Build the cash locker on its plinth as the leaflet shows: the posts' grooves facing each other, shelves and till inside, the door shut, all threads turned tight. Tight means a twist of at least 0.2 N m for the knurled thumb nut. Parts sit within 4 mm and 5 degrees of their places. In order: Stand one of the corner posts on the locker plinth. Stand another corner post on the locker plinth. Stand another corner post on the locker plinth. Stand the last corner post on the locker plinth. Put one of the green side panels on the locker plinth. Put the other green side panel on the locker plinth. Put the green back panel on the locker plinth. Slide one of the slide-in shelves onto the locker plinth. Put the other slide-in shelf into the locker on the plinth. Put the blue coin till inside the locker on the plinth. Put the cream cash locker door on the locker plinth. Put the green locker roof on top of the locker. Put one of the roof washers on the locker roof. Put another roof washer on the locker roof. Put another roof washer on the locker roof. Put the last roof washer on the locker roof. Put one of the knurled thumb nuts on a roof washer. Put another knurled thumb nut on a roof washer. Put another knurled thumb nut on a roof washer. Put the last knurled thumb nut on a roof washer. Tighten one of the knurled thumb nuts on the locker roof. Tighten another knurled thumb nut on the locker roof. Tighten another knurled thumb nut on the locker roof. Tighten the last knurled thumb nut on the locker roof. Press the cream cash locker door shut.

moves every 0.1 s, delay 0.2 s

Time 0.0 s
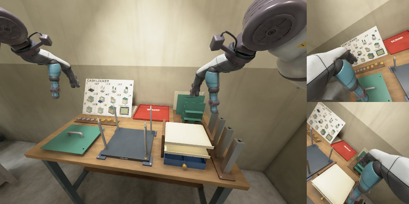C526 R547535339500600500489500599119t521486652i530630654m506630655e652528281 L400532361500600500511500401119t522514652i530370654m506370654e344541259 E494526

hold
R500499500 L500498500
R500495500e498501503 L500495500e503501503
R500490499 L500490500e504500505
R500486499e496496504 L500485500e505496505
R500482499e496491503 L500482499e505491504
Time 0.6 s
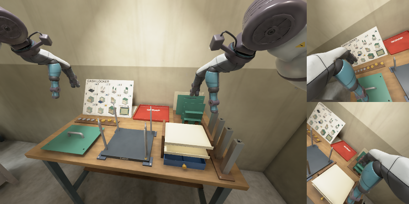C526 R547535339500600500489500599119t521486652i530630654m506630655e651530282 L400532362500600501511501401119t522514652i530370654m506370654e345543260 E494526

R500477500e496486502 L500476499501500500500e505486503
R500475500e495485503 L501475499e506485505
R500474500e495484503 L500474500e506483505
R500476500501500500500e497482501 L500476501e505482504
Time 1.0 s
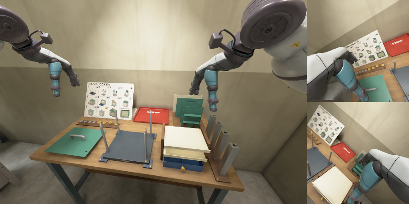C526 R547534340500600500489500599119t521486652i530630654m506630655e650534285 L400531363501600501511501401119t522514652i530370654m506370654e347547264 E494526

R500480500e498485500 L500480500e504485503
R500482500e498486501 L500482499e504486502
R500481500e498484501 L500480500e503484501
R500482500e498484500 L500482500e503484501
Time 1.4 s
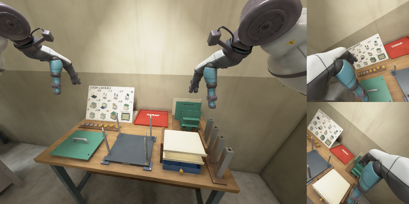C526 R547533343500600501489499599119t521486652i530630654m506630655e648535288 L399529365501600501511501401119t522514652i530370654m506370654e349548267 E494526

R500482500e498484500 L500483500e503485501
R500482500e498484500 L500481500e503484501
R500483500e499484499 L500482500e503484501
R500482500e499483499 L500481500e503484500
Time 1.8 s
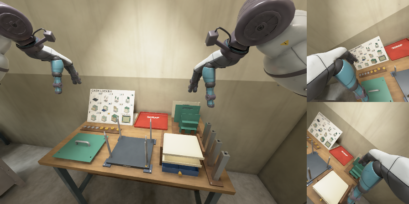C526 R546533345500600501489499599119t521486652i530630654m506630655e647536290 L399529367501600501511501401119t522514652i530370654m506370654e350549270 E494526

R500479500e498481499 L500479500e503482500
R500476500e498480499 L500477500e503480500
R500478499e499480498 L500478500e503480499
R500479499e499479497 L500478499e503480499
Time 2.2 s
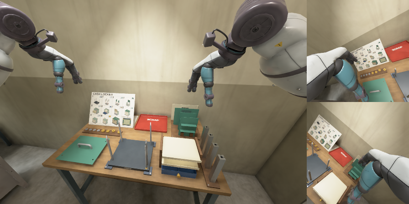C526 R546533347500600501489499599119t521486652i530630654m506630655e646538292 L399529369501600501511501401119t522514652i530370654m506370654e351551272 E494526

R500477500e499478497 L501477499501500501500e503480499
R500477500e499479497 L501477500e504480499
R500478500501500500500e499478496 L500478500e504479498
R500478500e500477495 L500477500e503477497
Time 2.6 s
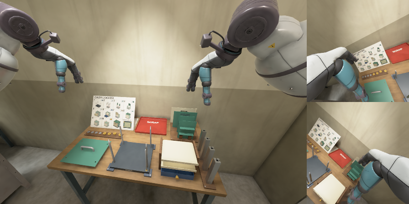C526 R546534350500600501489499599119t521486652i530630654m506630655e645538295 L399530373500600502511502401119t522514652i530370654m506370654e353552276 E494526

R500480499e500479495 L500480499e503479496
R500479499e499479495 L500479499e504480497
R500480500e499479494 L500480500e505481496
R501480500e499477493 L500479500e506479496
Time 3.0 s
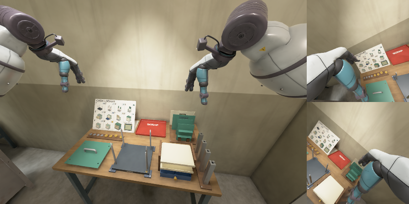C526 R545535354500600502489498599119t521486652i530630654m506630655e644541297 L398531377500600502511502401119t522514652i530370654m506370654e353554279 E494526

R501481500e499478491 L500481500e506480495
R500484500e499478490 L500485501e506481493
R500489501499500500500e500480489 L500490501e506483491
R500494502e499487492 L500495502499500500500e506490495
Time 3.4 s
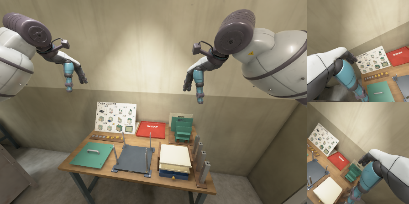C526 R544539362500600502489498599119t521486652i530630654m506630655e643542301 L397535385500600502511502401119t522514652i530370654m506370654e355556284 E494526

R500500502 L500501502e506499500
R499505502499500500500 L500506503499500500500
hold
hold
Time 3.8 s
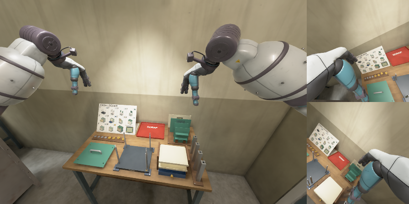C526 R544544367500600500489500599119t521486652i530630654m506630655e642544303 L397541390500600500511500401119t522514652i530370654m506370654e357559288 E494526

L500496498
hold
B500501499
B501506494
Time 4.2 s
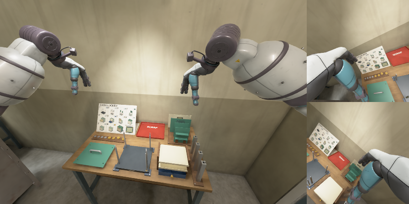C526 R544543367500600500489500599119t521486652i530630654m506630655e642544303 L397540390500600500511500401119t522514652i530370654m506370654e357560288 E494526

B502513486
B502520478
B503526472
B504530467
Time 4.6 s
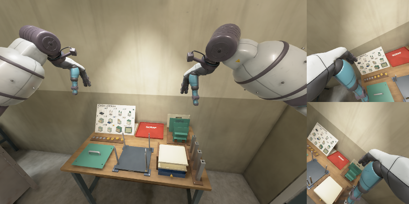C526 R544543367499600500489500599119t521486652i530630654m506630655e642544304 L397540390500600501511501401119t522514652i530370654m506370654e357560286 E494526

B505533464
B505534463
B505533464
B504530466
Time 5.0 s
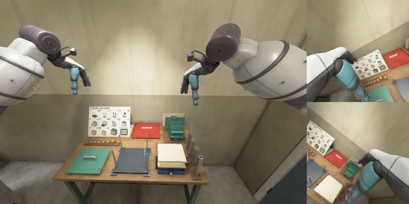C526 R544543367500600500489500599119t521486652i530630654m506630655e643544305 L397540390500600501511501401119t522514652i530370654m506370654e358560286 E494526

B503527470
B503522476
B502516483
B501509490
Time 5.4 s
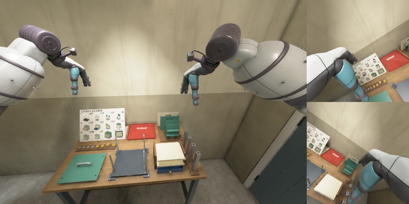C526 R544543367500600500489500599119t521486652i530630654m506630655e643544304 L397540390500600500511500401119t522514652i530370654m506370654e358560286 E494526

hold
hold
L502499500500500500500
hold
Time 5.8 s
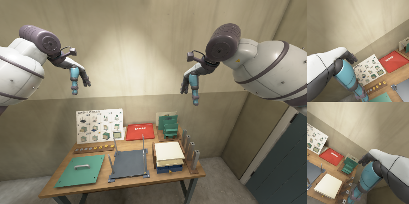C526 R544543367500600500489500599119t521486652i530630654m506630655e643544303 L397540390500600500511500401119t522514652i530370654m506370654e358560288 E494526

hold
hold
hold
hold
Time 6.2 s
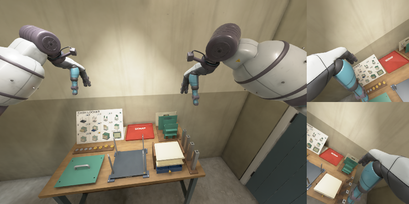C526 R544543367500600500489500599119t521486652i530630654m506630655e642544303 L397540390500600500511500401119t522514652i530370654m506370654e357560288 E494526

hold
E503507
R500500500 L500500500 E511529
E523558
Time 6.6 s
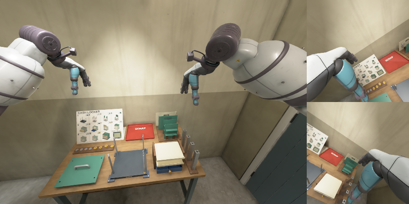C526 R544543367500600500489500599119t521486652i530630654m506630655e642544303 L397540390500600500511500401119t522514652i530370654m506370654e357560288 E494526

E532580
E533584
E525564
hold
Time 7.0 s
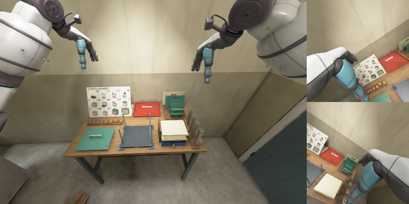C540 R557538365500600500498500600119t521486652i530630654m506630655e649538292 L413535402500600500502500400119t522514652i530370654m506370654e364554304 E499540

hold
hold
hold
hold
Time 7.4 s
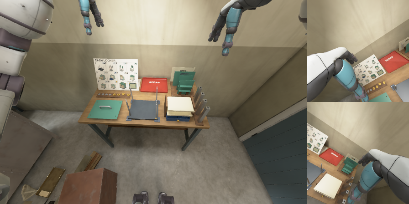C549 R566534364500600500505500600119t521486652i530630654m506630655e653535285 L425531410500600500495500400119t522514652i530370654m506370654e369551316 E503550

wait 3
R498501500499500501500
R497503500499500502500
R495505500498499504500
R493506500497499505500
R491507500496500507500e500501499
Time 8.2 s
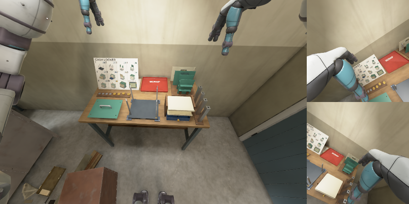C550 R566535364498600499505501600119t521486652i530630654m506630655e653535285 L425531411500600500495500400119t522514652i530370654m506370654e369551316 E503550

R489509500495500508500e501501498
R487510499494500510500e501503499
R484512499493500512500e501506499
R483511499492500513500e501506499
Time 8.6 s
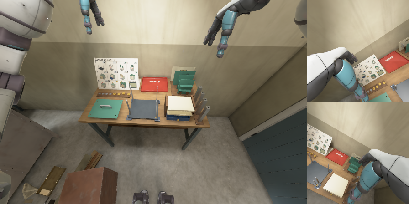C550 R561538364489599493504507600119t521486652i530630654m506630655e653536285 L425531411500600501495501400119t522514652i530370654m506370654e369551316 E503550

R482509498491500515500e501505498
R480511497489501517500e501507498
R479509498488503518500e501508498
R478507498487504519500e501508498
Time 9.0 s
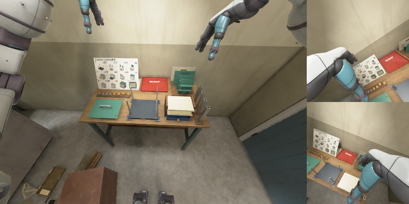C550 R553542362470594481501520598119t521486652i530630654m506630655e653538284 L425531410500600501495501400119t522514652i530370654m506370654e369551316 E503550

R478506499486504521500e501509497
R479503500485505522500e501510497
R480499502483507523500e501510497
R481498504481508525500e501511497
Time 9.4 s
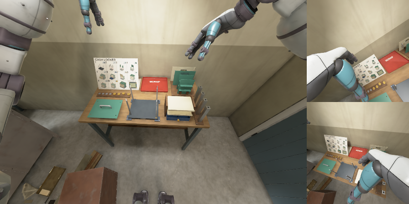C550 R541545361442573465496541591119t521486652i530630654m506630655e653543284 L425531411500600500495500400119t522514652i530370654m506370654e369551316 E503550

R483494507480510526500e502511496
R487491512478511526500e502511496
R491489517476512526500e501511496
R496489523475514527500e501511495
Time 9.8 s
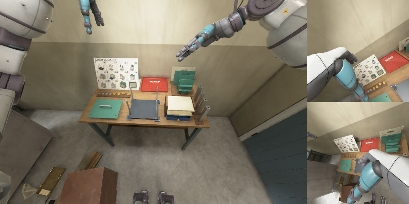C550 R533542362419541458489560579119t521486652i530630654m506630655e653546283 L425531410500600500495500400119t522514652i530370654m506370654e369551316 E503550

R502489528474516527500e502512494
R508492533472517528500e502514494
R515494540471517528500e501513494
R523498545469518528500e501512494
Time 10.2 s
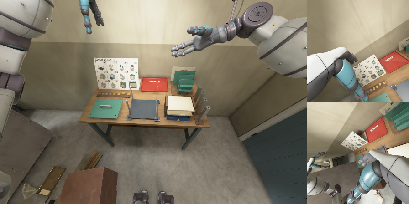C550 R530535372405492469475579556119t521486652i530630654m506630655e653551282 L425531411500600500495500400119t522514652i530370654m506370654e369551316 E503550

R530506549468519528500e501512493
R537515553466520528500e502513493
R545522555466521528500e502512493
R551535555465522528500e502513492
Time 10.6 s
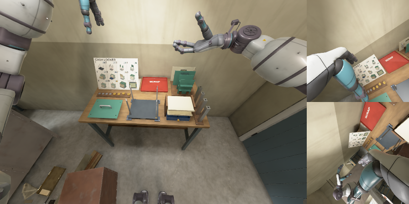C550 R539532392415448508451583527119t521486652i530630654m506630655e654556280 L425532411500600500495500400119t522514652i530370654m506370654e369551316 E503550

R557543552464522528500e501513492
R560553547464522528500e501512492
R560560541465523527500e500511493
R553561535467522526500e499509497
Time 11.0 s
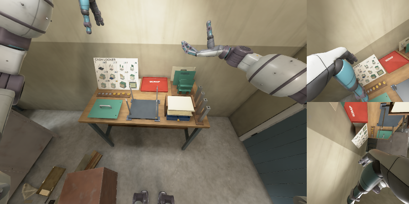C550 R562544418451437560425565507119t521486652i530630654m506630655e654561277 L425531410500600501495501400119t522514652i530370654m506370654e369551316 E503550

R540552529471520523500e497505503
R522541525474517520500e495501510
R507529522477514517500e493496515
R495522518479512514500e491492518
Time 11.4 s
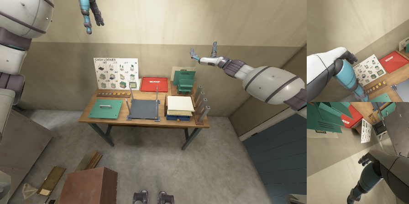C550 R586570436495465594407535508119t521486652i530630654m506630654e653565276 L425531411500600500495500400119t522514652i530370654m506370654e369551316 E503550

R489520514479510511500e490489520
R486520511476509510500e490487521
R488520506476509508500e490486520
R490516502476508507500e492483518
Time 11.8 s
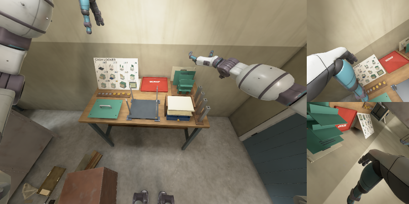C550 R588582445516497599403518516119t521486652i530630654m506630654e650563283 L425531411500600501495501400119t522514652i530370654m506370654e369551316 E503550

R498516498475508506500e492483516
R506522493474508504500e493487513
R515518490475509504500e495489510
R520520487475508504500e496492508
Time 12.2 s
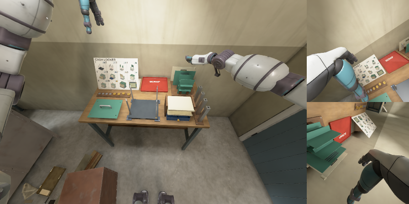C550 R585593445526534590404515522119t521486652i530630654m506630654e646557291 L425531411500600500495500400119t522514652i530370654m506370654e369551316 E503550

R520520483475507504500e496496506
R517515481476506505500
R513511479478504506500
R510508477479502506500
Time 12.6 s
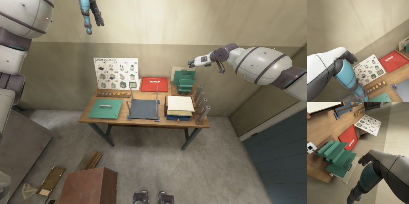C550 R592603439532565568406519527119t521486652i530630654m506630654e644554294 L425531410500600500495500400119t522514652i530370654m506370654e369551316 E503550

R507504477480501506500
R504501478481500507500
R501499478483499507500
R500496478484498507500
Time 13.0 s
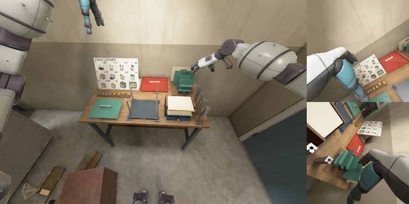C550 R596607428528586544405519524119t521486652i530630654m506630654e643552295 L425531411500600500495500400119t522514652i530370654m506370654e369551316 E503550

R499494480486498507500
R498493481487497507500
R498492483488497506500e497496504
R499491485490497506500e498494503
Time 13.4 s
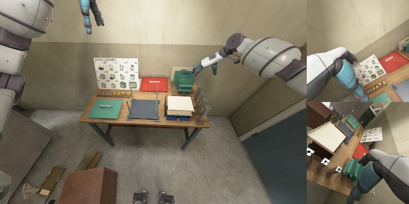C550 R596606417517596523402513517119t521486652i530630654m506630654e642552297 L425531411500600500495500400119t522514652i530370654m506370654e369551316 E503550

R499491487491497506500
R499491488493497505500
R499493490494498504500
R499494492495498504500
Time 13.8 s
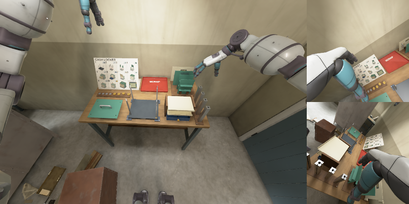C550 R595603410507599509401506510119t521486652i530630654m506630654e642550298 L425531411500600501495501400119t522514652i530370654m506370654e369551316 E503550

R499494494496498503500
R500496495497499502500
R500498497498499501500
hold
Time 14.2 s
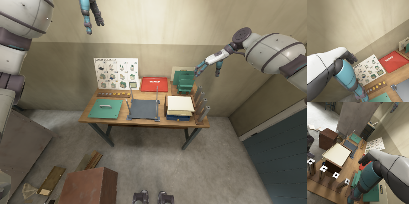C550 R594600406501600502400501506119t521486652i530630654m506630654e641550298 L425531411500600500495500400119t522514652i530370654m506370654e369551316 E503550

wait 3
Li501500500m501500500
Li503500500m502500500
Lm503500500
Li503499500
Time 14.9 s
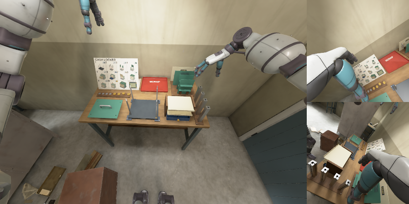C550 R594600405500600500400500505119t521486652i530630654m506630654e641550299 L425531411500600500495500400119t522514652i530370654m506370654e369551316 E503550

hold
Li501500500
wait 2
Ri499500500m500497500
Ri497500500m500476497
Ri494500500m501443479
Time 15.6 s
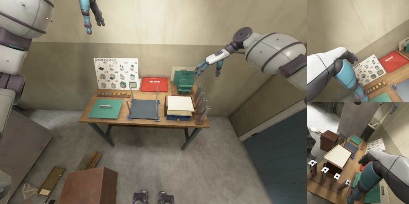C550 R594600405500600500400500505119t521486652i530630654m506630654e641550299 L425531411500600500495500400119t522514652i534370654m509370654e369551316 E503550

Ri493500499m502432450
Rm502451445
Rm502479460
hold
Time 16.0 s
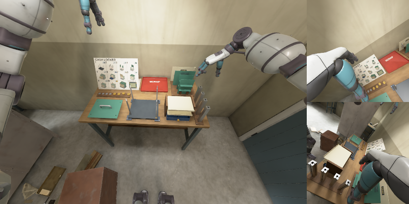C550 R594600405500600500400500505089t521486652i523628654m507564621e641550299 L425531411500600500495500400119t522514652i534370654m509370654e369551316 E503550

Rm500499494
Ri499499500m500500498 Li500503501m500501500
R499509500t500504501i499496500 L498507495500501500500t500496501i500507501m500504500
R498522500t500507501i500493500 L495517489500502500500t500493501i500510501m500508500
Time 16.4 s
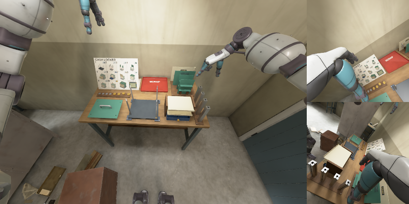C550 R594600405500600500400500505083t522486652i522625654m508554593e641550299 L425531411500600500495500400119t522514652i534370654m509370654e369551316 E503550

R497534500t500510501i500493499e498512501 L491530481500503500500t500490501i500511500m500510500
R496538500500499501500t500511501i500493499e497513502 L488540474500504500500t500490501i500510500m500511500
R497535500t500511500i500493499 L485548469499504500500t500489500i500510500m500511500
R499529499t500511500i500492500 L484551466499505499500t500489500i500511500m500511500
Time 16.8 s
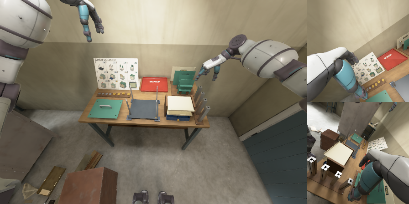C550 R593612405499600500400499505067t522497653i522614655m508554593e640555299 L421543403499600501491501400101t522504653i534384655m509380654e361558307 E503550

R500520499500500500500t500511500i500490500 L485553464499506499500t500489500i500511500m500511500
R500513499t500511500i500489500 L485554463499506499500t500490500i500511500m500511500
R500506500t500511500i500489500 L484554464499505499500t500490500i500511500m500511500
R500502500t500510500i500489500 L484554465499505499500t500490500i500511500m500511500e468494439
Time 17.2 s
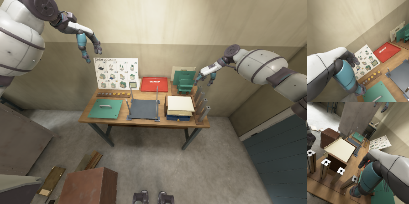C550 R592621405499600500400499504051t522508653i522605655m508554593e639559299 L416563390500600501484501401078t522492653i534396655m509393654e350566291 E503550

Rt500510500i501489500 L484554465499505500500t500490500i500511500m500511500
Rt500509500i500495500 L485553465499505500500t500491500i500511500m500512500
Rt500509500i501495500 L486549468499505499500t500491500i500511500m500512500
Rt500506499i501491499m500500498 L487545471499505499500t500490500i500506500m500512500
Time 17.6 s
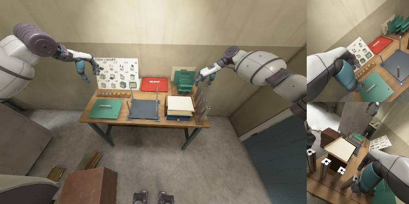C550 R592622405499600500400499504032t522520653i522591655m508554593e639560299 L409586375499600500476500403052t522480653i534410655m509406654e337564265 E503550

Rt500499500i500498500m500501500 L489536476500504499500t500490500i500506500m500505500
Rt499500500m500500501 L492526483t500490500m500505500
Rt500501500m500500501 L496515490500501500500t500496499i500505499m500503499
L498507497t501487496i499508497m500509497
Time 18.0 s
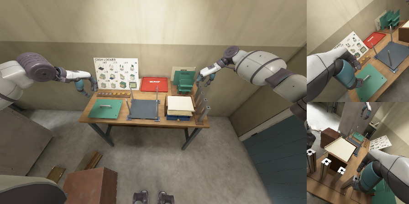C550 R592622405499600500400499504024t522526653i523586654m508555592e639560299 L404603364500600500470500405030t522469654i534419655m509418655e329549247 E503550

Lt499499500i500499500m500501500
Lt500497499i500501500m500501500
Lt499506502i501495502m500496502
Lt500502501i500499501m500498501
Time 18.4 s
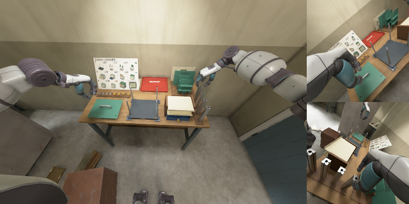C550 R592622405499600500400499504023t521528653i522588655m508554593e638560299 L403606362499600500470500405018t522461652i533423654m509423653e328545244 E503550

Li500498501
Li500499500
L500500500
hold
R500503501
R501509503501500500500
R501514504
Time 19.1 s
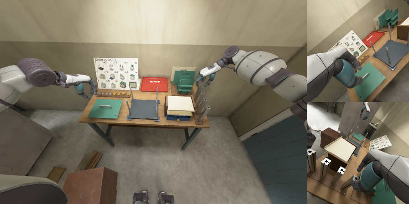C550 R592622405499600500400499504023t521528653i522588655m508554593e638560299 L403606362499600500470500405023t522464653i534420655m509421655e328545244 E503550

R500515503501500499500
R500514501
R500513500
R500509500
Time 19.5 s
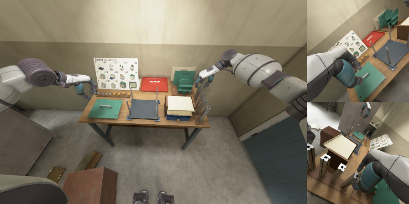C550 R592628406500600501400500504023t521528653i522588655m508554593e637562300 L403606362499600500470500405023t522464653i534420655m509421655e328545244 E503550

R500504500
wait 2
Rt500503500i500497500
Rt500504500i500495500
Rt500504500
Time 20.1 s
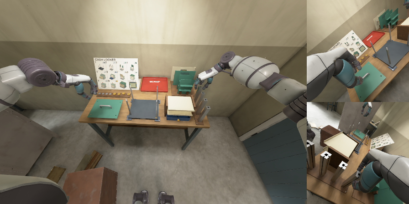C550 R592631406500600501400500505023t521528653i522588655m508554593e636564300 L403606362499600500470500405023t522464653i534420655m509421655e328545244 E503550

Rt500504500i501495500
Rt500503500i501495500
Rt500503500i501495500
Rt499503500i500495500
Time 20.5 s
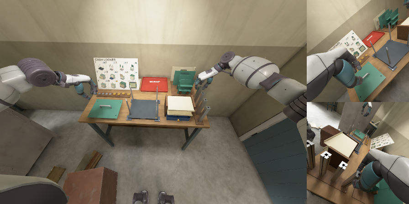C550 R592631406500600501400500505015t522533653i523582655m509554593e636564300 L403606362499600500470500405023t522464653i534420655m509421655e328545244 E503550

Rt499503500i500495500
Rt500504500i500495500
Rt501500500i500499500
Rt501506499i501494498m500500498
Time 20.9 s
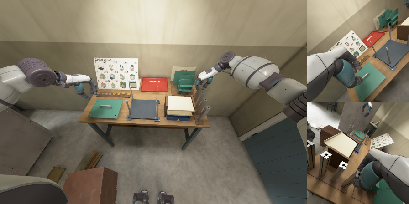C550 R592631406500600501400500505010t521535653i523577655m509554593e636564300 L403606362499600500470500405023t522464653i534420655m509421655e328545244 E503550

Rt501512497i502488496m500499496
Rt501516496i502484495
Rm500500496
Rt502516495i503484495m500500496
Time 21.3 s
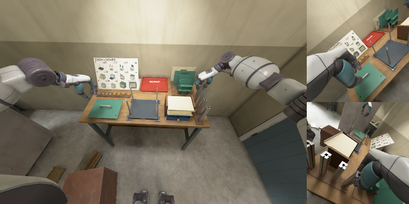C550 R592631406500600501400500505008t521536653i524576655m509554590e636564300 L403606362499600500470500405023t522464653i534420655m509421655e328545244 E503550

Rt502517495m500500496
Rm500500496
Rt502516496m500500496
hold
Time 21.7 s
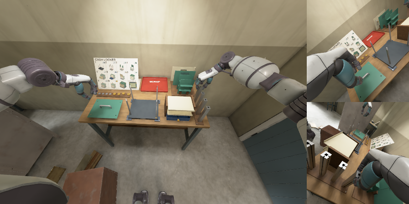C550 R592631406500600501400500505007t521537653i524575655m509554586e636564300 L403606362499600500470500405023t522464653i534420655m509421655e328545244 E503550

R500499500500501500500m500500496
R500498500e502495499
R501495501500502500500
R501489502m500502498
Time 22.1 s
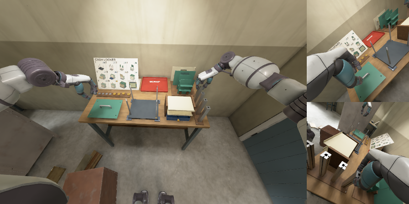C550 R592631406500600501400500505008t521537653i525575655m509554581e637564300 L403606362499600500470500405023t522464653i534420655m509421655e328545244 E503550

R499483501500503500500
R498476501501504499500
R496471501501504499500
R492466500500505500500
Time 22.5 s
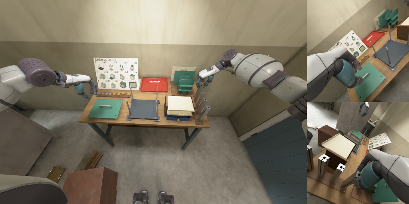C550 R592626407500600501400500509008t521537653i525575655m509556579e638561299 L403606362500600500470500405023t522464653i534420655m509421655e328545244 E503550

R484463500500506500500e506484497
R476463500500508500500e506483498
R467466500500511500500t504516496e505485498
R460471498500514500500e504488498
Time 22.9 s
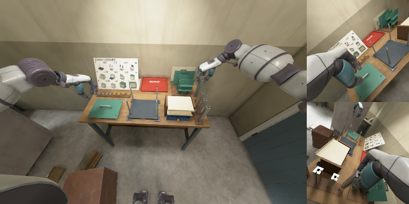C550 R587611407501600502401501517008t521537653i525575655m509556579e641556297 L403606362499600500470500405023t522464653i534420655m509421655e328545244 E503550

R455471499500515501500e502487500
R451474499500516501500e500487503
R449477499500517501500e497487506
R448476499501518501500
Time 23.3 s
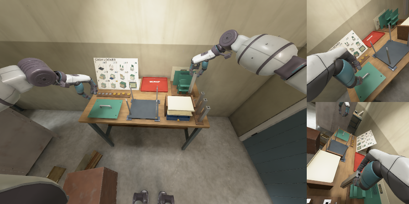C550 R570599406501600501407501537008t522537653i525575655m509556579e642550297 L403606362499600500470500405023t522464653i534420655m509421655e328545244 E503550

R448474499501518500500
R448478498500518500500
R448477499501518501500e485482517
R448477499501517501500e482480519
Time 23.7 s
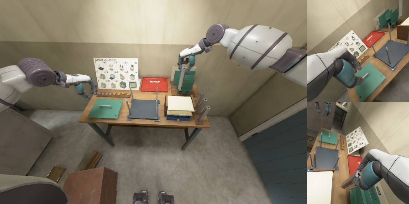C550 R548589405501600500420501560008t522537653i525575655m509556579e639544301 L403606362499600500470500405023t522464653i534420655m509421655e328545244 E503550

R448478498501517500500e477482521
R447480498501518500500e472484524
R446481499501518500500e468484525
R446486499500518500500e463486527
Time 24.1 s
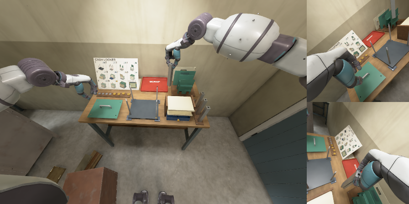C550 R525580405501600501438500579008t522538653i525575655m509556579e631536310 L403606362499600500470500405023t522464653i534420655m509421655e328545244 E503550

R445487499500518500500e459486527
R445491499501518500500e455488527
R444494499501518500500e450489526
R444496499501518500500e446490525
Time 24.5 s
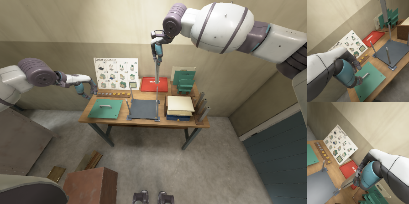C550 R502574404501600500462500592008t522537653i525575655m509556579e615530321 L403606362499600500470500405023t522464653i534420655m509421655e328545244 E503550

R444497498501517500500e443491523
R446500498500517500500e442493520
R450500498500515500500e444494516
R456502499501513500500e449496512
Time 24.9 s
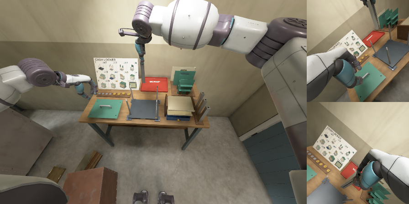C550 R478573404501600500487500599008t522537653i525575655m509556579e593526332 L403606362499600500470500405023t522464653i534420655m509421655e328545244 E503550

R464505499501511500500e457500508
R473506499501509500500e466501505
R482506499501506500500
R490508499500503500500
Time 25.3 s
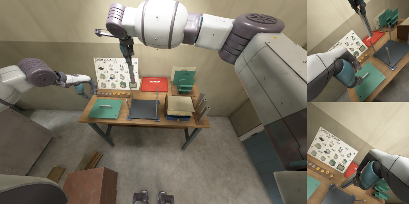C550 R459575403501600501507499600008t522537653i525575655m509556579e568524338 L403606362499600500470500405023t522464653i534420655m509421655e328545244 E503550

R495506500500502500500
R498503500
hold
hold
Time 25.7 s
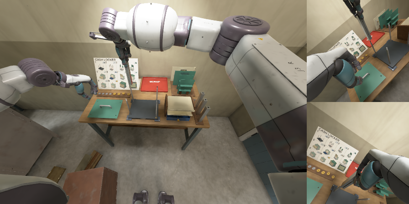C550 R456578403501600501511499599008t522537653i525575655m509556579e564526339 L403606362499600500470500405023t522464653i534420655m509421655e328545244 E503550

R500499500
hold
hold
hold
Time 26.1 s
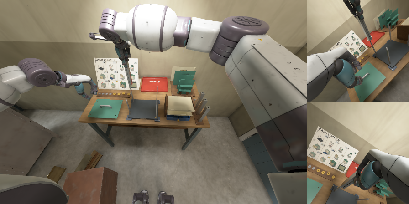C550 R456578403501600501511499599008t522537653i525575655m509556579e563526339 L403606362499600500470500405023t522464653i534420655m509421655e328545244 E503550

hold
hold
hold
hold
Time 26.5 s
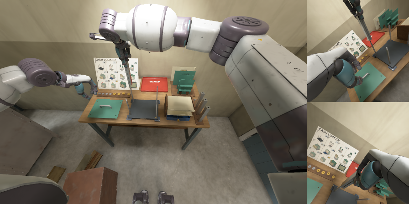C550 R456578403501600501511499599008t522537653i525575655m509556579e563526339 L403606362499600500470500405023t522464653i534420655m509421655e328545244 E503550

R499499499500499500500
R499499499500498500500
R499500499500497500500
R498500499500497500500
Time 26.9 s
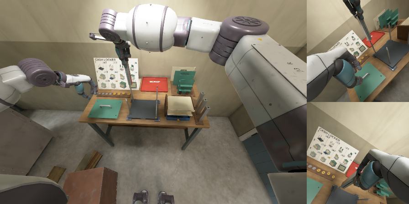C550 R456578403501600501510499599008t522537653i525575655m509556579e563526339 L403606362499600500470500405023t522464653i534420655m509421655e328545244 E503550

R498499499500498500500t502516495i501485495
R498499498500498500500
R498499498500497500500
R498500499500497500500
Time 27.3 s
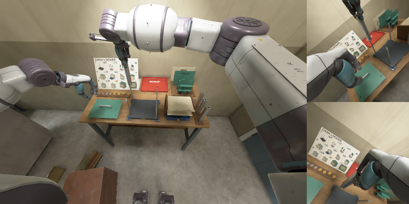C550 R455578403501600501506499600008t522537653i524575655m509556579e564526339 L403606362499600500470500405023t522464653i534420655m509421655e328545244 E503550

hold
hold
hold
hold
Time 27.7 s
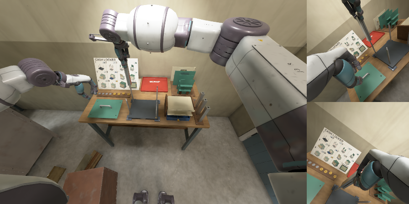C550 R454578403501600501503499600009t522537653i524575655m509556579e564527339 L403606362499600500470500405023t522464653i534420655m509421655e328545244 E503550

hold
hold
hold
hold
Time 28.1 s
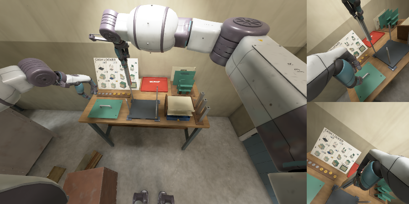C550 R454578403501600501503499600009t522537653i524575655m509556579e564527339 L403606362499600500470500405023t522464653i534420655m509421655e328545244 E503550

hold
hold
R499499499500499500500
hold
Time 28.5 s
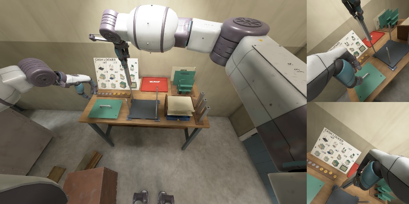C550 R454578403501600501503499600009t522537653i524575655m509556579e564527339 L403606362499600500470500405023t522464653i534420655m509421655e328545244 E503550

R500501500
R500503500
R500505500
R500506500
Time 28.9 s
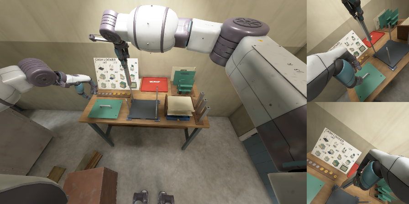C550 R454579403501600501503499600009t522537653i524575655m509556579e564527339 L403606362499600500470500405023t522464653i534420655m509421655e328545244 E503550

R500506499
R500505499
R500503500
hold
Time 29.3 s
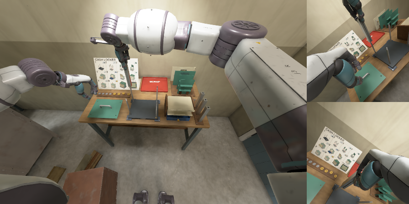C550 R454581402501600501502499600009t522537653i524575655m509556579e564528339 L403606362499600500470500405023t522464653i534420655m509421655e328545244 E503550

hold
hold
R500503498
R500507497501500500500e502500500
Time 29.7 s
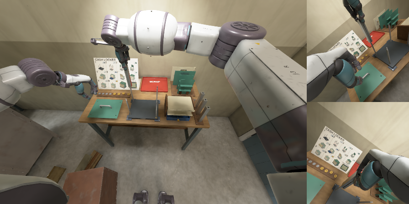C550 R454582402501600501503499600009t522537653i524575655m509556579e564529339 L403606362499600500470500405023t522464653i534420655m509421655e328545244 E503550

R501512498
R500514499501500500500t501517495
R500519500
R500524500
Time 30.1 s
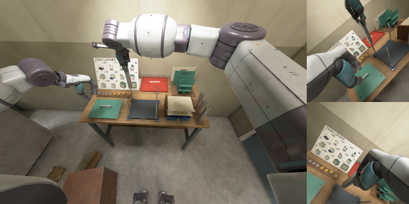C550 R454586402501600502503498600009t522537653i524575655m509556579e565530339 L403606362499600500470500405023t522464653i534420655m509421655e328545244 E503550

R500533500e500516500
R500541499e499520500
R500544499e499523500
R500545499e498524499
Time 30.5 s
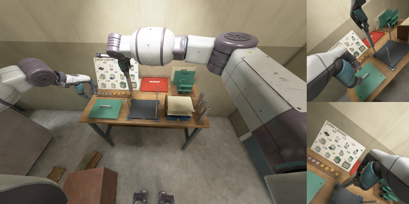C550 R454598402501600502503498600008t522537653i524575655m509556579e565536339 L403606362499600500470500405023t522464653i534420655m509421655e328545244 E503550

R500544499e497524498
R500542499e497523498
R500535499e498519498
R500525499e498513499
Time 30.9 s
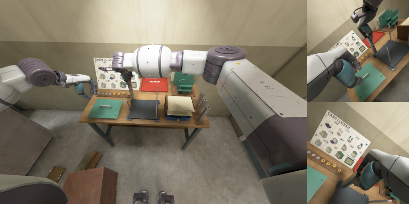C550 R454618402501600502503498600008t522538653i524576655m509556579e563546338 L403606362499600500470500405023t522464653i534420655m509421655e328545244 E503550

R500513499
R500510498t501511497i502488497
R500505499t501504499i501496499
Rt500499500i500500499
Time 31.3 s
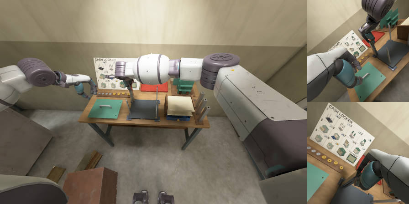C550 R454628402501600502503498600008t522538653i524576655m509556579e562552338 L403606362499600500470500405023t522464653i534420655m509421655e328545244 E503550

Ri500500499
Rt500499500
Rt500499500i500499500
Rt500497500i500502500
Rt500493500i499507500m500498503
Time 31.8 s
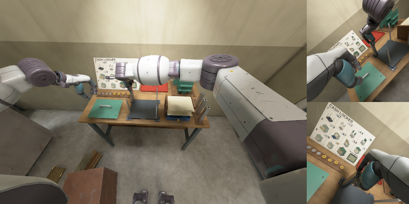C550 R454628402501600502503498600011t522536653i523579655m509556579e562553338 L403606362499600500470500405023t522464653i534420655m509421655e328545244 E503550

Rt500491500i498511499m500500505
Rt500494500i499508500m500499510
Rm500499509
Rm500499508
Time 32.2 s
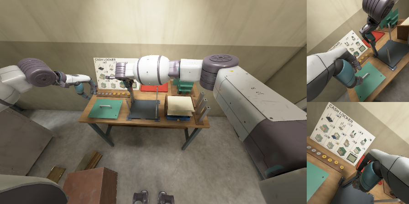C550 R454628402501600502503498600022t521529653i522587654m509555582e562553338 L403606362499600500470500405023t522464653i534420655m509421655e328545244 E503550

Ri500499500m500500503
Rm500500503
hold
Rm500500502
hold
R501498500
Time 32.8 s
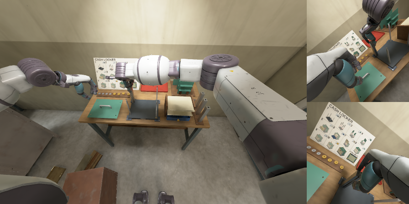C550 R454628402501600502503498600023t521527653i522589655m509554592e562553338 L403606362499600500470500405023t522464653i534420655m509421655e328545244 E503550

R502489500
R507481499
R523483497e524488498
R540490496e540490495
R555494495e553492491
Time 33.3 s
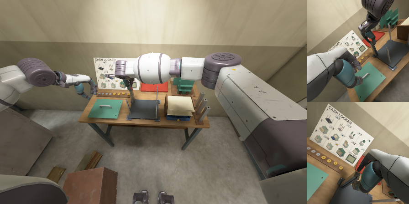C550 R456624401501600502503498600024t521527653i522589655m509554593e564551338 L403606362500600500470500405023t522464653i534420655m509421655e328545244 E503550

R563498493e559494487
R566497493e561494483
R566497493e560494479
R566497493498501500500e558494476
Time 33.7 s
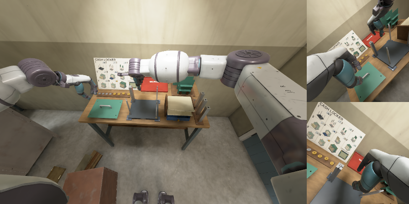C550 R477621399501600503503497600023t521527653i522588655m509554593e585547334 L403606362500600500470500405023t522464653i534420655m509421655e328545244 E503550

R565497494e556493473
R566497494e554493470
R566497493e552493467
R565497493e550493465
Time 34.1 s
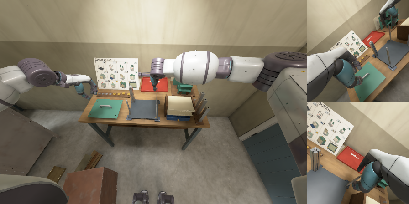C550 R505620396500600502503498600023t521527653i522588655m509554593e610545324 L403606362500600500470500405023t522464653i534420655m509421655e328545244 E503550

R565498493e547494463
R565498493e544494461
R565496494e541493459
R565496493499501500500e538494457
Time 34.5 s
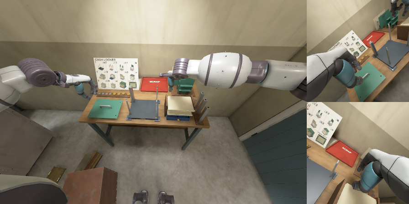C550 R533619393500600501503499600023t521527653i522588655m509554593e632542309 L403606362500600500470500405023t522464653i534420655m509421655e328545244 E503550

R566497493e535495457
R565498493e532495457
R564499493e528496458
R559497494e523496461
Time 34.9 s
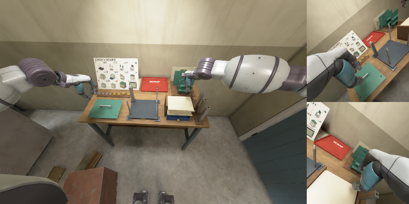C550 R562617391500600501504499600023t521527653i522588655m509554593e649540290 L403606362500600500470500405023t522464653i534420655m509421655e328545244 E503550

R550499495e518497467
R535508497499500500500
R520516498
R508516500
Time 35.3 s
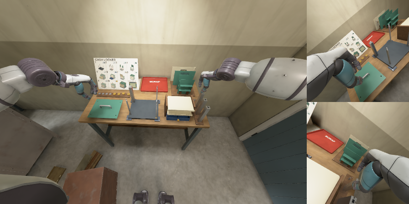C550 R587617388500600501504499600023t521527653i522588655m509554593e659538274 L403606362500600500470500405023t522464653i534420655m509421655e328545244 E503550

R502511501
R499505500
hold
hold
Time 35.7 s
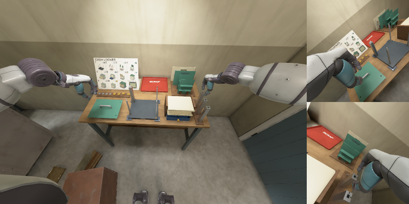C550 R592622387500600500504500600023t521527653i522588655m509554593e660540271 L403606362499600500470500405023t522464653i534420655m509421655e328545244 E503550

hold
R500507502
R500513504501501501500
R500516503
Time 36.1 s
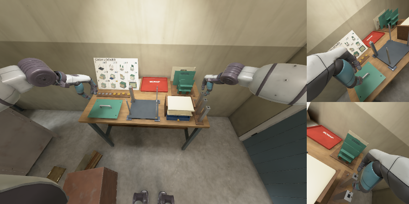C550 R592623387500600500504500600023t521527653i522588655m509554593e660540271 L403606362499600500470500405023t522464653i534420655m509421655e328545244 E503550

R501515502
R500513501
R500512500
R500507499e499499502
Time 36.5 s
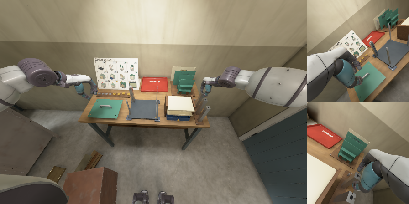C550 R592629389499600501505499600023t521527653i522588655m509554593e659543273 L403606362499600500470500405023t522464653i534420655m509421655e328545244 E503550

R500502500
hold
hold
Rt500501500i500498500
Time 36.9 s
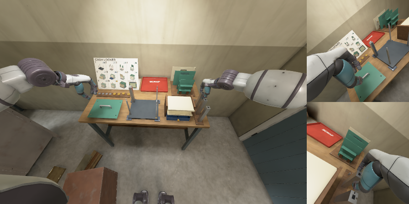C550 R592632389499600501505499600023t521527653i522588655m509554593e659543273 L403606362499600500470500405023t522464653i534420655m509421655e328545244 E503550

Rt500504500i500495500
hold
Rt500504500i501495500
Rt500503500i501495500
Rt500503500i501495500
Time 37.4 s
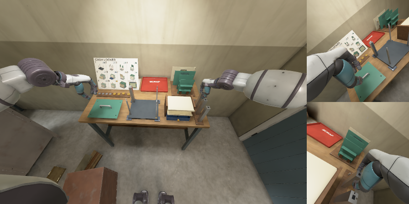C550 R592632389499600501505499600019t521530653i523585655m509554593e659543273 L403606362499600500470500405023t522464653i534420655m509421655e328545244 E503550

Rt500503500i500495500
Rt500503500i500495500
Rt500503500i500495500
Rt500503500i501495500
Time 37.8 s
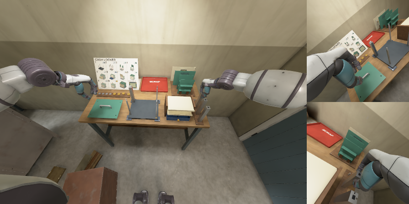C550 R592632389499600501505499600013t522534653i524579655m509554593e659543273 L403606362499600500470500405023t522464653i534420655m509421655e328545244 E503550

Rt500502500i501497499
Rt500508498i501491497m500500497
Rt501515496i502486495m500499496
Rt501516495i502485495
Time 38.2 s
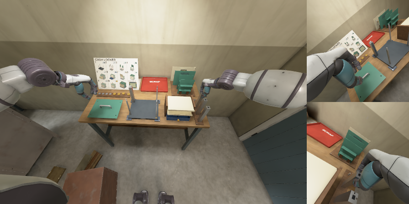C550 R592632389499600501505499600010t522535653i524576655m509554593e659543273 L403606362499600500470500405023t522464653i534420655m509421655e328545244 E503550

Rt502516496i503485495m500500496
Rm500500496
Rm500500496
Rm500500496
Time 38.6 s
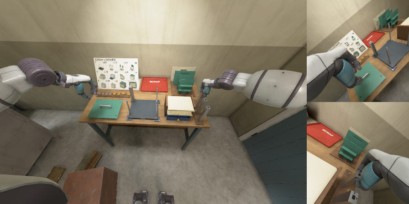C550 R592632389499600501505499600007t521536653i524575655m509553589e659543273 L403606362499600500470500405023t522464653i534420655m509421655e328545244 E503550

hold
Rm500500496
R500499500500501500500
R500497500m500501497
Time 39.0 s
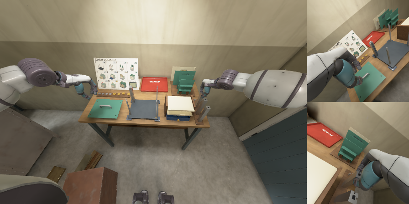C550 R592632389499600501505499600008t521537653i525575655m509554584e659543273 L403606362499600500470500405023t522464653i534420655m509421655e328545244 E503550

R500493500500502500500
R500487500500503500500
R499481500500504500500t503516496m500501498
R499474500500504500500
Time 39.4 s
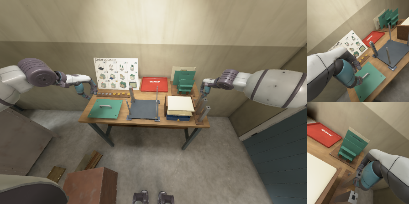C550 R592631389499600501507499600008t521537653i525575655m509554580e659543273 L403606362499600500470500405023t522464653i534420655m509421655e328545244 E503550

R497467500
R494461499500502500500e501486499
R490456498e500484501
R486454498e499484502
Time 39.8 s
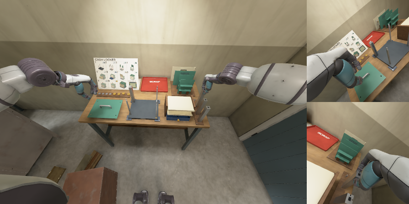C550 R592620389499600501512499599008t521537653i525575655m509555578e660540272 L403606362499600500470500405023t522464653i534420655m509421655e328545244 E503550

R481453498e497484506
R476451497e495483509
R472454496e493484513
R469454496e491483515
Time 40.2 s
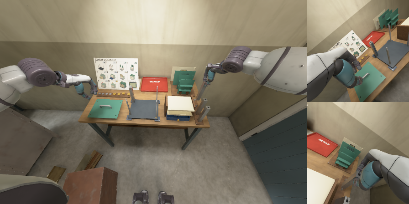C550 R586601388499600502513498599008t522537653i525575655m509555578e659533273 L403606362499600500470500405023t522464653i534420655m509421655e328545244 E503550

R466458495e489483518
R463460495e486483521
R459467495e484484524
R456472495t504516496i501485495e481484526
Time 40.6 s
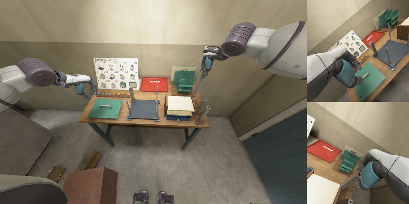C550 R573582385499600502513498599008t522537653i525575655m509555578e656526279 L403606362499600500470500405023t522464653i534420655m509421655e328545244 E503550

R453480494e479487528
R450485493e476488530
R448491492e472489532
R446495492e469489533
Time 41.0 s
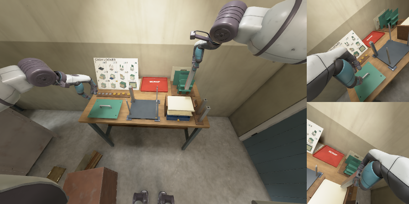C550 R555570383499600502513498599008t523537653i524575655m509555578e648520290 L403606362499600500470500405023t522464653i534420655m509421655e328545244 E503550

R446499492e467491533
R446503492e465494533
R446502492e462494532
R446502492e459494531
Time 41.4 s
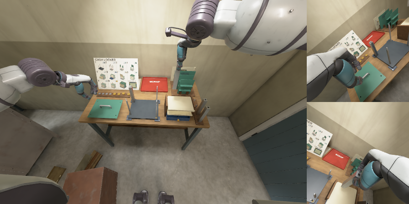C550 R532568379500600501513499599008t523537653i524575655m509555578e635516304 L403606362499600500470500405023t522464653i534420655m509421655e328545244 E503550

R446503492e458495530
R446504492500499500500e456495528
R445504492t501516495e454497527
R445501492e452497524
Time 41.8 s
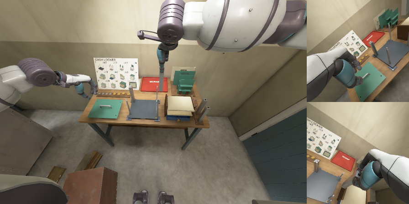C550 R509569376500600501513499599008t523537653i524575655m509555578e618513317 L403606362499600500470500405023t522464653i534420655m509421655e328545244 E503550

R446503492e451499522
R446502492e450498520
R448504492e449501518
R450504492e452501514
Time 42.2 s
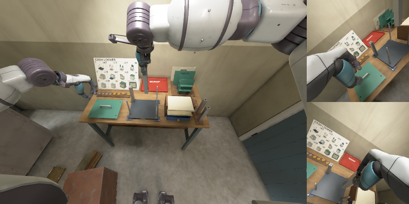C550 R485571372500600501512499599008t523537653i524575655m509555578e597512328 L403606362499600500470500405023t522464653i534420655m509421655e328545244 E503550

R456504493e457500510
R462506494e462502508
R471508495e471505506
R479507497e478504504
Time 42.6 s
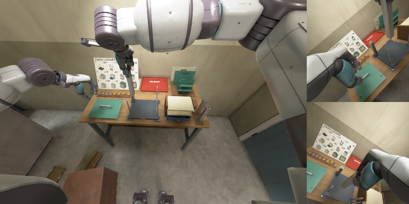C550 R464573369500600501512499599008t523537653i524575655m509555578e577512335 L403606362499600500470500405023t522464653i534420655m509421655e328545244 E503550

R487507498
R493508498
R497504500
R499502500
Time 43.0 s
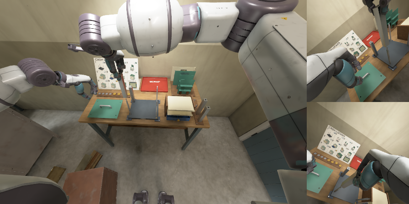C550 R453577367500600501512499599008t523537653i524575655m509555578e566514337 L403606362499600500470500405023t522464653i534420655m509421655e328545244 E503550

R500501500
hold
hold
hold
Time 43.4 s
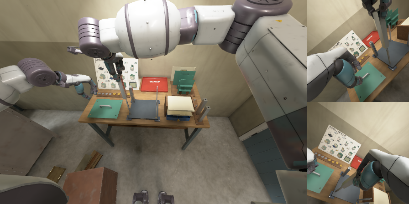C550 R453578367500600501512499599008t523537653i524575655m509555578e565515337 L403606362499600500470500405023t522464653i534420655m509421655e328545244 E503550

hold
R501500499500499500500
R501500499500498500500t500515496
R501500499500498500500
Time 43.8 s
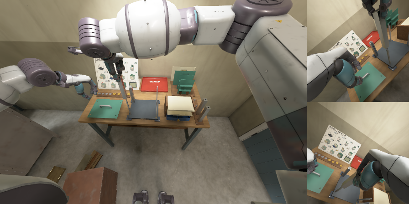C550 R453578368500600501512499599008t523537653i524575655m509555578e565515337 L403606362500600500470500405023t522464653i534420655m509421655e328545244 E503550

R500500499500498500500
R500500499500498500500
R500500499500498500500
R501500499
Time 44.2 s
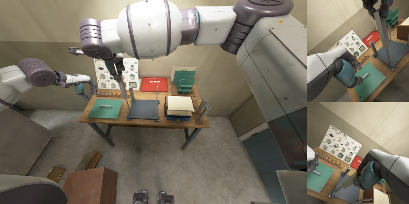C550 R453579367500600501509499600008t521537653i524575655m509555578e566515337 L403606362499600500470500405023t522464653i534420655m509421655e328545244 E503550

R501502499500499500500
R500503499
R500505500
R500505500
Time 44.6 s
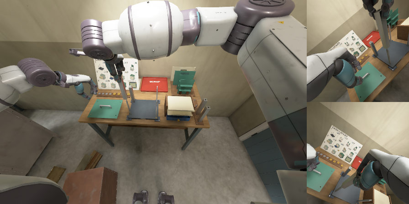C550 R453579367500600501507499600008t521537653i524575655m509555578e567516337 L403606362500600500470500405023t522464653i534420655m509421655e328545244 E503550

R500506500
R500505500
R500503500
hold
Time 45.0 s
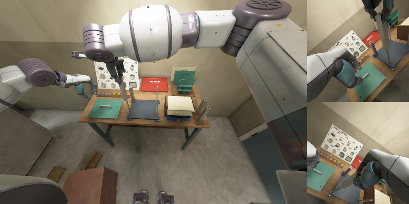C550 R453582367500600501507499600008t521537653i524575655m509555578e567518337 L403606362499600500470500405023t522464653i534420655m509421655e328545244 E503550

hold
Rt503516496
hold
hold
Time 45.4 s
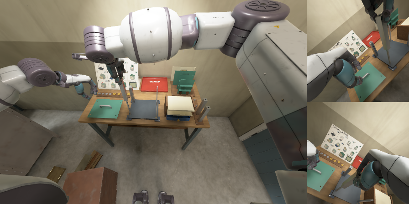C550 R453583367500600501507499600008t521537653i524575655m509555578e567518337 L403606362499600500470500405023t522464653i534420655m509421655e328545244 E503550

hold
hold
R500503499500501500500
R499508499500502500500e497501501
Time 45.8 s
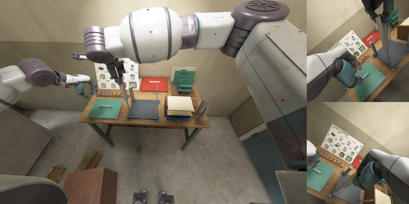C550 R453583367500600501507499600008t522537653i524575655m509555578e567518337 L403606362499600500470500405023t522464653i534420655m509421655e328545244 E503550

R499512499e497503501
R500515500501501500500e498507501
R500519500e499511501
R500525500e498514502
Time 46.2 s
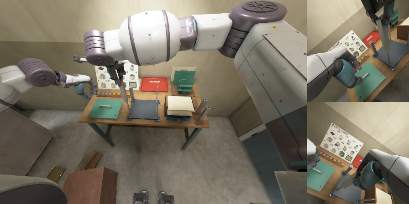C550 R453586367500600501509499600008t522537653i524575655m509555578e566519338 L403606362499600500470500405023t522464653i534420655m509421655e328545244 E503550

R500533500e498518502
R500541499e497523502
R500544500e497524502
R500545499e496525501
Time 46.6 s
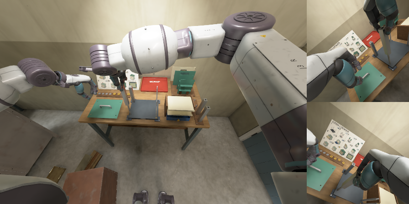C550 R453597367500600502509498600008t522537653i524575655m509555578e565525339 L403606362499600500470500405023t522464653i534420655m509421655e328545244 E503550

R500544499e496526501
R500541500e496524500
R501535499e497521500
R500523500e498513499
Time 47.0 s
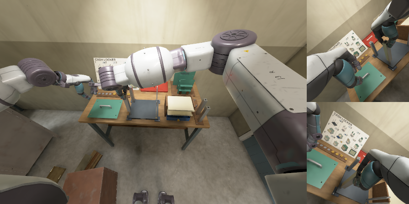C550 R453616367500600502509498600008t522537653i524575655m509555578e563536339 L403606362499600500470500405023t522464653i534420655m509421655e328545244 E503550

R500514500e498508499
R500510499t501512497i502488497
R500506499t500504499i500496499
Rt500499500i500500499
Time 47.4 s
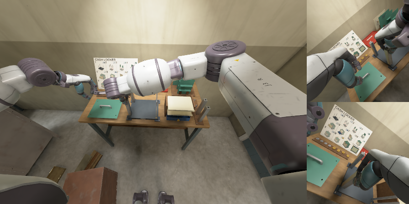C550 R453628367500600502509498600008t522537653i524576655m509555578e562543339 L403606362499600500470500405023t522464653i534420655m509421655e328545244 E503550

Ri500500499
Rt500499500i500501500
Rt500499500
Rt501497500i500502500
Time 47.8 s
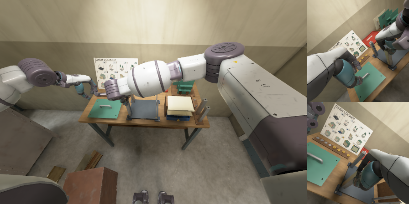C550 R453629367500600502509498600011t522536653i523578654m509555578e562544339 L403606362499600500470500405023t522464653i534420655m509421655e328545244 E503550

Rt500493500i499508500m500499503
Rt500492500i499511499m500499505
Rt499495500i499508500m500501509
Rm500501509
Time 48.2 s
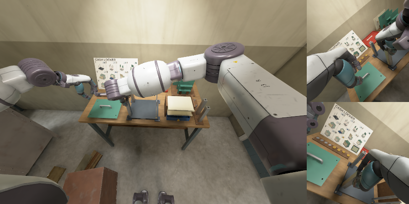C550 R453629367500600502509498600017t522531653i523583655m509555580e562544339 L403606362499600500470500405023t522464653i534420655m509421655e328545244 E503550

Rm500500508
Rm500500503
Rm500500502
Rm500500502
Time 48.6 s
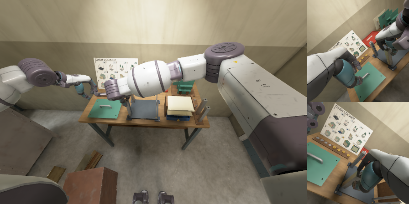C550 R453629367500600502509498600024t521528653i522589655m509555591e562544339 L403606362499600500470500405023t522464653i534420655m509421655e328545244 E503550

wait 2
R502489500m500500501
R507479500500502500500
R521478501500507500500e516486499
R537485500499512500500e526489498
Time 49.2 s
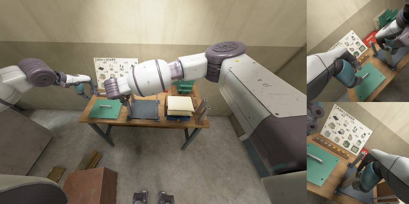C550 R453626367500600502510498600024t521528653i522589655m509555592e563543339 L403606362500600500470500405023t522464653i534420655m509421655e328545244 E503550

R552487501499517500500e536492495
R562489502499520500500e542494492
R567491502500521500500e545495490
R568495501499521499500e545498488
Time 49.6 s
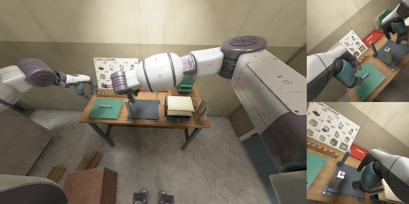C550 R471619367499600502529499596024t521528653i522589655m509555593e574538338 L403606362500600500470500405023t522464653i534420655m509421655e328545244 E503550

R568497501499521499500e544500486
R567497502499522499500e544500484
R568500501499522499500e543502482
R568500501499521499500e543502479
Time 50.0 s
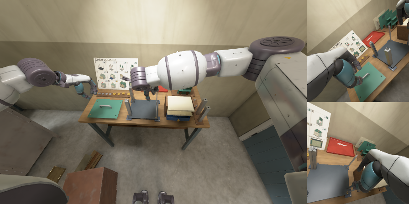C550 R500616368499600502557499582024t521528653i522589655m509555593e594537332 L403606362500600500470500405023t522464653i534420655m509421655e328544244 E503550

R568500502500521499500e541499478
R568501502500522499500e537485479
R567501501499522499500e535484478
R567499502499521499500e536491474
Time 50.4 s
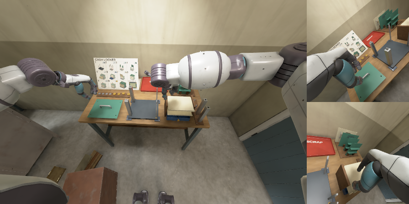C550 R528616369499600501580500560024t521528653i522589655m509555593e612537323 L403606362500600500470500405023t522464653i534420655m509421655e328544244 E503550

R568501501499521500500e536499472
R568501501500522500500e535501471
R568500501500521499500e532501472
R566499502499520499500e528500472
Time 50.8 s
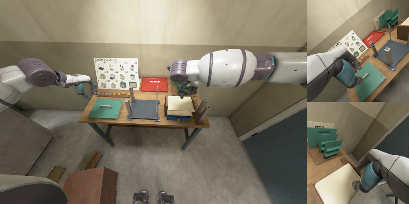C550 R561617369499600501596501528024t521528653i522589655m509555593e632534309 L403606362500600500470500405023t522464653i534420655m509421655e328545244 E503550

R559501502499519499500e523501476
R549501502500516499500e518501480
R534511500500511499500e511506488
R520516500500506499500e505507494
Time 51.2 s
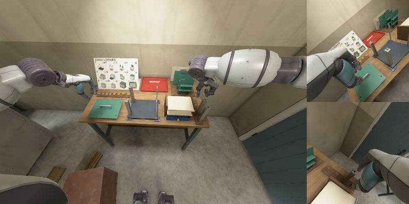C550 R586617370499600500600501501024t521528653i522589655m509555593e643534298 L403606362500600500470500405023t522464653i534420655m509421655e328545244 E503550

R508516500500503499500
R502511501
hold
R499501500
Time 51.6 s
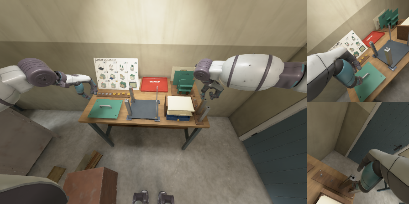C550 R592622370499600500600501494024t521528653i522589655m509555593e644536296 L403606362499600500470500405023t522464653i534420655m509421655e328545244 E503550

hold
hold
R500507501
R499513503
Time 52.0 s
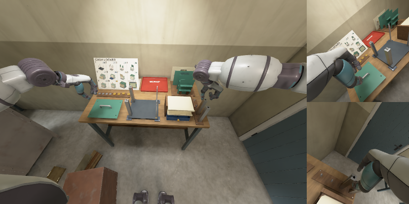C550 R592623370500600501600500495024t521528653i522589655m509555593e644537297 L403606362499600500470500405023t522464653i534420655m509421655e328545244 E503550

R499516503500500501500
R499514502
R500512500
R500511500
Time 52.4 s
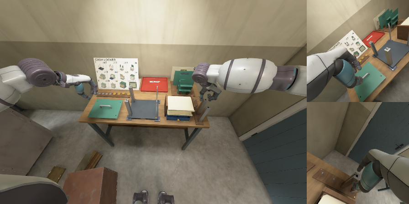C550 R592629371499600501600501494024t521528653i522589655m509555593e643539297 L403606362499600500470500405023t522464653i534420655m509421655e328545244 E503550

R500507500
R500503500
hold
hold
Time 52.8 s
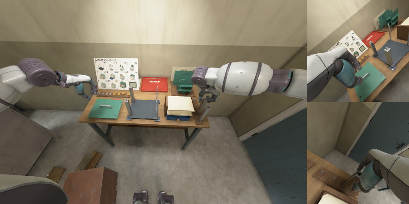C550 R592632371499600501600501495024t521528653i522589655m509555593e643542298 L403606362499600500470500405023t522464653i534420655m509421655e328545244 E503550

Rt500501500i500498500
Rt500505500i500495500
hold
Rt500504500i501495500
Rt500504500i501495500
Ri501495500
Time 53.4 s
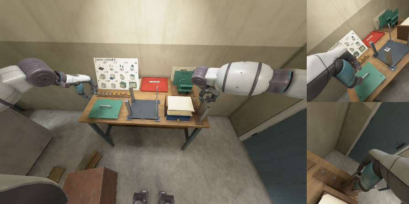C550 R592632371499600501600501495017t522532653i523584655m509555593e643542298 L403606362499600500470500405023t522464653i534420655m509421655e328545244 E503550

Rt500504500i500495500
Rt500504500i500495500
Ri500495500
Rt500501499i501498499
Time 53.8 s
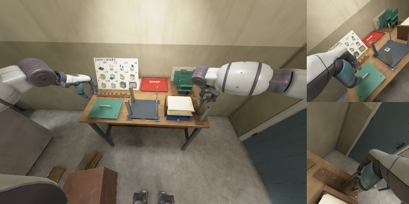C550 R592632371499600501600501495011t522536653i523578655m509555593e643542298 L403606362499600500470500405023t522464653i534420655m509421655e328545244 E503550

Rt500508498i501492498m500500498
Rt501514496i502487495m500499496
Rt501516496i502485495
Rt502516496i503485495m500500496
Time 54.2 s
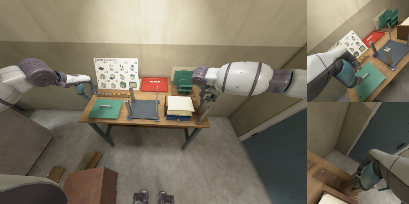C550 R592632371499600501600501495009t521536653i524577655m509555592e643542298 L403606362499600500470500405023t522464653i534420655m509421655e328545244 E503550

Rm500500496
Rm500500496
Rm500500496
hold
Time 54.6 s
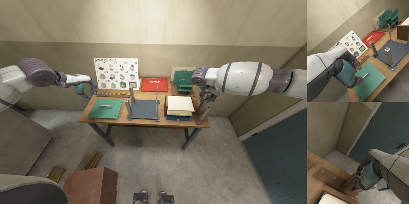C550 R592632371499600501600501495007t521537653i525576654m509554586e643542298 L403606362499600500470500405023t522464653i534420655m509421655e328545244 E503550

R500498500m500500496e499496502
R500497500500501500500
R500493500500503500500m500500496
R500489500500504500500
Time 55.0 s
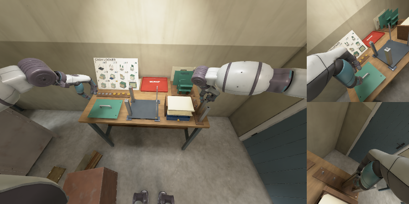C550 R591632371499600501600501494008t521537653i525576654m509554582e643541298 L403606362499600500470500405023t522464653i534420655m509421655e328545244 E503550

R500482500500503500500
R500476500500502500500t503516496m500501499
R498468501500500500500e502485498
R497465501500497500500e502483497
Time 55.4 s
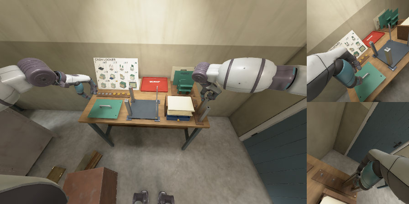C550 R592626371499600501599501490008t521537653i525576654m509554579e643539298 L403606362499600500470500405023t522464653i534420655m509421655e328545244 E503550

R495462502500492500500e504482495
R493462502499488500500e505482494
R491462503500483500500e505481493
R489462504500479500500e506481491
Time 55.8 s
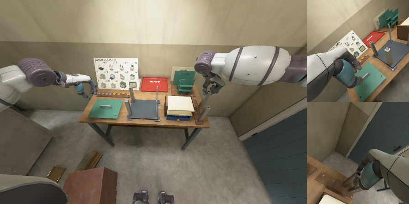C550 R590611372498600501600502498008t522538653i525576654m509555578e644533296 L403606362500600500470500405023t522464653i534420655m509421655e328545244 E503550

R487466504500476500500e506483490
R486469504500474500500e507485489
R486470504500474500500e508486487
R486471505500474500500e508488487
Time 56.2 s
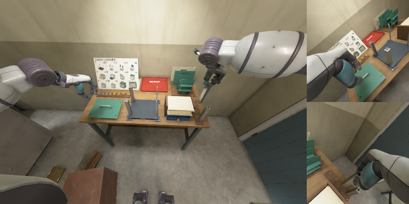C550 R585596373499600500595501530008t522538653i525576654m509555578e646525293 L403606362500600500470500405023t522464653i534420655m509421655e328545244 E503550

R484471506501474501500e508489487
R484475505500474501500e508493488
R482478506500473501500e507494489
R480479507501473501500e505493490
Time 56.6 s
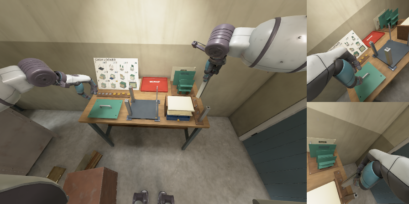C550 R578584375499600500577501564008t522538653i525576654m509555578e649519288 L403606362500600500470500405023t522464653i534420655m509421655e328545244 E503550

R478483507501474501500e503495493
R476487508500474501500t504516496i501486496e503499496
R475492509500474501500e501500499
R473494510500473501500e499500502
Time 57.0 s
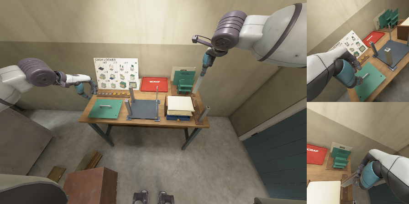C550 R569576378500600500546500589008t522538653i525576654m509555578e651517285 L403606362499600500470500405023t522464653i534420655m509421655e328545244 E503550

R471495511501473501500e497500504
R470498510500474501500e496502507
R469498510500474502500e494502509
R468501510500474502500t501514496i503484495e493504511
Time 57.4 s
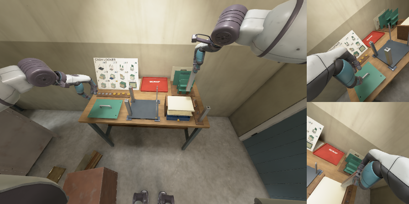C550 R558573382501600500507500600008t524538653i523577655m509555578e650516286 L403606362499600500470500405023t522464653i534420655m509421655e328545244 E503550

R468501511500474501500e491503513
R468500512500473501500e488503516
R468500512500473501500e487503517
R468502511500474502500e485506519
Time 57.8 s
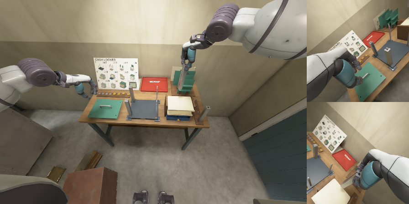C550 R542573388501600500463500593008t523538653i524577655m509555578e645517293 L403606362499600500470500405023t522464653i534420655m509421655e328545244 E503550

R468501511500474502500e483507521
R468500511499474501500
R468501511499474501500
R468499511500474501500
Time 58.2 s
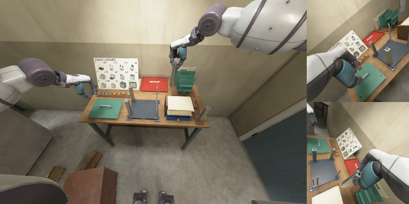C550 R529573392500600500430500572008t523538653i524577655m509555578e637519303 L403606362499600500470500405023t522464653i534420655m509421655e328545244 E503550

R469501510500474501500
R471501510500475500500e471512526
R474503509500477500500e471510524
R476504508500480500500
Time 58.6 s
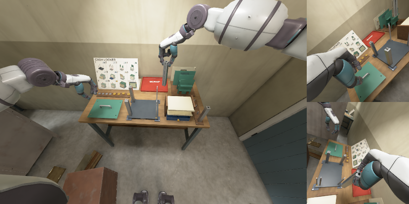C550 R517573396499600500410499544008t523538653i524577655m509555578e629524311 L403606362499600500470500405023t522464653i534420655m509421655e328545244 E503550

R481505506500484500500
R486506504500489500500
R492507503500493500500
R496506502500496500500
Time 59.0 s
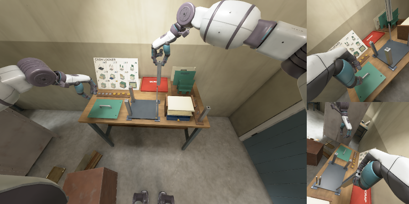C550 R507575399500600500401500517008t523538653i524577655m509555578e616529321 L403606362499600500470500405023t522464653i534420655m509421655e328545244 E503550

R498504500
R499502500
hold
R500500500500499500500
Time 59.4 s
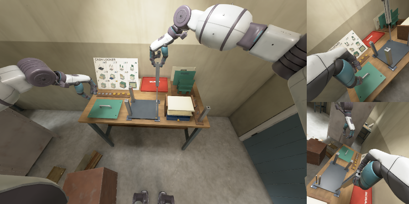C550 R506577400500600500401500513008t523538653i524577655m509555578e614531322 L403606362499600500470500405023t522464653i534420655m509421655e328544244 E503550

hold
Rt500514496
hold
hold
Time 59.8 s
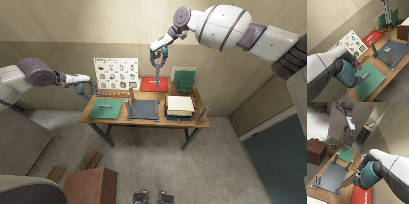C550 R506578400500600500401500512008t523538653i524577655m509555578e613531322 L403606362499600500470500405023t522464653i534420655m509421655e328544244 E503550

R500500500500499500500
R500500500500497500500
R500500500500497500500
R500500500500498500500
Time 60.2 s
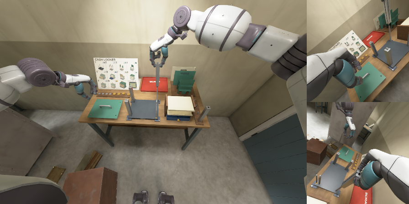C550 R506578400500600500401500511007t522539653i524577655m509555578e613532323 L403606362499600500470500405023t522464653i534420655m509421655e328544244 E503550

R500500500500498500500
R500500500500498500500
R500500501500498500500
R500500501500497500500
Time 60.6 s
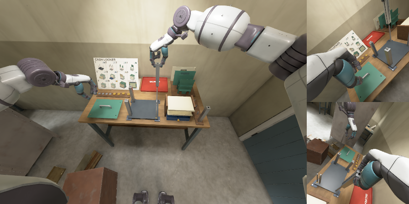C550 R506578400499600500400499507007t522539653i524577655m509555578e612532323 L403606362499600500470500405023t522464653i534420655m509421655e328544244 E503550

hold
R500501500500499500500
R500503500500499500500
R500505499e499500500
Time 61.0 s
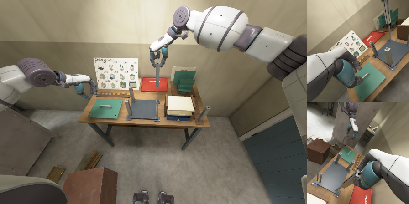C550 R506578400499600500400499504007t522539653i524577655m509555578e612533324 L403606362499600500470500405023t522464653i534420655m509421655e328544244 E503550

R499505500e500499500
R499504500
R500506499
R500502500
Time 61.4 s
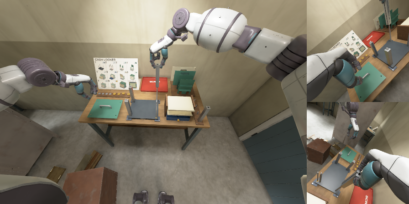C550 R506580401499600500400499503007t522539653i524577655m509555578e611533324 L403606362499600500470500405023t522464653i534420655m509421655e328544244 E503550

hold
hold
hold
R501503498500502501500
R502507497500503501500
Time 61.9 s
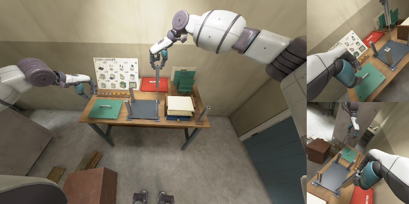C550 R506582400499600500400499503007t522539653i524577655m509555578e611534324 L403606362499600500470500405023t522464653i534420655m509421655e328544244 E503550

R502511498500503501500
R501514499
R500519499
R500524499e501510499
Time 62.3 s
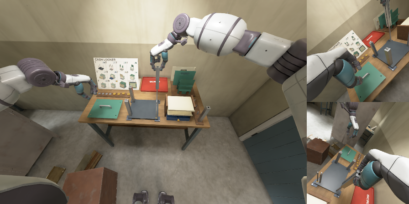C550 R506584400498600500400498507007t522539653i524577655m509555578e613536323 L403606362500600500470500405023t522464653i534420655m509421655e328544244 E503550

R500532500e500513499
R500540500e499518499
R500546499e498522499
R500545500e498522498
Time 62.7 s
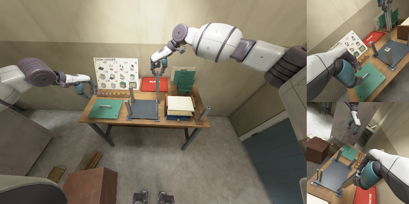C550 R506595400498600500400498507007t522539653i524577655m509555578e614541322 L403606362500600500470500405023t522464653i534420655m509421655e328544244 E503550

R500544500e497522499
R500543500e497522499
R500535499t503514496e497518499
R500523500e498511498
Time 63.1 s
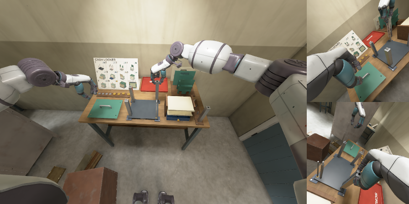C550 R506615400498600500400498507007t522539653i524577655m509555578e612551322 L403606362499600500470500405023t522464653i534420655m509421655e328545244 E503550

R500514500e498507499
R500511499t501511497i501488496e499505499
R499506499t500504499i500496499
Rt500499500i500501500
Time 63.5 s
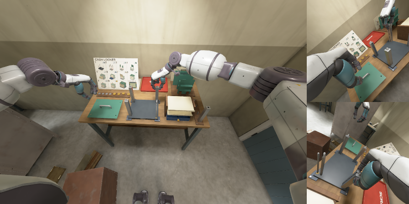C550 R506627400498600500400498507008t523538653i524577655m509555578e611557322 L403606362499600500470500405023t522464653i534420655m509421655e328545244 E503550

hold
Rt500499500i500501500
Ri500501500
Rt500497500i500503500
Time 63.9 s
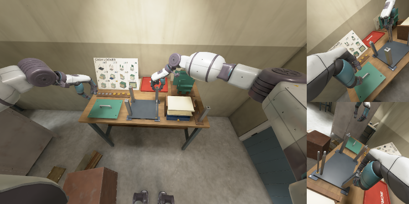C550 R506628400498600500400498507010t522537653i524579655m509555578e611557322 L403606362499600500470500405023t522464653i534420655m509421655e328545244 E503550

Rt500493500i499507500m500499504
Rt500490500i499509500m500498508
Rt500494500m500498509
Ri499503500m500500508
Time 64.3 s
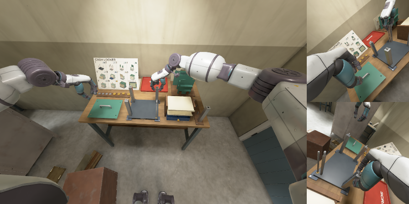C550 R506629400498600500400498507017t522532653i523583655m509555580e611557322 L403606362499600500470500405023t522464653i534420655m509421655e328545244 E503550

Rm499501506
Rm499501505
hold
hold
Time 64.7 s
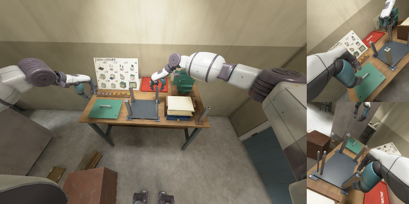C550 R506628400498600500400498507023t522528653i522588655m509554590e611557322 L403606362499600500470500405023t522464653i534420655m509421655e328545244 E503550

R501489500500501500500
R503477499500502500500
R511469495500507500500
R521468488500514500500e532475484
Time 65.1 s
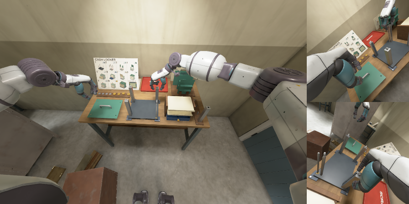C550 R506625400498600500400498508023t522528653i522588655m508554592e611557322 L403606362500600500470500405023t522464653i534420655m509421655e328545244 E503550

R532464483500520500500e544467474
R539463479500525500500e549465466
R546471475500528500500e550469459
R550482472500528500500e548476455
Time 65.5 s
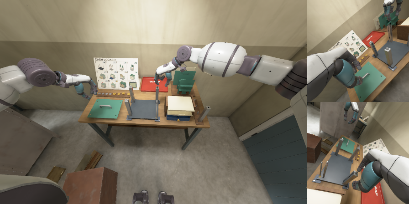C550 R517611394498600501405498531023t522528653i522588655m508554592e624546315 L403606362500600500470500405023t522464653i534420655m509421655e328545244 E503550

R553493471500528500500e546485451
R555503470499528500500e542494449
R557509470499528500500e538500447
R557511470499528500500e534504447
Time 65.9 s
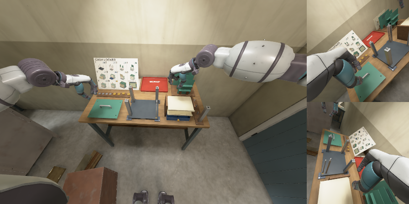C550 R538605382499600502426498567023t522528653i522588655m508554592e645535296 L403606362500600500470500405023t522464653i534420655m509421655e328545244 E503550

R557513469499527500500e530506447
R556513469499527500500e526506447
R556511470500527499500e522505448 L500498500500500500500
R554513471500526499500e517503452 L500500500
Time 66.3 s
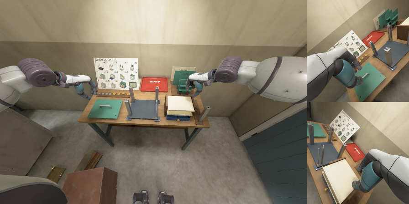C550 R566610367498600502464498593023t522528653i522588655m508554592e662537266 L403606362500600500470500405023t522464653i534420655m509421655e328544244 E503550

R548513474499523499500
R539510480499519499500
R526517486499513499500
R515520493499507499500
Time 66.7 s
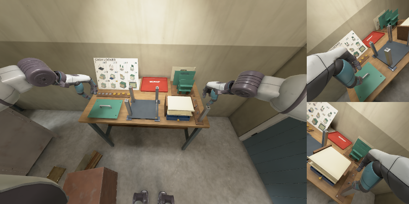C550 R585615358499600502494498600023t522528653i522588655m508554592e668538251 L403606362500600500470500405023t522464653i534420655m509421655e328545244 E503550

R506518498499503499500
R501511501
R499506500
R500502500500500500500
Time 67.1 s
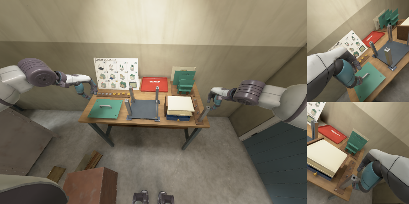C550 R591622354499600501504499600023t522528653i522588655m508554592e669540245 L403606362500600500470500405023t522464653i534420655m509421655e328545244 E503550

hold
hold
R500507500
R500514500500501500500
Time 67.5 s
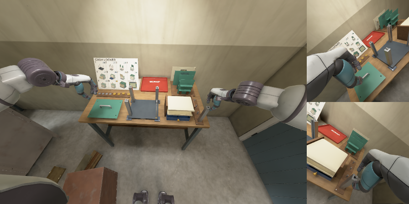C550 R591623355499600501504499600023t522528653i522588655m508554592e669541246 L403606362500600500470500405023t522464653i534420655m509421655e328545244 E503550

R500516501
R500514500
R500513500
R500512500
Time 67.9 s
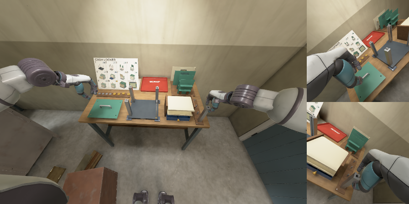C550 R591628355499600501505499600023t522528653i522588655m508554592e668542247 L403606362500600500470500405023t522464653i534420655m509421655e328545244 E503550

R500508500
R500503500
hold
hold
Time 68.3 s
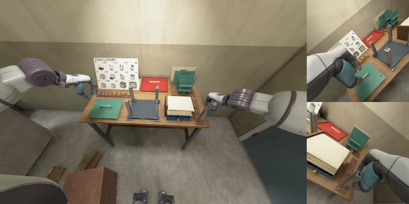C550 R591632355499600501505499600023t522528653i522588655m508554592e668543248 L403606362500600500470500405023t522464653i534420655m509421655e328545244 E503550

Rt500503500i501495500
Rt500505500i501493500
hold
Rt499504500i500494500
Rt499504500i500494500
Ri500494500
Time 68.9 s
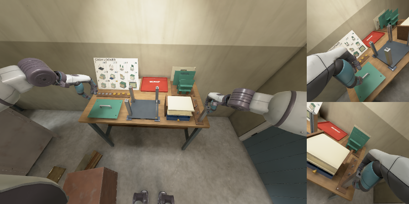C550 R591632355499600501505499600017t522532653i523583655m508554593e668543248 L403606362500600500470500405023t522464653i534420655m509421655e328545244 E503550

Rt500504500i501493500
Rt500504500i500496500
Rt501504499i501495498
Rt501510497i502490496m500500497
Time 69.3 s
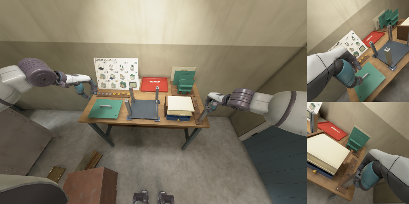C550 R591632355499600501505499600010t521535653i523577656m508554593e668543248 L403606362500600500470500405023t522464653i534420655m509421655e328545244 E503550

Rt502516495i503484494m501499496
Ri503484495
Rt501516496i502484495m500500496
Rm500500496
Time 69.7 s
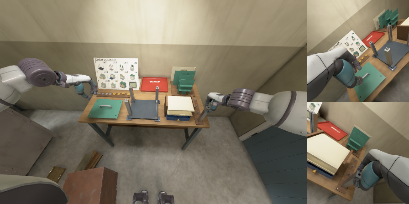C550 R591632355499600501505499600008t521536653i524575655m508554590e668544248 L403606362500600500470500405023t522464653i534420655m509421655e328545244 E503550

Rt502516496m500500496
Rm500500496
hold
R500499500m500500496
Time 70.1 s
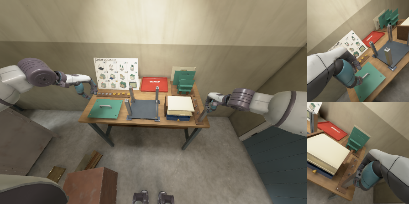C550 R591632355499600501505499600008t521536653i524575655m509554586e668543248 L403606362500600500470500405023t522464653i534420655m509421655e328545244 E503550

R500497500500501500500
R500494500500502500500m500501497
R500490500500502500500
R500484500500502500500
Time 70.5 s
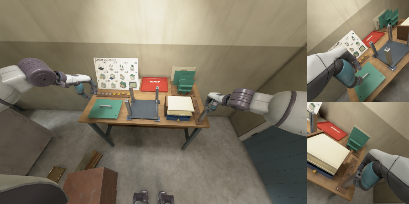C550 R591632355499600501506499600008t521536653i524575655m509554581e668543248 L403606362500600500470500405023t522464653i534420655m509421655e328545244 E503550

R499476500500502500500m500501498
R496470500500500500500e501490498
R494465500500498500500
R489460501500495500500
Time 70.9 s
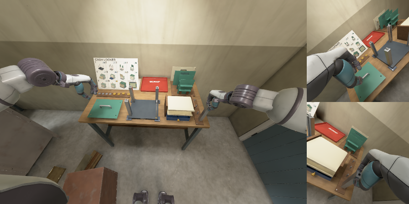C550 R591625355499600501509499600008t521537653i524575655m509555580e668542247 L403606362500600500470500405023t522464653i534420655m509421655e328545244 E503550

R484457502499490500500
R478457503499486500500
R472458504500482500500
R467459505500479500500e496487516
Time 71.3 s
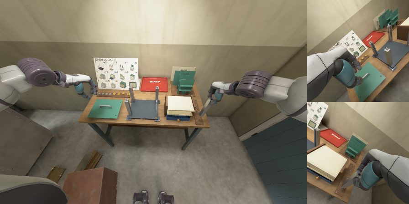C550 R586609355499600501501499600009t521537653i524575655m509556578e669538247 L403606362500600500470500405023t522464653i534420655m509421655e328545244 E503550

R464461505499477500500e494486521
R461462505499476500500e493487524
R459465506500476501500e490488528
R457471506500475501500e488487532
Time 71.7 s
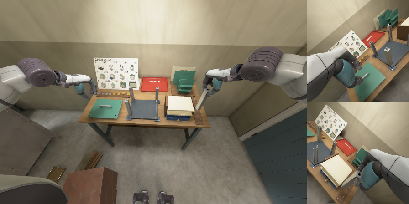C550 R573592356500600501471499596009t521537653i524575655m509556578e667533253 L403606362500600500470500405023t522464653i534420655m509421655e328545244 E503550

R454475506500475501500
R452480507499475500500
R450484507499475500500
R448490507500475501500
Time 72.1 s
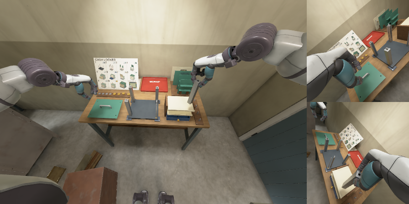C550 R554579358500600501439499579009t521537653i524575655m509556578e662528267 L403606362500600500470500405023t522464653i534420655m509421655e328545244 E503550

R447494507500476501500e472497545
R448496507500477501500e469497545
R450498506500478501500e467500543
R454502505500480500500e467505539
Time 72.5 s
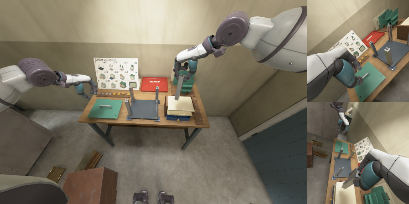C550 R533574361500600501414499551009t521537653i524575655m509556578e651526286 L403606362500600500470500405023t522464653i534420655m509421655e328545244 E503550

R460503505500482500500e469506534
R468505504500486501500e474506527
R476507503499489501500e480507520
R484506502500493501500t504516496
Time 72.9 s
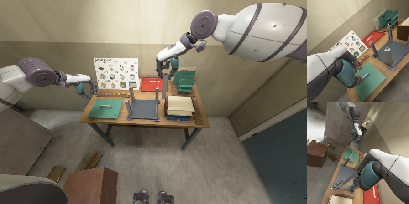C550 R513574364500600501403500523009t521537653i524575655m509556578e637527304 L403606362500600500470500405023t522464653i534420655m509421655e328545244 E503550

R491505501501496500500
R496506500500498500500
R499504500
hold
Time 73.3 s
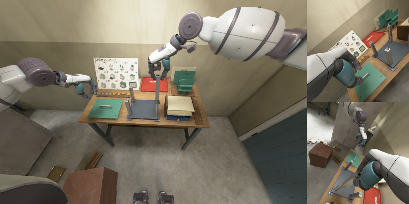C550 R505577365499600501401499511009t522536653i524575655m509556578e630529310 L403606362500600500470500405023t522464653i534420655m509421655e328545244 E503550

hold
hold
R500500499
R499500499500499500500
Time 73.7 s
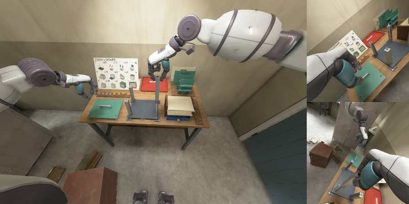C550 R504578365499600500401499510009t522536653i524575655m509556578e630530310 L403606362500600500470500405023t522464653i534420655m509421655e328545244 E503550

R499500499500498500500
R500500499
R500501499500499500500
R500500499500499500500t501516495
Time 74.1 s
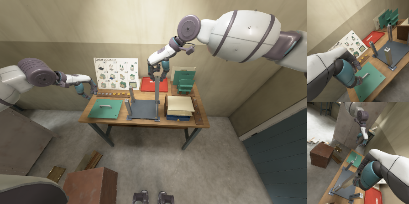C550 R504578365499600500400499509009t522536653i524575655m509556578e630530311 L403606362500600500470500405023t522464653i534420655m509421655e328545244 E503550

R499500499500498500500
R499500499
R500502499
R500503500
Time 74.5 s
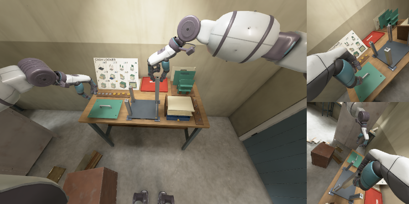C550 R504579364499600500400499507008t522537653i524575655m509556578e630531311 L403606362500600500470500405023t522464653i534420655m509421655e328545244 E503550

R500505500
R500506500
R500506499
R500505499
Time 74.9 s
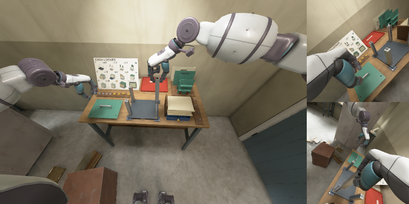C550 R504580364499600500400499506008t522537653i524575655m509556578e630532311 L403606362500600500470500405023t522464653i534420655m509421655e328545244 E503550

R500503500
hold
hold
hold
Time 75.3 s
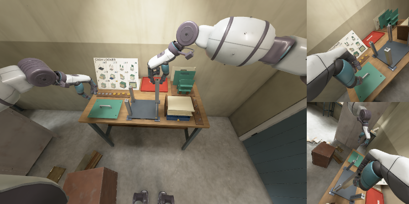C550 R504583364499600500400499506008t522537653i524575655m509556578e630533311 L403606362500600500470500405023t522464653i534420655m509421655e328545244 E503550

R500503501
R501507501500502501500
R501512501e504504497
R501514500e502504498
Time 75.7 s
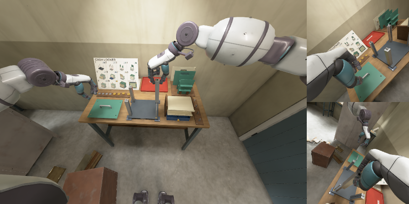C550 R504583364499600500400499506008t522537653i524575655m509556578e630533311 L403606362500600500470500405023t522464653i534420655m509421655e328545244 E503550

R500519500e501508499
R500524500e501511499
R500534500e500516500
R500540500e500518500
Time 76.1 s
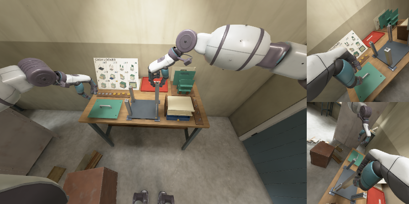C550 R504590365498600500400498508008t522537653i524575655m509556578e630536311 L403606362500600500470500405023t522464653i534420655m509421655e328545244 E503550

R500545500e499521500
R500544500e498521499
R500544500e498520499
R500542499e498519499
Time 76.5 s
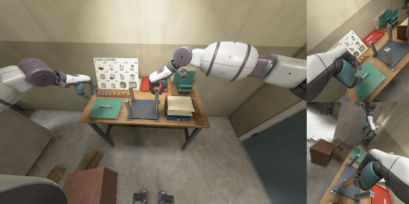C550 R504607365498600500400498508008t521537653i524575655m509556578e630544310 L403606362500600500470500405023t522464653i534420655m509421655e328545244 E503550

R500535499e498517499
R500523500e499511499
R500514500e499506499
R500510499t502512497i502488496e500504500
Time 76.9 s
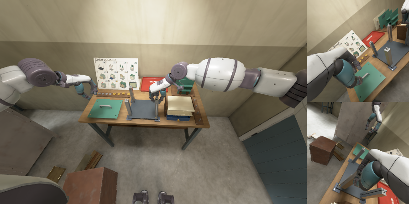C550 R504624365498600500400498508008t521537653i524575655m509556578e628552310 L403606362500600500470500405023t522464653i534420655m509421655e328545244 E503550

R500504500t501504499i501496499
Rt500499500i500501500
hold
Rt500499500i500501500
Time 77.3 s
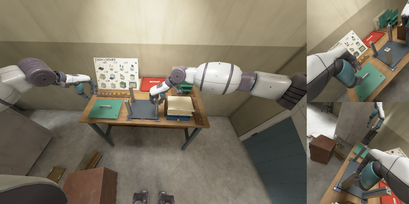C550 R504629365498600500400498508009t521536653i524575655m509556578e628554310 L403606362500600500470500405023t522464653i534420655m509421655e328545244 E503550

hold
Rt500497500i499503500
Rt500493500i498509499m500498503
Rt500490500i498512499m500499505
Rt500494500i499508500m500499510
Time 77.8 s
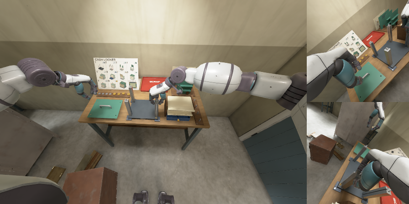C550 R504629365498600500400498508015t521532653i523580655m509555579e628554310 L403606362500600500470500405023t522464653i534420655m509421655e328545244 E503550

Rt500498500m500500511
Rt501502500
Rm500499504
Rm500500502
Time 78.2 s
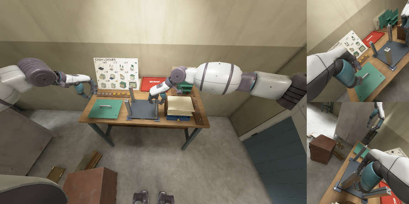C550 R504629365498600500400498508025t521526653i522588655m509554589e628554310 L403606362500600500470500405023t522464653i534420655m509421655e328545244 E503550

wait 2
R500489500 L511501505
R502478500 L525502510500499500500
R509473500500502500500 L539503515500498500500
R517474499500504500500e516484488 L547503520501498500500e525562542
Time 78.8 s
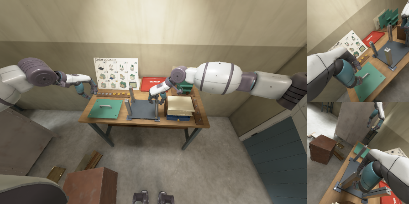C550 R504627365498600500400498508023t522528653i522588655m509554592e628554310 L405606363500600500470500405023t522464653i534420655m509421655e329548245 E503550

R532476496500507500500e526483478 L555503522501498500500e533560550
R547477494500510500500e536483466 L560502524501497501500e540555555
R557479492500512500500e541486457 L564504524500497501500
R561477492500513500500e541485452 L565503525501497500500
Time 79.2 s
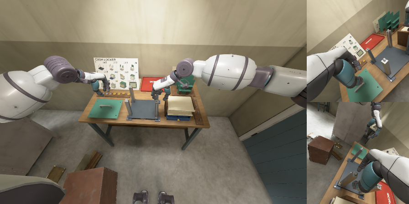C550 R512616364498600501401498514023t522528653i522588655m509554592e636547305 L424608370501600500473501404023t522464653i534420655m509421655e339574262 E503550

R563481492499513500500e538487449 L565504525501498500500
R564484492499513500500e535490447 L564504526501498501500
R565487492499514499500e531491446 L564503526501497501500
R566493491499514499500e527494445 L565505525501497500500
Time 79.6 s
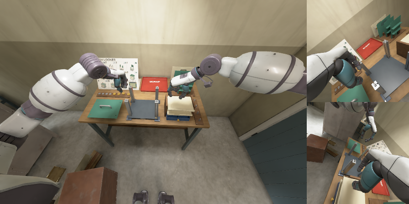C550 R537608361498600501405498533023t522528653i522588655m509554592e652541285 L451610381501600500477500403023t522464653i534420655m509421655e359592286 E503550

R566494491500513499500e524495444 L565503525502497500500
R566498491500513500500e519496447 L564504525502497500500
R566501492499513500500 L563506525501497500500
R566499493499513499500 L563504526501497500500
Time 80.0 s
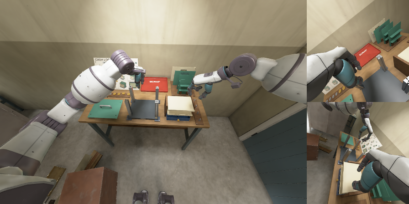C550 R566603357499600502414498551023t522528653i522588655m509554592e665538261 L479611392500600501481501402023t522464653i534420655m509421655e385600306 E503550

R561500492500513499500 L564505526502497500500
R555500493500511499500 L564505526502498500500e558496525
R543500494500509499500 L563505526501498500500e558492523
R530499497500506499500 L563505526502497499500e560490519
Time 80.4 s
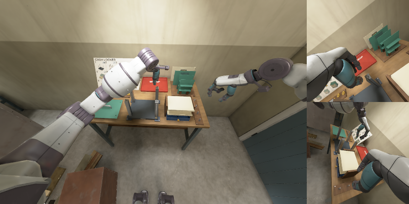C550 R593603354499600501426498567023t522528653i522588655m509554592e670538239 L506613403500600502486502401023t522464653i534420655m509421655e411601319 E503550

R516500499500503499500 L563506526502497499500e562489516
L563505527502497499500e563486513
L563506527502497500500e564483511
R500500500500500500500 L563505526502497500500e563475510
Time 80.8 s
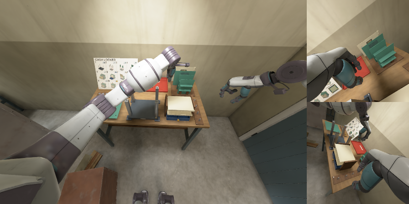C550 R607603352499600501432499574023t522528653i522588655m509554592e671537230 L534614414500600502490502401023t522464653i534420655m509421655e437596328 E503550

L560506523501498499500e555464512
L555505522502498499500e547454512
L539510518502498499500e535462508
R499500500 L523517512e522479503
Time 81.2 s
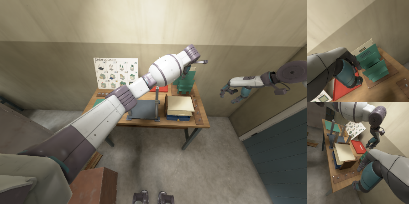C550 R608603352500600501433499574023t522528653i522588655m509554592e671537230 L564616426499600503494503400023t522464653i534420655m509421655e470579335 E503550

L509520506e508492501
L502515503e500497501
L498508502e496499501
hold
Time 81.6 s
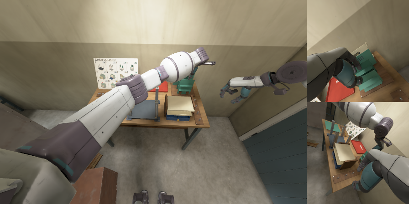C550 R608603352500600501433499574023t522528653i522588655m509554592e671537230 L574622430499600504495504400023t522464653i534420655m509421655e477573335 E503550

hold
hold
L500509500e499499501
L500517499500499499500e498497502
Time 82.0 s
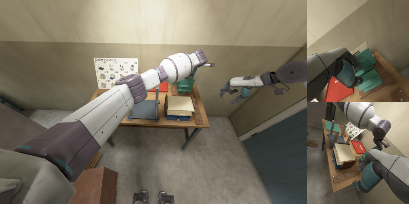C550 R608603352500600501433499574023t522528653i522588655m509554592e671537230 L573624430500600504495504400023t522464653i534420655m509421655e476572336 E503550

L499520500e498495502
L500518501e499494502
L500517500e501494502
L500517499e501495502
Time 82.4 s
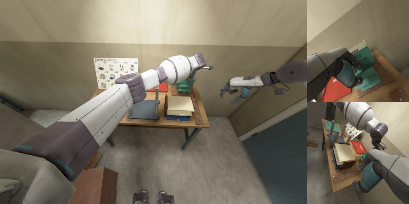C550 R608603352500600501433499574023t522528653i522588655m509554592e671537230 L574630430501600505496505400023t522464653i534420655m509421655e476571336 E503550

L500508500e500495501
hold
hold
Lt500498500i500503500m500502500
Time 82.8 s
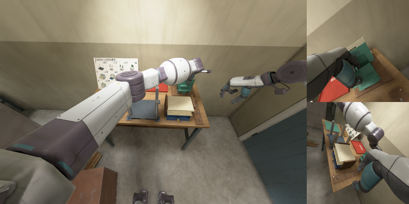C550 R608603352500600501433499574023t522528653i522588655m509554592e671537230 L573636430501600505496505400023t522464653i534420655m509421655e476569337 E503550

Lt500494500i500506500m500505500
hold
Lt500495500i500506500m500505500
Lt500495500i500506500m500505500
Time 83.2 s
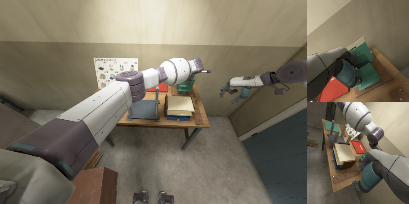C550 R608603352500600501433499574023t522528653i522588655m509554592e671537230 L574636430501600505496505400019t522462653i534423655m509422655e476569337 E503550

Lt500495500i500506500m500505500
Lt500495500i500506500m500505500
Lt500495500i500506500m500505500
Lt499495500m500505500
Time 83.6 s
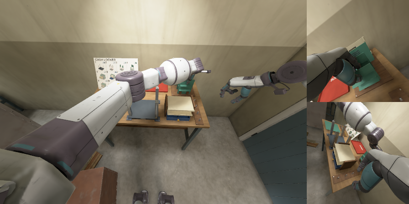C550 R608603352500600501433499574023t522528653i522588655m509554592e671537230 L573636430501600505496505400006t522456653i534430655m509429655e476569337 E503550

Lt500496499i499503499m500502499
L500501500t501488495i498507497m500504497
Lt502479491i497510495m499508495
Lt502477491i497512495m499509495
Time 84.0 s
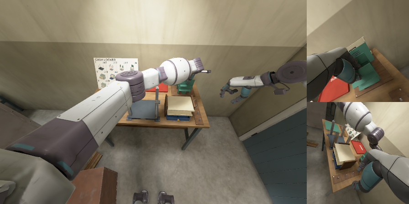C550 R608603352500600501433499574023t522528653i522588655m509554592e671537230 L574636430501600505496505400000t522453654i534434656m509433655e476569337 E503550

Li497512495m499510495
L500498500
L500495500
L500490500
L500485500
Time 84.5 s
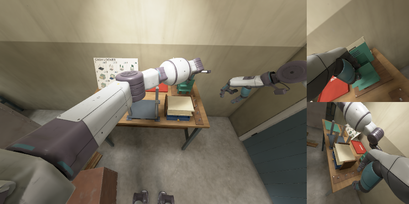C550 R608603352500600501433499574023t522528653i522588655m509554592e671537230 L573636430501600505496505400000t521451653i534434655m509434654e476569337 E503550

L500479499
L499472498
L497466498500502500500e489481508
L494465497500504501500e484477510
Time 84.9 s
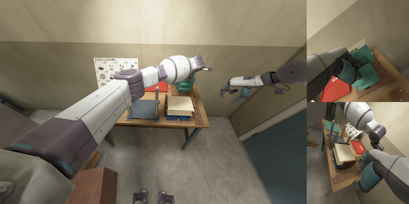C550 R608603352500600501433499574023t522528653i522588655m509554592e671537230 L574631430501600505496505400000t521451653i534434655m509434654e475567337 E503550

L490465494499506500500e476480509
L486467490499509500500e468486509
L481469487500512500500e459488508
L477474484499515500500e454492506
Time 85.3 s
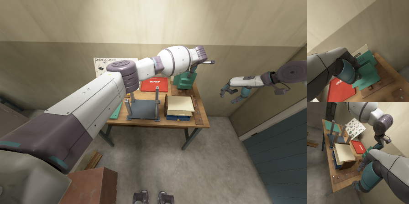C550 R608603352499600501433499574023t522528653i522588655m509554592e671537230 L571616428501600505491505401000t521451653i534434655m509434654e468559341 E503550

L473477482499517500500e450494503
L471480481499518500500e449495501
L471482480499519499500e450496499
L471484480499520499500e452497497
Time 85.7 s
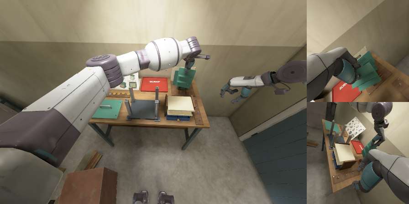C550 R608603352499600501433499574023t522528653i522588655m509554592e671537230 L561604421501600505467505406000t521451653i534434655m509434654e443555344 E503550

L471483480499520500500e455495495
L471484480499519500500e458495494
L471484480499519500500e460496492
L471484480499519500500e462496491
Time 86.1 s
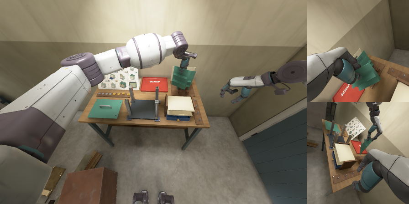C550 R608603352499600501433499574023t522528653i522588655m509554592e671537230 L550598413503600505444506417000t521451653i534434655m509434654e428553342 E503550

L471483480498519499500e465496491
L471485480498519500500e467497490
L471485481499520500500e470497490
L472483481499520500500e472497490
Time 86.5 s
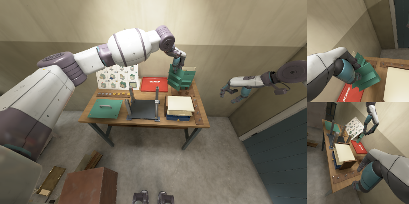C550 R608603352499600501433499574023t522528653i522588655m509554592e671537230 L538592405504600504424506436000t521451653i534434655m509434654e412552339 E503550

L471484480499519500500e474499490
L471484480499519500500e476500490
L471484481498519500500e479499490
L473485481498519500500e482499491
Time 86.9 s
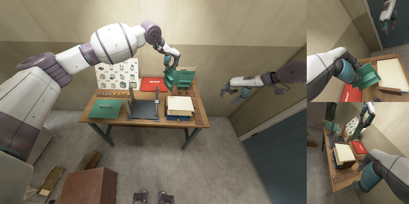C550 R608603352499600501433499574023t522528653i522588655m509554592e671537230 L526585396505600503409505460000t521451653i534434655m509434654e399551335 E503550

L475488482499517500500e484500491
L477490484499516500500e486501492
L481494487499513500500e490501494
L485498490499510500500
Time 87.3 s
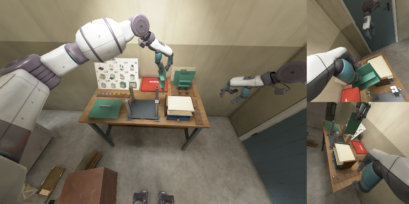C550 R608603352500600501433499574023t522528653i522588655m509554592e671537230 L514580388505600502401505486000t521451653i534434655m509434654e390551330 E503550

L490501493499507501500
L493502496499504501500
L497502498499502500500
L499502499
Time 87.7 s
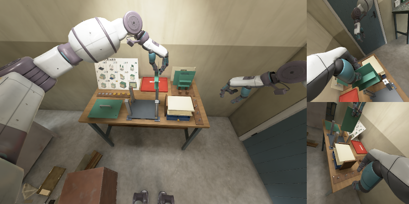C550 R608603352500600501433499574023t522528653i522588655m509554592e671537230 L507579383505600501400505501000t521451653i533434655m509434654e387552328 E503550

Lt503478491
hold
hold
L500499500
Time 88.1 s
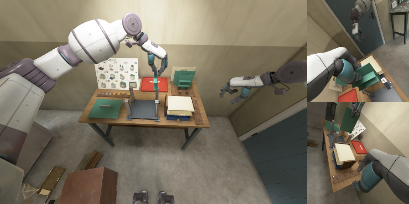C550 R608603352500600501433499574023t522528653i522588655m509554592e671537230 L506580383505600500400505503000t521451653i534434655m509434654e386553328 E503550

L500500500
L500501500
L500503500
L500505500
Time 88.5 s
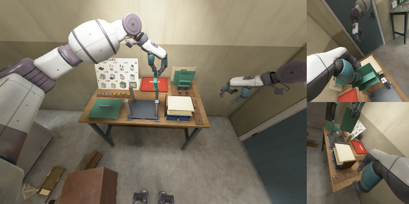C550 R608603352500600501433499574023t522528653i522588655m509554592e671537230 L506580383505600500400505503000t522451653i534434655m509434654e386553328 E503550

L500506499
L500506499
L501506500501500500500
L501505500
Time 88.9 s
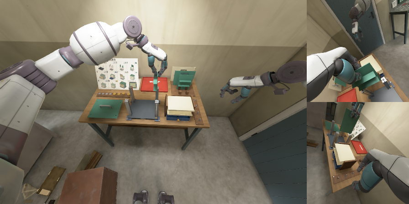C550 R608603352500600501433499574023t522528653i522588655m509554592e671537230 L506583383505600500400505503000t522451653i534434655m509434654e386555327 E503550

L500504499
L500502499
L500501500
hold
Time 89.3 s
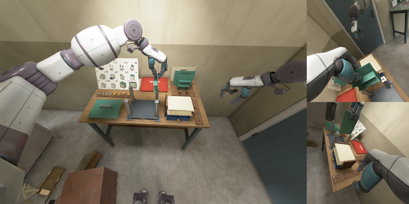C550 R608603352500600501433499574023t522528653i522588655m509554592e671537230 L506586383505600500400505503000t522451653i534434655m509434654e386556327 E503550

hold
hold
L500499499
L500500499500499500500
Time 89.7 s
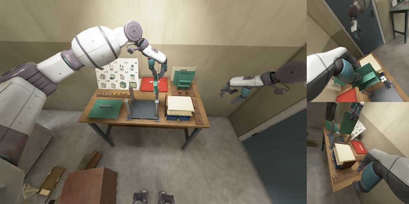C550 R608603352500600501433499574023t522528653i522588655m509554592e671537230 L506586383505600500400505503000t522451653i534434655m509434654e386556327 E503550

L500502500
L501502500
hold
L500500499
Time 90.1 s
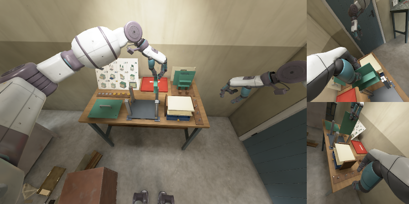C550 R608603352500600501433499574023t522528653i522588655m509554592e671537230 L506587383505600500400505502000t522451653i534434655m509434654e386556327 E503550

L500500499500498500500
L500499500500496500500
L500499500500499500500
L500499500500503500500
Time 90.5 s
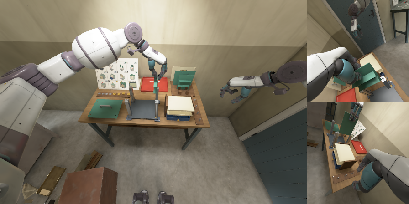C550 R608603352500600501433499574023t522528653i522588655m509554592e671537230 L507588383505600500400505501000t522451653i534434655m509434654e386557327 E503550

L500500499500505500500e503498503
L500499500500505500500e503497503
L500499500500501500500
L500498500500497500500
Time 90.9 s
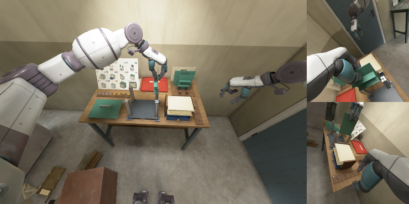C550 R608603352500600501433499574023t522528653i522588655m509554592e671537230 L507588383506600500400506503000t522451653i534434655m509434654e386557327 E503550

L499499499500495500500
L499499499500495500500
L500499499500499500500
L501499500500503500500
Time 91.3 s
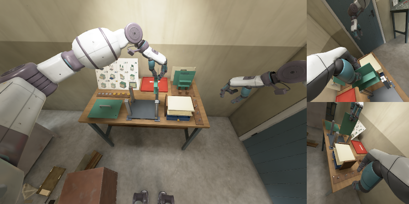C550 R608603352500600501433499574023t522528653i522588655m509554592e671537230 L507588383505600500400505501000t522451653i534434655m509434654e385556327 E503550

L501499500500505500500
L500499500500505500500
L500499500500501500500
L500499500500497500500
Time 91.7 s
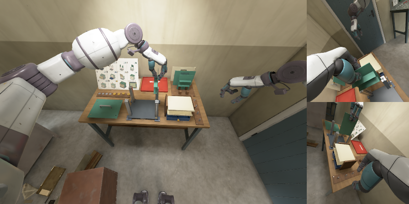C550 R608603352500600501433499574023t522528653i522588655m509554592e671537230 L507588383506600500400506503000t522451653i534434655m509434654e386557327 E503550

L499499499500496501500
L499499499
L500500500
L501501500500501500500t504478492m499509496
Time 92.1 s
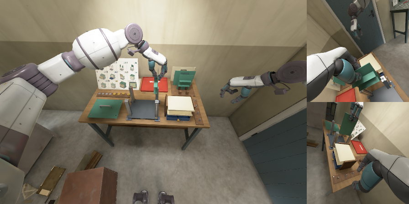C550 R608603352500600501433499574023t522528653i522588655m509554592e671537230 L507589383505600500400505502000t522451653i534434655m509434654e386557327 E503550

hold
hold
hold
hold
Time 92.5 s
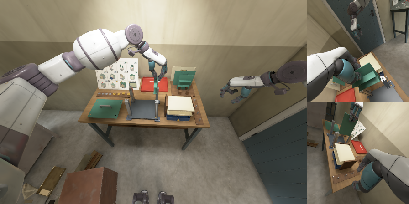C550 R608603352500600501433499574023t522528653i522588655m509554592e671537230 L507589383505600500400505502000t522451653i534434655m509433654e386557327 E503550

hold
L499504500
L499509500
L499513499501500500500
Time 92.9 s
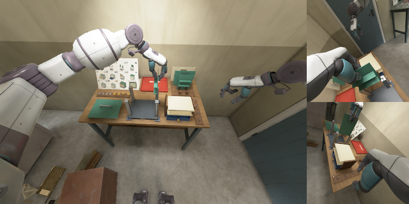C550 R608603352500600501433499574023t522528653i522588655m509554592e671537230 L507589383505600500400505502000t522451653i534434655m509433654e386557327 E503550

L499513499e497503497
L499518500501499500500e498505497
L500524500e499510497
L500533499e500515496
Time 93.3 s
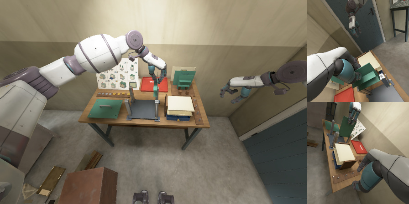C550 R608603352500600501433499574023t522528653i522588655m509554592e671537230 L506597383505600501400505502000t522451653i534434655m509433654e385560326 E503550

L500537500e501517496
L500537500e501517496
L500539499e502518496
L500537500e503517496
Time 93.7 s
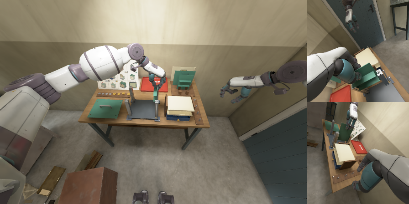C550 R608603352500600501433499574023t522528653i522588655m509554592e671537230 L506611383505600501400505501000t522451653i534434655m509433654e385565324 E503550

L500535500e503515496
L500529499e503512496
L500521500e502509497
L500512500e501505499
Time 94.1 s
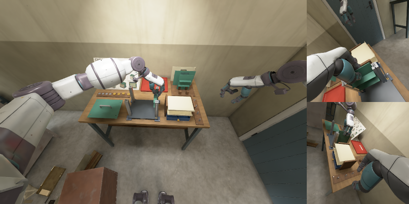C550 R608603352500600501433499574023t522528653i522588655m509554592e671537230 L506627383505600501400505501000t522451653i534434655m509433654e386573322 E503550

L500511499t503484494i498509496m499507496
L500504500t501494498i499503499m500503499
Lt500501500i500499500m500499500
hold
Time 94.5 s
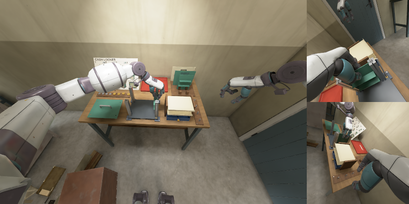C550 R608603352500600501433499574023t522528653i522588655m509554592e671537230 L506633383505600501400505501000t522451653i534434655m509433654e387576321 E503550

Li500499500m500499500
Lt500501500i500499500m500499500
Lt500503500i500497500m500497500
Lt500507500i500492500m500493500
Lt500510500i500490500m500490500
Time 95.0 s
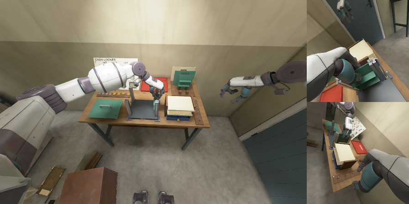C550 R608603352500600501433499574023t522528653i522588655m509554592e671537230 L506633383505600501400505501001t522453653i534432655m509431655e387576321 E503550

Li500491500m500491500
hold
Lm500498500
hold
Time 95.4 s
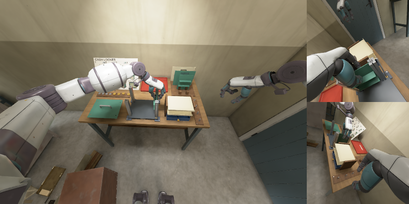C550 R608603352500600501433499574023t522528653i522588655m509554592e671537230 L506633383505600501400505501020t521462653i534422655m509421655e387576321 E503550

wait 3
Rt500499501i500502501m500500502
Rt499490502i501512502m499502511
Rt499476502i505526502m497517541
Rt500467500i510535499m498550557
Rt501468497i510528497m501566549
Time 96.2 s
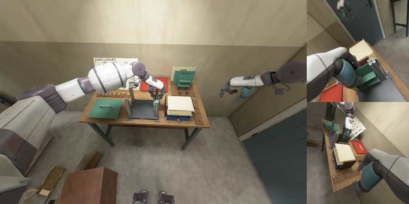C550 R608603352500600501433499574039t521519655i523601657m508555607e671537230 L506633383505600501400505501022t522463653i534421655m509420655e387576321 E503550

Ri507516497m503555522
Ri503506498m503534503
Rm501515499
hold
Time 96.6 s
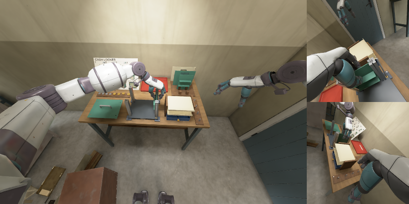C550 R608603352500600501433499574117t522488652i533628654m509622655e671537230 L506633383505600501400505501022t522463653i534421655m509420655e387576321 E503550

Rt500499500m500503500
hold
hold
hold
R496501510500503500500t500504501i500493501m500496500 L500489500
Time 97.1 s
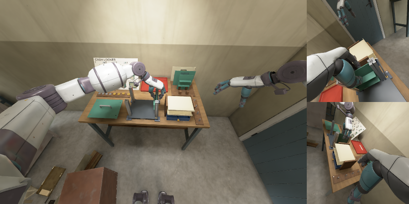C550 R608603352500600501433499574119t522486652i534630654m509630654e671537230 L506633383505600501400505501022t522463653i534421655m509420655e387576321 E503550

R492503523500506500500t500507501i500490501m500493500 L498477499
R487505537500508500500t500510501i500488501m500490500 L492469499500497500500
R483507546501510500500t500511501i500489500m500489500e492501544 L483469498499493501500
R479508554501513500500t500510501i500490500m500489500e488501552 L468467495499487501500
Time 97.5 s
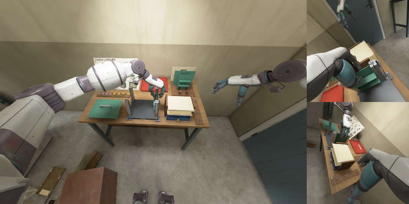C550 R606603357499600501436499577116t522489652i534623655m509627654e671537235 L506628383505600502400505501023t522463653i534421655m509420655e386574322 E503550

R478507559502515500500i500489500m500489500e485502554 L454466491500481500500
R476509560502515500500t499503498i500489500m500489500e481504557 L443471488500478500500
R476508561502515500500t499505499i500489500m500489500e477505558 L438477487499477500500
R477508562502515500500t500509500i500489500m500489500e474506556 L435484487499476500500
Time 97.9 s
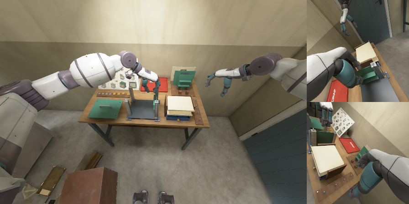C550 R598607379499600501451498587090t522502654i533610655m509613654e666538256 L493614381503600502402504483023t522463653i534421655m509420655e372566315 E503550

R478508562502515500500t500511500i500489500m500489500e471506554 L434491487499476501500
R478509561502514499500t500511500i500489500m500489500e467506554 L433498487499477501500
R478509562502514499500t500510500i500489500m500488500e463507553 L433500487499477501500
R477509562502515499500t500510500i500489500m500488500e459507551 L432500487499477500500
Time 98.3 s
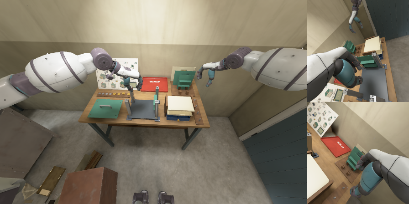C550 R588610405498600502471497596068t521510653i533596655m509600654e655541281 L466606375502600503414503449023t522463653i534421655m509420655e351557294 E503550

R478509560502515499500t500510500i500494500m500489500e456508549 L432500487499477501500
R480508554503513499500t500511500i500494500m500495500e457507542 L433500486499477501500
R484509545503511499500t500511500m500495500e461507534 L435500487499478501500
R490513530502508499500t500511500 L441499488500480501500
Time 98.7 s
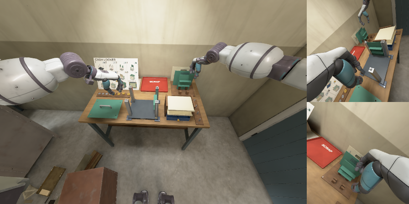C550 R578614434498600503494497600040t521523653i533583655m509584655e633544307 L433606369501600502440502420023t522463653i534421655m509420655e334547264 E503550

R495520516501505499500t500503499i500497499m500496499 L450501489500483501500
R498518507t500501500i500499500m500499500 L463500492500487501500
R501510503t500502500m500499500 L476499496499491501500
R501506501t500504500i500499500m500499500 L488499498
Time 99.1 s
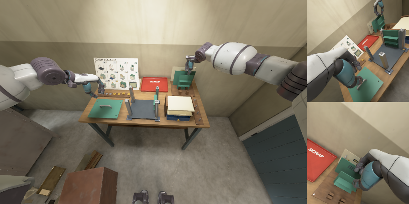C550 R574621446499600504504496600026t521533653i533579654m509580654e624548315 L408607364500600502465501407023t522463653i534421655m509420655e329540248 E503550

Rt501511498i499496499m500495499
Rt500502500i500501500m500501500
Rm500501500
R500501499
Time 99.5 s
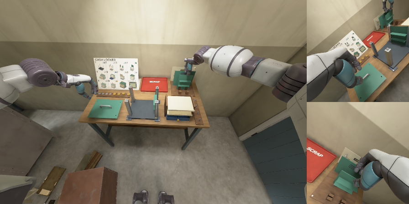C550 R574623446500600505504495600021t522537653i533578654m509578654e623549315 L403606363499600501470501405023t522463653i534421655m509420655e328539246 E503550

R500508499
R500515500
R499519500
R499517500
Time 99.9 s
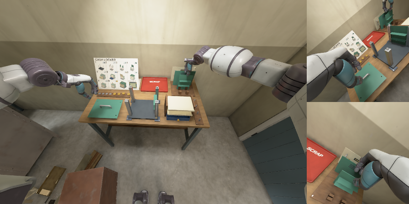C550 R574625446500600505504495600022t521537653i533580655m509579654e623551315 L404606363499600501470500405023t522463653i534421655m509420655e328539246 E503550

R500517500e498505501
R501515500 L500500500
R501509500
hold
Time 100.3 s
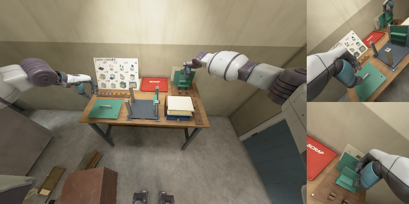C550 R573632446500600505504495600022t521537653i533580655m509579654e622553315 L404606363499600501470500405023t522463653i534421655m509420655e328539246 E503550

hold
hold
Rt500502500i500498500m500499500
Rt500505500i500495500m500496500
Ri500495500
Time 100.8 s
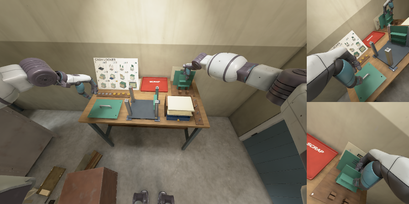C550 R574634446500600505504495600022t521537653i533580655m509579654e622554315 L404606363499600501470500405023t522463653i534421655m509420655e328539246 E503550

Rt500505500i500494500m500496500
Rt500504500i500494500m500496500
Rt500504500i500494500m500496500
Rt500504500i500494500m500495500
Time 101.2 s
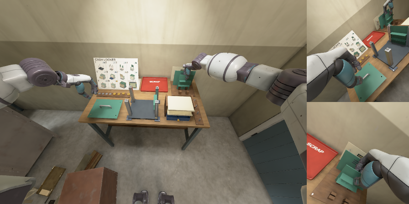C550 R573634446500600505504495600013t522542653i534575655m509576654e622554315 L404606363499600501470500405023t522463653i534421655m509420655e328539246 E503550

Rt500504500i500494500m500495500
Rt500504500i500495500m500495500
Rt500505500m500495500
Rt500502499i500497499m500500499
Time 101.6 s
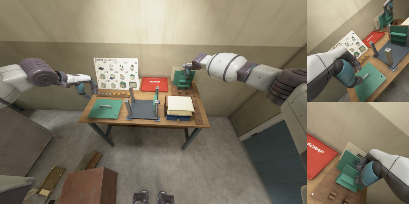C550 R574634446500600505504495600002t522546653i534568655m509570654e622554315 L404606363499600501470500405023t522463653i534421655m509420655e328539246 E503550

Rt501510496i499493497m500498498
Rt502518493i497490496m499494496
Rt502524491i496487495m499491496
Rt502522491
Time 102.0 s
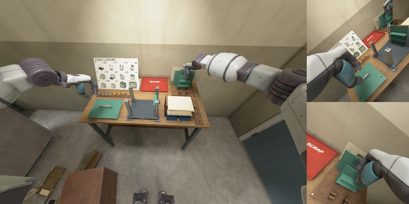C550 R574634446500600505505495600000t522547653i534566655m509567654e622554315 L404606363499600501470500405023t522463653i534421655m509420655e328539246 E503550

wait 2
R500498500
R500495500
R500490500
R500484500
R499478499
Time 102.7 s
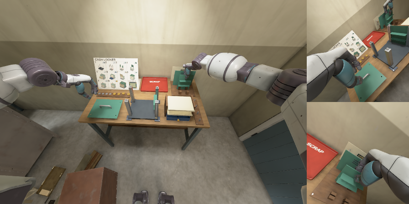C550 R573633446500600505505495600000t521549653i533565655m509566653e622553315 L404606363499600501470500405023t522463653i534421655m509420655e328539245 E503550

R498471498500499500500
R495465497500498500500e505483498
R492462496500497500500e505480498
R485463493500494500500e505482498
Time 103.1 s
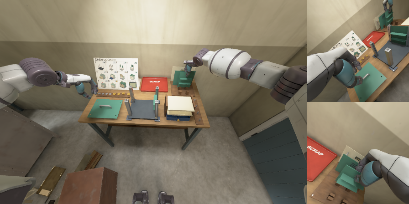C550 R573623446500600506504494600000t521549653i533565655m509566653e624548314 L404606363499600501470500405023t522463653i534421655m509420655e328539246 E503550

R479466489499492500500e506485498
R470466485499489501500e505485498
R464467482500486501500e504486498
R459470479500484500500e501488499
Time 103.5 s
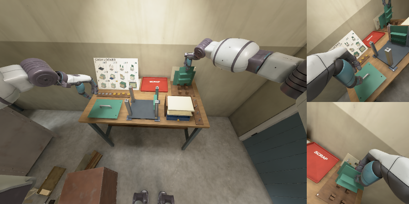C550 R567610443500600506496494600000t521549653i533565655m509566653e626543314 L404606363499600501470500405023t522463653i534421655m509420655e328539246 E503550

R456475477499483500500e499490501
R453477477499482500500e497491503
R452477477499482500500e495492504
R453476477500482501500e494492505
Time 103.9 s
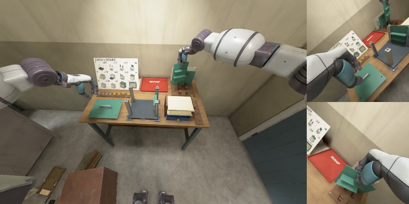C550 R551598434499600506474494596000t521549653i533565655m509566653e627538313 L404606363499600501470500405023t522463653i534421655m509420655e328539246 E503550

R453476476500482501500e492492506
R453478476499482500500e489494508
R452477477499481500500e486494510
R452479477499481501500e485495511
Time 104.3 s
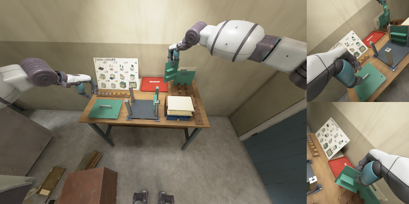C550 R531589424498600505449494586000t521549653i533565655m509566653e625535315 L404606363499600501470500405023t522463653i534421655m509420655e328539246 E503550

R452481476499482501500e484496511
R452483476499482500500e481498512
R452484476500482500500e478498513
R450489475500482500500e476500514
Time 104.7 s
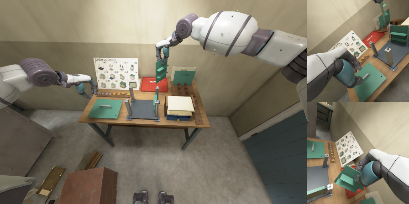C550 R510580413497600504428495569000t521549653i533565655m509566653e618532319 L404606363499600501470500405023t522463653i534421655m509420655e328539246 E503550

R450492475499482500500m499491496e474502515
R450495475499482500500e472504515
R451496475499482501500e470504514
R452497476500483501500e469505514
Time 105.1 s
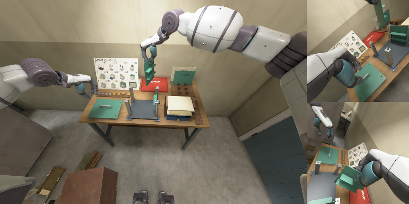C550 R489576403496600503412495547000t521549653i533565655m509566653e608532326 L404606363499600501470500405023t522463653i534421655m509420655e328539246 E503550

R454498477500484500500e467505513
R458502478499485500500e468507512
R463500482500487501500e472505510
R472505486500490500500e478507507
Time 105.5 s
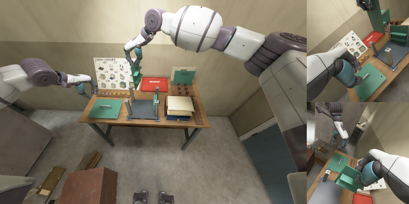C550 R466575391496600502402496520000t521549653i533565655m509566654e591535333 L404607363499600501470500405023t522463653i534421655m509420655e328539246 E503550

R479506489500493500500e483506505
R487504493500495500500
R493505495
R497503497500499501500
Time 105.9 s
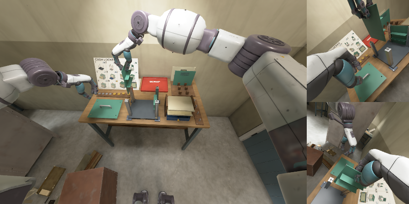C550 R455577386495600501400495508000t521549653i533565655m509566654e585537335 L404606363499600501470500405023t522463653i534421655m509420655e328539246 E503550

R499501499
hold
hold
hold
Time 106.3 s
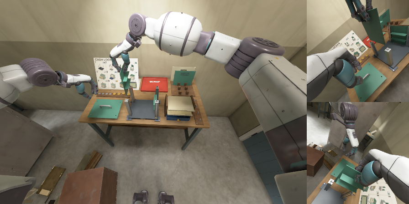C550 R453579384495600501400495505000t521549653i533565655m509566654e583538335 L404606363499600501470500405023t522463653i534421655m509420655e328539246 E503550

R499500499
R499501499500500499500
R500503499t503521492m499491495
R500504499500501500500
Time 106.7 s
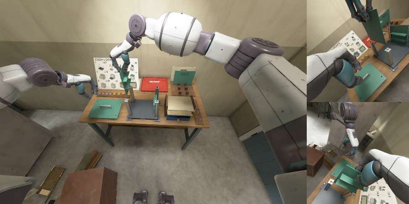C550 R453580385495600501400495505000t521549653i533565655m509566654e583539335 L404606363499600501470500405023t522463653i534421655m509420655e328539246 E503550

R500506499
R499506498501501500500
R499506498501501500500
R499505498501501500500
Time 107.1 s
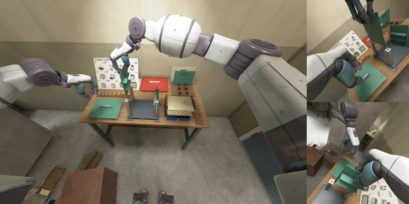C550 R453582384495600501400495506000t521549653i533565655m508566653e583540335 L404606363499600501470500405023t522463653i534421655m509420655e328539246 E503550

R499503499500501500500
R500501500
R500500500
hold
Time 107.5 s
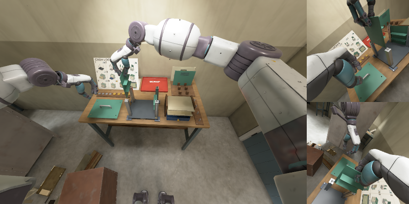C550 R453585384495600502400495507000t521549653i533565655m508566653e583541335 L404606363499600501470500405023t522463653i534421655m509420655e328539246 E503550

hold
R500499499
R499500499
R499501500
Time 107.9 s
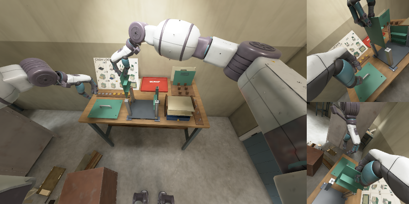C550 R453585384495600502400495507000t521549653i533565655m508566653e583541335 L404606363499600501470500405023t522463653i534421655m509420655e328539246 E503550

R500501500
R500501500
hold
R500500499500497500500
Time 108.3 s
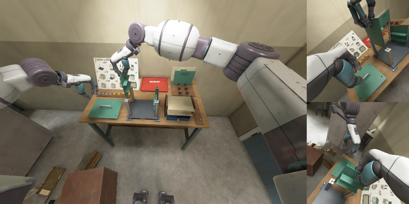C550 R452586384495600502400495507000t521549653i533565655m508566653e583542335 L404606363499600501470500405023t522463653i534421655m509420655e328539246 E503550

R500499499500496500500
R500499500500499500500e499498500
R500499501500503500500e502494500
R500499500500505500500e504494500
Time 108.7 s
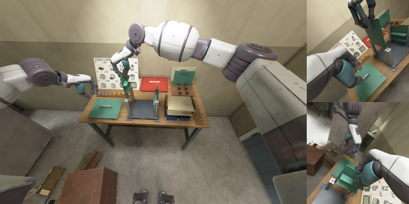C550 R452587384495600502400495504000t521549653i533565655m508566653e582543335 L404606363499600501470500405023t522463653i534421655m509420655e328539246 E503550

R501500499499505500500e503497500
R501499500500501500500
R500499500500497500500
R499500499500495500500
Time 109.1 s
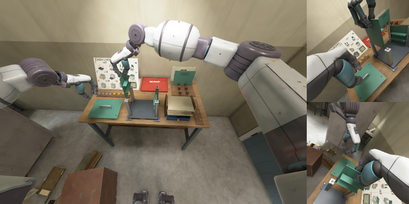C550 R452587384495600501401495510000t521549653i533565655m508566653e584541335 L404606363499600501469500405023t522463653i534421655m509420655e328539246 E503550

R500499500500495500500
R500499500500499500500
R500499500500503500500
R500498499500505500500
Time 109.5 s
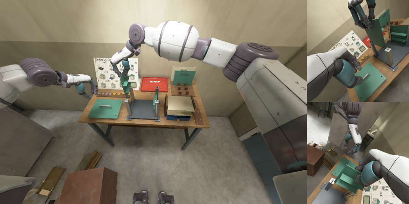C550 R452587384495600501400495504000t521549653i533565655m508566653e583542335 L404606363499600501470500405023t522463653i534421655m509420655e328539246 E503550

R501498499500505500500
R500499500500501500500
R500499500500497500500
R500500500500496500500
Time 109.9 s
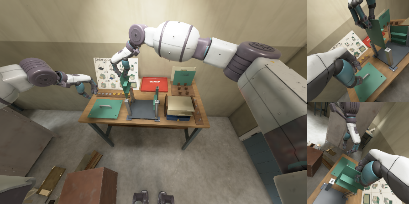C550 R452587384495600501401495510000t521549653i533565655m508566653e584541335 L404606363499600501470500405023t522463653i534421655m509420655e328539246 E503550

hold
R500500499
R500499499500501500500
hold
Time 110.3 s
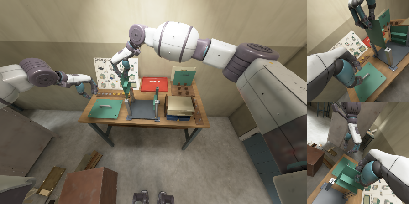C550 R452588384495600501400495506000t521549653i533565655m508566653e583543335 L404606363499600501470500405023t522463653i534421655m509420655e328539245 E503550

R500499500
hold
hold
R501504500
R502509499t502521493m499490495e501502499
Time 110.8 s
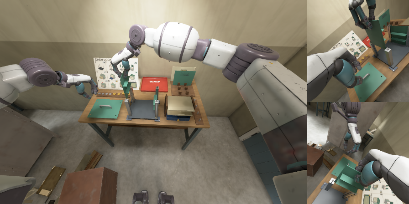C550 R452588384495600501400495507000t521549653i533565655m508566653e583543335 L404606363499600501470500405023t522463653i534421655m509420655e328539246 E503550

R502513499e502504499
R501512500e501506499
R501519499e500511499
R500524500e500512499
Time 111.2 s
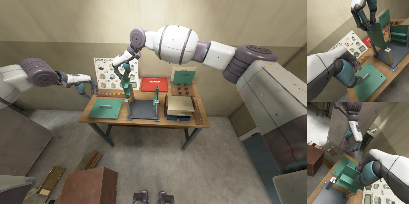C550 R453592384495600501400495507000t521548653i533565655m508566653e583544335 L404606363499600501470500405023t522463653i534421655m509420655e328539246 E503550

R500532500e500516498
R500537499e499520498
R501538499e499520497
R500538500e498520497
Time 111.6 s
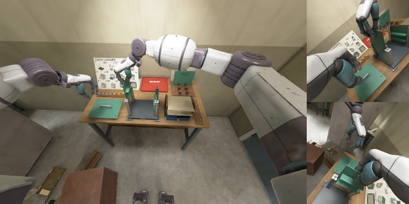C550 R453603384495600501400495507000t521549653i533565655m508566653e583550334 L404607363499600501470500405023t522463653i534421655m509420655e328539246 E503550

R500538500e497520497
R500537499e497520497
R500529499e498516497
R500519500e498511498
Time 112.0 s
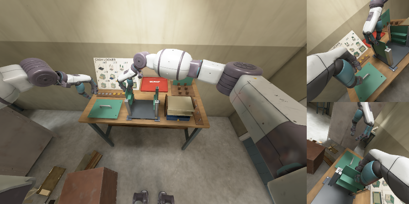C550 R453620384495600501400495507000t521549653i533565655m508566653e582559333 L404606363499600501470500405023t522463653i534421655m509420655e328539246 E503550

R501512500e499506498
R501510499t502516494i499491496m500493496e499504499
R500505499t500505499i500497499m500497499
Rt500499500i500501500m500501500
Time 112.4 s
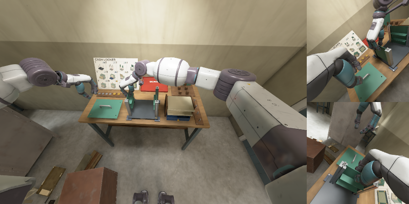C550 R453630384495600501400495507000t521549653i533565655m508566653e581565332 L404606363499600501470500405023t522463653i534421655m509420655e328539246 E503550

hold
Ri499501500m500501500
Rt500500499i499501500m500501500
Rt500498500i499503500m500503500
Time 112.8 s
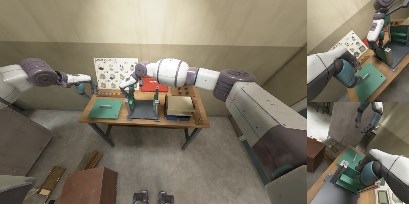C550 R453631384495600501400495507000t520546654i533566655m508567654e581565332 L404606363499600501470500405023t522463653i534421655m509420655e328539246 E503550

Rt501493500i500513501m500508500
Rt501490500i501512500m500511501
Ri501510500m501510501
Ri501504499
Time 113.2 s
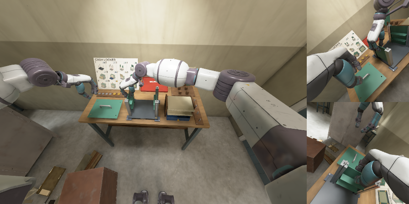C550 R453632384495600501400495507006t521544653i532570655m508570654e581565332 L404606363499600501470500405023t522463653i534421655m509420655e328539246 E503550

Rm501501500
hold
hold
hold
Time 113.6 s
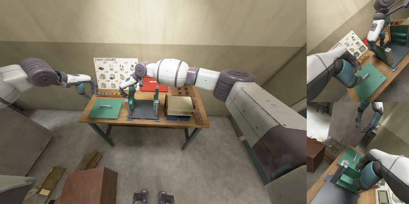C550 R453632384495600501400495507023t521536653i534580655m509580655e581565332 L404606363499600501470500405023t522463653i534421655m509420655e328539246 E503550

hold
R500489501
R501477501500501500500
R506468504500506500500
R514469508500511500500e517476501
R530476519500516500500e527477497
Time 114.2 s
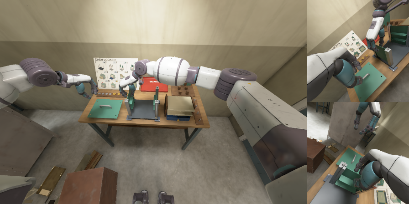C550 R453627384495600501400495508023t521536653i534580655m509579655e582563332 L404606363499600501470500405023t522463653i534421655m509420655e328539246 E503550

R546486529500519500500e534483492
R554495534500520501500e536490488
R556498535500520500500e533492487
R556500535500519500500e530493488
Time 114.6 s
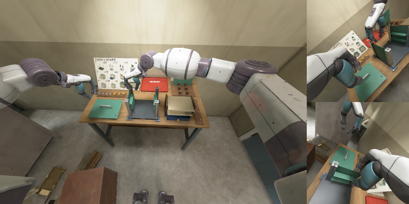C550 R465617392495600502405495529023t521536653i534580655m509579655e593554331 L404606363499600501470501405023t522463653i534421655m509420655e328539246 E503550

R555500535500519500500e527494489
R555501535500519500500e524495489
R555499536500519500500e521494489
R556499536501519499500e518495490 L500500500
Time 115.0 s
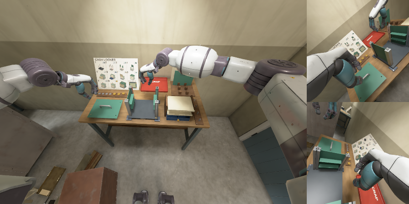C550 R489616407495600503417494556023t521536653i534580655m509579655e606551326 L404606363499600501470500405023t522463653i534421655m509420655e328539246 E503550

R556501535501519499500e515496492
R555501535500520500500e513497493
R555500535500520500500e510497495
R555500535501519499500e507497496
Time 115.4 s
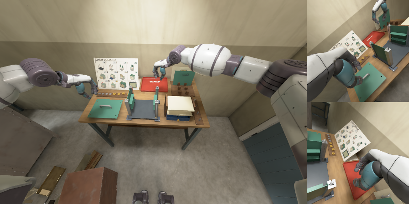C550 R516616424496600504439494579023t521536653i534580655m509579655e615549321 L404606363499600501470500405023t522463653i534421655m509420655e328539246 E503550

R555499536501519499500e503497498
R555499536501519499500e500498500
R555501535500519499500e497499502
R554501535500519499500e494500504
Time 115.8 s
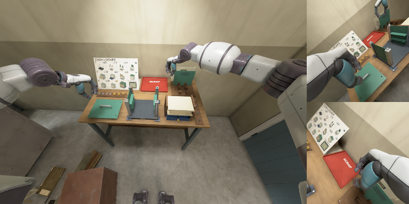C550 R537616438497600505461494592023t521536653i534580655m509579655e617548319 L404606363499600501470501405023t522463653i534421655m509420655e328539246 E503550

R553499535501519499500e490499506
R548500532501517499500e487499507
R540502527501514499500
R526510518501510499500
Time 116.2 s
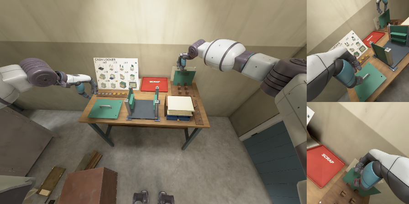C550 R561616453498600505489495599023t521536653i534580655m509579655e615548321 L404606363499600501470500405023t522463653i534421655m509420655e328539246 E503550

R515517510501506499500
R505517505
R501512502
R499504500
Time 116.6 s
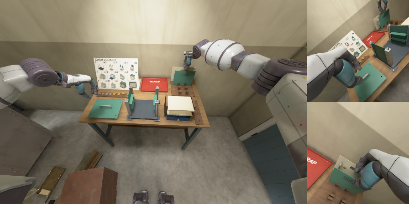C550 R574620462499600505504495600023t521536653i534580655m509579655e609550324 L404607363499600501470500405023t522463653i534421655m509420655e328539246 E503550

R500501499
hold
hold
R499508501
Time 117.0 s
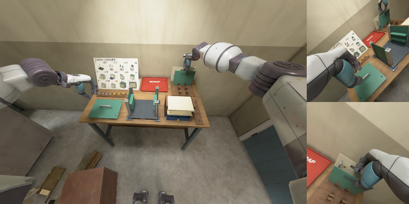C550 R574623462499600506505494600023t521536653i534580655m509579655e609552324 L404606363499600501470500405023t522463653i534421655m509420655e328539246 E503550

R499516502499500499500
R499520502
R499517502
R500516501
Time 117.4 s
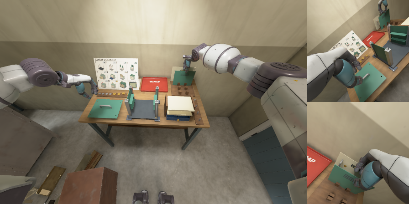C550 R574626463500600505505495600023t521536653i534580655m509579655e607554325 L404607363499600501470500405023t522463653i534421655m509420655e328539246 E503550

R500515500e496504501
R500509499
R500502500
hold
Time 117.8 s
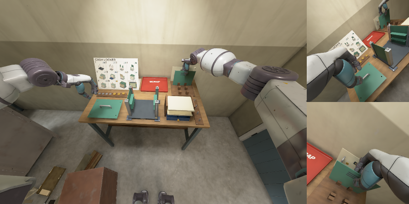C550 R574633463500600505505495600023t521536653i534580655m509579655e604557325 L404606363499600501470500405023t522463653i534421655m509420655e328539246 E503550

hold
hold
hold
Rt500504500i500496500m500496500
Rt500505500i500494500m500495500
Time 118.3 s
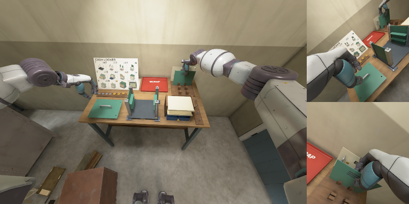C550 R574634463500600505505495600023t521536653i534580655m509579655e604557325 L404606363499600501470500405023t522463653i534421655m509420655e328539246 E503550

Rt500505500m500495500
Rt500504500i500494500m500495500
Rt500504500i500494500m500495500
Rt500504500i500494500m500495500
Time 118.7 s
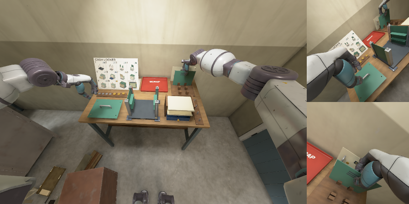C550 R574634463500600505505495600013t522541653i534575655m509574655e604557325 L404606363499600501470500405023t522463653i534421655m509420655e328539246 E503550

Rt500504500i500494500m500495500
Rt500504500i500494500m500495500
Rt500504500m500495500
Rt500502500
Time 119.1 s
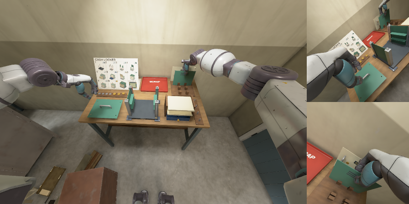C550 R574634463500600505505495600002t522545653i534568655m509568655e604557325 L404606363499600501470500405023t522463653i534421655m509420655e328539246 E503550

Rt500508497i499495498m500497498
Rt502517494i498491496m499494496
Rt502524491i497488495m499491494
hold
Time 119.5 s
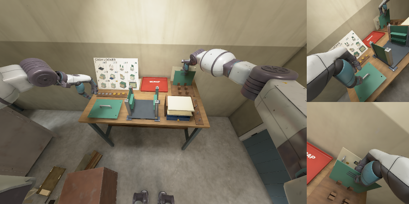C550 R574634463500600505505495600000t522547653i534565655m509565655e604557325 L404606363499600501470500405023t522463653i534421655m509420655e328539246 E503550

Rm499490495
Ri496488495
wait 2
R500498500
R500495500
R500490500
R500484500
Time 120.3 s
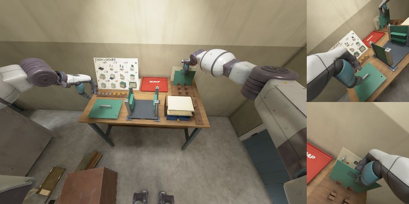C550 R574634463500600505505495600000t521548653i533565655m509565654e604557325 L404606363499600501470500405023t522463653i534421655m509420655e328539246 E503550

R500477499
R499470498
R496465497
R492463494
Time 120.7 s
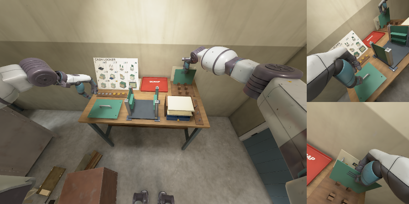C550 R574629462500600505505495600000t521548653i533565655m509565654e606554325 L404606363499600501470500405023t522463653i534421655m509420655e328539245 E503550

R485464490e510479497
R479465487e510478497
R471468482e509481497
R465474477e508485497
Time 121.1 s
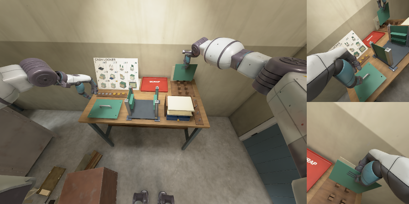C550 R571614460500600505505495600000t521548653i533565655m509565654e610547323 L404606363499600501470500405023t522463653i534421655m509420655e328539245 E503550

R460476474e507486497
R457478472e504487499
R455481471e500488500
R455481471e497488502
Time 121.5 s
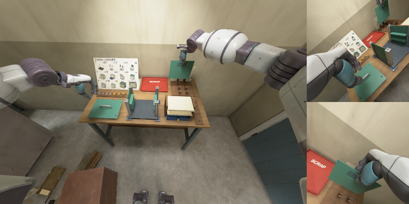C550 R557603451500600506505494600000t521548653i533565655m509565654e614540322 L404606363499600501470500405023t522463653i534421655m509420655e328539246 E503550

R455480471e495488503
R455483470e492490505
R454482471e490490506
R454480471e487488507
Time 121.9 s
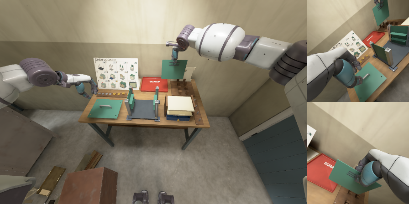C550 R538595438500600506505494600000t521548653i533565655m509565654e614535322 L404606363499600501470500405023t522463653i534421655m509420655e328539246 E503550

R455482471e485489508
R455482471e483489509
R455482471e481489509
R455482471e479488510
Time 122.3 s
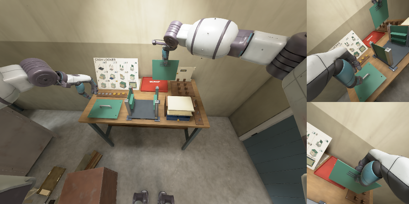C550 R518589426500600505505495600000t521548653i533565655m509565654e609531325 L404606363499600501470500405023t522463653i534421655m509420655e328539246 E503550

R456481471e477488510
R457484472e476490510
R461485475e476490509
R466489478e478492508
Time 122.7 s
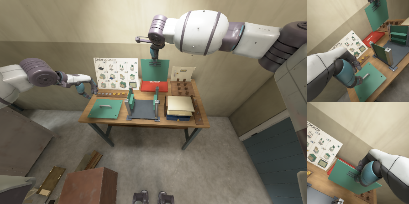C550 R499582413501600505505495600000t521548653i533565655m509565654e601527329 L404607363499600500470500405023t522463653i534421655m509420655e328539246 E503550

R473493482e481495506
R480496487e485497505
R487499491e490498503
R492503494
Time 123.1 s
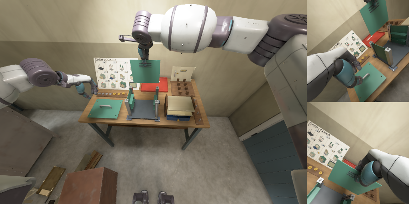C550 R483578403501600505505495600000t521548653i533565655m509565654e591523332 L404607363499600501470500405023t522463653i534421655m509420655e328539246 E503550

R496500497500500500500
R499501498t503522491
R500500499
hold
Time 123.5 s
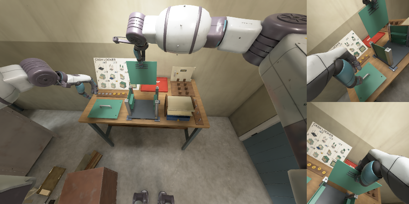C550 R480579401501600505505495600000t521548653i533565655m509565654e589524333 L404606363499600501470500405023t522463653i534421655m509420655e328539246 E503550

hold
hold
R500499500
R500500500
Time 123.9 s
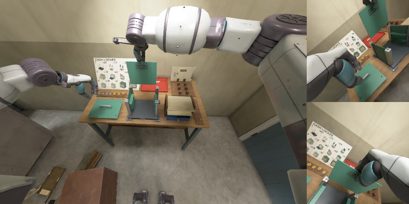C550 R480579401501600504505496600000t521548653i533565655m509565654e589524333 L404607363499600501470500405023t522463653i534421655m509420655e328539246 E503550

R500502500
R500504500
R500505500
R501506500
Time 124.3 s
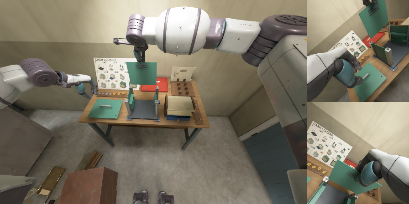C550 R480581401501600504505496600000t521548653i533565655m509565654e589525333 L404607363499600501470500405023t522463653i534421655m509420655e328539246 E503550

R501506500500500501500
R500505500
R500502500
R500500500
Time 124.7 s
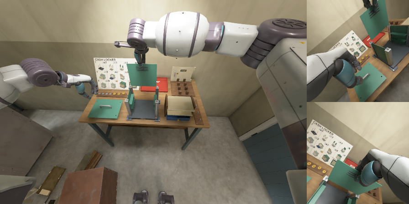C550 R480584401500600504505496600000t521548653i533565655m509565654e589527333 L404607363499600501470500405023t522463653i534421655m509420655e328539246 E503550

hold
hold
hold
hold
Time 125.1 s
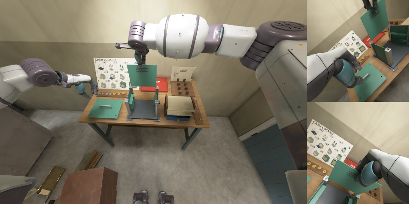C550 R480585401500600504505496600000t521548653i533565655m509565654e589528333 L404607363499600501470500405023t522463653i534421655m509420655e328539246 E503550

R500499500
R500500500
R500501499
R500501499
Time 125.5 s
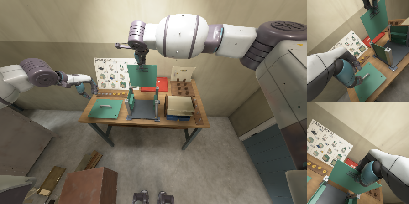C550 R480585402500600504505496600000t521548653i533565655m509565654e589528333 L404607363499600501470500405023t522463653i534421655m509420655e328539246 E503550

R500501500
R500500500
R500499499500498500500
R499499499500497500500
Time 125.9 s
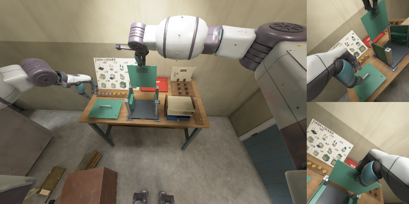C550 R480586402500600504505496600000t521548653i533565655m509565654e589528333 L404607363499600501470500405023t522463653i534421655m509420655e328539246 E503550

R500499500500500500500
R500498500500503500500
R500498499500504500500e497496501
R500499499500503500500e497496501
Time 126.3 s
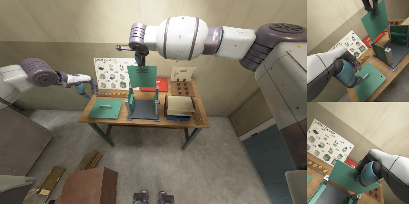C550 R480587402500600504503496600000t521548653i533565655m509565654e589529333 L404607363499600501470500405023t522463653i534421655m509420655e328539246 E503550

R500499499500500500500
R500498500500498500500
R500498500500496500500
R501498500500496500500
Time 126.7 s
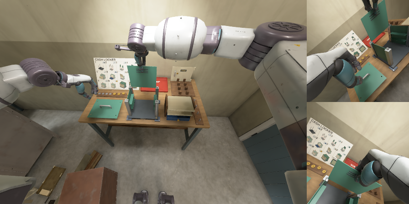C550 R480587401500600504506496600000t521548653i533565655m509565654e589528333 L404607363499600501470500405023t522463653i534421655m509420655e328539246 E503550

R500498499500499500500
R500499499500503500500i498489495m498489494
R499499499500504500500
R500499500500503500500
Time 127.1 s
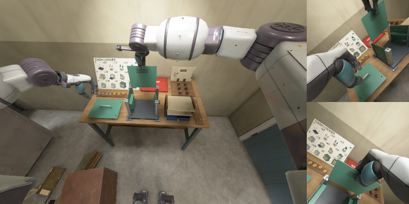C550 R480587402500600504503496600000t521548653i533565655m509565654e590528333 L404606363499600501470500405023t522463653i534421655m509420655e328539246 E503550

hold
R501498500500498500500
R500498499500497500500
R500499499500498500500
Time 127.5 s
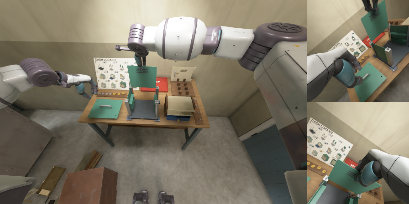C550 R480587402500600504507496600000t521548653i534565655m508565654e589529333 L404607363499600501470500405023t522463653i534421655m509420655e328539246 E503550

hold
R500500500500501500500
hold
hold
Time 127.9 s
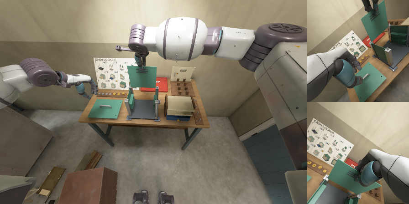C550 R480587402500600504504496600000t521548653i534565655m508565654e589529333 L404606363499600501470500405023t522463653i534421655m509420655e328539246 E503550

hold
R500496499
R500494499
R500493500
R500493500
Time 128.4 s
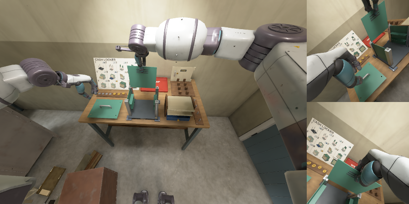C550 R480587402500600504505496600000t521548653i534565655m508565654e589529333 L404607363499600501470500405023t522463653i534421655m509420655e328539246 E503550

R500493499
R500493499
hold
hold
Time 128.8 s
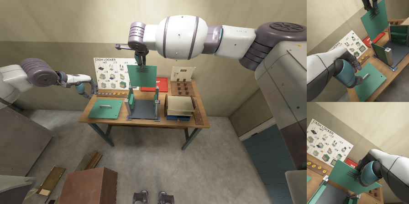C550 R480585401500600504505496600000t521548653i534565655m508565654e589528333 L404606363499600501470500405023t522463653i534421655m509420655e328539246 E503550

hold
hold
hold
hold
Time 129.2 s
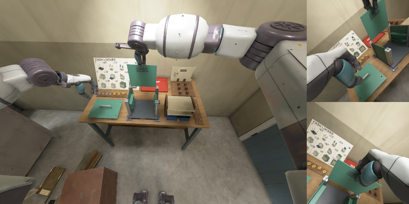C550 R480585401500600504505496600000t521548653i534565655m508565654e589528333 L404606363499600501470500405023t522463653i534421655m509420655e328539246 E503550

hold
hold
R500499500
R499500500e498497500
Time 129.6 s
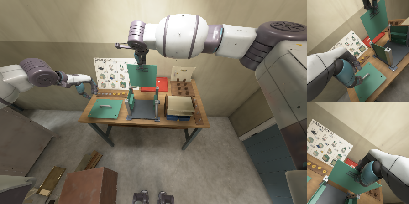C550 R480585401500600504505496600000t521548653i534565655m508565654e589528333 L404606363499600501470500405023t522463653i534421655m509420655e328539246 E503550

R499501500500500499500e497497501
R500501500e497498501
R500502499500500499500
R500499500
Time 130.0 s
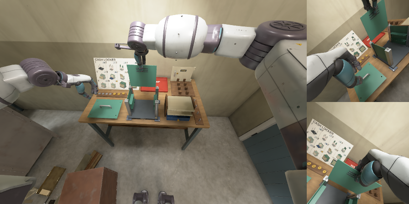C550 R480585402501600505505495600000t521548653i534565655m508565654e588527333 L404606363499600501470500405023t522463653i534421655m509420655e328539246 E503550

R500498499500498500500
R501499499500497500500
R501498499500500500500
R500499500500503500500
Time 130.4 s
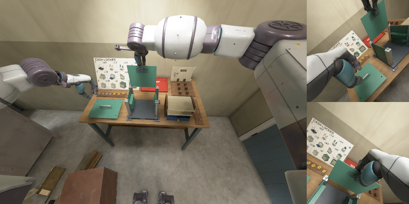C550 R480586402501600505504495600000t521548653i534565655m508565654e588528334 L404606363499600501470500405023t522463653i534421655m509420655e328539246 E503550

R499499500500504500500
R500499500500503500500
R500498499500500500500
R500498499500498500500
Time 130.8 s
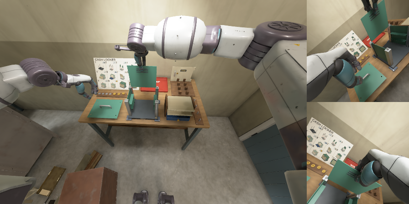C550 R480587402501600505506495600000t521548653i534565655m508565654e588528334 L404606363499600501470500405023t522463653i534421655m509420655e328539246 E503550

R500498499500496500500
R500499500500496500500
R500499500500499500500
R500499500500503500500
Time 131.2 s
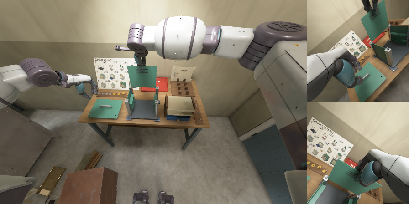C550 R480587402501600505504495600000t521548653i534565655m508565654e588528334 L404606363499600501470500405023t522463653i534421655m509420655e328539246 E503550

R500498499500504500500
R500498499500504500500
R500498499500501500500
R500499500500498500500
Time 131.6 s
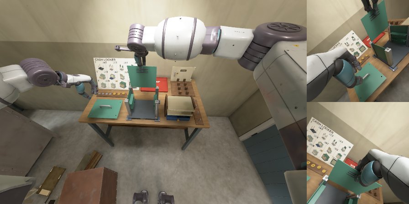C550 R480587402501600505506495600000t521548653i534565655m508565654e588528334 L404606363499600501470500405023t522463653i534421655m509420655e328539246 E503550

R500499500500497500500
R500499500500498500500
R500499499
hold
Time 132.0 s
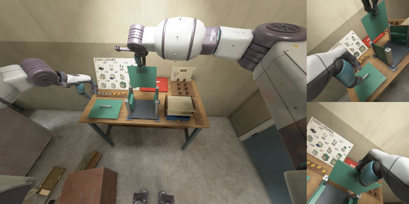C550 R480587402501600505504495600000t521548653i534565655m508565654e588529334 L404606363499600501470500405023t522463653i534421655m509420655e328539246 E503550

R500499499500501500500
hold
hold
hold
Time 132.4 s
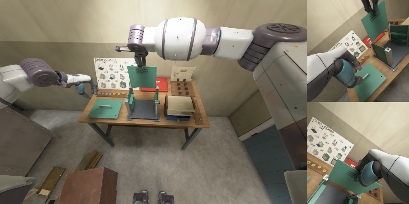C550 R480588402501600505505495600000t521548653i534565655m508565654e588529334 L404606363499600501470500405023t522463653i534421655m509420655e328539246 E503550

R500503498e500499500
R500509497e500502500
R500512497e500505500
R500512497e500506500
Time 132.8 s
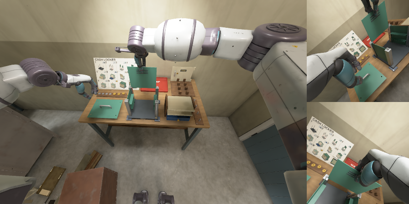C550 R480589401501600504505495600000t521548653i534565655m508565654e588529334 L404606363499600501470500405023t522463653i534421655m509420655e328539246 E503550

R500517497e500509501
R500524498e499513501
R500531499e498517501
R500534500e497518500
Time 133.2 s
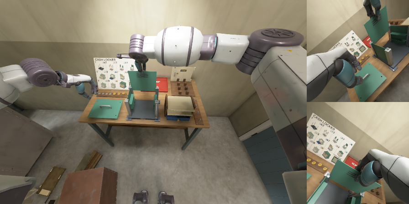C550 R480597400502600504505495600000t521548653i534565655m508565654e588532334 L404607363499600501470500405023t522463653i534421655m509420655e328539246 E503550

R500539499e497521500
R500539499e497521500
R500537500e496521500
R500536500e496520499
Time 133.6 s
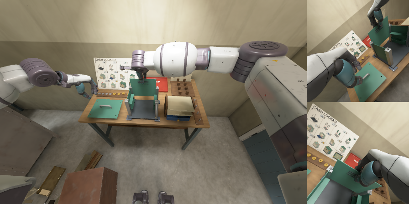C550 R480615400502600504505496600000t521548653i534565655m508565654e587543334 L404607363499600501470500405023t522463653i534421655m509420655e328539246 E503550

R500528499e497516499
R500520499e498511499
R501513499e498508500
R501509499t502517494i498491497m500492496e499505500
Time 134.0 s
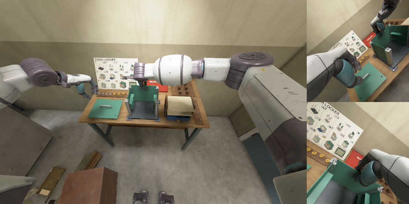C550 R480628401501600504505496600000t521548653i534565655m508565654e586549334 L404607363499600501470500405023t522463653i534421655m509420655e328539246 E503550

R500504499t501506498i499497499m500497499
Rt500499500i500501500m499500500
Rm499501500
R500499500i500501500
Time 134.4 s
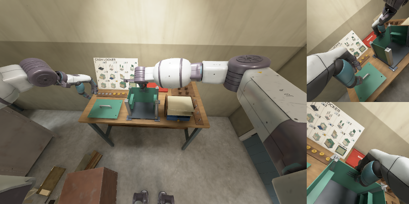C550 R480632401501600505505495600000t522547653i534566655m508566655e585552334 L404606363499600501470500405023t522463653i534421655m509420655e328539246 E503550

Rt500500499i500501500m500501500
Rt500498499i500503499m500503499
Rt500493500i500509499m501509499
Rt500489501i500511500m501511500
Rt500491501i499510501m501510501
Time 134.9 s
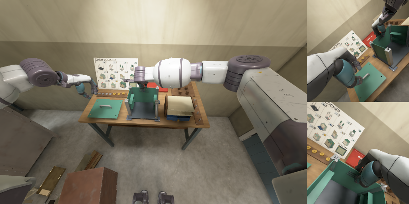C550 R480631401501600504505495600002t521546652i534567655m508568655e585552334 L404607363499600501470500405023t522463653i534421655m509420655e328539246 E503550

Rt500496500
Rm500502500
Ri500501500
hold
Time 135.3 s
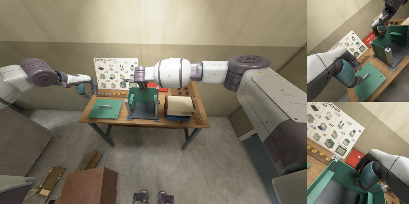C550 R480631401501600504505495600023t521536653i533579655m509580655e585552334 L404606363499600501470500405023t522463653i534421655m509420655e328539246 E503550

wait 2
R501488500
R502477498501500500500
R509473491504500500500
R518478481508500499500e524487494
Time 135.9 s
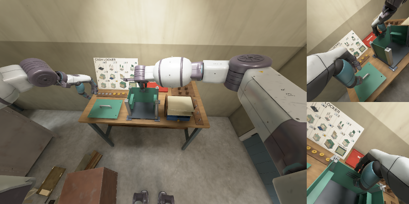C550 R480628400501600505505495600023t521536653i534580655m509580655e586551333 L404606363499600501470500405023t522463653i534421655m509420655e328539246 E503550

R531484470515500499500e537491488
R541489460520500499500e546498481
R549493453523500499500e550505476
R551494450524500499500e548509473
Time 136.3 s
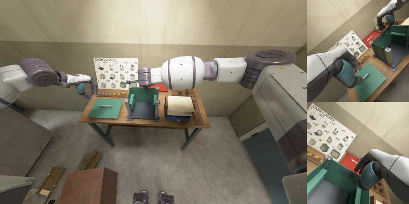C550 R490619391502598522505478598023t521537653i534580655m509580655e596546331 L404606363499600501469500405023t522463653i534421655m509420655e328539245 E503550

R551498449524500499500e545514472
R551502450525500498500e540519471
R550513451525500498500e535527471
R549521453526500499500e528532471
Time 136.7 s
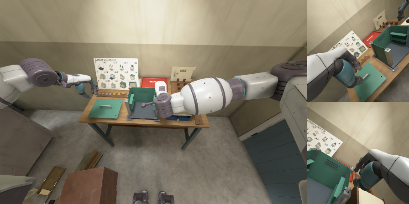C550 R512617372503584555504445584023t521537653i534580655m509580655e617549319 L404606363499600501470501405023t522463653i534421655m509420655e328539246 E503550

R547532455526501499500e520537473
R545538457525501499500
R541539461523500498500e517549464
R535537467521500498500e520552455
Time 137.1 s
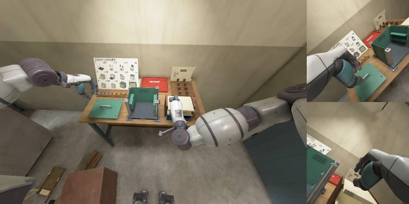C550 R532625354504558582504418557023t521536653i534580655m509580655e630562307 L404606363499600501469501405023t522463653i534421655m509420655e328539246 E503550

R527529483516500499500e516540460
R519519499511500499500e511524472
R510511508e506513483
R503505510e504506491
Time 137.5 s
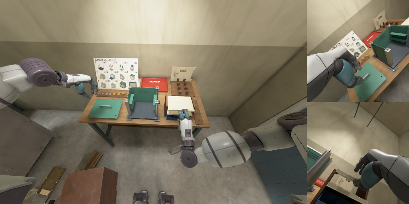C550 R546637344504533594503406533023t521536653i534580655m509580655e637581291 L404606363499600501470501405023t522463653i534421655m509420655e328539246 E503550

R501500507e502501496
R500501501500500500500
hold
hold
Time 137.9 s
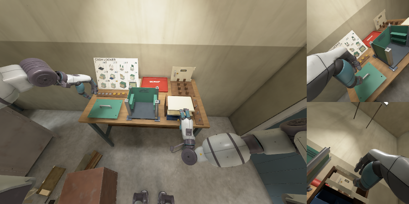C550 R548639347504531595503405531023t521536653i534580655m509580655e640584285 L404606363499600501470500405023t522463653i534421655m509420655e328539246 E503550

R501503506e502504494
R502505513e504507488
R502504518e505508487
R502502519i500497500m500498500e504507490
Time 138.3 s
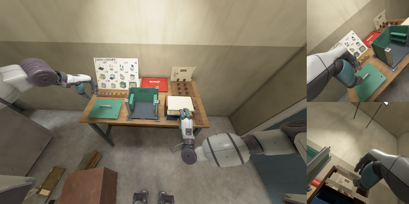C550 R548640349505531595503405531023t521536653i534580655m509580655e640585285 L404606363499600501470500405023t522463653i534421655m509420655e328539246 E503550

R501501518t500504501i500494500m500495500e502503496
R501500518m500495500
R500500514501499500500t500504500i500494500m500495500
R500501508502500500500t500506500i500494500m500495500
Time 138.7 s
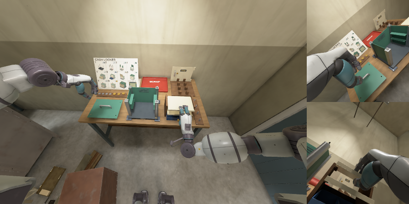C550 R549640357505531595503405531018t521538653i534576655m509577655e641588281 L404606363499600501470500405023t522463653i534421655m509420655e328539246 E503550

R500502504504500500500t500506500i500494500m500495500
R500503501506500500500t500505500i500493500m500495500e496511497
R500504500507500499500t500506500i500494500m500495500
R500504499507500499500t500506500m500495500e495514493
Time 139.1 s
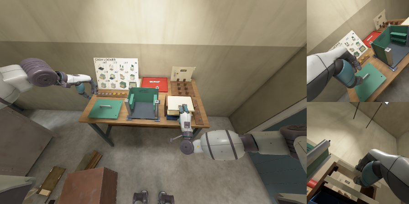C550 R549641360504527596503404527005t522544654i534569655m509571655e639588282 L404606363499600501470500405023t522463653i534421655m509420655e328539246 E503550

R500503500507500500500t500506500i499497499m500499500e495514492
R500505499506500500500t501508497i498493497m500497498
R500504500504500500500t501516493i497488495m499492495e497508497
Rt502521490i496483493m499487493
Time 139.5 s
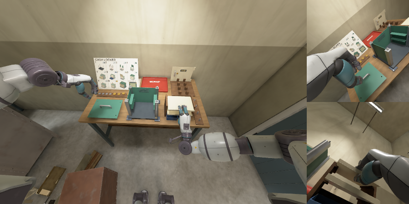C550 R549642360505516599502401516000t522548654i534568656m509568656e637594280 L404606363499600501470500405023t522463653i534421655m509420655e328539246 E503550

hold
Rt502520492m499489494
Ri497485494
hold
Rm499490495
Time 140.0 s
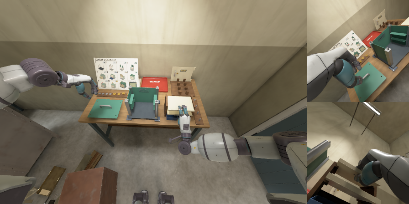C550 R549642360504513599502401513000t522550652i534566655m509567654e637596279 L404607363499600501470500405023t522463653i534421655m509420655e328539246 E503550

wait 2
R500501492e504504490
R499499483e507508481
R499499472
R499499464e509508476
R498500459e509510471
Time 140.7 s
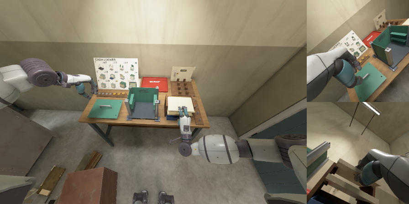C550 R548641357505514599502401514000t522550653i535566655m509567654e638598275 L404607363499600501470500405023t522463653i534421655m509420655e328539246 E503550

R497500458e508509473
R498499459e507509471
R497500460e506510470
R496500460e505511467
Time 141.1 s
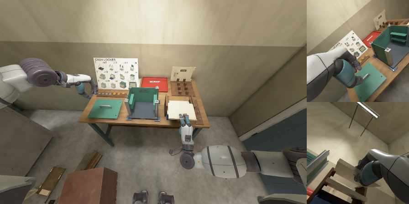C550 R548641341505514599502401514000t522549653i535566655m509566654e641602264 L404606363499600501470501405023t522463653i534421655m509420655e328539246 E503550

R491501462e500513473
R476504473t503522491i497490496e488521486
R460507486e475533490
R450509496
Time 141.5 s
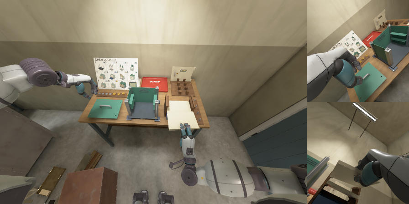C550 R546642323505515599502401515000t521548653i534563654m509567654e643607251 L404606363499600501469501405023t522463653i534421655m509420655e328539246 E503550

R448509501
R446509503
R446510502500499499500e457530512
R447509502e456527513
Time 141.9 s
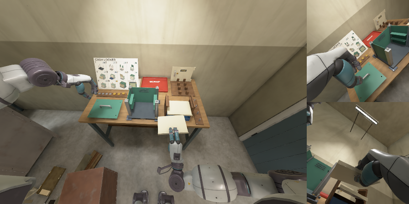C550 R526645320505514599502401514000t521548653i534563654m509567654e629621250 L404606363499600501470500405023t522463653i534421655m509420655e328539246 E503550

R447509503e455525512
R447510503e453524509
R447509502e453522508
R452508502e456518506
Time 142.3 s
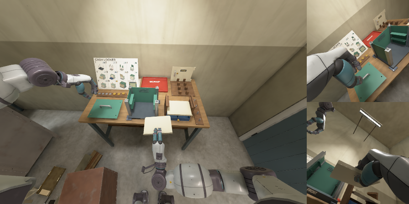C550 R500650322505514599501401514000t521548653i534563654m509567654e605637255 L404606363499600501470500405023t522463653i534421655m509420655e328539246 E503550

R459507502t504522492e462513505
R471505505
R481503509
R491502513500500500500
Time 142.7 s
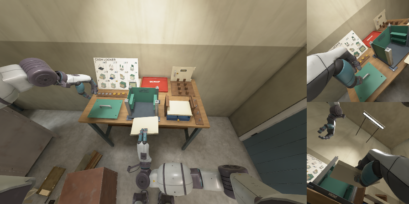C550 R482653323505514599501401514000t521548653i534563654m509567654e591642257 L404606363499600501470500405023t522463653i534421655m509420655e328539246 E503550

R496500514
R499500511
R500499507
hold
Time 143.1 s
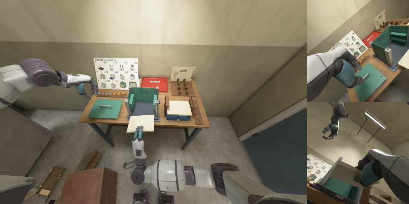C550 R477654328505514599501401514000t521548653i534563654m509567654e585643259 L404606363499600501470500405023t522463653i534421655m509420655e328539246 E503550

Rt505523491
hold
hold
R500500501502500501500
R500500501503500502500
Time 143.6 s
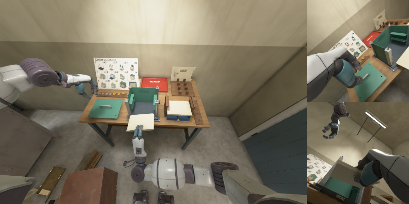C550 R477654330505514599501401514000t521548653i534563654m509567654e585643260 L404606363499600501470500405023t522463653i534421655m509420655e328539246 E503550

R500499502504501503500
R500499501504501503500
R500499501504501503500
R500499501504501503500e494504494
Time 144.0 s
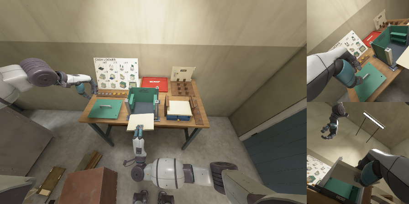C550 R477654330505511599504401511000t521548653i534563654m509567654e584643260 L404606363499600501470500405023t522463653i534421655m509420655e328539246 E503550

R500499502504501503500
R500500501503501503500e493505490
R500499501503501503500
R500500500503501503500
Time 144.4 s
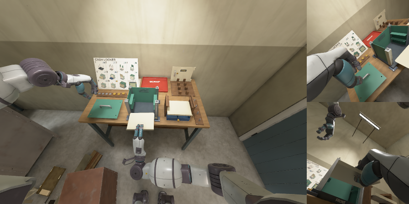C550 R477654331506506600509401506000t521548653i534563654m509567654e581645259 L404606363499600501470500405023t522463653i534421655m509420655e328539246 E503550

R500499503503501503500e494503497
R500499505503501502500e494504494
R500499507e496503493
R501499510e498502495
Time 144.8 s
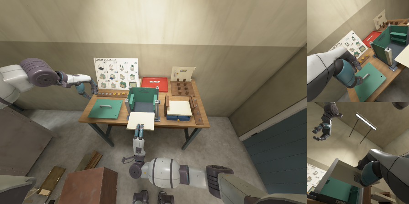C550 R477654332507503600513401502000t521548653i534563654m509567654e578646257 L404607363499600501470500405023t522463653i534421655m509420655e328539246 E503550

R501500511e499500499
R501501510
R500499506
R500499502
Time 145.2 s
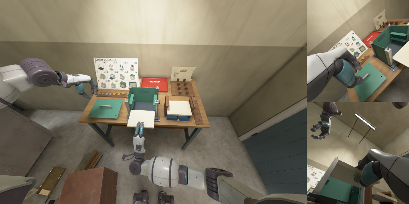C550 R477654336508502600514401500000t521548653i534563654m509567654e577647255 L404606363499600501470500405023t522463653i534421655m509420655e328539246 E503550

hold
hold
hold
hold
hold
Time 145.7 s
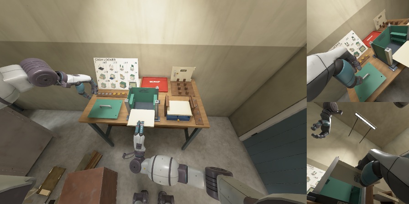C550 R477654337508502600514401501000t521548653i534563654m509567654e577647255 L404607363499600501470500405023t522463653i534421655m509420655e328539246 E503550

hold
R500499505
R501500511500499500500
R501500515
R501501518
R501501522
R501501526
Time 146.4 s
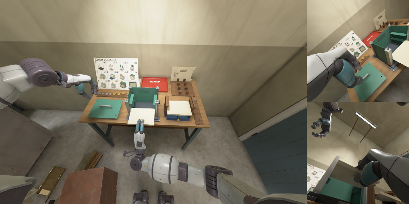C550 R478654341507502600514401501000t521548653i534563654m509567654e577646257 L404606363499600501470500405023t522463653i534421655m509420655e328539246 E503550

R501500528
R502500529
R502501529
R502501527e495494516
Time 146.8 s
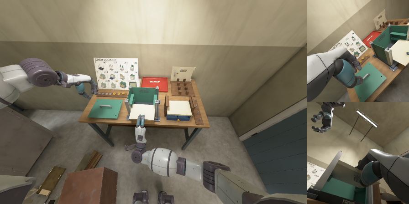C550 R478654352507502600514401501000t521548653i534563654m509567654e574645262 L404606363499600501470500405023t522463653i534421655m509420655e328539246 E503550

R501500524
R501500520
R500501515
R501500512
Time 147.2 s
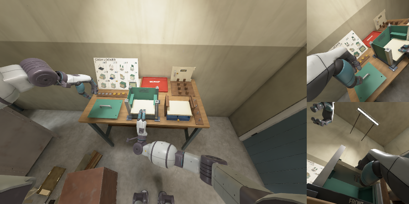C550 R479655364507502600514401501000t521548653i534563654m509567654e572643268 L404606363499600501470500405023t522463653i534421655m509420655e328539246 E503550

R501500509
R501501507
hold
R500499501t506523491i497490496m499489494
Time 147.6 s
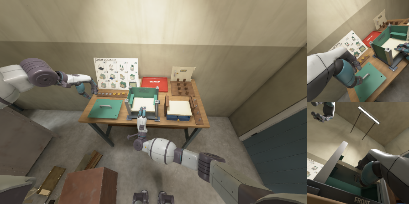C550 R479655370507502600514401501000t521548653i534563654m509567654e570642270 L404607363499600501470500405023t522463653i534421655m509420655e328539246 E503550

hold
hold
hold
hold
hold
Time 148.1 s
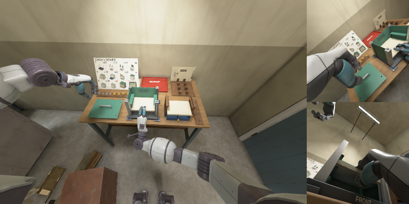C550 R479655371507502600514401501000t522548653i534563654m509566654e570642271 L404607363499600501470500405023t522463653i534421655m509420655e328539246 E503550

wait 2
R500499500500500499500t503513496i498495498m499494497
R500499500498500499500t500501500i500499500m500499500
R500498500496499498500t500499500i500501500m500501500
R500498500494499497500
R501497500492499497500t500500499i500501500m500501500
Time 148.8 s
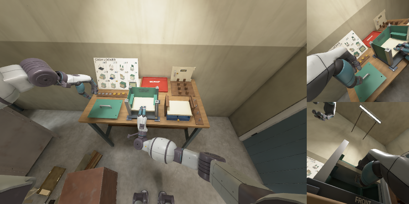C550 R479655371507504600513401503000t521547653i534564655m509567654e571642271 L404607363499600501470500405023t522463653i534421655m509420655e328539246 E503550

R500497500492498497500i500502500m500502500
R500497500492498497500t501497499i500505500m500505500
R500497500492499497500t501493500i500511500m500508500
R500497500492499497500t501488500i500514500m500511500
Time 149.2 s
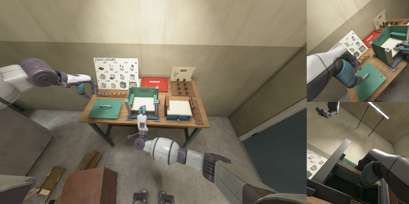C550 R479655371505515599508401515002t521544653i534566655m509568654e576641269 L404607363499600501470500405023t522463653i534421655m509420655e328539246 E503550

R500498499492499498500t500490500
R500498496493498498500t499496500
R499498492495498498500t499501500
R500499486i499500500e507500496
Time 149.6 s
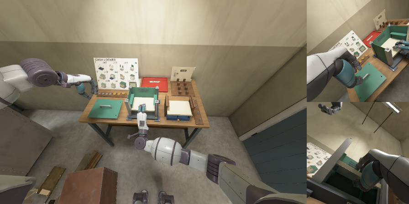C550 R479654371505527596504404527026t522533653i534579654m509579654e580641268 L404607363499600501470500405023t522463653i534421655m509420655e328539246 E503550

R499499481t500502500e505502494
R499500478e504503491
R499499477e503504489
R502500473e506504486
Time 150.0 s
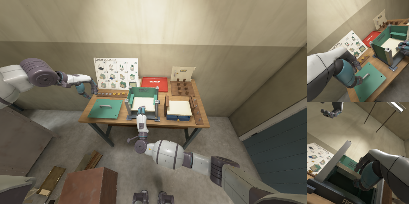C550 R479654364503530595502405530024t521535653i533580654m509580654e584641266 L404607363499600501470500405023t522463653i534421655m509420655e328539246 E503550

R509500469e513502483
R528500474e529496483
R547499483e544489484
R561500489e553482485
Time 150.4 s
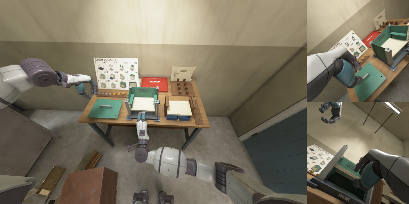C550 R484654351504530595502405530024t521536653i533580654m509580654e591642258 L404606363499600501470501405023t522463653i534421655m509420655e328539246 E503550

R565499492e555478485
R565499492e554474484
R564500491500501500500e551472483
R564498492e549469483
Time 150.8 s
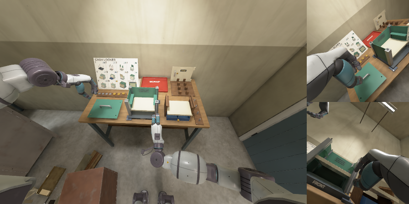C550 R510654346503530595502405530024t521536653i533580654m509580654e615632250 L404606363499600501469500405023t522463653i534421655m509420655e328539246 E503550

R564499492e546468482
R558499493e540469484
R550499496
R535500505
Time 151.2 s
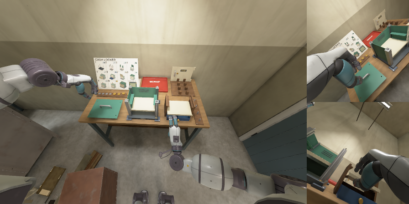C550 R535653343504531595502405530024t521536653i533580654m509580654e631622245 L404607363499600501470500405023t522463653i534421655m509420655e328539246 E503550

R520500514
R508500516
R502500511
R500500505
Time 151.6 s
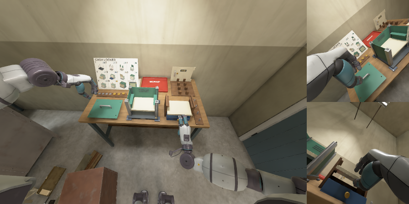C550 R548653346504530595503405530024t521536653i533580654m509580654e640613242 L404606363499600501470500405023t522463653i534421655m509420655e328539246 E503550

hold
hold
hold
hold
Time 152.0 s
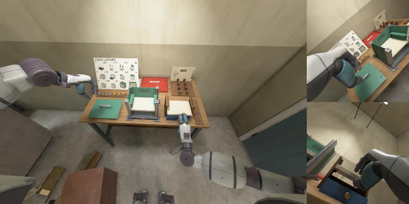C550 R548653348504530595503405530024t521536653i533580654m509580654e640613243 L404606363499600501470500405023t522463653i534421655m509420655e328539246 E503550

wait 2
R499501501
hold
R500500500
hold
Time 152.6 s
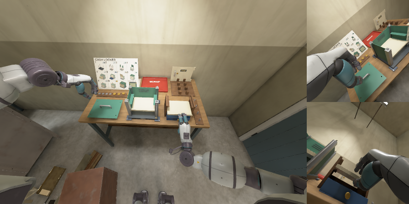C550 R548653348504530595503405530024t521536653i533580654m509580654e640614243 L404606363499600501470500405023t522463653i534421655m509420655e328539246 E503550

hold
R500501508499500501500
R500502517
R501501522e497500512
R501500522t500501500i500499500m500499500e497499513
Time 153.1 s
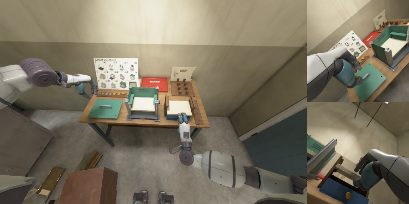C550 R548653350504531595503405531024t521536653i533580654m509580654e639614243 L404606363499600501470500405023t522463653i534421655m509420655e328539246 E503550

R501500520t500504500i500495500m500496500
R501500515501500500500
R501502508503500500500t500504500i500495500m500496500
R500503503506500500500t500503500i500495500m500496500
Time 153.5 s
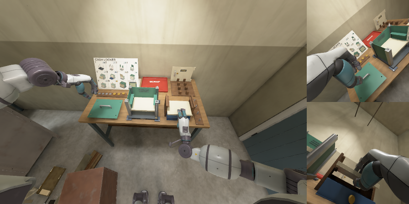C550 R548654359504531595503405531020t521538653i533577655m509578654e638614248 L404606363499600501470500405023t522463653i534421655m509420655e328539246 E503550

R500504500507500500500t500503500i500495500m500496500
R500504499508500499500t500503500i500495500m500496500
R500504500508500499500t500504500i500495500m500496500
R499504500507500500500i500495500m500496500
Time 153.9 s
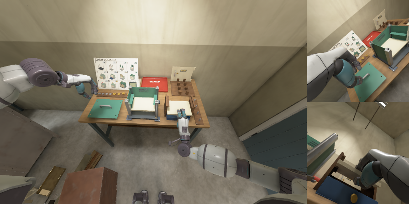C550 R549655361504522597503403522010t522542653i533571655m509573654e635616249 L404606363499600501470500405023t522463653i534421655m509420655e328539246 E503550

R500503500504500500500t500504500i500495500m500495500
Rt500504500i500500499m500495500
R500501500500500500500t500504500i500500499m499500500
Rt500504500m500501500
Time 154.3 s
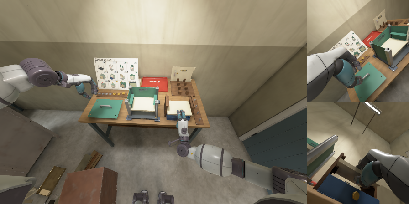C550 R549655361504514599502401514002t522546653i534568656m509569655e632619250 L404606363499600501470500405023t522463653i534421655m509420655e328539246 E503550

Rt500504500
Rt500503499i499497499m500497499
Rt501510496i498493498m499492497
Rt502518492i498489496m499488495
Rt502521491i498488495m499488494
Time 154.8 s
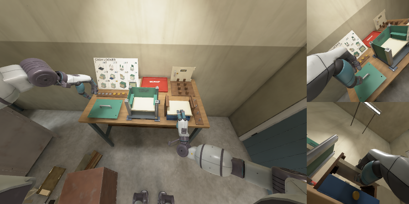C550 R548655361504514599503401514000t522550652i533568655m509568655e632619250 L404606363499600501470500405023t522463653i534421655m509420655e328539246 E503550

hold
Rt502520492
R500500498
R499499492
R499498483
R499498472
R498498464e508497486
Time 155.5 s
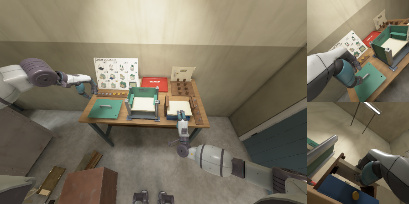C550 R548655359504514599503401514000t522550652i534567654m510567654e632619250 L404607363499600501470500405023t522463653i534421655m509420655e328539246 E503550

R498499460e508496485
R498499460e507497483
R498500460e507498482
R498500459
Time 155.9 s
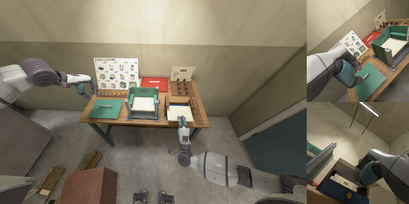C550 R548655345504514599503401514000t522550652i534567654m510567654e635618244 L404606363499600501470500405023t522463653i534421655m509420655e328539246 E503550

R496499460
R490498463
R475494474t503521492i498492497
R460491487e480519502
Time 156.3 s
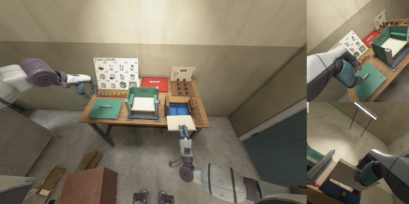C550 R546655325504515599503401515000t521550652i534566653m510567654e638618233 L404606363499600501470500405023t522463653i534421655m509420655e328539246 E503550

R450488497e472524509
R447488502e468526511
R446488503e465526511
R447488502e463525510
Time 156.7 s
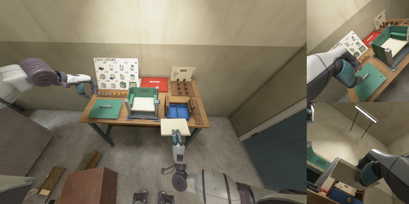C550 R532652320504514599503401514000t522550652i534566654m510567654e630624235 L404606363499600501470500405023t522463653i534421655m509420655e328539246 E503550

R447487502e462523510
R447488502e460523511
R447488503e458521511
R448488503e457519510
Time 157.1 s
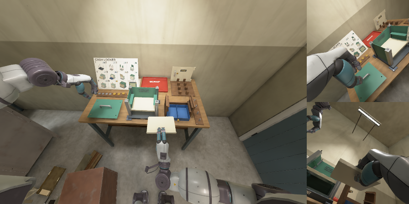C550 R508647321505514599503401514000t522550652i534566654m510567654e615635239 L404606363499600501470500405023t522463653i534421655m509420655e328539246 E503550

R452488503e460516509
R459491502e465513508
R470493506e474508509
R481495510e483503509
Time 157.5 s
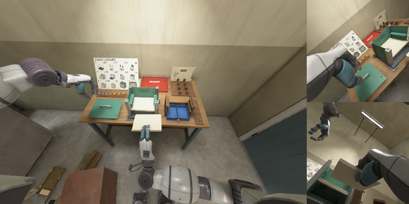C550 R486642323505514599502401514000t522550652i534566654m510567654e596644243 L404606363499600501470500405023t522463653i534421655m509420655e328539246 E503550

R491498513500500499500e491501509
R496498513
R499499511
R501499507
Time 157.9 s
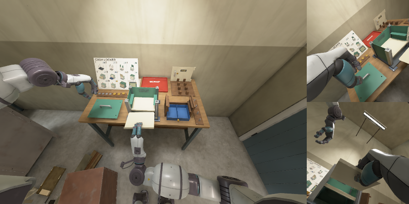C550 R477639327505514599502401514000t522550652i534566654m510567654e588646247 L404606363499600501470500405023t522463653i534421655m509420655e328539246 E503550

R501500503
hold
R500499500
hold
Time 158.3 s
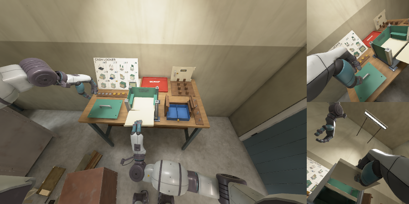C550 R477639330505515599502401515000t522550652i534566654m510567654e587646248 L404606363499600501470500405023t522463653i534421655m509420655e328539246 E503550

R500499500501500500500
hold
R500499500502500501500
R500500500503500501500
R500500501504500501500
R500500501505501501500
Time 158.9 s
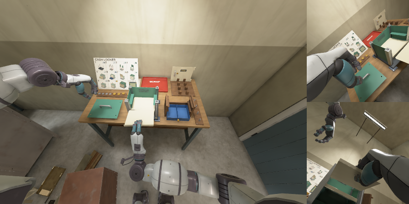C550 R476639330504513599502401513000t522550652i534566654m510567654e587646248 L404606363499600501470500405023t522463653i534421655m509420655e328539246 E503550

R500500501505501501500
R500500500505500501500
R500499500505500501500
R500501501504501501500
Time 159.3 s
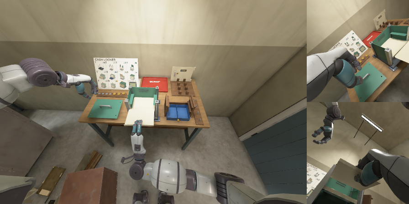C550 R477639330505507600504400507000t522550652i534566654m510567654e586646249 L404606363499600501470500405023t522463653i534421655m509420655e328539246 E503550

R500500501504501501500
R500500501505501501500
R500500501505500501500
R500500501504500501500
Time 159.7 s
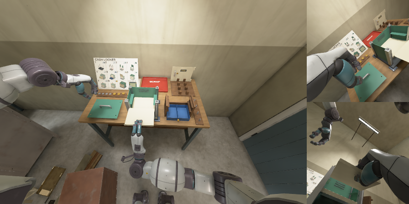C550 R477639331506500600506400499000t522550652i534566654m510567654e583646251 L404606363499600501470500405023t522463653i534421655m509420655e328539246 E503550

R501500502504501501500t504522491i498493497m498489494
R500500504504501501500
R500499507
R500499509
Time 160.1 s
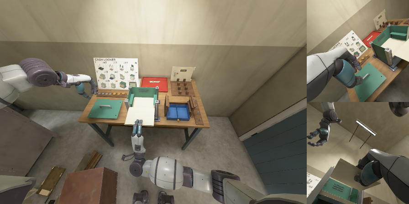C550 R477639331507495600507400494000t522550652i534566654m509567654e582646252 L404606363499600501470500405023t522463653i534421655m509420655e328539246 E503550

R501499510
R501500511
R501500508
R500499504
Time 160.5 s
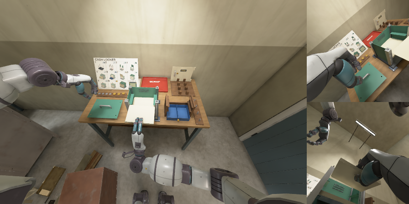C550 R477639335507494600507400493000t522550652i533567654m508567654e581646254 L404606363499600501470500405023t522463653i534421655m509420655e328539246 E503550

hold
hold
hold
hold
R501500505500499498500
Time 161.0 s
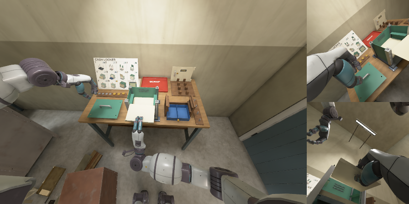C550 R477639337507494600507400493000t522550652i534567654m508567654e581646255 L404606363499600501470500405023t522463653i534421655m509420655e328539246 E503550

R501501511500498497500
R502501516501499497500
R501501519500499497500
R501501523e500494514
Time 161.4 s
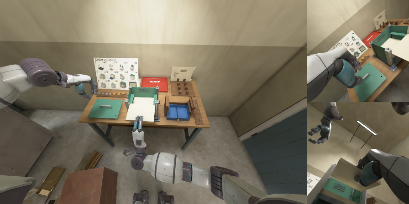C550 R477639340505494600505400494000t522550652i534567654m508567654e582645257 L404606363499600501470500405023t522463653i534421655m509420655e328539246 E503550

R501501526e497494516
R501500528
R502501528
R502500528
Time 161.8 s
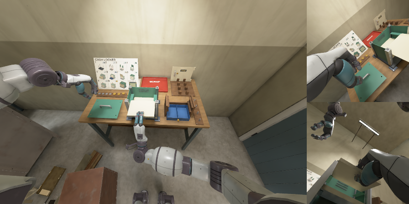C550 R478640349505494600502400494000t522550652i534567654m508567654e582643262 L404606363499600501470501405023t522463653i534421655m509420655e328539246 E503550

R502500527
R501502523
R501500520
R501500515
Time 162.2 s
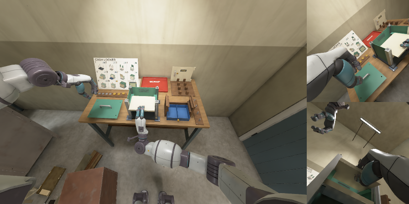C550 R478641361505494600502400494000t522550652i534567654m508567654e580642267 L404606363499600501470500405023t522463653i534421655m509420655e328539246 E503550

R501501511
R501501508
R500500507
R500499505
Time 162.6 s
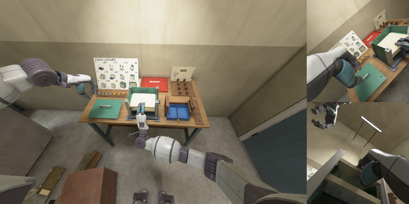C550 R479641368504494600503400494000t522550652i534567654m508567654e578641270 L404607363499600501470500405023t522463653i534421655m509420655e328539246 E503550

hold
hold
hold
hold
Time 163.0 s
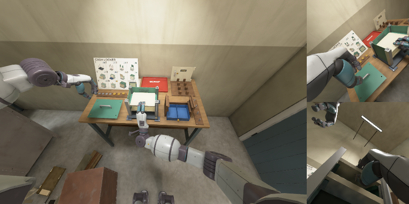C550 R479641371505494600503400494000t522550652i534567654m508567654e577640271 L404607363499600501470500405023t522463653i534421655m509420655e328539246 E503550

hold
R500499499501500500500
Rt503521492
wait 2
R501500500499500500500t502511497i499496499m500495498
R501499500498500500500t501500500i500499500m500499500
R501498500496500500500t500499500i500501500m500501500
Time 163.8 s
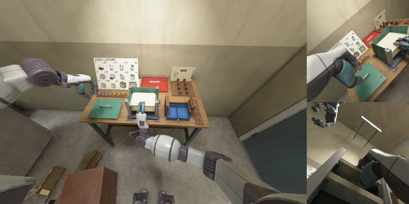C550 R479641370504495600503400495000t521550652i533567654m508567654e577640271 L404606363499600501470500405023t522463653i534421655m509420655e328539246 E503550

R500497500493500500500
R500497499491500500500t500500499i500502499m500501499
R500496499491500500500i500502500m500502500e508499497
R500496500492500500500t500497499i500505500m500506500
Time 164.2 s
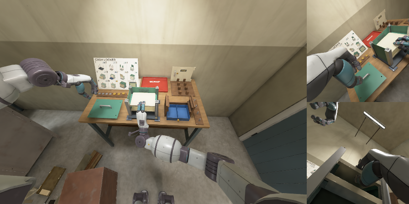C550 R479641371504503600503400503000t521547653i533568654m508568654e579641270 L404607363499600501470500405023t522463653i534421655m509420655e328539246 E503550

R500496500492500500500t500492500i500509501m500510501
R501497500491500500500t500489500i500510501m500510501
R501497499491500500500t500490500
R500497500491500500500t500496500
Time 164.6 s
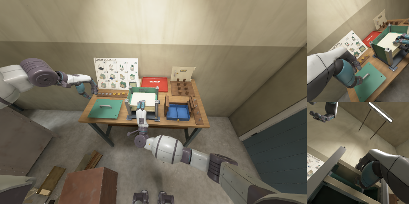C550 R479640370504516599503401516013t521541653i534574654m509575654e582640268 L404607363499600501470500405023t522463653i534421655m509420655e328539246 E503550

R500497499491499500500
R500497494494499500500
R500498487497500500500t500501501
R499500481
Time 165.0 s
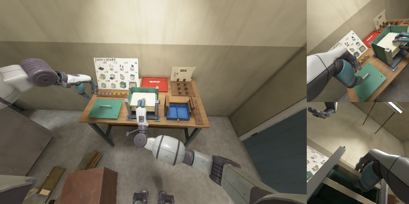C550 R479639370504529596502404528024t521535653i534580654m509580655e584641266 L404607363499600501470500405023t522463653i534421655m509420655e328539246 E503550

R499499478
R499499477e504503491
R500499476499500500500t500499500i500502500m500501500e505503490
R507492474497500501500t500496500i500505500m500505500e512501486
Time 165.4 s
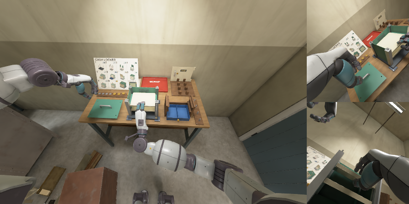C550 R479639362504530595502405530024t521536654i534580655m509580655e585642261 L404607363499600501470500405023t522463653i534421655m509420655e328539246 E503550

R518482475494500501500t500494500i500507500m500507500e522498484
R535472486488500501500e536491486
R550468498484500501500e546484491
R560470504482500501500e552476494
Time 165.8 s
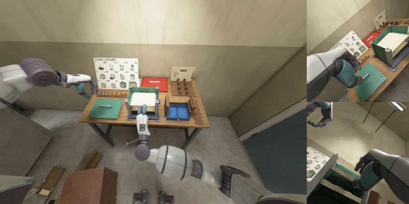C550 R484634351503537593503407537033t521531654i534585654m509585655e591642255 L404606363499600501470500405023t522463653i534421655m509420655e328539246 E503550

R563479504482500500500e556471494
R565489505482500500500e557465493
R565500505481500501500e558461492
R561514504481501501500e554459490
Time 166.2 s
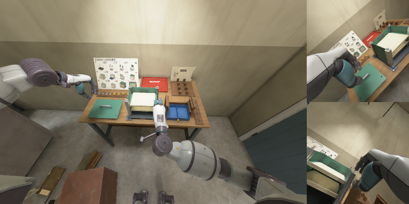C550 R510624351502560580503420560037t521530654i534587655m509587655e613633252 L404606363499600501469501405023t522463653i534421655m509420655e328539246 E503550

R556528504480501501500e547460489
R548540505481501501500e536465489
R539549504482500501500e526474491
R530547503484500501500e517482494
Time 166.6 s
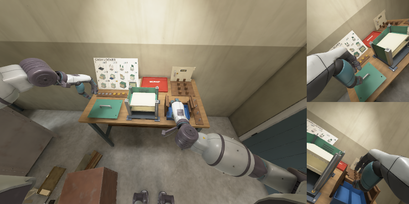C550 R535633352501581559505441581037t521530654i534587655m509587655e636615248 L404606363499600501470501405023t522463653i534421655m509420655e328539246 E503550

R523541502487500500500e510489496
R514532502492500500500e504495497
R507527500496500500500e500501497
R502519500e498504498
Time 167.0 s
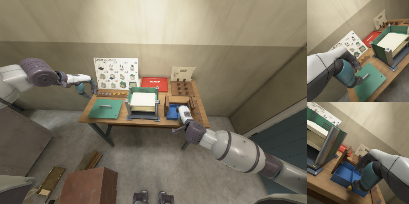C550 R547653353500591541505459591037t521530654i534587655m509587655e645607245 L404606363499600501470501405023t522463653i534421655m509420655e328539246 E503550

R501512500
R500505500
hold
hold
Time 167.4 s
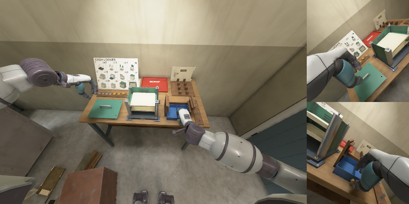C550 R548661353500592539505461592037t521530654i534587655m509587655e644608243 L404606363499600501470500405023t522463653i534421655m509420655e328539246 E503550

hold
R499506501
R499512502499500500500
R499515501
R499513501
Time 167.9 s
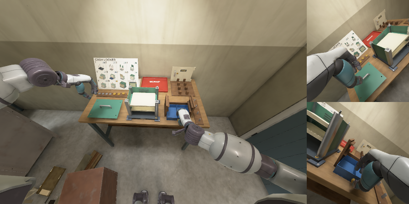C550 R548663353500592538505462592037t521530654i534587655m509587655e643609243 L404606363499600501470500405023t522463653i534421655m509420655e328539246 E503550

R500512500
R500511499500500499500
R500506499
R500502500
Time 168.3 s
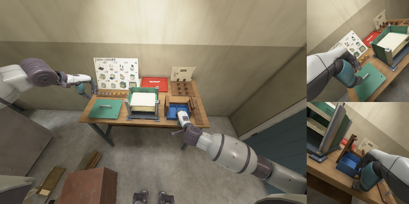C550 R548668353500593538505462592037t521530654i534587655m509587655e642610243 L404606363499600501470500405023t522463653i534421655m509420655e328539246 E503550

hold
Rt500499500
Rt500503500i500499500m500497500
Rt500506500i500495500m500494500
hold
Rt500505500i500495500m500494500
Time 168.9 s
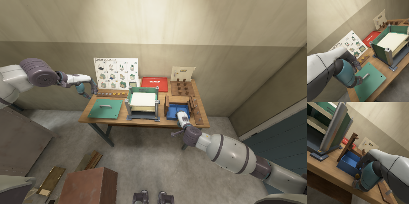C550 R548669353501593538505462592034t521531653i534586655m509586655e642611243 L404606363499600501470500405023t522463653i534421655m509420655e328539246 E503550

Rt500504500i500495500m500494500
Rt500504500i500495500m500494500
Rt500504500i500495500m500499499
Rt500505500i500499500
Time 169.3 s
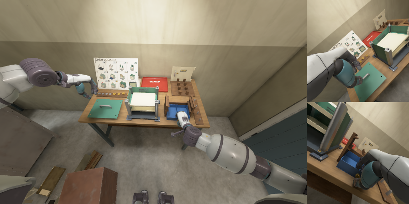C550 R548669353501592538505462592020t521538653i534579655m509578656e642611242 L404606363499600501470500405023t522463653i534421655m509420655e328539246 E503550

Rt501505498i500497499m500495498
Rt502517494i499491497m500488496
Rt503528488i498484494m499482493
Rt504532486i497484494m499482492
Rt504532487
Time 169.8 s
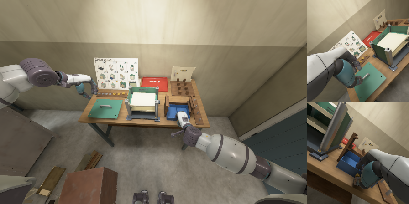C550 R548669353501593538505462592016t522541653i534577654m509577655e642611242 L404606363499600501470500405023t522463653i534421655m509420655e328539246 E503550

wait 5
R500499501
hold
hold
hold
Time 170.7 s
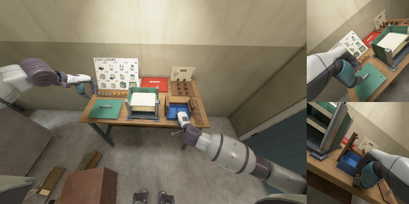C550 R548669353501593537505463593014t522542652i533576654m509576654e642611243 L404606363499600501470500405023t522463653i534421655m509420655e328539246 E503550

R500496499502500500500
R500493498504500500500
R500491498505500500500e503498496
R500491498505500500500e502498497
Re501499497
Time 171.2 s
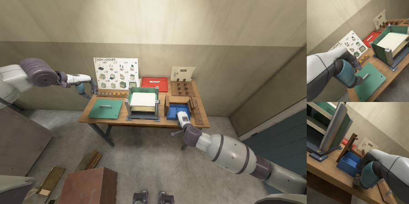C550 R548668353501592539505461592014t522542652i533577654m509576655e642611242 L404606363499600501470500405023t522463653i534421655m509420655e328539246 E503550

R499496499502500500500
hold
R500498500502500500500
hold
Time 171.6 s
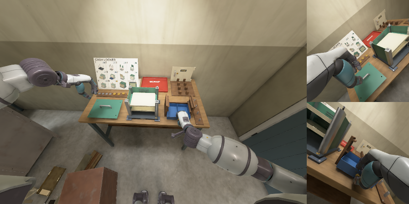C550 R548666353501590543505457590014t522542652i533577654m509576655e642611241 L404606363499600501470500405023t522463653i534421655m509420655e328539246 E503550

R500499499
R500499498
R499499492500500500500
R499499484498500499500
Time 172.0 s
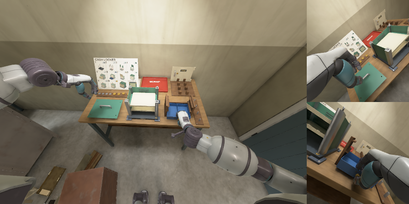C550 R548666353501590543505457590014t522542652i533577654m509576655e642611241 L404606363499600501470500405023t522463653i534421655m509420655e328539246 E503550

R498499475
R498498469e508494487
R499498466e509493485
R499497465e507494482
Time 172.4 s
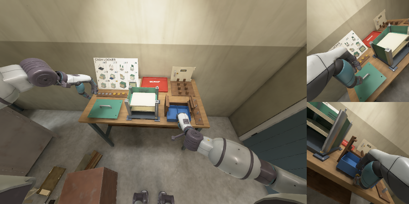C550 R547666345501591541504459591014t522542652i533577654m509576655e645609237 L404607363499600501470500405023t522463653i534421655m509420655e328539246 E503550

R497498464
R496498465
R490498468
R482495473
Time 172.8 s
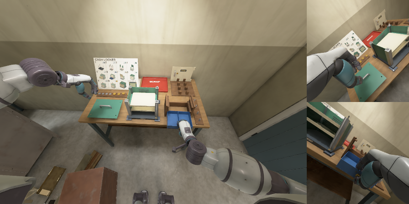C550 R547666330502591541504459591014t522542652i533577654m509576655e647607229 L404606363499600501470500405023t522463653i534421655m509420655e328539246 E503550

R471493481e483521500
R463493489t503531487
R458493496500501500500
R456495498
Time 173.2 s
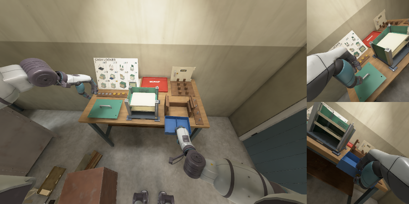C550 R539664320502591541504459591014t522542652i533577654m509576655e644612227 L404606363499600501470500405023t522463653i534421655m509420655e328539246 E503550

R453497499501502499500e454538512
R451498500501503499500e450538513
R450498501501503500500e447536512
R450499501501503500500e446532510
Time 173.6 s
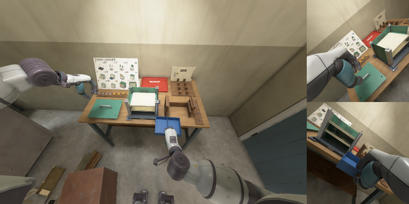C550 R521663319503592540506460591014t522542652i533577654m509576655e627628231 L404606363499600501470500405023t522463653i534421655m509420655e328539246 E503550

R450499501502503500500e445528510
R451498501e446524509
R456499500501502500500e451520507
R462498501501502500500e457514507
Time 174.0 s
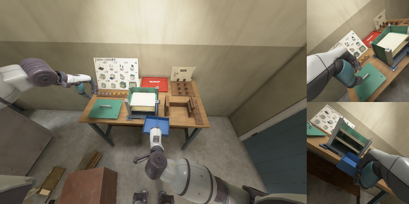C550 R497663320505591540511460591014t522542652i533577654m509576655e598645237 L404606363499600501470500405023t522463653i534421655m509420655e328539246 E503550

R471498502501502501500e468508507
R478499503
R483499504
R486499505
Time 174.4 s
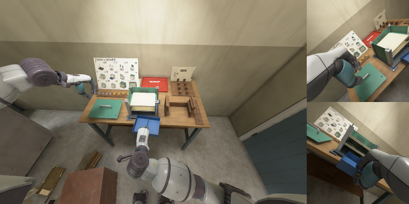C550 R483662321506592540513460591014t522542652i533577654m509576655e585649239 L404606363499600501470500405023t522463653i534421655m509420655e328539246 E503550

R486499505
R487499505
R492498503
R498498501
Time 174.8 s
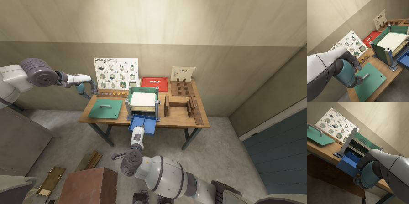C550 R476663323506592539514460591014t522542652i533577654m509576655e577650241 L404606363499600501470500405023t522463653i534421655m509420655e328539246 E503550

hold
hold
hold
hold
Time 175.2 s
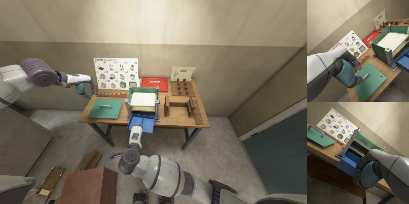C550 R474662324506592539514460591014t522542652i533577654m509576655e575651241 L404606363499600501470500405023t522463653i534421655m509420655e328539246 E503550

R500499499t502530488i499484495
hold
R500499499
R500499500
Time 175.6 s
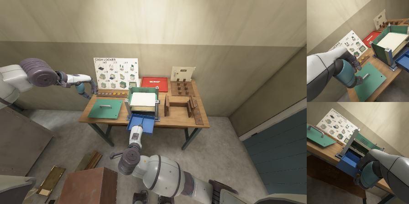C550 R474663323505592539514460591014t521542652i534577654m509576655e575651241 L404606363499600501470500405023t522463653i534421655m509420655e328539246 E503550

hold
hold
R500498504503501499500
R499497508504502499500e497499507
R497497510
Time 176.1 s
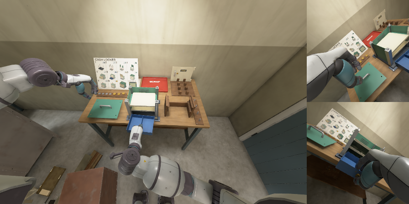C550 R474663324505592540514460591014t521542652i535576654m510577655e575651241 L404606363499600501470500405023t522463653i534421655m509420655e328539246 E503550

R496498510
R496499508501499500500
R497498506t504530488i497485494m498481491
R500498506502497500500
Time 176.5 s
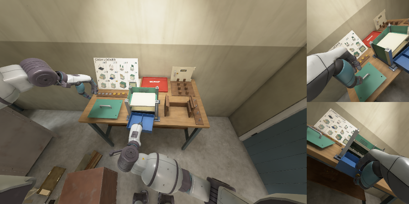C550 R473662328507591542515458589014t521542652i535576655m510577655e573650244 L404607363499600501470500405023t522463653i534421655m509420655e328539246 E503550

R503498507502496500500
R506498508501496500500
R506498508501496500500
R506499508501496500500
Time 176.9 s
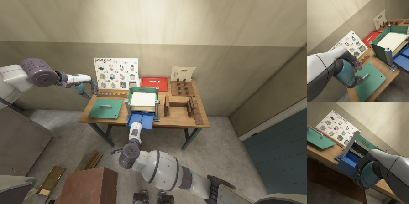C550 R473662331506590542512457590014t522542652i535577654m509576655e575650246 L404607363499600501470500405023t522463653i534421655m509420655e328539246 E503550

R506499509501497500500e512496508
R505498510502498500500e510496509
R505498509502498500500
R504499505
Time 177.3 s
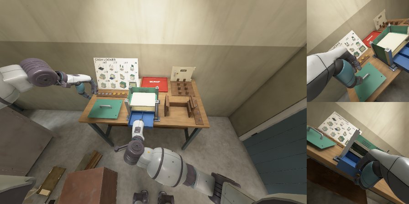C550 R475662334503591542507458590014t522542652i535577654m509576655e580648249 L404606363499600501470500405023t522463653i534421655m509420655e328539246 E503550

hold
hold
hold
hold
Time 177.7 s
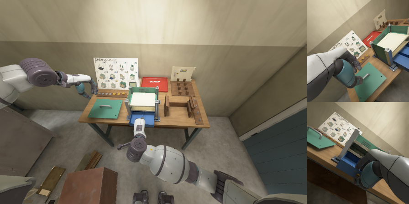C550 R477662337502590543505457590014t522542652i535577654m509576655e582647250 L404606363499600501470500405023t522463653i534421655m509420655e328539246 E503550

hold
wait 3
R501499506
R501500512
R502500517
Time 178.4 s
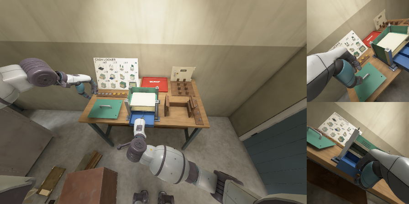C550 R477662337502590543505457590014t522542652i535576654m509576655e582647250 L404606363499600501470500405023t522463653i534421655m509420655e328539246 E503550

R501500518
R501500519e500496513
R501500519
R502500517
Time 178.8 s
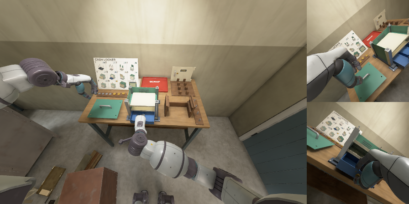C550 R477663345503591542505458590014t522542652i535576654m509576655e582646255 L404606363499600501470500405023t522463653i534421655m509420655e328539246 E503550

R501500512
R501500508
R500500506
hold
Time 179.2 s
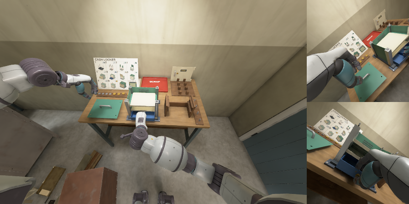C550 R478663351503591542505457590014t522542652i535577654m509576655e581645257 L404606363499600501470500405023t522463653i534421655m509420655e328539245 E503550

hold
hold
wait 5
R500498500501499499500
hold
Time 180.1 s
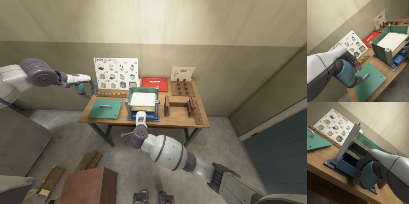C550 R478664352503590543505457590014t522542652i535577654m509576655e581645258 L404606363499600501470500405023t522463653i534421655m509420655e328539246 E503550

R500499500
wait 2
R500499500501500499500
R500501500500500499500t503523492i498488496m499486493
Rt501508498i499496499m500495498
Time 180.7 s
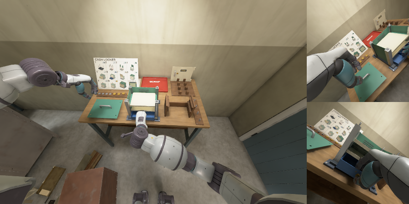C550 R478664352503590543504457590014t522542652i535576654m509576655e581645258 L404606363499600501470500405023t522463653i534421655m509420655e328539246 E503550

Rt500499500i500501500m500501500
hold
Rt500499500
Rt500499500i500500499m500500499
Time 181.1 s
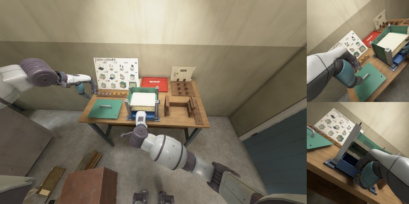C550 R478664353504591542504458591016t522541653i535578655m510578655e581645259 L404606363499600501470500405023t522463653i534421655m509420655e328539246 E503550

Rt500497500i500502500m500502500
Rt500492500i500507500m500507499
Rt500488500i499510500m499510499
Rt500492500i499507500m500506499
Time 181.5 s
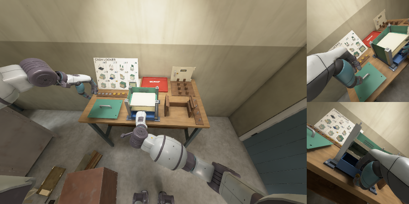C550 R478664352504590542504457590021t522539653i535580654m509580655e581645258 L404606363499600501470500405023t522463653i534421655m509420655e328539246 E503550

Ri499502500m500502500
Ri500498500
Rt500500501i500498500
hold
hold
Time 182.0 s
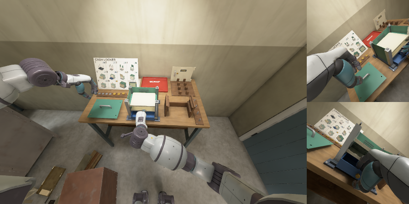C550 R478664352504590543504457590037t522529653i534586654m509587655e581645258 L404606363499600501470500405023t522463653i534421655m509420655e328539246 E503550

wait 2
R500491500
R500483499t500502500i500499500m500498500e501497505
R498483493504500500500t500506500i500496500m500495500e502498501
R496488486507500500500m500495500
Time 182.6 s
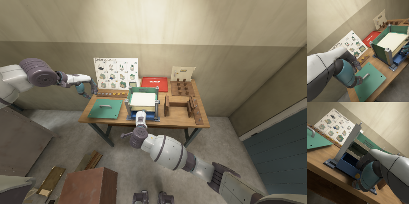C550 R478663352504590543504457590037t522530653i534586654m509587655e581645258 L404606363499600501470500405023t522463653i534421655m509420655e328539246 E503550

R495497479510500500500t500505500i500496500m500495500
R494501476513500500500t500504500i500496500m500496500
R493507474514500500500t500503499i500499500m500498499
R494511478512499501500t500510497i499495499m500495498e504504484
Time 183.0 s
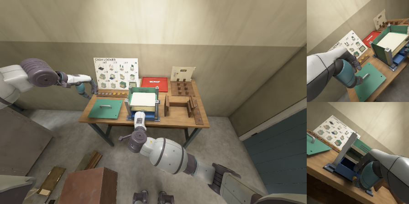C550 R477657348503586551504449586026t522535653i534582654m509582655e582645256 L404607363499600501470500405023t522463653i534421655m509420655e328539246 E503550

R496516488508499501500t499500500i500498500m500499500e504502492
R499520499t500503500i500498500m500498500e501501497
R500518506t501507498i500497499m499497499e499500500
R500513509t500499500i500501500m499500500e499499503
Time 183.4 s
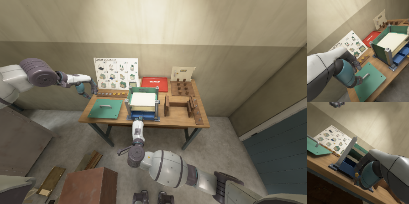C550 R474662340502576565504435576017t522541652i533578654m509577654e583647249 L404606363499600501470500405023t522463653i534421655m509420655e328539246 E503550

R501506512t500496501i500501501m500502501e498498506
R501502514t499493502i500502501e498498507
R501500516e498498509
R501500516e498498509
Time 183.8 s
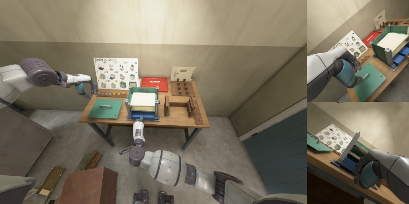C550 R474667343503576565504435576016t522542652i534578654m508577654e583647250 L404606363499600501470500405023t522463653i534421655m509420655e328539246 E503550

R501500515e498498509
R501500515
R501500512
R500500509
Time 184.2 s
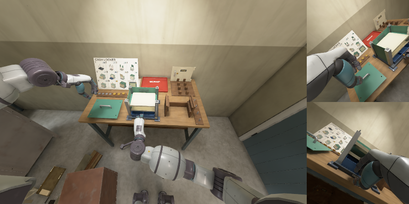C550 R475667350503576565504435576019t521538653i533578655m509578654e582646254 L404606363499600501470500405023t522463653i534421655m509420655e328539246 E503550

R500500507m500502501
R500500507
hold
hold
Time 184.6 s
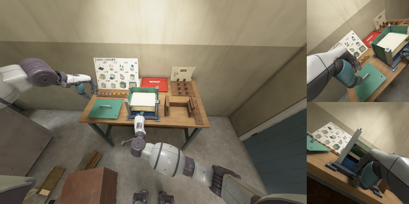C550 R475667354502576565504435576019t521538653i533578655m509578654e582645256 L404606363499600501470500405023t522463653i534421655m509420655e328539246 E503550

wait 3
Rm500499500
hold
hold
R500496491
R500491482i500499500e503501493
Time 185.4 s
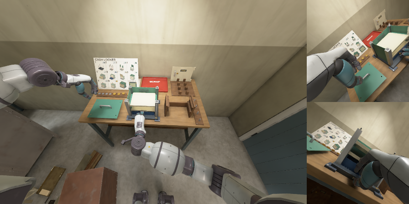C550 R475667355502576565504435576020t521538653i533578655m509579655e582645256 L404606363499600501470500405023t522463653i534421655m509420655e328539246 E503550

R501483481e504500495
R503474488499500500500e504499499
R507462501497500500500e504496508
R512450514496501500500e504493518
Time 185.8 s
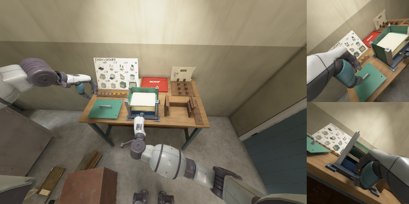C550 R475663350502576565504435576020t521538653i533578655m509578655e583645254 L404606363499600501470500405023t522463653i534421655m509420655e328539246 E503550

R514441520496500500500e503490525
R515439521495500500500e501488529
R515437521495500500500e498487532
R515435521496500500500e495485535
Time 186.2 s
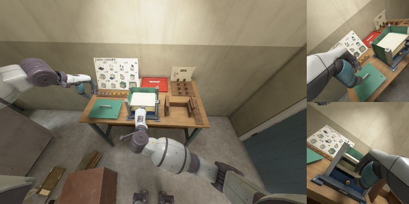C550 R480640353502580560504440580019t521538653i533577655m509578655e585641264 L404606363499600501470500405023t522463653i534421655m509420655e328539246 E503550

R515436521496500500500e493483537
R515436521495501500500e491480539
R517438523495501500500e490478541
R520441527495500500500e493475540
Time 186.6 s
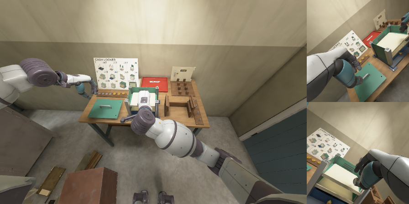C550 R487612362502584555504445584019t521538653i533577655m509578655e583634280 L404606363499600501470500405023t522463653i534421655m509420655e328539246 E503550

R525450534495500500500e499474536
R531458542495500500500e507472531
R538475548495500500500e515477522
R541487552496500500500e520481514
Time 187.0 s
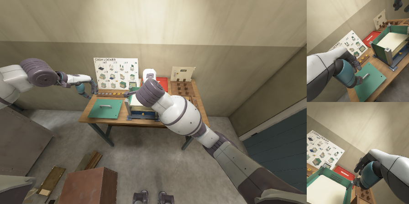C550 R495591373502587549504451587019t521538653i533577655m509578655e581626292 L404606363499600501470501405023t522463653i534421655m509420655e328539246 E503550

R542497554496500500500e521484508
R543501555496501500500e521483507
R542504554496500501500e519484506
R542505554497500501500e516484507
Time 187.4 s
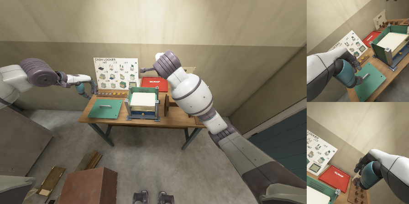C550 R511583394502591542503458591019t521538653i533577655m509578655e588617300 L404606363499600501470500405023t522463653i534421655m509420655e328539246 E503550

R542505555497500500500e513482510
R543505555497500500500e510481512
R543505555497500500500e507479514
R542505555497501501500e504477515
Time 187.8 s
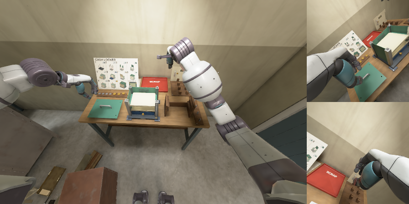C550 R529585417501594535504465594019t521538653i533577655m509578655e595609304 L404606363499600501470500405023t522463653i534421655m509420655e328539246 E503550

R542505554496501501500
R542506554496500500500
R542506555497500500500
R541506554497500500500
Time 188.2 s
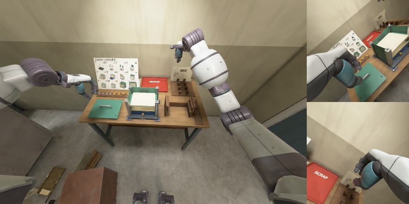C550 R547586440500596528504472596019t521538653i533577655m509578655e597598311 L404606363499600501470500405023t522463653i534421655m509420655e328539246 E503550

R539505550497500499500
R534505544498500499500
R526504533499501499500
R518503522500501499500
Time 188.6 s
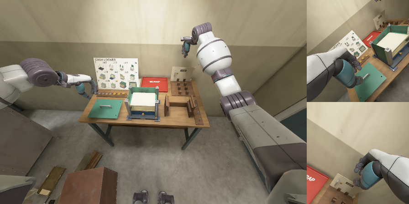C550 R565588463500598522504478598019t521538653i533577655m509578655e593583322 L404607363499600501470500405023t522463653i534421655m509420655e328539246 E503550

R509502511
hold
hold
hold
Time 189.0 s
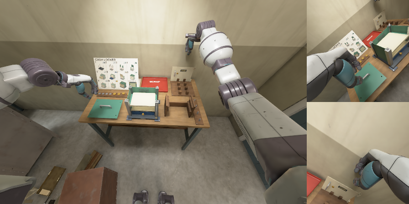C550 R573588473500598520504480598019t521538653i533577655m509578655e588573328 L404607363499600501470500405023t522463653i534421655m509420655e328539246 E503550

R500501501
hold
R500507500499500500500 L500504500
R500518500e499519503 L500514499499500500500e500509502
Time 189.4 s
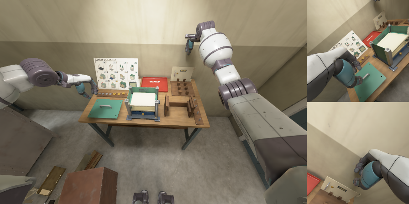C550 R573589473501598521504479598019t521538653i533577655m509578655e588573327 L404607363499600501470500405023t522463653i534421655m509420655e328539246 E503550

R500530500498500500500e499538505 L500524499e499517503
R499539500e499550506 L500531499498500500500e499522503
R499526502e499544506 L500525502e499519501
R500517501e498536505 L500522500e499516501
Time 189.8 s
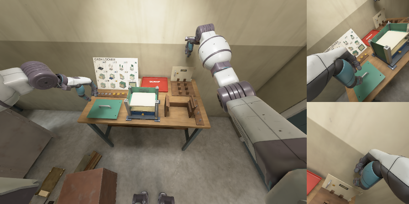C549 R573594470500598518504482598019t521538653i533577655m509578655e587577325 L403609359499600499469499405023t522463653i534421655m509420655e328539244 E503550

R500518498e499534505 L500519499e499514501
R499514499e499531505 L500516500e499513500
R500513501501500500500e499530505 L501514501501500499500e500511499
R500513501e497529505 L500513502502500500500e500509499
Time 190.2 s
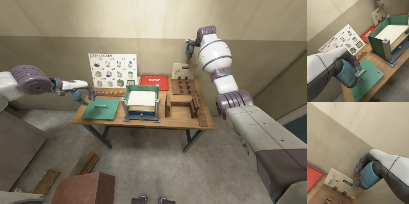C550 R572592462500598519504481598019t521538653i533577655m509578655e587583319 L403608351499600498470498405023t522463653i534421655m509420655e327534236 E503550

R501509501501500500500e497526506 L500512501e500508499
R500500500e496517506 L500506500501500500500e500503499
R500496500e496507503 L500500500e500499499
hold
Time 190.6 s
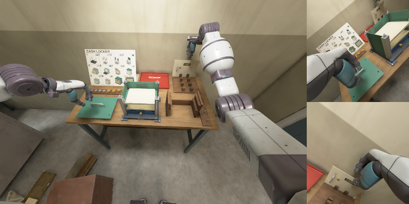C550 R572586457500598520504480598019t521538653i533577655m509578655e585584316 L403603346499600500470500405023t522463653i534421655m509420655e327528231 E503550

hold
hold
hold
R500510509
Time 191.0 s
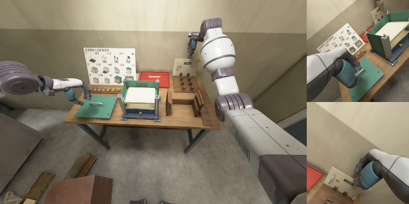C550 R572582457500598520504480598019t521538653i533577655m509578655e584583317 L403600346499600501470501405023t522463653i534421655m509420655e327525231 E503550

R501517517501500500500 L500500500
R500523515
R501524508
R501519503
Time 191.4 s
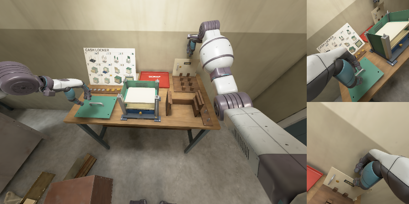C550 R572586460500598521504479598019t521538653i533577655m509578655e583582318 L403600346499600501470500405023t522463653i534421655m509420655e327525231 E503550

R501511501
R500506499
hold
R500501500
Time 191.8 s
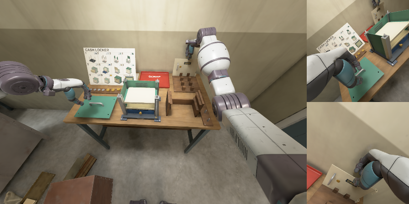C550 R572593462500598521504479598019t521538653i533577655m509578655e582583317 L403600346499600501470500405023t522463653i534421655m509420655e327525230 E503550

hold
hold
hold
R500507501
R500514502499500500500
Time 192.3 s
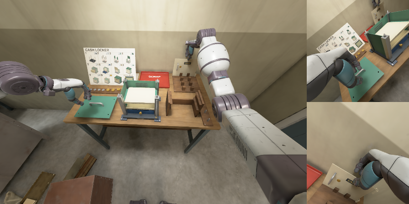C550 R572594462500598521504479598019t521538653i533577655m509578655e582584317 L403600346499600501470500405023t522463653i534421655m509420655e327525231 E503550

R500518501
R500516501
R500516500
R500513500
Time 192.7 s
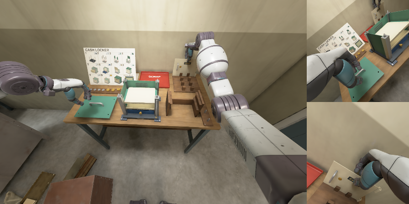C550 R572599463500598520504480598019t521538653i533577655m509578655e581585317 L403601346499600501470500405023t522463653i534421655m509420655e327525230 E503550

R500508499
hold
hold
R500500501499501500500t500502500i500498500m500497499
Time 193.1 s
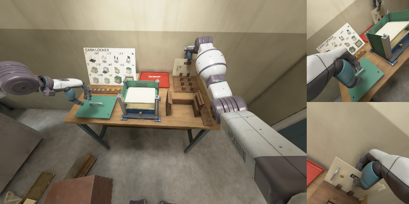C550 R572604463500598520504480598019t521538653i533577655m509578655e581587316 L403600346499600501470500405023t522463653i534421655m509420655e327525231 E503550

R500501502498501500500t500505500i500495500m500494499
R499500502496500500500
R500500502495500501500t500505500i500495500m500495500
R500498504495500501500t500505500i500495500m500496500
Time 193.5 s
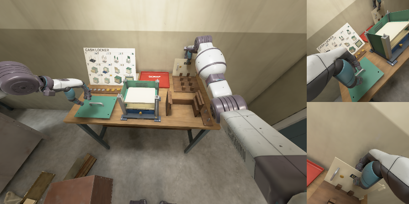C550 R572604463500598518505482598013t521541653i533574655m509574654e580586317 L403600346499600501470500405023t522463653i534421655m509420655e327525231 E503550

R501500503494500500500i500495500m500496500
R500499502495500500500t500505500i500495500m500495500
R500500501497500500500t500505500i500495500m500496500
Rt500505500m500496500
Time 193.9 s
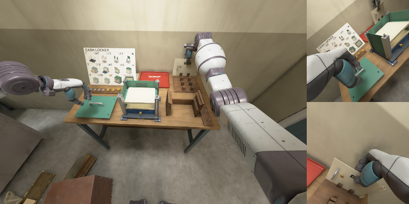C550 R573604464500600510505490599003t522546653i534569655m509569654e578579321 L403601346499600501470500405023t522463653i534421655m509420655e327525231 E503550

Rt500505498i499497499m500499499
Rt501514495i498494497m499495497
Rt502522491i498490495m499491495
Rt503523491i498489495m499491495
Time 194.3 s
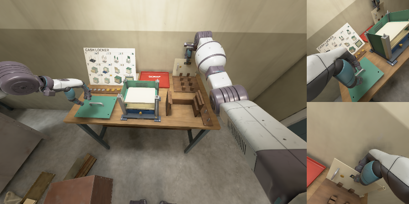C550 R572604464500600508505492600000t521548654i534566655m509567655e577576322 L403601346499600501470500405023t522463653i534421655m509420655e327525231 E503550

Ri498488495m499490495
hold
R500498500m499490495
R500495500
R500490500
R500484500
R499476499
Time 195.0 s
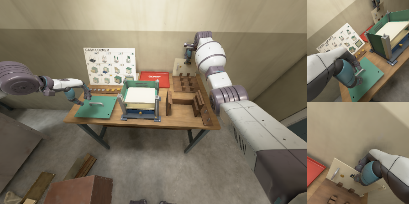C550 R572604464500600508505492600000t522549653i534566654m509566654e577576322 L403601346499600501470500405023t522463653i534421655m509420655e327525230 E503550

R498470497
R497463495
R495462491
R491462485
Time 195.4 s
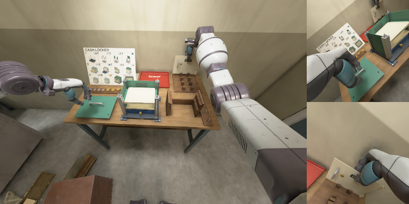C550 R572596464500600509505492600000t522549653i535566654m509566654e578574322 L403600346499600501470500405023t522463653i534421655m509420655e327525230 E503550

R486464479499499500500
R480467473
R476470468
R472474463499499500500
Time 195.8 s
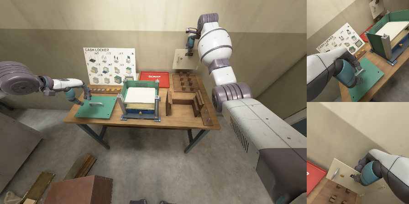C550 R568581458500600509504491600000t522549653i534566654m509566654e579574322 L403601346499600501470500405023t522463653i534421655m509420655e327525230 E503550

R469476461e502516491
R468478460499499500500
R468478459
R467479459498499500500e507504496
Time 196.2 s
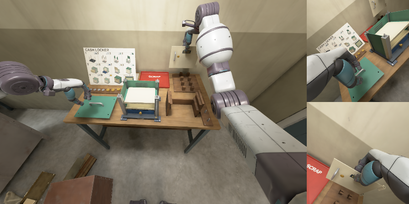C550 R555569441500600509503491600000t522549653i534565654m509566654e580583318 L403601346499600501470500405023t522463653i534421655m509420655e327525230 E503550

R467479460498498500500e509500497
R468479460e500501499
R467479459e491504500
R466479459498499501500e498498502
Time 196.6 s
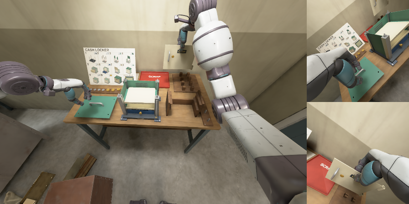C550 R543562425500600509501491600000t522549653i534565654m509566654e582585316 L403601346499600501470500405023t522463653i534421655m509420655e327525230 E503550

R466480460e503492503
R467481460498499500500e500492504
R467482459e505487505
R466484458499499500500e515479506
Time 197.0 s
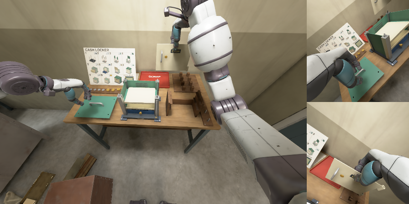C550 R529555408500600508500492600000t522549653i534565654m509566654e581586316 L403601346499600501470500405023t522463653i534421655m509420655e327525230 E503550

R466485458499499500500e520472507
R466488458498498501500e519468507
R466490458e516466508
R466492458e513464508
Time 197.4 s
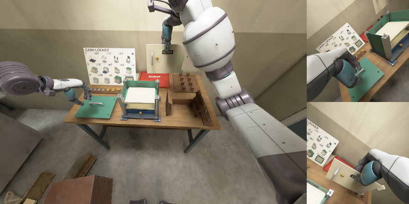C550 R515549390500600508499492600000t522549653i534565654m509566654e586578318 L403601346499600501470500405023t522463653i534421655m509420655e327525230 E503550

R465494457498499500500e509462509
R465495457e506459510
R465497457499499501500e501458510
R467497459499499501500e500456509
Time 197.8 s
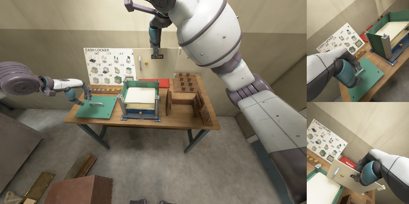C550 R500547372500600507497493600000t522549653i534565654m509566654e592563322 L403601346499600501470500405023t522463653i534421655m509420655e327526231 E503550

R468497461e498452508
R471499464498499501500e494455507
R474501469e492461506
R480503476e493468504
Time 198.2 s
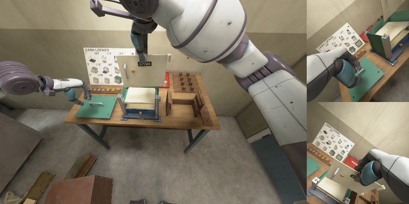C550 R486547354500600506496494600000t522549653i534565654m509566654e592545326 L403601346499600501470500405023t522463653i534421655m509420655e327525231 E503550

R485503482e495473502
R490504488e498481501
R494504493e500487500
R498502497500499500500e503486498
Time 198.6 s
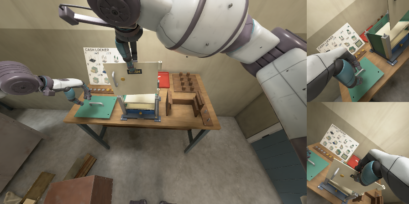C550 R477549342500600505495495600000t522549653i534565654m509566654e589530327 L403600346499600501470500405023t522463653i534421655m509420655e327525230 E503550

R499500499e504487498
R500499500e503494499
Re501499500
hold
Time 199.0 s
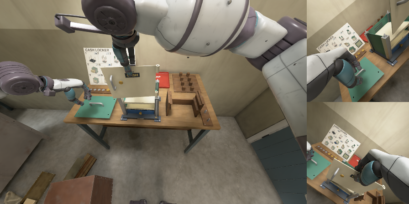C550 R475551341500600505494495600000t522549653i534565654m509566654e589525327 L403601346499600501470500405023t522463653i534421655m509420655e327525230 E503550

hold
R500498499e502494499
R501499498e503489498
R501501497e504485497
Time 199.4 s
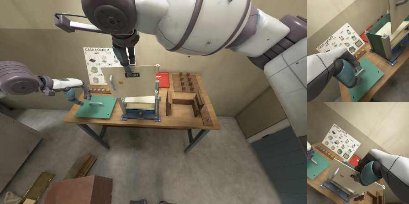C550 R475551341500600505494495600000t522549653i534565654m509566654e589524327 L403600346499600501470500405023t522463653i534421655m509420655e327525230 E503550

R501502497e504486497
R501503497e504488497
R502505497e505490497
R502505498e504490497
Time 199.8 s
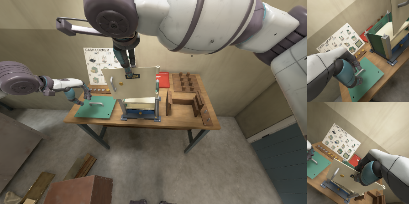C550 R476553340500600505494495600000t522549653i534565654m509566654e591519326 L403601346499600501470500405023t522463653i534421655m509420655e327525231 E503550

R501504498e503492498
R501502498t504523491e502493498
R500499499
hold
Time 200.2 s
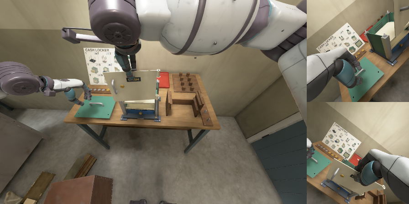C550 R476556339500600505494495600000t522549653i534565654m509566654e593516325 L403601346499600501470500405023t522463653i534421655m509420655e327525231 E503550

R500500499
hold
hold
R500498500
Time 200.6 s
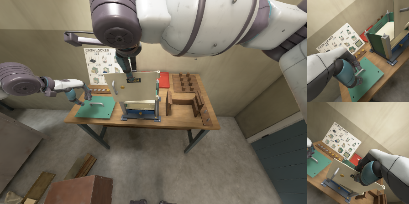C550 R476557339500600505494495600000t522549653i534565654m509566654e593516325 L403602346499600501470500405023t522463653i534421655m509420655e327526231 E503550

R500499500
R500500500
R499500500
hold
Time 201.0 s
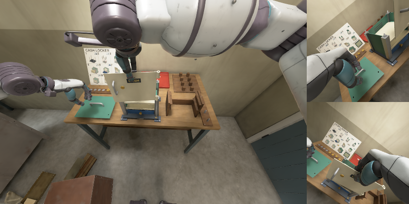C550 R476558339500600505494495600000t522549653i534565654m509566654e593517325 L403602346499600501470500405023t522463653i534421655m509420655e327526231 E503550

R500500499
R500500499
R500500500
R500500500
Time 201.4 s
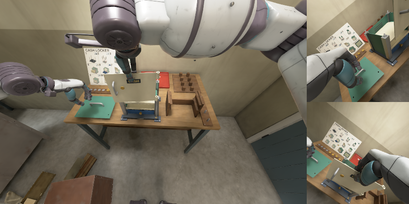C550 R476559339500600505494495600000t522549653i534565654m509566654e593517325 L403602346499600501470500405023t522463653i534421655m509420655e327526231 E503550

R500501500
R500501499
R500500499
hold
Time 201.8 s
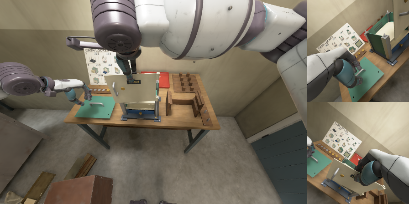C550 R476560340500600505494495600000t522549653i534565654m509566654e593518325 L403602346499600501470500405023t522463653i534421655m509420655e327526231 E503550

hold
hold
R500505499
R499512499500500499500
R499517499
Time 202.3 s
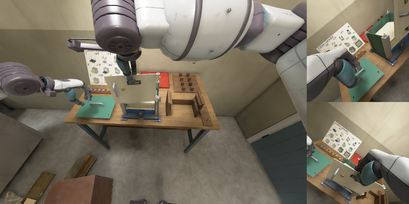C550 R476560339500600505494495600000t522549653i534565654m509566654e593518325 L403602346499600501470500405023t522463653i534421655m509420655e327526231 E503550

R499519500e499510502
R500526500e500512501
R501532500e500518501
R500533500e500520501
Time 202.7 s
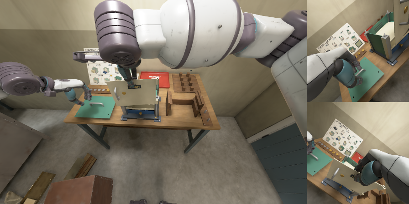C550 R476567339501600505494495600000t522549653i534565654m509566654e592521326 L403601346499600501470500405023t522463653i534421655m509420655e327526231 E503550

R501536499e500521500
R500533499e500518500
R500530499e500517500
R500524499e500515500
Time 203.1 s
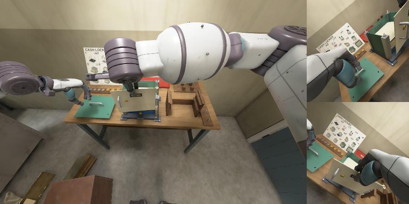C550 R476582339501600505494495600000t522549653i534565654m509566654e592530326 L403601346499600501470500405023t522463653i534421655m509420655e327525230 E503550

R500511500e500507499
R501505499e500503499
hold
hold
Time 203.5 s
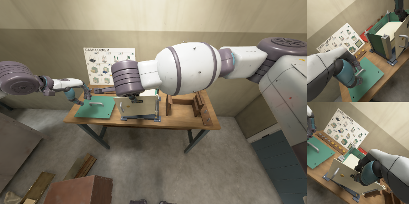C550 R476593339501600505494495600000t522549653i534565654m509566654e592536326 L403601346499600501470500405023t522463653i534421655m509420655e327525230 E503550

hold
hold
hold
R500498500
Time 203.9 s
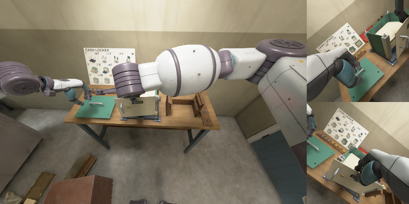C550 R476594339501600505494495600000t522549653i534565654m509566654e592536326 L403601346499600501470500405023t522463653i534421655m509420655e327526231 E503550

R500498501
R500499502
R500499502
R500500501
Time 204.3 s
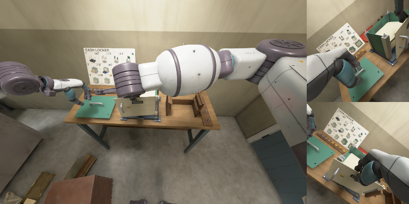C550 R476594340501600505494495600000t522549653i534565654m509566654e592536326 L403601346499600501470500405023t522463653i534421655m509420655e327526231 E503550

R500500501
R500500499
R500499497
R500499495
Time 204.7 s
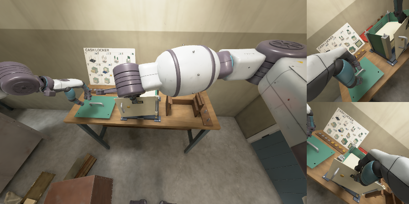C550 R476595340501600505494495600000t522549653i534565654m509566654e592537326 L403601346499600501470500405023t522463653i534421655m509420655e327526231 E503550

R500498495
R500498497
R500498500
R500499503
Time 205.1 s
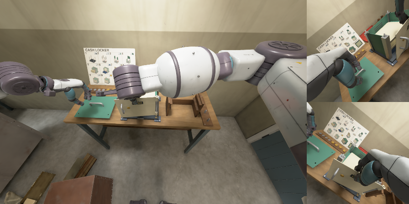C550 R476595339501600505494495600000t522549653i534565654m509567654e592538326 L403601346499600501470500405023t522463653i534421655m509420655e327526231 E503550

R500499504
hold
R500498501
R500498499
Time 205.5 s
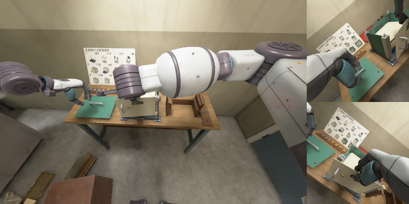C550 R476595340501600505494495600000t522549653i534565654m509566654e592538326 L403601346499600501470500405023t522463653i534421655m509420655e327526231 E503550

R500499498
R500499498
R500499499
hold
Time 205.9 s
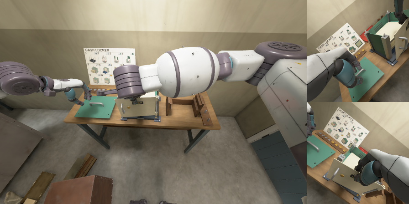C550 R476596340501600505494495600000t522549653i534565654m509566654e592538326 L403601346499600501470500405023t522463653i534421655m509420655e327526231 E503550

hold
hold
R500502501500502500500
R499506503500504500500e495503502
R499508505500505500500e494504502
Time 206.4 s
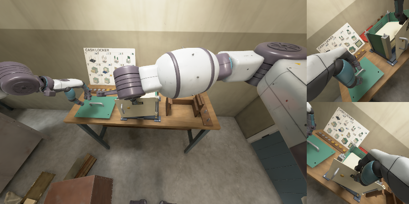C550 R476596340501600505494495600000t522549653i534565654m509566654e592538326 L403601346499600501470500405023t522463653i534421655m509420655e327526231 E503550

R500507505500505500500e495505501
R500506504500505500500e496506501
R500506503500504501500e496504501
R500504503500503501500e497502501
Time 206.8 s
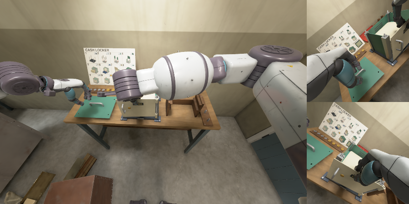C550 R476600342501600504502495600000t522549653i534565654m509566654e590541326 L403601346499600501470500405023t522463653i534421655m509420655e327526231 E503550

R500504502500503500500t502518494i497491497m499492496e497502501
Rt501506498i499497499m500497499
R500499500t500499500i500501500m500501500
hold
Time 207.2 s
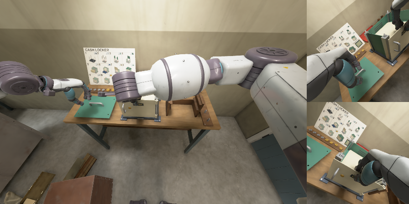C550 R476603343501600504507496600000t522549653i534566655m509567654e589542327 L403601346499600501470500405023t522463653i534421655m509420655e327525230 E503550

Ri500501500m500501500
Rt500500499i500501500m500501500
Rt500498500i500503500m500503500
Rt500493500i500508500m500507500
Rt500490500i500510500m500509500
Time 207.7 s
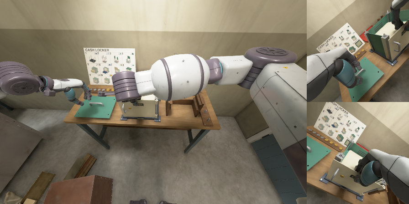C550 R476602343501600504507496600001t522547653i534567655m509568655e589542327 L403601346499600501470500405023t522463653i534421655m509420655e327525231 E503550

Rt500493500
Ri499504500
hold
hold
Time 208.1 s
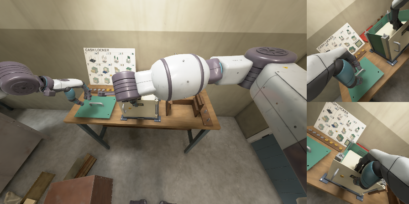C550 R476602343501600504507496600018t521538653i534576654m509577654e589542327 L403601346499600501470500405023t522463653i534421655m509420655e327525231 E503550

hold
R500489500 L497509510500496500500t500503500i500498500m500498500
R502478500 L494518521500493500500
R509472500500498500500 L491528532500490499500t500502500i500498500
R519473499500496500500e525481492 L488533538500487500500
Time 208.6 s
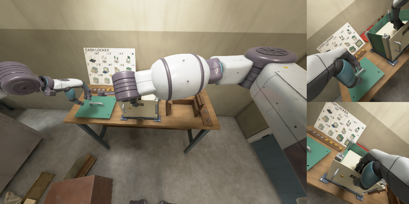C550 R476601343501600504507496600020t521538653i533578655m509578654e588541327 L402602348499600501472500404023t521464653i534420655m509420655e326528232 E503550

R536475498500494500500e545481483 L490533536500487501500
R552478497499491500500e564484471 L493529531501489501500
R561478495499489500500e575486460 L496526520501493501500
R564477495499489501500e575487451 L498524510501496501500
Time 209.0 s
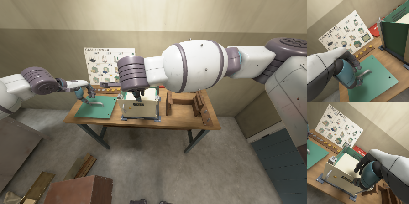C550 R487588342501600505499495600020t522538653i533578655m509578654e608533319 L398617363500600500490500400027t521466653i534419655m509418655e331552243 E503550

R564479495499489500500e575489443 L499518503
R563481495498489500500e569493437 L499512500
R564482496499489500500e565496430
R565488496498488500500e558499426 L501503500
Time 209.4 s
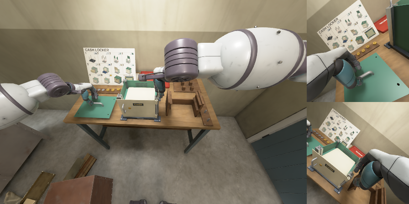C550 R511580340500600504485496599020t522538653i533578655m509578654e631529303 L396625368500600500495500400027t521466653i534418655m509418655e331557245 E503550

R566491496498488500500e552501422
R566494496499489500500e543504422
R566497496499489500500e535504423
R566500496499489500500e527503426
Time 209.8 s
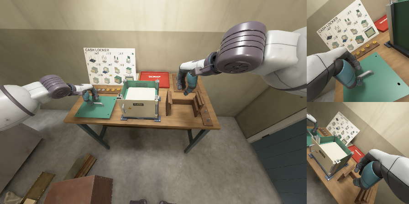C550 R538574339499600502467497595020t522538653i533578655m509578654e656528271 L396626368500600501495501400027t521466653i534418655m509418655e332558245 E503550

R566500496499489500500
R567500496499489499500
R567500496499488499500 L500500500
R565501496499488499500
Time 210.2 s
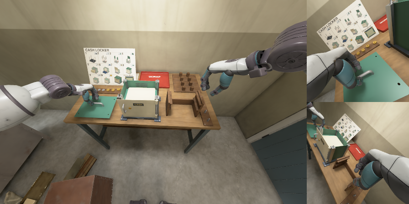C550 R567573337499600502452498588020t522538653i533578655m509578654e669530239 L396626368500600501495501400027t521466653i534418655m509418655e332558246 E503550

R559500496499490499500
R551500497499491500500
R538500498499493500500
R526500499499496499500
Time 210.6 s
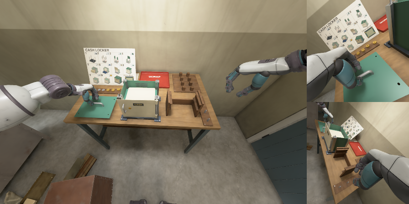C550 R594573335499600501439498579020t522538653i533578655m509578654e671531219 L396626368500600501495501400027t521466653i534418655m509418655e332558246 E503550

R512500500
R503500500
hold
hold
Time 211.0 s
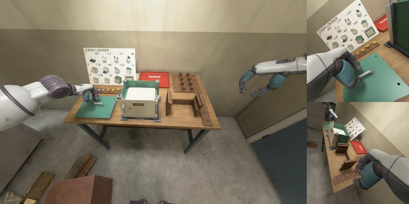C550 R606573334499600501433499574020t522538653i533578655m509578654e671531213 L396626368500600501495501400027t521466653i534418655m509418655e332558245 E503550

R500500500500499500500 L500506500
L500511499
L500514499
L499512500
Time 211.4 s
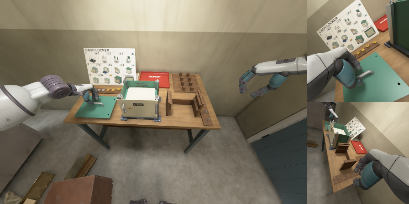C550 R606573334499600501433499574020t522538653i533578655m509578654e671531214 L396627368500600501495501400027t521466653i534418655m509418655e332558246 E503550

L499511500
L500509500
L500506500
hold
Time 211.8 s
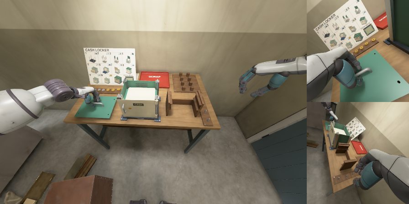C550 R606573334499600500433499574020t522538653i533578655m509578654e672531214 L396633368500600501495501400027t521466653i534418655m509418655e332560245 E503550

hold
hold
Lt500496500i500505500m500504500
Lt500494500i500506500m500505500
Li500506500m500505500
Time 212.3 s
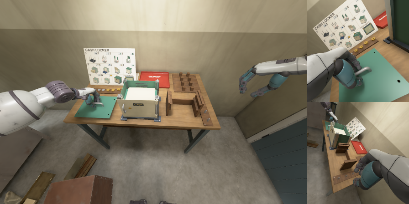C550 R606573334499600500433499574020t522538653i533578655m509578654e671531214 L396634368500600501495501400027t521466653i534419655m509418655e332561246 E503550

Lt500495500i500507500m500505500
Lt500496500i500506500m500505500
Lt500496500i500507500m500505500
Lt500496500m500505500
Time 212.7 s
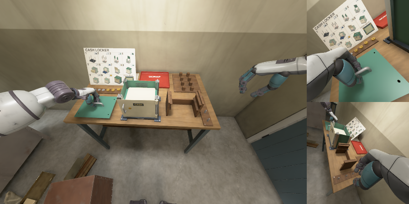C550 R606573334499600500433499574020t522538653i533578655m509578654e671531214 L396634368500600501495501400013t522459653i534426655m509425655e332561245 E503550

Lt500496500i500502499m500506500
Lt500499500i499504499m500501500
Lt500495498i499506498m500502498
Lt501491497i498508498m499504497
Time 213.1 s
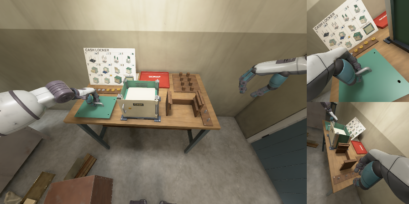C550 R606573334499600500433499574020t522538653i533578655m509578654e671531214 L396634368500600501495501400007t522456654i534429655m509429656e332561245 E503550

Lt501489496i498509497m499506497
hold
Lt501489497
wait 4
L500498500
hold
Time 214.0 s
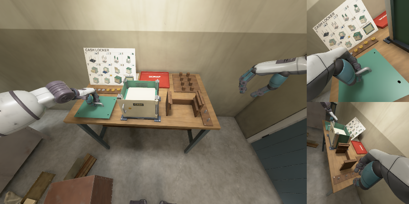C550 R606573334499600500433499574020t522538653i533578655m509578654e672531214 L396634368500600501495501400004t521455653i534431655m509430654e333561245 E503550

hold
L500492500
L500486500
L500480500
L501474500
L502468500
L504463499
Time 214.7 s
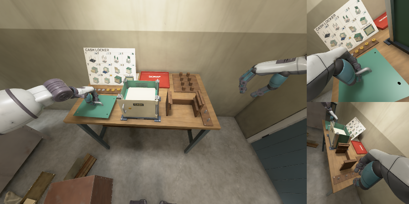C550 R606573334499600500433499574020t522538653i533578655m509578654e672531213 L396631368500600501495501400005t521456653i534431655m509430655e332559245 E503550

L508458499
L512453500
L516451500
L518451500
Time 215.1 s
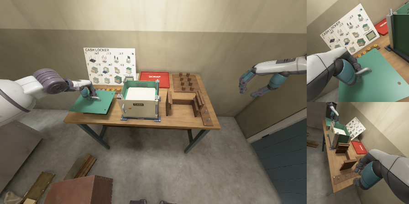C550 R606573334499600500433499574020t522538653i533578655m509578654e672531214 L398616368500600501496501400005t521456653i534431655m509430655e331555245 E503550

L520453500e504502516
L522454500e506504520
L527457500
L533462500
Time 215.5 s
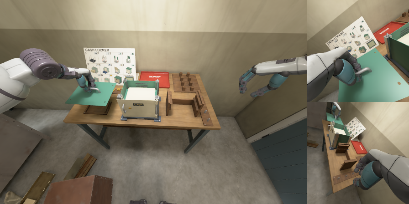C550 R606573334499600500433499574020t522538653i533578655m509578654e672531214 L405597368500600501496501400005t521456653i534431655m509430655e333555250 E503550

L539470500
L543476500
L547484500
L549489501
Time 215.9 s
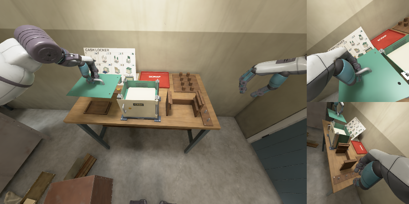C550 R606573334499600500433499574020t522538653i533578655m509578654e672531214 L418581368500600501496501400005t521456653i534431655m509430655e338561263 E503550

L549494500e529515541
L549496500e530513539
L549497500e532513538
L549498500e535512537
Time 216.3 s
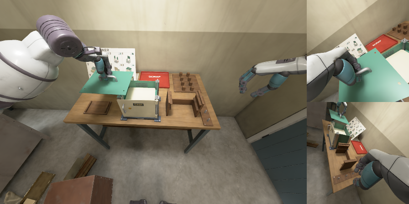C550 R606573334499600500433499574020t522538653i533578655m509578654e672531214 L441577368500600501496501400005t521456653i534431655m509430655e353570285 E503550

L549497499e536510536
L547497499e536508534
L543497500e534506530
L536497500e530504524
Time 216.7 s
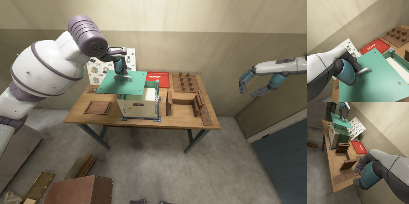C550 R606573334499600500433499574020t522538653i533578655m509578654e672531214 L460577368500600500496500400005t521456653i534431655m509430655e365574297 E503550

L527499500e522504516
L518503499e514504509
L510506499e506504503
L504507499e501505499
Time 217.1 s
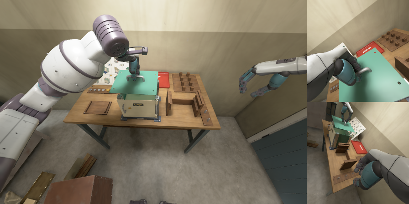C550 R606573334499600500433499574020t522538653i533578655m509578654e671531213 L476578368500600500496500400005t521456653i534431655m509430655e378577307 E503550

L501505499e499504498
L500501499e499502499
L500498500e499500500
Le500498501
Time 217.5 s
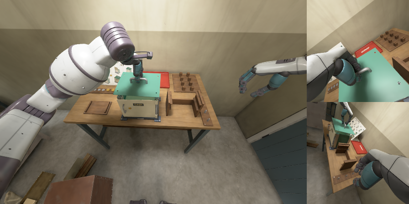C550 R606573334499600500433499574020t522538653i533578655m509578654e672531213 L479582368500600500496500400005t521456653i534431655m509430655e380579308 E503550

hold
L500497499
hold
hold
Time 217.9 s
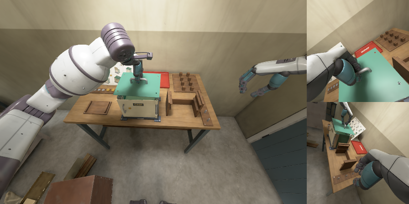C550 R606573334499600500433499574020t522538653i533578655m509578654e671531213 L479582368500600500496500400005t521456653i534431655m509430655e380579307 E503550

L500497499
L500498499
hold
L500497499
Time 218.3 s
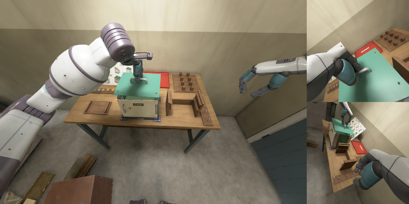C550 R606573334499600500433499574020t522538653i533578655m509578654e672531213 L479582368500600500496500400005t521456653i534431655m509430655e380579307 E503550

hold
hold
L500498499500499500500
L501499498500498500500
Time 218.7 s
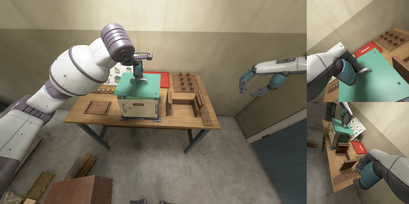C550 R606573334499600500433499574020t522538653i533578655m509578654e672531213 L479582368500600500496500400005t521456653i534431655m509430655e379579307 E503550

L501500498
L501500498500499500500
L500499498500499500500
L500499498500499500500
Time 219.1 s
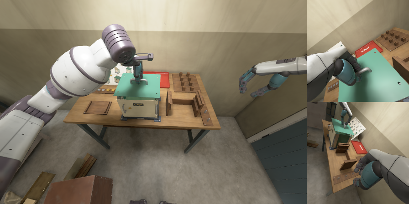C550 R606573334499600500433499574020t522538653i533578655m509578654e671531213 L479583367500600500497500400005t521456653i534431655m509430655e380579307 E503550

L500499499500498500500
L501500499
hold
hold
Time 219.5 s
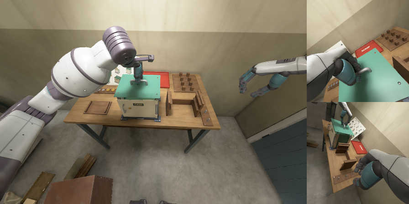C550 R606573334499600500433499574020t522538653i533578655m509578654e672531214 L479584367500600500499500400005t521456653i534431655m509430655e380580307 E503550

hold
L499497499t501488496i499506498
hold
hold
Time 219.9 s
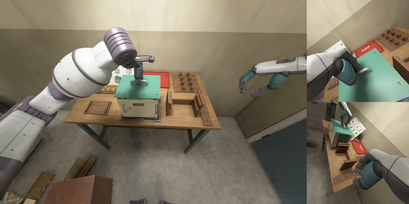C550 R606573334499600500433499574020t522538653i533578655m509578654e672531213 L479584367500600500500500400005t521456653i534431655m509430655e380580307 E503550

hold
L501498499
hold
hold
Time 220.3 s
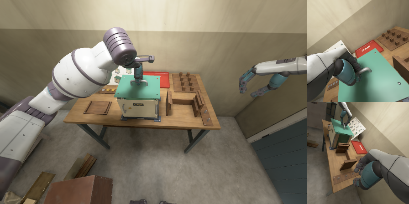C550 R606573334499600500433499574020t522538653i533578655m509578654e672531213 L479584367500600500500500400005t521455653i534431655m509430655e380580307 E503550

L500498500
L500500500
L499502499
L500502499
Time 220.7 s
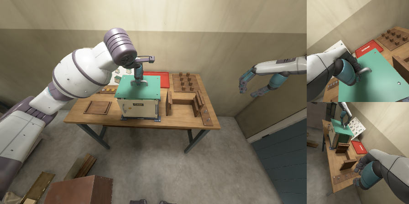C550 R606573334499600500433499574020t522538653i533578655m509578654e672531213 L479585367500600500500500400005t521455653i534431655m509430655e380581307 E503550

L500502499
hold
L500498500
hold
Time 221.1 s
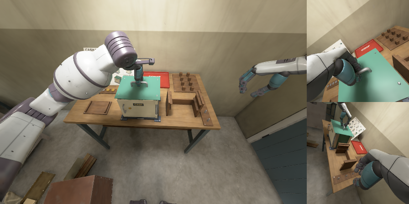C550 R606573334499600500433499574020t522538653i533578655m509578654e672531213 L479587367500600500500500400005t521455653i534431655m509430655e380582306 E503550

hold
L500499499
L501502499
L501503500
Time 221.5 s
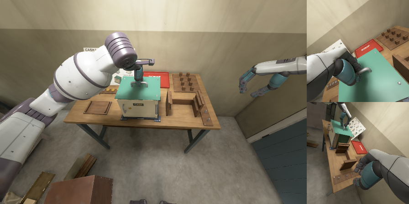C550 R606573334499600500433499574020t522538653i533578655m509578654e671531213 L479587367500600500500500400005t521455653i534431655m509430655e380582306 E503550

L500505500500499500500t501491497i499505498m500504498
L500503500t500497499i500502499m500502499
Lt500501500i500499500m500499500
L500500499
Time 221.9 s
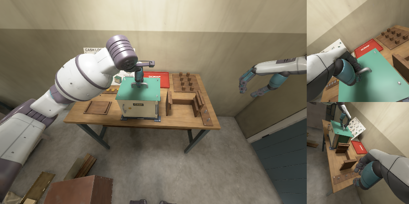C550 R606573334499600500433499574020t522538653i533578655m509578654e671531213 L479590367500600500500500400004t521455653i534431655m509430655e380583305 E503550

Lt500501500i500499500m500499500
Lt500501500i500499500m500499500
Lt500503500i500497500m500497500
Lt500507500i499491500m500493500
Lt500509500i500489499m500491499
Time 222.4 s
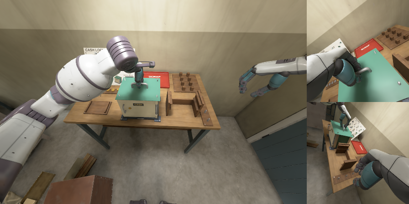C550 R606573334499600500433499574020t522538653i533578655m509578654e671531214 L479590367500600500501500400009t521457653i534429655m509428655e380583305 E503550

hold
Lt501503500m500496500
hold
hold
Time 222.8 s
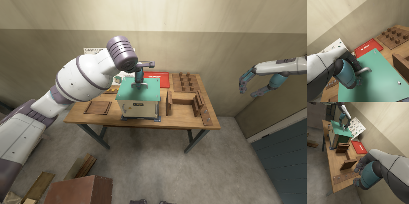C550 R606573334499600500433499574020t522538653i533578655m509578654e671531214 L479590367500600500501500400027t521466653i534419654m509419654e380583305 E503550

hold
hold
hold
L500500501
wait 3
L499490500
L496479501
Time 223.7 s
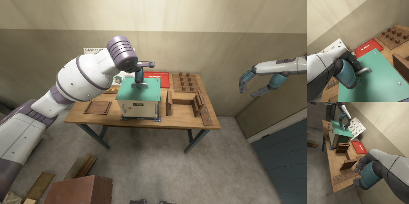C550 R606573334499600500433499574020t522538653i533578655m509578654e671531214 L479590367500600500501500400027t522466653i534418654m509418655e380583305 E503550

L488472504e493483504
L480473506
L477477507
L481483506
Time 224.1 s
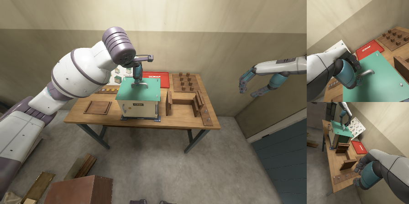C550 R606573334499600500433499574020t522538653i533578655m509578654e671531214 L475581368500600500501500400027t522466653i534418654m509418655e377577307 E503550

L490490503
L497497501
L500500500
hold
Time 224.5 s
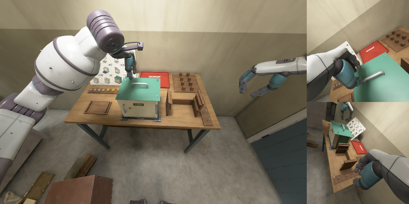C550 R606573334499600500433499574020t522538653i533578655m509578654e672531214 L469575370500600500501500400027t522466653i534418654m509418655e375575306 E503550

R500500500
Lt500505501i499493502m500504497
Lt499520503i496478504m498519483
Lt500536502i493465502m498528460
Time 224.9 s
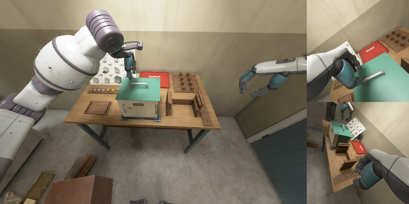C550 R606573334499600500433499574020t522538653i533578655m509578654e672531214 L469575370500600500501500400028t522466653i534417655m509419654e375575306 E503550

Lt500539499i490463497m500522447
Lt500530496i491474495m501510461
Lt500516496m501500478
Lm501499492
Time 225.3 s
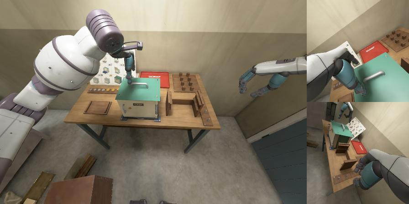C550 R606573334499600500433499574020t522538653i533578655m509578654e671531214 L469575370500600500501500400070t521503655i526379656m507447607e375575306 E503550

hold
hold
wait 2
L491507505500502500500t500493502i499502501
L481515510501503500500t500490501i499505501
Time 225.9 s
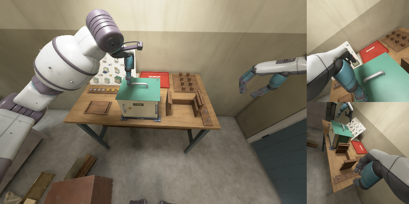C550 R606573334499600500433499574020t522538653i533578655m509578654e671531214 L469575370500600500501500400084t521514652i522372653m509446593e375575306 E503550

L468523516501504499500t500487501i500509501
L460529521501506499500t500488500i500510501
L454534525501507500500t500489500i500510500e466501463
L451536527501507500500t500489500i500510500e467498463
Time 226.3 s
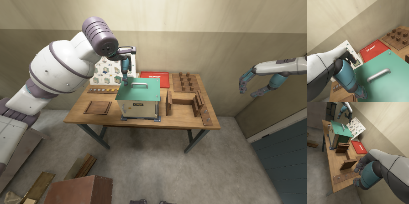C550 R606573334499600501433499574020t522538653i533578655m509578654e671531214 L462580374500600501497501400072t522504653i521378655m509446593e368576299 E503550

L450537527502507499500t500490499i500510500
L450538527502507499500t501489492i500511495
L449538527502507499500t502488485i501511490
L449537527502507499500t502490482i502510485
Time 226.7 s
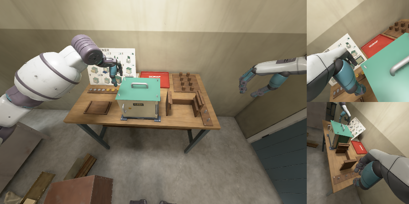C550 R606573334499600501433499574020t522538653i533578655m509578654e671531214 L441595385500600502486502401052t521491653i521391655m509446593e355576285 E503550

L449538527502507500500i503509485
L449538527502508500500t501494493i503509490
L449538528502508500500t500494498i502510496
L450537527502507499500t500496499i500503499e500502498
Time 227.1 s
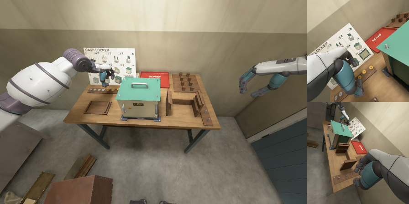C550 R606573334499600501433499574020t522538653i533578655m509578654e672531214 L420611397501600503475503403031t524477635i524406640m509446593e350576276 E503550

L456534524502506499500t500499500i500503500
L463530520502505500500i500502500
L476528513t500498500
L487525507501501500500t500499500i500501500
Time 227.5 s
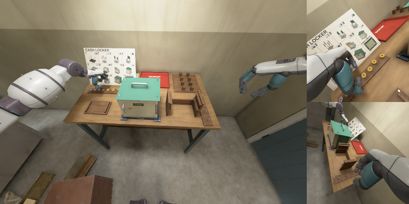C550 R606573334499600501433499574020t522538653i533578655m509578654e672531214 L399627408502600505465505407022t524472633i525413635m509446593e350578274 E503550

L496519503t500497499i500503499m500500498
L499512501t500499500i500500499m500500499
L500505500500500501500i500501500
Lt500498500i500502500
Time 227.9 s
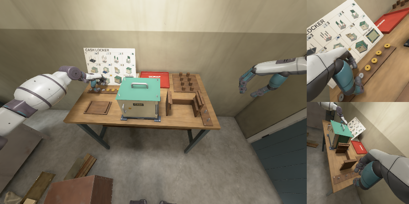C550 R606573334499600500433499574020t522538653i533578655m509578654e672531214 L392638412503600506462506408019t524470633i526416635m509446592e352582276 E503550

Lt500499500i500499500m500500501
Lt500498500i500499500
L500502500
L500506500
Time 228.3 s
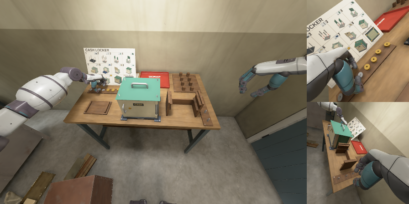C550 R606573334499600500433499574020t522538653i533578655m509578654e671531214 L392639412502600506462506408017t524469633i526417635m509446593e352582276 E503550

L500511501500501500500
L500513501
L501512501
L501507500
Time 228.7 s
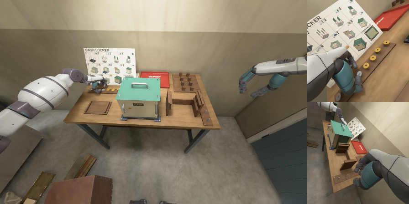C550 R606573334499600500433499574020t522538653i533578655m509578654e671531214 L392642412502600505461506408017t524468633i526416635m509446593e353583276 E503550

L500502500
hold
hold
Lt500499500i500501500
Lt500495500i501505500
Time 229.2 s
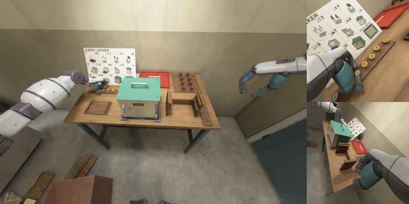C550 R606573334499600500433499574020t522538653i533578655m509578654e671531214 L392645412502600506461506408017t524468633i526416635m509446593e354584276 E503550

hold
Li501505500
Li500505500
Lt500499500i500505500
Lt500498500i500505500
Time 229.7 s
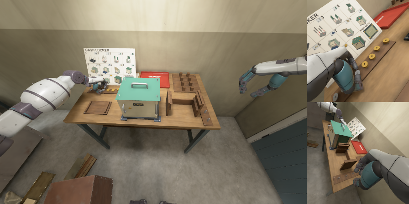C550 R606573334499600500433499574020t522538653i533578655m509578654e671531214 L392645412502600506461506408009t524463633i527421635m509446593e354584276 E503550

Lt500497500i501505500
Lt500496500i501505500
Lt500496500i500499500
Lt500499499i500501499m500500499
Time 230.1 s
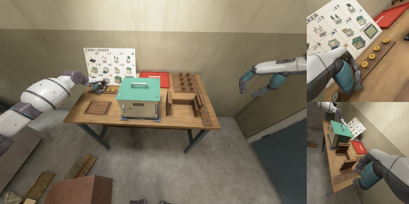C550 R606573334499600500433499574020t522538653i533578655m509578654e672531214 L392645412502600506461506408005t524461633i527427636m509446593e354584276 E503550

Lt500498498i500504498m500500496
hold
Lt500497499i501505498m500500496
Lm500500496
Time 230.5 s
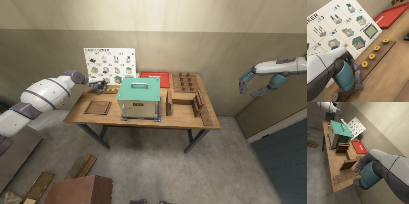C550 R606573334499600500433499574020t522538653i533578655m509578654e672531214 L392645412502600506461506408004t524460633i527427636m509445591e354584276 E503550

Lm500500496
Lm500500496
hold
L500496500m500500496
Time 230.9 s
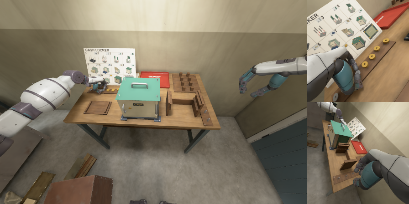C550 R606573334499600500433499574020t522538653i533578655m509578654e671531214 L392645412502600506461506408004t524461633i527427636m509445586e354584276 E503550

L500491500
L500487500
L501484499
L506478498
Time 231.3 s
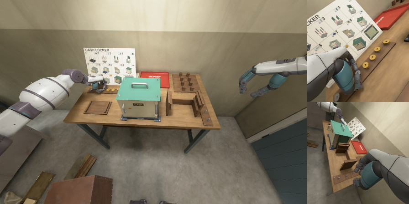C550 R606573334499600500433499574020t522538653i533578655m509578654e672531214 L392642412502600506461506408004t524461633i527427636m509445582e353583276 E503550

L513471497e494488501
L525467494
L535467491500499500500
L541467490
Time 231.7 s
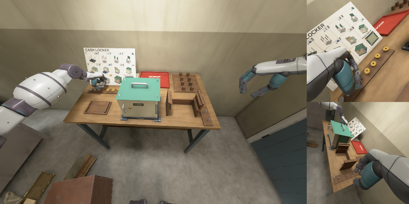C550 R606573334499600500433499574020t522538653i533578655m509578654e672531214 L398630411502600506461506408004t524461633i527427636m509445581e351579276 E503550

L541467490499499500500
L541466491499499500500
L542467491500499500500
L541467490500499500500
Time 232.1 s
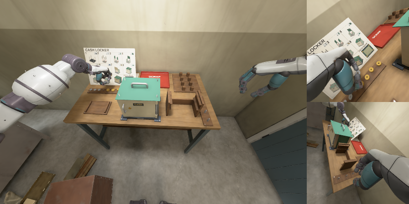C550 R606573334499600500433499574020t522538653i533578655m509578654e671531214 L413617407502600506463506407004t524461633i527427636m509445581e351577278 E503550

L541467490
L541466490e511494519
L541467490499499500500e512494520
L541467490e515496522
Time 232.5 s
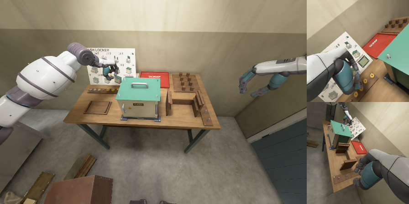C550 R606573334499600500433499574020t522538653i533578655m509578654e671531214 L433601402502600506464506407004t524461633i527427636m509445581e356576286 E503550

L542470490500499500500e518497523
L545472490500499500500e520498524
L547476489e523499526
L549483488499499500500e526502526
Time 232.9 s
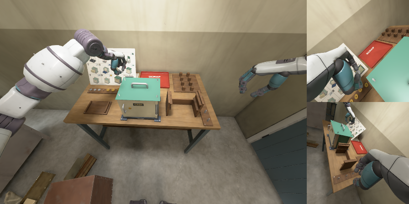C550 R606573334499600500433499574020t522538653i533578655m509578654e671531214 L449589398501600506466506406004t524461633i527427636m509445581e361575293 E503550

L551489488e528503525
L552496488500499500500
L552500488
L552505487500499500500
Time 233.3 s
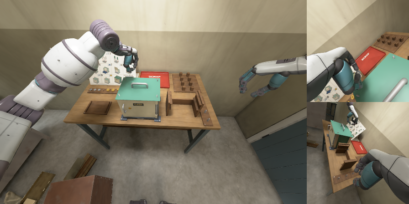C550 R606573334499600500433499574020t522538653i533578655m509578654e671531214 L471583393502600505467506406004t524461633i527427636m509445581e372575304 E503550

L551507487
L549508488500499500500e533507517
L545508490e531505515
L533511492
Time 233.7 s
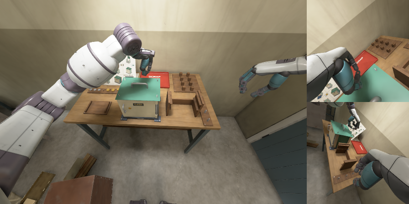C550 R606573334499600500433499574020t522538653i533578655m509578654e671531214 L493585387501600506468506405004t524461633i527427636m509445581e387579313 E503550

L520516495
L508515498
L502511499
L499506500
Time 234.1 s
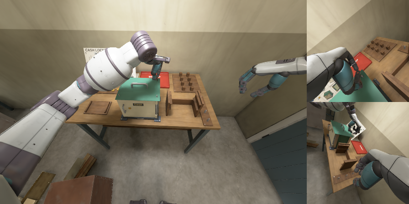C550 R606573334499600500433499574020t522538653i533578655m509578654e671531214 L505590385501600505469505405004t524461633i527427636m509445581e397582317 E503550

L499503500
L500501500
hold
hold
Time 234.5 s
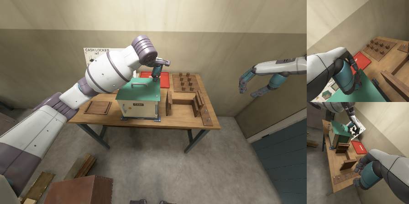C550 R606573334499600500433499574020t522538653i533578655m509578654e671531214 L506593385501600506469506405004t524461633i527427636m509445581e398584316 E503550

hold
L499503499500499499500
L499505499
L499505499
L499504500
L500506500
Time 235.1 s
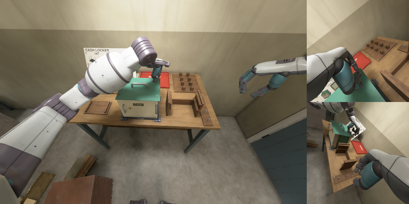C550 R606573334499600500433499574020t522538653i533578655m509578654e671531214 L505594384502600505470506405004t524461633i527427636m509445581e397585315 E503550

L500506500
hold
hold
hold
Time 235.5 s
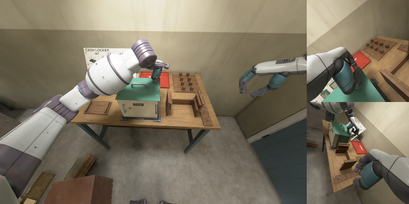C550 R606573334499600500433499574020t522538653i533578655m509578654e671531214 L505596384502600505470506405004t524461633i527427636m509445581e397586315 E503550

L500503500
L500506500t501498499i501503498
L500505500t500499500i500501500
Lt500501500i500499500
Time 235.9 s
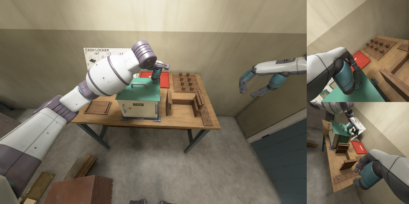C550 R606573334499600500433499574020t522538653i533578655m509578654e671531214 L505597384502600506470506405004t524461634i527427636m509445581e397586314 E503550

hold
Lt500502500i500498500
hold
Lt500504500i500497500
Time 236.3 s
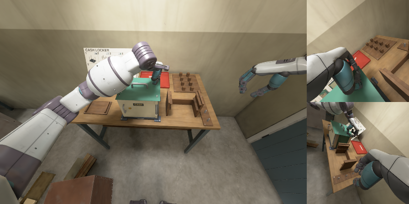C550 R606573334499600500433499574020t522538653i533578655m509578654e671531214 L505598384502600506470506405005t524461633i527426636m509445581e397587314 E503550

Lt500508500i499492500m500500503
Lt500509501i499491499m500500507
Lm500500508
Lt500504500i499497500m500500507
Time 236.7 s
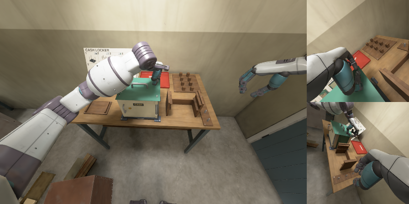C550 R606573334499600500433499574020t522538653i533578655m509578654e671531214 L505598384502600506470506405013t524467633i527421636m509446583e397587314 E503550

Lm500500505
hold
Lt499500500
hold
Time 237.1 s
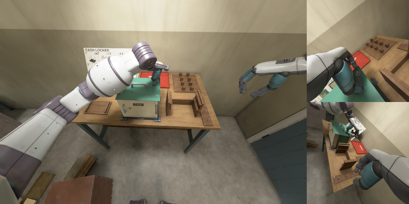C550 R606573334499600500433499574020t522538653i533578655m509578654e671531214 L505598384502600505470506405020t524471633i525416635m509446592e397587314 E503550

Lt499499500
Lt500499500
L499499500
L497490501t500499500
L493481502
L478483505t500498500e483488498
L460493509e469489488
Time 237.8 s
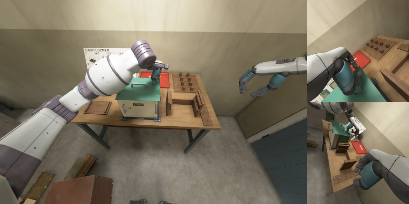C550 R606573334499600500433499574020t522538653i533578655m509578654e671531214 L504595384502600506470506405019t524470633i525416635m509446592e396586314 E503550

L444498513500501500500e459491479
L437499514e456491475
L435501515499501500500e457491473
L435501515e460490472
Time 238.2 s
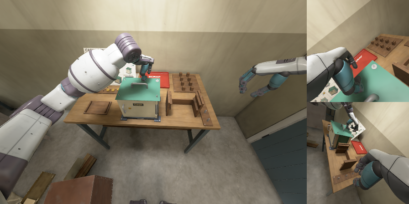C550 R606573334499600501433499574020t522538653i533578655m509578654e671531214 L486592389502600506469506405017t524469633i525416635m509446592e385582310 E503550

L436500515500501500500e462488471
L436501514
L435504515500501500500
L436509515500501500500
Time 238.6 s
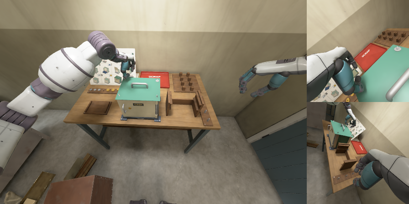C550 R606573334499600501433499574020t522538653i533578655m509578654e671531214 L455592396502600505467506406017t524468633i525416635m509446592e364576295 E503550

L438516514500501500500
L440522514500501500500
L443530513500501500500e482496477
L446535513501501500500e485498479
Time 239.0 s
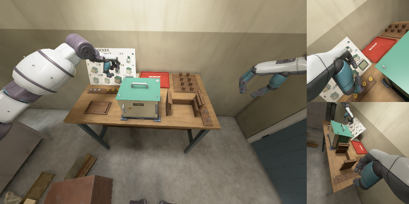C550 R606573334499600501433499574020t522538653i533578655m509578654e672531214 L431597401502600505466506406017t524468633i525416635m509446592e356574286 E503550

L448539512500501500500e490502483
L450540512500501500500e494504487
L450542511
L452542510501501500500
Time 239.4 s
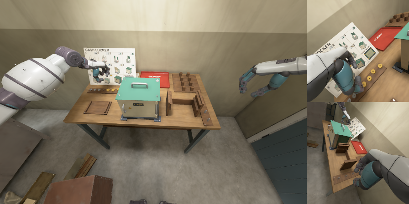C550 R606573334499600501433499574020t522538653i533578655m509578654e672531214 L407612407503600505464505407017t524468633i525416635m509446592e350573278 E503550

L458538510
L465533508500501501500
L478529505
L489525502
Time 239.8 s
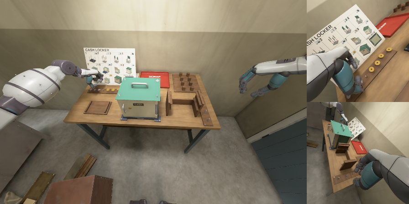C550 R606573334499600501433499574020t522538653i533578655m509578654e672531214 L388629411503600505462506408017t524468633i525416635m509446592e349576275 E503550

L496518501
L499510501
L501505500
hold
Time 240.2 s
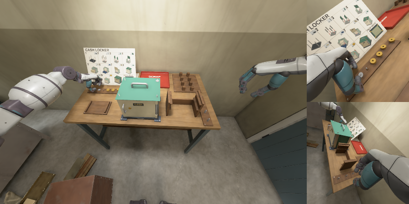C550 R606573334499600500433499574020t522538653i533578655m509578654e672531214 L383638412502600505462505408017t524468633i525416635m509446592e351580275 E503550

hold
hold
L500506500
L500512501501501500500
L500514501
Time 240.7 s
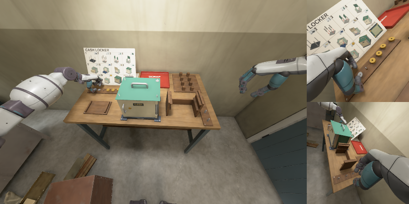C550 R606573334499600500433499574020t522538653i533578655m509578654e671531214 L383639412502600505462506408017t524468633i525416635m509446592e351580275 E503550

L499511501
L500506500
L500502500
L500500500
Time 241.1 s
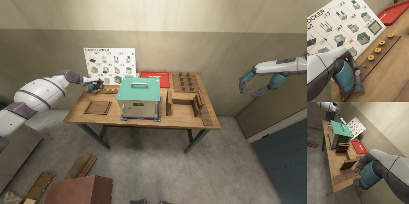C550 R606573334499600500433499574020t522538653i533578655m509578654e672531214 L383645412502600506461506408017t524468633i525416635m509446592e353583275 E503550

hold
Lt500499500i500502500
Lt500495500i501505500
Li501505500
Li501505500
Lt500498500i500505500
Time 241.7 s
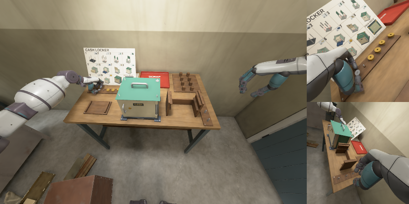C550 R606573334499600500433499574020t522538653i533578655m509578654e672531214 L383645412502600506461506408012t524465633i526420635m509446592e353583275 E503550

Lt500498500i500505500
Lt500498500i500505500
Lt500497500i501505500
Lt500497500i500501500
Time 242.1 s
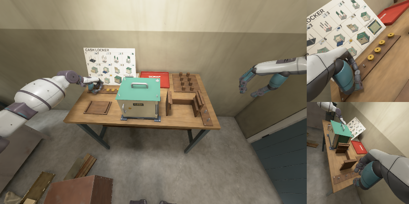C550 R606573334499600500433499574020t522538653i533578655m509578654e671531214 L383645412502600506461506408007t524463633i526425636m509446592e353583275 E503550

Lt500501500
Lt500499499i500503498m500500499
Lt501498498i501505498m500500496
hold
Lt501497499m500500496
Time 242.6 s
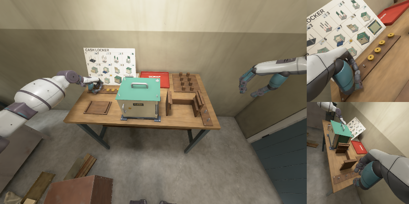C550 R606573334499600500433499574020t522538653i533578655m509578654e671531214 L383645413502600506461506408005t524462633i527426636m509446592e352583275 E503550

Lm500500496
Lm500500496
Lt500497499m500500496
L500500500m500500496
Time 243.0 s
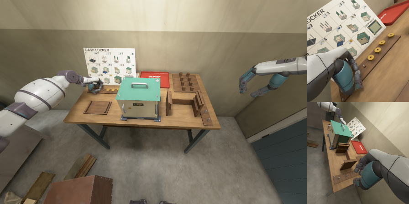C550 R606573334499600500433499574020t522538653i533578655m509578654e671531214 L383645413502600506461506408004t524461633i527427636m509446587e353583275 E503550

L500496500
L500491500
L500486500
L501482499e495490500
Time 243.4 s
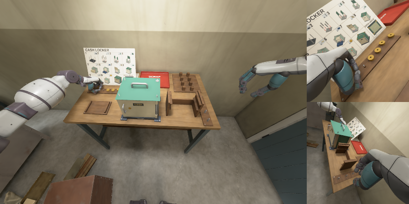C550 R606573334499600500433499574020t522538653i533578655m509578654e671531214 L383644412502600506461506408004t524460633i527427636m509445582e352583275 E503550

L507476496
L515471492
L527470486499499500500
L535468481m500499499
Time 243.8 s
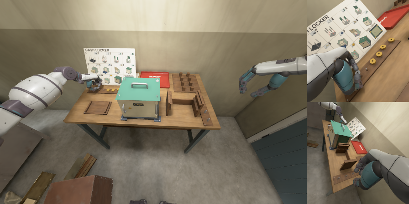C550 R606573334499600500433499574020t522538653i533578655m509578654e672531214 L384637412502600506461506408004t524461633i527427636m509446582e350579275 E503550

L541469479
L541469479500499499500
L541469479
L541469479
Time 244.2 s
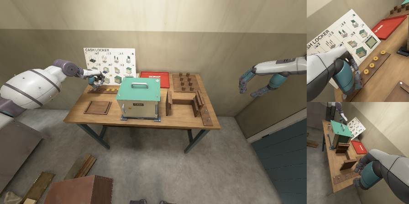C550 R606573334499600500433499574020t522538653i533578655m509578654e671531214 L398623405501600506462506408004t524461633i527427636m509445581e347575272 E503550

L541469479499499500500e499492505
L540469479
L540469479
L541469479
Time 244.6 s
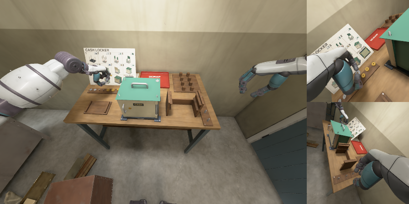C550 R606573334499600500433499574020t522538653i533578655m509578654e672531214 L416610395502600506464506407004t524461633i527427636m509445581e346572272 E503550

L541469479500499500500
L541470479
L542472479499499499500
L543474478
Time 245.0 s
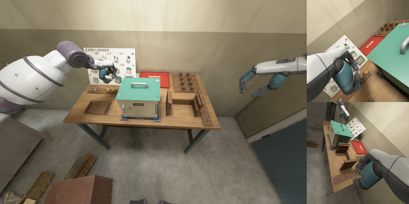C550 R606573334499600500433499574020t522538653i533578655m509578654e672531214 L436595385501600507465507406004t524461633i527427636m509445581e349571278 E503550

L545478477e518501525
L547484476500499500500e520503526
L548489475
L549495475499499500500
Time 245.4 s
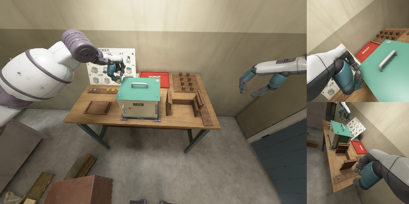C550 R606573334499600500433499574020t522538653i533578655m509578654e672531214 L452585376502600506466506406004t524461633i527427636m509445581e354572285 E503550

L549500475
L549505475
L549507475500499500500
L548507475e537511525
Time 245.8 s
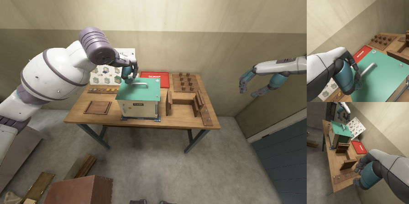C550 R606573334499600500433499574020t522538653i533578655m509578654e671531214 L473582366502600506468506405004t524461633i527427636m509445581e366576297 E503550

L547507475
L543507477
L533511483
L520514490500499500500
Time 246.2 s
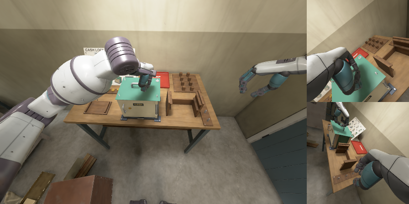C550 R606573334499600500433499574020t522538653i533578655m509578654e671531214 L494585355502600506469506405004t524461633i527427636m509445581e382582307 E503550

L509515495
L502512498
L499507500
L499504501
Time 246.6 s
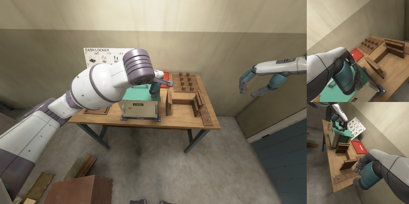C550 R606573334499600500433499574020t522538653i533578655m509578654e671531214 L504591350502600506470506405004t524461633i527427636m509445581e391587310 E503550

hold
hold
hold
L500501499
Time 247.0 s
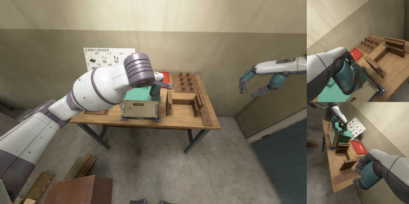C550 R606573334499600500433499574020t522538653i533578655m509578654e671531214 L504593350502600506470506405004t524461633i527427636m509445581e390588309 E503550

L500503499499500501500
L501505500
L501505500
L500505500
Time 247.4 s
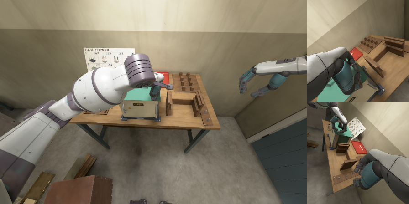C550 R606573334499600500433499574020t522538653i533578655m509578654e672531214 L504594350501600505470505405004t524461633i527427636m509445581e390588309 E503550

L499504500
hold
hold
Lt501498500i501504498
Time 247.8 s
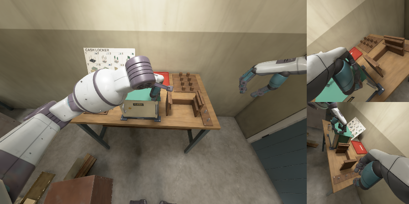C550 R606573334499600500433499574020t522538653i533578655m509578654e672531214 L504596349501600505470505405004t524461633i527428636m509445581e390589309 E503550

hold
L500501500
L500504500e497499499
L500506500
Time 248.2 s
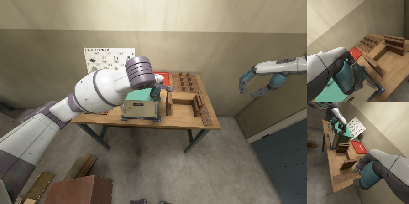C550 R606573334499600500433499574020t522538653i533578655m509578654e671531214 L504596350501600505470505405005t524462634i527428635m509445581e390589309 E503550

L500504500t500499500i500501500
Lt500501500i500499500
hold
Lt500501500i500498500
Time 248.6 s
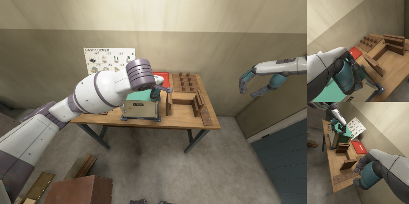C550 R606573334499600500433499574020t522538653i533578655m509578654e672531214 L504598350501600505470505405005t524462634i527428635m509445581e389590308 E503550

Lt500502500i500498500m500500501
Lt500504500i499493500m500501506
Lt500507501i498490500m500500507
Lt500506500i498491500m500500507
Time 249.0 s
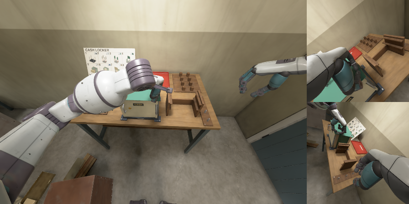C550 R606573334499600500433499574020t522538653i533578655m509578654e672531214 L504598350501600505470505405007t524463634i527426635m509445581e389590308 E503550

Lt500503499m500500506
Lt500500499m500501505
Li500499500
Lt500499500
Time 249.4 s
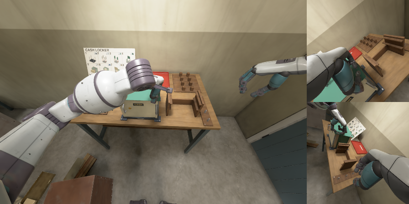C550 R606573334499600500433499574020t522538653i533578655m509578654e671531214 L504598350501600505470505405018t524469633i525417635m509445590e389590308 E503550

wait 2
L499489501
L495477503
L481472509500501500500
L466474516
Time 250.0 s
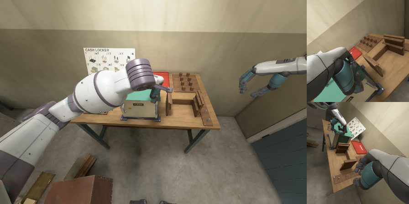C550 R606573334499600500433499574020t522538653i533578655m509578654e672531214 L504596350501600505470505405017t524468633i525416635m509446592e390589309 E503550

L452477522500501499500e459478483
L444480527e454477476
L440490529500501500500e453482469
L440501529500501500500e456486465
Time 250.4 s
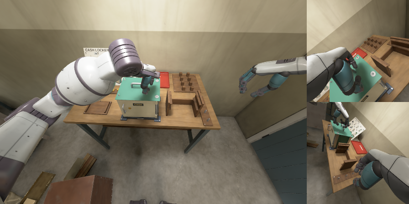C550 R606573334499600501433499574020t522538653i533578655m509578654e671531214 L491585356501600505469505405017t524468633i525416635m509446592e379581306 E503550

L441513529500501500500
L442521529500501500500
L443526528
L444529527501501500500
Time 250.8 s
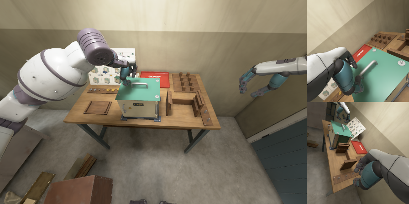C550 R606573334499600501433499574020t522538653i533578655m509578654e671531214 L465584368502600505467505406017t524468633i525416635m509446592e360575292 E503550

L445530526501501500500
L446530526e481492474
L445530527500501500500
L445531527
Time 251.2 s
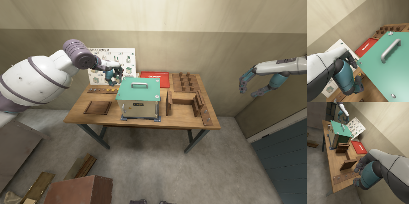C550 R606573334499600501433499574020t522538653i533578655m509578654e672531214 L441596380502600505465505406017t524468633i525416635m509446592e349573277 E503550

L445530527501501500500
L445530527
L445530527501501500500
L445530526
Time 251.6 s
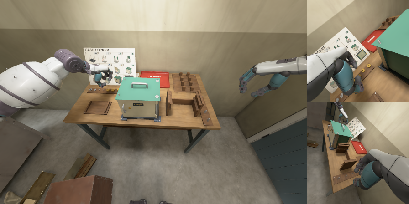C550 R606573334499600501433499574020t522538653i533578655m509578654e671531214 L417609392502600505464505407017t524468633i525416635m509446592e344571270 E503550

L446530527e504504503
L447529527501501501500e506504508
L452527524
L459526520
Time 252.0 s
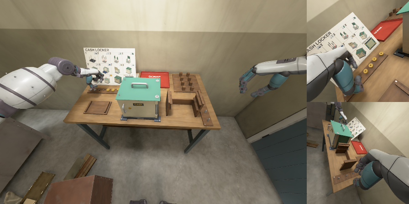C550 R606573334499600501433499574020t522538653i533578655m509578654e672531214 L390624405502600505462505407017t524468633i525416635m509446592e346573271 E503550

L473524514
L486524507
L496519503
L499512501
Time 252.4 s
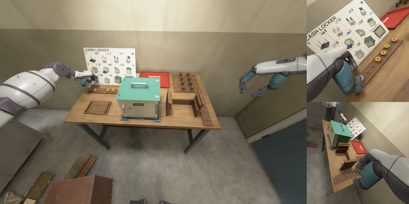C550 R606573334499600501433499574020t522538653i533578655m509578654e672531214 L375633412502600505462506408017t524468633i525416635m509446592e349576274 E503550

L500505500
L500502500500500500500
L501500500
hold
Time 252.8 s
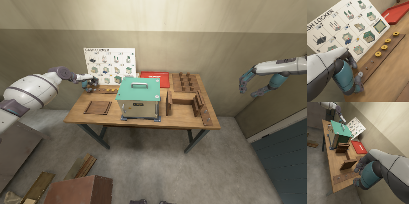C550 R606573334499600500433499574020t522538653i533578655m509578654e671531214 L374639413502600505462506408017t524468633i525416635m509446592e350579275 E503550

hold
hold
L500505500
L501510501
L501512501
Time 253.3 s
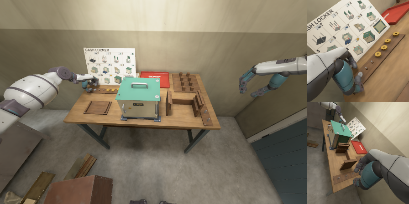C550 R606573334499600500433499574020t522538653i533578655m509578654e671531214 L374639413502600505462506408017t524468633i525416635m509446592e350579275 E503550

L501510501
L500506500
hold
hold
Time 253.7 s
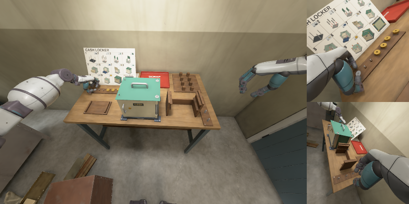C550 R606573334499600500433499574020t522538653i533578655m509578654e672531214 L374644413502600505462506408017t524468633i525416635m509446592e352581275 E503550

hold
Lt500498500i500502500
Lt500495500i501505500
hold
Li501505500
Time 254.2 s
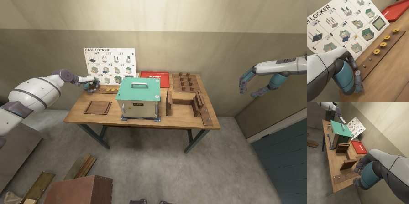C550 R606573334499600500433499574020t522538653i533578655m509578654e672531214 L374644413502600505462506408014t524466633i526418635m509446592e352581275 E503550

Li500505500
Lt500499500i500505500
Lt500498500i500505500
Lt500497500i501505500
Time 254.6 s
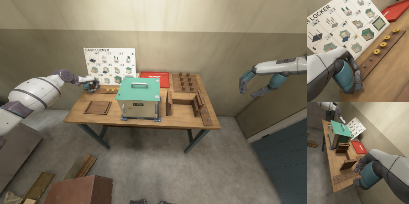C550 R606573334499600500433499574020t522538653i533578655m509578654e671531214 L374644413502600505462506408008t524463633i526423635m509446592e352581275 E503550

Lt500496500i501505500
Lt500501500i500501500
L500501500t500498498i500502498m500500499
Lt500497498i500503497m500501496
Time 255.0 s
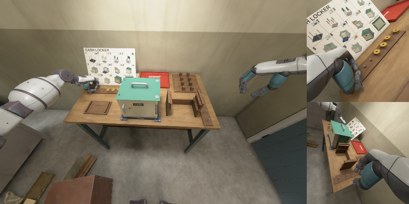C550 R606573334499600500433499574020t522538653i533578655m509578654e671531214 L374644413502600505462506408005t524462634i527427636m509446592e352581275 E503550

hold
Lt500496499i501505499m500500496
Lm500500496
Lm500500496
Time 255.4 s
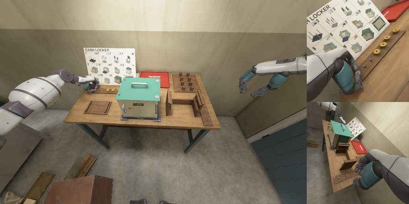C550 R606573334499600500433499574020t522538653i533578655m509578654e671531214 L374644413502600505462506408005t524462633i527427635m509447589e352581275 E503550

Li501505498m500500496
L500500500
L500496500m500499497
L500491499
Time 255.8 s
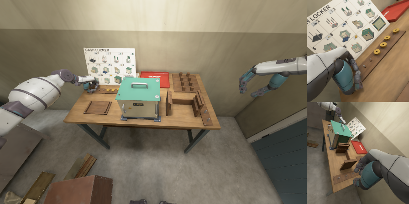C550 R606573334499600500433499574020t522538653i533578655m509578654e671531214 L374644413502600505462506408005t524462633i527427636m509446584e352581275 E503550

L500486500
L502482499t500496499i500504499m500499498
L510476497m500499499
L519471494t500498501i500501501m499500511
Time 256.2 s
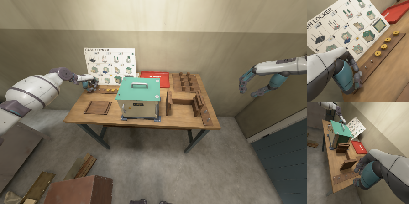C550 R606573334499600500433499574020t522538653i533578655m509578654e672531214 L375639413502600505462506408000t524458632i528432634m509445582e350579275 E503550

L531470490t500496501i500502501e492488496
L539472487500499500500t500496501i500502501e492489495
L528483491t500495500
L510494497t500495500
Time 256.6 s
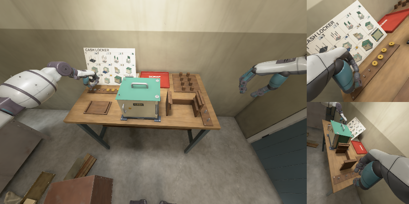C550 R606573334499600500433499574020t522538653i533578655m509578654e672531214 L384628410501600506462506408000t524455633i528433635m508446591e348575273 E503550

hold
Lt500499499i500503499
L500501500t500499499m500500497
Lm501500496
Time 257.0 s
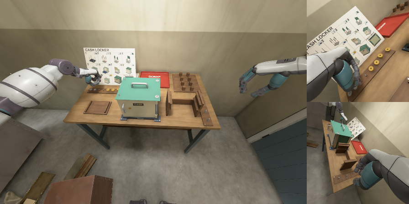C550 R606573334499600500433499574020t522538653i533578655m509578654e672531214 L389625408501600506463506407000t524451634i528434636m508445592e347574272 E503550

L497501501500498500500i500502499m500500497
L487505504500492500500t500504500i499495499m500501500
L477511507500486500500t500512500i498486500m500500502
L470516510500481500500t500516502i498482500m500500503
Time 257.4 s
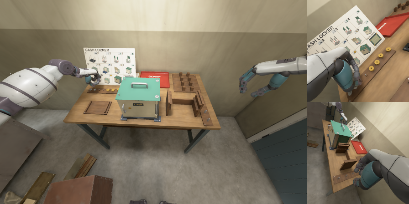C550 R606573334499600501433499574020t522538653i533578655m509578654e671531214 L387626409501600506467506406000t524452633i528434636m508446589e347574272 E503550

L470519510500481500500m500500503
L477522508500485500500t500507500
L487522504501491501500
L495518502i500499500
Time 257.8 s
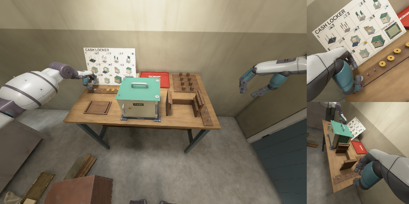C550 R606573334499600500433499574020t522538653i533578655m509578654e672531214 L376632412501600505490505401015t524467635i526417636m508446592e348576272 E503550

L499512500
L500505500500500500500
hold
hold
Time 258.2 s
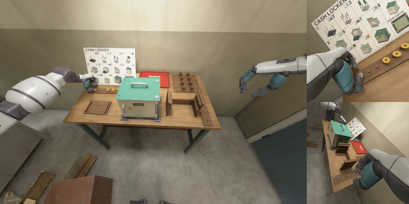C550 R606573334499600500433499574020t522538653i533578655m509578654e672531214 L374639413500600506495506400017t524468634i526416636m508446593e349579272 E503550

hold
L500506500
L499512499
L500514499
L500511500
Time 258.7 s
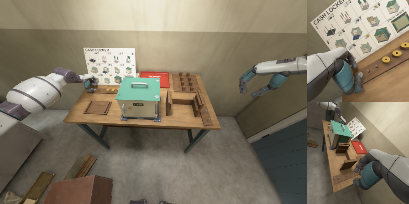C550 R606573334499600500433499574020t522538653i533578655m509578654e671531214 L374641413500600506495506400017t524468634i526416636m508446593e349580272 E503550

L500507500
hold
hold
Lt500498500i500502500
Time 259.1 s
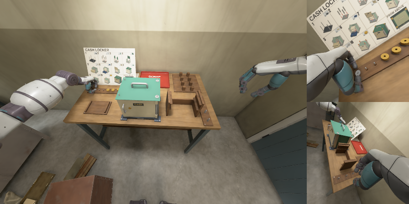C550 R606573334499600500433499574020t522538653i533578655m509578654e671531214 L374644413500600506495506400017t524468634i526416636m508446593e350581272 E503550

Lt500495500i500505500
Li500505500
Li500505500
Lt500498500i501506500
Li501506500
Lt500498500i501506500
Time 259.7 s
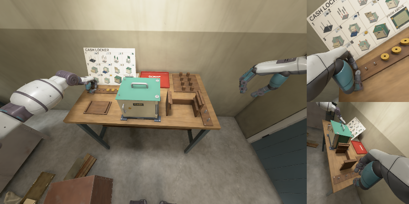C550 R606573334499600500433499574020t522538653i533578655m509578654e672531214 L374644413500600506495506400010t524463634i526421636m508446593e350581272 E503550

Lt500498500i500506500
Lt500500499i500501500
L500501500t500499499i500502498m500500499
Lt501498498i501503497m500500496
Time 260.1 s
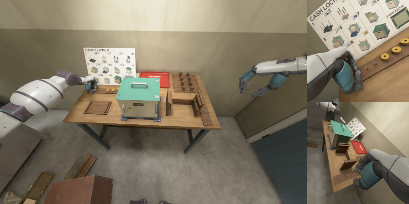C550 R606573334499600500433499574020t522538653i533578655m509578654e671531214 L374644413500600506495506400005t524462634i527427636m508446593e350581272 E503550

hold
Lt501496499i501505498m500500496
Lm500500496
Lm500500496
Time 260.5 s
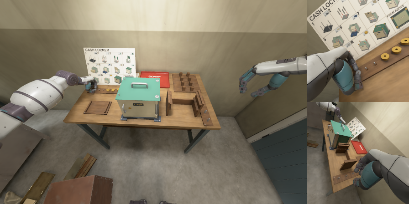C550 R606573334499600500433499574020t522538653i533578655m509578654e671531214 L374644413500600506495506400005t524462633i527427635m509446590e350581272 E503550

Lm500500496
L500496500
L500490500t500497499m500500497
L500485500
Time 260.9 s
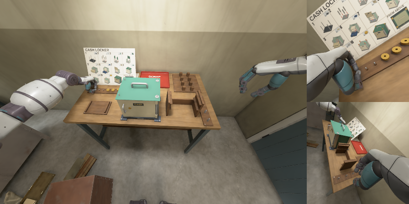C550 R606573334499600500433499574020t522538653i533578655m509578654e671531214 L374644413500600506495506400004t524461633i527427636m509446585e350581272 E503550

L502482499m500499497e495490500
L510477497500501500500
L519471494500502500500
L532470489499503500500
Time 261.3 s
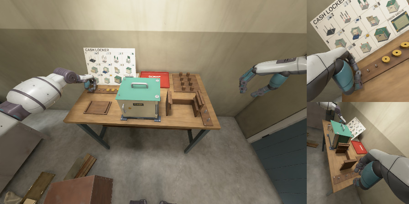C550 R606573334499600500433499574020t522538653i533578655m509578654e671531214 L374638413500600506495506400005t524462633i527428636m509445581e348577272 E503550

L541471486499504500500
L546472485500504500500
L547471485500504499500
L547472485499505499500
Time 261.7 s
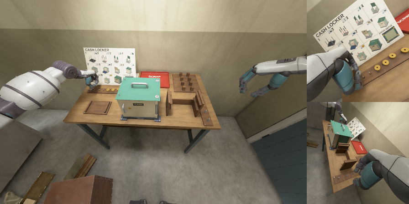C550 R606573334499600500433499574020t522538653i533578655m509578654e672531214 L386627409500600506491506401005t524462633i527428636m509445581e347575271 E503550

L547472485499505500500e502495508
L546472485500505500500
L546472485500505499500
L546472485499504499500
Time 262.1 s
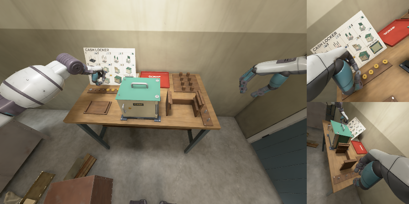C550 R606573334499600500433499574020t522538653i533578655m509578654e672531214 L407614402500600506485506401005t524462633i527428636m509445581e347574273 E503550

L546472485499504500500
L546471485499505500500
L546472485499505500500
L546472486500505499500e515498522
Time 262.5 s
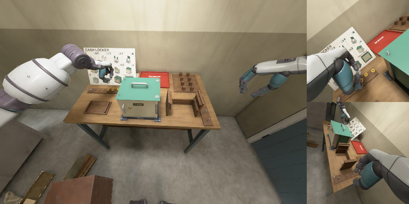C550 R606573334499600500433499574020t522538653i533578655m509578654e672531214 L429601395501600506478506403005t524462633i527428636m509445581e352574280 E503550

L543475486500504499500e515497522
L534485488499503500500
L525497492499503500500
L513505497
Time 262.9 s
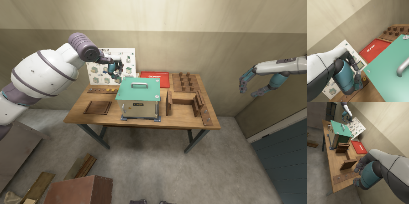C550 R606573334499600500433499574020t522538653i533578655m509578654e671531214 L448589388502600506472506404005t524462633i527428636m509445581e358574289 E503550

L504509499
L499508500
L499504500
hold
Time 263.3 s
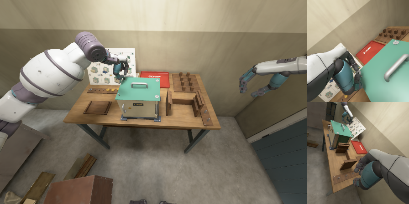C550 R606573334499600500433499574020t522538653i533578655m509578654e671531214 L453591387502600505470506405005t524462633i527428636m509445581e359575290 E503550

hold
hold
hold
L499502501
L499504501
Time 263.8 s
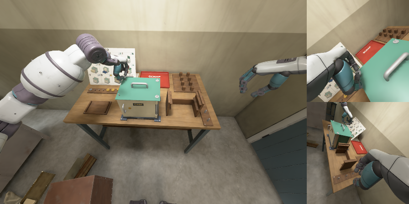C550 R606573334499600500433499574020t522538653i533578655m509578654e671531214 L453592387502600505470506405005t524462633i527428636m509445581e359576290 E503550

L500506501
L500506500
L500506500
L500505500
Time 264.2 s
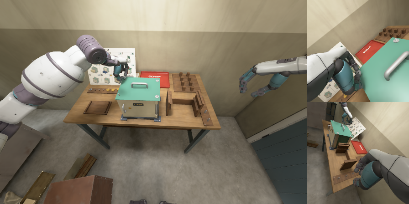C550 R606573334499600500433499574020t522538653i533578655m509578654e672531214 L453593387502600505470506405005t524462633i527428636m509445581e359576289 E503550

L500503500
hold
hold
L500503500
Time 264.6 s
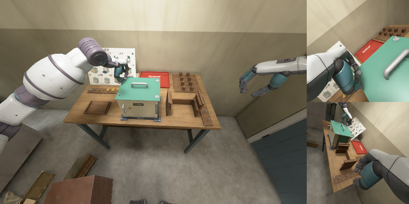C550 R606573334499600500433499574020t522538653i533578655m509578654e672531214 L453595387502600505470506405005t524462633i527428636m509445581e359577289 E503550

L500506500t500497499i501503498
L500505500t500499500i500501500
Lt500501500i500499500
L500500500
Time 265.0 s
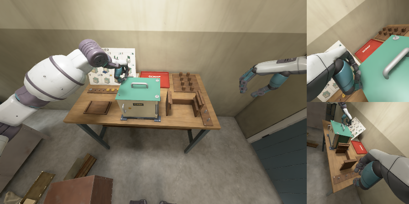C550 R606573334499600500433499574020t522538653i533578655m509578654e671531214 L453597387502600505470506405005t524462633i527428636m509445581e359578288 E503550

Lt500502500i500498500
Lt500502500i499496500m500500503
Lt500505500i499492500m500501507
Lt500508501i499490499m500501509
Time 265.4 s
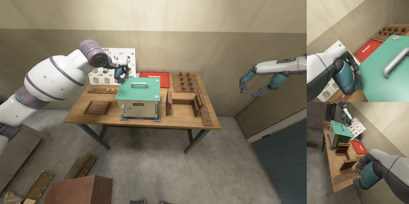C550 R606573334499600500433499574020t522538653i533578655m509578654e671531214 L453597387502600505470506405007t524463633i527426636m509445581e359578288 E503550

Lt500505500m500500507
Lt500502500m500500505
Lt500499499m500500503
hold
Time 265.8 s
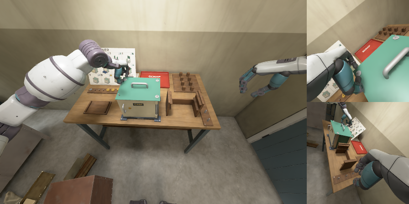C550 R606573334499600500433499574020t522538653i533578655m509578654e671531214 L453597387502600505470506405018t524469634i526416635m509446590e359578288 E503550

Lt500499500m500500501
Lm500500501
hold
L499499500
L497490501
L492484503
L476494507
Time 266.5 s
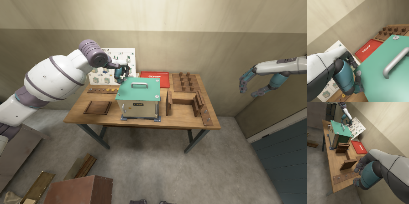C550 R606573334499600500433499574020t522538653i533578655m509578654e672531214 L452596387502600505470506405017t524468633i526416635m509446593e359577288 E503550

L460512512500501500500
L447523515500502500500e478492474
L442527517e479491474
L440527518500501500500
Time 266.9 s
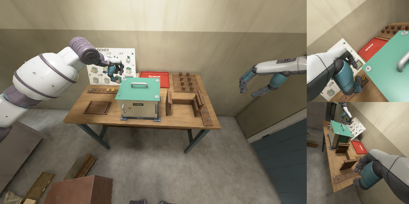C550 R606573334499600501433499574020t522538653i533578655m509578654e671531214 L437598392501600505468505405017t524468633i526416635m509446593e353574282 E503550

L441528518500502500500
L441527518501502500500
L441528518
L441527517501501500500
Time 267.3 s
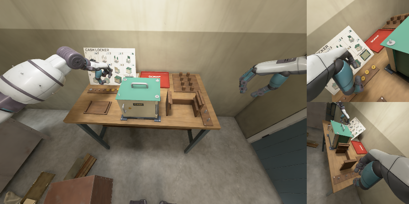C550 R606573334499600501433499574020t522538653i533578655m509578654e671531214 L414609399502600505466505406017t524468633i526416635m509446593e348572275 E503550

L441528517500502500500
L440527518e500500500
L442528518500501501500
L447525516501501501500
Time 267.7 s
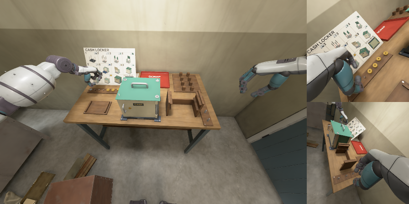C550 R606573334499600501433499574020t522538653i533578655m509578654e672531214 L389620406502600505463506407017t524468633i526416635m509446593e346573271 E503550

L456523513
L471523509501501501500
L485523505
L495518502
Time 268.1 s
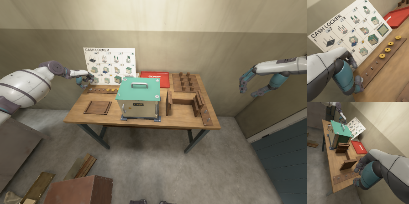C550 R606573334499600501433499574020t522538653i533578655m509578654e672531214 L367631413502600505462506408017t524468633i526416635m509446593e348575274 E503550

L499512500
hold
L501502500500500500500
hold
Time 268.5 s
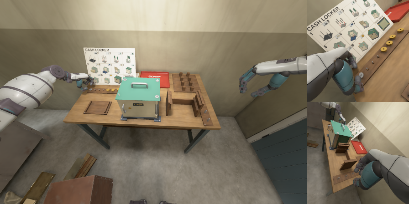C550 R606573334499600500433499574020t522538653i533578655m509578654e671531214 L365638413502600506461506408017t524468633i526416635m509446593e350578275 E503550

hold
L500506500
L500512500
L501515500
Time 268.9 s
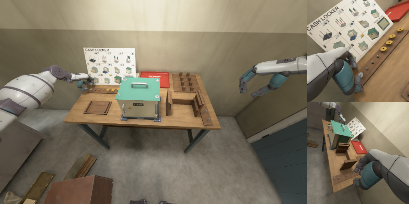C550 R606573334499600500433499574020t522538653i533578655m509578654e671531214 L365639413502600506461506408017t524468633i526416635m509446593e350578275 E503550

L500512500
L500508500
hold
hold
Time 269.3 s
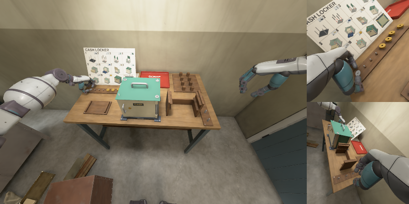C550 R606573334499600500433499574020t522538653i533578655m509578654e672531214 L365644413502600506461506408017t524468633i526416635m509446593e352580275 E503550

hold
Lt500497500i500503500
Lt500495500i500504501
Li500504501
Li500505500
Li501505500
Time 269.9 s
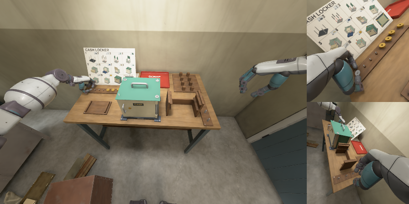C550 R606573334499600500433499574020t522538653i533578655m509578654e672531214 L365645413502600506461506408014t524466633i526418635m509446593e352581275 E503550

Lt500499500i501505500
Lt500498500i501505500
Lt500497500i500505500
Lt500496500i500505500
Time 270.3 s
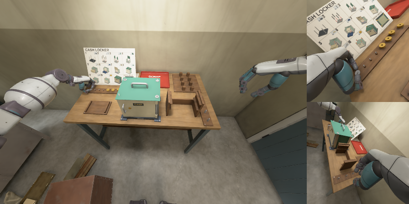C550 R606573334499600500433499574020t522538653i533578655m509578654e671531214 L365645413502600506461506408008t524463633i527424636m509446593e352581275 E503550

Lt500501500i500501500
Lt500499498i500502498m500500499
Lt501498498i501503497m500501496
hold
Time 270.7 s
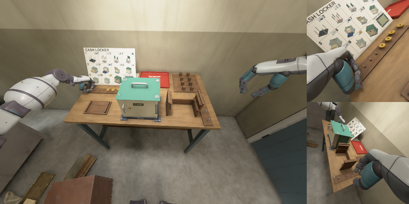C550 R606573334499600500433499574020t522538653i533578655m509578654e671531214 L365644413502600506461506408004t524461634i527427636m509446593e352581275 E503550

Lt501496499i501504499m500500496
Lt500496499m500500496
Lm500500496
Lm500500496
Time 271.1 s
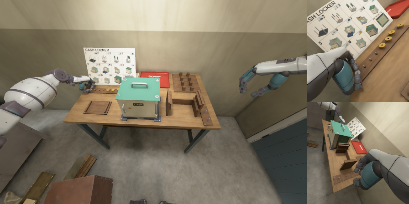C550 R606573334499600500433499574020t522538653i533578655m509578654e671531214 L365644413502600506461506408004t524462633i527428635m509447589e352581275 E503550

L500498500
L500494500m500499497
L499489500
L499485500
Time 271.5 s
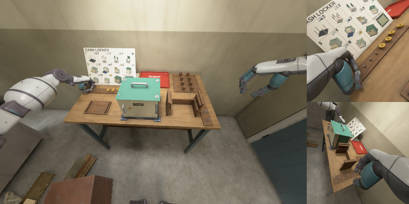C550 R606573334499600500433499574020t522538653i533578655m509578654e671531214 L365644413502600506461506408004t524461633i527428636m509446584e352581275 E503550

L504481497m500499498e493489497
L512475492
L522473485499499500500
L532475477
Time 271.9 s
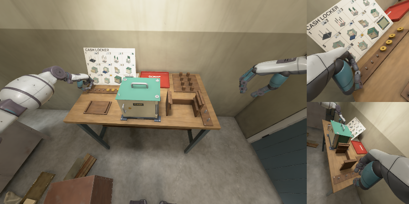C550 R606573334499600500433499574020t522538653i533578655m509578654e672531214 L366638413502600506461506408004t524461633i527428636m509445582e350578275 E503550

L539477472500499500500
L541477470500499499500
L541478470
L541478471499499499500
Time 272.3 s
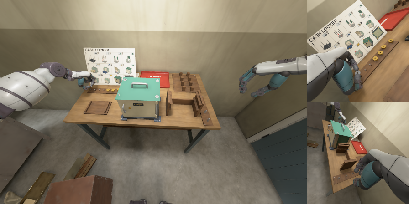C550 R606573334499600500433499574020t522538653i533578655m509578654e671531214 L378627404501600506463506407005t524461633i527428636m509445581e343572267 E503550

L541479471
L541478471499499499500e493487492
L541477471500499499500
L540477471500499500500
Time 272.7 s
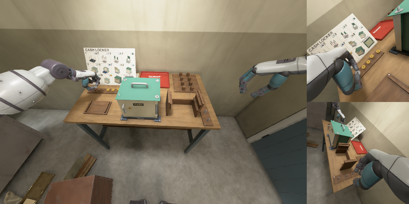C550 R606573334499600500433499574020t522538653i533578655m509578654e671531214 L398616390501600506465506407005t524461633i527428636m509445581e338565260 E503550

L541478471499499500500
L541478472499499499500
L541478472499499499500
L541477471
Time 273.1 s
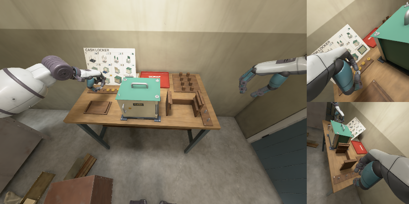C550 R606573334499600500433499574020t522538653i533578655m509578654e672531214 L413608379501600506466506406005t524461633i527428636m509445581e337564258 E503550

L541477471499499500500
L541478471
L540478472500499500500e509505518
L539479472
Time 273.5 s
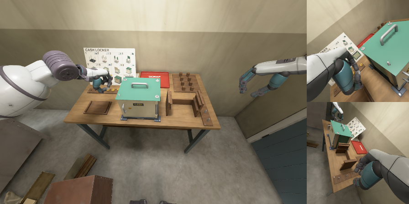C550 R606573334499600500433499574020t522538653i533578655m509578654e672531214 L431598366501600506468506405005t524461633i527428636m509445581e338565261 E503550

L533485476
L525496482499500500500
L515504490
L506509496
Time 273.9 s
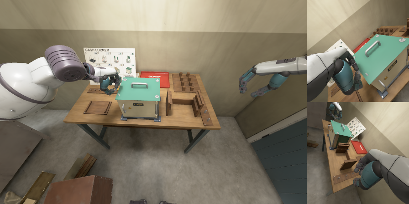C550 R606573334499600500433499574020t522538653i533578655m509578654e671531214 L447590355501600506469506405005t524461633i527428636m509445581e343568269 E503550

L501509499
L500506500
hold
hold
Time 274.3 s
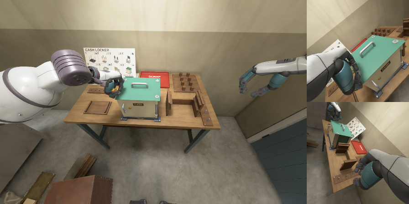C550 R606573334499600500433499574020t522538653i533578655m509578654e672531214 L451593352501600506469506405005t524461633i527428636m509445581e344571270 E503550

hold
L499502501
L499504502500499499500
L500506501
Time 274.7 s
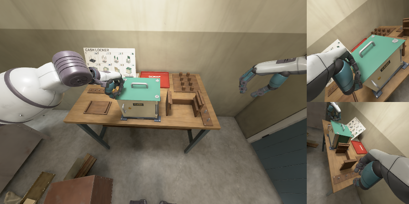C550 R606573334499600500433499574020t522538653i533578655m509578654e671531214 L452593352501600506469506405005t524461633i527428636m509445581e344571270 E503550

L500506501
L500505500
L500506500
L500505501
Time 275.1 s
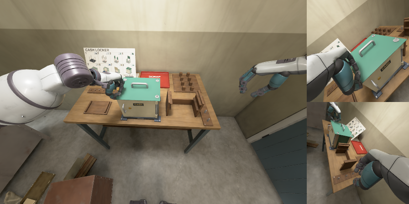C550 R606573334499600501433499574020t522538653i533578655m509578654e671531214 L451595352502600506470506405005t524462633i527428635m509445581e344571270 E503550

Lt501495499i500503499
hold
hold
L500503501
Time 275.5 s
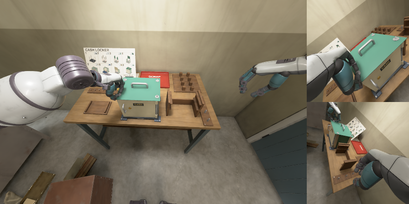C550 R606573334499600500433499574020t522538653i533578655m509578654e672531214 L451596352502600505470506405005t524462634i527428635m509445581e344572269 E503550

L500506501t501496498i500502499
L500506500t500499500i500501500
Lt500501500i500499500
hold
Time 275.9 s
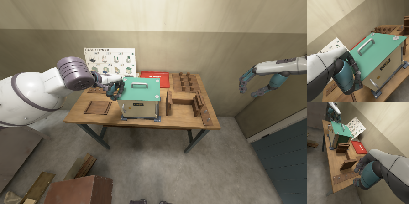C550 R606573334499600501433499574020t522538653i533578655m509578654e672531214 L451598352502600506470506405005t524462634i527428636m509445581e344572269 E503550

Lt500502500i500498500
hold
Lt500504501i499496500
Lt500508501i499491500m500501504
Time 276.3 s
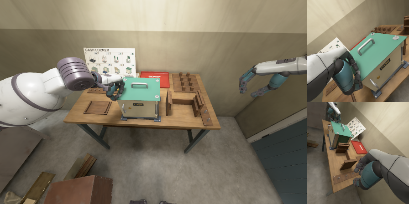C550 R606573334499600500433499574020t522538653i533578655m509578654e671531214 L451598352502600506470506405006t524462633i527427636m509445581e344572269 E503550

L500501500t500511500i498486499m500500507
Lt500511501i499490500m500500507
Li500496500m500500507
Li500501500m500501506
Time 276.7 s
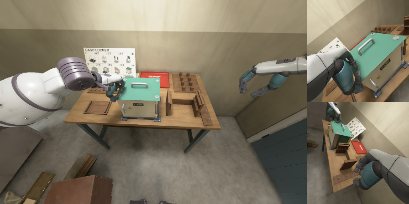C550 R606573334499600500433499574020t522538653i533578655m509578654e671531214 L451598353502600506470506405019t524470633i525416635m509445585e344572269 E503550

Lt500502500
Lm500500502
Lt500501500
Lt500499500
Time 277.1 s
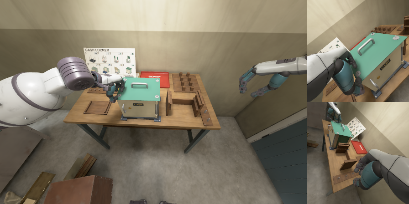C550 R606573334499600500433499574020t522538653i533578655m509578654e671531214 L451598352502600505470506405023t524474633i525415635m509446592e344572269 E503550

hold
Lt500498500
hold
Lt500498500
Lt500499501
hold
Lt500499502
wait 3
L499491503t500503501i500498500
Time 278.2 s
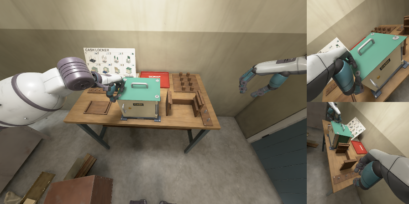C550 R606573334499600501433499574020t522538653i533578655m509578654e671531214 L451598352502600505470506405019t524470634i525415635m509446592e344572269 E503550

L498482508500501500500t500504501
L495484524500502500500t500503500
L491493540500504500500t500500499i500499500
L487501554500505500500t500498499e510501518
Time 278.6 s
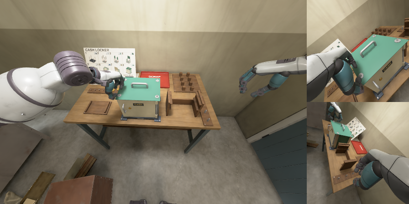C550 R606573334499600501433499574020t522538653i533578655m509578654e672531214 L451593355502600505469506405023t524473635i525414635m509446592e345571270 E503550

L485507561501506500500
L485518562501506500500
L486528558501506500500
L488540550501506500500
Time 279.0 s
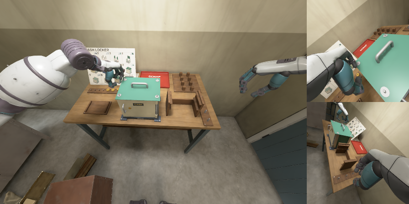C550 R606573334499600500433499574020t522538653i533578655m509578654e671531213 L445594378502600505462505408022t524471634i525413635m509446592e349572278 E503550

L490549543501507500500
L491556537501506500500
L492557532502505500500e515517506
L493552527502505500500
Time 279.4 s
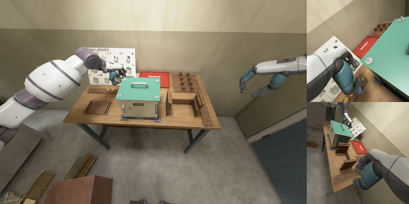C550 R606573334499600501433499574020t522538653i533578655m509578654e671531214 L440612399503600504453504412021t524471633i525413635m509446592e357579285 E503550

L494544522501504500500
L497537513501502500500
L499529506
L500520502
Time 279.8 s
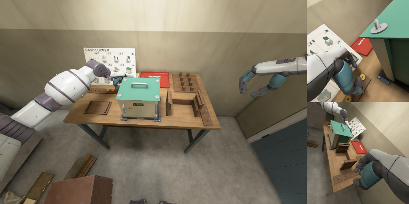C550 R606573334499600500433499574020t522538653i533578655m509578654e671531213 L438634410503600504447505415021t524471633i525413635m509446592e365587288 E503550

L499512500
hold
L500502499
L500501500500501500500
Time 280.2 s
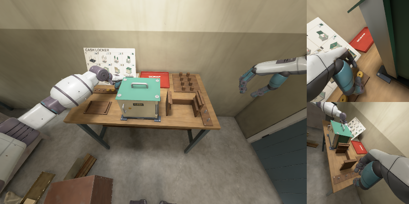C550 R606573334499600501433499574020t522538653i533578655m509578654e672531214 L437640411503600505447506415021t524471633i525413635m509446592e366590288 E503550

L500501500
hold
hold
L500506500500500501500
L501511499
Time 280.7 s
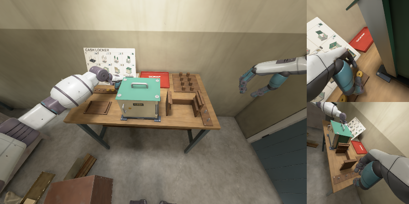C550 R606573334499600500433499574020t522538653i533578655m509578654e672531214 L437641411503600505446506416021t524471633i525413635m509446592e366590288 E503550

L501514499
L500511500
L500507500
hold
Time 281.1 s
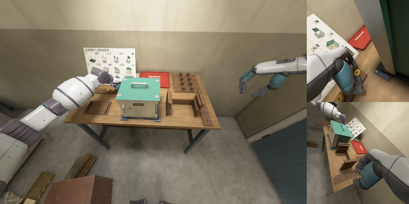C550 R606573334499600500433499574020t522538653i533578655m509578654e671531214 L437645411502600505446505416021t524471633i525413635m509446592e367591287 E503550

hold
Lt500498500i500502500
Lt500495500i500505500
hold
Li500505500
Lt500498500i501505500
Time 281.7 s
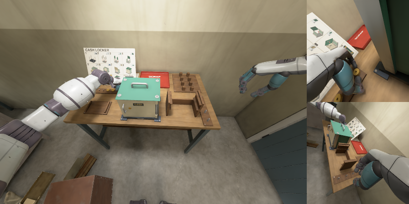C550 R606573334499600500433499574020t522538653i533578655m509578654e671531214 L437646411502600505446505416019t524470633i525415635m509446592e367592287 E503550

Li501505500
Lt500498500i501505500
Lt500497500i500505500
Lt500500499i500501499
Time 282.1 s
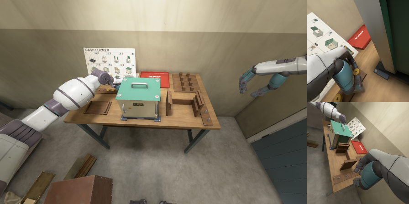C550 R606573334499600500433499574020t522538653i533578655m509578654e671531214 L437646411502600505446505416012t524466634i526421635m509446592e367592287 E503550

Lt500498498i500502498m500500498
Lt501495497i501505497m500501496
Lt501494498
Lt501494498i501507498m500500496
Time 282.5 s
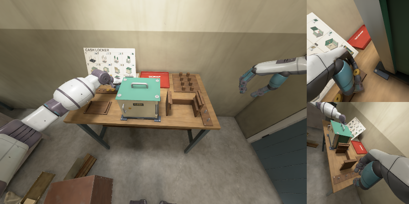C550 R606573334499600500433499574020t522538653i533578655m509578654e671531214 L437646411502600505446505416011t524466633i526423635m509446592e367592287 E503550

Lm500500496
Lt501494498m500500496
Lm500500496
hold
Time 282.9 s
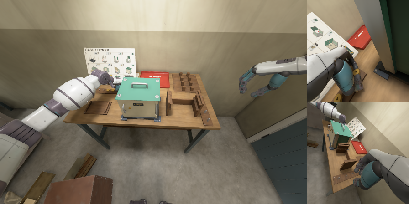C550 R606573334499600500433499574020t522538653i533578655m509578654e672531214 L437646411502600505446505416008t524464633i526424635m509446587e367592287 E503550

L500499500m500500496
L500495500
L500490500
L500487501m500499498
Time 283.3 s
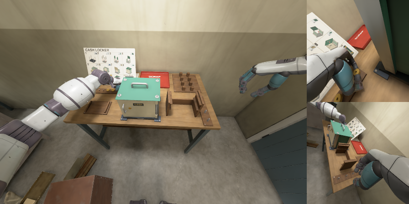C550 R606573334499600500433499574020t522538653i533578655m509578654e672531214 L437646411502600505446505416008t524464633i526424635m509446582e367591287 E503550

L501484500
L502476499500499500500
L503467498500497500500m500499499e494487504
L507458497500494500500e494485506
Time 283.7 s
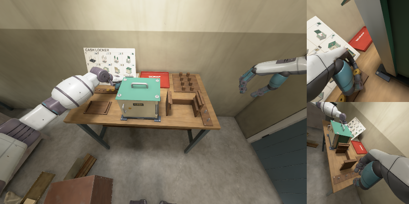C550 R606573334499600500433499574020t522538653i533578655m509578654e672531214 L438641411503600505446506416009t524464633i526424635m509445580e366590288 E503550

L510452496500492501500
L513449495500490500500
L513447495500490500500
L513448495499490500500
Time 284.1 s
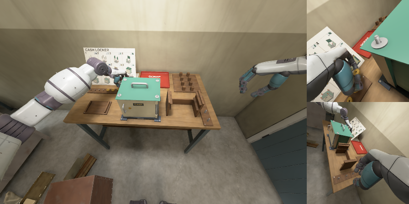C550 R606573334499600500433499574020t522538653i533578655m509578654e672531214 L441621409502600506455506411009t524464633i526424635m509444579e364583290 E503550

L513447495499490500500
L517450493500489500500e508484518
L522453491500488501500
L530460488500487501500
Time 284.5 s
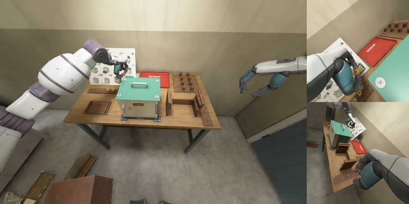C550 R606573334499600500433499574020t522538653i533578655m509578654e672531214 L446601407502600506467506406009t524464633i526424635m509444579e366579295 E503550

L539470485499487500500
L546483483499488500500
L550493481500488501500
L551502480500489501500e536506523
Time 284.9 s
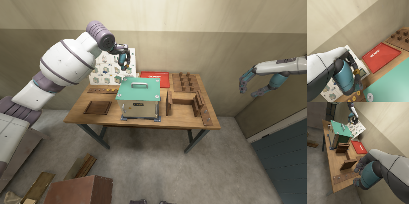C550 R606573334499600500433499574020t522538653i533578655m509578654e672531214 L461583401501600506488506401009t524464633i526424635m509444579e376576307 E503550

L551506480500490501500e538506522
L551507480499490500500e541507521
L551508480499490500500e544509520
L548507481500490501500e545508519
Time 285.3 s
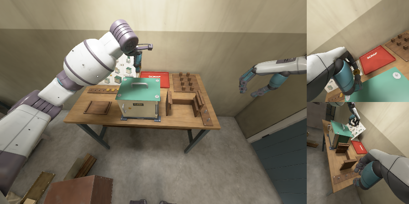C550 R606573334499600500433499574020t522538653i533578655m509578654e671531214 L480583394499600506503506400009t524464633i526424635m509444579e388578314 E503550

L544508483500491501500e542507515
L532510488500494500500
L519513493500496500500
L508515496
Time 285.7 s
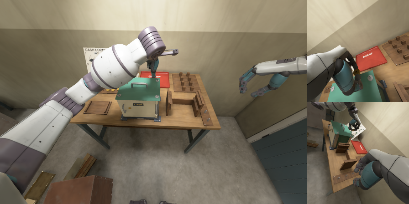C550 R606573334499600500433499574020t522538653i533578655m509578654e671531214 L500586385499600506518506402009t524464633i526424635m509444579e406581321 E503550

L502512499
L500508500
hold
L500500500
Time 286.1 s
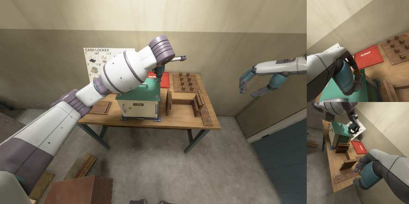C550 R606573334499600500433499574020t522538653i533578655m509578654e672531214 L505593384498600506521506402009t524464633i526424635m509444579e411585321 E503550

hold
hold
hold
L499503500
L499505500499500499500
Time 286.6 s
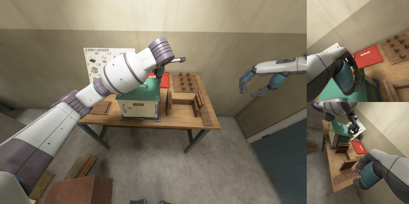C550 R606573334499600500433499574020t522538653i533578655m509578654e672531214 L505593384498600506521506402009t524464633i526424635m509444579e411585321 E503550

L500507500
L500506500
L500504500
hold
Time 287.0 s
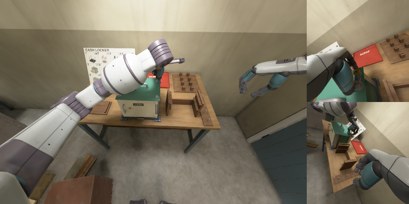C550 R606573334499600500433499574020t522538653i533578655m509578654e672531214 L505595384499600505521505402009t524464633i526424635m509444579e410587320 E503550

hold
L500501499
L500502499501503500500
L500502500500520500500e477496494
L500501501500539500500
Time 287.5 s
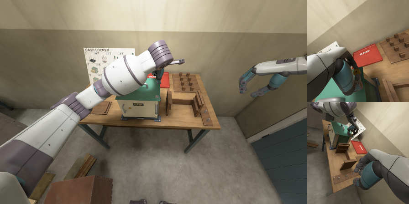C550 R606573334499600500433499574020t522538653i533578655m509578654e671531214 L505596383499600505521505402009t524464633i526424635m509444579e410587320 E503550

L500499500500548499500t500495499i501508497
L500499500500549499500e461489486
L500499501500548498500
L500499501500546498500
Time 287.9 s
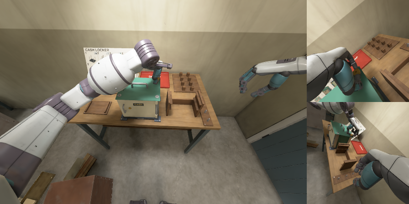C550 R606573334499600501433499574020t522538653i533578655m509578654e672531213 L506596384501600505458505409009t524463633i526424635m509444579e395583315 E503550

L500499500500545498500e486485500
L500499500500544498500
L501499500499544498500
L501499501499544499500
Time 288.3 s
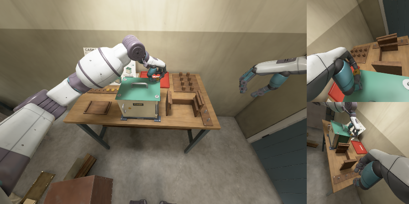C550 R606573334499600500433499574020t522538653i533578655m509578654e671531213 L506596384503600504415505448009t523463633i526424635m509444579e389578314 E503550

L501499500499538499500
L500499500500521499500
L499499500500507499500
L499499500
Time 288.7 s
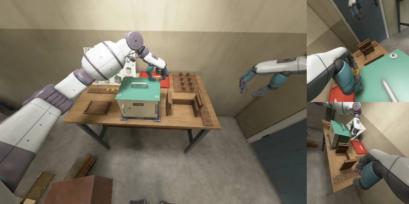C550 R606573334499600500433499574020t522538653i533578655m509578654e671531213 L507596384506600501400506503009t523464633i526425635m509444579e395575319 E503550

hold
Lt501496499i501504498
Lt500499500i500501500
Lt500501500i500499500
hold
Lt500501500i500499500
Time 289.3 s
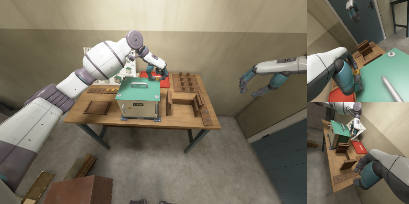C550 R606573334499600500433499574020t522538653i533578655m509578654e671531214 L507596384506600500400506505010t523464634i526423636m509444579e396575320 E503550

Lt500502500
Lt500505500i500496499
Lt501507500i499490499m500501506
Li499490499m500502509
Lt501502500i499494500m500501510
Lt500499500m500500508
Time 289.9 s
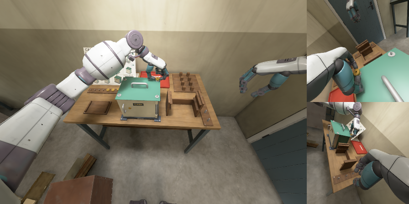C550 R606573334499600500433499574020t522538653i533578655m509578654e671531214 L507596384506600500400506505018t523469634i526418635m509445580e396575319 E503550

Li500501500
Lm500500503
Lm500500502
L500498500
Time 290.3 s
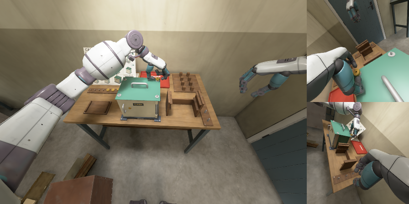C550 R606573334499600500433499574020t522538653i533578655m509578654e671531214 L507596384506600500400506505022t524471634i525412635m509446591e396575319 E503550

L500494500
L498489501500499501500
L495486502500498501500
L486486505500496500500e489490498
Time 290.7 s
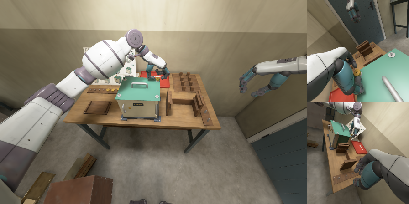C550 R606573334499600500433499574020t522538653i533578655m509578654e672531214 L507594384506600500400506505021t524471634i525413635m509446593e396575320 E503550

L472492509500492500500e479492492
L458497514500488500500e471495485
L447501518499485499500e466498480
L441500521500483499500e464496478
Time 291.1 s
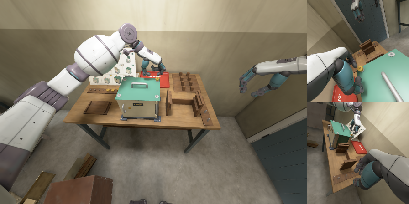C550 R606573334499600500433499574020t522538653i533578655m509578654e671531214 L498590387505600501400505496021t524471634i525413635m509446593e391571319 E503550

L439503521500482500500e465496477
L440505521500481501500e468496477
L442513521500481501500e471499476
L445523520500481500500e473502475
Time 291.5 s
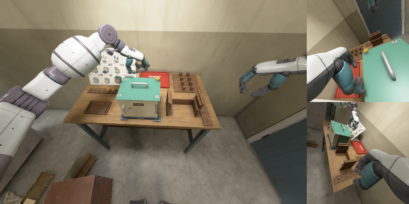C550 R606573334499600501433499574020t522538653i533578655m509578654e672531214 L473590396506600502405506470021t524471634i525413635m509446593e377570310 E503550

L449533518500480500500
L453541516501480501500
L458546515501481501500
L462550514501482500500
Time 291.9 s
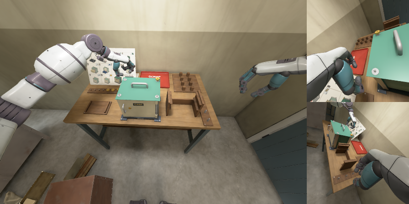C550 R606573334499600501433499574020t522538653i533578655m509578654e672531214 L449601404505600503417506444021t524471634i525413635m509446593e366571299 E503550

L464551513501483500500
L466548512500484501500
L471541510500486501500e496508489
L479535507501489501500
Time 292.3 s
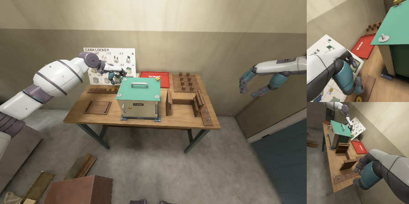C550 R606573334499600501433499574020t522538653i533578655m509578654e671531214 L433622410504600504435506424021t524471634i525413635m509446593e360577291 E503550

L489530504501494501500
L496525502501497500500
L499516501501499500500
L500509500
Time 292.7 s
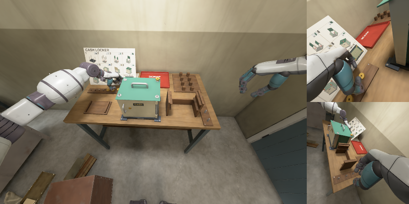C550 R606573334499600500433499574020t522538653i533578655m509578654e672531214 L424638413503600505446506416021t524471634i525413635m509446593e360582287 E503550

L501504500
hold
hold
L500507500
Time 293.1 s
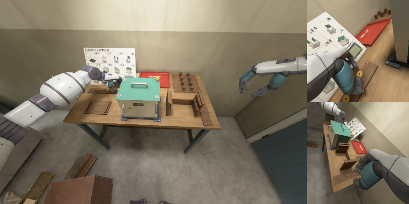C550 R606573334499600500433499574020t522538653i533578655m509578654e672531214 L424640413503600505446506416021t524471634i525413635m509446593e361583287 E503550

L501513500
L501516499
L501513500500500501500
L500508500
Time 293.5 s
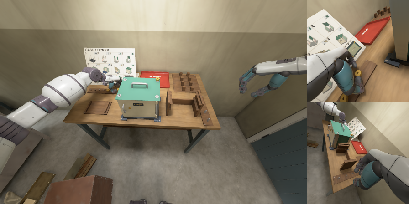C550 R606573334499600500433499574020t522538653i533578655m509578654e672531214 L425644413503600505446506416021t524471634i525413635m509446593e361584287 E503550

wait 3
L500501500
Lt500499500i500502500
Lt500496500i500505500
hold
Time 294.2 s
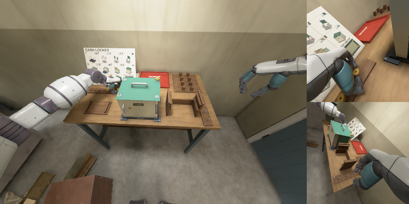C550 R606573334499600500433499574020t522538653i533578655m509578654e671531214 L424646413502600505446505416021t524470633i525413635m509446593e362585287 E503550

Lt500496500i500505500
Li500505500
Lt500498500i500505500
Lt500498500i501505500
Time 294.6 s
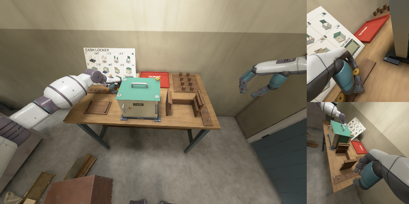C550 R606573334499600500433499574020t522538653i533578655m509578654e671531214 L424646413502600505446505416013t524466633i526419635m509446593e362585287 E503550

Lt500497500i501505500
Lt500501500i500501500
Lt500499499i500502499m500500499
Lt501496498i501504497m500500496
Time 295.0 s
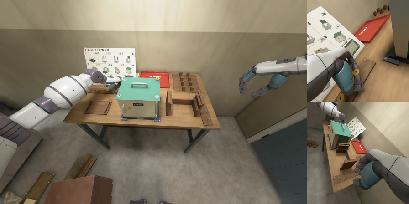C550 R606573334499600500433499574020t522538653i533578655m509578654e671531214 L424646413502600505446505416010t524465633i527423636m509446593e362585287 E503550

Lt501493498i501506497
Lm500500496
Lt501494498i501507498m500500496
Lm500500496
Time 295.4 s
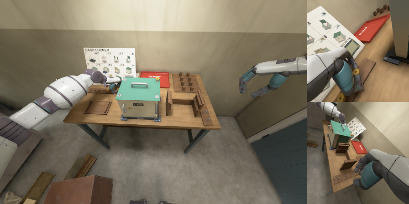C550 R606573334499600500433499574020t522538653i533578655m509578654e672531214 L424646413502600505446505416009t524464633i527424635m509446589e362585287 E503550

Lt501493498m500500496
Lm500500496
hold
L500496500m500500496
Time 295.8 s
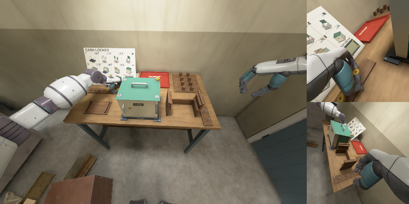C550 R606573334499600500433499574020t522538653i533578655m509578654e671531214 L424646413502600505446505416008t524464633i527424635m509446584e362585287 E503550

L500491500
L500486500
L501484500m500499498
L503476498500499500500
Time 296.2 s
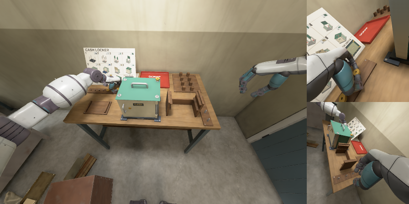C550 R606573334499600500433499574020t522538653i533578655m509578654e672531214 L424644413502600505446505416008t524464633i527424635m509446580e362584287 E503550

L507468495500498500500e492486500
L513460489500495500500
L519457484499493500500
L522455481500492500500
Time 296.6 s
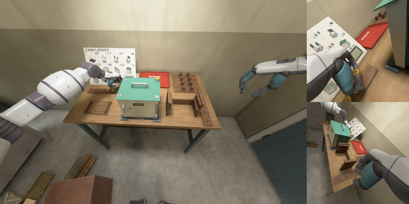C550 R606573334499600500433499574020t522538653i533578655m509578654e672531213 L427633412502600505448506415009t524464633i527424635m509445579e359581287 E503550

L522455481500491500500
L523455482499491500500
L523454482499491500500
L523454482500492500500e501487509
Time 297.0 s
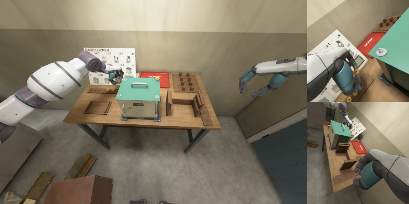C550 R606573334499600500433499574020t522538653i533578655m509578654e671531214 L436613404502600506460506409009t524464633i527424635m509445579e356576286 E503550

L523455482500492500500e503487512
L523455481499491500500e507488515
L526457480499491500500e510490518
L530461477499491500500
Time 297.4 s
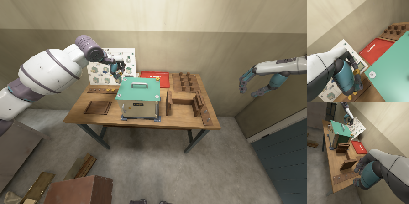C550 R606573334499600500433499574020t522538653i533578655m509578654e672531214 L447591395501600506474506404009t524464633i527424635m509445579e358570291 E503550

L533470473499490500500
L538479470500490500500
L541489468499490500500
L542500467499490501500
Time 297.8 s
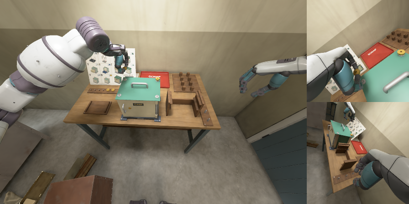C550 R606573334499600500433499574020t522538653i533578655m509578654e671531214 L459578385501600506487506401009t524464633i527424635m509445579e362567297 E503550

L542507467499491501500e531508523
L542512467499492501500e533510522
L542513467499492500500e532503523
L542515466499491500500e529488526
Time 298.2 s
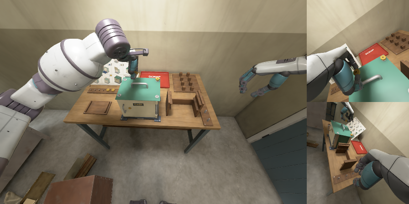C550 R606573334499600500433499574020t522538653i533578655m509578654e671531214 L476578371500600506501506400009t524464633i527424635m509445579e373571307 E503550

L541513467499491501500e529474529
L539512468499492501500e530468529
L535512471499493500500e530469526
L525514479499495500500e523475519
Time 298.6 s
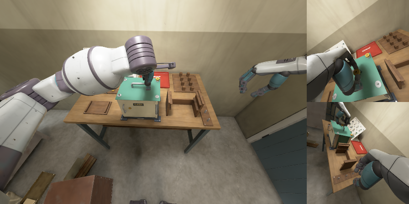C550 R606573334499600500433499574020t522538653i533578655m509578654e671531214 L496585355499600506515506401009t524464633i527424635m509445579e390563321 E503550

L515516488499497500500e514482511
L506515495e505488505
L501511499e499492501
L499507500e497492500
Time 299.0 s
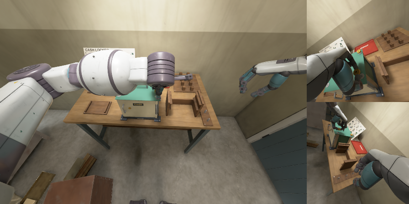C550 R606573334499600500433499574020t522538653i533578655m509578654e671531214 L504591349498600506521506402009t524464633i527424635m509445579e396556326 E503550

Le498491500
L500501500
hold
hold
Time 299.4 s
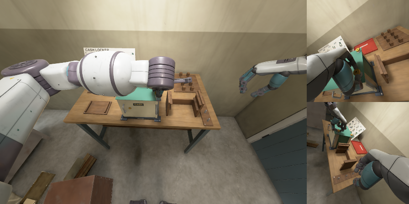C550 R606573334499600500433499574020t522538653i533578655m509578654e672531214 L504593349499600505521506402009t524464633i527424635m509445579e396552326 E503550

hold
L500502500e500493501
L500504500500499500500e499489502
L500504501e499489502
L501505500e499492501
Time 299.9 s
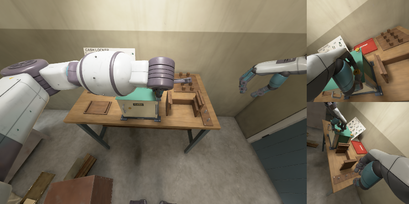C550 R606573334499600500433499574020t522538653i533578655m509578654e672531214 L504594349499600505521505402009t524464633i527424635m509445579e396551326 E503550

L500503500e499495500
Le499497500
hold
hold
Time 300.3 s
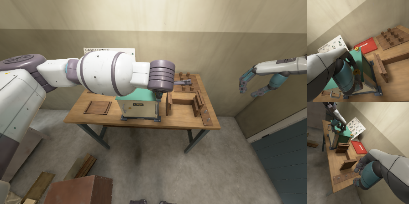C550 R606573334499600501433499574020t522538653i533578655m509578654e671531214 L504596349499600505521506402009t524464633i527424635m509445579e396548327 E503550

L501500500e500496501
L501501499500503500500e496491500
L500501500500520500500e476486490
L500501500500539499500
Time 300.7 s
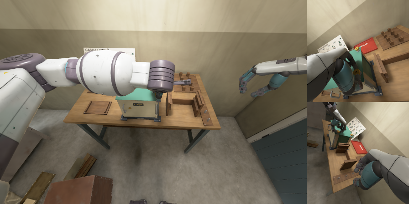C550 R606573334499600500433499574020t522538653i533578655m509578654e672531214 L504596349499600505521505402009t524464633i527424635m509445579e396546327 E503550

L500499500500548499500e447491469
L500499501500549499500
L501500501500546498500e461490472
L501500500500542498500
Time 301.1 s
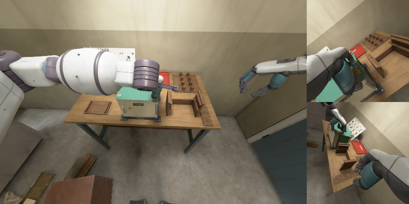C550 R606573334499600501433499574020t522538653i533578655m509578654e672531214 L504596349500600505475505403008t524463633i526424636m509445579e381542320 E503550

L501499500499538498500
L501499500499535499500
L501500500500533499500
L501499500500532498500
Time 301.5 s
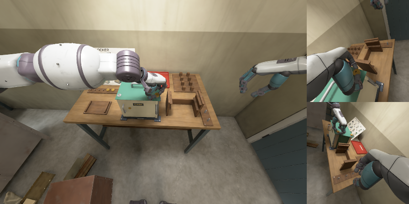C550 R606573334499600501433499574020t522538653i533578655m509578654e671531213 L505596349503600504423505437008t524463633i526424636m509445579e369537311 E503550

L501499500499531499500
L501499500499531500500
L502499500500527500500e512521508
L501499500500516499500
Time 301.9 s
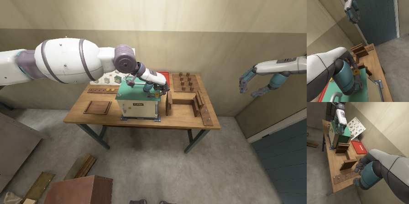C550 R606573334499600500433499574020t522538653i533578655m509578654e672531214 L505596349505600502402506480009t524463633i526424636m509445579e369536311 E503550

hold
hold
Lt501494498i501506497
Lt500498499i500503499
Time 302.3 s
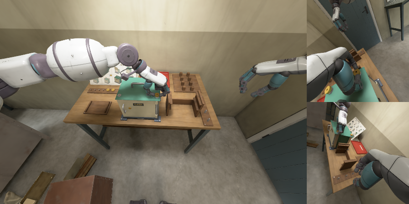C550 R606573334499600500433499574020t522538653i533578655m509578654e672531213 L506596349507600501400507505009t525464633i527424636m509445579e371542312 E503550

L500499500500500501500t500501500i500499500
hold
Lt500501500
L500500500t500501500i500499500
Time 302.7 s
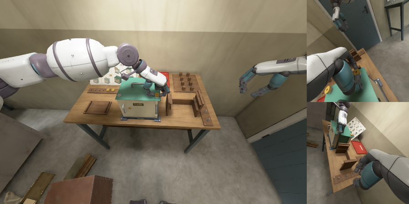C550 R606573334499600500433499574020t522538653i533578655m509578654e672531214 L506596349506600501400506505010t525464633i526424636m509445579e372542313 E503550

Lt500502499i500498499
Lt500507501i499492499m500501503
Lt500509501i499490499m500500507
Lt500505500i499492500m500501510
Lt500500499m500501509
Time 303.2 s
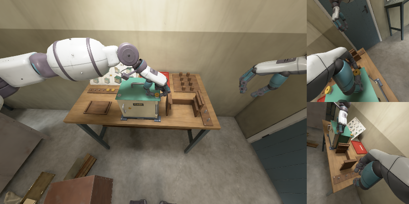C550 R606573334499600500433499574020t522538653i533578655m509578654e672531214 L505596349506600501400506505015t524468633i526420636m509445579e372542313 E503550

Lt500497499m500500507
hold
hold
Lm500500501
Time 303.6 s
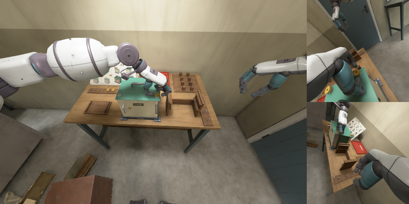C550 R606573334499600500433499574020t522538653i533578655m509578654e671531214 L505596349506600501400506505022t524472633i525413635m509446590e372542313 E503550

L500495500
L500490500m500500501
L495486503500498500500
L488485508500496500500
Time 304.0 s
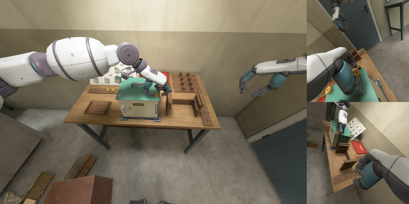C550 R606573334499600500433499574020t522538653i533578655m509578654e672531214 L505594349506600501400506505021t524471633i525412635m509446592e372541313 E503550

L475487517500493500500
L462490525500490500500e478493481
L452492532500487500500e475493477
L447493536500486500500e474494475
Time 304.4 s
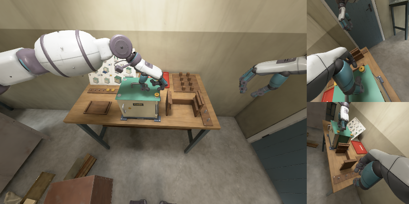C550 R606573334499600501433499574020t522538653i533578655m509578654e671531214 L498589355506600501400506497021t524471633i525412635m509446593e368539310 E503550

L444493538500485500500e476495475
L444493538500485500500e478495476
L444496538500484500500e482496479
L445502538500484501500e484498480
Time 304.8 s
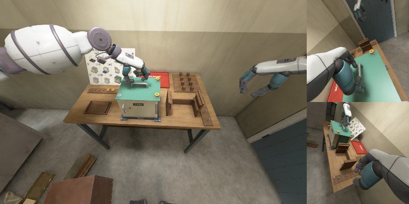C550 R606573334499600501433499574020t522538653i533578655m509578654e672531213 L475585370506600502403506476021t524471633i525412635m509446593e357537300 E503550

L446510537501483501500e488501484
L448522535501483501500e490505486
L453537532500483500500e493510490
L458543530501484500500e495511492
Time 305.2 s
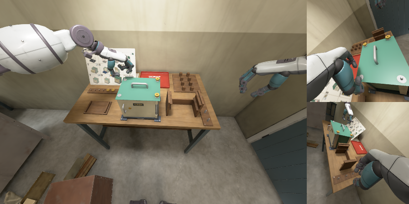C550 R606573334499600501433499574020t522538653i533578655m509578654e671531214 L451588386505600503412506453021t524471633i525412635m509446593e350536291 E503550

L462550526501484501500e497513494
L463552525501484501500e499514497
L464553525501485501500e501515499
L465553524501485501500e503516502
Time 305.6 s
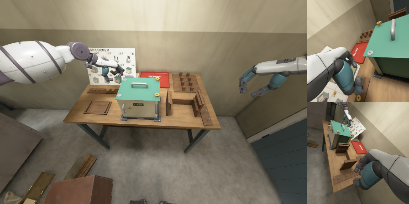C550 R606573334499600501433499574020t522538653i533578655m509578654e672531214 L433606399504600504426506433021t524471633i525412635m509446593e348541288 E503550

L469547522501486500500e504514503
L474543518501488500500e505513504
L483535513501492501500
L492530506501496501500
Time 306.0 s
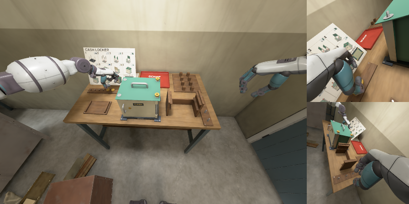C550 R606573334499600500433499574020t522538653i533578655m509578654e672531213 L418627409504600504441506419021t524471633i525412635m509446593e349547288 E503550

L498523502
L500515501
L501507500
hold
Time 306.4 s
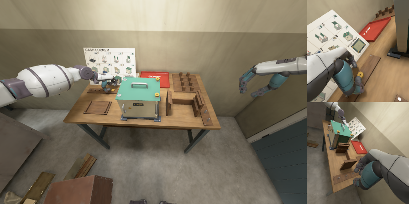C550 R606573334499600500433499574020t522538653i533578655m509578654e671531214 L414639412503600505446506416021t524471633i525412635m509446593e351552290 E503550

hold
hold
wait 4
L500506501
L499512501
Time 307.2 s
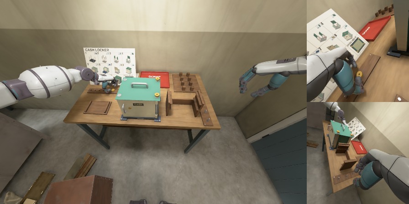C550 R606573334499600500433499574020t522538653i533578655m509578654e672531214 L414640411503600505446506416021t524471633i525412635m509446593e351553290 E503550

L499514500
L499511501
L500507500
hold
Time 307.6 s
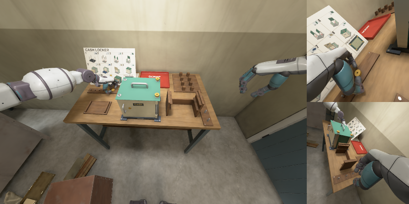C550 R606573334499600500433499574020t522538653i533578655m509578654e671531213 L414644412503600505446506416021t524471633i525412635m509446593e352555290 E503550

L500500500
hold
Lt500499500i500502500
Lt500495500i501505500
hold
Li501505500
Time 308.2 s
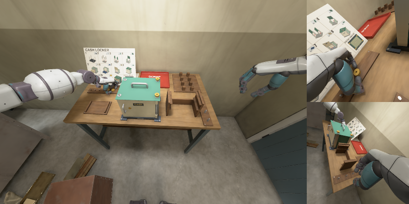C550 R606573334499600500433499574020t522538653i533578655m509578654e671531214 L414646412503600505446506416021t524471633i525413635m509446593e352556291 E503550

Li500505500
Li500505500
Lt499498500i500505500
Lt500497500i501505500
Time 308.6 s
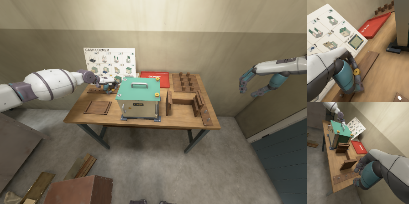C550 R606573334499600500433499574020t522538653i533578655m509578654e671531214 L414646412503600505446506416013t525466633i526420635m509446593e352556291 E503550

Lt500499500i500501500
Lt500499499i500502499m500500499
Lt501496498i501504497m500500496
Lt501494497i501507496
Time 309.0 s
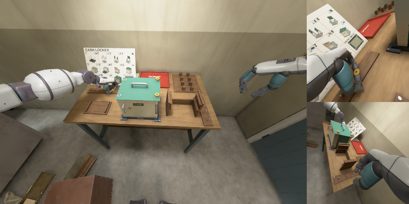C550 R606573334499600500433499574020t522538653i533578655m509578654e671531214 L414646412503600505446506416010t524465634i526423636m509446593e352556291 E503550

Li501506497m500500496
Lt501493498i501507498m500500496
Lm500500496
Lm500500496
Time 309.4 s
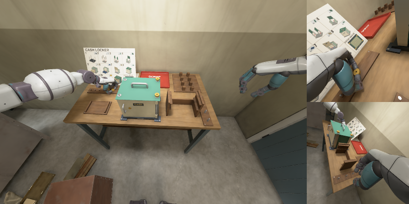C550 R606573334499600500433499574020t522538653i533578655m509578654e672531214 L414646412503600505446506416009t524464632i527424634m509445588e353556291 E503550

Lm500500496
L500499500
L500495500m500500496
L500491500
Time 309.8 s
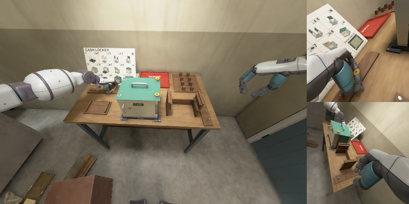C550 R606573334499600500433499574020t522538653i533578655m509578654e671531214 L414646412503600505446506416009t524464633i526424635m509445584e352556291 E503550

L500488500e498491500
L500486499m500499498
L502479498500498500500
L506472495499496500500
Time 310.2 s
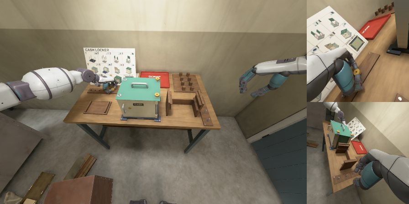C550 R606573334499600500433499574020t522538653i533578655m509578654e672531214 L414643412503600505446506416009t524464633i526424635m509445580e352554290 E503550

L515465491500491500500
L521461487500487500500
L525460484500485500500
L527458483499484500500
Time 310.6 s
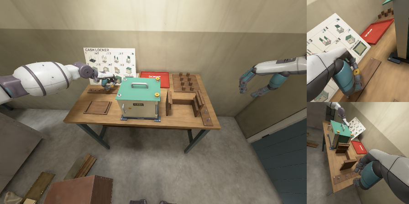C550 R606573334499600500433499574020t522538653i533578655m509578654e672531214 L417631410502600506452506413009t524464633i526424635m509444579e349549288 E503550

L527459483499483500500e499486501
L527458483500483500500
L527458483500483500500
L527459483499484500500
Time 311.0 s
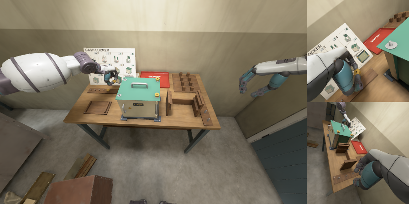C550 R606573334499600500433499574020t522538653i533578655m509578654e672531214 L429611402501600506477506403009t524464633i526424635m509444579e347542287 E503550

L528461482499484500500e511488516
L530463482499483500500e514486520
L531470481499484501500e517489523
L530481481499486501500e518493523
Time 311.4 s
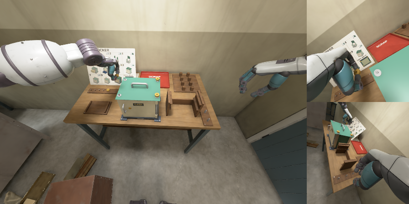C550 R606573334499600500433499574020t522538653i533578655m509578654e672531214 L439596395501600507498507400009t524464633i526424635m509444579e349539290 E503550

L524497486499490501500
L516510491498494500500
L507515495
L502512498
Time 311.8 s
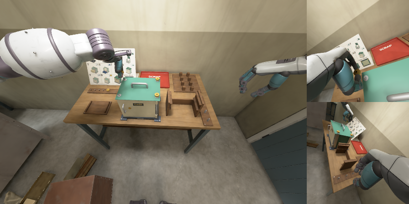C550 R606573334499600500433499574020t522538653i533578655m509578654e671531214 L451587388499600507519507402009t524464633i526424635m509444579e356536299 E503550

L500507500
hold
hold
hold
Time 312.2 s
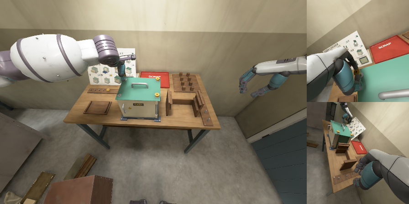C550 R606573334499600500433499574020t522538653i533578655m509578654e672531214 L453592386499600505521505402009t524464633i526424635m509444579e358538300 E503550

hold
L499502500
L500504500501500501500
L500505500
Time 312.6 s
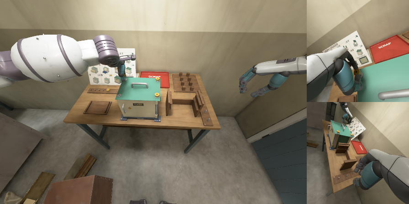C550 R606573334499600500433499574020t522538653i533578655m509578654e671531214 L453592386499600505521505402009t524464633i526424635m509444579e357538300 E503550

L500505499
L500505500
L500504500
L500502500
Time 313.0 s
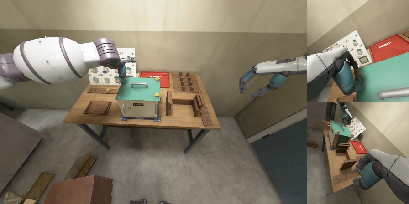C550 R606573334499600500433499574020t522538653i533578655m509578654e671531214 L453594386498600506521506402009t524464633i526424635m509444579e358539300 E503550

hold
L500500500
hold
hold
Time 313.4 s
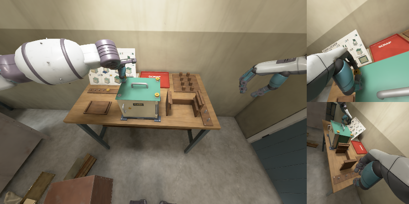C550 R606573334499600500433499574020t522538653i533578655m509578654e671531214 L453595386498600506521506402009t524464633i526424635m509444579e358539300 E503550

L500501500
L501502499500503500500
L501502500500520500500e486496485
L501501501500537500500
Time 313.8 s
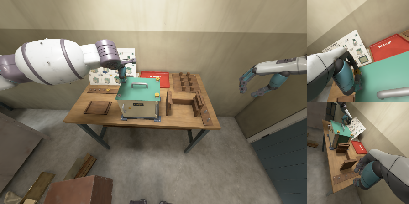C550 R606573334499600500433499574020t522538653i533578655m509578654e671531214 L453595386498600506520506402009t524464633i526424635m509444579e358539300 E503550

L501500500500542499500
L501500500500539499500e485493481
L501500501500536499500e491490488
L501500500499533499500
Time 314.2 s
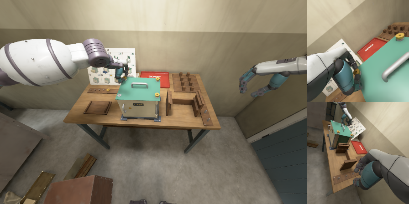C550 R607573334499600501433499574020t522538653i533578655m509578654e672531214 L453596387500600506471506404009t524463633i526424635m509444579e351538293 E503550

L501500500500531499500
L501500500500531499500
L501500500500531499500e505502507
L502500500499531500500e510510513
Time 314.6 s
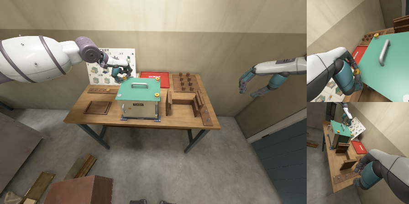C550 R606573334499600500433499574020t522538653i533578655m509578654e672531214 L453596387503600505426506433009t524463633i526424635m509444579e349536290 E503550

L502500500499532500500e513524515
L501500500499536500500
L501500500500540500500
L502500500500532500500
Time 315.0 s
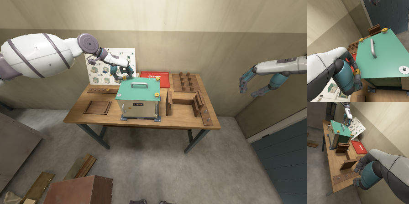C550 R606573334499600500433499574020t522538653i533578655m509578654e671531213 L454596387505600503405506469009t524463633i526424635m509444579e352540294 E503550

L501500500500515500500
hold
hold
L500500500499500501500t501494498
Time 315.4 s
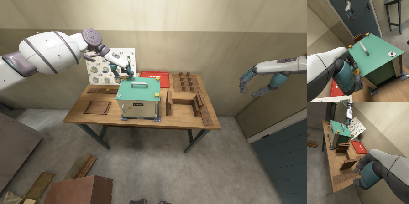C550 R606573334499600500433499574020t522538653i533578655m509578654e671531213 L454595387506600502400506505009t525464633i526424635m509444579e359546301 E503550

Lt501497499i501503499
Lt501500500i500501500
Lt500501500i500499500
hold
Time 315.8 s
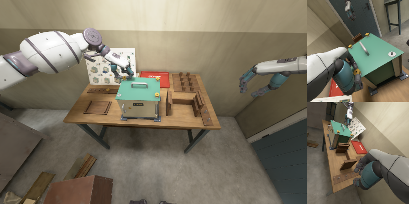C550 R606573334499600500433499574020t522538653i533578655m509578654e671531213 L454596387505600501400505505009t525464633i527424636m509444579e360545302 E503550

Lt500501500i500499500
Lt500502500i500498500
Lt500506501i499494499m500500501
Lt500510501i499489499m500501507
Lt500506500i499492500
Lt499501499m500500507
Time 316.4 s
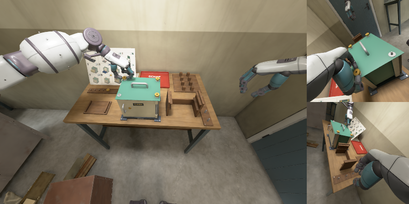C550 R606573334499600500433499574020t522538653i533578655m509578654e671531214 L454596387505600501400505505017t525469634i526419635m509444579e360545302 E503550

Lt499497499m500500507
Lm500500507
hold
hold
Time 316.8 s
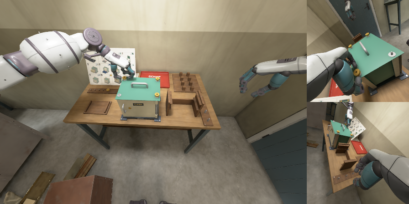C550 R606573334499600500433499574020t522538653i533578655m509578654e671531214 L454596387505600501400505505022t524472633i525413636m509445589e360545302 E503550

L500497500
L500493500
L498488501500499500500
L494485502500498500500
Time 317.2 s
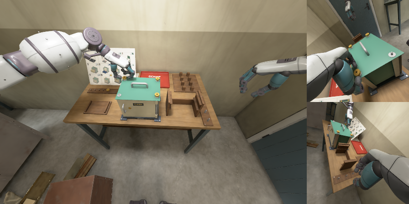C550 R606573334499600500433499574020t522538653i533578655m509578654e672531213 L454595387505600501400505505022t524471633i525413636m509445592e360545302 E503550

L485489506500493500500
L475500512500487500500e488495487
L465514517500482500500e485499483
L458525521501478500500e483504479
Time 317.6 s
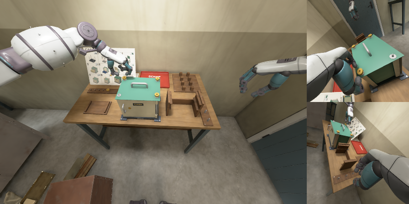C550 R606573334499600500433499574020t522538653i533578655m509578654e671531214 L450590389505600501400505497022t524471633i525413636m509445592e358543301 E503550

L456536521501475500500e483508478
L457541521501474500500e485508479
L458544520501474500500e488509482
L458544520501474500500e490508484
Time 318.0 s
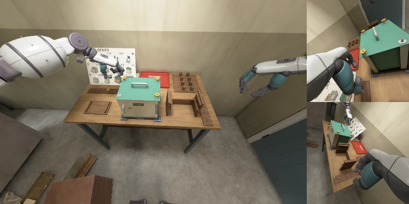C550 R606573334499600501433499574020t522538653i533578655m509578654e672531214 L430604399504600503409505460022t524471633i525413636m509445592e351546291 E503550

L459545520501474500500e493508488
L461544519501475500500e496508493
L465539517501478500500
L471534514501482501500
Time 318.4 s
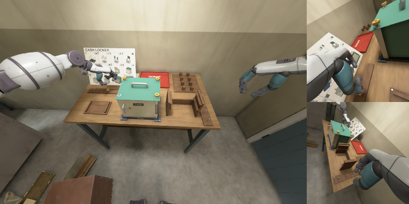C550 R606573334499600501433499574020t522538653i533578655m509578654e672531214 L415621407504600504427505432022t524471633i525413636m509445592e348548287 E503550

L481528510501487501500
L490527505501493501500
L496521502501497500500
L499514501
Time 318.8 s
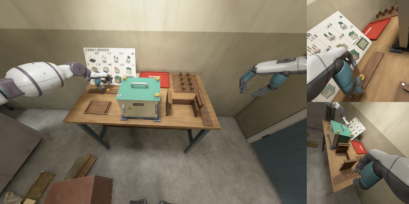C550 R606573334499600501433499574020t522538653i533578655m509578654e672531214 L404634412503600505445505417022t524471633i525413636m509445592e348552286 E503550

L500507500
hold
hold
L500500500
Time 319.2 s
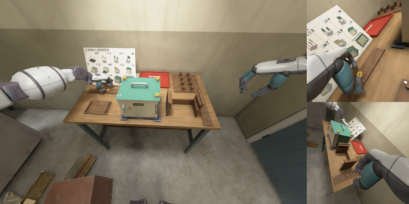C550 R606573334499600500433499574020t522538653i533578655m509578654e672531214 L403640412503600505446506416022t524471633i525413636m509445592e349555287 E503550

hold
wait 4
L500506500
L500512500
L500515500
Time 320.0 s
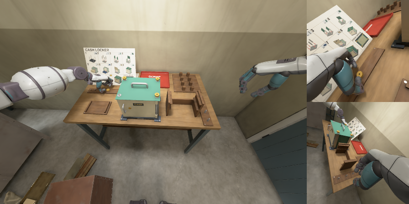C550 R606573334499600500433499574020t522538653i533578655m509578654e671531214 L403640412503600505446506416022t524471633i525413636m509445592e349555287 E503550

L499512501e502500502
L499507500e501499502
hold
hold
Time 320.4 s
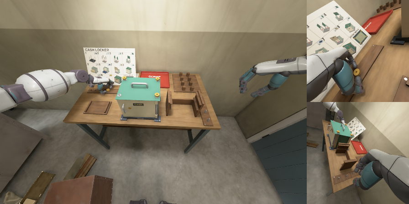C550 R606573334499600500433499574020t522538653i533578655m509578654e672531213 L403645412503600505446506416022t524471633i525413636m509445592e350556288 E503550

hold
Lt500499500i500502500
Lt500496500i500505500
Li500505500
Lt500496500i501505500
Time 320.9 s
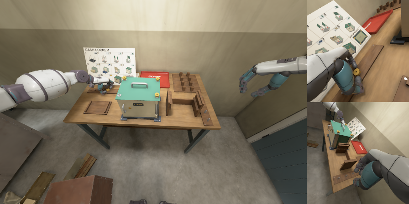C550 R606573334499600500433499574020t522538653i533578655m509578654e672531214 L403645412503600505446506416021t524471633i525414636m509445592e350556288 E503550

Li501505500
Lt500498500i501505500
Lt500498500i500505500
Lt500497500i500505500
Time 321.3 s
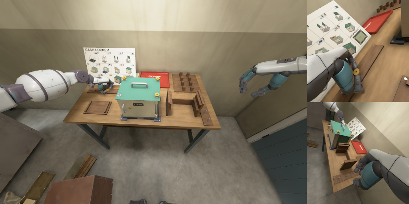C550 R606573334499600500433499574020t522538653i533578655m509578654e671531214 L403645412503600505446506416012t524466633i526421636m509445592e350556288 E503550

Lt500501500i500501500
Lt500499499i500502498
Lt501496498i501504497m500500496
Lt501493497i501506497
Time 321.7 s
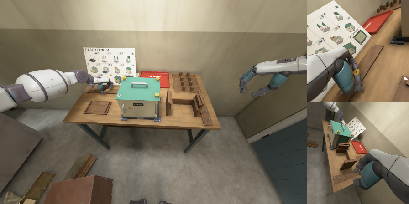C550 R606573334499600500433499574020t522538653i533578655m509578654e671531214 L403645412503600505446506416011t524466634i526423636m509445592e350556288 E503550

hold
Lt500494498i501507498m500500496
Lm500500496
Lm500500496
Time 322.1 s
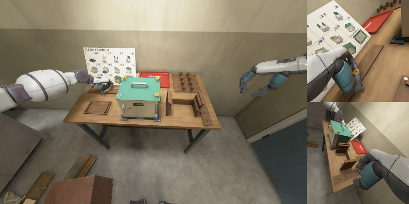C550 R606573334499600500433499574020t522538653i533578655m509578654e672531214 L403645412503600505446506416009t524464632i527424635m509445588e350556287 E503550

Lt501494498m500500496
hold
L500495500m500500496
L500490500
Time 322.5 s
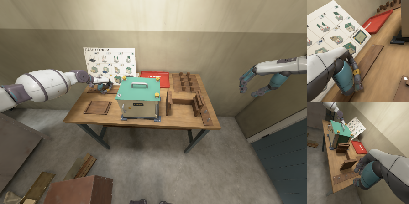C550 R606573334499600500433499574020t522538653i533578655m509578654e672531214 L403645412503600505446506416009t524464633i526424635m509445583e350556287 E503550

L500486500m500499497
L501484499
L505478494500498500500
L510472488500495500500
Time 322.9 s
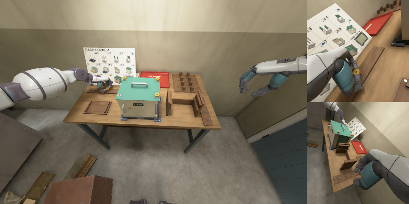C550 R606573334499600500433499574020t522538653i533578655m509578654e671531214 L403641412503600505446506416009t524464633i526424635m509445580e350555287 E503550

L518469477500491500500
L525470468500488500500
L529470464500487500500
L530470464500487500500
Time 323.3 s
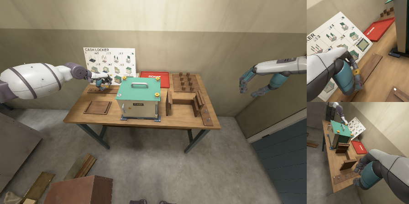C550 R606573334499600500433499574020t522538653i533578655m509578654e672531214 L410628403502600506457506410009t524464633i526424635m509444579e344548280 E503550

L529471464499487500500e491489486
L529471464499486500500
L529471464499486500500
L529471464499487500500
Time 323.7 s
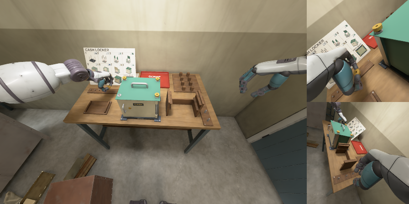C550 R606573334499600500433499574020t522538653i533578655m509578654e672531214 L421617389501600507473507404009t524464633i526424635m509444579e340545274 E503550

L529471464499487500500
L530471464499487500500
L530472464499487500500e507493514
L530472464498486500500
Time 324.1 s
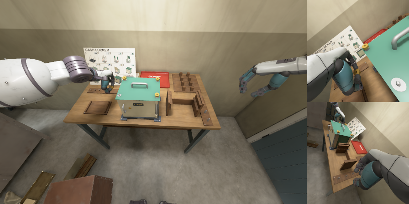C550 R606573334499600500433499574020t522538653i533578655m509578654e672531214 L433604373500600507493507401009t524464633i526424635m509444579e339543273 E503550

L528472465498487500500
L527474467498488501500
L522485474498490501500
L516497482499493501500
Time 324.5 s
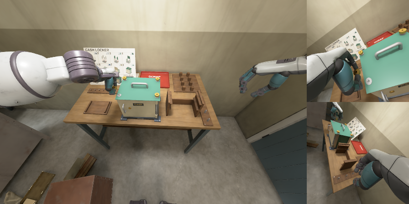C550 R606573334499600500433499574020t522538653i533578655m509578654e671531214 L447590356499600507515507401009t524464633i526424635m509444579e344540282 E503550

L508507491
L502510497
L500508500498500500500
hold
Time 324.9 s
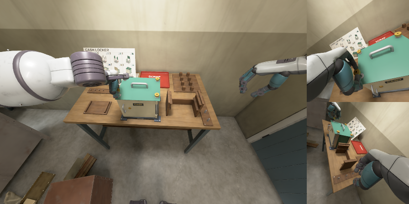C550 R606573334499600500433499574020t522538653i533578655m509578654e671531214 L451591351498600507521507403009t524464633i526424635m509444579e347542286 E503550

L501501500
hold
hold
hold
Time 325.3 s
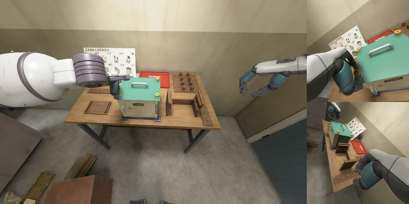C550 R606573334499600500433499574020t522538653i533578655m509578654e671531214 L451592351498600506521506402009t524464633i526424635m509444579e347542287 E503550

L499502501e498496499
L499504501
L499505500
L500505500
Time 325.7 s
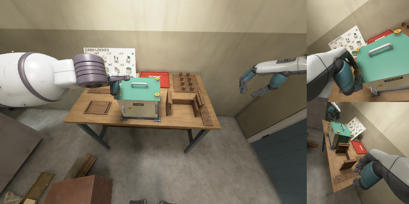C550 R606573334499600500433499574020t522538653i533578655m509578654e672531214 L451593351498600506521506402009t524464633i526424635m509444579e347541287 E503550

L500505500501500499500
L500504500
L500503500
L500501500
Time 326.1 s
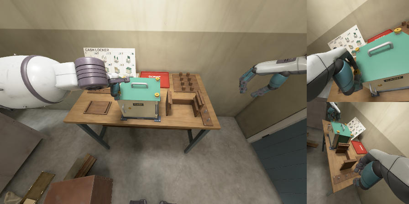C550 R606573334499600500433499574020t522538653i533578655m509578654e671531214 L451595351499600506521506402009t524464633i526424635m509444579e347542286 E503550

hold
hold
L500501500
L501502499500503500500
L501502500500520500500
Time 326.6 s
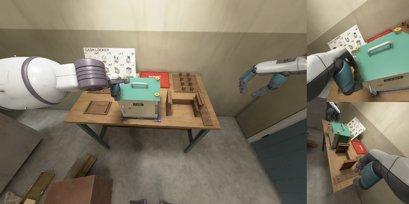C550 R606573334499600500433499574020t522538653i533578655m509578654e671531214 L451595352499600506521506402009t524464633i526424635m509444579e347542286 E503550

L500501500500538500500
L500500500500544500500
L500500500500542500500e483490468
L501500501500539499500
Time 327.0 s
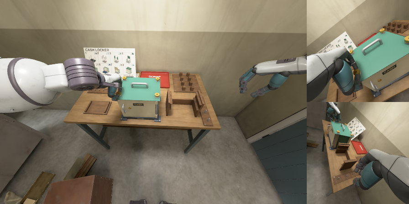C550 R606573334499600501433499574020t522538653i533578655m509578654e672531214 L451596352500600506477506403009t524463633i526424635m509444579e340541274 E503550

L501501500500536499500
L501500500500534498500
L500500501500533499500
L501500501500533499500e503497507
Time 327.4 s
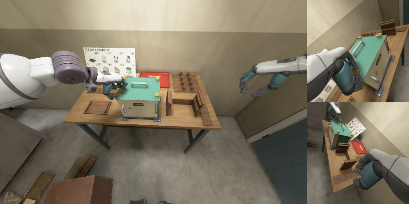C550 R606573334499600500433499574020t522538653i533578655m509578654e671531213 L452596352502600505434505425009t524463633i526424635m509444579e337538268 E503550

L501500500500533499500
L501500500499534500500
L501501500499537500500
L501501500500536500500
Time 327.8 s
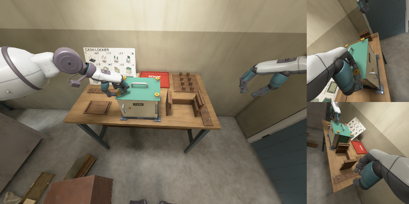C550 R606572334499600500433499574020t522538653i533578655m509578654e671531214 L452596352505600504407506464009t524463633i526424636m509444579e337537270 E503550

L501500500500523500500
hold
hold
hold
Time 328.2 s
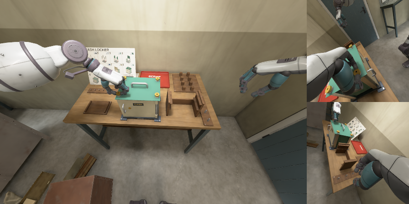C550 R606573334499600500433499574020t522538653i533578655m509578654e671531213 L453595352506600502400506505009t524464633i526424635m509444579e342540279 E503550

Lt501496499i501505498
Lt500499499i500502499
Lt500501500i500499500
hold
Lt500501500i500499500
Lt500501500
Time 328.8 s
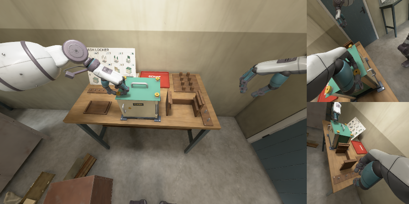C550 R606572334499600500433499574020t522538653i533578655m509578654e672531214 L453596352506600501400506504011t524465633i526423636m509444579e343541280 E503550

Lt500504500i500497500
Lt500508500i499491499m500501504
Lt500508501i499490499m500500507
Lt500504500m500500507
Lt500499500i500498500m500500508
Lm500501506
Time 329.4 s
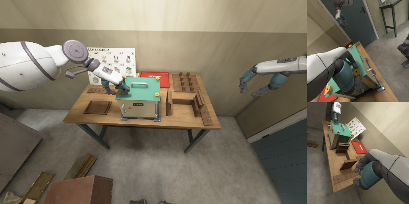C550 R606572334499600500433499574020t522538653i533578655m509578654e671531213 L453596352506600501400506504022t524472633i526415635m509445582e343541280 E503550

L500499500m500501506
L500494500
L500488500
L500482500e500492500
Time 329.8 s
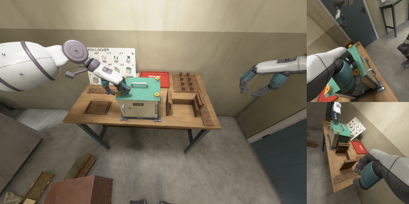C550 R606572334499600500433499574020t522538653i533578655m509578654e671531213 L453595352506600501400506504022t524471633i526413635m509446591e343541280 E503550

L500477500e501489502
L500475501
L500479500
L500485500
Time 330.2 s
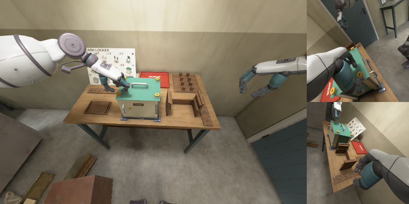C550 R606573334499600501433499574020t522538653i533578655m509578654e672531214 L453588352506600502400506504021t524471633i526413635m509446593e343538280 E503550

hold
hold
hold
Lt500500502i499498503m500500501
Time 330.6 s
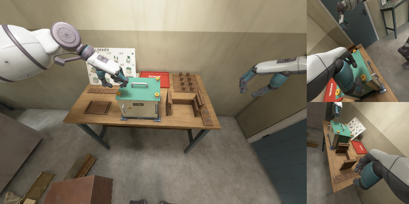C550 R606573334499600500433499574020t522538653i533578655m509578654e672531214 L453582352506600501400506504021t524471633i526413635m509446593e342536280 E503550

Lt500507510i500490512m499499514
Lt500522519i501474519m498488538
Lt498535517i504464515m499453556
Lt499534509i507470506m501428546
Lt498521501i507485500m502436523
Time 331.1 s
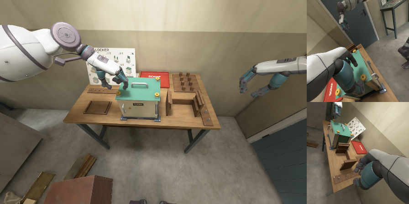C550 R606573334499600500433499574020t522538653i533578655m509578654e671531214 L453582352506600501400506504046t524484648i525394652m507442619e342536280 E503550

Li505495499m502468503
Lt499504499m501488500
Lm500496500
hold
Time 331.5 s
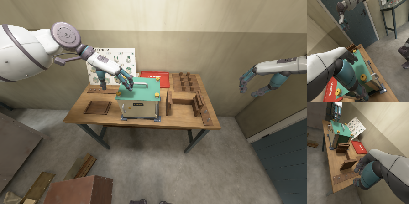C550 R606573334499600500433499574020t522538653i533578655m509578654e671531214 L453582352506600501400506504119t522512653i533371654m509374654e342536280 E503550

R498500501t500499500i500502500m500502500 L500500500500499500500t500498501i500505501m500503500
R488501505500498500500t500495500i500505500m500505500 L499500500500492500500t500494501i500508501m500507500
R476502511500495500500t500492500i500509500m500509500 L498500501500484500500t500491501i500511501m500510500
R464502517500493500500t500489500i500511500m500511500 L497499501500474500500t499489501i500510500m500511500
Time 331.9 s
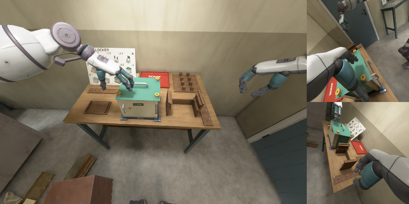C550 R606573335499600500433499574021t522537653i533578654m509579654e671531214 L453582352506600501400506502119t522513652i533374654m509372655e342536280 E503550

R455502520501492501500t500489500i500511500m500511500 L498500500500468500500t499489501i500510500m500511500
R452503522501491501500t500488500i500511500m500511500 L498500500500466499500i500509500m500511500e489492478
R452504522501491501500t500488500i500511500m500511500e491500549 L498500500500465499500t500496499i501504500m500505500
R452504522501491501500t500488500i500511500m500511500 L498499500501464500500t500499498i501503500m500505500
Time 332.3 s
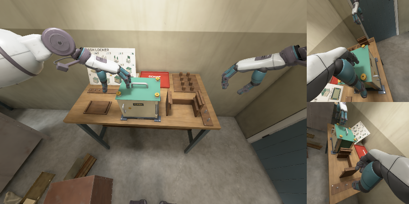C550 R589574342498600501425498566046t521525653i533591655m509591654e671532228 L452582352505600503407505463093t521500656i533387655m509385655e339535273 E503550

R452502522501491501500t500488500i500511500m500511500 L498499500501465500500t500495499
R451505522500491501500i500509500m500508500 L498501500501464500500t500497500
R450503523501491501500m500505500e481502550 L498500501501463500500t500496500
R449504523501490501500t500498500e478501550 L498500501501463500500t500499500i499501500m500502500
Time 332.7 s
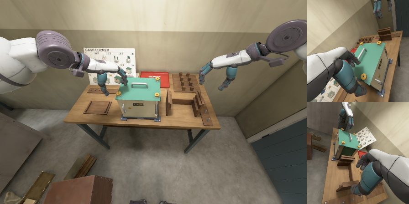C550 R568575351497600501417497555073t521511653i533605655m509605655e666533249 L451582353503600504438506422084t521495653i534391655m509391655e336532268 E503550

R450503523501490501500e474502551 L498500501500463500500t500501500i499500500m501500500
R449504523501490501500e472504549 L498500501500463501500t500500499m500501500
R449504523501491501500e469504548 L498500501500463501500t500495500i500502500m500502500
R450503523501491501500e467504546 L498500501500463501500t500498500i501500500m500499500
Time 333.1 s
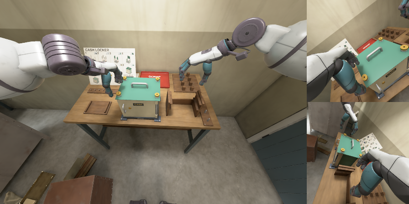C550 R547577361497600501409497542080t521508653i533608655m509608654e656533272 L450582353502600506488506401082t521494653i533391655m509392655e339532273 E503550

R450504523501491501500e464505544 L498501500500463502500
R450503523501491501500e462504542 L498500501500462502500i500499500
R450503522501491501500e460504540 L499500501499463501500t500501500e533497541
R455505520501491501500e462506535 L499502500498466501500e531487536
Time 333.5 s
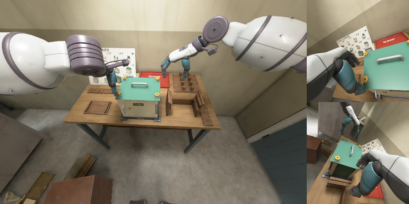C550 R522578373495600501404495527080t521508653i533608655m509608654e638536297 L449582353499600506549506413080t521492653i534392655m509392655e352533293 E503550

R459502519501492501500e465504529 L499499501499469502500e528472530
R467505515501494501500 L498503500499474502500e526468523
R475511511501496501500 L499510500499480502500e520475517
R485517506501497500500 L499516500499487501500e514485511
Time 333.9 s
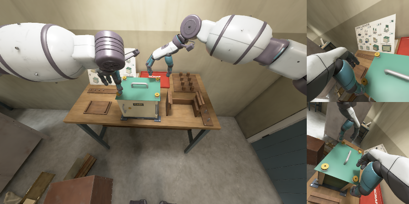C550 R506579380495600500402495517080t521508653i533608655m509608654e625537308 L448582353498600505580505440080t521492653i533392655m509392655e360527303 E503550

R493519503 L500518500e509488506
R499517501 L499516499e504490502
R501511500 L500509499e505492502
R501505499 L500504499500500500500e503494501
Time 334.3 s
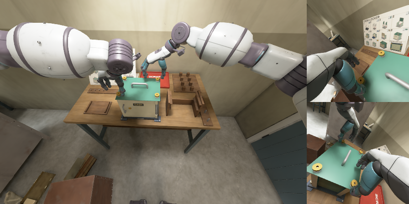C550 R500587382495600501401495513080t521508653i533608655m509608654e618541313 L448590354496600503588505453080t521492653i533392655m509392655e366520308 E503550

Le502496501
hold
L500501500
hold
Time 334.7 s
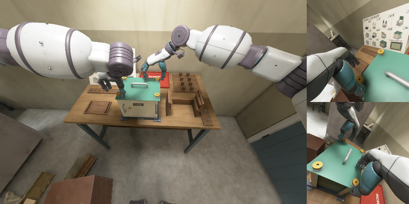C550 R500588382494600501401494513080t521508653i533608655m509608654e618542313 L448591353496600503588505453080t521492653i533392655m509392655e367517308 E503550

R500500501 L495500500e499495497
R499502503 L483500498500500501500e490483489
R498503503e498501501 L475500498e487476483
Re500503500 L475500503e488480483
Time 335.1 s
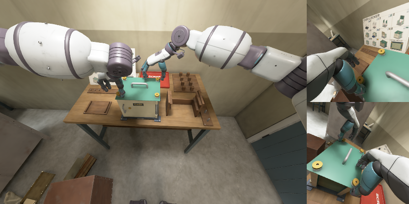C550 R500589382494600501401494513080t521508653i533608655m509608654e618542312 L446591353496600503588505453080t521492653i533392655m509392655e367516308 E503550

L481501510t500494500
L490499519t502492501
R496501499 L500500522500499500500t505492501
R488502493 L511500519t508494501
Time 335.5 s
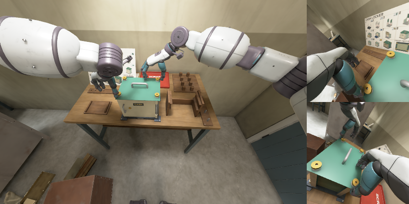C549 R500589383494600501401494513080t521508653i533608655m509608654e618543314 L437591356495600503588506453085t516496652i533392655m509392655e362509302 E503550

R481501491 L519501511t511498501e518495516
R478500494500500501500 L522501500t510504501
R479500502t501508500 L517501489t506508500
R483500513t498511500 L509501482t501510500
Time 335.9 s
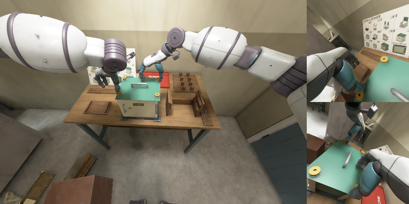C550 R494589380495600501401495513088t522500653i533608655m509608654e616542314 L441591361496600503588505453071t523483653i533392655m509391655e365508305 E503550

R490500519t494513500e486499508 L498502481t497509499
R502500522t490511500 L489502485t495508499
R513500519t488507501 L483501492
R521501509t487499500 L481501500t493496500
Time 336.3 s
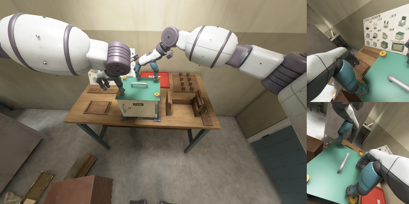C550 R489589385494600500401494515077t532511653i533608655m509608654e610542318 L444591355496600504588506454085t531497653i533392655m509391655e368508307 E503550

R521501497t491494500 L482501510t492491500
R515502487t495489500 L488500519t496488500e498498497
R506502483t501488500 L498500522t502489501
R497501482t506489500e508496495 L511500519t505492501
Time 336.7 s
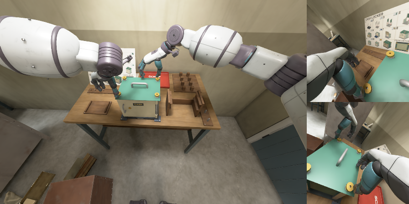C550 R496589387494600501401494513071t513517653i533608655m509608654e612543316 L438591355496600503588505453086t516498652i533392655m509391655e362509302 E503550

R489501485t510494501 L519500511t509495502
R482500491t514501502 L521500500t509502501
R479501499t517506502 L517501489t508508501
R479499509t517512502 L509501481t504513500
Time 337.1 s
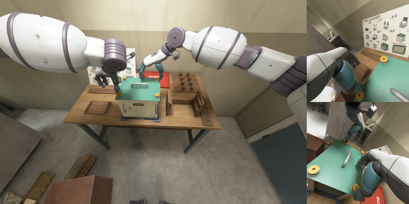C550 R494590381494600501401494513090t508498651i533608655m509608654e615542314 L441591361495600503588505453068t519480653i533392655m509391655e365508305 E503550

R485499515t509518501 L498502479t500514500
R497499520t498520501 L487502484t496511499
R509500518t491516500 L482502492e485500486
R518500511t485516501e508498496 L481501501t493498500e484499486
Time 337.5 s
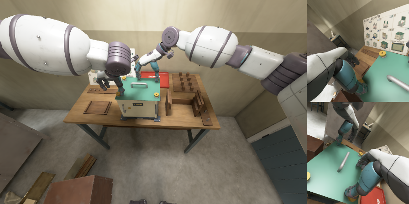C550 R489590385494600500401494514088t539500652i533608655m509608654e610543318 L444591355495600504588506454084t529496653i533392655m509391655e367508308 E503550

R520501503t477511501 L483501511t494494500e489500489
R516501496501498500500t474502501 L490501520t497492500
R510502491t472494501 L500502523t500491501
R502502490t473488500 L512501520t504492501
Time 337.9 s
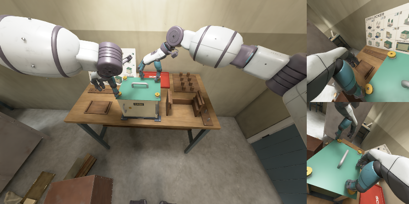C549 R495589386494600501401494516065t542523652i533608655m509608654e613543317 L437591356496600503588505453088t518499652i533392655m509391655e362508302 E503550

R494502493t476484499 L520501512t509495501
R487502499t477484498 L523501503t509502501
R485501507t481486498 L519502492t509510501e513497511
R488501516t482491497 L511502483t507517501e505498504
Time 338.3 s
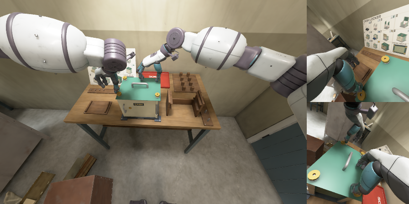C550 R493589380494600501401494515074t523514653i533608655m509608654e616543314 L441590361496600503588505453067t517479652i533392655m509391655e366508305 E503550

R496500522 L502503480t501522500e498500498
R506500525t477501497 L491504483t494521499
R515500522t472503498 L484504490t488514499
R522501516t470500498 L480504501t492504500
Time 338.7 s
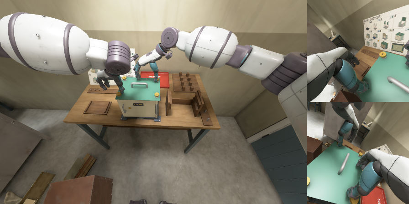C549 R488590384494600500402494517085t532503653i533608655m509608654e610543318 L444590355496600504589506454082t534494653i533392655m509391655e368508308 E503550

R524503505t473489496e513499493 L483503511t491498500
R517503490t500494499 L492501519t495494500
R507499483t514500502 L500499521t501492501e507496506
R495499483t518502503 L510500518t508491501
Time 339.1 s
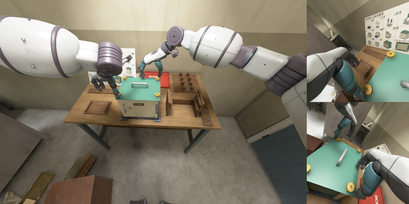C550 R496590386494600501401494515082t502506650i533608655m509608654e613543316 L437591355496600503588505453092t515504652i533392655m509391655e361509301 E503550

R488501488t512503502 L517500512t510491502
R482503495t512507502 L521502504t513495502
R480502504t508511501 L520501495t519502503
R484502515t504512501 L517501487t522509503
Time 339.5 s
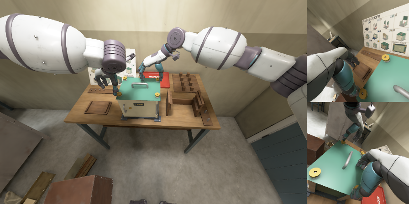C549 R494590381495600501401494514089t519499652i533608655m509608654e616543315 L441591360495600502587505451073t501485650i533392655m509391655e365508305 E503550

R493501520t499510500 L513502486t523517503
R506501521 L512503491t524522503
R515501516t496500500e502500499 L510504498t522519502e508499507
R521502507t496495500e510498495 Lt521510500
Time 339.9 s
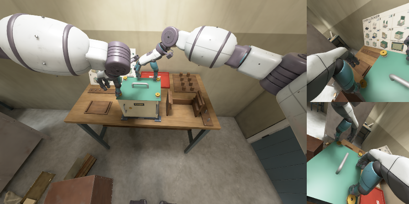C550 R489589386495600501401494514077t526511653i533608655m509608654e610543318 L446590354496600503587505452073t512485652i533392655m509391655e368508307 E503550

R521502496t494488500 Lt501500500
R518501485t498484500 Lt492496500
R514500482t502485500 Lt488494500
R510500488t507490500 Lt492496500
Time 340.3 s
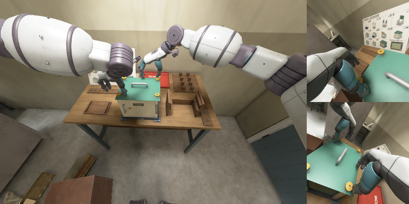C550 R496590387494600501401494514074t516514653i533608655m509608654e612543316 L447591354495600503588505453086t532498653i533392655m509391655e369508308 E503550

R506500496t505497500
Rt502503500
Rt500505500
hold
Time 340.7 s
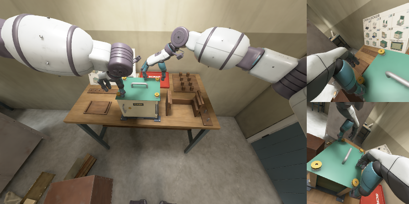C550 R500590383494600501401494514086t522502653i533608655m509608654e617544313 L447591354495600503588506453081t521493653i533392655m509391655e369508309 E503550

hold
hold
Rt500501500 L490500498
L479500496
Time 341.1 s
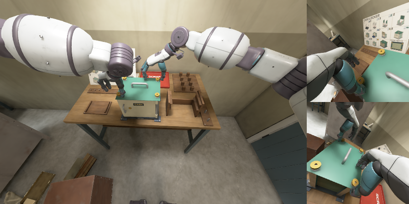C550 R500590383494600501401494514081t521507653i533608655m509608654e618544313 L447591354495600503588506453081t521492653i533392655m509391655e369508308 E503550

L476500500
L478500506
L486500515t501492501e495498494
R499501500 L495501521t504491501
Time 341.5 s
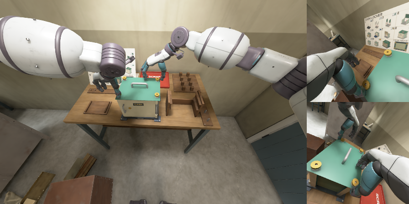C550 R500590383494600501401494514081t522507653i533608655m509608654e618544313 L440591353496600503588505453087t519499653i533392655m509391655e364509304 E503550

R492501495 L507501521t507491501
R483501491 L516500516t511493501
R478501494e489496507 L521500506t512499501
R479501500e486496509 L521501496t512507501
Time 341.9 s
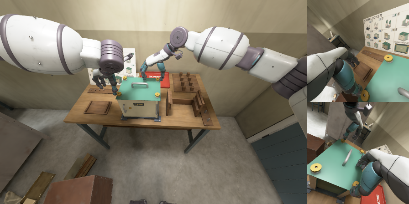C550 R497589382494600501401494514083t521505653i533608655m509608654e617543313 L439591360495600502588505452073t511485652i533392655m509391655e363509303 E503550

R484500510t498507501e484499510 L514502486t508513501
R489500517t495509501e484502509 L506502481t507521501
R500499520t492508500e489501506 L498502481t504528502
R512499519t487505500 L492502484t498532502
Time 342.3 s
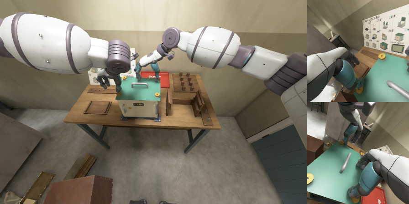C550 R489590383494600500401495515082t531506654i533608655m509608654e611542317 L444590357495600504588506454055t530467652i533392655m509391655e368508307 E503550

R520500510 L488502491t495537501
R522499500t495496500 L487503498t490537499
R517499489t499495500 L491503506t485538497e495499495
R510499482t501495500 L498503512t482536495
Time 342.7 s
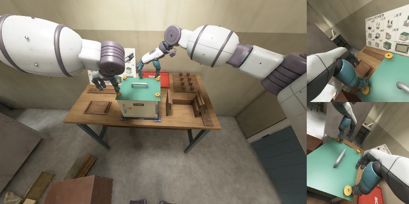C550 R493590388494600501401494514074t517514653i533608655m509608654e610543317 L439590355496600504589505455067t541479653i533392655m509391655e363509302 E503550

R500500481t505494500 L509503513t481530495
R491500482t509497500 L519502509t480528493
R484499488t512502501e496496503 L523502499t485527492
R480498496t512509501e488495508 L524502489t489530492
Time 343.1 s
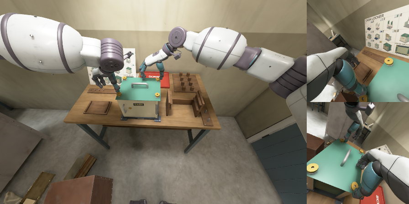C550 R496590382494600501401494513087t511501652i533608655m509608654e616544314 L438591361496600503589505455081t524493654i533392655m509391655e364508303 E503550

R481498507t505512501 L520502479t494530494
R488498516t499513500 L516502474t495531496
R502499519t494510500 L515503476e504499504
R513499517t492507500 L515503482t489534498i500501500m500502500e506499505
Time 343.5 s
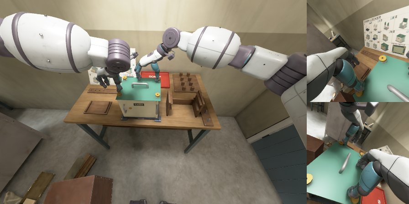C550 R489590382495600500401495514084t531504653i533608655m509608654e613542316 L444590359495600504589506455063t525475653i533392655m509391655e369508307 E503550

R520498507t494501500 L515503485t490526501i500504500m500505500e505500505
R522497497t494496500 L515502486497503499500t490524502i500508500m500509500e504501504
R520498487t496493500 L514502487t490523502i500510500m500511500e504501504
R518499481t500488500 L513500488498502499500t489524503i500511500m500511500e505499504
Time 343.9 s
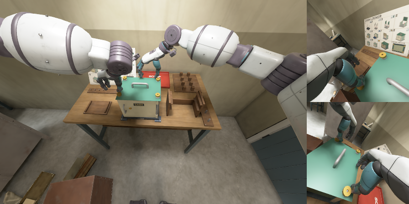C550 R494590388494600501401494514070t522518653i533608655m509608654e611543316 L447591355496600504589506455046t532461650i533394655m509394655e370507307 E503550

R514499485t505486501 L512499489498502498500t489523504i500511500m500511500
R510500490500499500500t509499501i500498500m500498500 L512498489t489522505i500511500m500511500
R507500493500495500500t505500501i500495500m500495500 L511497489t489521506i500511500m500506500
R507497496500490499500t502500500i500491500m500491500 L510497490499502499500t489519507i500506500m500505500
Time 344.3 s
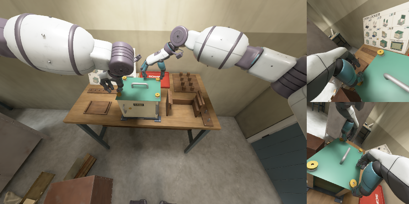C550 R499590384494600501401494513080t518508653i533608655m509608654e617543312 L449592354497600502589503455022t532450647i533407655m509408655e370508308 E503550

R507497497500488499500t501497500i500489500m500489500 L510498490499502498500t488521507i500501500m500501500
R506498497500489499500i500489500m500489500 L510498490t488518506i500502499m500504499
R505499497500490498500i500489500m500489500 L509497490498502499500t488526508i500502500m500503500
R506498497500491498500i500489500m500489500 L509497490498502499500t486532509
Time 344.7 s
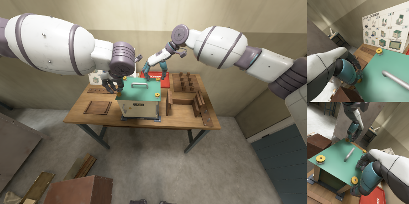C550 R502590383495600501400495499069t521509653i533598655m509598655e616545313 L450592353499600502589502455008t533443646i533414655m509414655e371508308 E503550

R506497496500491499500t500501500i500497500m500497500e495497504 Lt483538509
R506498496500491499500t500509500i500499500m500499499 Lt480545509
R505498497500492499500t500502500i500499500m500498500 Lt477550508
R505497497501492499500t500504500i500495500m500495500 Lt475555507
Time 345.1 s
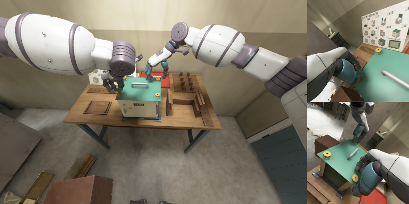C550 R504590382497600500401497485059t521509653i533588655m509588655e614544314 L451592353499600501589501454004t533441645i533417655m509417655e371508308 E503550

R506498496501492499500t500504500 L508497489t472560505
R506497495500493499500t500509500i500496500 Lt471561504
R504497496500495500500t500511500 Lt471560503
R503497497500498500500t500512500 Lt472558502
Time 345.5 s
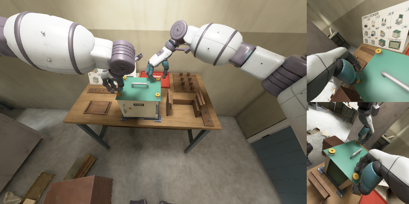C550 R505590382499600500404499473049t521515653i533585655m509584654e612544315 L451591353499600501589501455008t530445647i533417655m509417655e371508308 E503550

Rt500512500 Lt472552500
Rt500506499i500497499m500497499 Lt500498500
Rt501513497i499493498m499493498 Lt516473503
Rt500501500i500501500m500500501 Lt518469502
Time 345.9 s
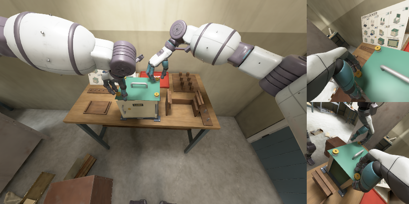C549 R505589383499600501405499470033t521530653i533583654m509583654e609545318 L452591351500600501588501453063t502500651i533417655m509417655e370508310 E503550

Rt500502500i500501500m500500501 Lt512479500
Rt500506499i500498500m500498499
Rt500499501i500502501m500502500
hold
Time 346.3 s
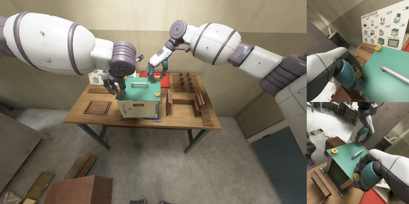C550 R505589382499600500405499470028t522533653i533581654m509581655e610545317 L452591351500600500588500453033t520470654i533417655m509417655e371508309 E503550

Ri501501501m500498501 Lt500498500i500504500m500504500
R500502500i501495500 L500500500500499499500t500495500i500506500m500505500
R500502499501500499500i500494500 Li500506500m500505500
Ri500494500m500495500 L501500500501499500500t500495500i500506500m500505500
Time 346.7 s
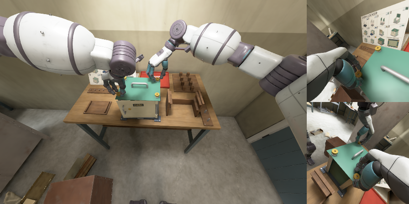C550 R505589382499600500405499470027t521533653i534581655m509579654e610545317 L453591351500600500589500454026t521466654i533420655m509420655e371508309 E503550

R500500500500499500500i500494500m500495500 Lt500495500i500506500m500505500
Ri500494500m500495500 L500501500500499500500t500499500i500506500m500505500
Ri500498500m500498500 Lt500498499i500502499m500501499
R501502500t501510498i499496498m500497498 Lt501486496i499507497m499506497
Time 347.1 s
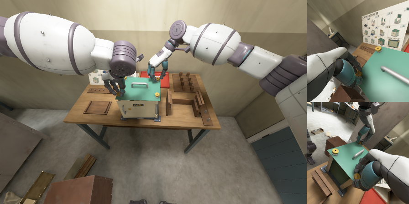C550 R505590382500600501405500469022t521533654i534575655m509575655e610545318 L453591351500600501589500454018t521463654i534425655m509424655e371508310 E503550

R501502500500510500500t502521494i498491496m499492496e510497494 L500502500500509500500t503472491i498512495m499511495e495497495
R501501501500528500500t503532489i497485494m499487493 L500501500500523500500t504463486i497517494m499515493
R501500501501538500500t504533488i497484494m499486493 L500500500500532500500
R500500500501539500500i497482494m499485493e528486483 L499501501501535500500t503466486i497517494m499514493e472502473
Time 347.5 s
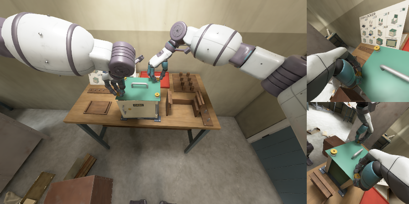C550 R505591382500600500401500487015t521537652i534573654m509573654e614544315 L453591351500600501581500442013t522460653i534427654m509427654e368508307 E503550

R500500501501536501500m499484493 L500501502501536500500t500468487i496519493
R500501501501533501500 L500501503500536500500t497468487
R501501501500531501500t509532488i496485493m499483492e512484492 L501500503500535499500e469507464
R501501502500529501500t510526491i496489495m499485493 L501500502501534499500t493468487i497521492m501511495
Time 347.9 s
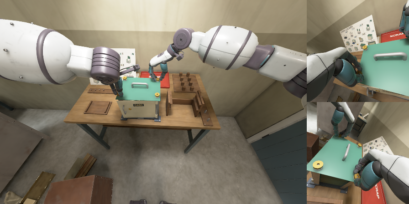C550 R505591383501600501406500534014t517538652i535570654m508574654e622540311 L453592351500600501548501412011t528459653i534425655m507429653e359509299 E503550

R500501501501522501500t511521494i497491496m500488495 L501500502501527500500
R500501502501511501500t511523493i497490496m500488494 L502500502501514500500
R501502502t510526492i497489496m500486493 Lt489468486m500509494
Rt510529490i497488495m499484492
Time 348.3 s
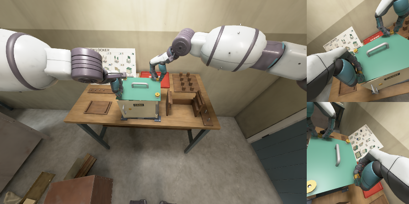C549 R506590383500600501425499566012t518539652i534569654m509573654e626534309 L452591352500600501509501400010t532459653i535424656m508431653e348512286 E503550

Rt511531489i497487495m498483491 L503501502500502499500t487468486m500508495
hold
Rt511529489 Lt486469487
R501507501499506500500t503520492i498491496m500488494 L503501502500511500500
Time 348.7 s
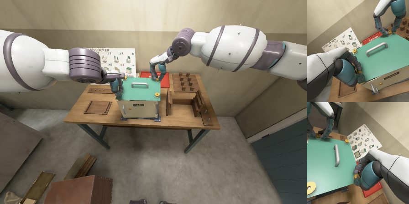C550 R505589383499600501425499566008t519542652i534568653m508572654e625534308 L452591351500600501508501400010t531458653i536425656m508431653e348513285 E503550

R501507501500517500500 L504501502500528500500t484469486e484506477
R501507501500525500500t504521491i498491496m500488494 L503501502501539499500e481506469
R501508501500529500500t505522491i497491496m500487493 L503501502500541499500t483470486
R502508501499532500500e488498509 L504501503500538499500
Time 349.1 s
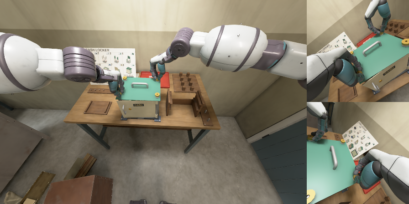C550 R505589383499600501436498577001t519547650i533566652m508571654e625533309 L452591351499600501483500401009t531457652i536425655m507431653e345514281 E503550

R502507501499535500500e484498512 L505503502500534499500t506475490i494522492m500511494
R502507501499538500500e479500515 L505504500500532498500
R503507501500541500500e472501518 L505504499500530498500
R503507501500533499500 L505505499500522499500t508476490m500508496
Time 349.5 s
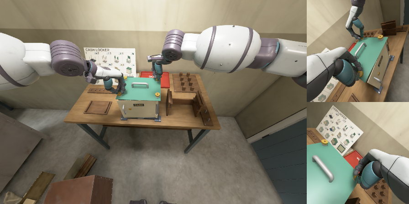C550 R506589383499600501479499598001t517548650i533565652m508572654e621531312 L452590352499600502436501423000t517448649i535424656m507435651e340515272 E503550

R503507501499517499500 L504505498499511499500t507474489m500508496
R504507500499506499500 Lt507474489i496521492
L504506498i496521492m500508496
hold
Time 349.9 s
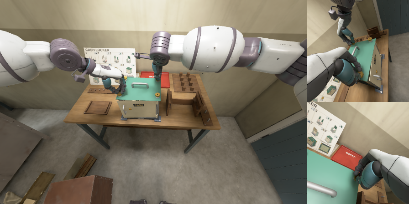C550 R505590383499600502515498599000t514548650i533564652m509573654e613532317 L452590352500600502419502441000t518450650i534428655m507437651e340515272 E503550

R504507500499508500500 L503506498499506500500
R504507500499521500500 L504506497499516501500
R504507500499531500500e473503514 L504507497500524501500
R504507500498535500500e467503516 L503507497499528501500
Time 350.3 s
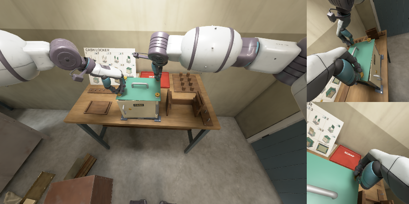C550 R505590383499600502524498597000t514548650i533564652m509573654e611532318 L452590352501600502416502446000t519451651i533431654m508438651e340515272 E503550

R504507499498536499500e467496515 L502507497499531501500
R504507498499536499500e466481514 L502507498499535501500
R504506497499536499500e465470512 L502507498499539501500e517504529
R504506497498536499500t513517494i499496498m498485495e466467509 L501508498499544501500e521503537
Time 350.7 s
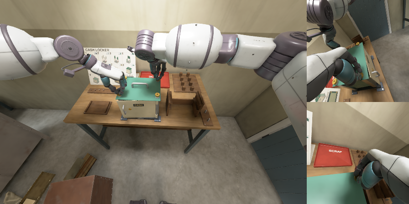C550 R505590384499600502567499574000t511549649i532562651m509574653e599531324 L453589352501600503401501485000t522452651i532432654m508442649e342517277 E503550

R504506496498528499500t513512496i499499499m498487496e473475506 L501508498499536501500e520502531
R504506495499515499500t512508498i500502500m499488497e486489503 L501508498499519501500
Lt499471487m500499500
hold
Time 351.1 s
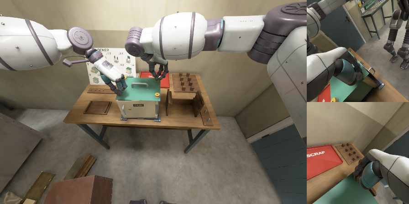C550 R506589383500600502592499540000t512549649i533563651m508573654e585518328 L453589352502600502407501536000t527452652i532431654m508445647e349517288 E503550

Rt510510497i499496499m499489495
R501506499498500500500t509508498i499498499m499491496 Lt501475490i498513495m500497502
Rt509498501i500506501m499499498e498496500 Lt499491496i500501498m501488505
Rt508488503i502514502m500507499 L502507500499500501500t497509500i501488500m501480506
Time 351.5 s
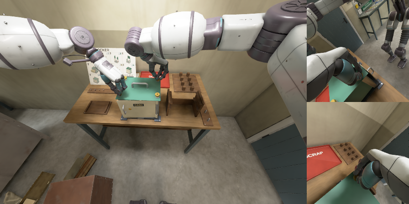C550 R506589383500600503592499538000t514549649i533565652m509573654e584517328 L453589351501600502407500538000t524451652i533433654m507444647e350517289 E503550

R501505499499499500500t507484504i502515502m500510500 L502506500t497516501i501484501m501478505
Rt507482505i501516503m500511502 L502505501500499500500t497518502i501483502m501484503
R499505501499499500500t507481505i499508501m500505501 Lt497518503i500492501m501484504
R497506501498488500500t507481504i499503500e507494497 L498504502500488499500t497517502i500498500m500493501
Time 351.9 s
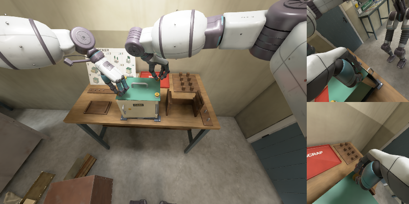C549 R507589383500600502592499539014t518545650i535578654m509580654e584515328 L453590351500600502407499537013t523457651i534421654m508426652e350517290 E503550

R496506501498468499500t507481504e521491492 L498502502499470499500t498509501m500498501
R498502500500455499500t503491501e536490486 L499499500500459499500t500498500
R500498497500449500500t498503499 L501498498500459499500t501494500
R502499497499448501500t496508498e549495478 L502498498501462499500m500501500
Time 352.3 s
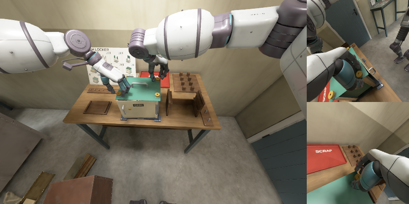C550 R506590383501600501576499565038t525525655i534583654m509583654e589512325 L453591351500600501400500509038t520474653i534416654m509415655e347517284 E503550

R502501499499447501500 L502500500501466499500
R500501500500449501500e548504475 L501500501500469499500
R499502500500452501500t500502500 L499501501500472500500t500499500
R499501500500455501500e531505481 L499500500501473500500e496504493
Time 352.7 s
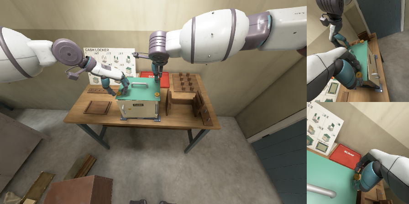C550 R506590383501600501510499599032t522531653i534583654m509583654e607510318 L453590352500600501410501456031t521468653i534416654m509416655e340515275 E503550

R501501500499460501500 L500500499501472500500
R500499500499464501500 L500500500500471500500
R500501500499467501500 L500500501500469500500
R500501501500469501500 L500501501500466500500
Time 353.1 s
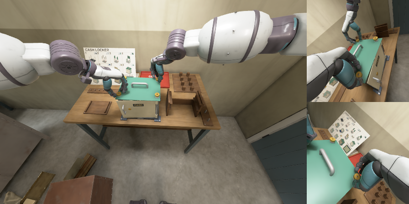C550 R506590383501600501450500587031t522532653i534583654m509583654e620512310 L453590351500600501435501424031t521467653i534416654m509416655e339516272 E503550

R501501501500471501500e504512499 L500501500500462500500e512494521
R500501500499471501500 L500500500500459501500
R500500500499471501500 L500500500500456501500e527487540
R500501500499470501500t500501500i500499500m500498500 L501502500500453501500t500497500i500502500m500503500
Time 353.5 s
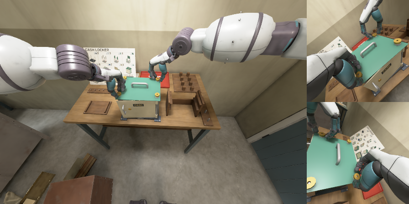C550 R506590382501600502417500556031t522532653i534583654m509583654e623516308 L453590352501600501483501401031t521467653i534416654m509416655e342515277 E503550

R500501501499467500500t500504500i500496500m500496500 L500501501500450501500t500495500i500505500m500506500e544485552
R500503501499464500500m500496500 L500502500499448502500t500495500
R499502500499461500500t500504500i500496500m500496500e475522517 L500501500499447502500t500495500i500505500m500506500e548493549
R499501499499464500500t500503500i500496500m500496500 L500502499499454502500t500501500i500505500m500506500
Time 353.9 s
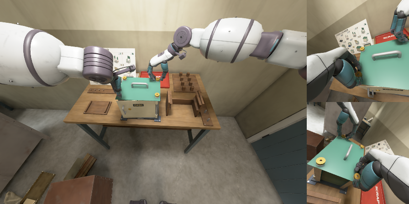C550 R505590383500600501401500513026t522534653i534581654m509581654e621526311 L452590352503600502551500414024t521464653i534419655m509420655e355510294 E503550

R499500500499478500500t499500500i500496500m500496500 L500501499498473502500t501501500i500505500m500506500
R499501500499491499500t499499500i500496500m500495500 L500501499498490502500i500505500m500501499e512497510
R499500499500497499500i500496500m500495500 L500501499499497501500i500505500e507492504
R499500499500504499500i500501500m500495500 L501502498499503501500i500505500e503488500
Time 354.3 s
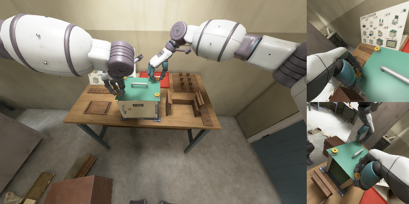C550 R506591382499600501404499472020t522536653i534577654m509576654e612534316 L452591351502600502588499453020t521465654i534425655m509425656e369510308 E503550

R500500500500521500500t500504500i499500500m500500499 L501501499500517501500t500496499i500501499m500502499e492486490
R501501500500536500500t502518496i498494498m500494497e527483483 L501501499500530500500t501483495i498507497m499508497
R501500499500540500500t503530490i498487496m499489494 L500500499500535500500t503471491i497512495m499514495e470507474
R499498499501537501500t504534487i498483494m499485493 L499499499500535500500t503465487i497516494m499517493
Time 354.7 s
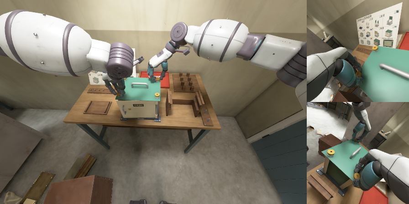C550 R505591382500600501400500490019t521535653i534576654m509573654e613532316 L453591351500600501580500440018t522464653i534428655m509425654e370505307 E503550

R499499500501533501500t506531488e514473488 L498499500500535500500i497516494m499517492
R499498500501531501500t509532488i497484494m499483492 L499500500500535500500t498468487
R499498501501530501500t512532488 L500500501501535499500e470509464
R500498501501525501500i496487495m498482492 L500499501501530499500t494469488i496518493m500512494
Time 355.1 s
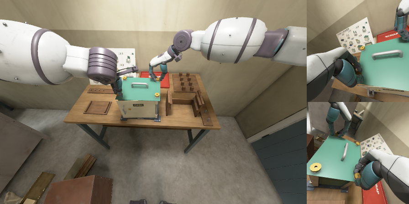C550 R506592383500600500409500541012t515540652i535572654m509573654e622522310 L453592351499600501540501408012t528460653i534428654m508428654e358508297 E503550

R500498501501515500500t517533487e498486499 L500499501501517499500
L501499501t489471488
R499499499500501500500t518533487i497486494m499486493 L502499501500502500500t487470488i497520492m501509495
hold
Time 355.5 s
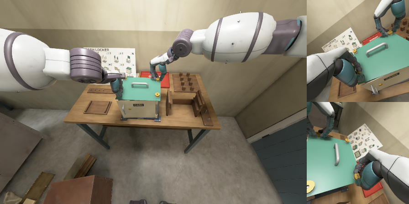C550 R506591383500600501425499566010t513540652i534572654m508569653e623513308 L452591351500600501508501400009t532459652i533426655m507432653e348511285 E503550

Lt486470488
R498499499499503500500t518533487i496484494m499489494 L502499501500506499500t485470487
R498499498499513500500 L502499500500523500500e486504480
R498499498500523499500t519533487 L502499500501537500500t483470487m501508495
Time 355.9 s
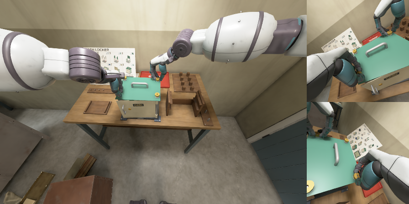C550 R506591383499600501425499566009t514541652i535572654m509568653e623513308 L452591351500600501507501400009t532459653i534427655m507432653e348511285 E503550

R498499498500529499500 L502499500501541500500
R498499498500532500500t522533487i496483493e487492507 L502499500500539499500t480471487e487504478
R498499499500535500500 L503499500500536499500
R499498498500538500500t526532487m499488494e476494515 L504499499501533499500
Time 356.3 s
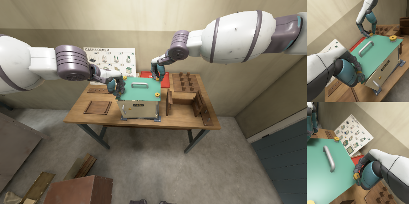C550 R506591383500600501451499587008t511542651i535572654m509569653e621510309 L452591351499600501460501408008t534458652i534425655m507433652e342514275 E503550

R496498497500540500500t513531488i496482494m499492497 L504499499500530499500m501504498
R494498497500537499500e466493519 L504499498500526499500
R494498498500522498500 L504499498500516499500t487472489m501506497
R495498498500508498500t517530489i496481493m500491496
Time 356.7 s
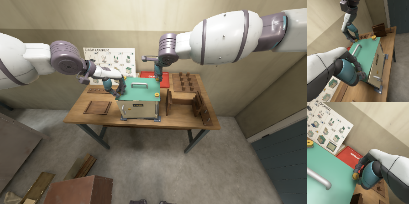C550 R507592383498600501504499600000t509546650i535572654m507562650e614509313 L452591352499600502424501434002t540454651i534426655m507438650e339515271 E503550

hold
hold
R495498498499499499500t517527491i495484493m500491496 L502503497500499499500t491478492i497518494m500505496
R495497498499498500500t513509499i497498498m501507502 L502502497t488495499i499502499m501490501
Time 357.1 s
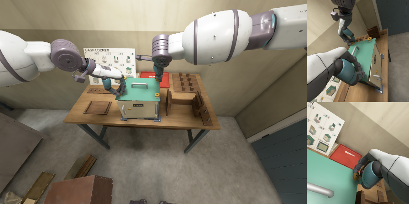C550 R507592383499600502517499599000t507547650i536570655m507562651e608508316 L452591352500600502419501442000t538451650i534427655m508437652e339515272 E503550

R495497498499498500500t508480503i499521501m502530505 L502502497500498499500t487524504i500484501m501474503
R495497499499498500500t508465504i499533501m502544504 L502502497500498500500t486538504i500468500m501459504
R496497500500498499500t510459503i498534500m501538502 L501502498500498500500t485543503i499472500m501464503
R499499500500497499500t510470500m500521499 L499501500500497500500t490531499i499477499m500477500
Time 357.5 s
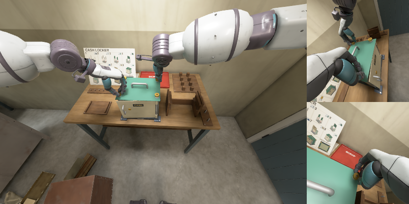C550 R506591383499600501514499599020t511539652i535580655m509579654e608508316 L453590352501600502420501440015t533456651i534421655m509422653e339515272 E503550

R500497500499495500500t507489499 L499496501500495500500t496511498i499490499m500491499
R501493500499493500500t504499499 L501492500500492500500t499501499
R501488499500486500500 L501488500500485500500e499494497
R500486497500479500500 L500486502500477500500e502490500
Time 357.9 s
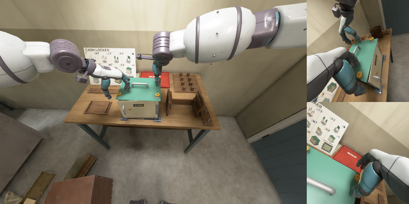C550 R506589383500600501507499600082t522506653i533609655m509609654e610507315 L453589352500600501425501433082t521494653i533392655m509391654e339514271 E503550

R500488494500476500500 L501487507501472500500
R499491490500476501500e521498486 L502491513501471500500
R498494485501476501500e519497486 L502495521501472500500
R497496480501475501500 L501497528501472500500
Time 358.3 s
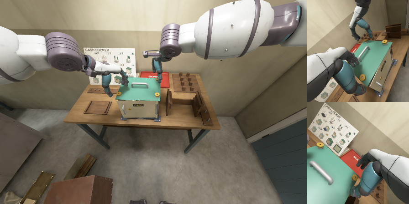C550 R506584381500600501478499598081t522507653i533609655m509609654e616506312 L453584354501600502451502413081t521493653i533392655m509391654e340511272 E503550

R497500475500475501500 L501499532501472500500
R495498473500475501500 L501498535501471500500e528485536
R495500470500476501500 L500500536501471501500e530485537
R494500469500476502500 L499500536502472501500e532488536
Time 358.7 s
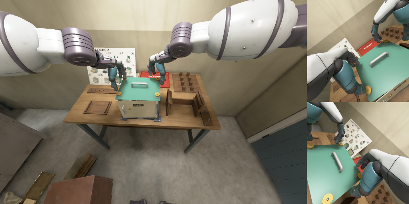C550 R504582372499600503444497583081t522507653i533609655m509609654e624506305 L453582365502600503491503400081t521493653i533392655m509391654e347507283 E503550

R494501469500475502500 L498501535502472501500e533491535
R493501470500475501500 L497501532501472502500e534493534
R494500473500475501500 L497501528501471502500e534493532
R494501476499475501500 L496502523501471502500e533495529
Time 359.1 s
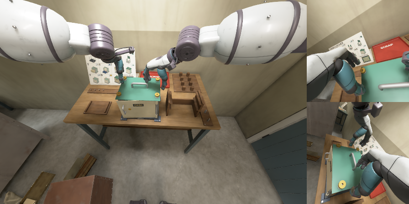C550 R501583359497600504418495557081t522507653i533609655m509609654e629507301 L452582381500600505533504406081t521493653i533392655m509391654e360502297 E503550

R496505481499476501500 L496505515500472501500e532497526
R497510486499476501500 L497509508500472501500
R498511491499475500500 L497510502500472501500
R499512494498476500500 L498513498499473501500
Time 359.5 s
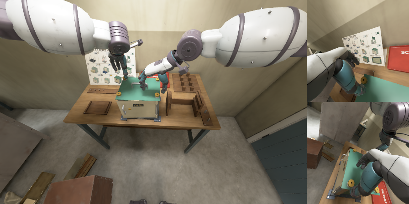C550 R499584349495600503402494520081t522507653i533609655m509609654e631514301 L451584389498600505572505431081t521493653i533392655m509391654e376501311 E503550

R500511497498485500500 L499513498499482501500e517504513
R500511499499494500500 L500512498499492501500
R500507499500498500500 L500507498
R499503499
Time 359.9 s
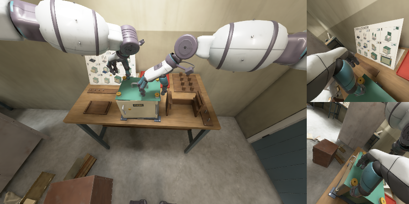C550 R499588347495600500400495498081t522507653i533609655m509609654e630522303 L450588388497600504588505453081t521493653i533392655m509391654e382503316 E503550

L499502499
hold
L500501501
hold
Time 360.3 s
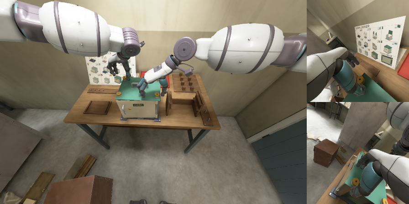C550 R499590347494600501400494496081t522507653i533609655m509609654e630523304 L450590388496600503588505453081t521493653i533392655m509391654e383503317 E503550

L499500499
R499500499 L488502497
R498501499499500499500 L477503497
L474502502
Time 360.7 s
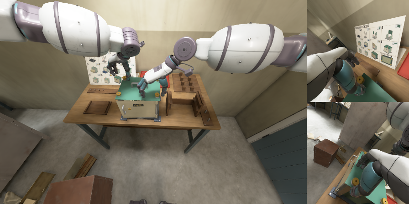C550 R499590347494600501400494496081t522507653i533609655m509609654e629523304 L449590388496600503588505453081t521493653i533392655m509391654e382503317 E503550

L478501508e491499493
L487501515t502493501
R500501500 L496500521t504492501
R493502494 L508501520t507493501
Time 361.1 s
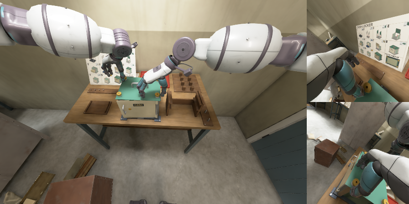C550 R498590347495600500400495496081t522507653i533609655m509609654e629523305 L440591390496600503588505453085t517497652i533392655m509391654e376505313 E503550

R485501488e493492505 L517501515t511497501
R480500489 L521501504t512503501
R480500495t500505501 L520501493t508508501
R481500505t498507501 L513501484t503509500
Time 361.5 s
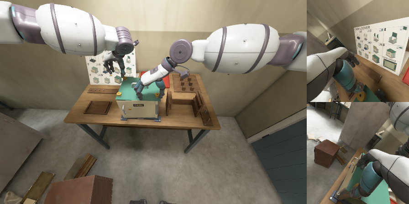C550 R494591343496600500400496497086t522503653i533609655m509609654e627523306 L443591396496600503588504453071t521483653i533392655m509391654e380505315 E503550

R485499515t496508501 L504500481t498510500
R495499521t493507500 L493501483t495508499
R506500522e500504501 L486501488t492505499e486497490
R516501516t485499499e508503495 L482501497t491500499e487497490
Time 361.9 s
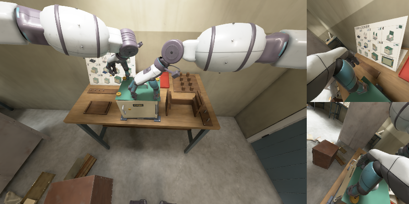C550 R487591346496600499400496498081t533508654i533609655m509609654e621522311 L447591390496600504588505454082t531494654i533392655m509391654e381506317 E503550

R522501506t487492499e514504490 L481501506t492494500e490500492
R520501495t493487500e517504488 L487500516500500501500t496492500
R514502486t499485500e514499489 L496499521t500492501
R505502482t504487500 L508499519t505492501
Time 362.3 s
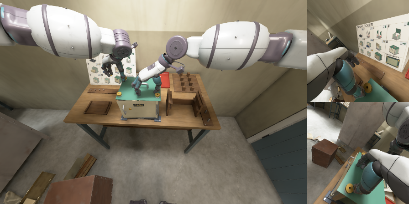C550 R493590350495600500400495497070t514518653i533609655m509609654e623523309 L440591389496600503588505453087t517499652i533392655m509391654e376505313 E503550

R496500482t508492500 L516499514t510495501
R487501487t511499501 L521500504t513501501
R481500494t514504502 L521501494t511508501
R480500504t510509501 L514502485t507514501
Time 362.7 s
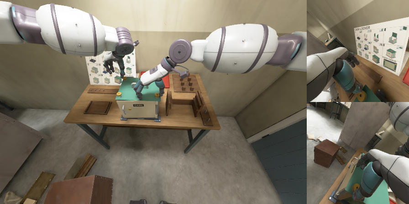C550 R494591344496600500400496496091t511498652i533609655m509609654e627522306 L442591396496600503588505453070t517482653i533392655m509391654e380505315 E503550

R484499514t503512501e485500511 L504502480t501516500
R494499519t496514501e492501506 L493501482t497512500
R505499521t493513501e499503501 L486501487t493507499
R514500517t489511501 L482501497t492501500e487498490
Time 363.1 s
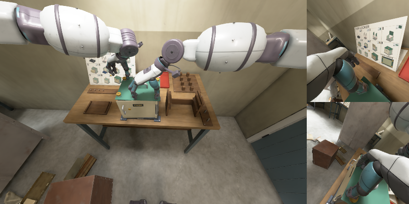C550 R488591346496600499400496497089t535499653i533609655m509609654e621522311 L447591390496600504588506454082t530494653i533392655m509391654e381505317 E503550

R519501510t482505500 L481502507t492496500e490498492
R519501502t478498500 L487502517t494493500
R515501495t475491500 L495502523t498492500
R507502491t474486500 L508501521t503491501
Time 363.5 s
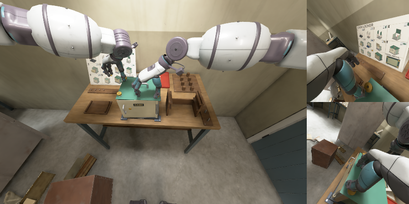C549 R493590349495600499400495499067t543522652i533609655m509609654e624522310 L440591390496600504588505453089t519501652i533392655m509391654e377504314 E503550

R498502489t475488499e501498499 L517501516t508493501
R488501493t475492497e494497505 L522501506t513498502
R483501500t480495497e487497510 L522501496t514507502
R483501509e484499512 L516503486t511514501
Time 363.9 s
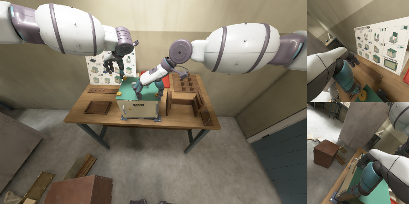C550 R494590343496600500400496498081t522507653i533609655m509609654e627522307 L442591396496600503588505452070t513481652i533392655m509391654e379505316 E503550

R487500518t483505498 L508503481t506523501
R497500524t481506498 L496504481t497525500
R506500526t477510498 L487504486t493520499
R513500522t473511498 L481503498t492510499
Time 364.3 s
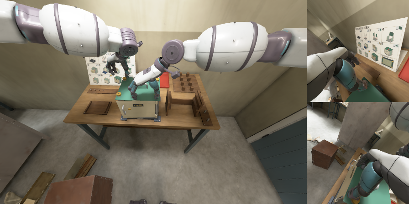C549 R488591345496600499400496500090t528499653i533609655m509609654e621521311 L447591391496600504588506454077t534489654i533392655m509391654e381505317 E503550

R517501516t471512498 L481503509t493500500e491499493
R518501508t469509498 L488504518t494492500e498498498
R515502500t467504497e511503492 L497503524t497488501
R506502495t465500496e507500495 L508503523t502487501
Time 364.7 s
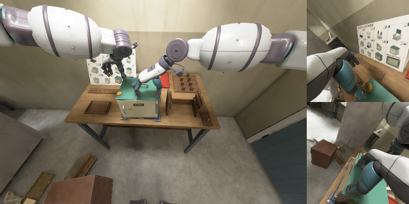C549 R493590348496600499400496501077t534512653i533609655m509609654e625523310 L440591390496600504588505453093t521504652i533392655m509391654e377505314 E503550

R495502492t472505495e499500501 L516502518t509490501
R484501493t486508497e491497507 L520502507t515497502
R479500497t495512499 L521502496t520506502
R478499504500498501500t503515501 L518502485t515514502
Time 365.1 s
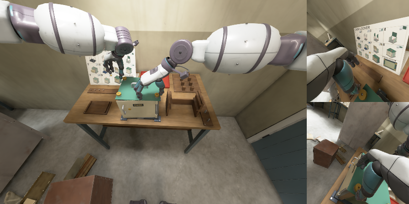C550 R495591343496600500400496498087t499502649i533609655m509609654e627522306 L442590396496600503587505452068t509480651i533392655m509391654e379505315 E503550

R483500510t513514503 L512502478t510521501
R496499516t514508503 L510501481t503528501
R509499517t518496504 L511502487t495535500
R518499510t518492503e509502494 L512502491t489540500
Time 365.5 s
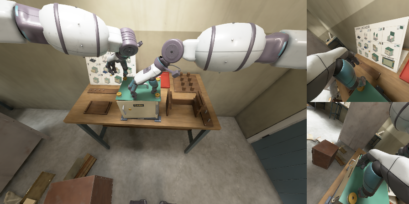C550 R488591348495600500400495496072t502516650i533609655m509609654e622523311 L447591391496600504589506454056t537468651i533392655m509391654e383505316 E503550

R522499501t515492502e512499491 Lt486544499
R521498492 Lt485523497
R516499486t507496501 Lt493494500
R510500489t507497501 Lt496484502
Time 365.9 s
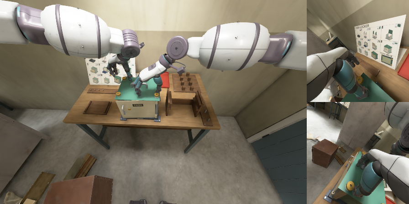C550 R495590350495600500400495496079t517509653i533609655m509609654e625523307 L449591389495600504588506454098t525510651i533392655m509391654e382505317 E503550

R506501496t503499500 Lt499484502
Rt500500499
Rt499501500
hold
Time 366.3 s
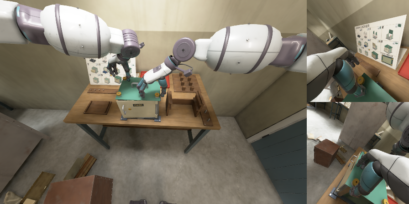C550 R498590347495600500400495496082t523507653i533609655m509609654e629524305 L449591389496600503588505453083t521495653i533392655m509391654e382505317 E503550

Rt499500500
L498500500
L489500498e492498494
R500500501 L480500497e485497489
L477500500
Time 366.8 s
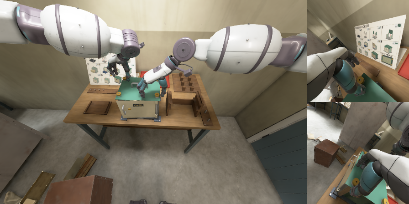C550 R498590347495600500400495497081t522507653i533609655m509609654e629524305 L449591389496600503588506453081t521493653i533392655m509391654e382505317 E503550

R499499500 L479499507t500495500
L486500515t502493501
R498500500 L494500522t504491501
R492501494 L507501520t506493501
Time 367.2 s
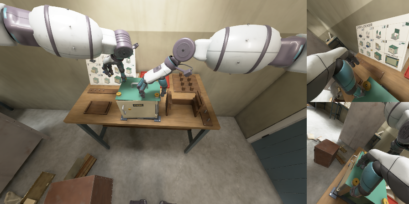C550 R498591347495600500400495497081t522507653i533609655m509609654e629524305 L441591389496600503588505453087t518499652i533392655m509391654e376505314 E503550

R485501488 L517501515t511495501e518498512
R481501489e488494509 L521500507t517496502
R480501496t500505501e485494511 L521499499t523500503
R482500508t499506501e483496512 L517500492t527506503
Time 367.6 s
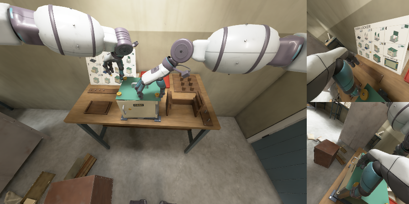C550 R495590344495600500400495497085t522503653i533609655m509609654e628523306 L441591395496600502587505452076t504488651i533392655m509391654e379505316 E503550

R489502517t497506501 L512500488t528514503
R500501522t495504500 L504501487t528521502
R510501521 L497501490t526528501
R518501513t494497499 L492502498t523532499
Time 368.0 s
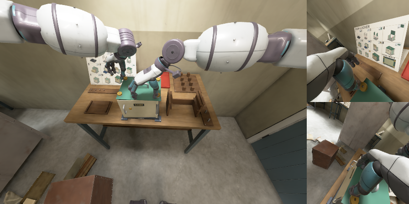C550 R488590346495600500400495497078t525510654i533609655m509609654e622522311 L445591390495600503587506452058t515470652i533392655m509391654e380504315 E503550

R523501504t496493499 L490502507t518533498
R521501494t499490499e516499488 L495502515t515531497
R516501487t503488500e514497489 L503501521t513525497
R507501482t509489501e508495493 L514501521t517519496
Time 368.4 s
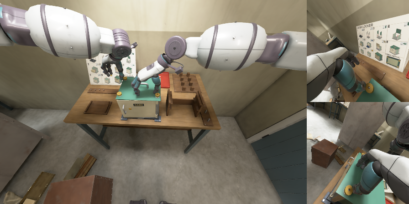C550 R492590351495600500400495497071t516517653i533609655m509609654e624524309 L439591389496600503588505452075t527487653i533392655m509391654e376505312 E503550

R497501481t513494501 L523500516t522515497
R488501487t513501501 L527499507t524513498e523496515
R483502496t509506501 L529500499t527516499
R484501508t504507501 L527500492t527520498
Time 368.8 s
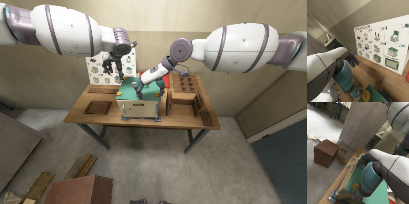C549 R495590345495600500400495496090t517499652i533609655m509609654e627522307 L440591395495600502586505450082t509494652i533392655m509391654e378506315 E503550

R491501517t500506501 L523501486t526526498
R502500520t497505500 L522501489t523532497
R512501520t493504500 L521501494t518524500i500502500m500502500
R520501514t492499499e507502495 L514501499500496500500t503504500i500505500m500505500
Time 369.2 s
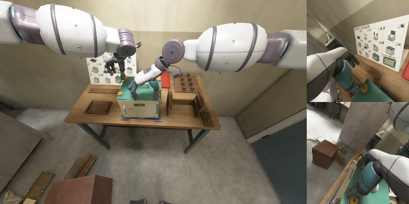C550 R488591346496600500400496497083t530506654i533609655m509609654e622522311 L445591391495600503587506450065t512476652i533392655m509391654e381505316 E503550

R523502506t489490500 L507502499499498499500t492495502i500509500m500509500
R522503495t490479500 L503501498i500510500m500510500
R521502486t496474500 L504499497499499499500t496498501i500511500m500511500
R517502487t503478499 L506498497i500511500m500511500
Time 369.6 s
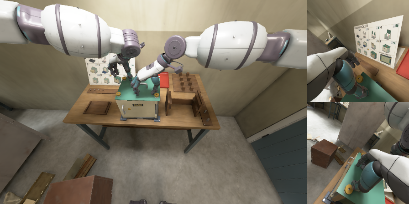C550 R493590351495600500400495497065t518524652i533609655m509609654e625523308 L451591388497600503588504453084t524502653i533398655m509398654e383505317 E503550

R511500493t507494500i500499500m500498500 L505498497500500499500i500511500m500512500e501498500
R506500499500497499500t505500501i500495500m500495500 L503500498t500499500i500503500m500503500e501497500
R504500501500493498500i500492500m500491500 L502501499499500499500t500491500i500501499m500500499e501497500
R504500502500492498500i500490500m500490500 L502501500499500498500t500499500i500501500m500501500
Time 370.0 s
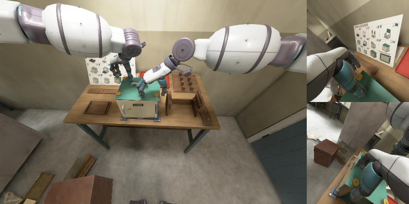C550 R498590347495600500400495496088t518501652i533609655m509609654e628524305 L452591387498600502588503453070t521500653i533410655m509410654e382505318 E503550

R505501501499493499500i500489500m500489500 L503501499t500498500i500504500m500505500
R505499500500494499500i500489500m500489500 L504499498t500497500m500504501
R505500499500495499500i500488500m500489500 L504499497499500500500t500492500i500504500m500504500
R504500500500495499500i500489500m500489500 Lt500489500
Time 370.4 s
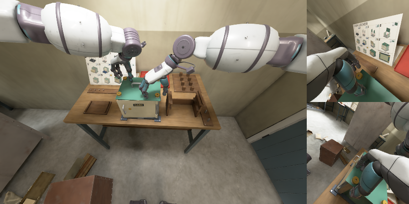C550 R501590347497600500401497486075t521503653i533598655m509598655e629525305 L453591387500600501588501453064t521497653i533412654m509412654e383504317 E503550

R503501500500495498500t500508500i500499499m500499499 L500500500500500499500t500489500
R503501500500495498500t500501500i500499500m500499500 Lt500489500
R503500500500495499500t500504500i500498500m500498500e497496502 Lt500489500
R504500501500495499500t500504500 L500500500t500488500
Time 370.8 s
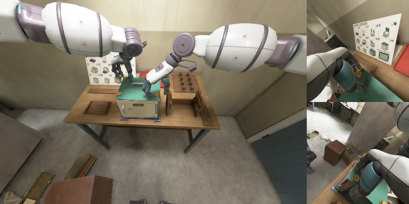C550 R502590347498600500402498478061t521504653i533586655m509585654e627526306 L454591386500600501588500453050t521486654i533416654m509416654e383504318 E503550

R504500500500496499500t500509500 Lt500488500
R502500500500497499500t500511500 Lt500493499i500503499m500503499
Rt500512500 Lt501487497i500507499m500507498
R499500500500500500500t500512500 Lt500498500i501500500m500500501
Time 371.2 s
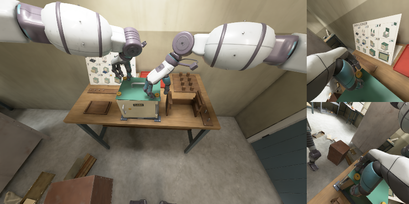C550 R504590347500600500404500472053t521511653i533584655m509584654e627526307 L454591386501600501588500453036t521473654i533416654m509416654e383505318 E503550

Rt500512500 Lt500496499i500499500m500500501
Rt500507500 Lt499503501i500496501m500496501
Rt500506500
Rt500502500i500499500m500499500
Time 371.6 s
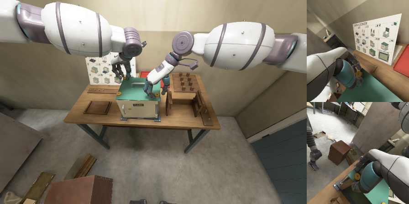C550 R504590347500600500404500471039t521525654i533584655m509584654e627526307 L454591386501600501588500453027t522466653i534419654m509419654e383505318 E503550

Rt501510498i500495499m500495499
Rt500502500i500499500m500499500 Lt500499500i500502500m500502500
R501500500t500504500i500496500m500496500 Lt500496500i500505500m500505500
Rt499502501i500497501m500496501 L500500500499500501500i500505500
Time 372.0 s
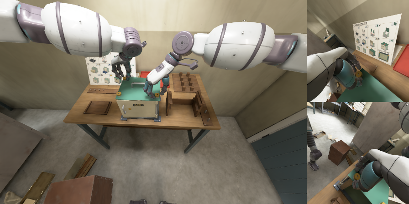C550 R504590347500600500404500471031t522531653i533582654m509582654e627526307 L454591386501600501588500453030t521467653i533417655m509417654e383505318 E503550

R501500500500499500500t499504500i500496500 L500501500t500496500i500505500m500505500
Rt500505500i500495500m500495500 L501501501500499500500t500501500i500505500m500505500
R500501500500499500500t500505500i500494500m500494500 Li500505500m500505500
Rt500505500m500499500 L500501500i500506500m500505500
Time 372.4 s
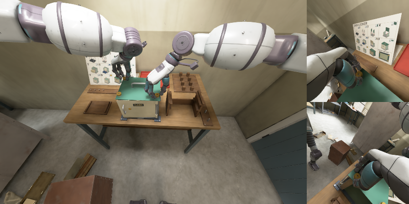C550 R504590347500600500405500470022t521535653i533578655m509578655e627526307 L454591386500600500588500453022t521464653i533422655m509422654e384505318 E503550

R500501500t500499500m500500499 Li500501500m500505500
R500502500500503500500t501514496i499495498m500493497 L500501500500503500500i500502499m500501500
R500502501500518500500t503527491i498489495m499486494 L501501500500515500500t501487497i499507497m500505497
R500501501500533500500t503533487i498486494m499484493e517482484 L501501500500528500500t502475492i498513495m499510494e479499485
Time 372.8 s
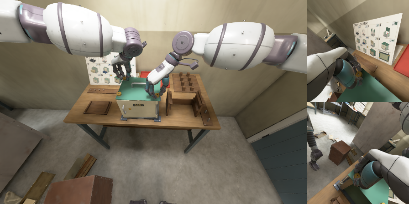C550 R504590347500600500405500469018t521537654i533574655m509576655e627526307 L454591386500600500589500454019t521466653i534426655m509427655e384505318 E503550

R500500500501537501500t504535486i498484494m499485493 L500500499500534500500t504466488i497517494m499515493
R500500500501534501500i497484494m499485493e511474486 L500500500500534499500t503470489i497516494m499514493e471500478
R500500501500531501500t504533487 L500500501500533499500t503470489i496517494m499515493
R500500500500530500500e504484493 L500499501500533499500
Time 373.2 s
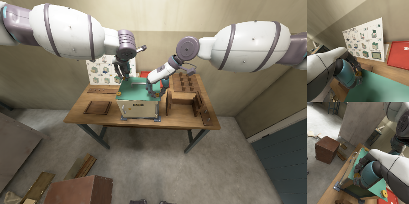C550 R504591348500600500400500507013t521540653i534573654m509574654e632520302 L454592386499600500568501427013t522461652i534427654m509428654e376505313 E503550

R500500501501530500500e503500497 L500500500500532499500e473505477
R500500501501530500500 L500500500500531499500t502473490i497516494m499512494
R500500502501521500500 L500500500500521499500t501470488i497518493m499514493
R500500502501509500500 L500500500500509499500
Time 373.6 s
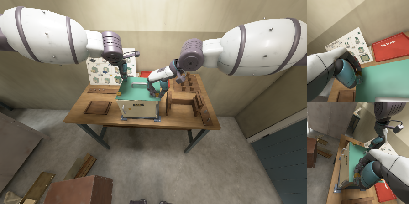C550 R504591347500600500414500550013t521540653i534573654m509573654e634514299 L454592387499600500525501403013t523461652i533427655m509429654e365506304 E503550

hold
Lt500474490i498516493m499512494
R500500502500501500500 L500500500500501499500t501470489i497518493m499514494
R500500502500509500500 L500500500500514499500m499514493e492500491
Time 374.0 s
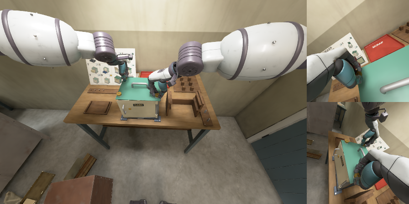C550 R504591347500600500425499566013t522540653i534573654m509573654e634515299 L454592387499600501506501400013t523461652i533427655m509429654e361508300 E503550

R500500502500520500500 L501499500499531500500e486497484
R500500502500527500500 L500499500499538500500t501474491i497515494m500512494e487496484
R500500502500530500500 L500500500499536499500t500478493i498514495m500510495
R501500502500532499500 L500499500500532499500t500474490i497516493m500512494e493502492
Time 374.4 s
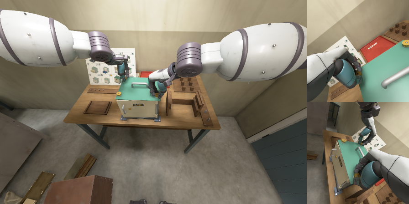C550 R504591347499600500435499576013t522540653i534573654m509573654e633515300 L454591387499600501484500401013t522461652i534427655m508428654e358507297 E503550

R501500502500534499500e473497521 L501499500500530499500t500471489i497518493m500514493
R501500502500537499500 L501500500500529499500
R501500502500538499500e464497525 L501499500500529499500
R501500502501529499500 L502499500499522499500
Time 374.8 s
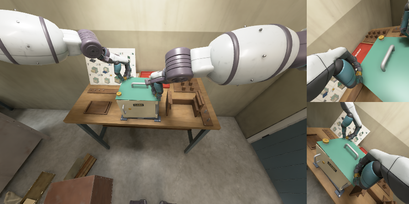C550 R504591347499600500476500597013t522540653i534573654m509573654e625516307 L454592387499600501439500421013t523461652i534427654m508429654e355508293 E503550

R501500502501514498500
hold
L502499499500501500500t496470488m499511494
hold
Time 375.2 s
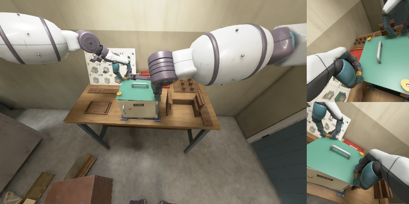C550 R505592347499600501516499599013t521539653i533572654m509573654e615516314 L455592387500600501419501442012t525461653i535427655m509430653e355512294 E503550

hold
R502500501500510500500 L502499499500507500500
R502500501500525500500e477500514 L502499499500517501500
R502500502499533499500 L501499499500525501500
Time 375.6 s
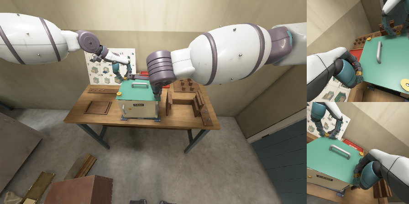C550 R505592348500600501517499599013t521539653i533572654m509573654e614516314 L454592387500600501419501442012t525461652i535427655m509430653e355513294 E503550

R501500501499533499500m499487494e465490516 L501499499499530500500e509515514
R501500501499532499500e463469512 L502499499499533500500t495471489
R502500501500532499500e459457508 L502499498500536500500e511506512
R502500501500533499500e457455505 L501499498500539500500
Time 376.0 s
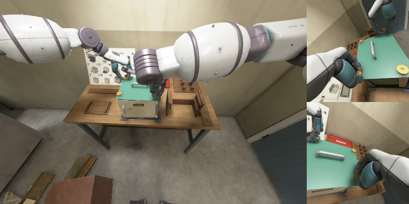C550 R505591347499600501555500584013t521539653i533572654m509573654e603515320 L454592387500600501404500470012t525461652i535427655m508430653e357518298 E503550

R502499500499535499500e457457502 L501499498499543501500t492470488m500510495e529515530
R502499501499527499500e467467500 L502499498499534501500
R502499500499513499500 L501499498499516501500
Lt487470488i496520492m500507497
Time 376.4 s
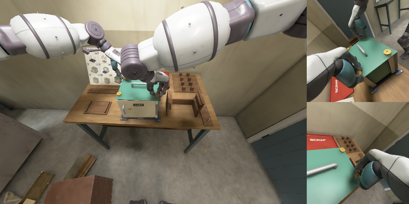C550 R505591347499600501590500543013t521539653i533572654m508573654e583494322 L455592386501600501405501531012t529461653i535426655m508432652e368524309 E503550

L500499497
Rt505532487i498486494 Lt489472489i496519492m500506497
Rt502516495i499493497m500494497 Lt494486496i497509497m500503498
Rt500499500i499500500m500499500 Lt500501500i499500500m500500499
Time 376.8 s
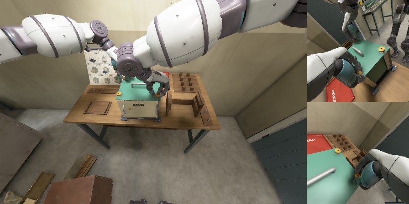C550 R505591348500600501593500538013t520539653i533572654m508573654e582494323 L455592387501600501407501537012t530461653i535426655m508432653e368524310 E503550

R502499500499499500500i499501500m500501500 L500498497500501501500i500499500
R502499500499498500500i500501500 L499498497500500501500t499501500i500499500m501499500
R501499499t500501500i500502500m500502500 Lm500499500
R501499499500499499500t500501499i500502500m500502500 L499500500500499501500t499500500i500498500m500499500
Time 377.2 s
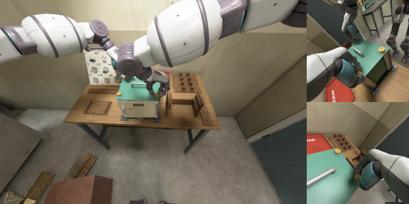C550 R505591348499600501592500538018t520535654i533573654m508574654e582494322 L455591386501600501407500538016t531464653i535425655m508431653e368524310 E503550

R500499499500487499500t500498499i500506500m500506500 L499500501500486501500t499504500i500494500m500494500
R500499499499469500500t501496499i500508500m500508500e518490491 L499500500500467500500t494507500i500491500m501487501e475493477
R500498499499459500500 L499498499500456500500t492507500i499493500m501485501
R500497498500458500500t501498500i500505501e534492485 L500497498500455500500t493502500m501491501e474484472
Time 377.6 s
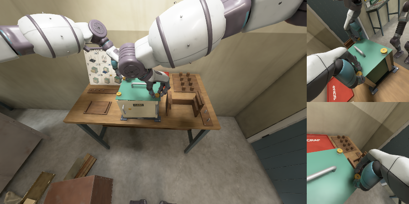C550 R505591348500600501586499551024t520533653i533577654m508578654e584493322 L455591386500600501403499523022t530466653i535422655m508426653e367523308 E503550

R501499498500456501500t501501500m501501500 L501499499501459499500t496499500m500498500
R501501500500452501500e547500478 L500500501501463499500t498497500m500502500e487479479
R500501501499449501500 L500500501501467499500
R500500500499449501500e552506472 L501499501501471500500
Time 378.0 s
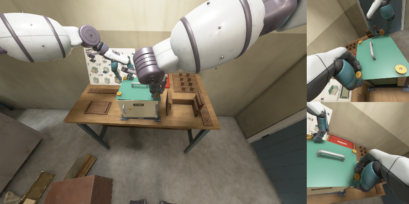C550 R505591348501600500538499592031t521531653i533583655m509583654e597490316 L454591386500600500408500462033t522469653i534416655m509415654e357517298 E503550

R501499499500452501500 L501500499501473500500
R500499499500455502500e539503474 L500499499501473500500e499490496
R500500499499458502500 L499501500501474500500e500499499
R500500500499462501500 L499501501501474500500
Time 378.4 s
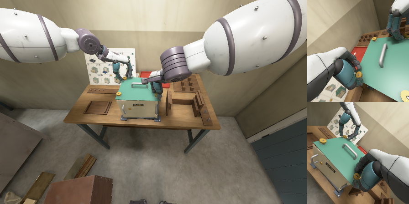C550 R505591348502600500467500594031t522532653i533583655m509583654e616491306 L454591386500600500432500426031t522468653i534416655m509417654e355508294 E503550

R500500501500467501500e507490489 L500500501500473500500e503502505
R499499501500473502500e497481493 L500499501500473501500e503510507
R499499501499477502500 L500500500500474501500
R499499501499479501500e505507500 L500501499500473501500
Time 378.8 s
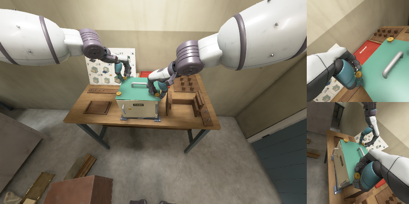C550 R505591347501600501424500565031t522532653i533583655m509583654e623488299 L454590386501600500466500406031t522468653i534416655m509417654e355508294 E503550

R500499501500479501500e517535503 L500500500501470501500
R502500501500478501500e522554505 L501501501500466501500
R502501501499476500500t500503500i500496500m500497500e517555507 L502501500500462501500t500498500i500505499m500503500
R501502500499473500500t500504500i500494500m500495500 L501501500499457502500t500496500i500507499m500504500
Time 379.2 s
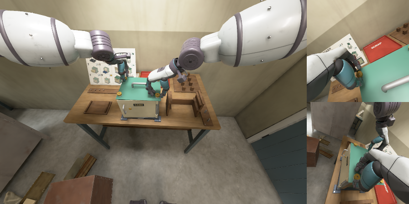C550 R504590348500600501407500537031t522532653i533583655m509583654e626491299 L454591387501600501509501400031t522468653i534416655m509417654e359509299 E503550

R499501500500470500500 L500501500499454502500e541493534
R499501500500466500500t500503500i500494499m500495500 L499501500499451501500t500496500i500504500m500504500
R499501500499467500500t500503500i500494499m500495500e487526516 L500502499499455502500t500497500i500503500m500504500e540500529
R499502500499479500500i500495500m500495500 L501502499499472502500t500501500i500503500m500504500
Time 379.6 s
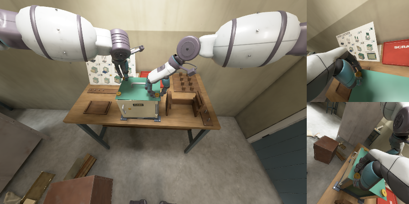C550 R504590347500600501400500496022t522536653i533578655m509578654e630510302 L454590386502600501567499426023t522464653i534423654m509421654e372507310 E503550

R499501501500492500500t500506499i500498500m499497499 L501501500499489502500i500504500m500504500
R500501500500498500500t501519494i498492497m499492496 Li500504500m500499500
R500501500500504499500t503531488i497486494m499487493 L499500499500504501500t500499500i500499500m501500500
R500501500500520499500t503532488i497485494e508485491 L500501500500517500500t501486497i499505498m500505498
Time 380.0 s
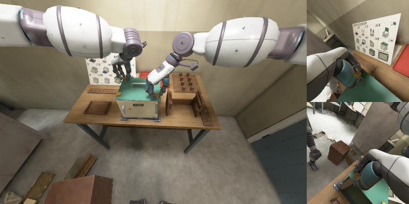C550 R504591348499600500404499470016t522538653i534574655m509574654e626519307 L454592386500600500588500453019t522465653i534426655m509424654e383508318 E503550

R499500500500533500500t504532488i498484494m499486494 L500501500500529500500t502475492i498510496m499512495
R499500500501536500500t503531488i498483494e509465484 L500499499500533500500t504466487i497515494m499516493e473497480
R500500500501532500500 L499499500500532500500t502472489i498513495m499513494
R500500500501528500500e497460490 L500499501500530499500t499470488i497515494m499514493
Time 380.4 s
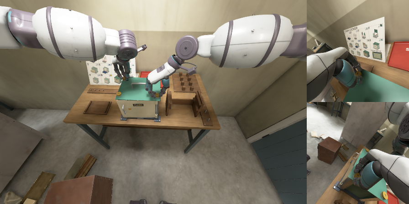C550 R504591348500600500400500503013t522540652i534574654m509573653e629513303 L454592386499600500571501430014t524461652i534427654m509426654e377508315 E503550

R500500501500525501500 L500499501500528499500i497516494m499513494
R500500501500524500500e498485496 L500499500500528499500t494470489m500511495e476503480
R500501501501525500500e506510499 L500499500500527499500t493471489
R500501501501524500500e505519502 L500499500500525499500
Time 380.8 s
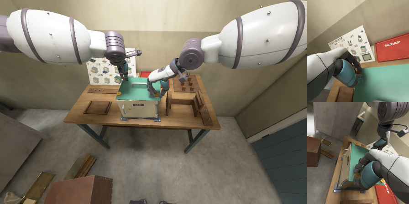C550 R505591347500600499412500547013t522540652i535573654m508573654e628497299 L455592386499600500530500405011t530459652i533427654m508428653e365508305 E503550

R500500502500516500500 L499499501500516499500t489473489m500512494
hold
Lt485474489
R501501501501500500500 L500499501500501499500
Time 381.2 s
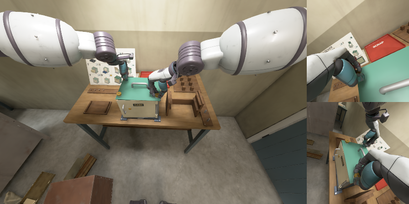C550 R504591347500600500425500566013t522540652i535573654m508573654e630502299 L454592387499600500507501400009t533457652i533427654m508428653e360510300 E503550

Lt483474489i498515494
hold
R500501502500501500500 L500499501500503500500t482474488m500511495
R500500502500510500500 L500500501500517500500
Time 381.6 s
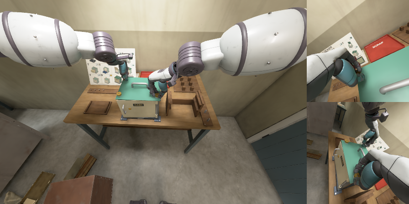C550 R505591347500600501425499566013t522540652i535573654m508573654e630502299 L454592387500600501507501400009t533457652i533427654m508428653e360510300 E503550

R500500502500521500500 L500500500500533500500t480474488i498514495e485500483
R499500502500528499500 L499499500500539499500e487495483
R500500502500530499500 L500500500500537499500
R500500502500532500500e481499516 L502501501500534499500
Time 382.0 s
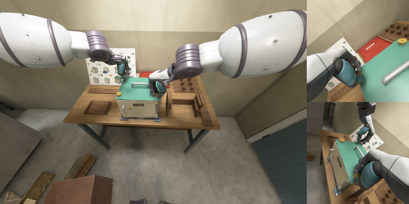C550 R505591348499600500440499580013t522540652i535573654m508573654e630503300 L454591386499600500477500403011t528459652i535425654m507429653e357510297 E503550

R501501502500535500500 L503501501500532499500
R501500502500537499500e467497523 L504501500499530499500t497473490i495523492m500510496
R501500502500538499500e462494524 L503503497499529499500t513480493i495519493m500509496
R501500502501528499500 L503503497499521499500
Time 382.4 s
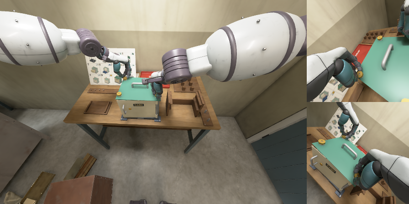C550 R505591347499600500492500600013t522539652i534572654m508573654e619504309 L454591387499600501431500428000t511448647i535427654m508434651e354511293 E503550

L501504497t513479492i496516494m499511495
R502500501500503498500 Lt513477491m499511495
L501504496499501500500i497517494m499512495
Lt513476491i496517494
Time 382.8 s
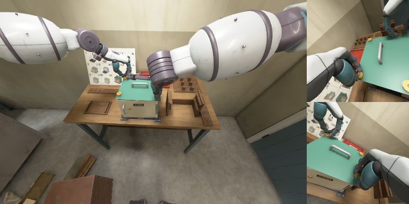C550 R505591347499600501516499599013t522539652i534572654m508572654e612503313 L454590387500600502419501442000t512449649i534430654m508434652e354514294 E503550

Lt513475490m499512494
L501505496t511477492i496516494m499511495
R502500502499511500500 Lt505489497i499507498m500505498
R502500502499526500500e475499513 L500505496498499501500t500500499i501500500m500500499
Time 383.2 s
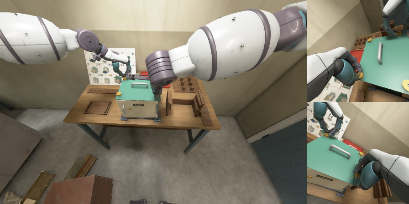C550 R505591347500600501517499599013t522539652i534572654m508572654e611503314 L454590388501600503418502442000t512449649i534431654m509434653e354514294 E503550

R502500502500533499500 L500505497498498501500t500501499i501499499m500499499e501498501
R501500501500534499500 Li500499499e501496500
R502500501500533499500 L500504497499499500500t501502500i499500499m500500499
R502501501499532499500e469494511 Lt500502500i499498500m500499500
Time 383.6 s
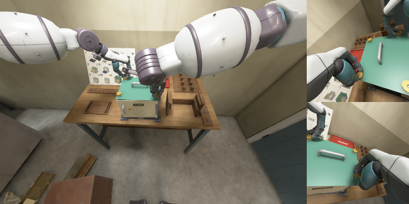C550 R505591348499600501551500586013t522539653i534572654m508572654e603503318 L455590387500600502419501441000t511450649i535429655m509432653e354514294 E503550

R502500501499529498500e466476506 L501503498498508500500t502509502i500494500m500494500e499514502
R501500500499526498500e468473503 L501502498498521500500t507517504i500489500m500487501
R502500501499524499500e473481502 L500503498499529500500t510522504i499488500m500483501
R502500501499518499500e482487501 L501502499499534500500t512522504i499493500m500489501
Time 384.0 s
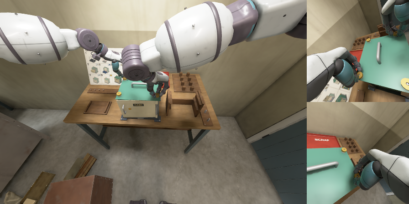C550 R505591348499600501583500556013t522539653i534572654m508572654e590499322 L454590387500600501414501448004t512452648i534426654m509428653e354515294 E503550

L501501500499539500500t506510502m500497501
R502500500 L502501500499543500500t501498501
L501500500499545500500t498494500
L501500500499536501500e528507527
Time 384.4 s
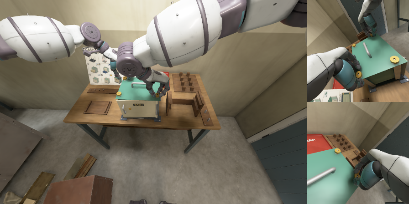C550 R505591348500600501593500538013t522539653i534572654m508572654e582493323 L454590386500600502400500499038t523474653i533416654m509415654e359523301 E503550

L502500500499518501500
Lt500499500
L500500499t500499500
hold
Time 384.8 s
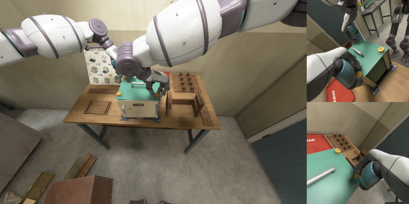C550 R505591347500600501593500538013t522539653i534572654m508572654e582493323 L455590386501600502408500539031t522468653i533416654m509417654e368527310 E503550

Rt501517495i498492497m500494497 L500501500
R502499500t501500500i500500501m500499500 L500502500499499500500
R502499500499499500500t500499500i500501500m500501500 L500502500
R502499500 L500501500500499500500
R502499500499499500500t500501499i500501499m500501499
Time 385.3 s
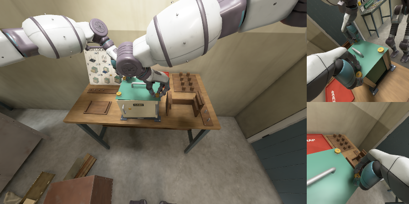C550 R505591348500600501593499538015t522537653i535572655m508573654e582493323 L454591386501600501408500538031t522468653i533416654m509417654e368527310 E503550

R501499500500499500500t500501499i500502500m500502500 L500499500500498500500
R500499499500488500500t500498499i500506500m500506500 L501499500500487500500e492495493
R500499500500471500500t500496500i500509501m500508501 L501499500500469501500
R500499499500460500500m501507500e527490488 L500498499500457500500e471489472
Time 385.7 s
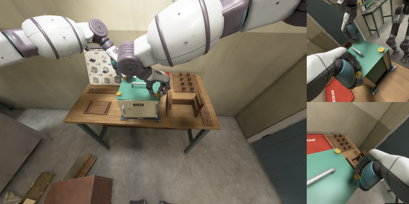C550 R505590348500600501592500539019t522535653i535573654m508574653e583493322 L454591386501600501407500537031t522468653i533416654m509417654e367527310 E503550

R501499498500458500500i499505501m501505501 L500498499501456499500
R500499499500457500500t500500501i499502500e538495483 L500498499501459499500
R500501500500452500500t500501501e546499479 L500500500501463500500
R500501501500449501500t500502500e553502474 L501500501501467500500
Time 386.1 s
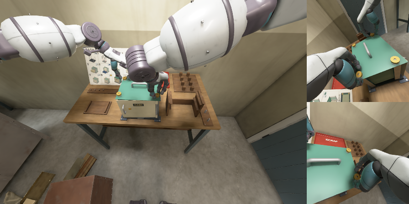C550 R505590348500600501561499579031t522531653i534582655m509582654e593490318 L454591387499600500401499484031t522468653i533416654m509417654e358523300 E503550

R501500500499450501500 L501500500501470499500
R501500499499452501500e550507472 L500500499501472499500
R500499499500454502500 L500499499501474500500
R499499500500457502500e530501478 L500500500501474501500e503487500
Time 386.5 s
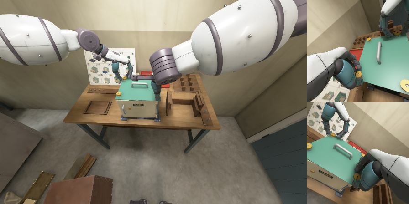C550 R505591348501600500494500600030t522533653i534583655m509583655e611491308 L454591386500600500422500438031t522468653i533416654m509417654e353516294 E503550

R500500500499462501500 L500500501500474501500
R500500501499467501500e507489489 L500500501500474500500
R500501500499472502500e498483492 L499501500501474500500e502508507
R499500501500477502500 L500500500501474501500
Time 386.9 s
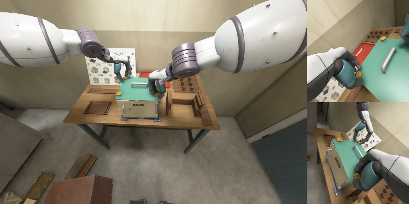C550 R504591348502600500437501577030t522533653i534583655m509583655e623490300 L454591387500600500451500413031t522468653i533416654m509417654e354511293 E503550

R499499501500479501500e502504500 L499500500500473501500
R500499501500479501500e514531503 L500500500500469501500
R501500501499478501500e521551505 L502500500500466501500
R503502500499476500500t500502500i500497500m500496500e518554506 L502500500500463501500
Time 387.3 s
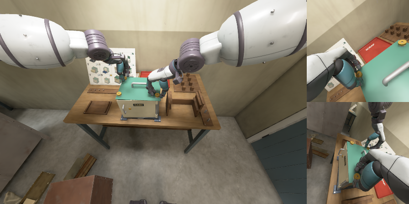C550 R504590348501600501413500549030t522533653i534583655m509583655e624486298 L454590387501600500489501401031t522468653i533416654m509417654e357513297 E503550

R502501500499473500500t500504500i500495500m500495500 L501500500499458501500
R499501500500470500500m500494500 L499501500499454501500e539497534
R498501500500466500500t500504500i500495500m500494500 L499501500499451502500
R499502500499467500500t499504500i500495500m500494500 L500501500499453502500e542498532
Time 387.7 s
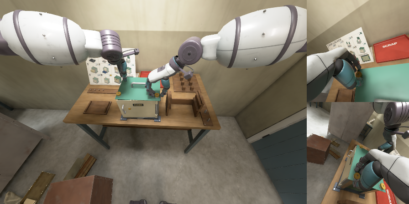C550 R504590347500600500401500515026t522534653i534580655m509580655e629506300 L454590386502600501543500410031t522468653i533416654m509417654e366511306 E503550

R500502501499478500500t499499500i500495500m500494500 L501502499499470502500
R500501501500491500500i500495500m500500499 L501499499499488502500
R499501499500497499500t501508498i499496499m500496498
R500502499500503499500t502521494i498490496m499490495 L500499499499503501500
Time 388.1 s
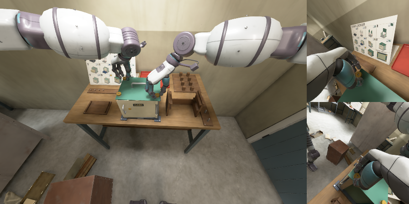C550 R504590347499600500404500472018t522537653i534576655m509575655e626518306 L454591386501600501587500451031t522468653i533416654m509417654e380511317 E503550

R501502500500519500500t503531489i497486494m499486493e509485490 L501501500500516500500
R501501501500533500500t503527491i498489496m499489495 L501501501500529500500
R500500500500536500500t503528490i498487495m499487494e509465484 L499499499500533500500e484500487
R500500500501533500500t503532488i497484494m499485493 L498500498500532500500
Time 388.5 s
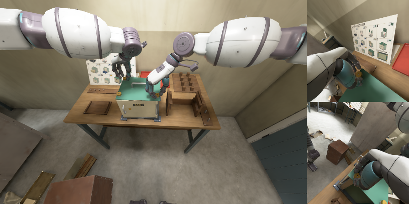C550 R504591347500600500402500481014t521539653i534573654m509573654e627517305 L454591386500600500584500445031t522468653i533416654m509417654e379511317 E503550

R500500500501529500500 L499500500500531499500
R500500500501526500500 L500500501500529499500
R500501500500525500500e498483496 L500500500500527499500e477503478
R500501500500525500500e505509499 L500500500500527498500
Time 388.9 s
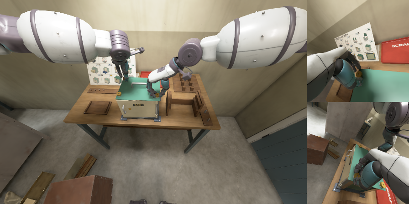C550 R505591348500600500406500534014t522540653i534574654m509573654e629498299 L454591387499600500545500411031t522468653i533416654m509417654e367512307 E503550

R501501501501525500500e507519501 L500500500500526499500
R501501501501517500500 L500500500500517499500
hold
L500501500500501499500
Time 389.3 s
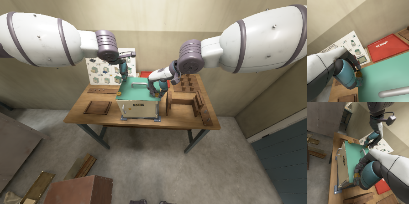C550 R505591348500600500421500562013t522540653i534574654m509573654e630501299 L454591387499600500512500401031t522468653i533416654m509417654e361512301 E503550

hold
hold
hold
R500500501500511500500 L500501500500518500500
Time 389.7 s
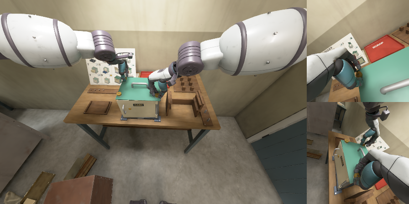C550 R505591348500600500425500566013t522540653i534574654m509573654e630502299 L454591387500600501507501400031t522468653i533416654m509417654e359513300 E503550

R500500501500523500500 L500501500500535500500e485498482
R500500501501528500500 L499500500500539499500
R500500501501530500500 L499498501500536499500e491498488
R500500501500533500500e479500517 L500500501500532499500
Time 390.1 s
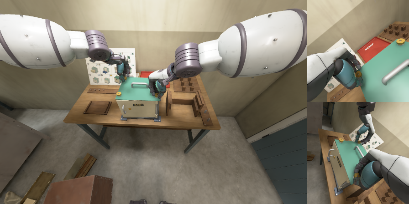C550 R505591348500600500445500584013t522540653i534574654m509573654e628504301 L454591386499600500468500405031t522468653i533416654m509417654e355512295 E503550

R500500501500535499500 L500500502500530499500
R500501501501537499500e467494523 L500499502500529499500
R501501501501537499500t501532487 L500502500500528499500
R501500501500526499500 L500500501500519499500
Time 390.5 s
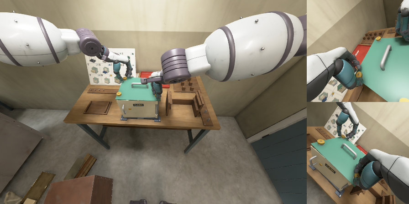C550 R505591348499600500486500599014t522540653i534574654m509573654e621504307 L454591386499600501433500426031t522468653i533416654m509417654e353512293 E503550

R501500502500511499500
L502499500
hold
L501500500
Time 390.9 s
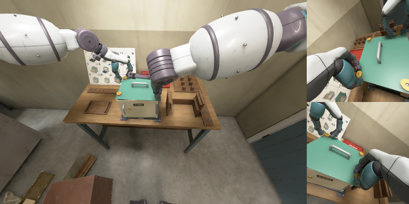C550 R505591347499600501517500599014t520539653i534573654m509573654e612503313 L454590386500600501419501442031t522468653i533416654m509417654e353516294 E503550

hold
hold
L501502501
hold
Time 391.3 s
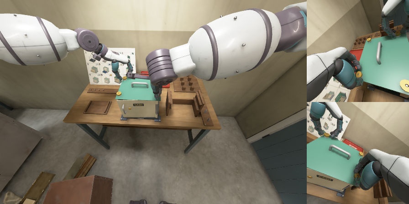C550 R505591347499600501517500599014t520539653i534573654m509573654e612503313 L455590386500600501419501442031t522468653i533416654m509417654e353516294 E503550

Rt505533487i498486494
hold
hold
R501500501500515500500e483495508 L500500500500511500500
R501500501500530500500 L500500500500522500500
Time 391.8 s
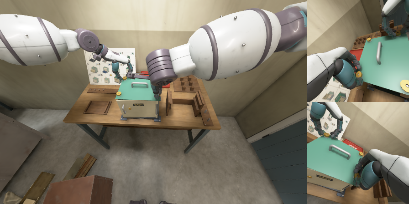C550 R505591347500600501517500599013t521539653i535572654m509573654e611503313 L455590386500600501419501442031t522468653i533416654m509417654e353516294 E503550

R501501502500535499500 L499502501499527500500
R501500502500533499500e469503516 L500503501499530500500e511514515
R502500501500532499500e469498513 L501500501500533500500
R502500501499533499500e466482509 L502499501500536500500
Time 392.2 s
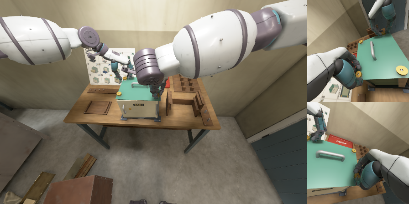C550 R505591348499600501554500584013t519539653i535572654m510573654e603504319 L454591386500600501405500470031t522468653i533416654m509417654e356521297 E503550

R502500501499534499500e459468505 L501501500499540500500
R502500500500533499500e460460500 L501500500499539500500
R502500500500521499500t510533487i496488496m498483492 L501500500499525501500
Re491490499
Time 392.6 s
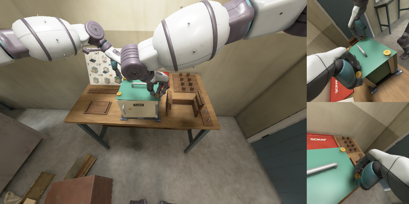C550 R505592348499600501587500549013t516540652i535572653m510575654e588498323 L455591386501600501403501525031t522468653i533416654m509417654e363526306 E503550

R503500499499502500500t514532488m498481491
hold
L500501500500500500500
Rt514533487i497487495
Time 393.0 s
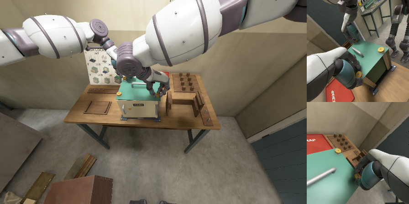C550 R505591348500600501592500538014t515540652i534572654m510575654e581491322 L455591386500600501408500539031t522468653i533416654m509417654e368527310 E503550

hold
hold
Rt515533487
L501499500
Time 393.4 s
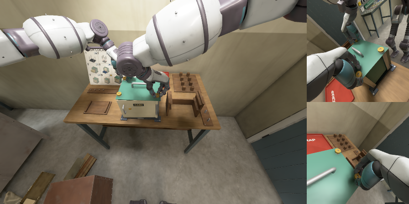C550 R505591348500600501592500538014t516540652i534572654m510575654e581491322 L455591386501600501408500539031t522468653i533416654m509417654e368527310 E503550

L501498499
Rt516534487
hold
hold
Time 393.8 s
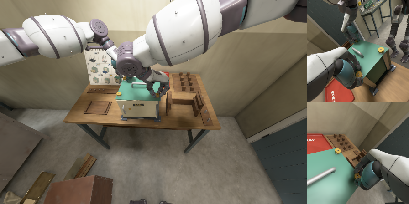C550 R505591348500600501592500538014t517539652i534572654m510574654e581491322 L455591386501600501408500539031t522468653i533416654m509417654e368527310 E503550

R502500500t508518495i498493498m498491496 L501501500
R502500500500500500500t499500500i500499500m500500501 L501502500500499500500
Rt499500500i500501500m500501500
R502500500499499500500t500500499m501501500 L500500500500499500500
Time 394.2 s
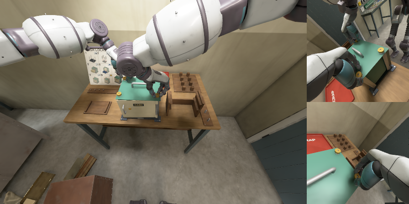C550 R505591348500600501592500538015t517539653i534573654m509574654e581491322 L455591386501600501408500539031t522468653i533416654m509417654e368527310 E503550

Rt501501499i500501499m500501499 L500499500500499500500
R501499500500496500500t501501500i500501500m500502500 L500499500500495500500
R500499500500480500500t501498500i500505500m500506500 L500499500500478501500e485494486
R500499500500464500500t503496500i500509500m500508500 L500499500500461501500
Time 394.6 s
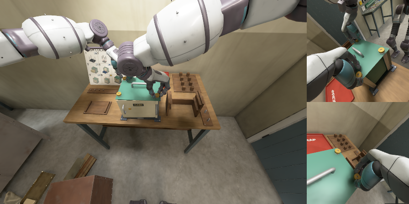C550 R505591348500600501592500540019t516535653i534574654m510576654e582491322 L455591386501600501407500536031t522468653i533416654m509417654e368527310 E503550

R500499498500458500500t505496500i500508500e531492486 L500497499501456500500e473488470
R501499498500458500500m499503500 L500498498501457499500
R500499500500455501500t502500500e543497481 L501498500501461499500e481482478
R500500501500450501500t501502500e551500476 L501500501501465499500
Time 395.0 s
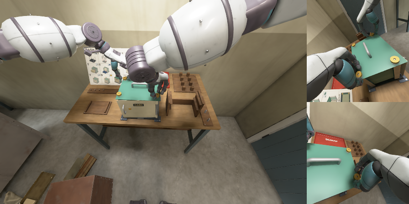C550 R505591348501600500561499579031t520531653i534582654m510583654e590488319 L454591386499600500401499484031t522468653i533416654m509417654e359523302 E503550

R500500500500449501500t500502500 L501500501501469499500
R500501499500450501500e552509473 L501500500501471499500e495483492
R500500499500453501500e545504473 L500499500501473500500
R500499499500455502500 L500499499501474500500
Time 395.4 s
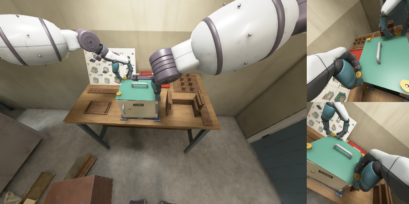C550 R505591348501600500494500600031t521532653i534583654m509583654e608489310 L454591386500600500422500438031t522468653i533416654m509417654e354516294 E503550

R500500500499460502500e524497480 L499500500500474500500
R500500501499464501500 L500500501500474500500
R499499501499470501500e501484491 L500500501500474501500e504502506
R499499500499475502500e493479494 L500500500501474501500
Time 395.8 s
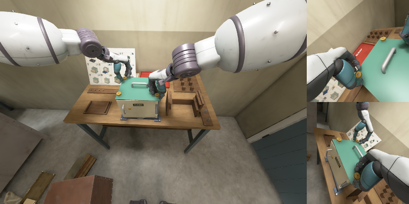C550 R505591347501600500437501577030t521533653i534583654m509583654e622489300 L454590386501600500452500412031t522468653i533416654m509417654e353511293 E503550

R499499500500478501500 L500500500501475501500e506506509
R499499501500479501500e510515501 L500500500500473501500
R500500501500479501500e524545504 L500501500500469501500
R502501501499479501500e526556505 L502500501500467501500
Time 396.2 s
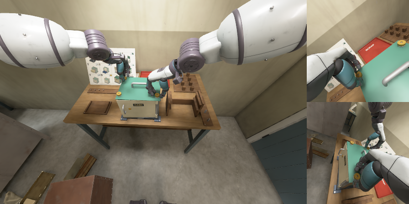C550 R504590347501600501413500549030t521533653i534583654m509583654e620481298 L455590386501600501488501401031t522468653i533416654m509417654e356512296 E503550

R502501501499477501500t500503500i499497500m500496500 L502500500499462501500
R501501500500473500500t500504500i499496500m500495500 L500500500499457501500e535493531
R499501500500469500500m500495500 L499502499499453501500
R499501500499465500500t500504500i500496500m500495500 L499501500499450502500e545497535
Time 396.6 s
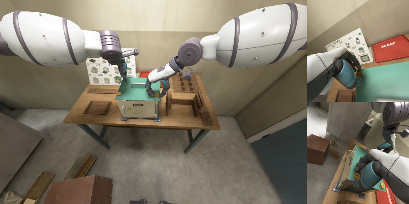C550 R504591348500600500402500518028t521534653i534582654m509582654e628501300 L454590386501600501540500408031t522468653i533416654m509417654e363511304 E503550

R499502501499469500500t500503500i500496500m500495500 L501501499499458502500
R500501501500482500500t500503500m500495500 L502500500499476502500
Rt500498500i500496500m500500499
R499500499500498499500t500504499i500499500m500497499 L499499498499498501500
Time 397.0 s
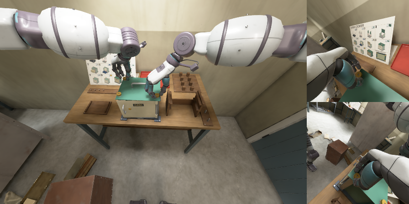C550 R504591347499600500404499473019t522537653i533577654m509576655e626516305 L454591386501600501587500450031t522468653i533416654m509417654e379510316 E503550

R499501499500507499500t501517495i499493498m499491496 L500499498500506501500
R500502500500523500500t503530489i498489495m499486494e510483489 L501500500500520500500e486496490
R501501500500534500500t503533488i498487495m499485494 L500500500500531500500
R500499500501535500500t504532488i498486495m499486494e507465485 L499499499500533500500
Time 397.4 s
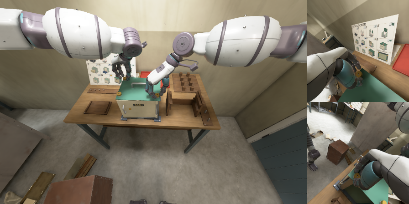C550 R504591347500600500402500479016t522538653i533574654m509575654e626517306 L455591386500600501585500447031t522468653i533416654m509417654e381511318 E503550

R499499500501531500500t505525491i498488496m499487494e500460488 L499500499500532499500
R499500501501527501500t508524492 L499500501500529499500
R500500502500525501500t511528490m500485493 L499501501500527499500e477502480
R500500502500524500500t513531488i497490496m500484492e496485497 L500501500500526499500
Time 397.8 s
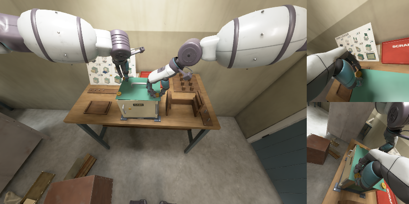C550 R505591348500600500404500527012t515541652i534572653m508575654e629502301 L455590387499600501551501414031t522468653i533416654m509417654e371510311 E503550

R500500502500525499500t514531488e505510500 L500500501500526499500
R501500503500525500500m499482492e508519501 L500501500500524499500
R501500504501517500500t516530488m498481491 L501500501500515499500
L500501500500506499500
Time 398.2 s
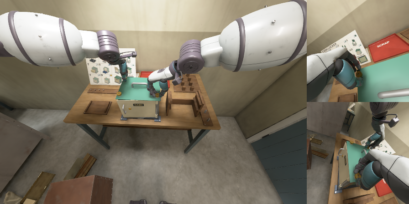C550 R504591347500600500419500558012t513542651i534571653m509576654e628496299 L454590387499600501515501401031t522468653i533416654m509417654e362511303 E503550

Rt518530488i497489495
L500501501
hold
Rt519531488
L499501501
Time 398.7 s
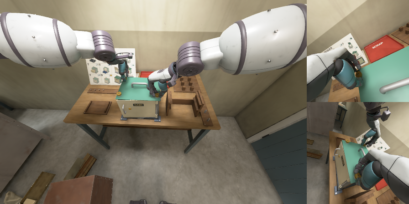C550 R504591347500600500424500565011t514542651i535571653m508576654e629499299 L455590386500600501506501400031t522468653i533416654m509417654e359512300 E503550

Rt520531488 L499502502
hold
hold
Rt520531487i496488495
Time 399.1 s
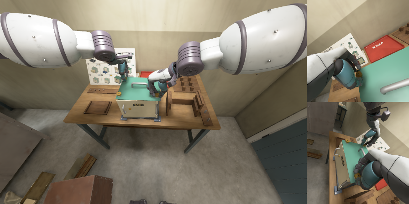C550 R504591347500600501424500565012t515541652i535571653m508576654e629499299 L454591387500600501506501400031t522468653i533416654m509417654e359512300 E503550

hold
R501500503500508500500t521532487 L500500501500509500500
R501500503500518500500 L500501501500526500500e487502486
R500500503500527500500 L499501500500537500500e487495483
R500500503500531500500 L499500500500538499500
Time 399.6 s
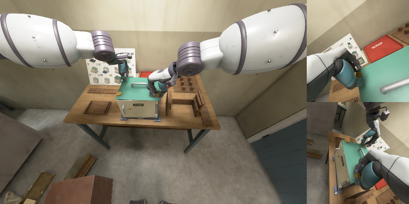C550 R504591347500600500426500568012t517541652i534572653m508575654e629499299 L454591387500600501501501400031t522468653i533416654m509417654e358512299 E503550

R501500503500534500500 L500499501500534499500
R502500505501536499500t515533486i496485494m499478490e477500519 L500500502500531499500
R504501503500538499500t492519492i498490497m500481492e470496521 L500501502499529499500
R505502499500540499500i498488496e465494523 L502499501500528499500
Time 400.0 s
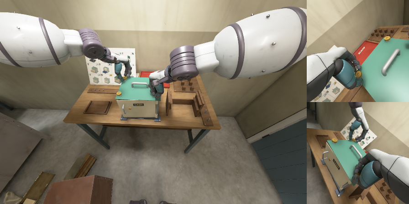C550 R504591347499600500465500594000t536555648i533570652m508575654e623501305 L455590386499600501446500416031t522468653i533416654m509417654e354512293 E503550

R504502497500534498500e467496521 L502499500500524499500
R504503497500519498500 L501499500500513499500
R504503497499507498500t490519492i499487496m499484493
hold
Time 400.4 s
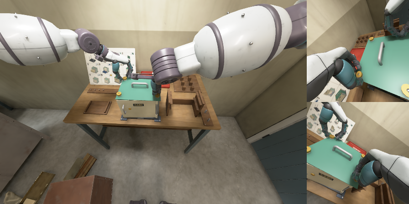C550 R504590348498600501511499599000t536555648i532569653m509571653e612500312 L454591386500600501421500439031t522468653i533416654m509417654e354515294 E503550

Rt491520491i498487495
Rt490521491i497486495m498482492
R504504497 L500499499
L500499498
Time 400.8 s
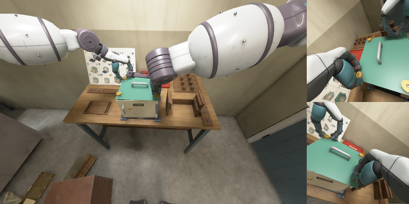C550 R504590348499600501517499599000t536554649i533568653m510571654e610499313 L455590387500600501419501442031t522468653i533416654m509417654e354516294 E503550

Rt491523490i498485494m498482491
L501499499
Rm498481491
Rm497481491
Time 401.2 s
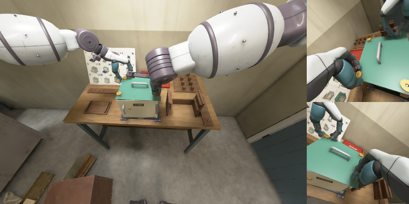C550 R504590348499600501517499599000t536554650i534568654m510571655e610499313 L454590386500600501419501442031t522468653i533416654m509417654e353516293 E503550

Rt493523490 Lt500501500i500499500m500499500
Rt491517493i497490496m497486493
R504504497499499499500t487498500i499502499m499500497 L500499500500499501500
Rt489481503i501511500m500511499 L501499500500498501500
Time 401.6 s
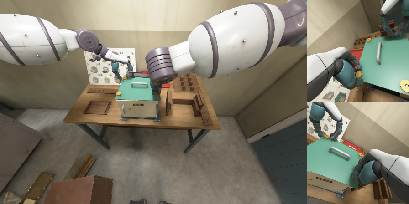C550 R504590348499600502517499599000t536554650i534568654m510570655e610499313 L454590386500600501419501442031t522468653i533416654m509417654e353516293 E503550

R504504497499499499500t488477503i501512500m500513499 L502499499500497500500
R504503497499497499500t486473504i500511501m499514501 L501500499
R503503498499493499500t484477503m499506501 L500500500500498500500
R502502499499479499500t487486501m499501501e520502488 L500498501500496500500
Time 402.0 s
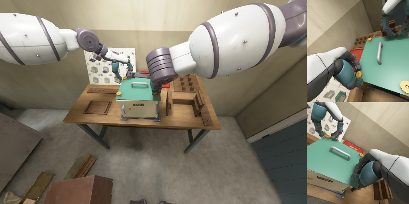C550 R504590348499600502515499599011t534547651i535577654m510578654e611499312 L455590386500600501420500440032t522468653i534415654m509416654e354515293 E503550

R501499500499464499500t496500500 L500494501500494500500
R500498500500458500500t502506500e537503475 L500486499
R501500499500457500500t504508500 L499479498500498500500
R501500499499459501500e525498479 L491475494
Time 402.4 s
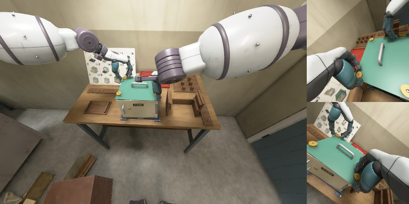C550 R505590348501600500477500597037t518526654i534583655m509584655e622501305 L454589386500600501424501434033t522468653i534415654m509416654e353513292 E503550

R500501500499463501500 L481478489
R499499501500468501500e507490490 L473481485e483499475
R499499500499471501500e500485495 L468486482e482501470
R499499500499474501500 L467489479
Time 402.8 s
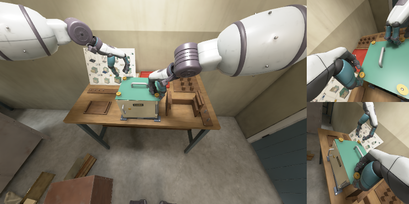C550 R504591347501600500432500573030t521532654i534583655m509584655e628500300 L450580384500600501425501434033t522468653i534415654m509416654e349512288 E503550

R499499501500475501500e504516502 L466490480
R500501501500475500500t500501500i500499500m500499500e511538504 L467491480
R501501501499473500500t500505500i500496500m500495500 L468489482
R501501501499471500500i500495500m500494500 L468489481
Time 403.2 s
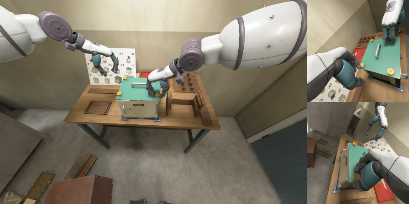C550 R504590348500600501407500537030t521533654i534583655m509584655e631504299 L435574375500600501425501434033t522468653i534415654m509416654e339516271 E503550

R500500500499468500500t500506500i500495500m500494500 L471490483e488506472
R499502499499464500500t500505500i500495500m500494500 L477494487
R499501500499470500500t500502500i500494500m500494500 L486496492
R500502501499484500500t500500499i500494500m500499500 L494499497
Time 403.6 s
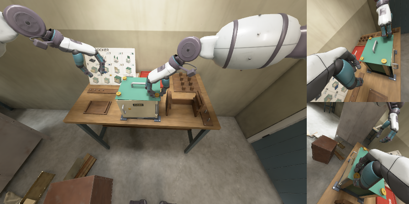C550 R504590347500600501400500499021t521537654i534578655m509578655e630514302 L423570367500600501425501434033t522468653i534415654m509416654e334518260 E503550

R500501500499494499500i500494500
Rt500510498i499497499m500496498
R500502500499508499500t501523493i498491496m500489495
R500502500500525500500t503535488i497486494m499484493e513483487
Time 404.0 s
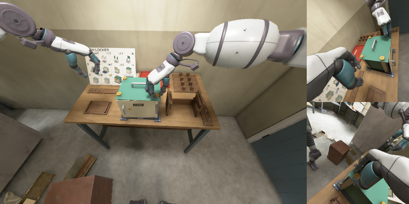C550 R504590347499600501404500471017t522537653i534574656m509575655e627521306 L419569365500600501425501434033t522468653i534415654m509416654e333520257 E503550

R501501500500535500500i497485494
R500500500501535500500t506536486i497485494m499484493
R499500501501532500500t509533487e504468489
R500500502501529501500t512534486m499481491e501466490
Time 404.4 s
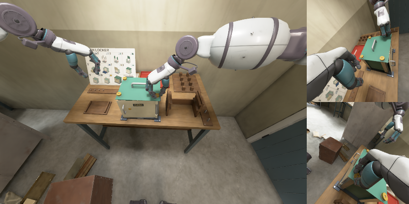C550 R504591348500600500400500500012t518541653i534572654m509575655e630516303 L419569365500600501425501434033t522468653i534415654m509416654e333520258 E503550

R500501503500528501500t514534486m498479490e501482494
R501501503500529500500t517534487e504506498
R502501504500529500500t520534487e505522501
R502501505501521500500t523534487m496476489
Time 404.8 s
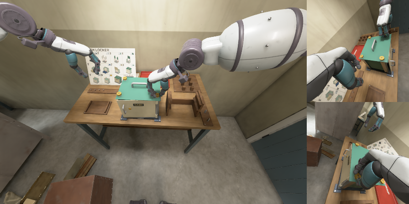C550 R504591347500600500409500542011t510542652i535568653m510577655e631504299 L419569365500600501425501434033t522468653i534415654m509416654e333520258 E503550

hold
Rt523533487i495483493m498484492
Rm501487494
hold
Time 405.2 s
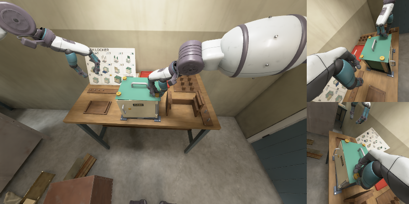C550 R504591347500600500424500565008t511543652i536572654m507570653e632509299 L419569365500600501425501434033t522468653i534415654m509416654e333519257 E503550

Rt523534486i494481492m500487493
hold
Rt524534485i494481492 L500500501
hold
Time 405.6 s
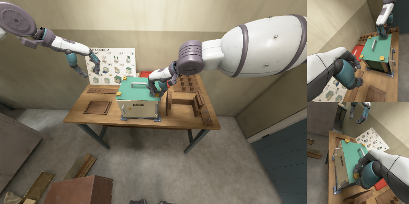C550 R505591348500600501424500565009t513542652i535573654m508570654e632509299 L419569365500600501425501434033t522468653i534415654m509416654e333520257 E503550

Rt526535485
L499501501
hold
R499501500500506500500
R499501500500517500500 L500500500
R499501500500527500500
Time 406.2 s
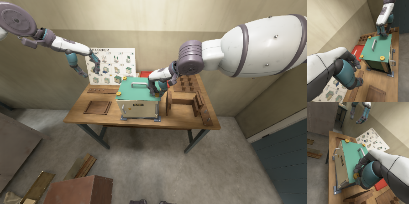C550 R505591348500600501424500565010t514542652i535574655m508571653e632509299 L419569365500600501425501434033t522468653i534415654m509416654e333520258 E503550

R500502502500532500500e487504513
R500503503500535500500t518535485i495479491m500482491
R501506502500537500500t497525489i498488495m500485493e476502520
R501507501500538499500t497526489e470500524
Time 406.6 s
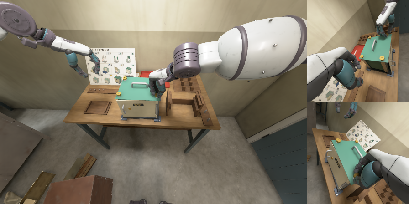C550 R504589348499600500448500585003t528548651i533570653m508573654e630510302 L419569365500600501425501434033t522468653i534415654m509416654e333520258 E503550

R502507501500539498500i498489496m499484492e462501527
R503507501500534498500t501527488e467501523
R504507501500520498500
hold
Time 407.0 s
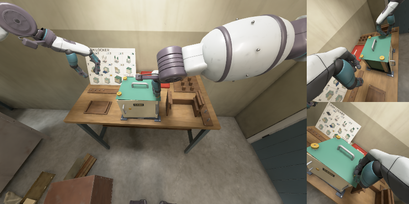C550 R504589348498600500499500600002t522548651i532566652m510575655e619510311 L419569365500600501425501434033t522468653i534415654m509416654e333520258 E503550

hold
hold
hold
hold
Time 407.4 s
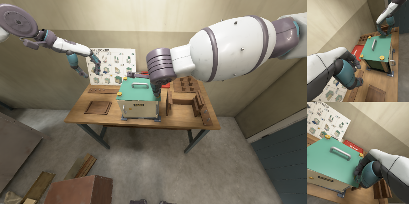C550 R504590348499600501516499599001t519548651i532564652m511575655e613510314 L419570366500600501425501434033t522468653i534415654m509416654e333520258 E503550

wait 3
Rt506524490i499494497m497483492
Rt504513495i500502499m498491495
Rt503493501i501513502m499503498
Rt502482503i501514502m500510500
Rt501480503i501518503m500511501
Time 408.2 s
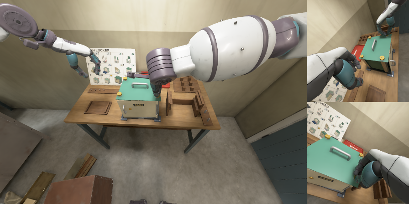C550 R504590348499600501516499599001t520549651i533566652m509575655e614510314 L419570366500600501425501434033t522468653i534415654m509416654e333520258 E503550

R502506501t499479503m500508501
Rt497479503i500506501
Rt497478503i500501500
Rt497477503
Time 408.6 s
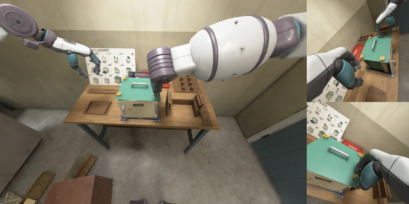C550 R505590349499600501517499599023t524542651i534585655m509585655e613510314 L419570366500600501425501434033t522468653i534415654m509416654e333520258 E503550

Rt498479503
Rt500502500
Rt501510500
R500499500t501512499
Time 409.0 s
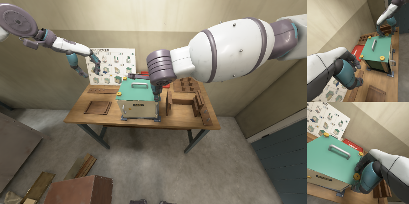C550 R505592348500600500517500599046t520519654i534585655m509585654e613511314 L419570366500600501425501434033t522468653i534415654m509416654e333520258 E503550

hold
R500497500
R500492500
R499485499500499499500t500502500i500498500m500498500
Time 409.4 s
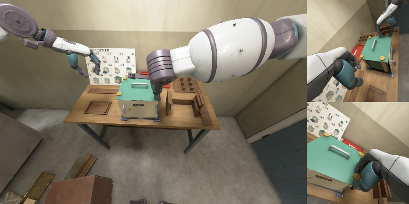C550 R505591348500600500517500599034t521530653i534585655m509585654e613510314 L419570366500600501425501434033t522468653i534415654m509416654e333520258 E503550

R494479496500496498500t500501500m500499500
R487478493501490495500t500507499i499495499m500496499e490480501
R476486488501482490500t500501500i500499500m500499500e475479508
R468497484502477487500t500503500i500498500m500498500e467482513
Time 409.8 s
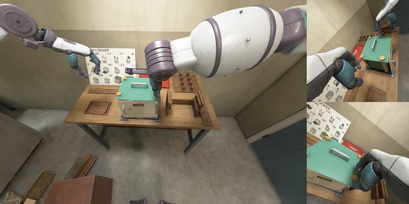C550 R503584347502600501512499599032t522532653i534583655m509584654e613507313 L419570366500600501425501434033t522468653i534415654m509416654e333520258 E503550

R465503483503474486500t500498500i500502500m500501500e462484514
R467507482504474486500t500499500i500501500m500500501e462487513
R469510482506474487500t500499500e462490512
R471515482507474488500e463494511
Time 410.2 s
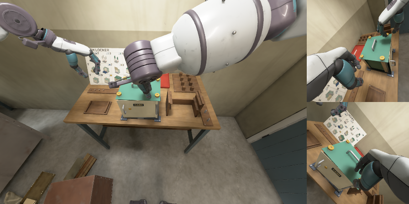C550 R490583340523597511472496596029t521534653i533582654m509583654e596497319 L419569365500600501425501434033t522468653i534415654m509416654e333519258 E503550

R472517483509474489500e464496510
R474522483510474490500m500500499e467502510
R476524484512474491500e467504509
R478526484512474492500e473515510
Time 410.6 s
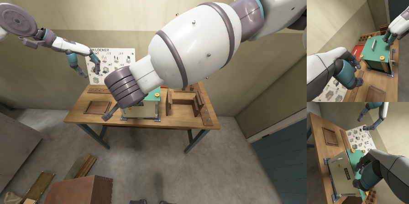C550 R479589334531590530441493580029t521533653i533582655m509582655e583495323 L419569365500600501425500434033t522468653i534415654m509416654e333519258 E503550

R478528484512474492500e484537514
R479528484512474492500e495555514
R480529485512474492500e501564511
R481528486513475492500e506564508
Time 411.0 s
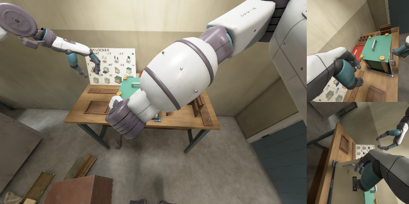C550 R469600328526578557414491550029t521533653i533582655m509583654e572503328 L419569366500600501425501434033t522468653i534415654m509416654e333520258 E503550

R481528487513475492500e509564503
R482527490512477493500e514556500
R488523501508482495500e518543495
R494519510505489497500e519528495
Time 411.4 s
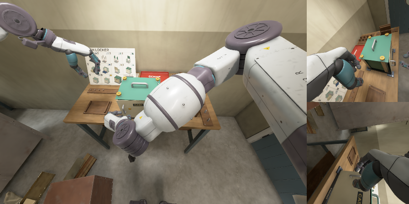C550 R459611323509563577401497514029t521533653i533582655m509583654e572529331 L419569365500600501425501434033t522468653i534415654m509416654e333520257 E503550

R498512514502495499500e514513496
R500506511e508504498
Re505501499
R501501502500500500500
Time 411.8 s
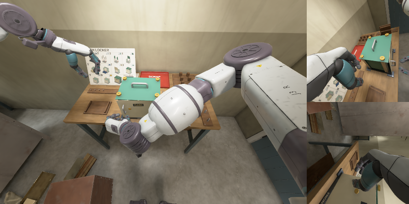C550 R456617327500557582400501499029t521533653i533582655m509583654e577542330 L419569365500600501425501434033t522468653i534415654m509416654e333520257 E503550

hold
hold
R500502505
R499503509
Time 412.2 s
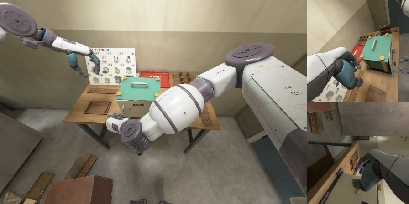C550 R456617328500557582400501499029t521533653i533582655m509583654e579542330 L419569365500600501425501434033t522468653i534415654m509416654e333520258 E503550

R499504511
R500504510
R500504510
R500504510
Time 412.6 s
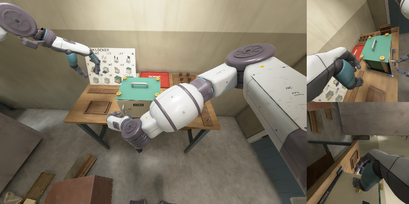C550 R456619331500557582400501499029t521533653i533582655m509583654e580542329 L419569365500600501425501434033t522468653i534415654m509416654e333520257 E503550

Re501498500
R500501502
hold
hold
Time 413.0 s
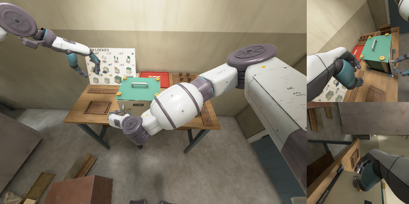C550 R456620334500557582400501499029t521533653i533582655m509583654e581542329 L419569365500600501425501434033t522468653i534415654m509416654e333520257 E503550

Rt500501500i500498500m500499500
Rt500504500i500495500m500496500
hold
Rt500504500i500495500m500496500
Rt500504500i500495500m500496500
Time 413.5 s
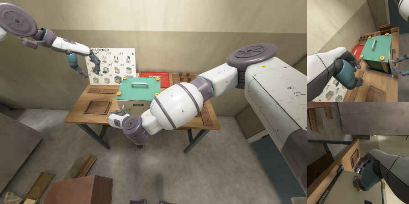C550 R456620334500557582400501499025t522535653i533579655m509580654e581542329 L419569365500600501425501434033t522468653i534415654m509416654e333520258 E503550

Ri500495500m500496500
Rt500503500i500495500m500496500
Rt500504500i500495500m500496500
Ri500495500m500496500
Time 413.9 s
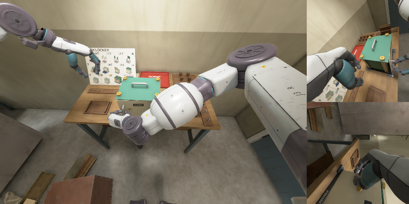C550 R456620334500557582400501499015t522540653i533574655m509576654e581542329 L419569365500600501425501434033t522468653i534415654m509416654e333520258 E503550

Rt500504500i500494500m500495500
Rt500499500i500494500m500495500
Rm500495500
Rm500495500
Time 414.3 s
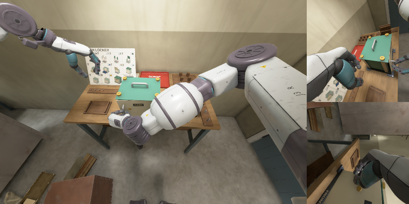C550 R456620334500557582400501499007t522542653i534567655m509570654e581542329 L419569365500600501425501434033t522468653i534415654m509416654e333520258 E503550

Rt500504499i500498499m500500499
Rt500508499i499497499m500499499
Rt501511497i499496498m499498498
hold
Rt501510497i499496498m499496498
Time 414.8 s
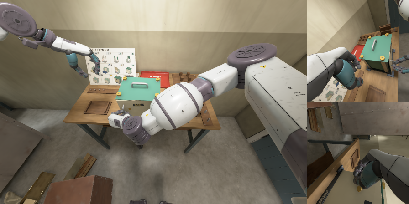C550 R456620334500557582400501499003t522542653i534563654m509567654e581542329 L419569365500600501425501434033t522468653i534415654m509416654e333520258 E503550

Ri499496499
Rt501509498
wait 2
R499500501
R499500503500501500500
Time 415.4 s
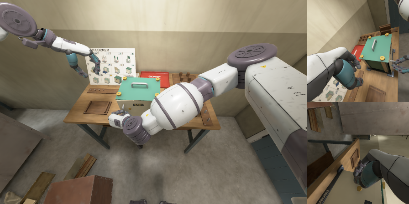C550 R456620334500557582400501499000t521544653i533562654m508567654e581542329 L419569365500600501425501434033t522468653i534415654m509416654e333520258 E503550

R499500504500502500500
R499500504500502500500
R499500503500502500500
R500500503500502500500t501507498i500498499m500497499
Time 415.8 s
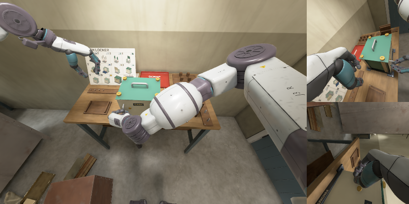C550 R456620336502557582400501502000t521544653i533562654m508567654e580542329 L419569365500600501425501434033t522468653i534415654m509416654e333520258 E503550

Rt500502500i500499500m500499500
Rt500499500i500501500m500500499
Rm500501500
R500500500t500499500i500501500
Rt500499500i500501500m500501500
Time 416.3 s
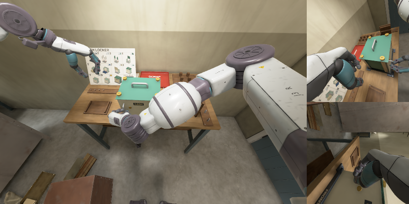C550 R456620337503558582400501503001t521543653i534562654m509568654e580543329 L419569365500600501425501434033t522468653i534415654m509416654e333520258 E503550

Rt500497500i500504500m500503500
Rt500493500i500513501m500508500
Rt500491500i500518500m500511500
Rt500491500i500516500m500511500
Rt501495500i500508500
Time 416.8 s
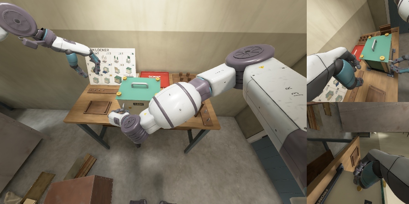C550 R456620337503557582400501503013t521538653i533570655m509573654e580543329 L419569365500600501425501434033t522468653i534415654m509416654e333520258 E503550

Rt501499500
Rt500501500
hold
Rt500501500
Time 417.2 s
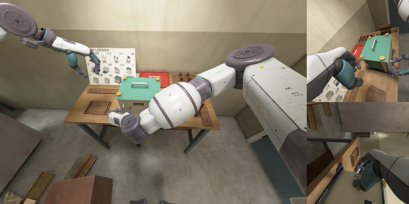C550 R456620337503557582400501503029t521533653i533582655m509582654e580543329 L419569365500600501425501434033t522468653i534415654m509416654e333520258 E503550

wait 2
R500495493
R499490486e495495502
R500487483e494492502
R503485485499501500500e499491501
R512479492495503501500e513484498
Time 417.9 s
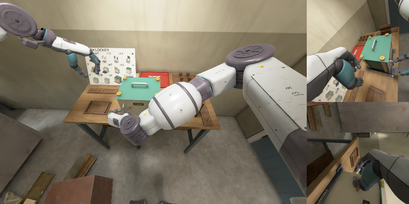C550 R456618334503557582400501503029t521533653i533582655m509582654e579542330 L419569365500600501425500434033t522468653i534415654m509416654e333519257 E503550

R522473500491504502500e529476493
R532465507488505503500e545465487
R539460510486506503500e555456481
R543457511485506503500e559454473
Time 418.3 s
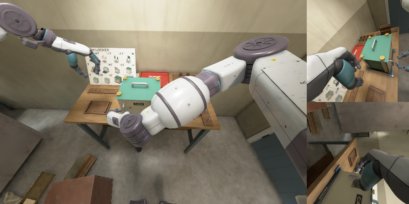C550 R461609330505563578400500507029t521533653i533582655m509582654e585535329 L419569365500600501425501434033t522468653i534415654m509416654e333520257 E503550

R543455511484506503500e560453466
R544456512484507504500e556454461
R545458513484507504500
R548464513483507504500
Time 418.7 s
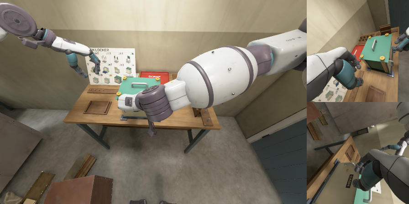C550 R478593333508578562401498515029t521533653i533582655m509582654e609517318 L419570366500600501425501434033t522468653i534415654m509416654e333520258 E503550

R551465515483507505500
R556475514483508505500e548484448
R558482515483508505500e544493450
R555490515485507505500e538505456
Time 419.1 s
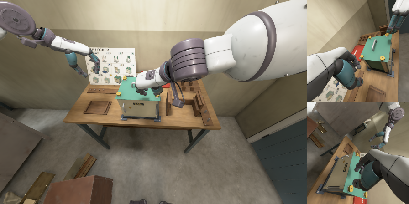C550 R499576337507591541403496526029t521533653i533582655m509582654e632502297 L419569365500600501425501434033t522468653i534415654m509416654e333519257 E503550

R549497514487505505500e531514464
R537500511490504504500e520511475
R525500507494503502500
R512501503497502500500
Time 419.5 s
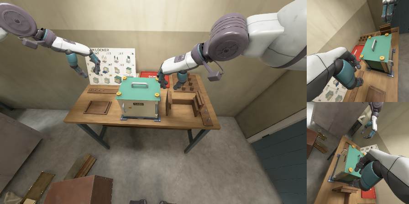C550 R521571342502598520407495536029t521533653i533582655m509582654e648503278 L419569365500600501425501434033t522468653i534415654m509416654e333520258 E503550

R503500501
hold
R500500501500500500500
hold
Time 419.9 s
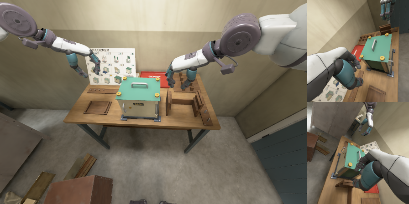C550 R528571344500599514408495539029t521533653i533582655m509582654e652506274 L419569365500600501425501434033t522468653i534415654m509416654e333520258 E503550

hold
hold
hold
hold
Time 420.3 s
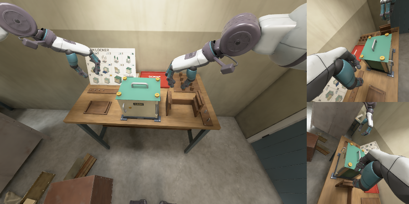C550 R528571344500599514408495539029t521533653i533582655m509582654e652506274 L419569365500600501425501434033t522468653i534415654m509416654e333520258 E503550

hold
hold
hold
hold
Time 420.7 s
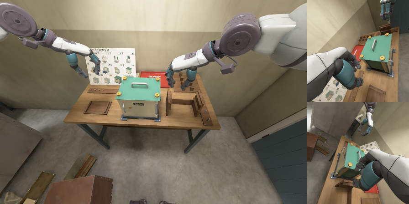C550 R528571344500599514408495539029t521533653i533582655m509582654e652506274 L419569365500600501425501434033t522468653i534415654m509416654e333520258 E503550

hold
hold
hold
hold
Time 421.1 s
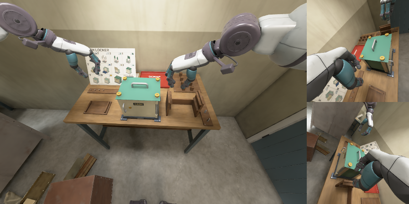C550 R528571344500599514408495539029t521533653i533582655m509582654e652506274 L419569365500600501425501434033t522468653i534415654m509416654e333520258 E503550

done
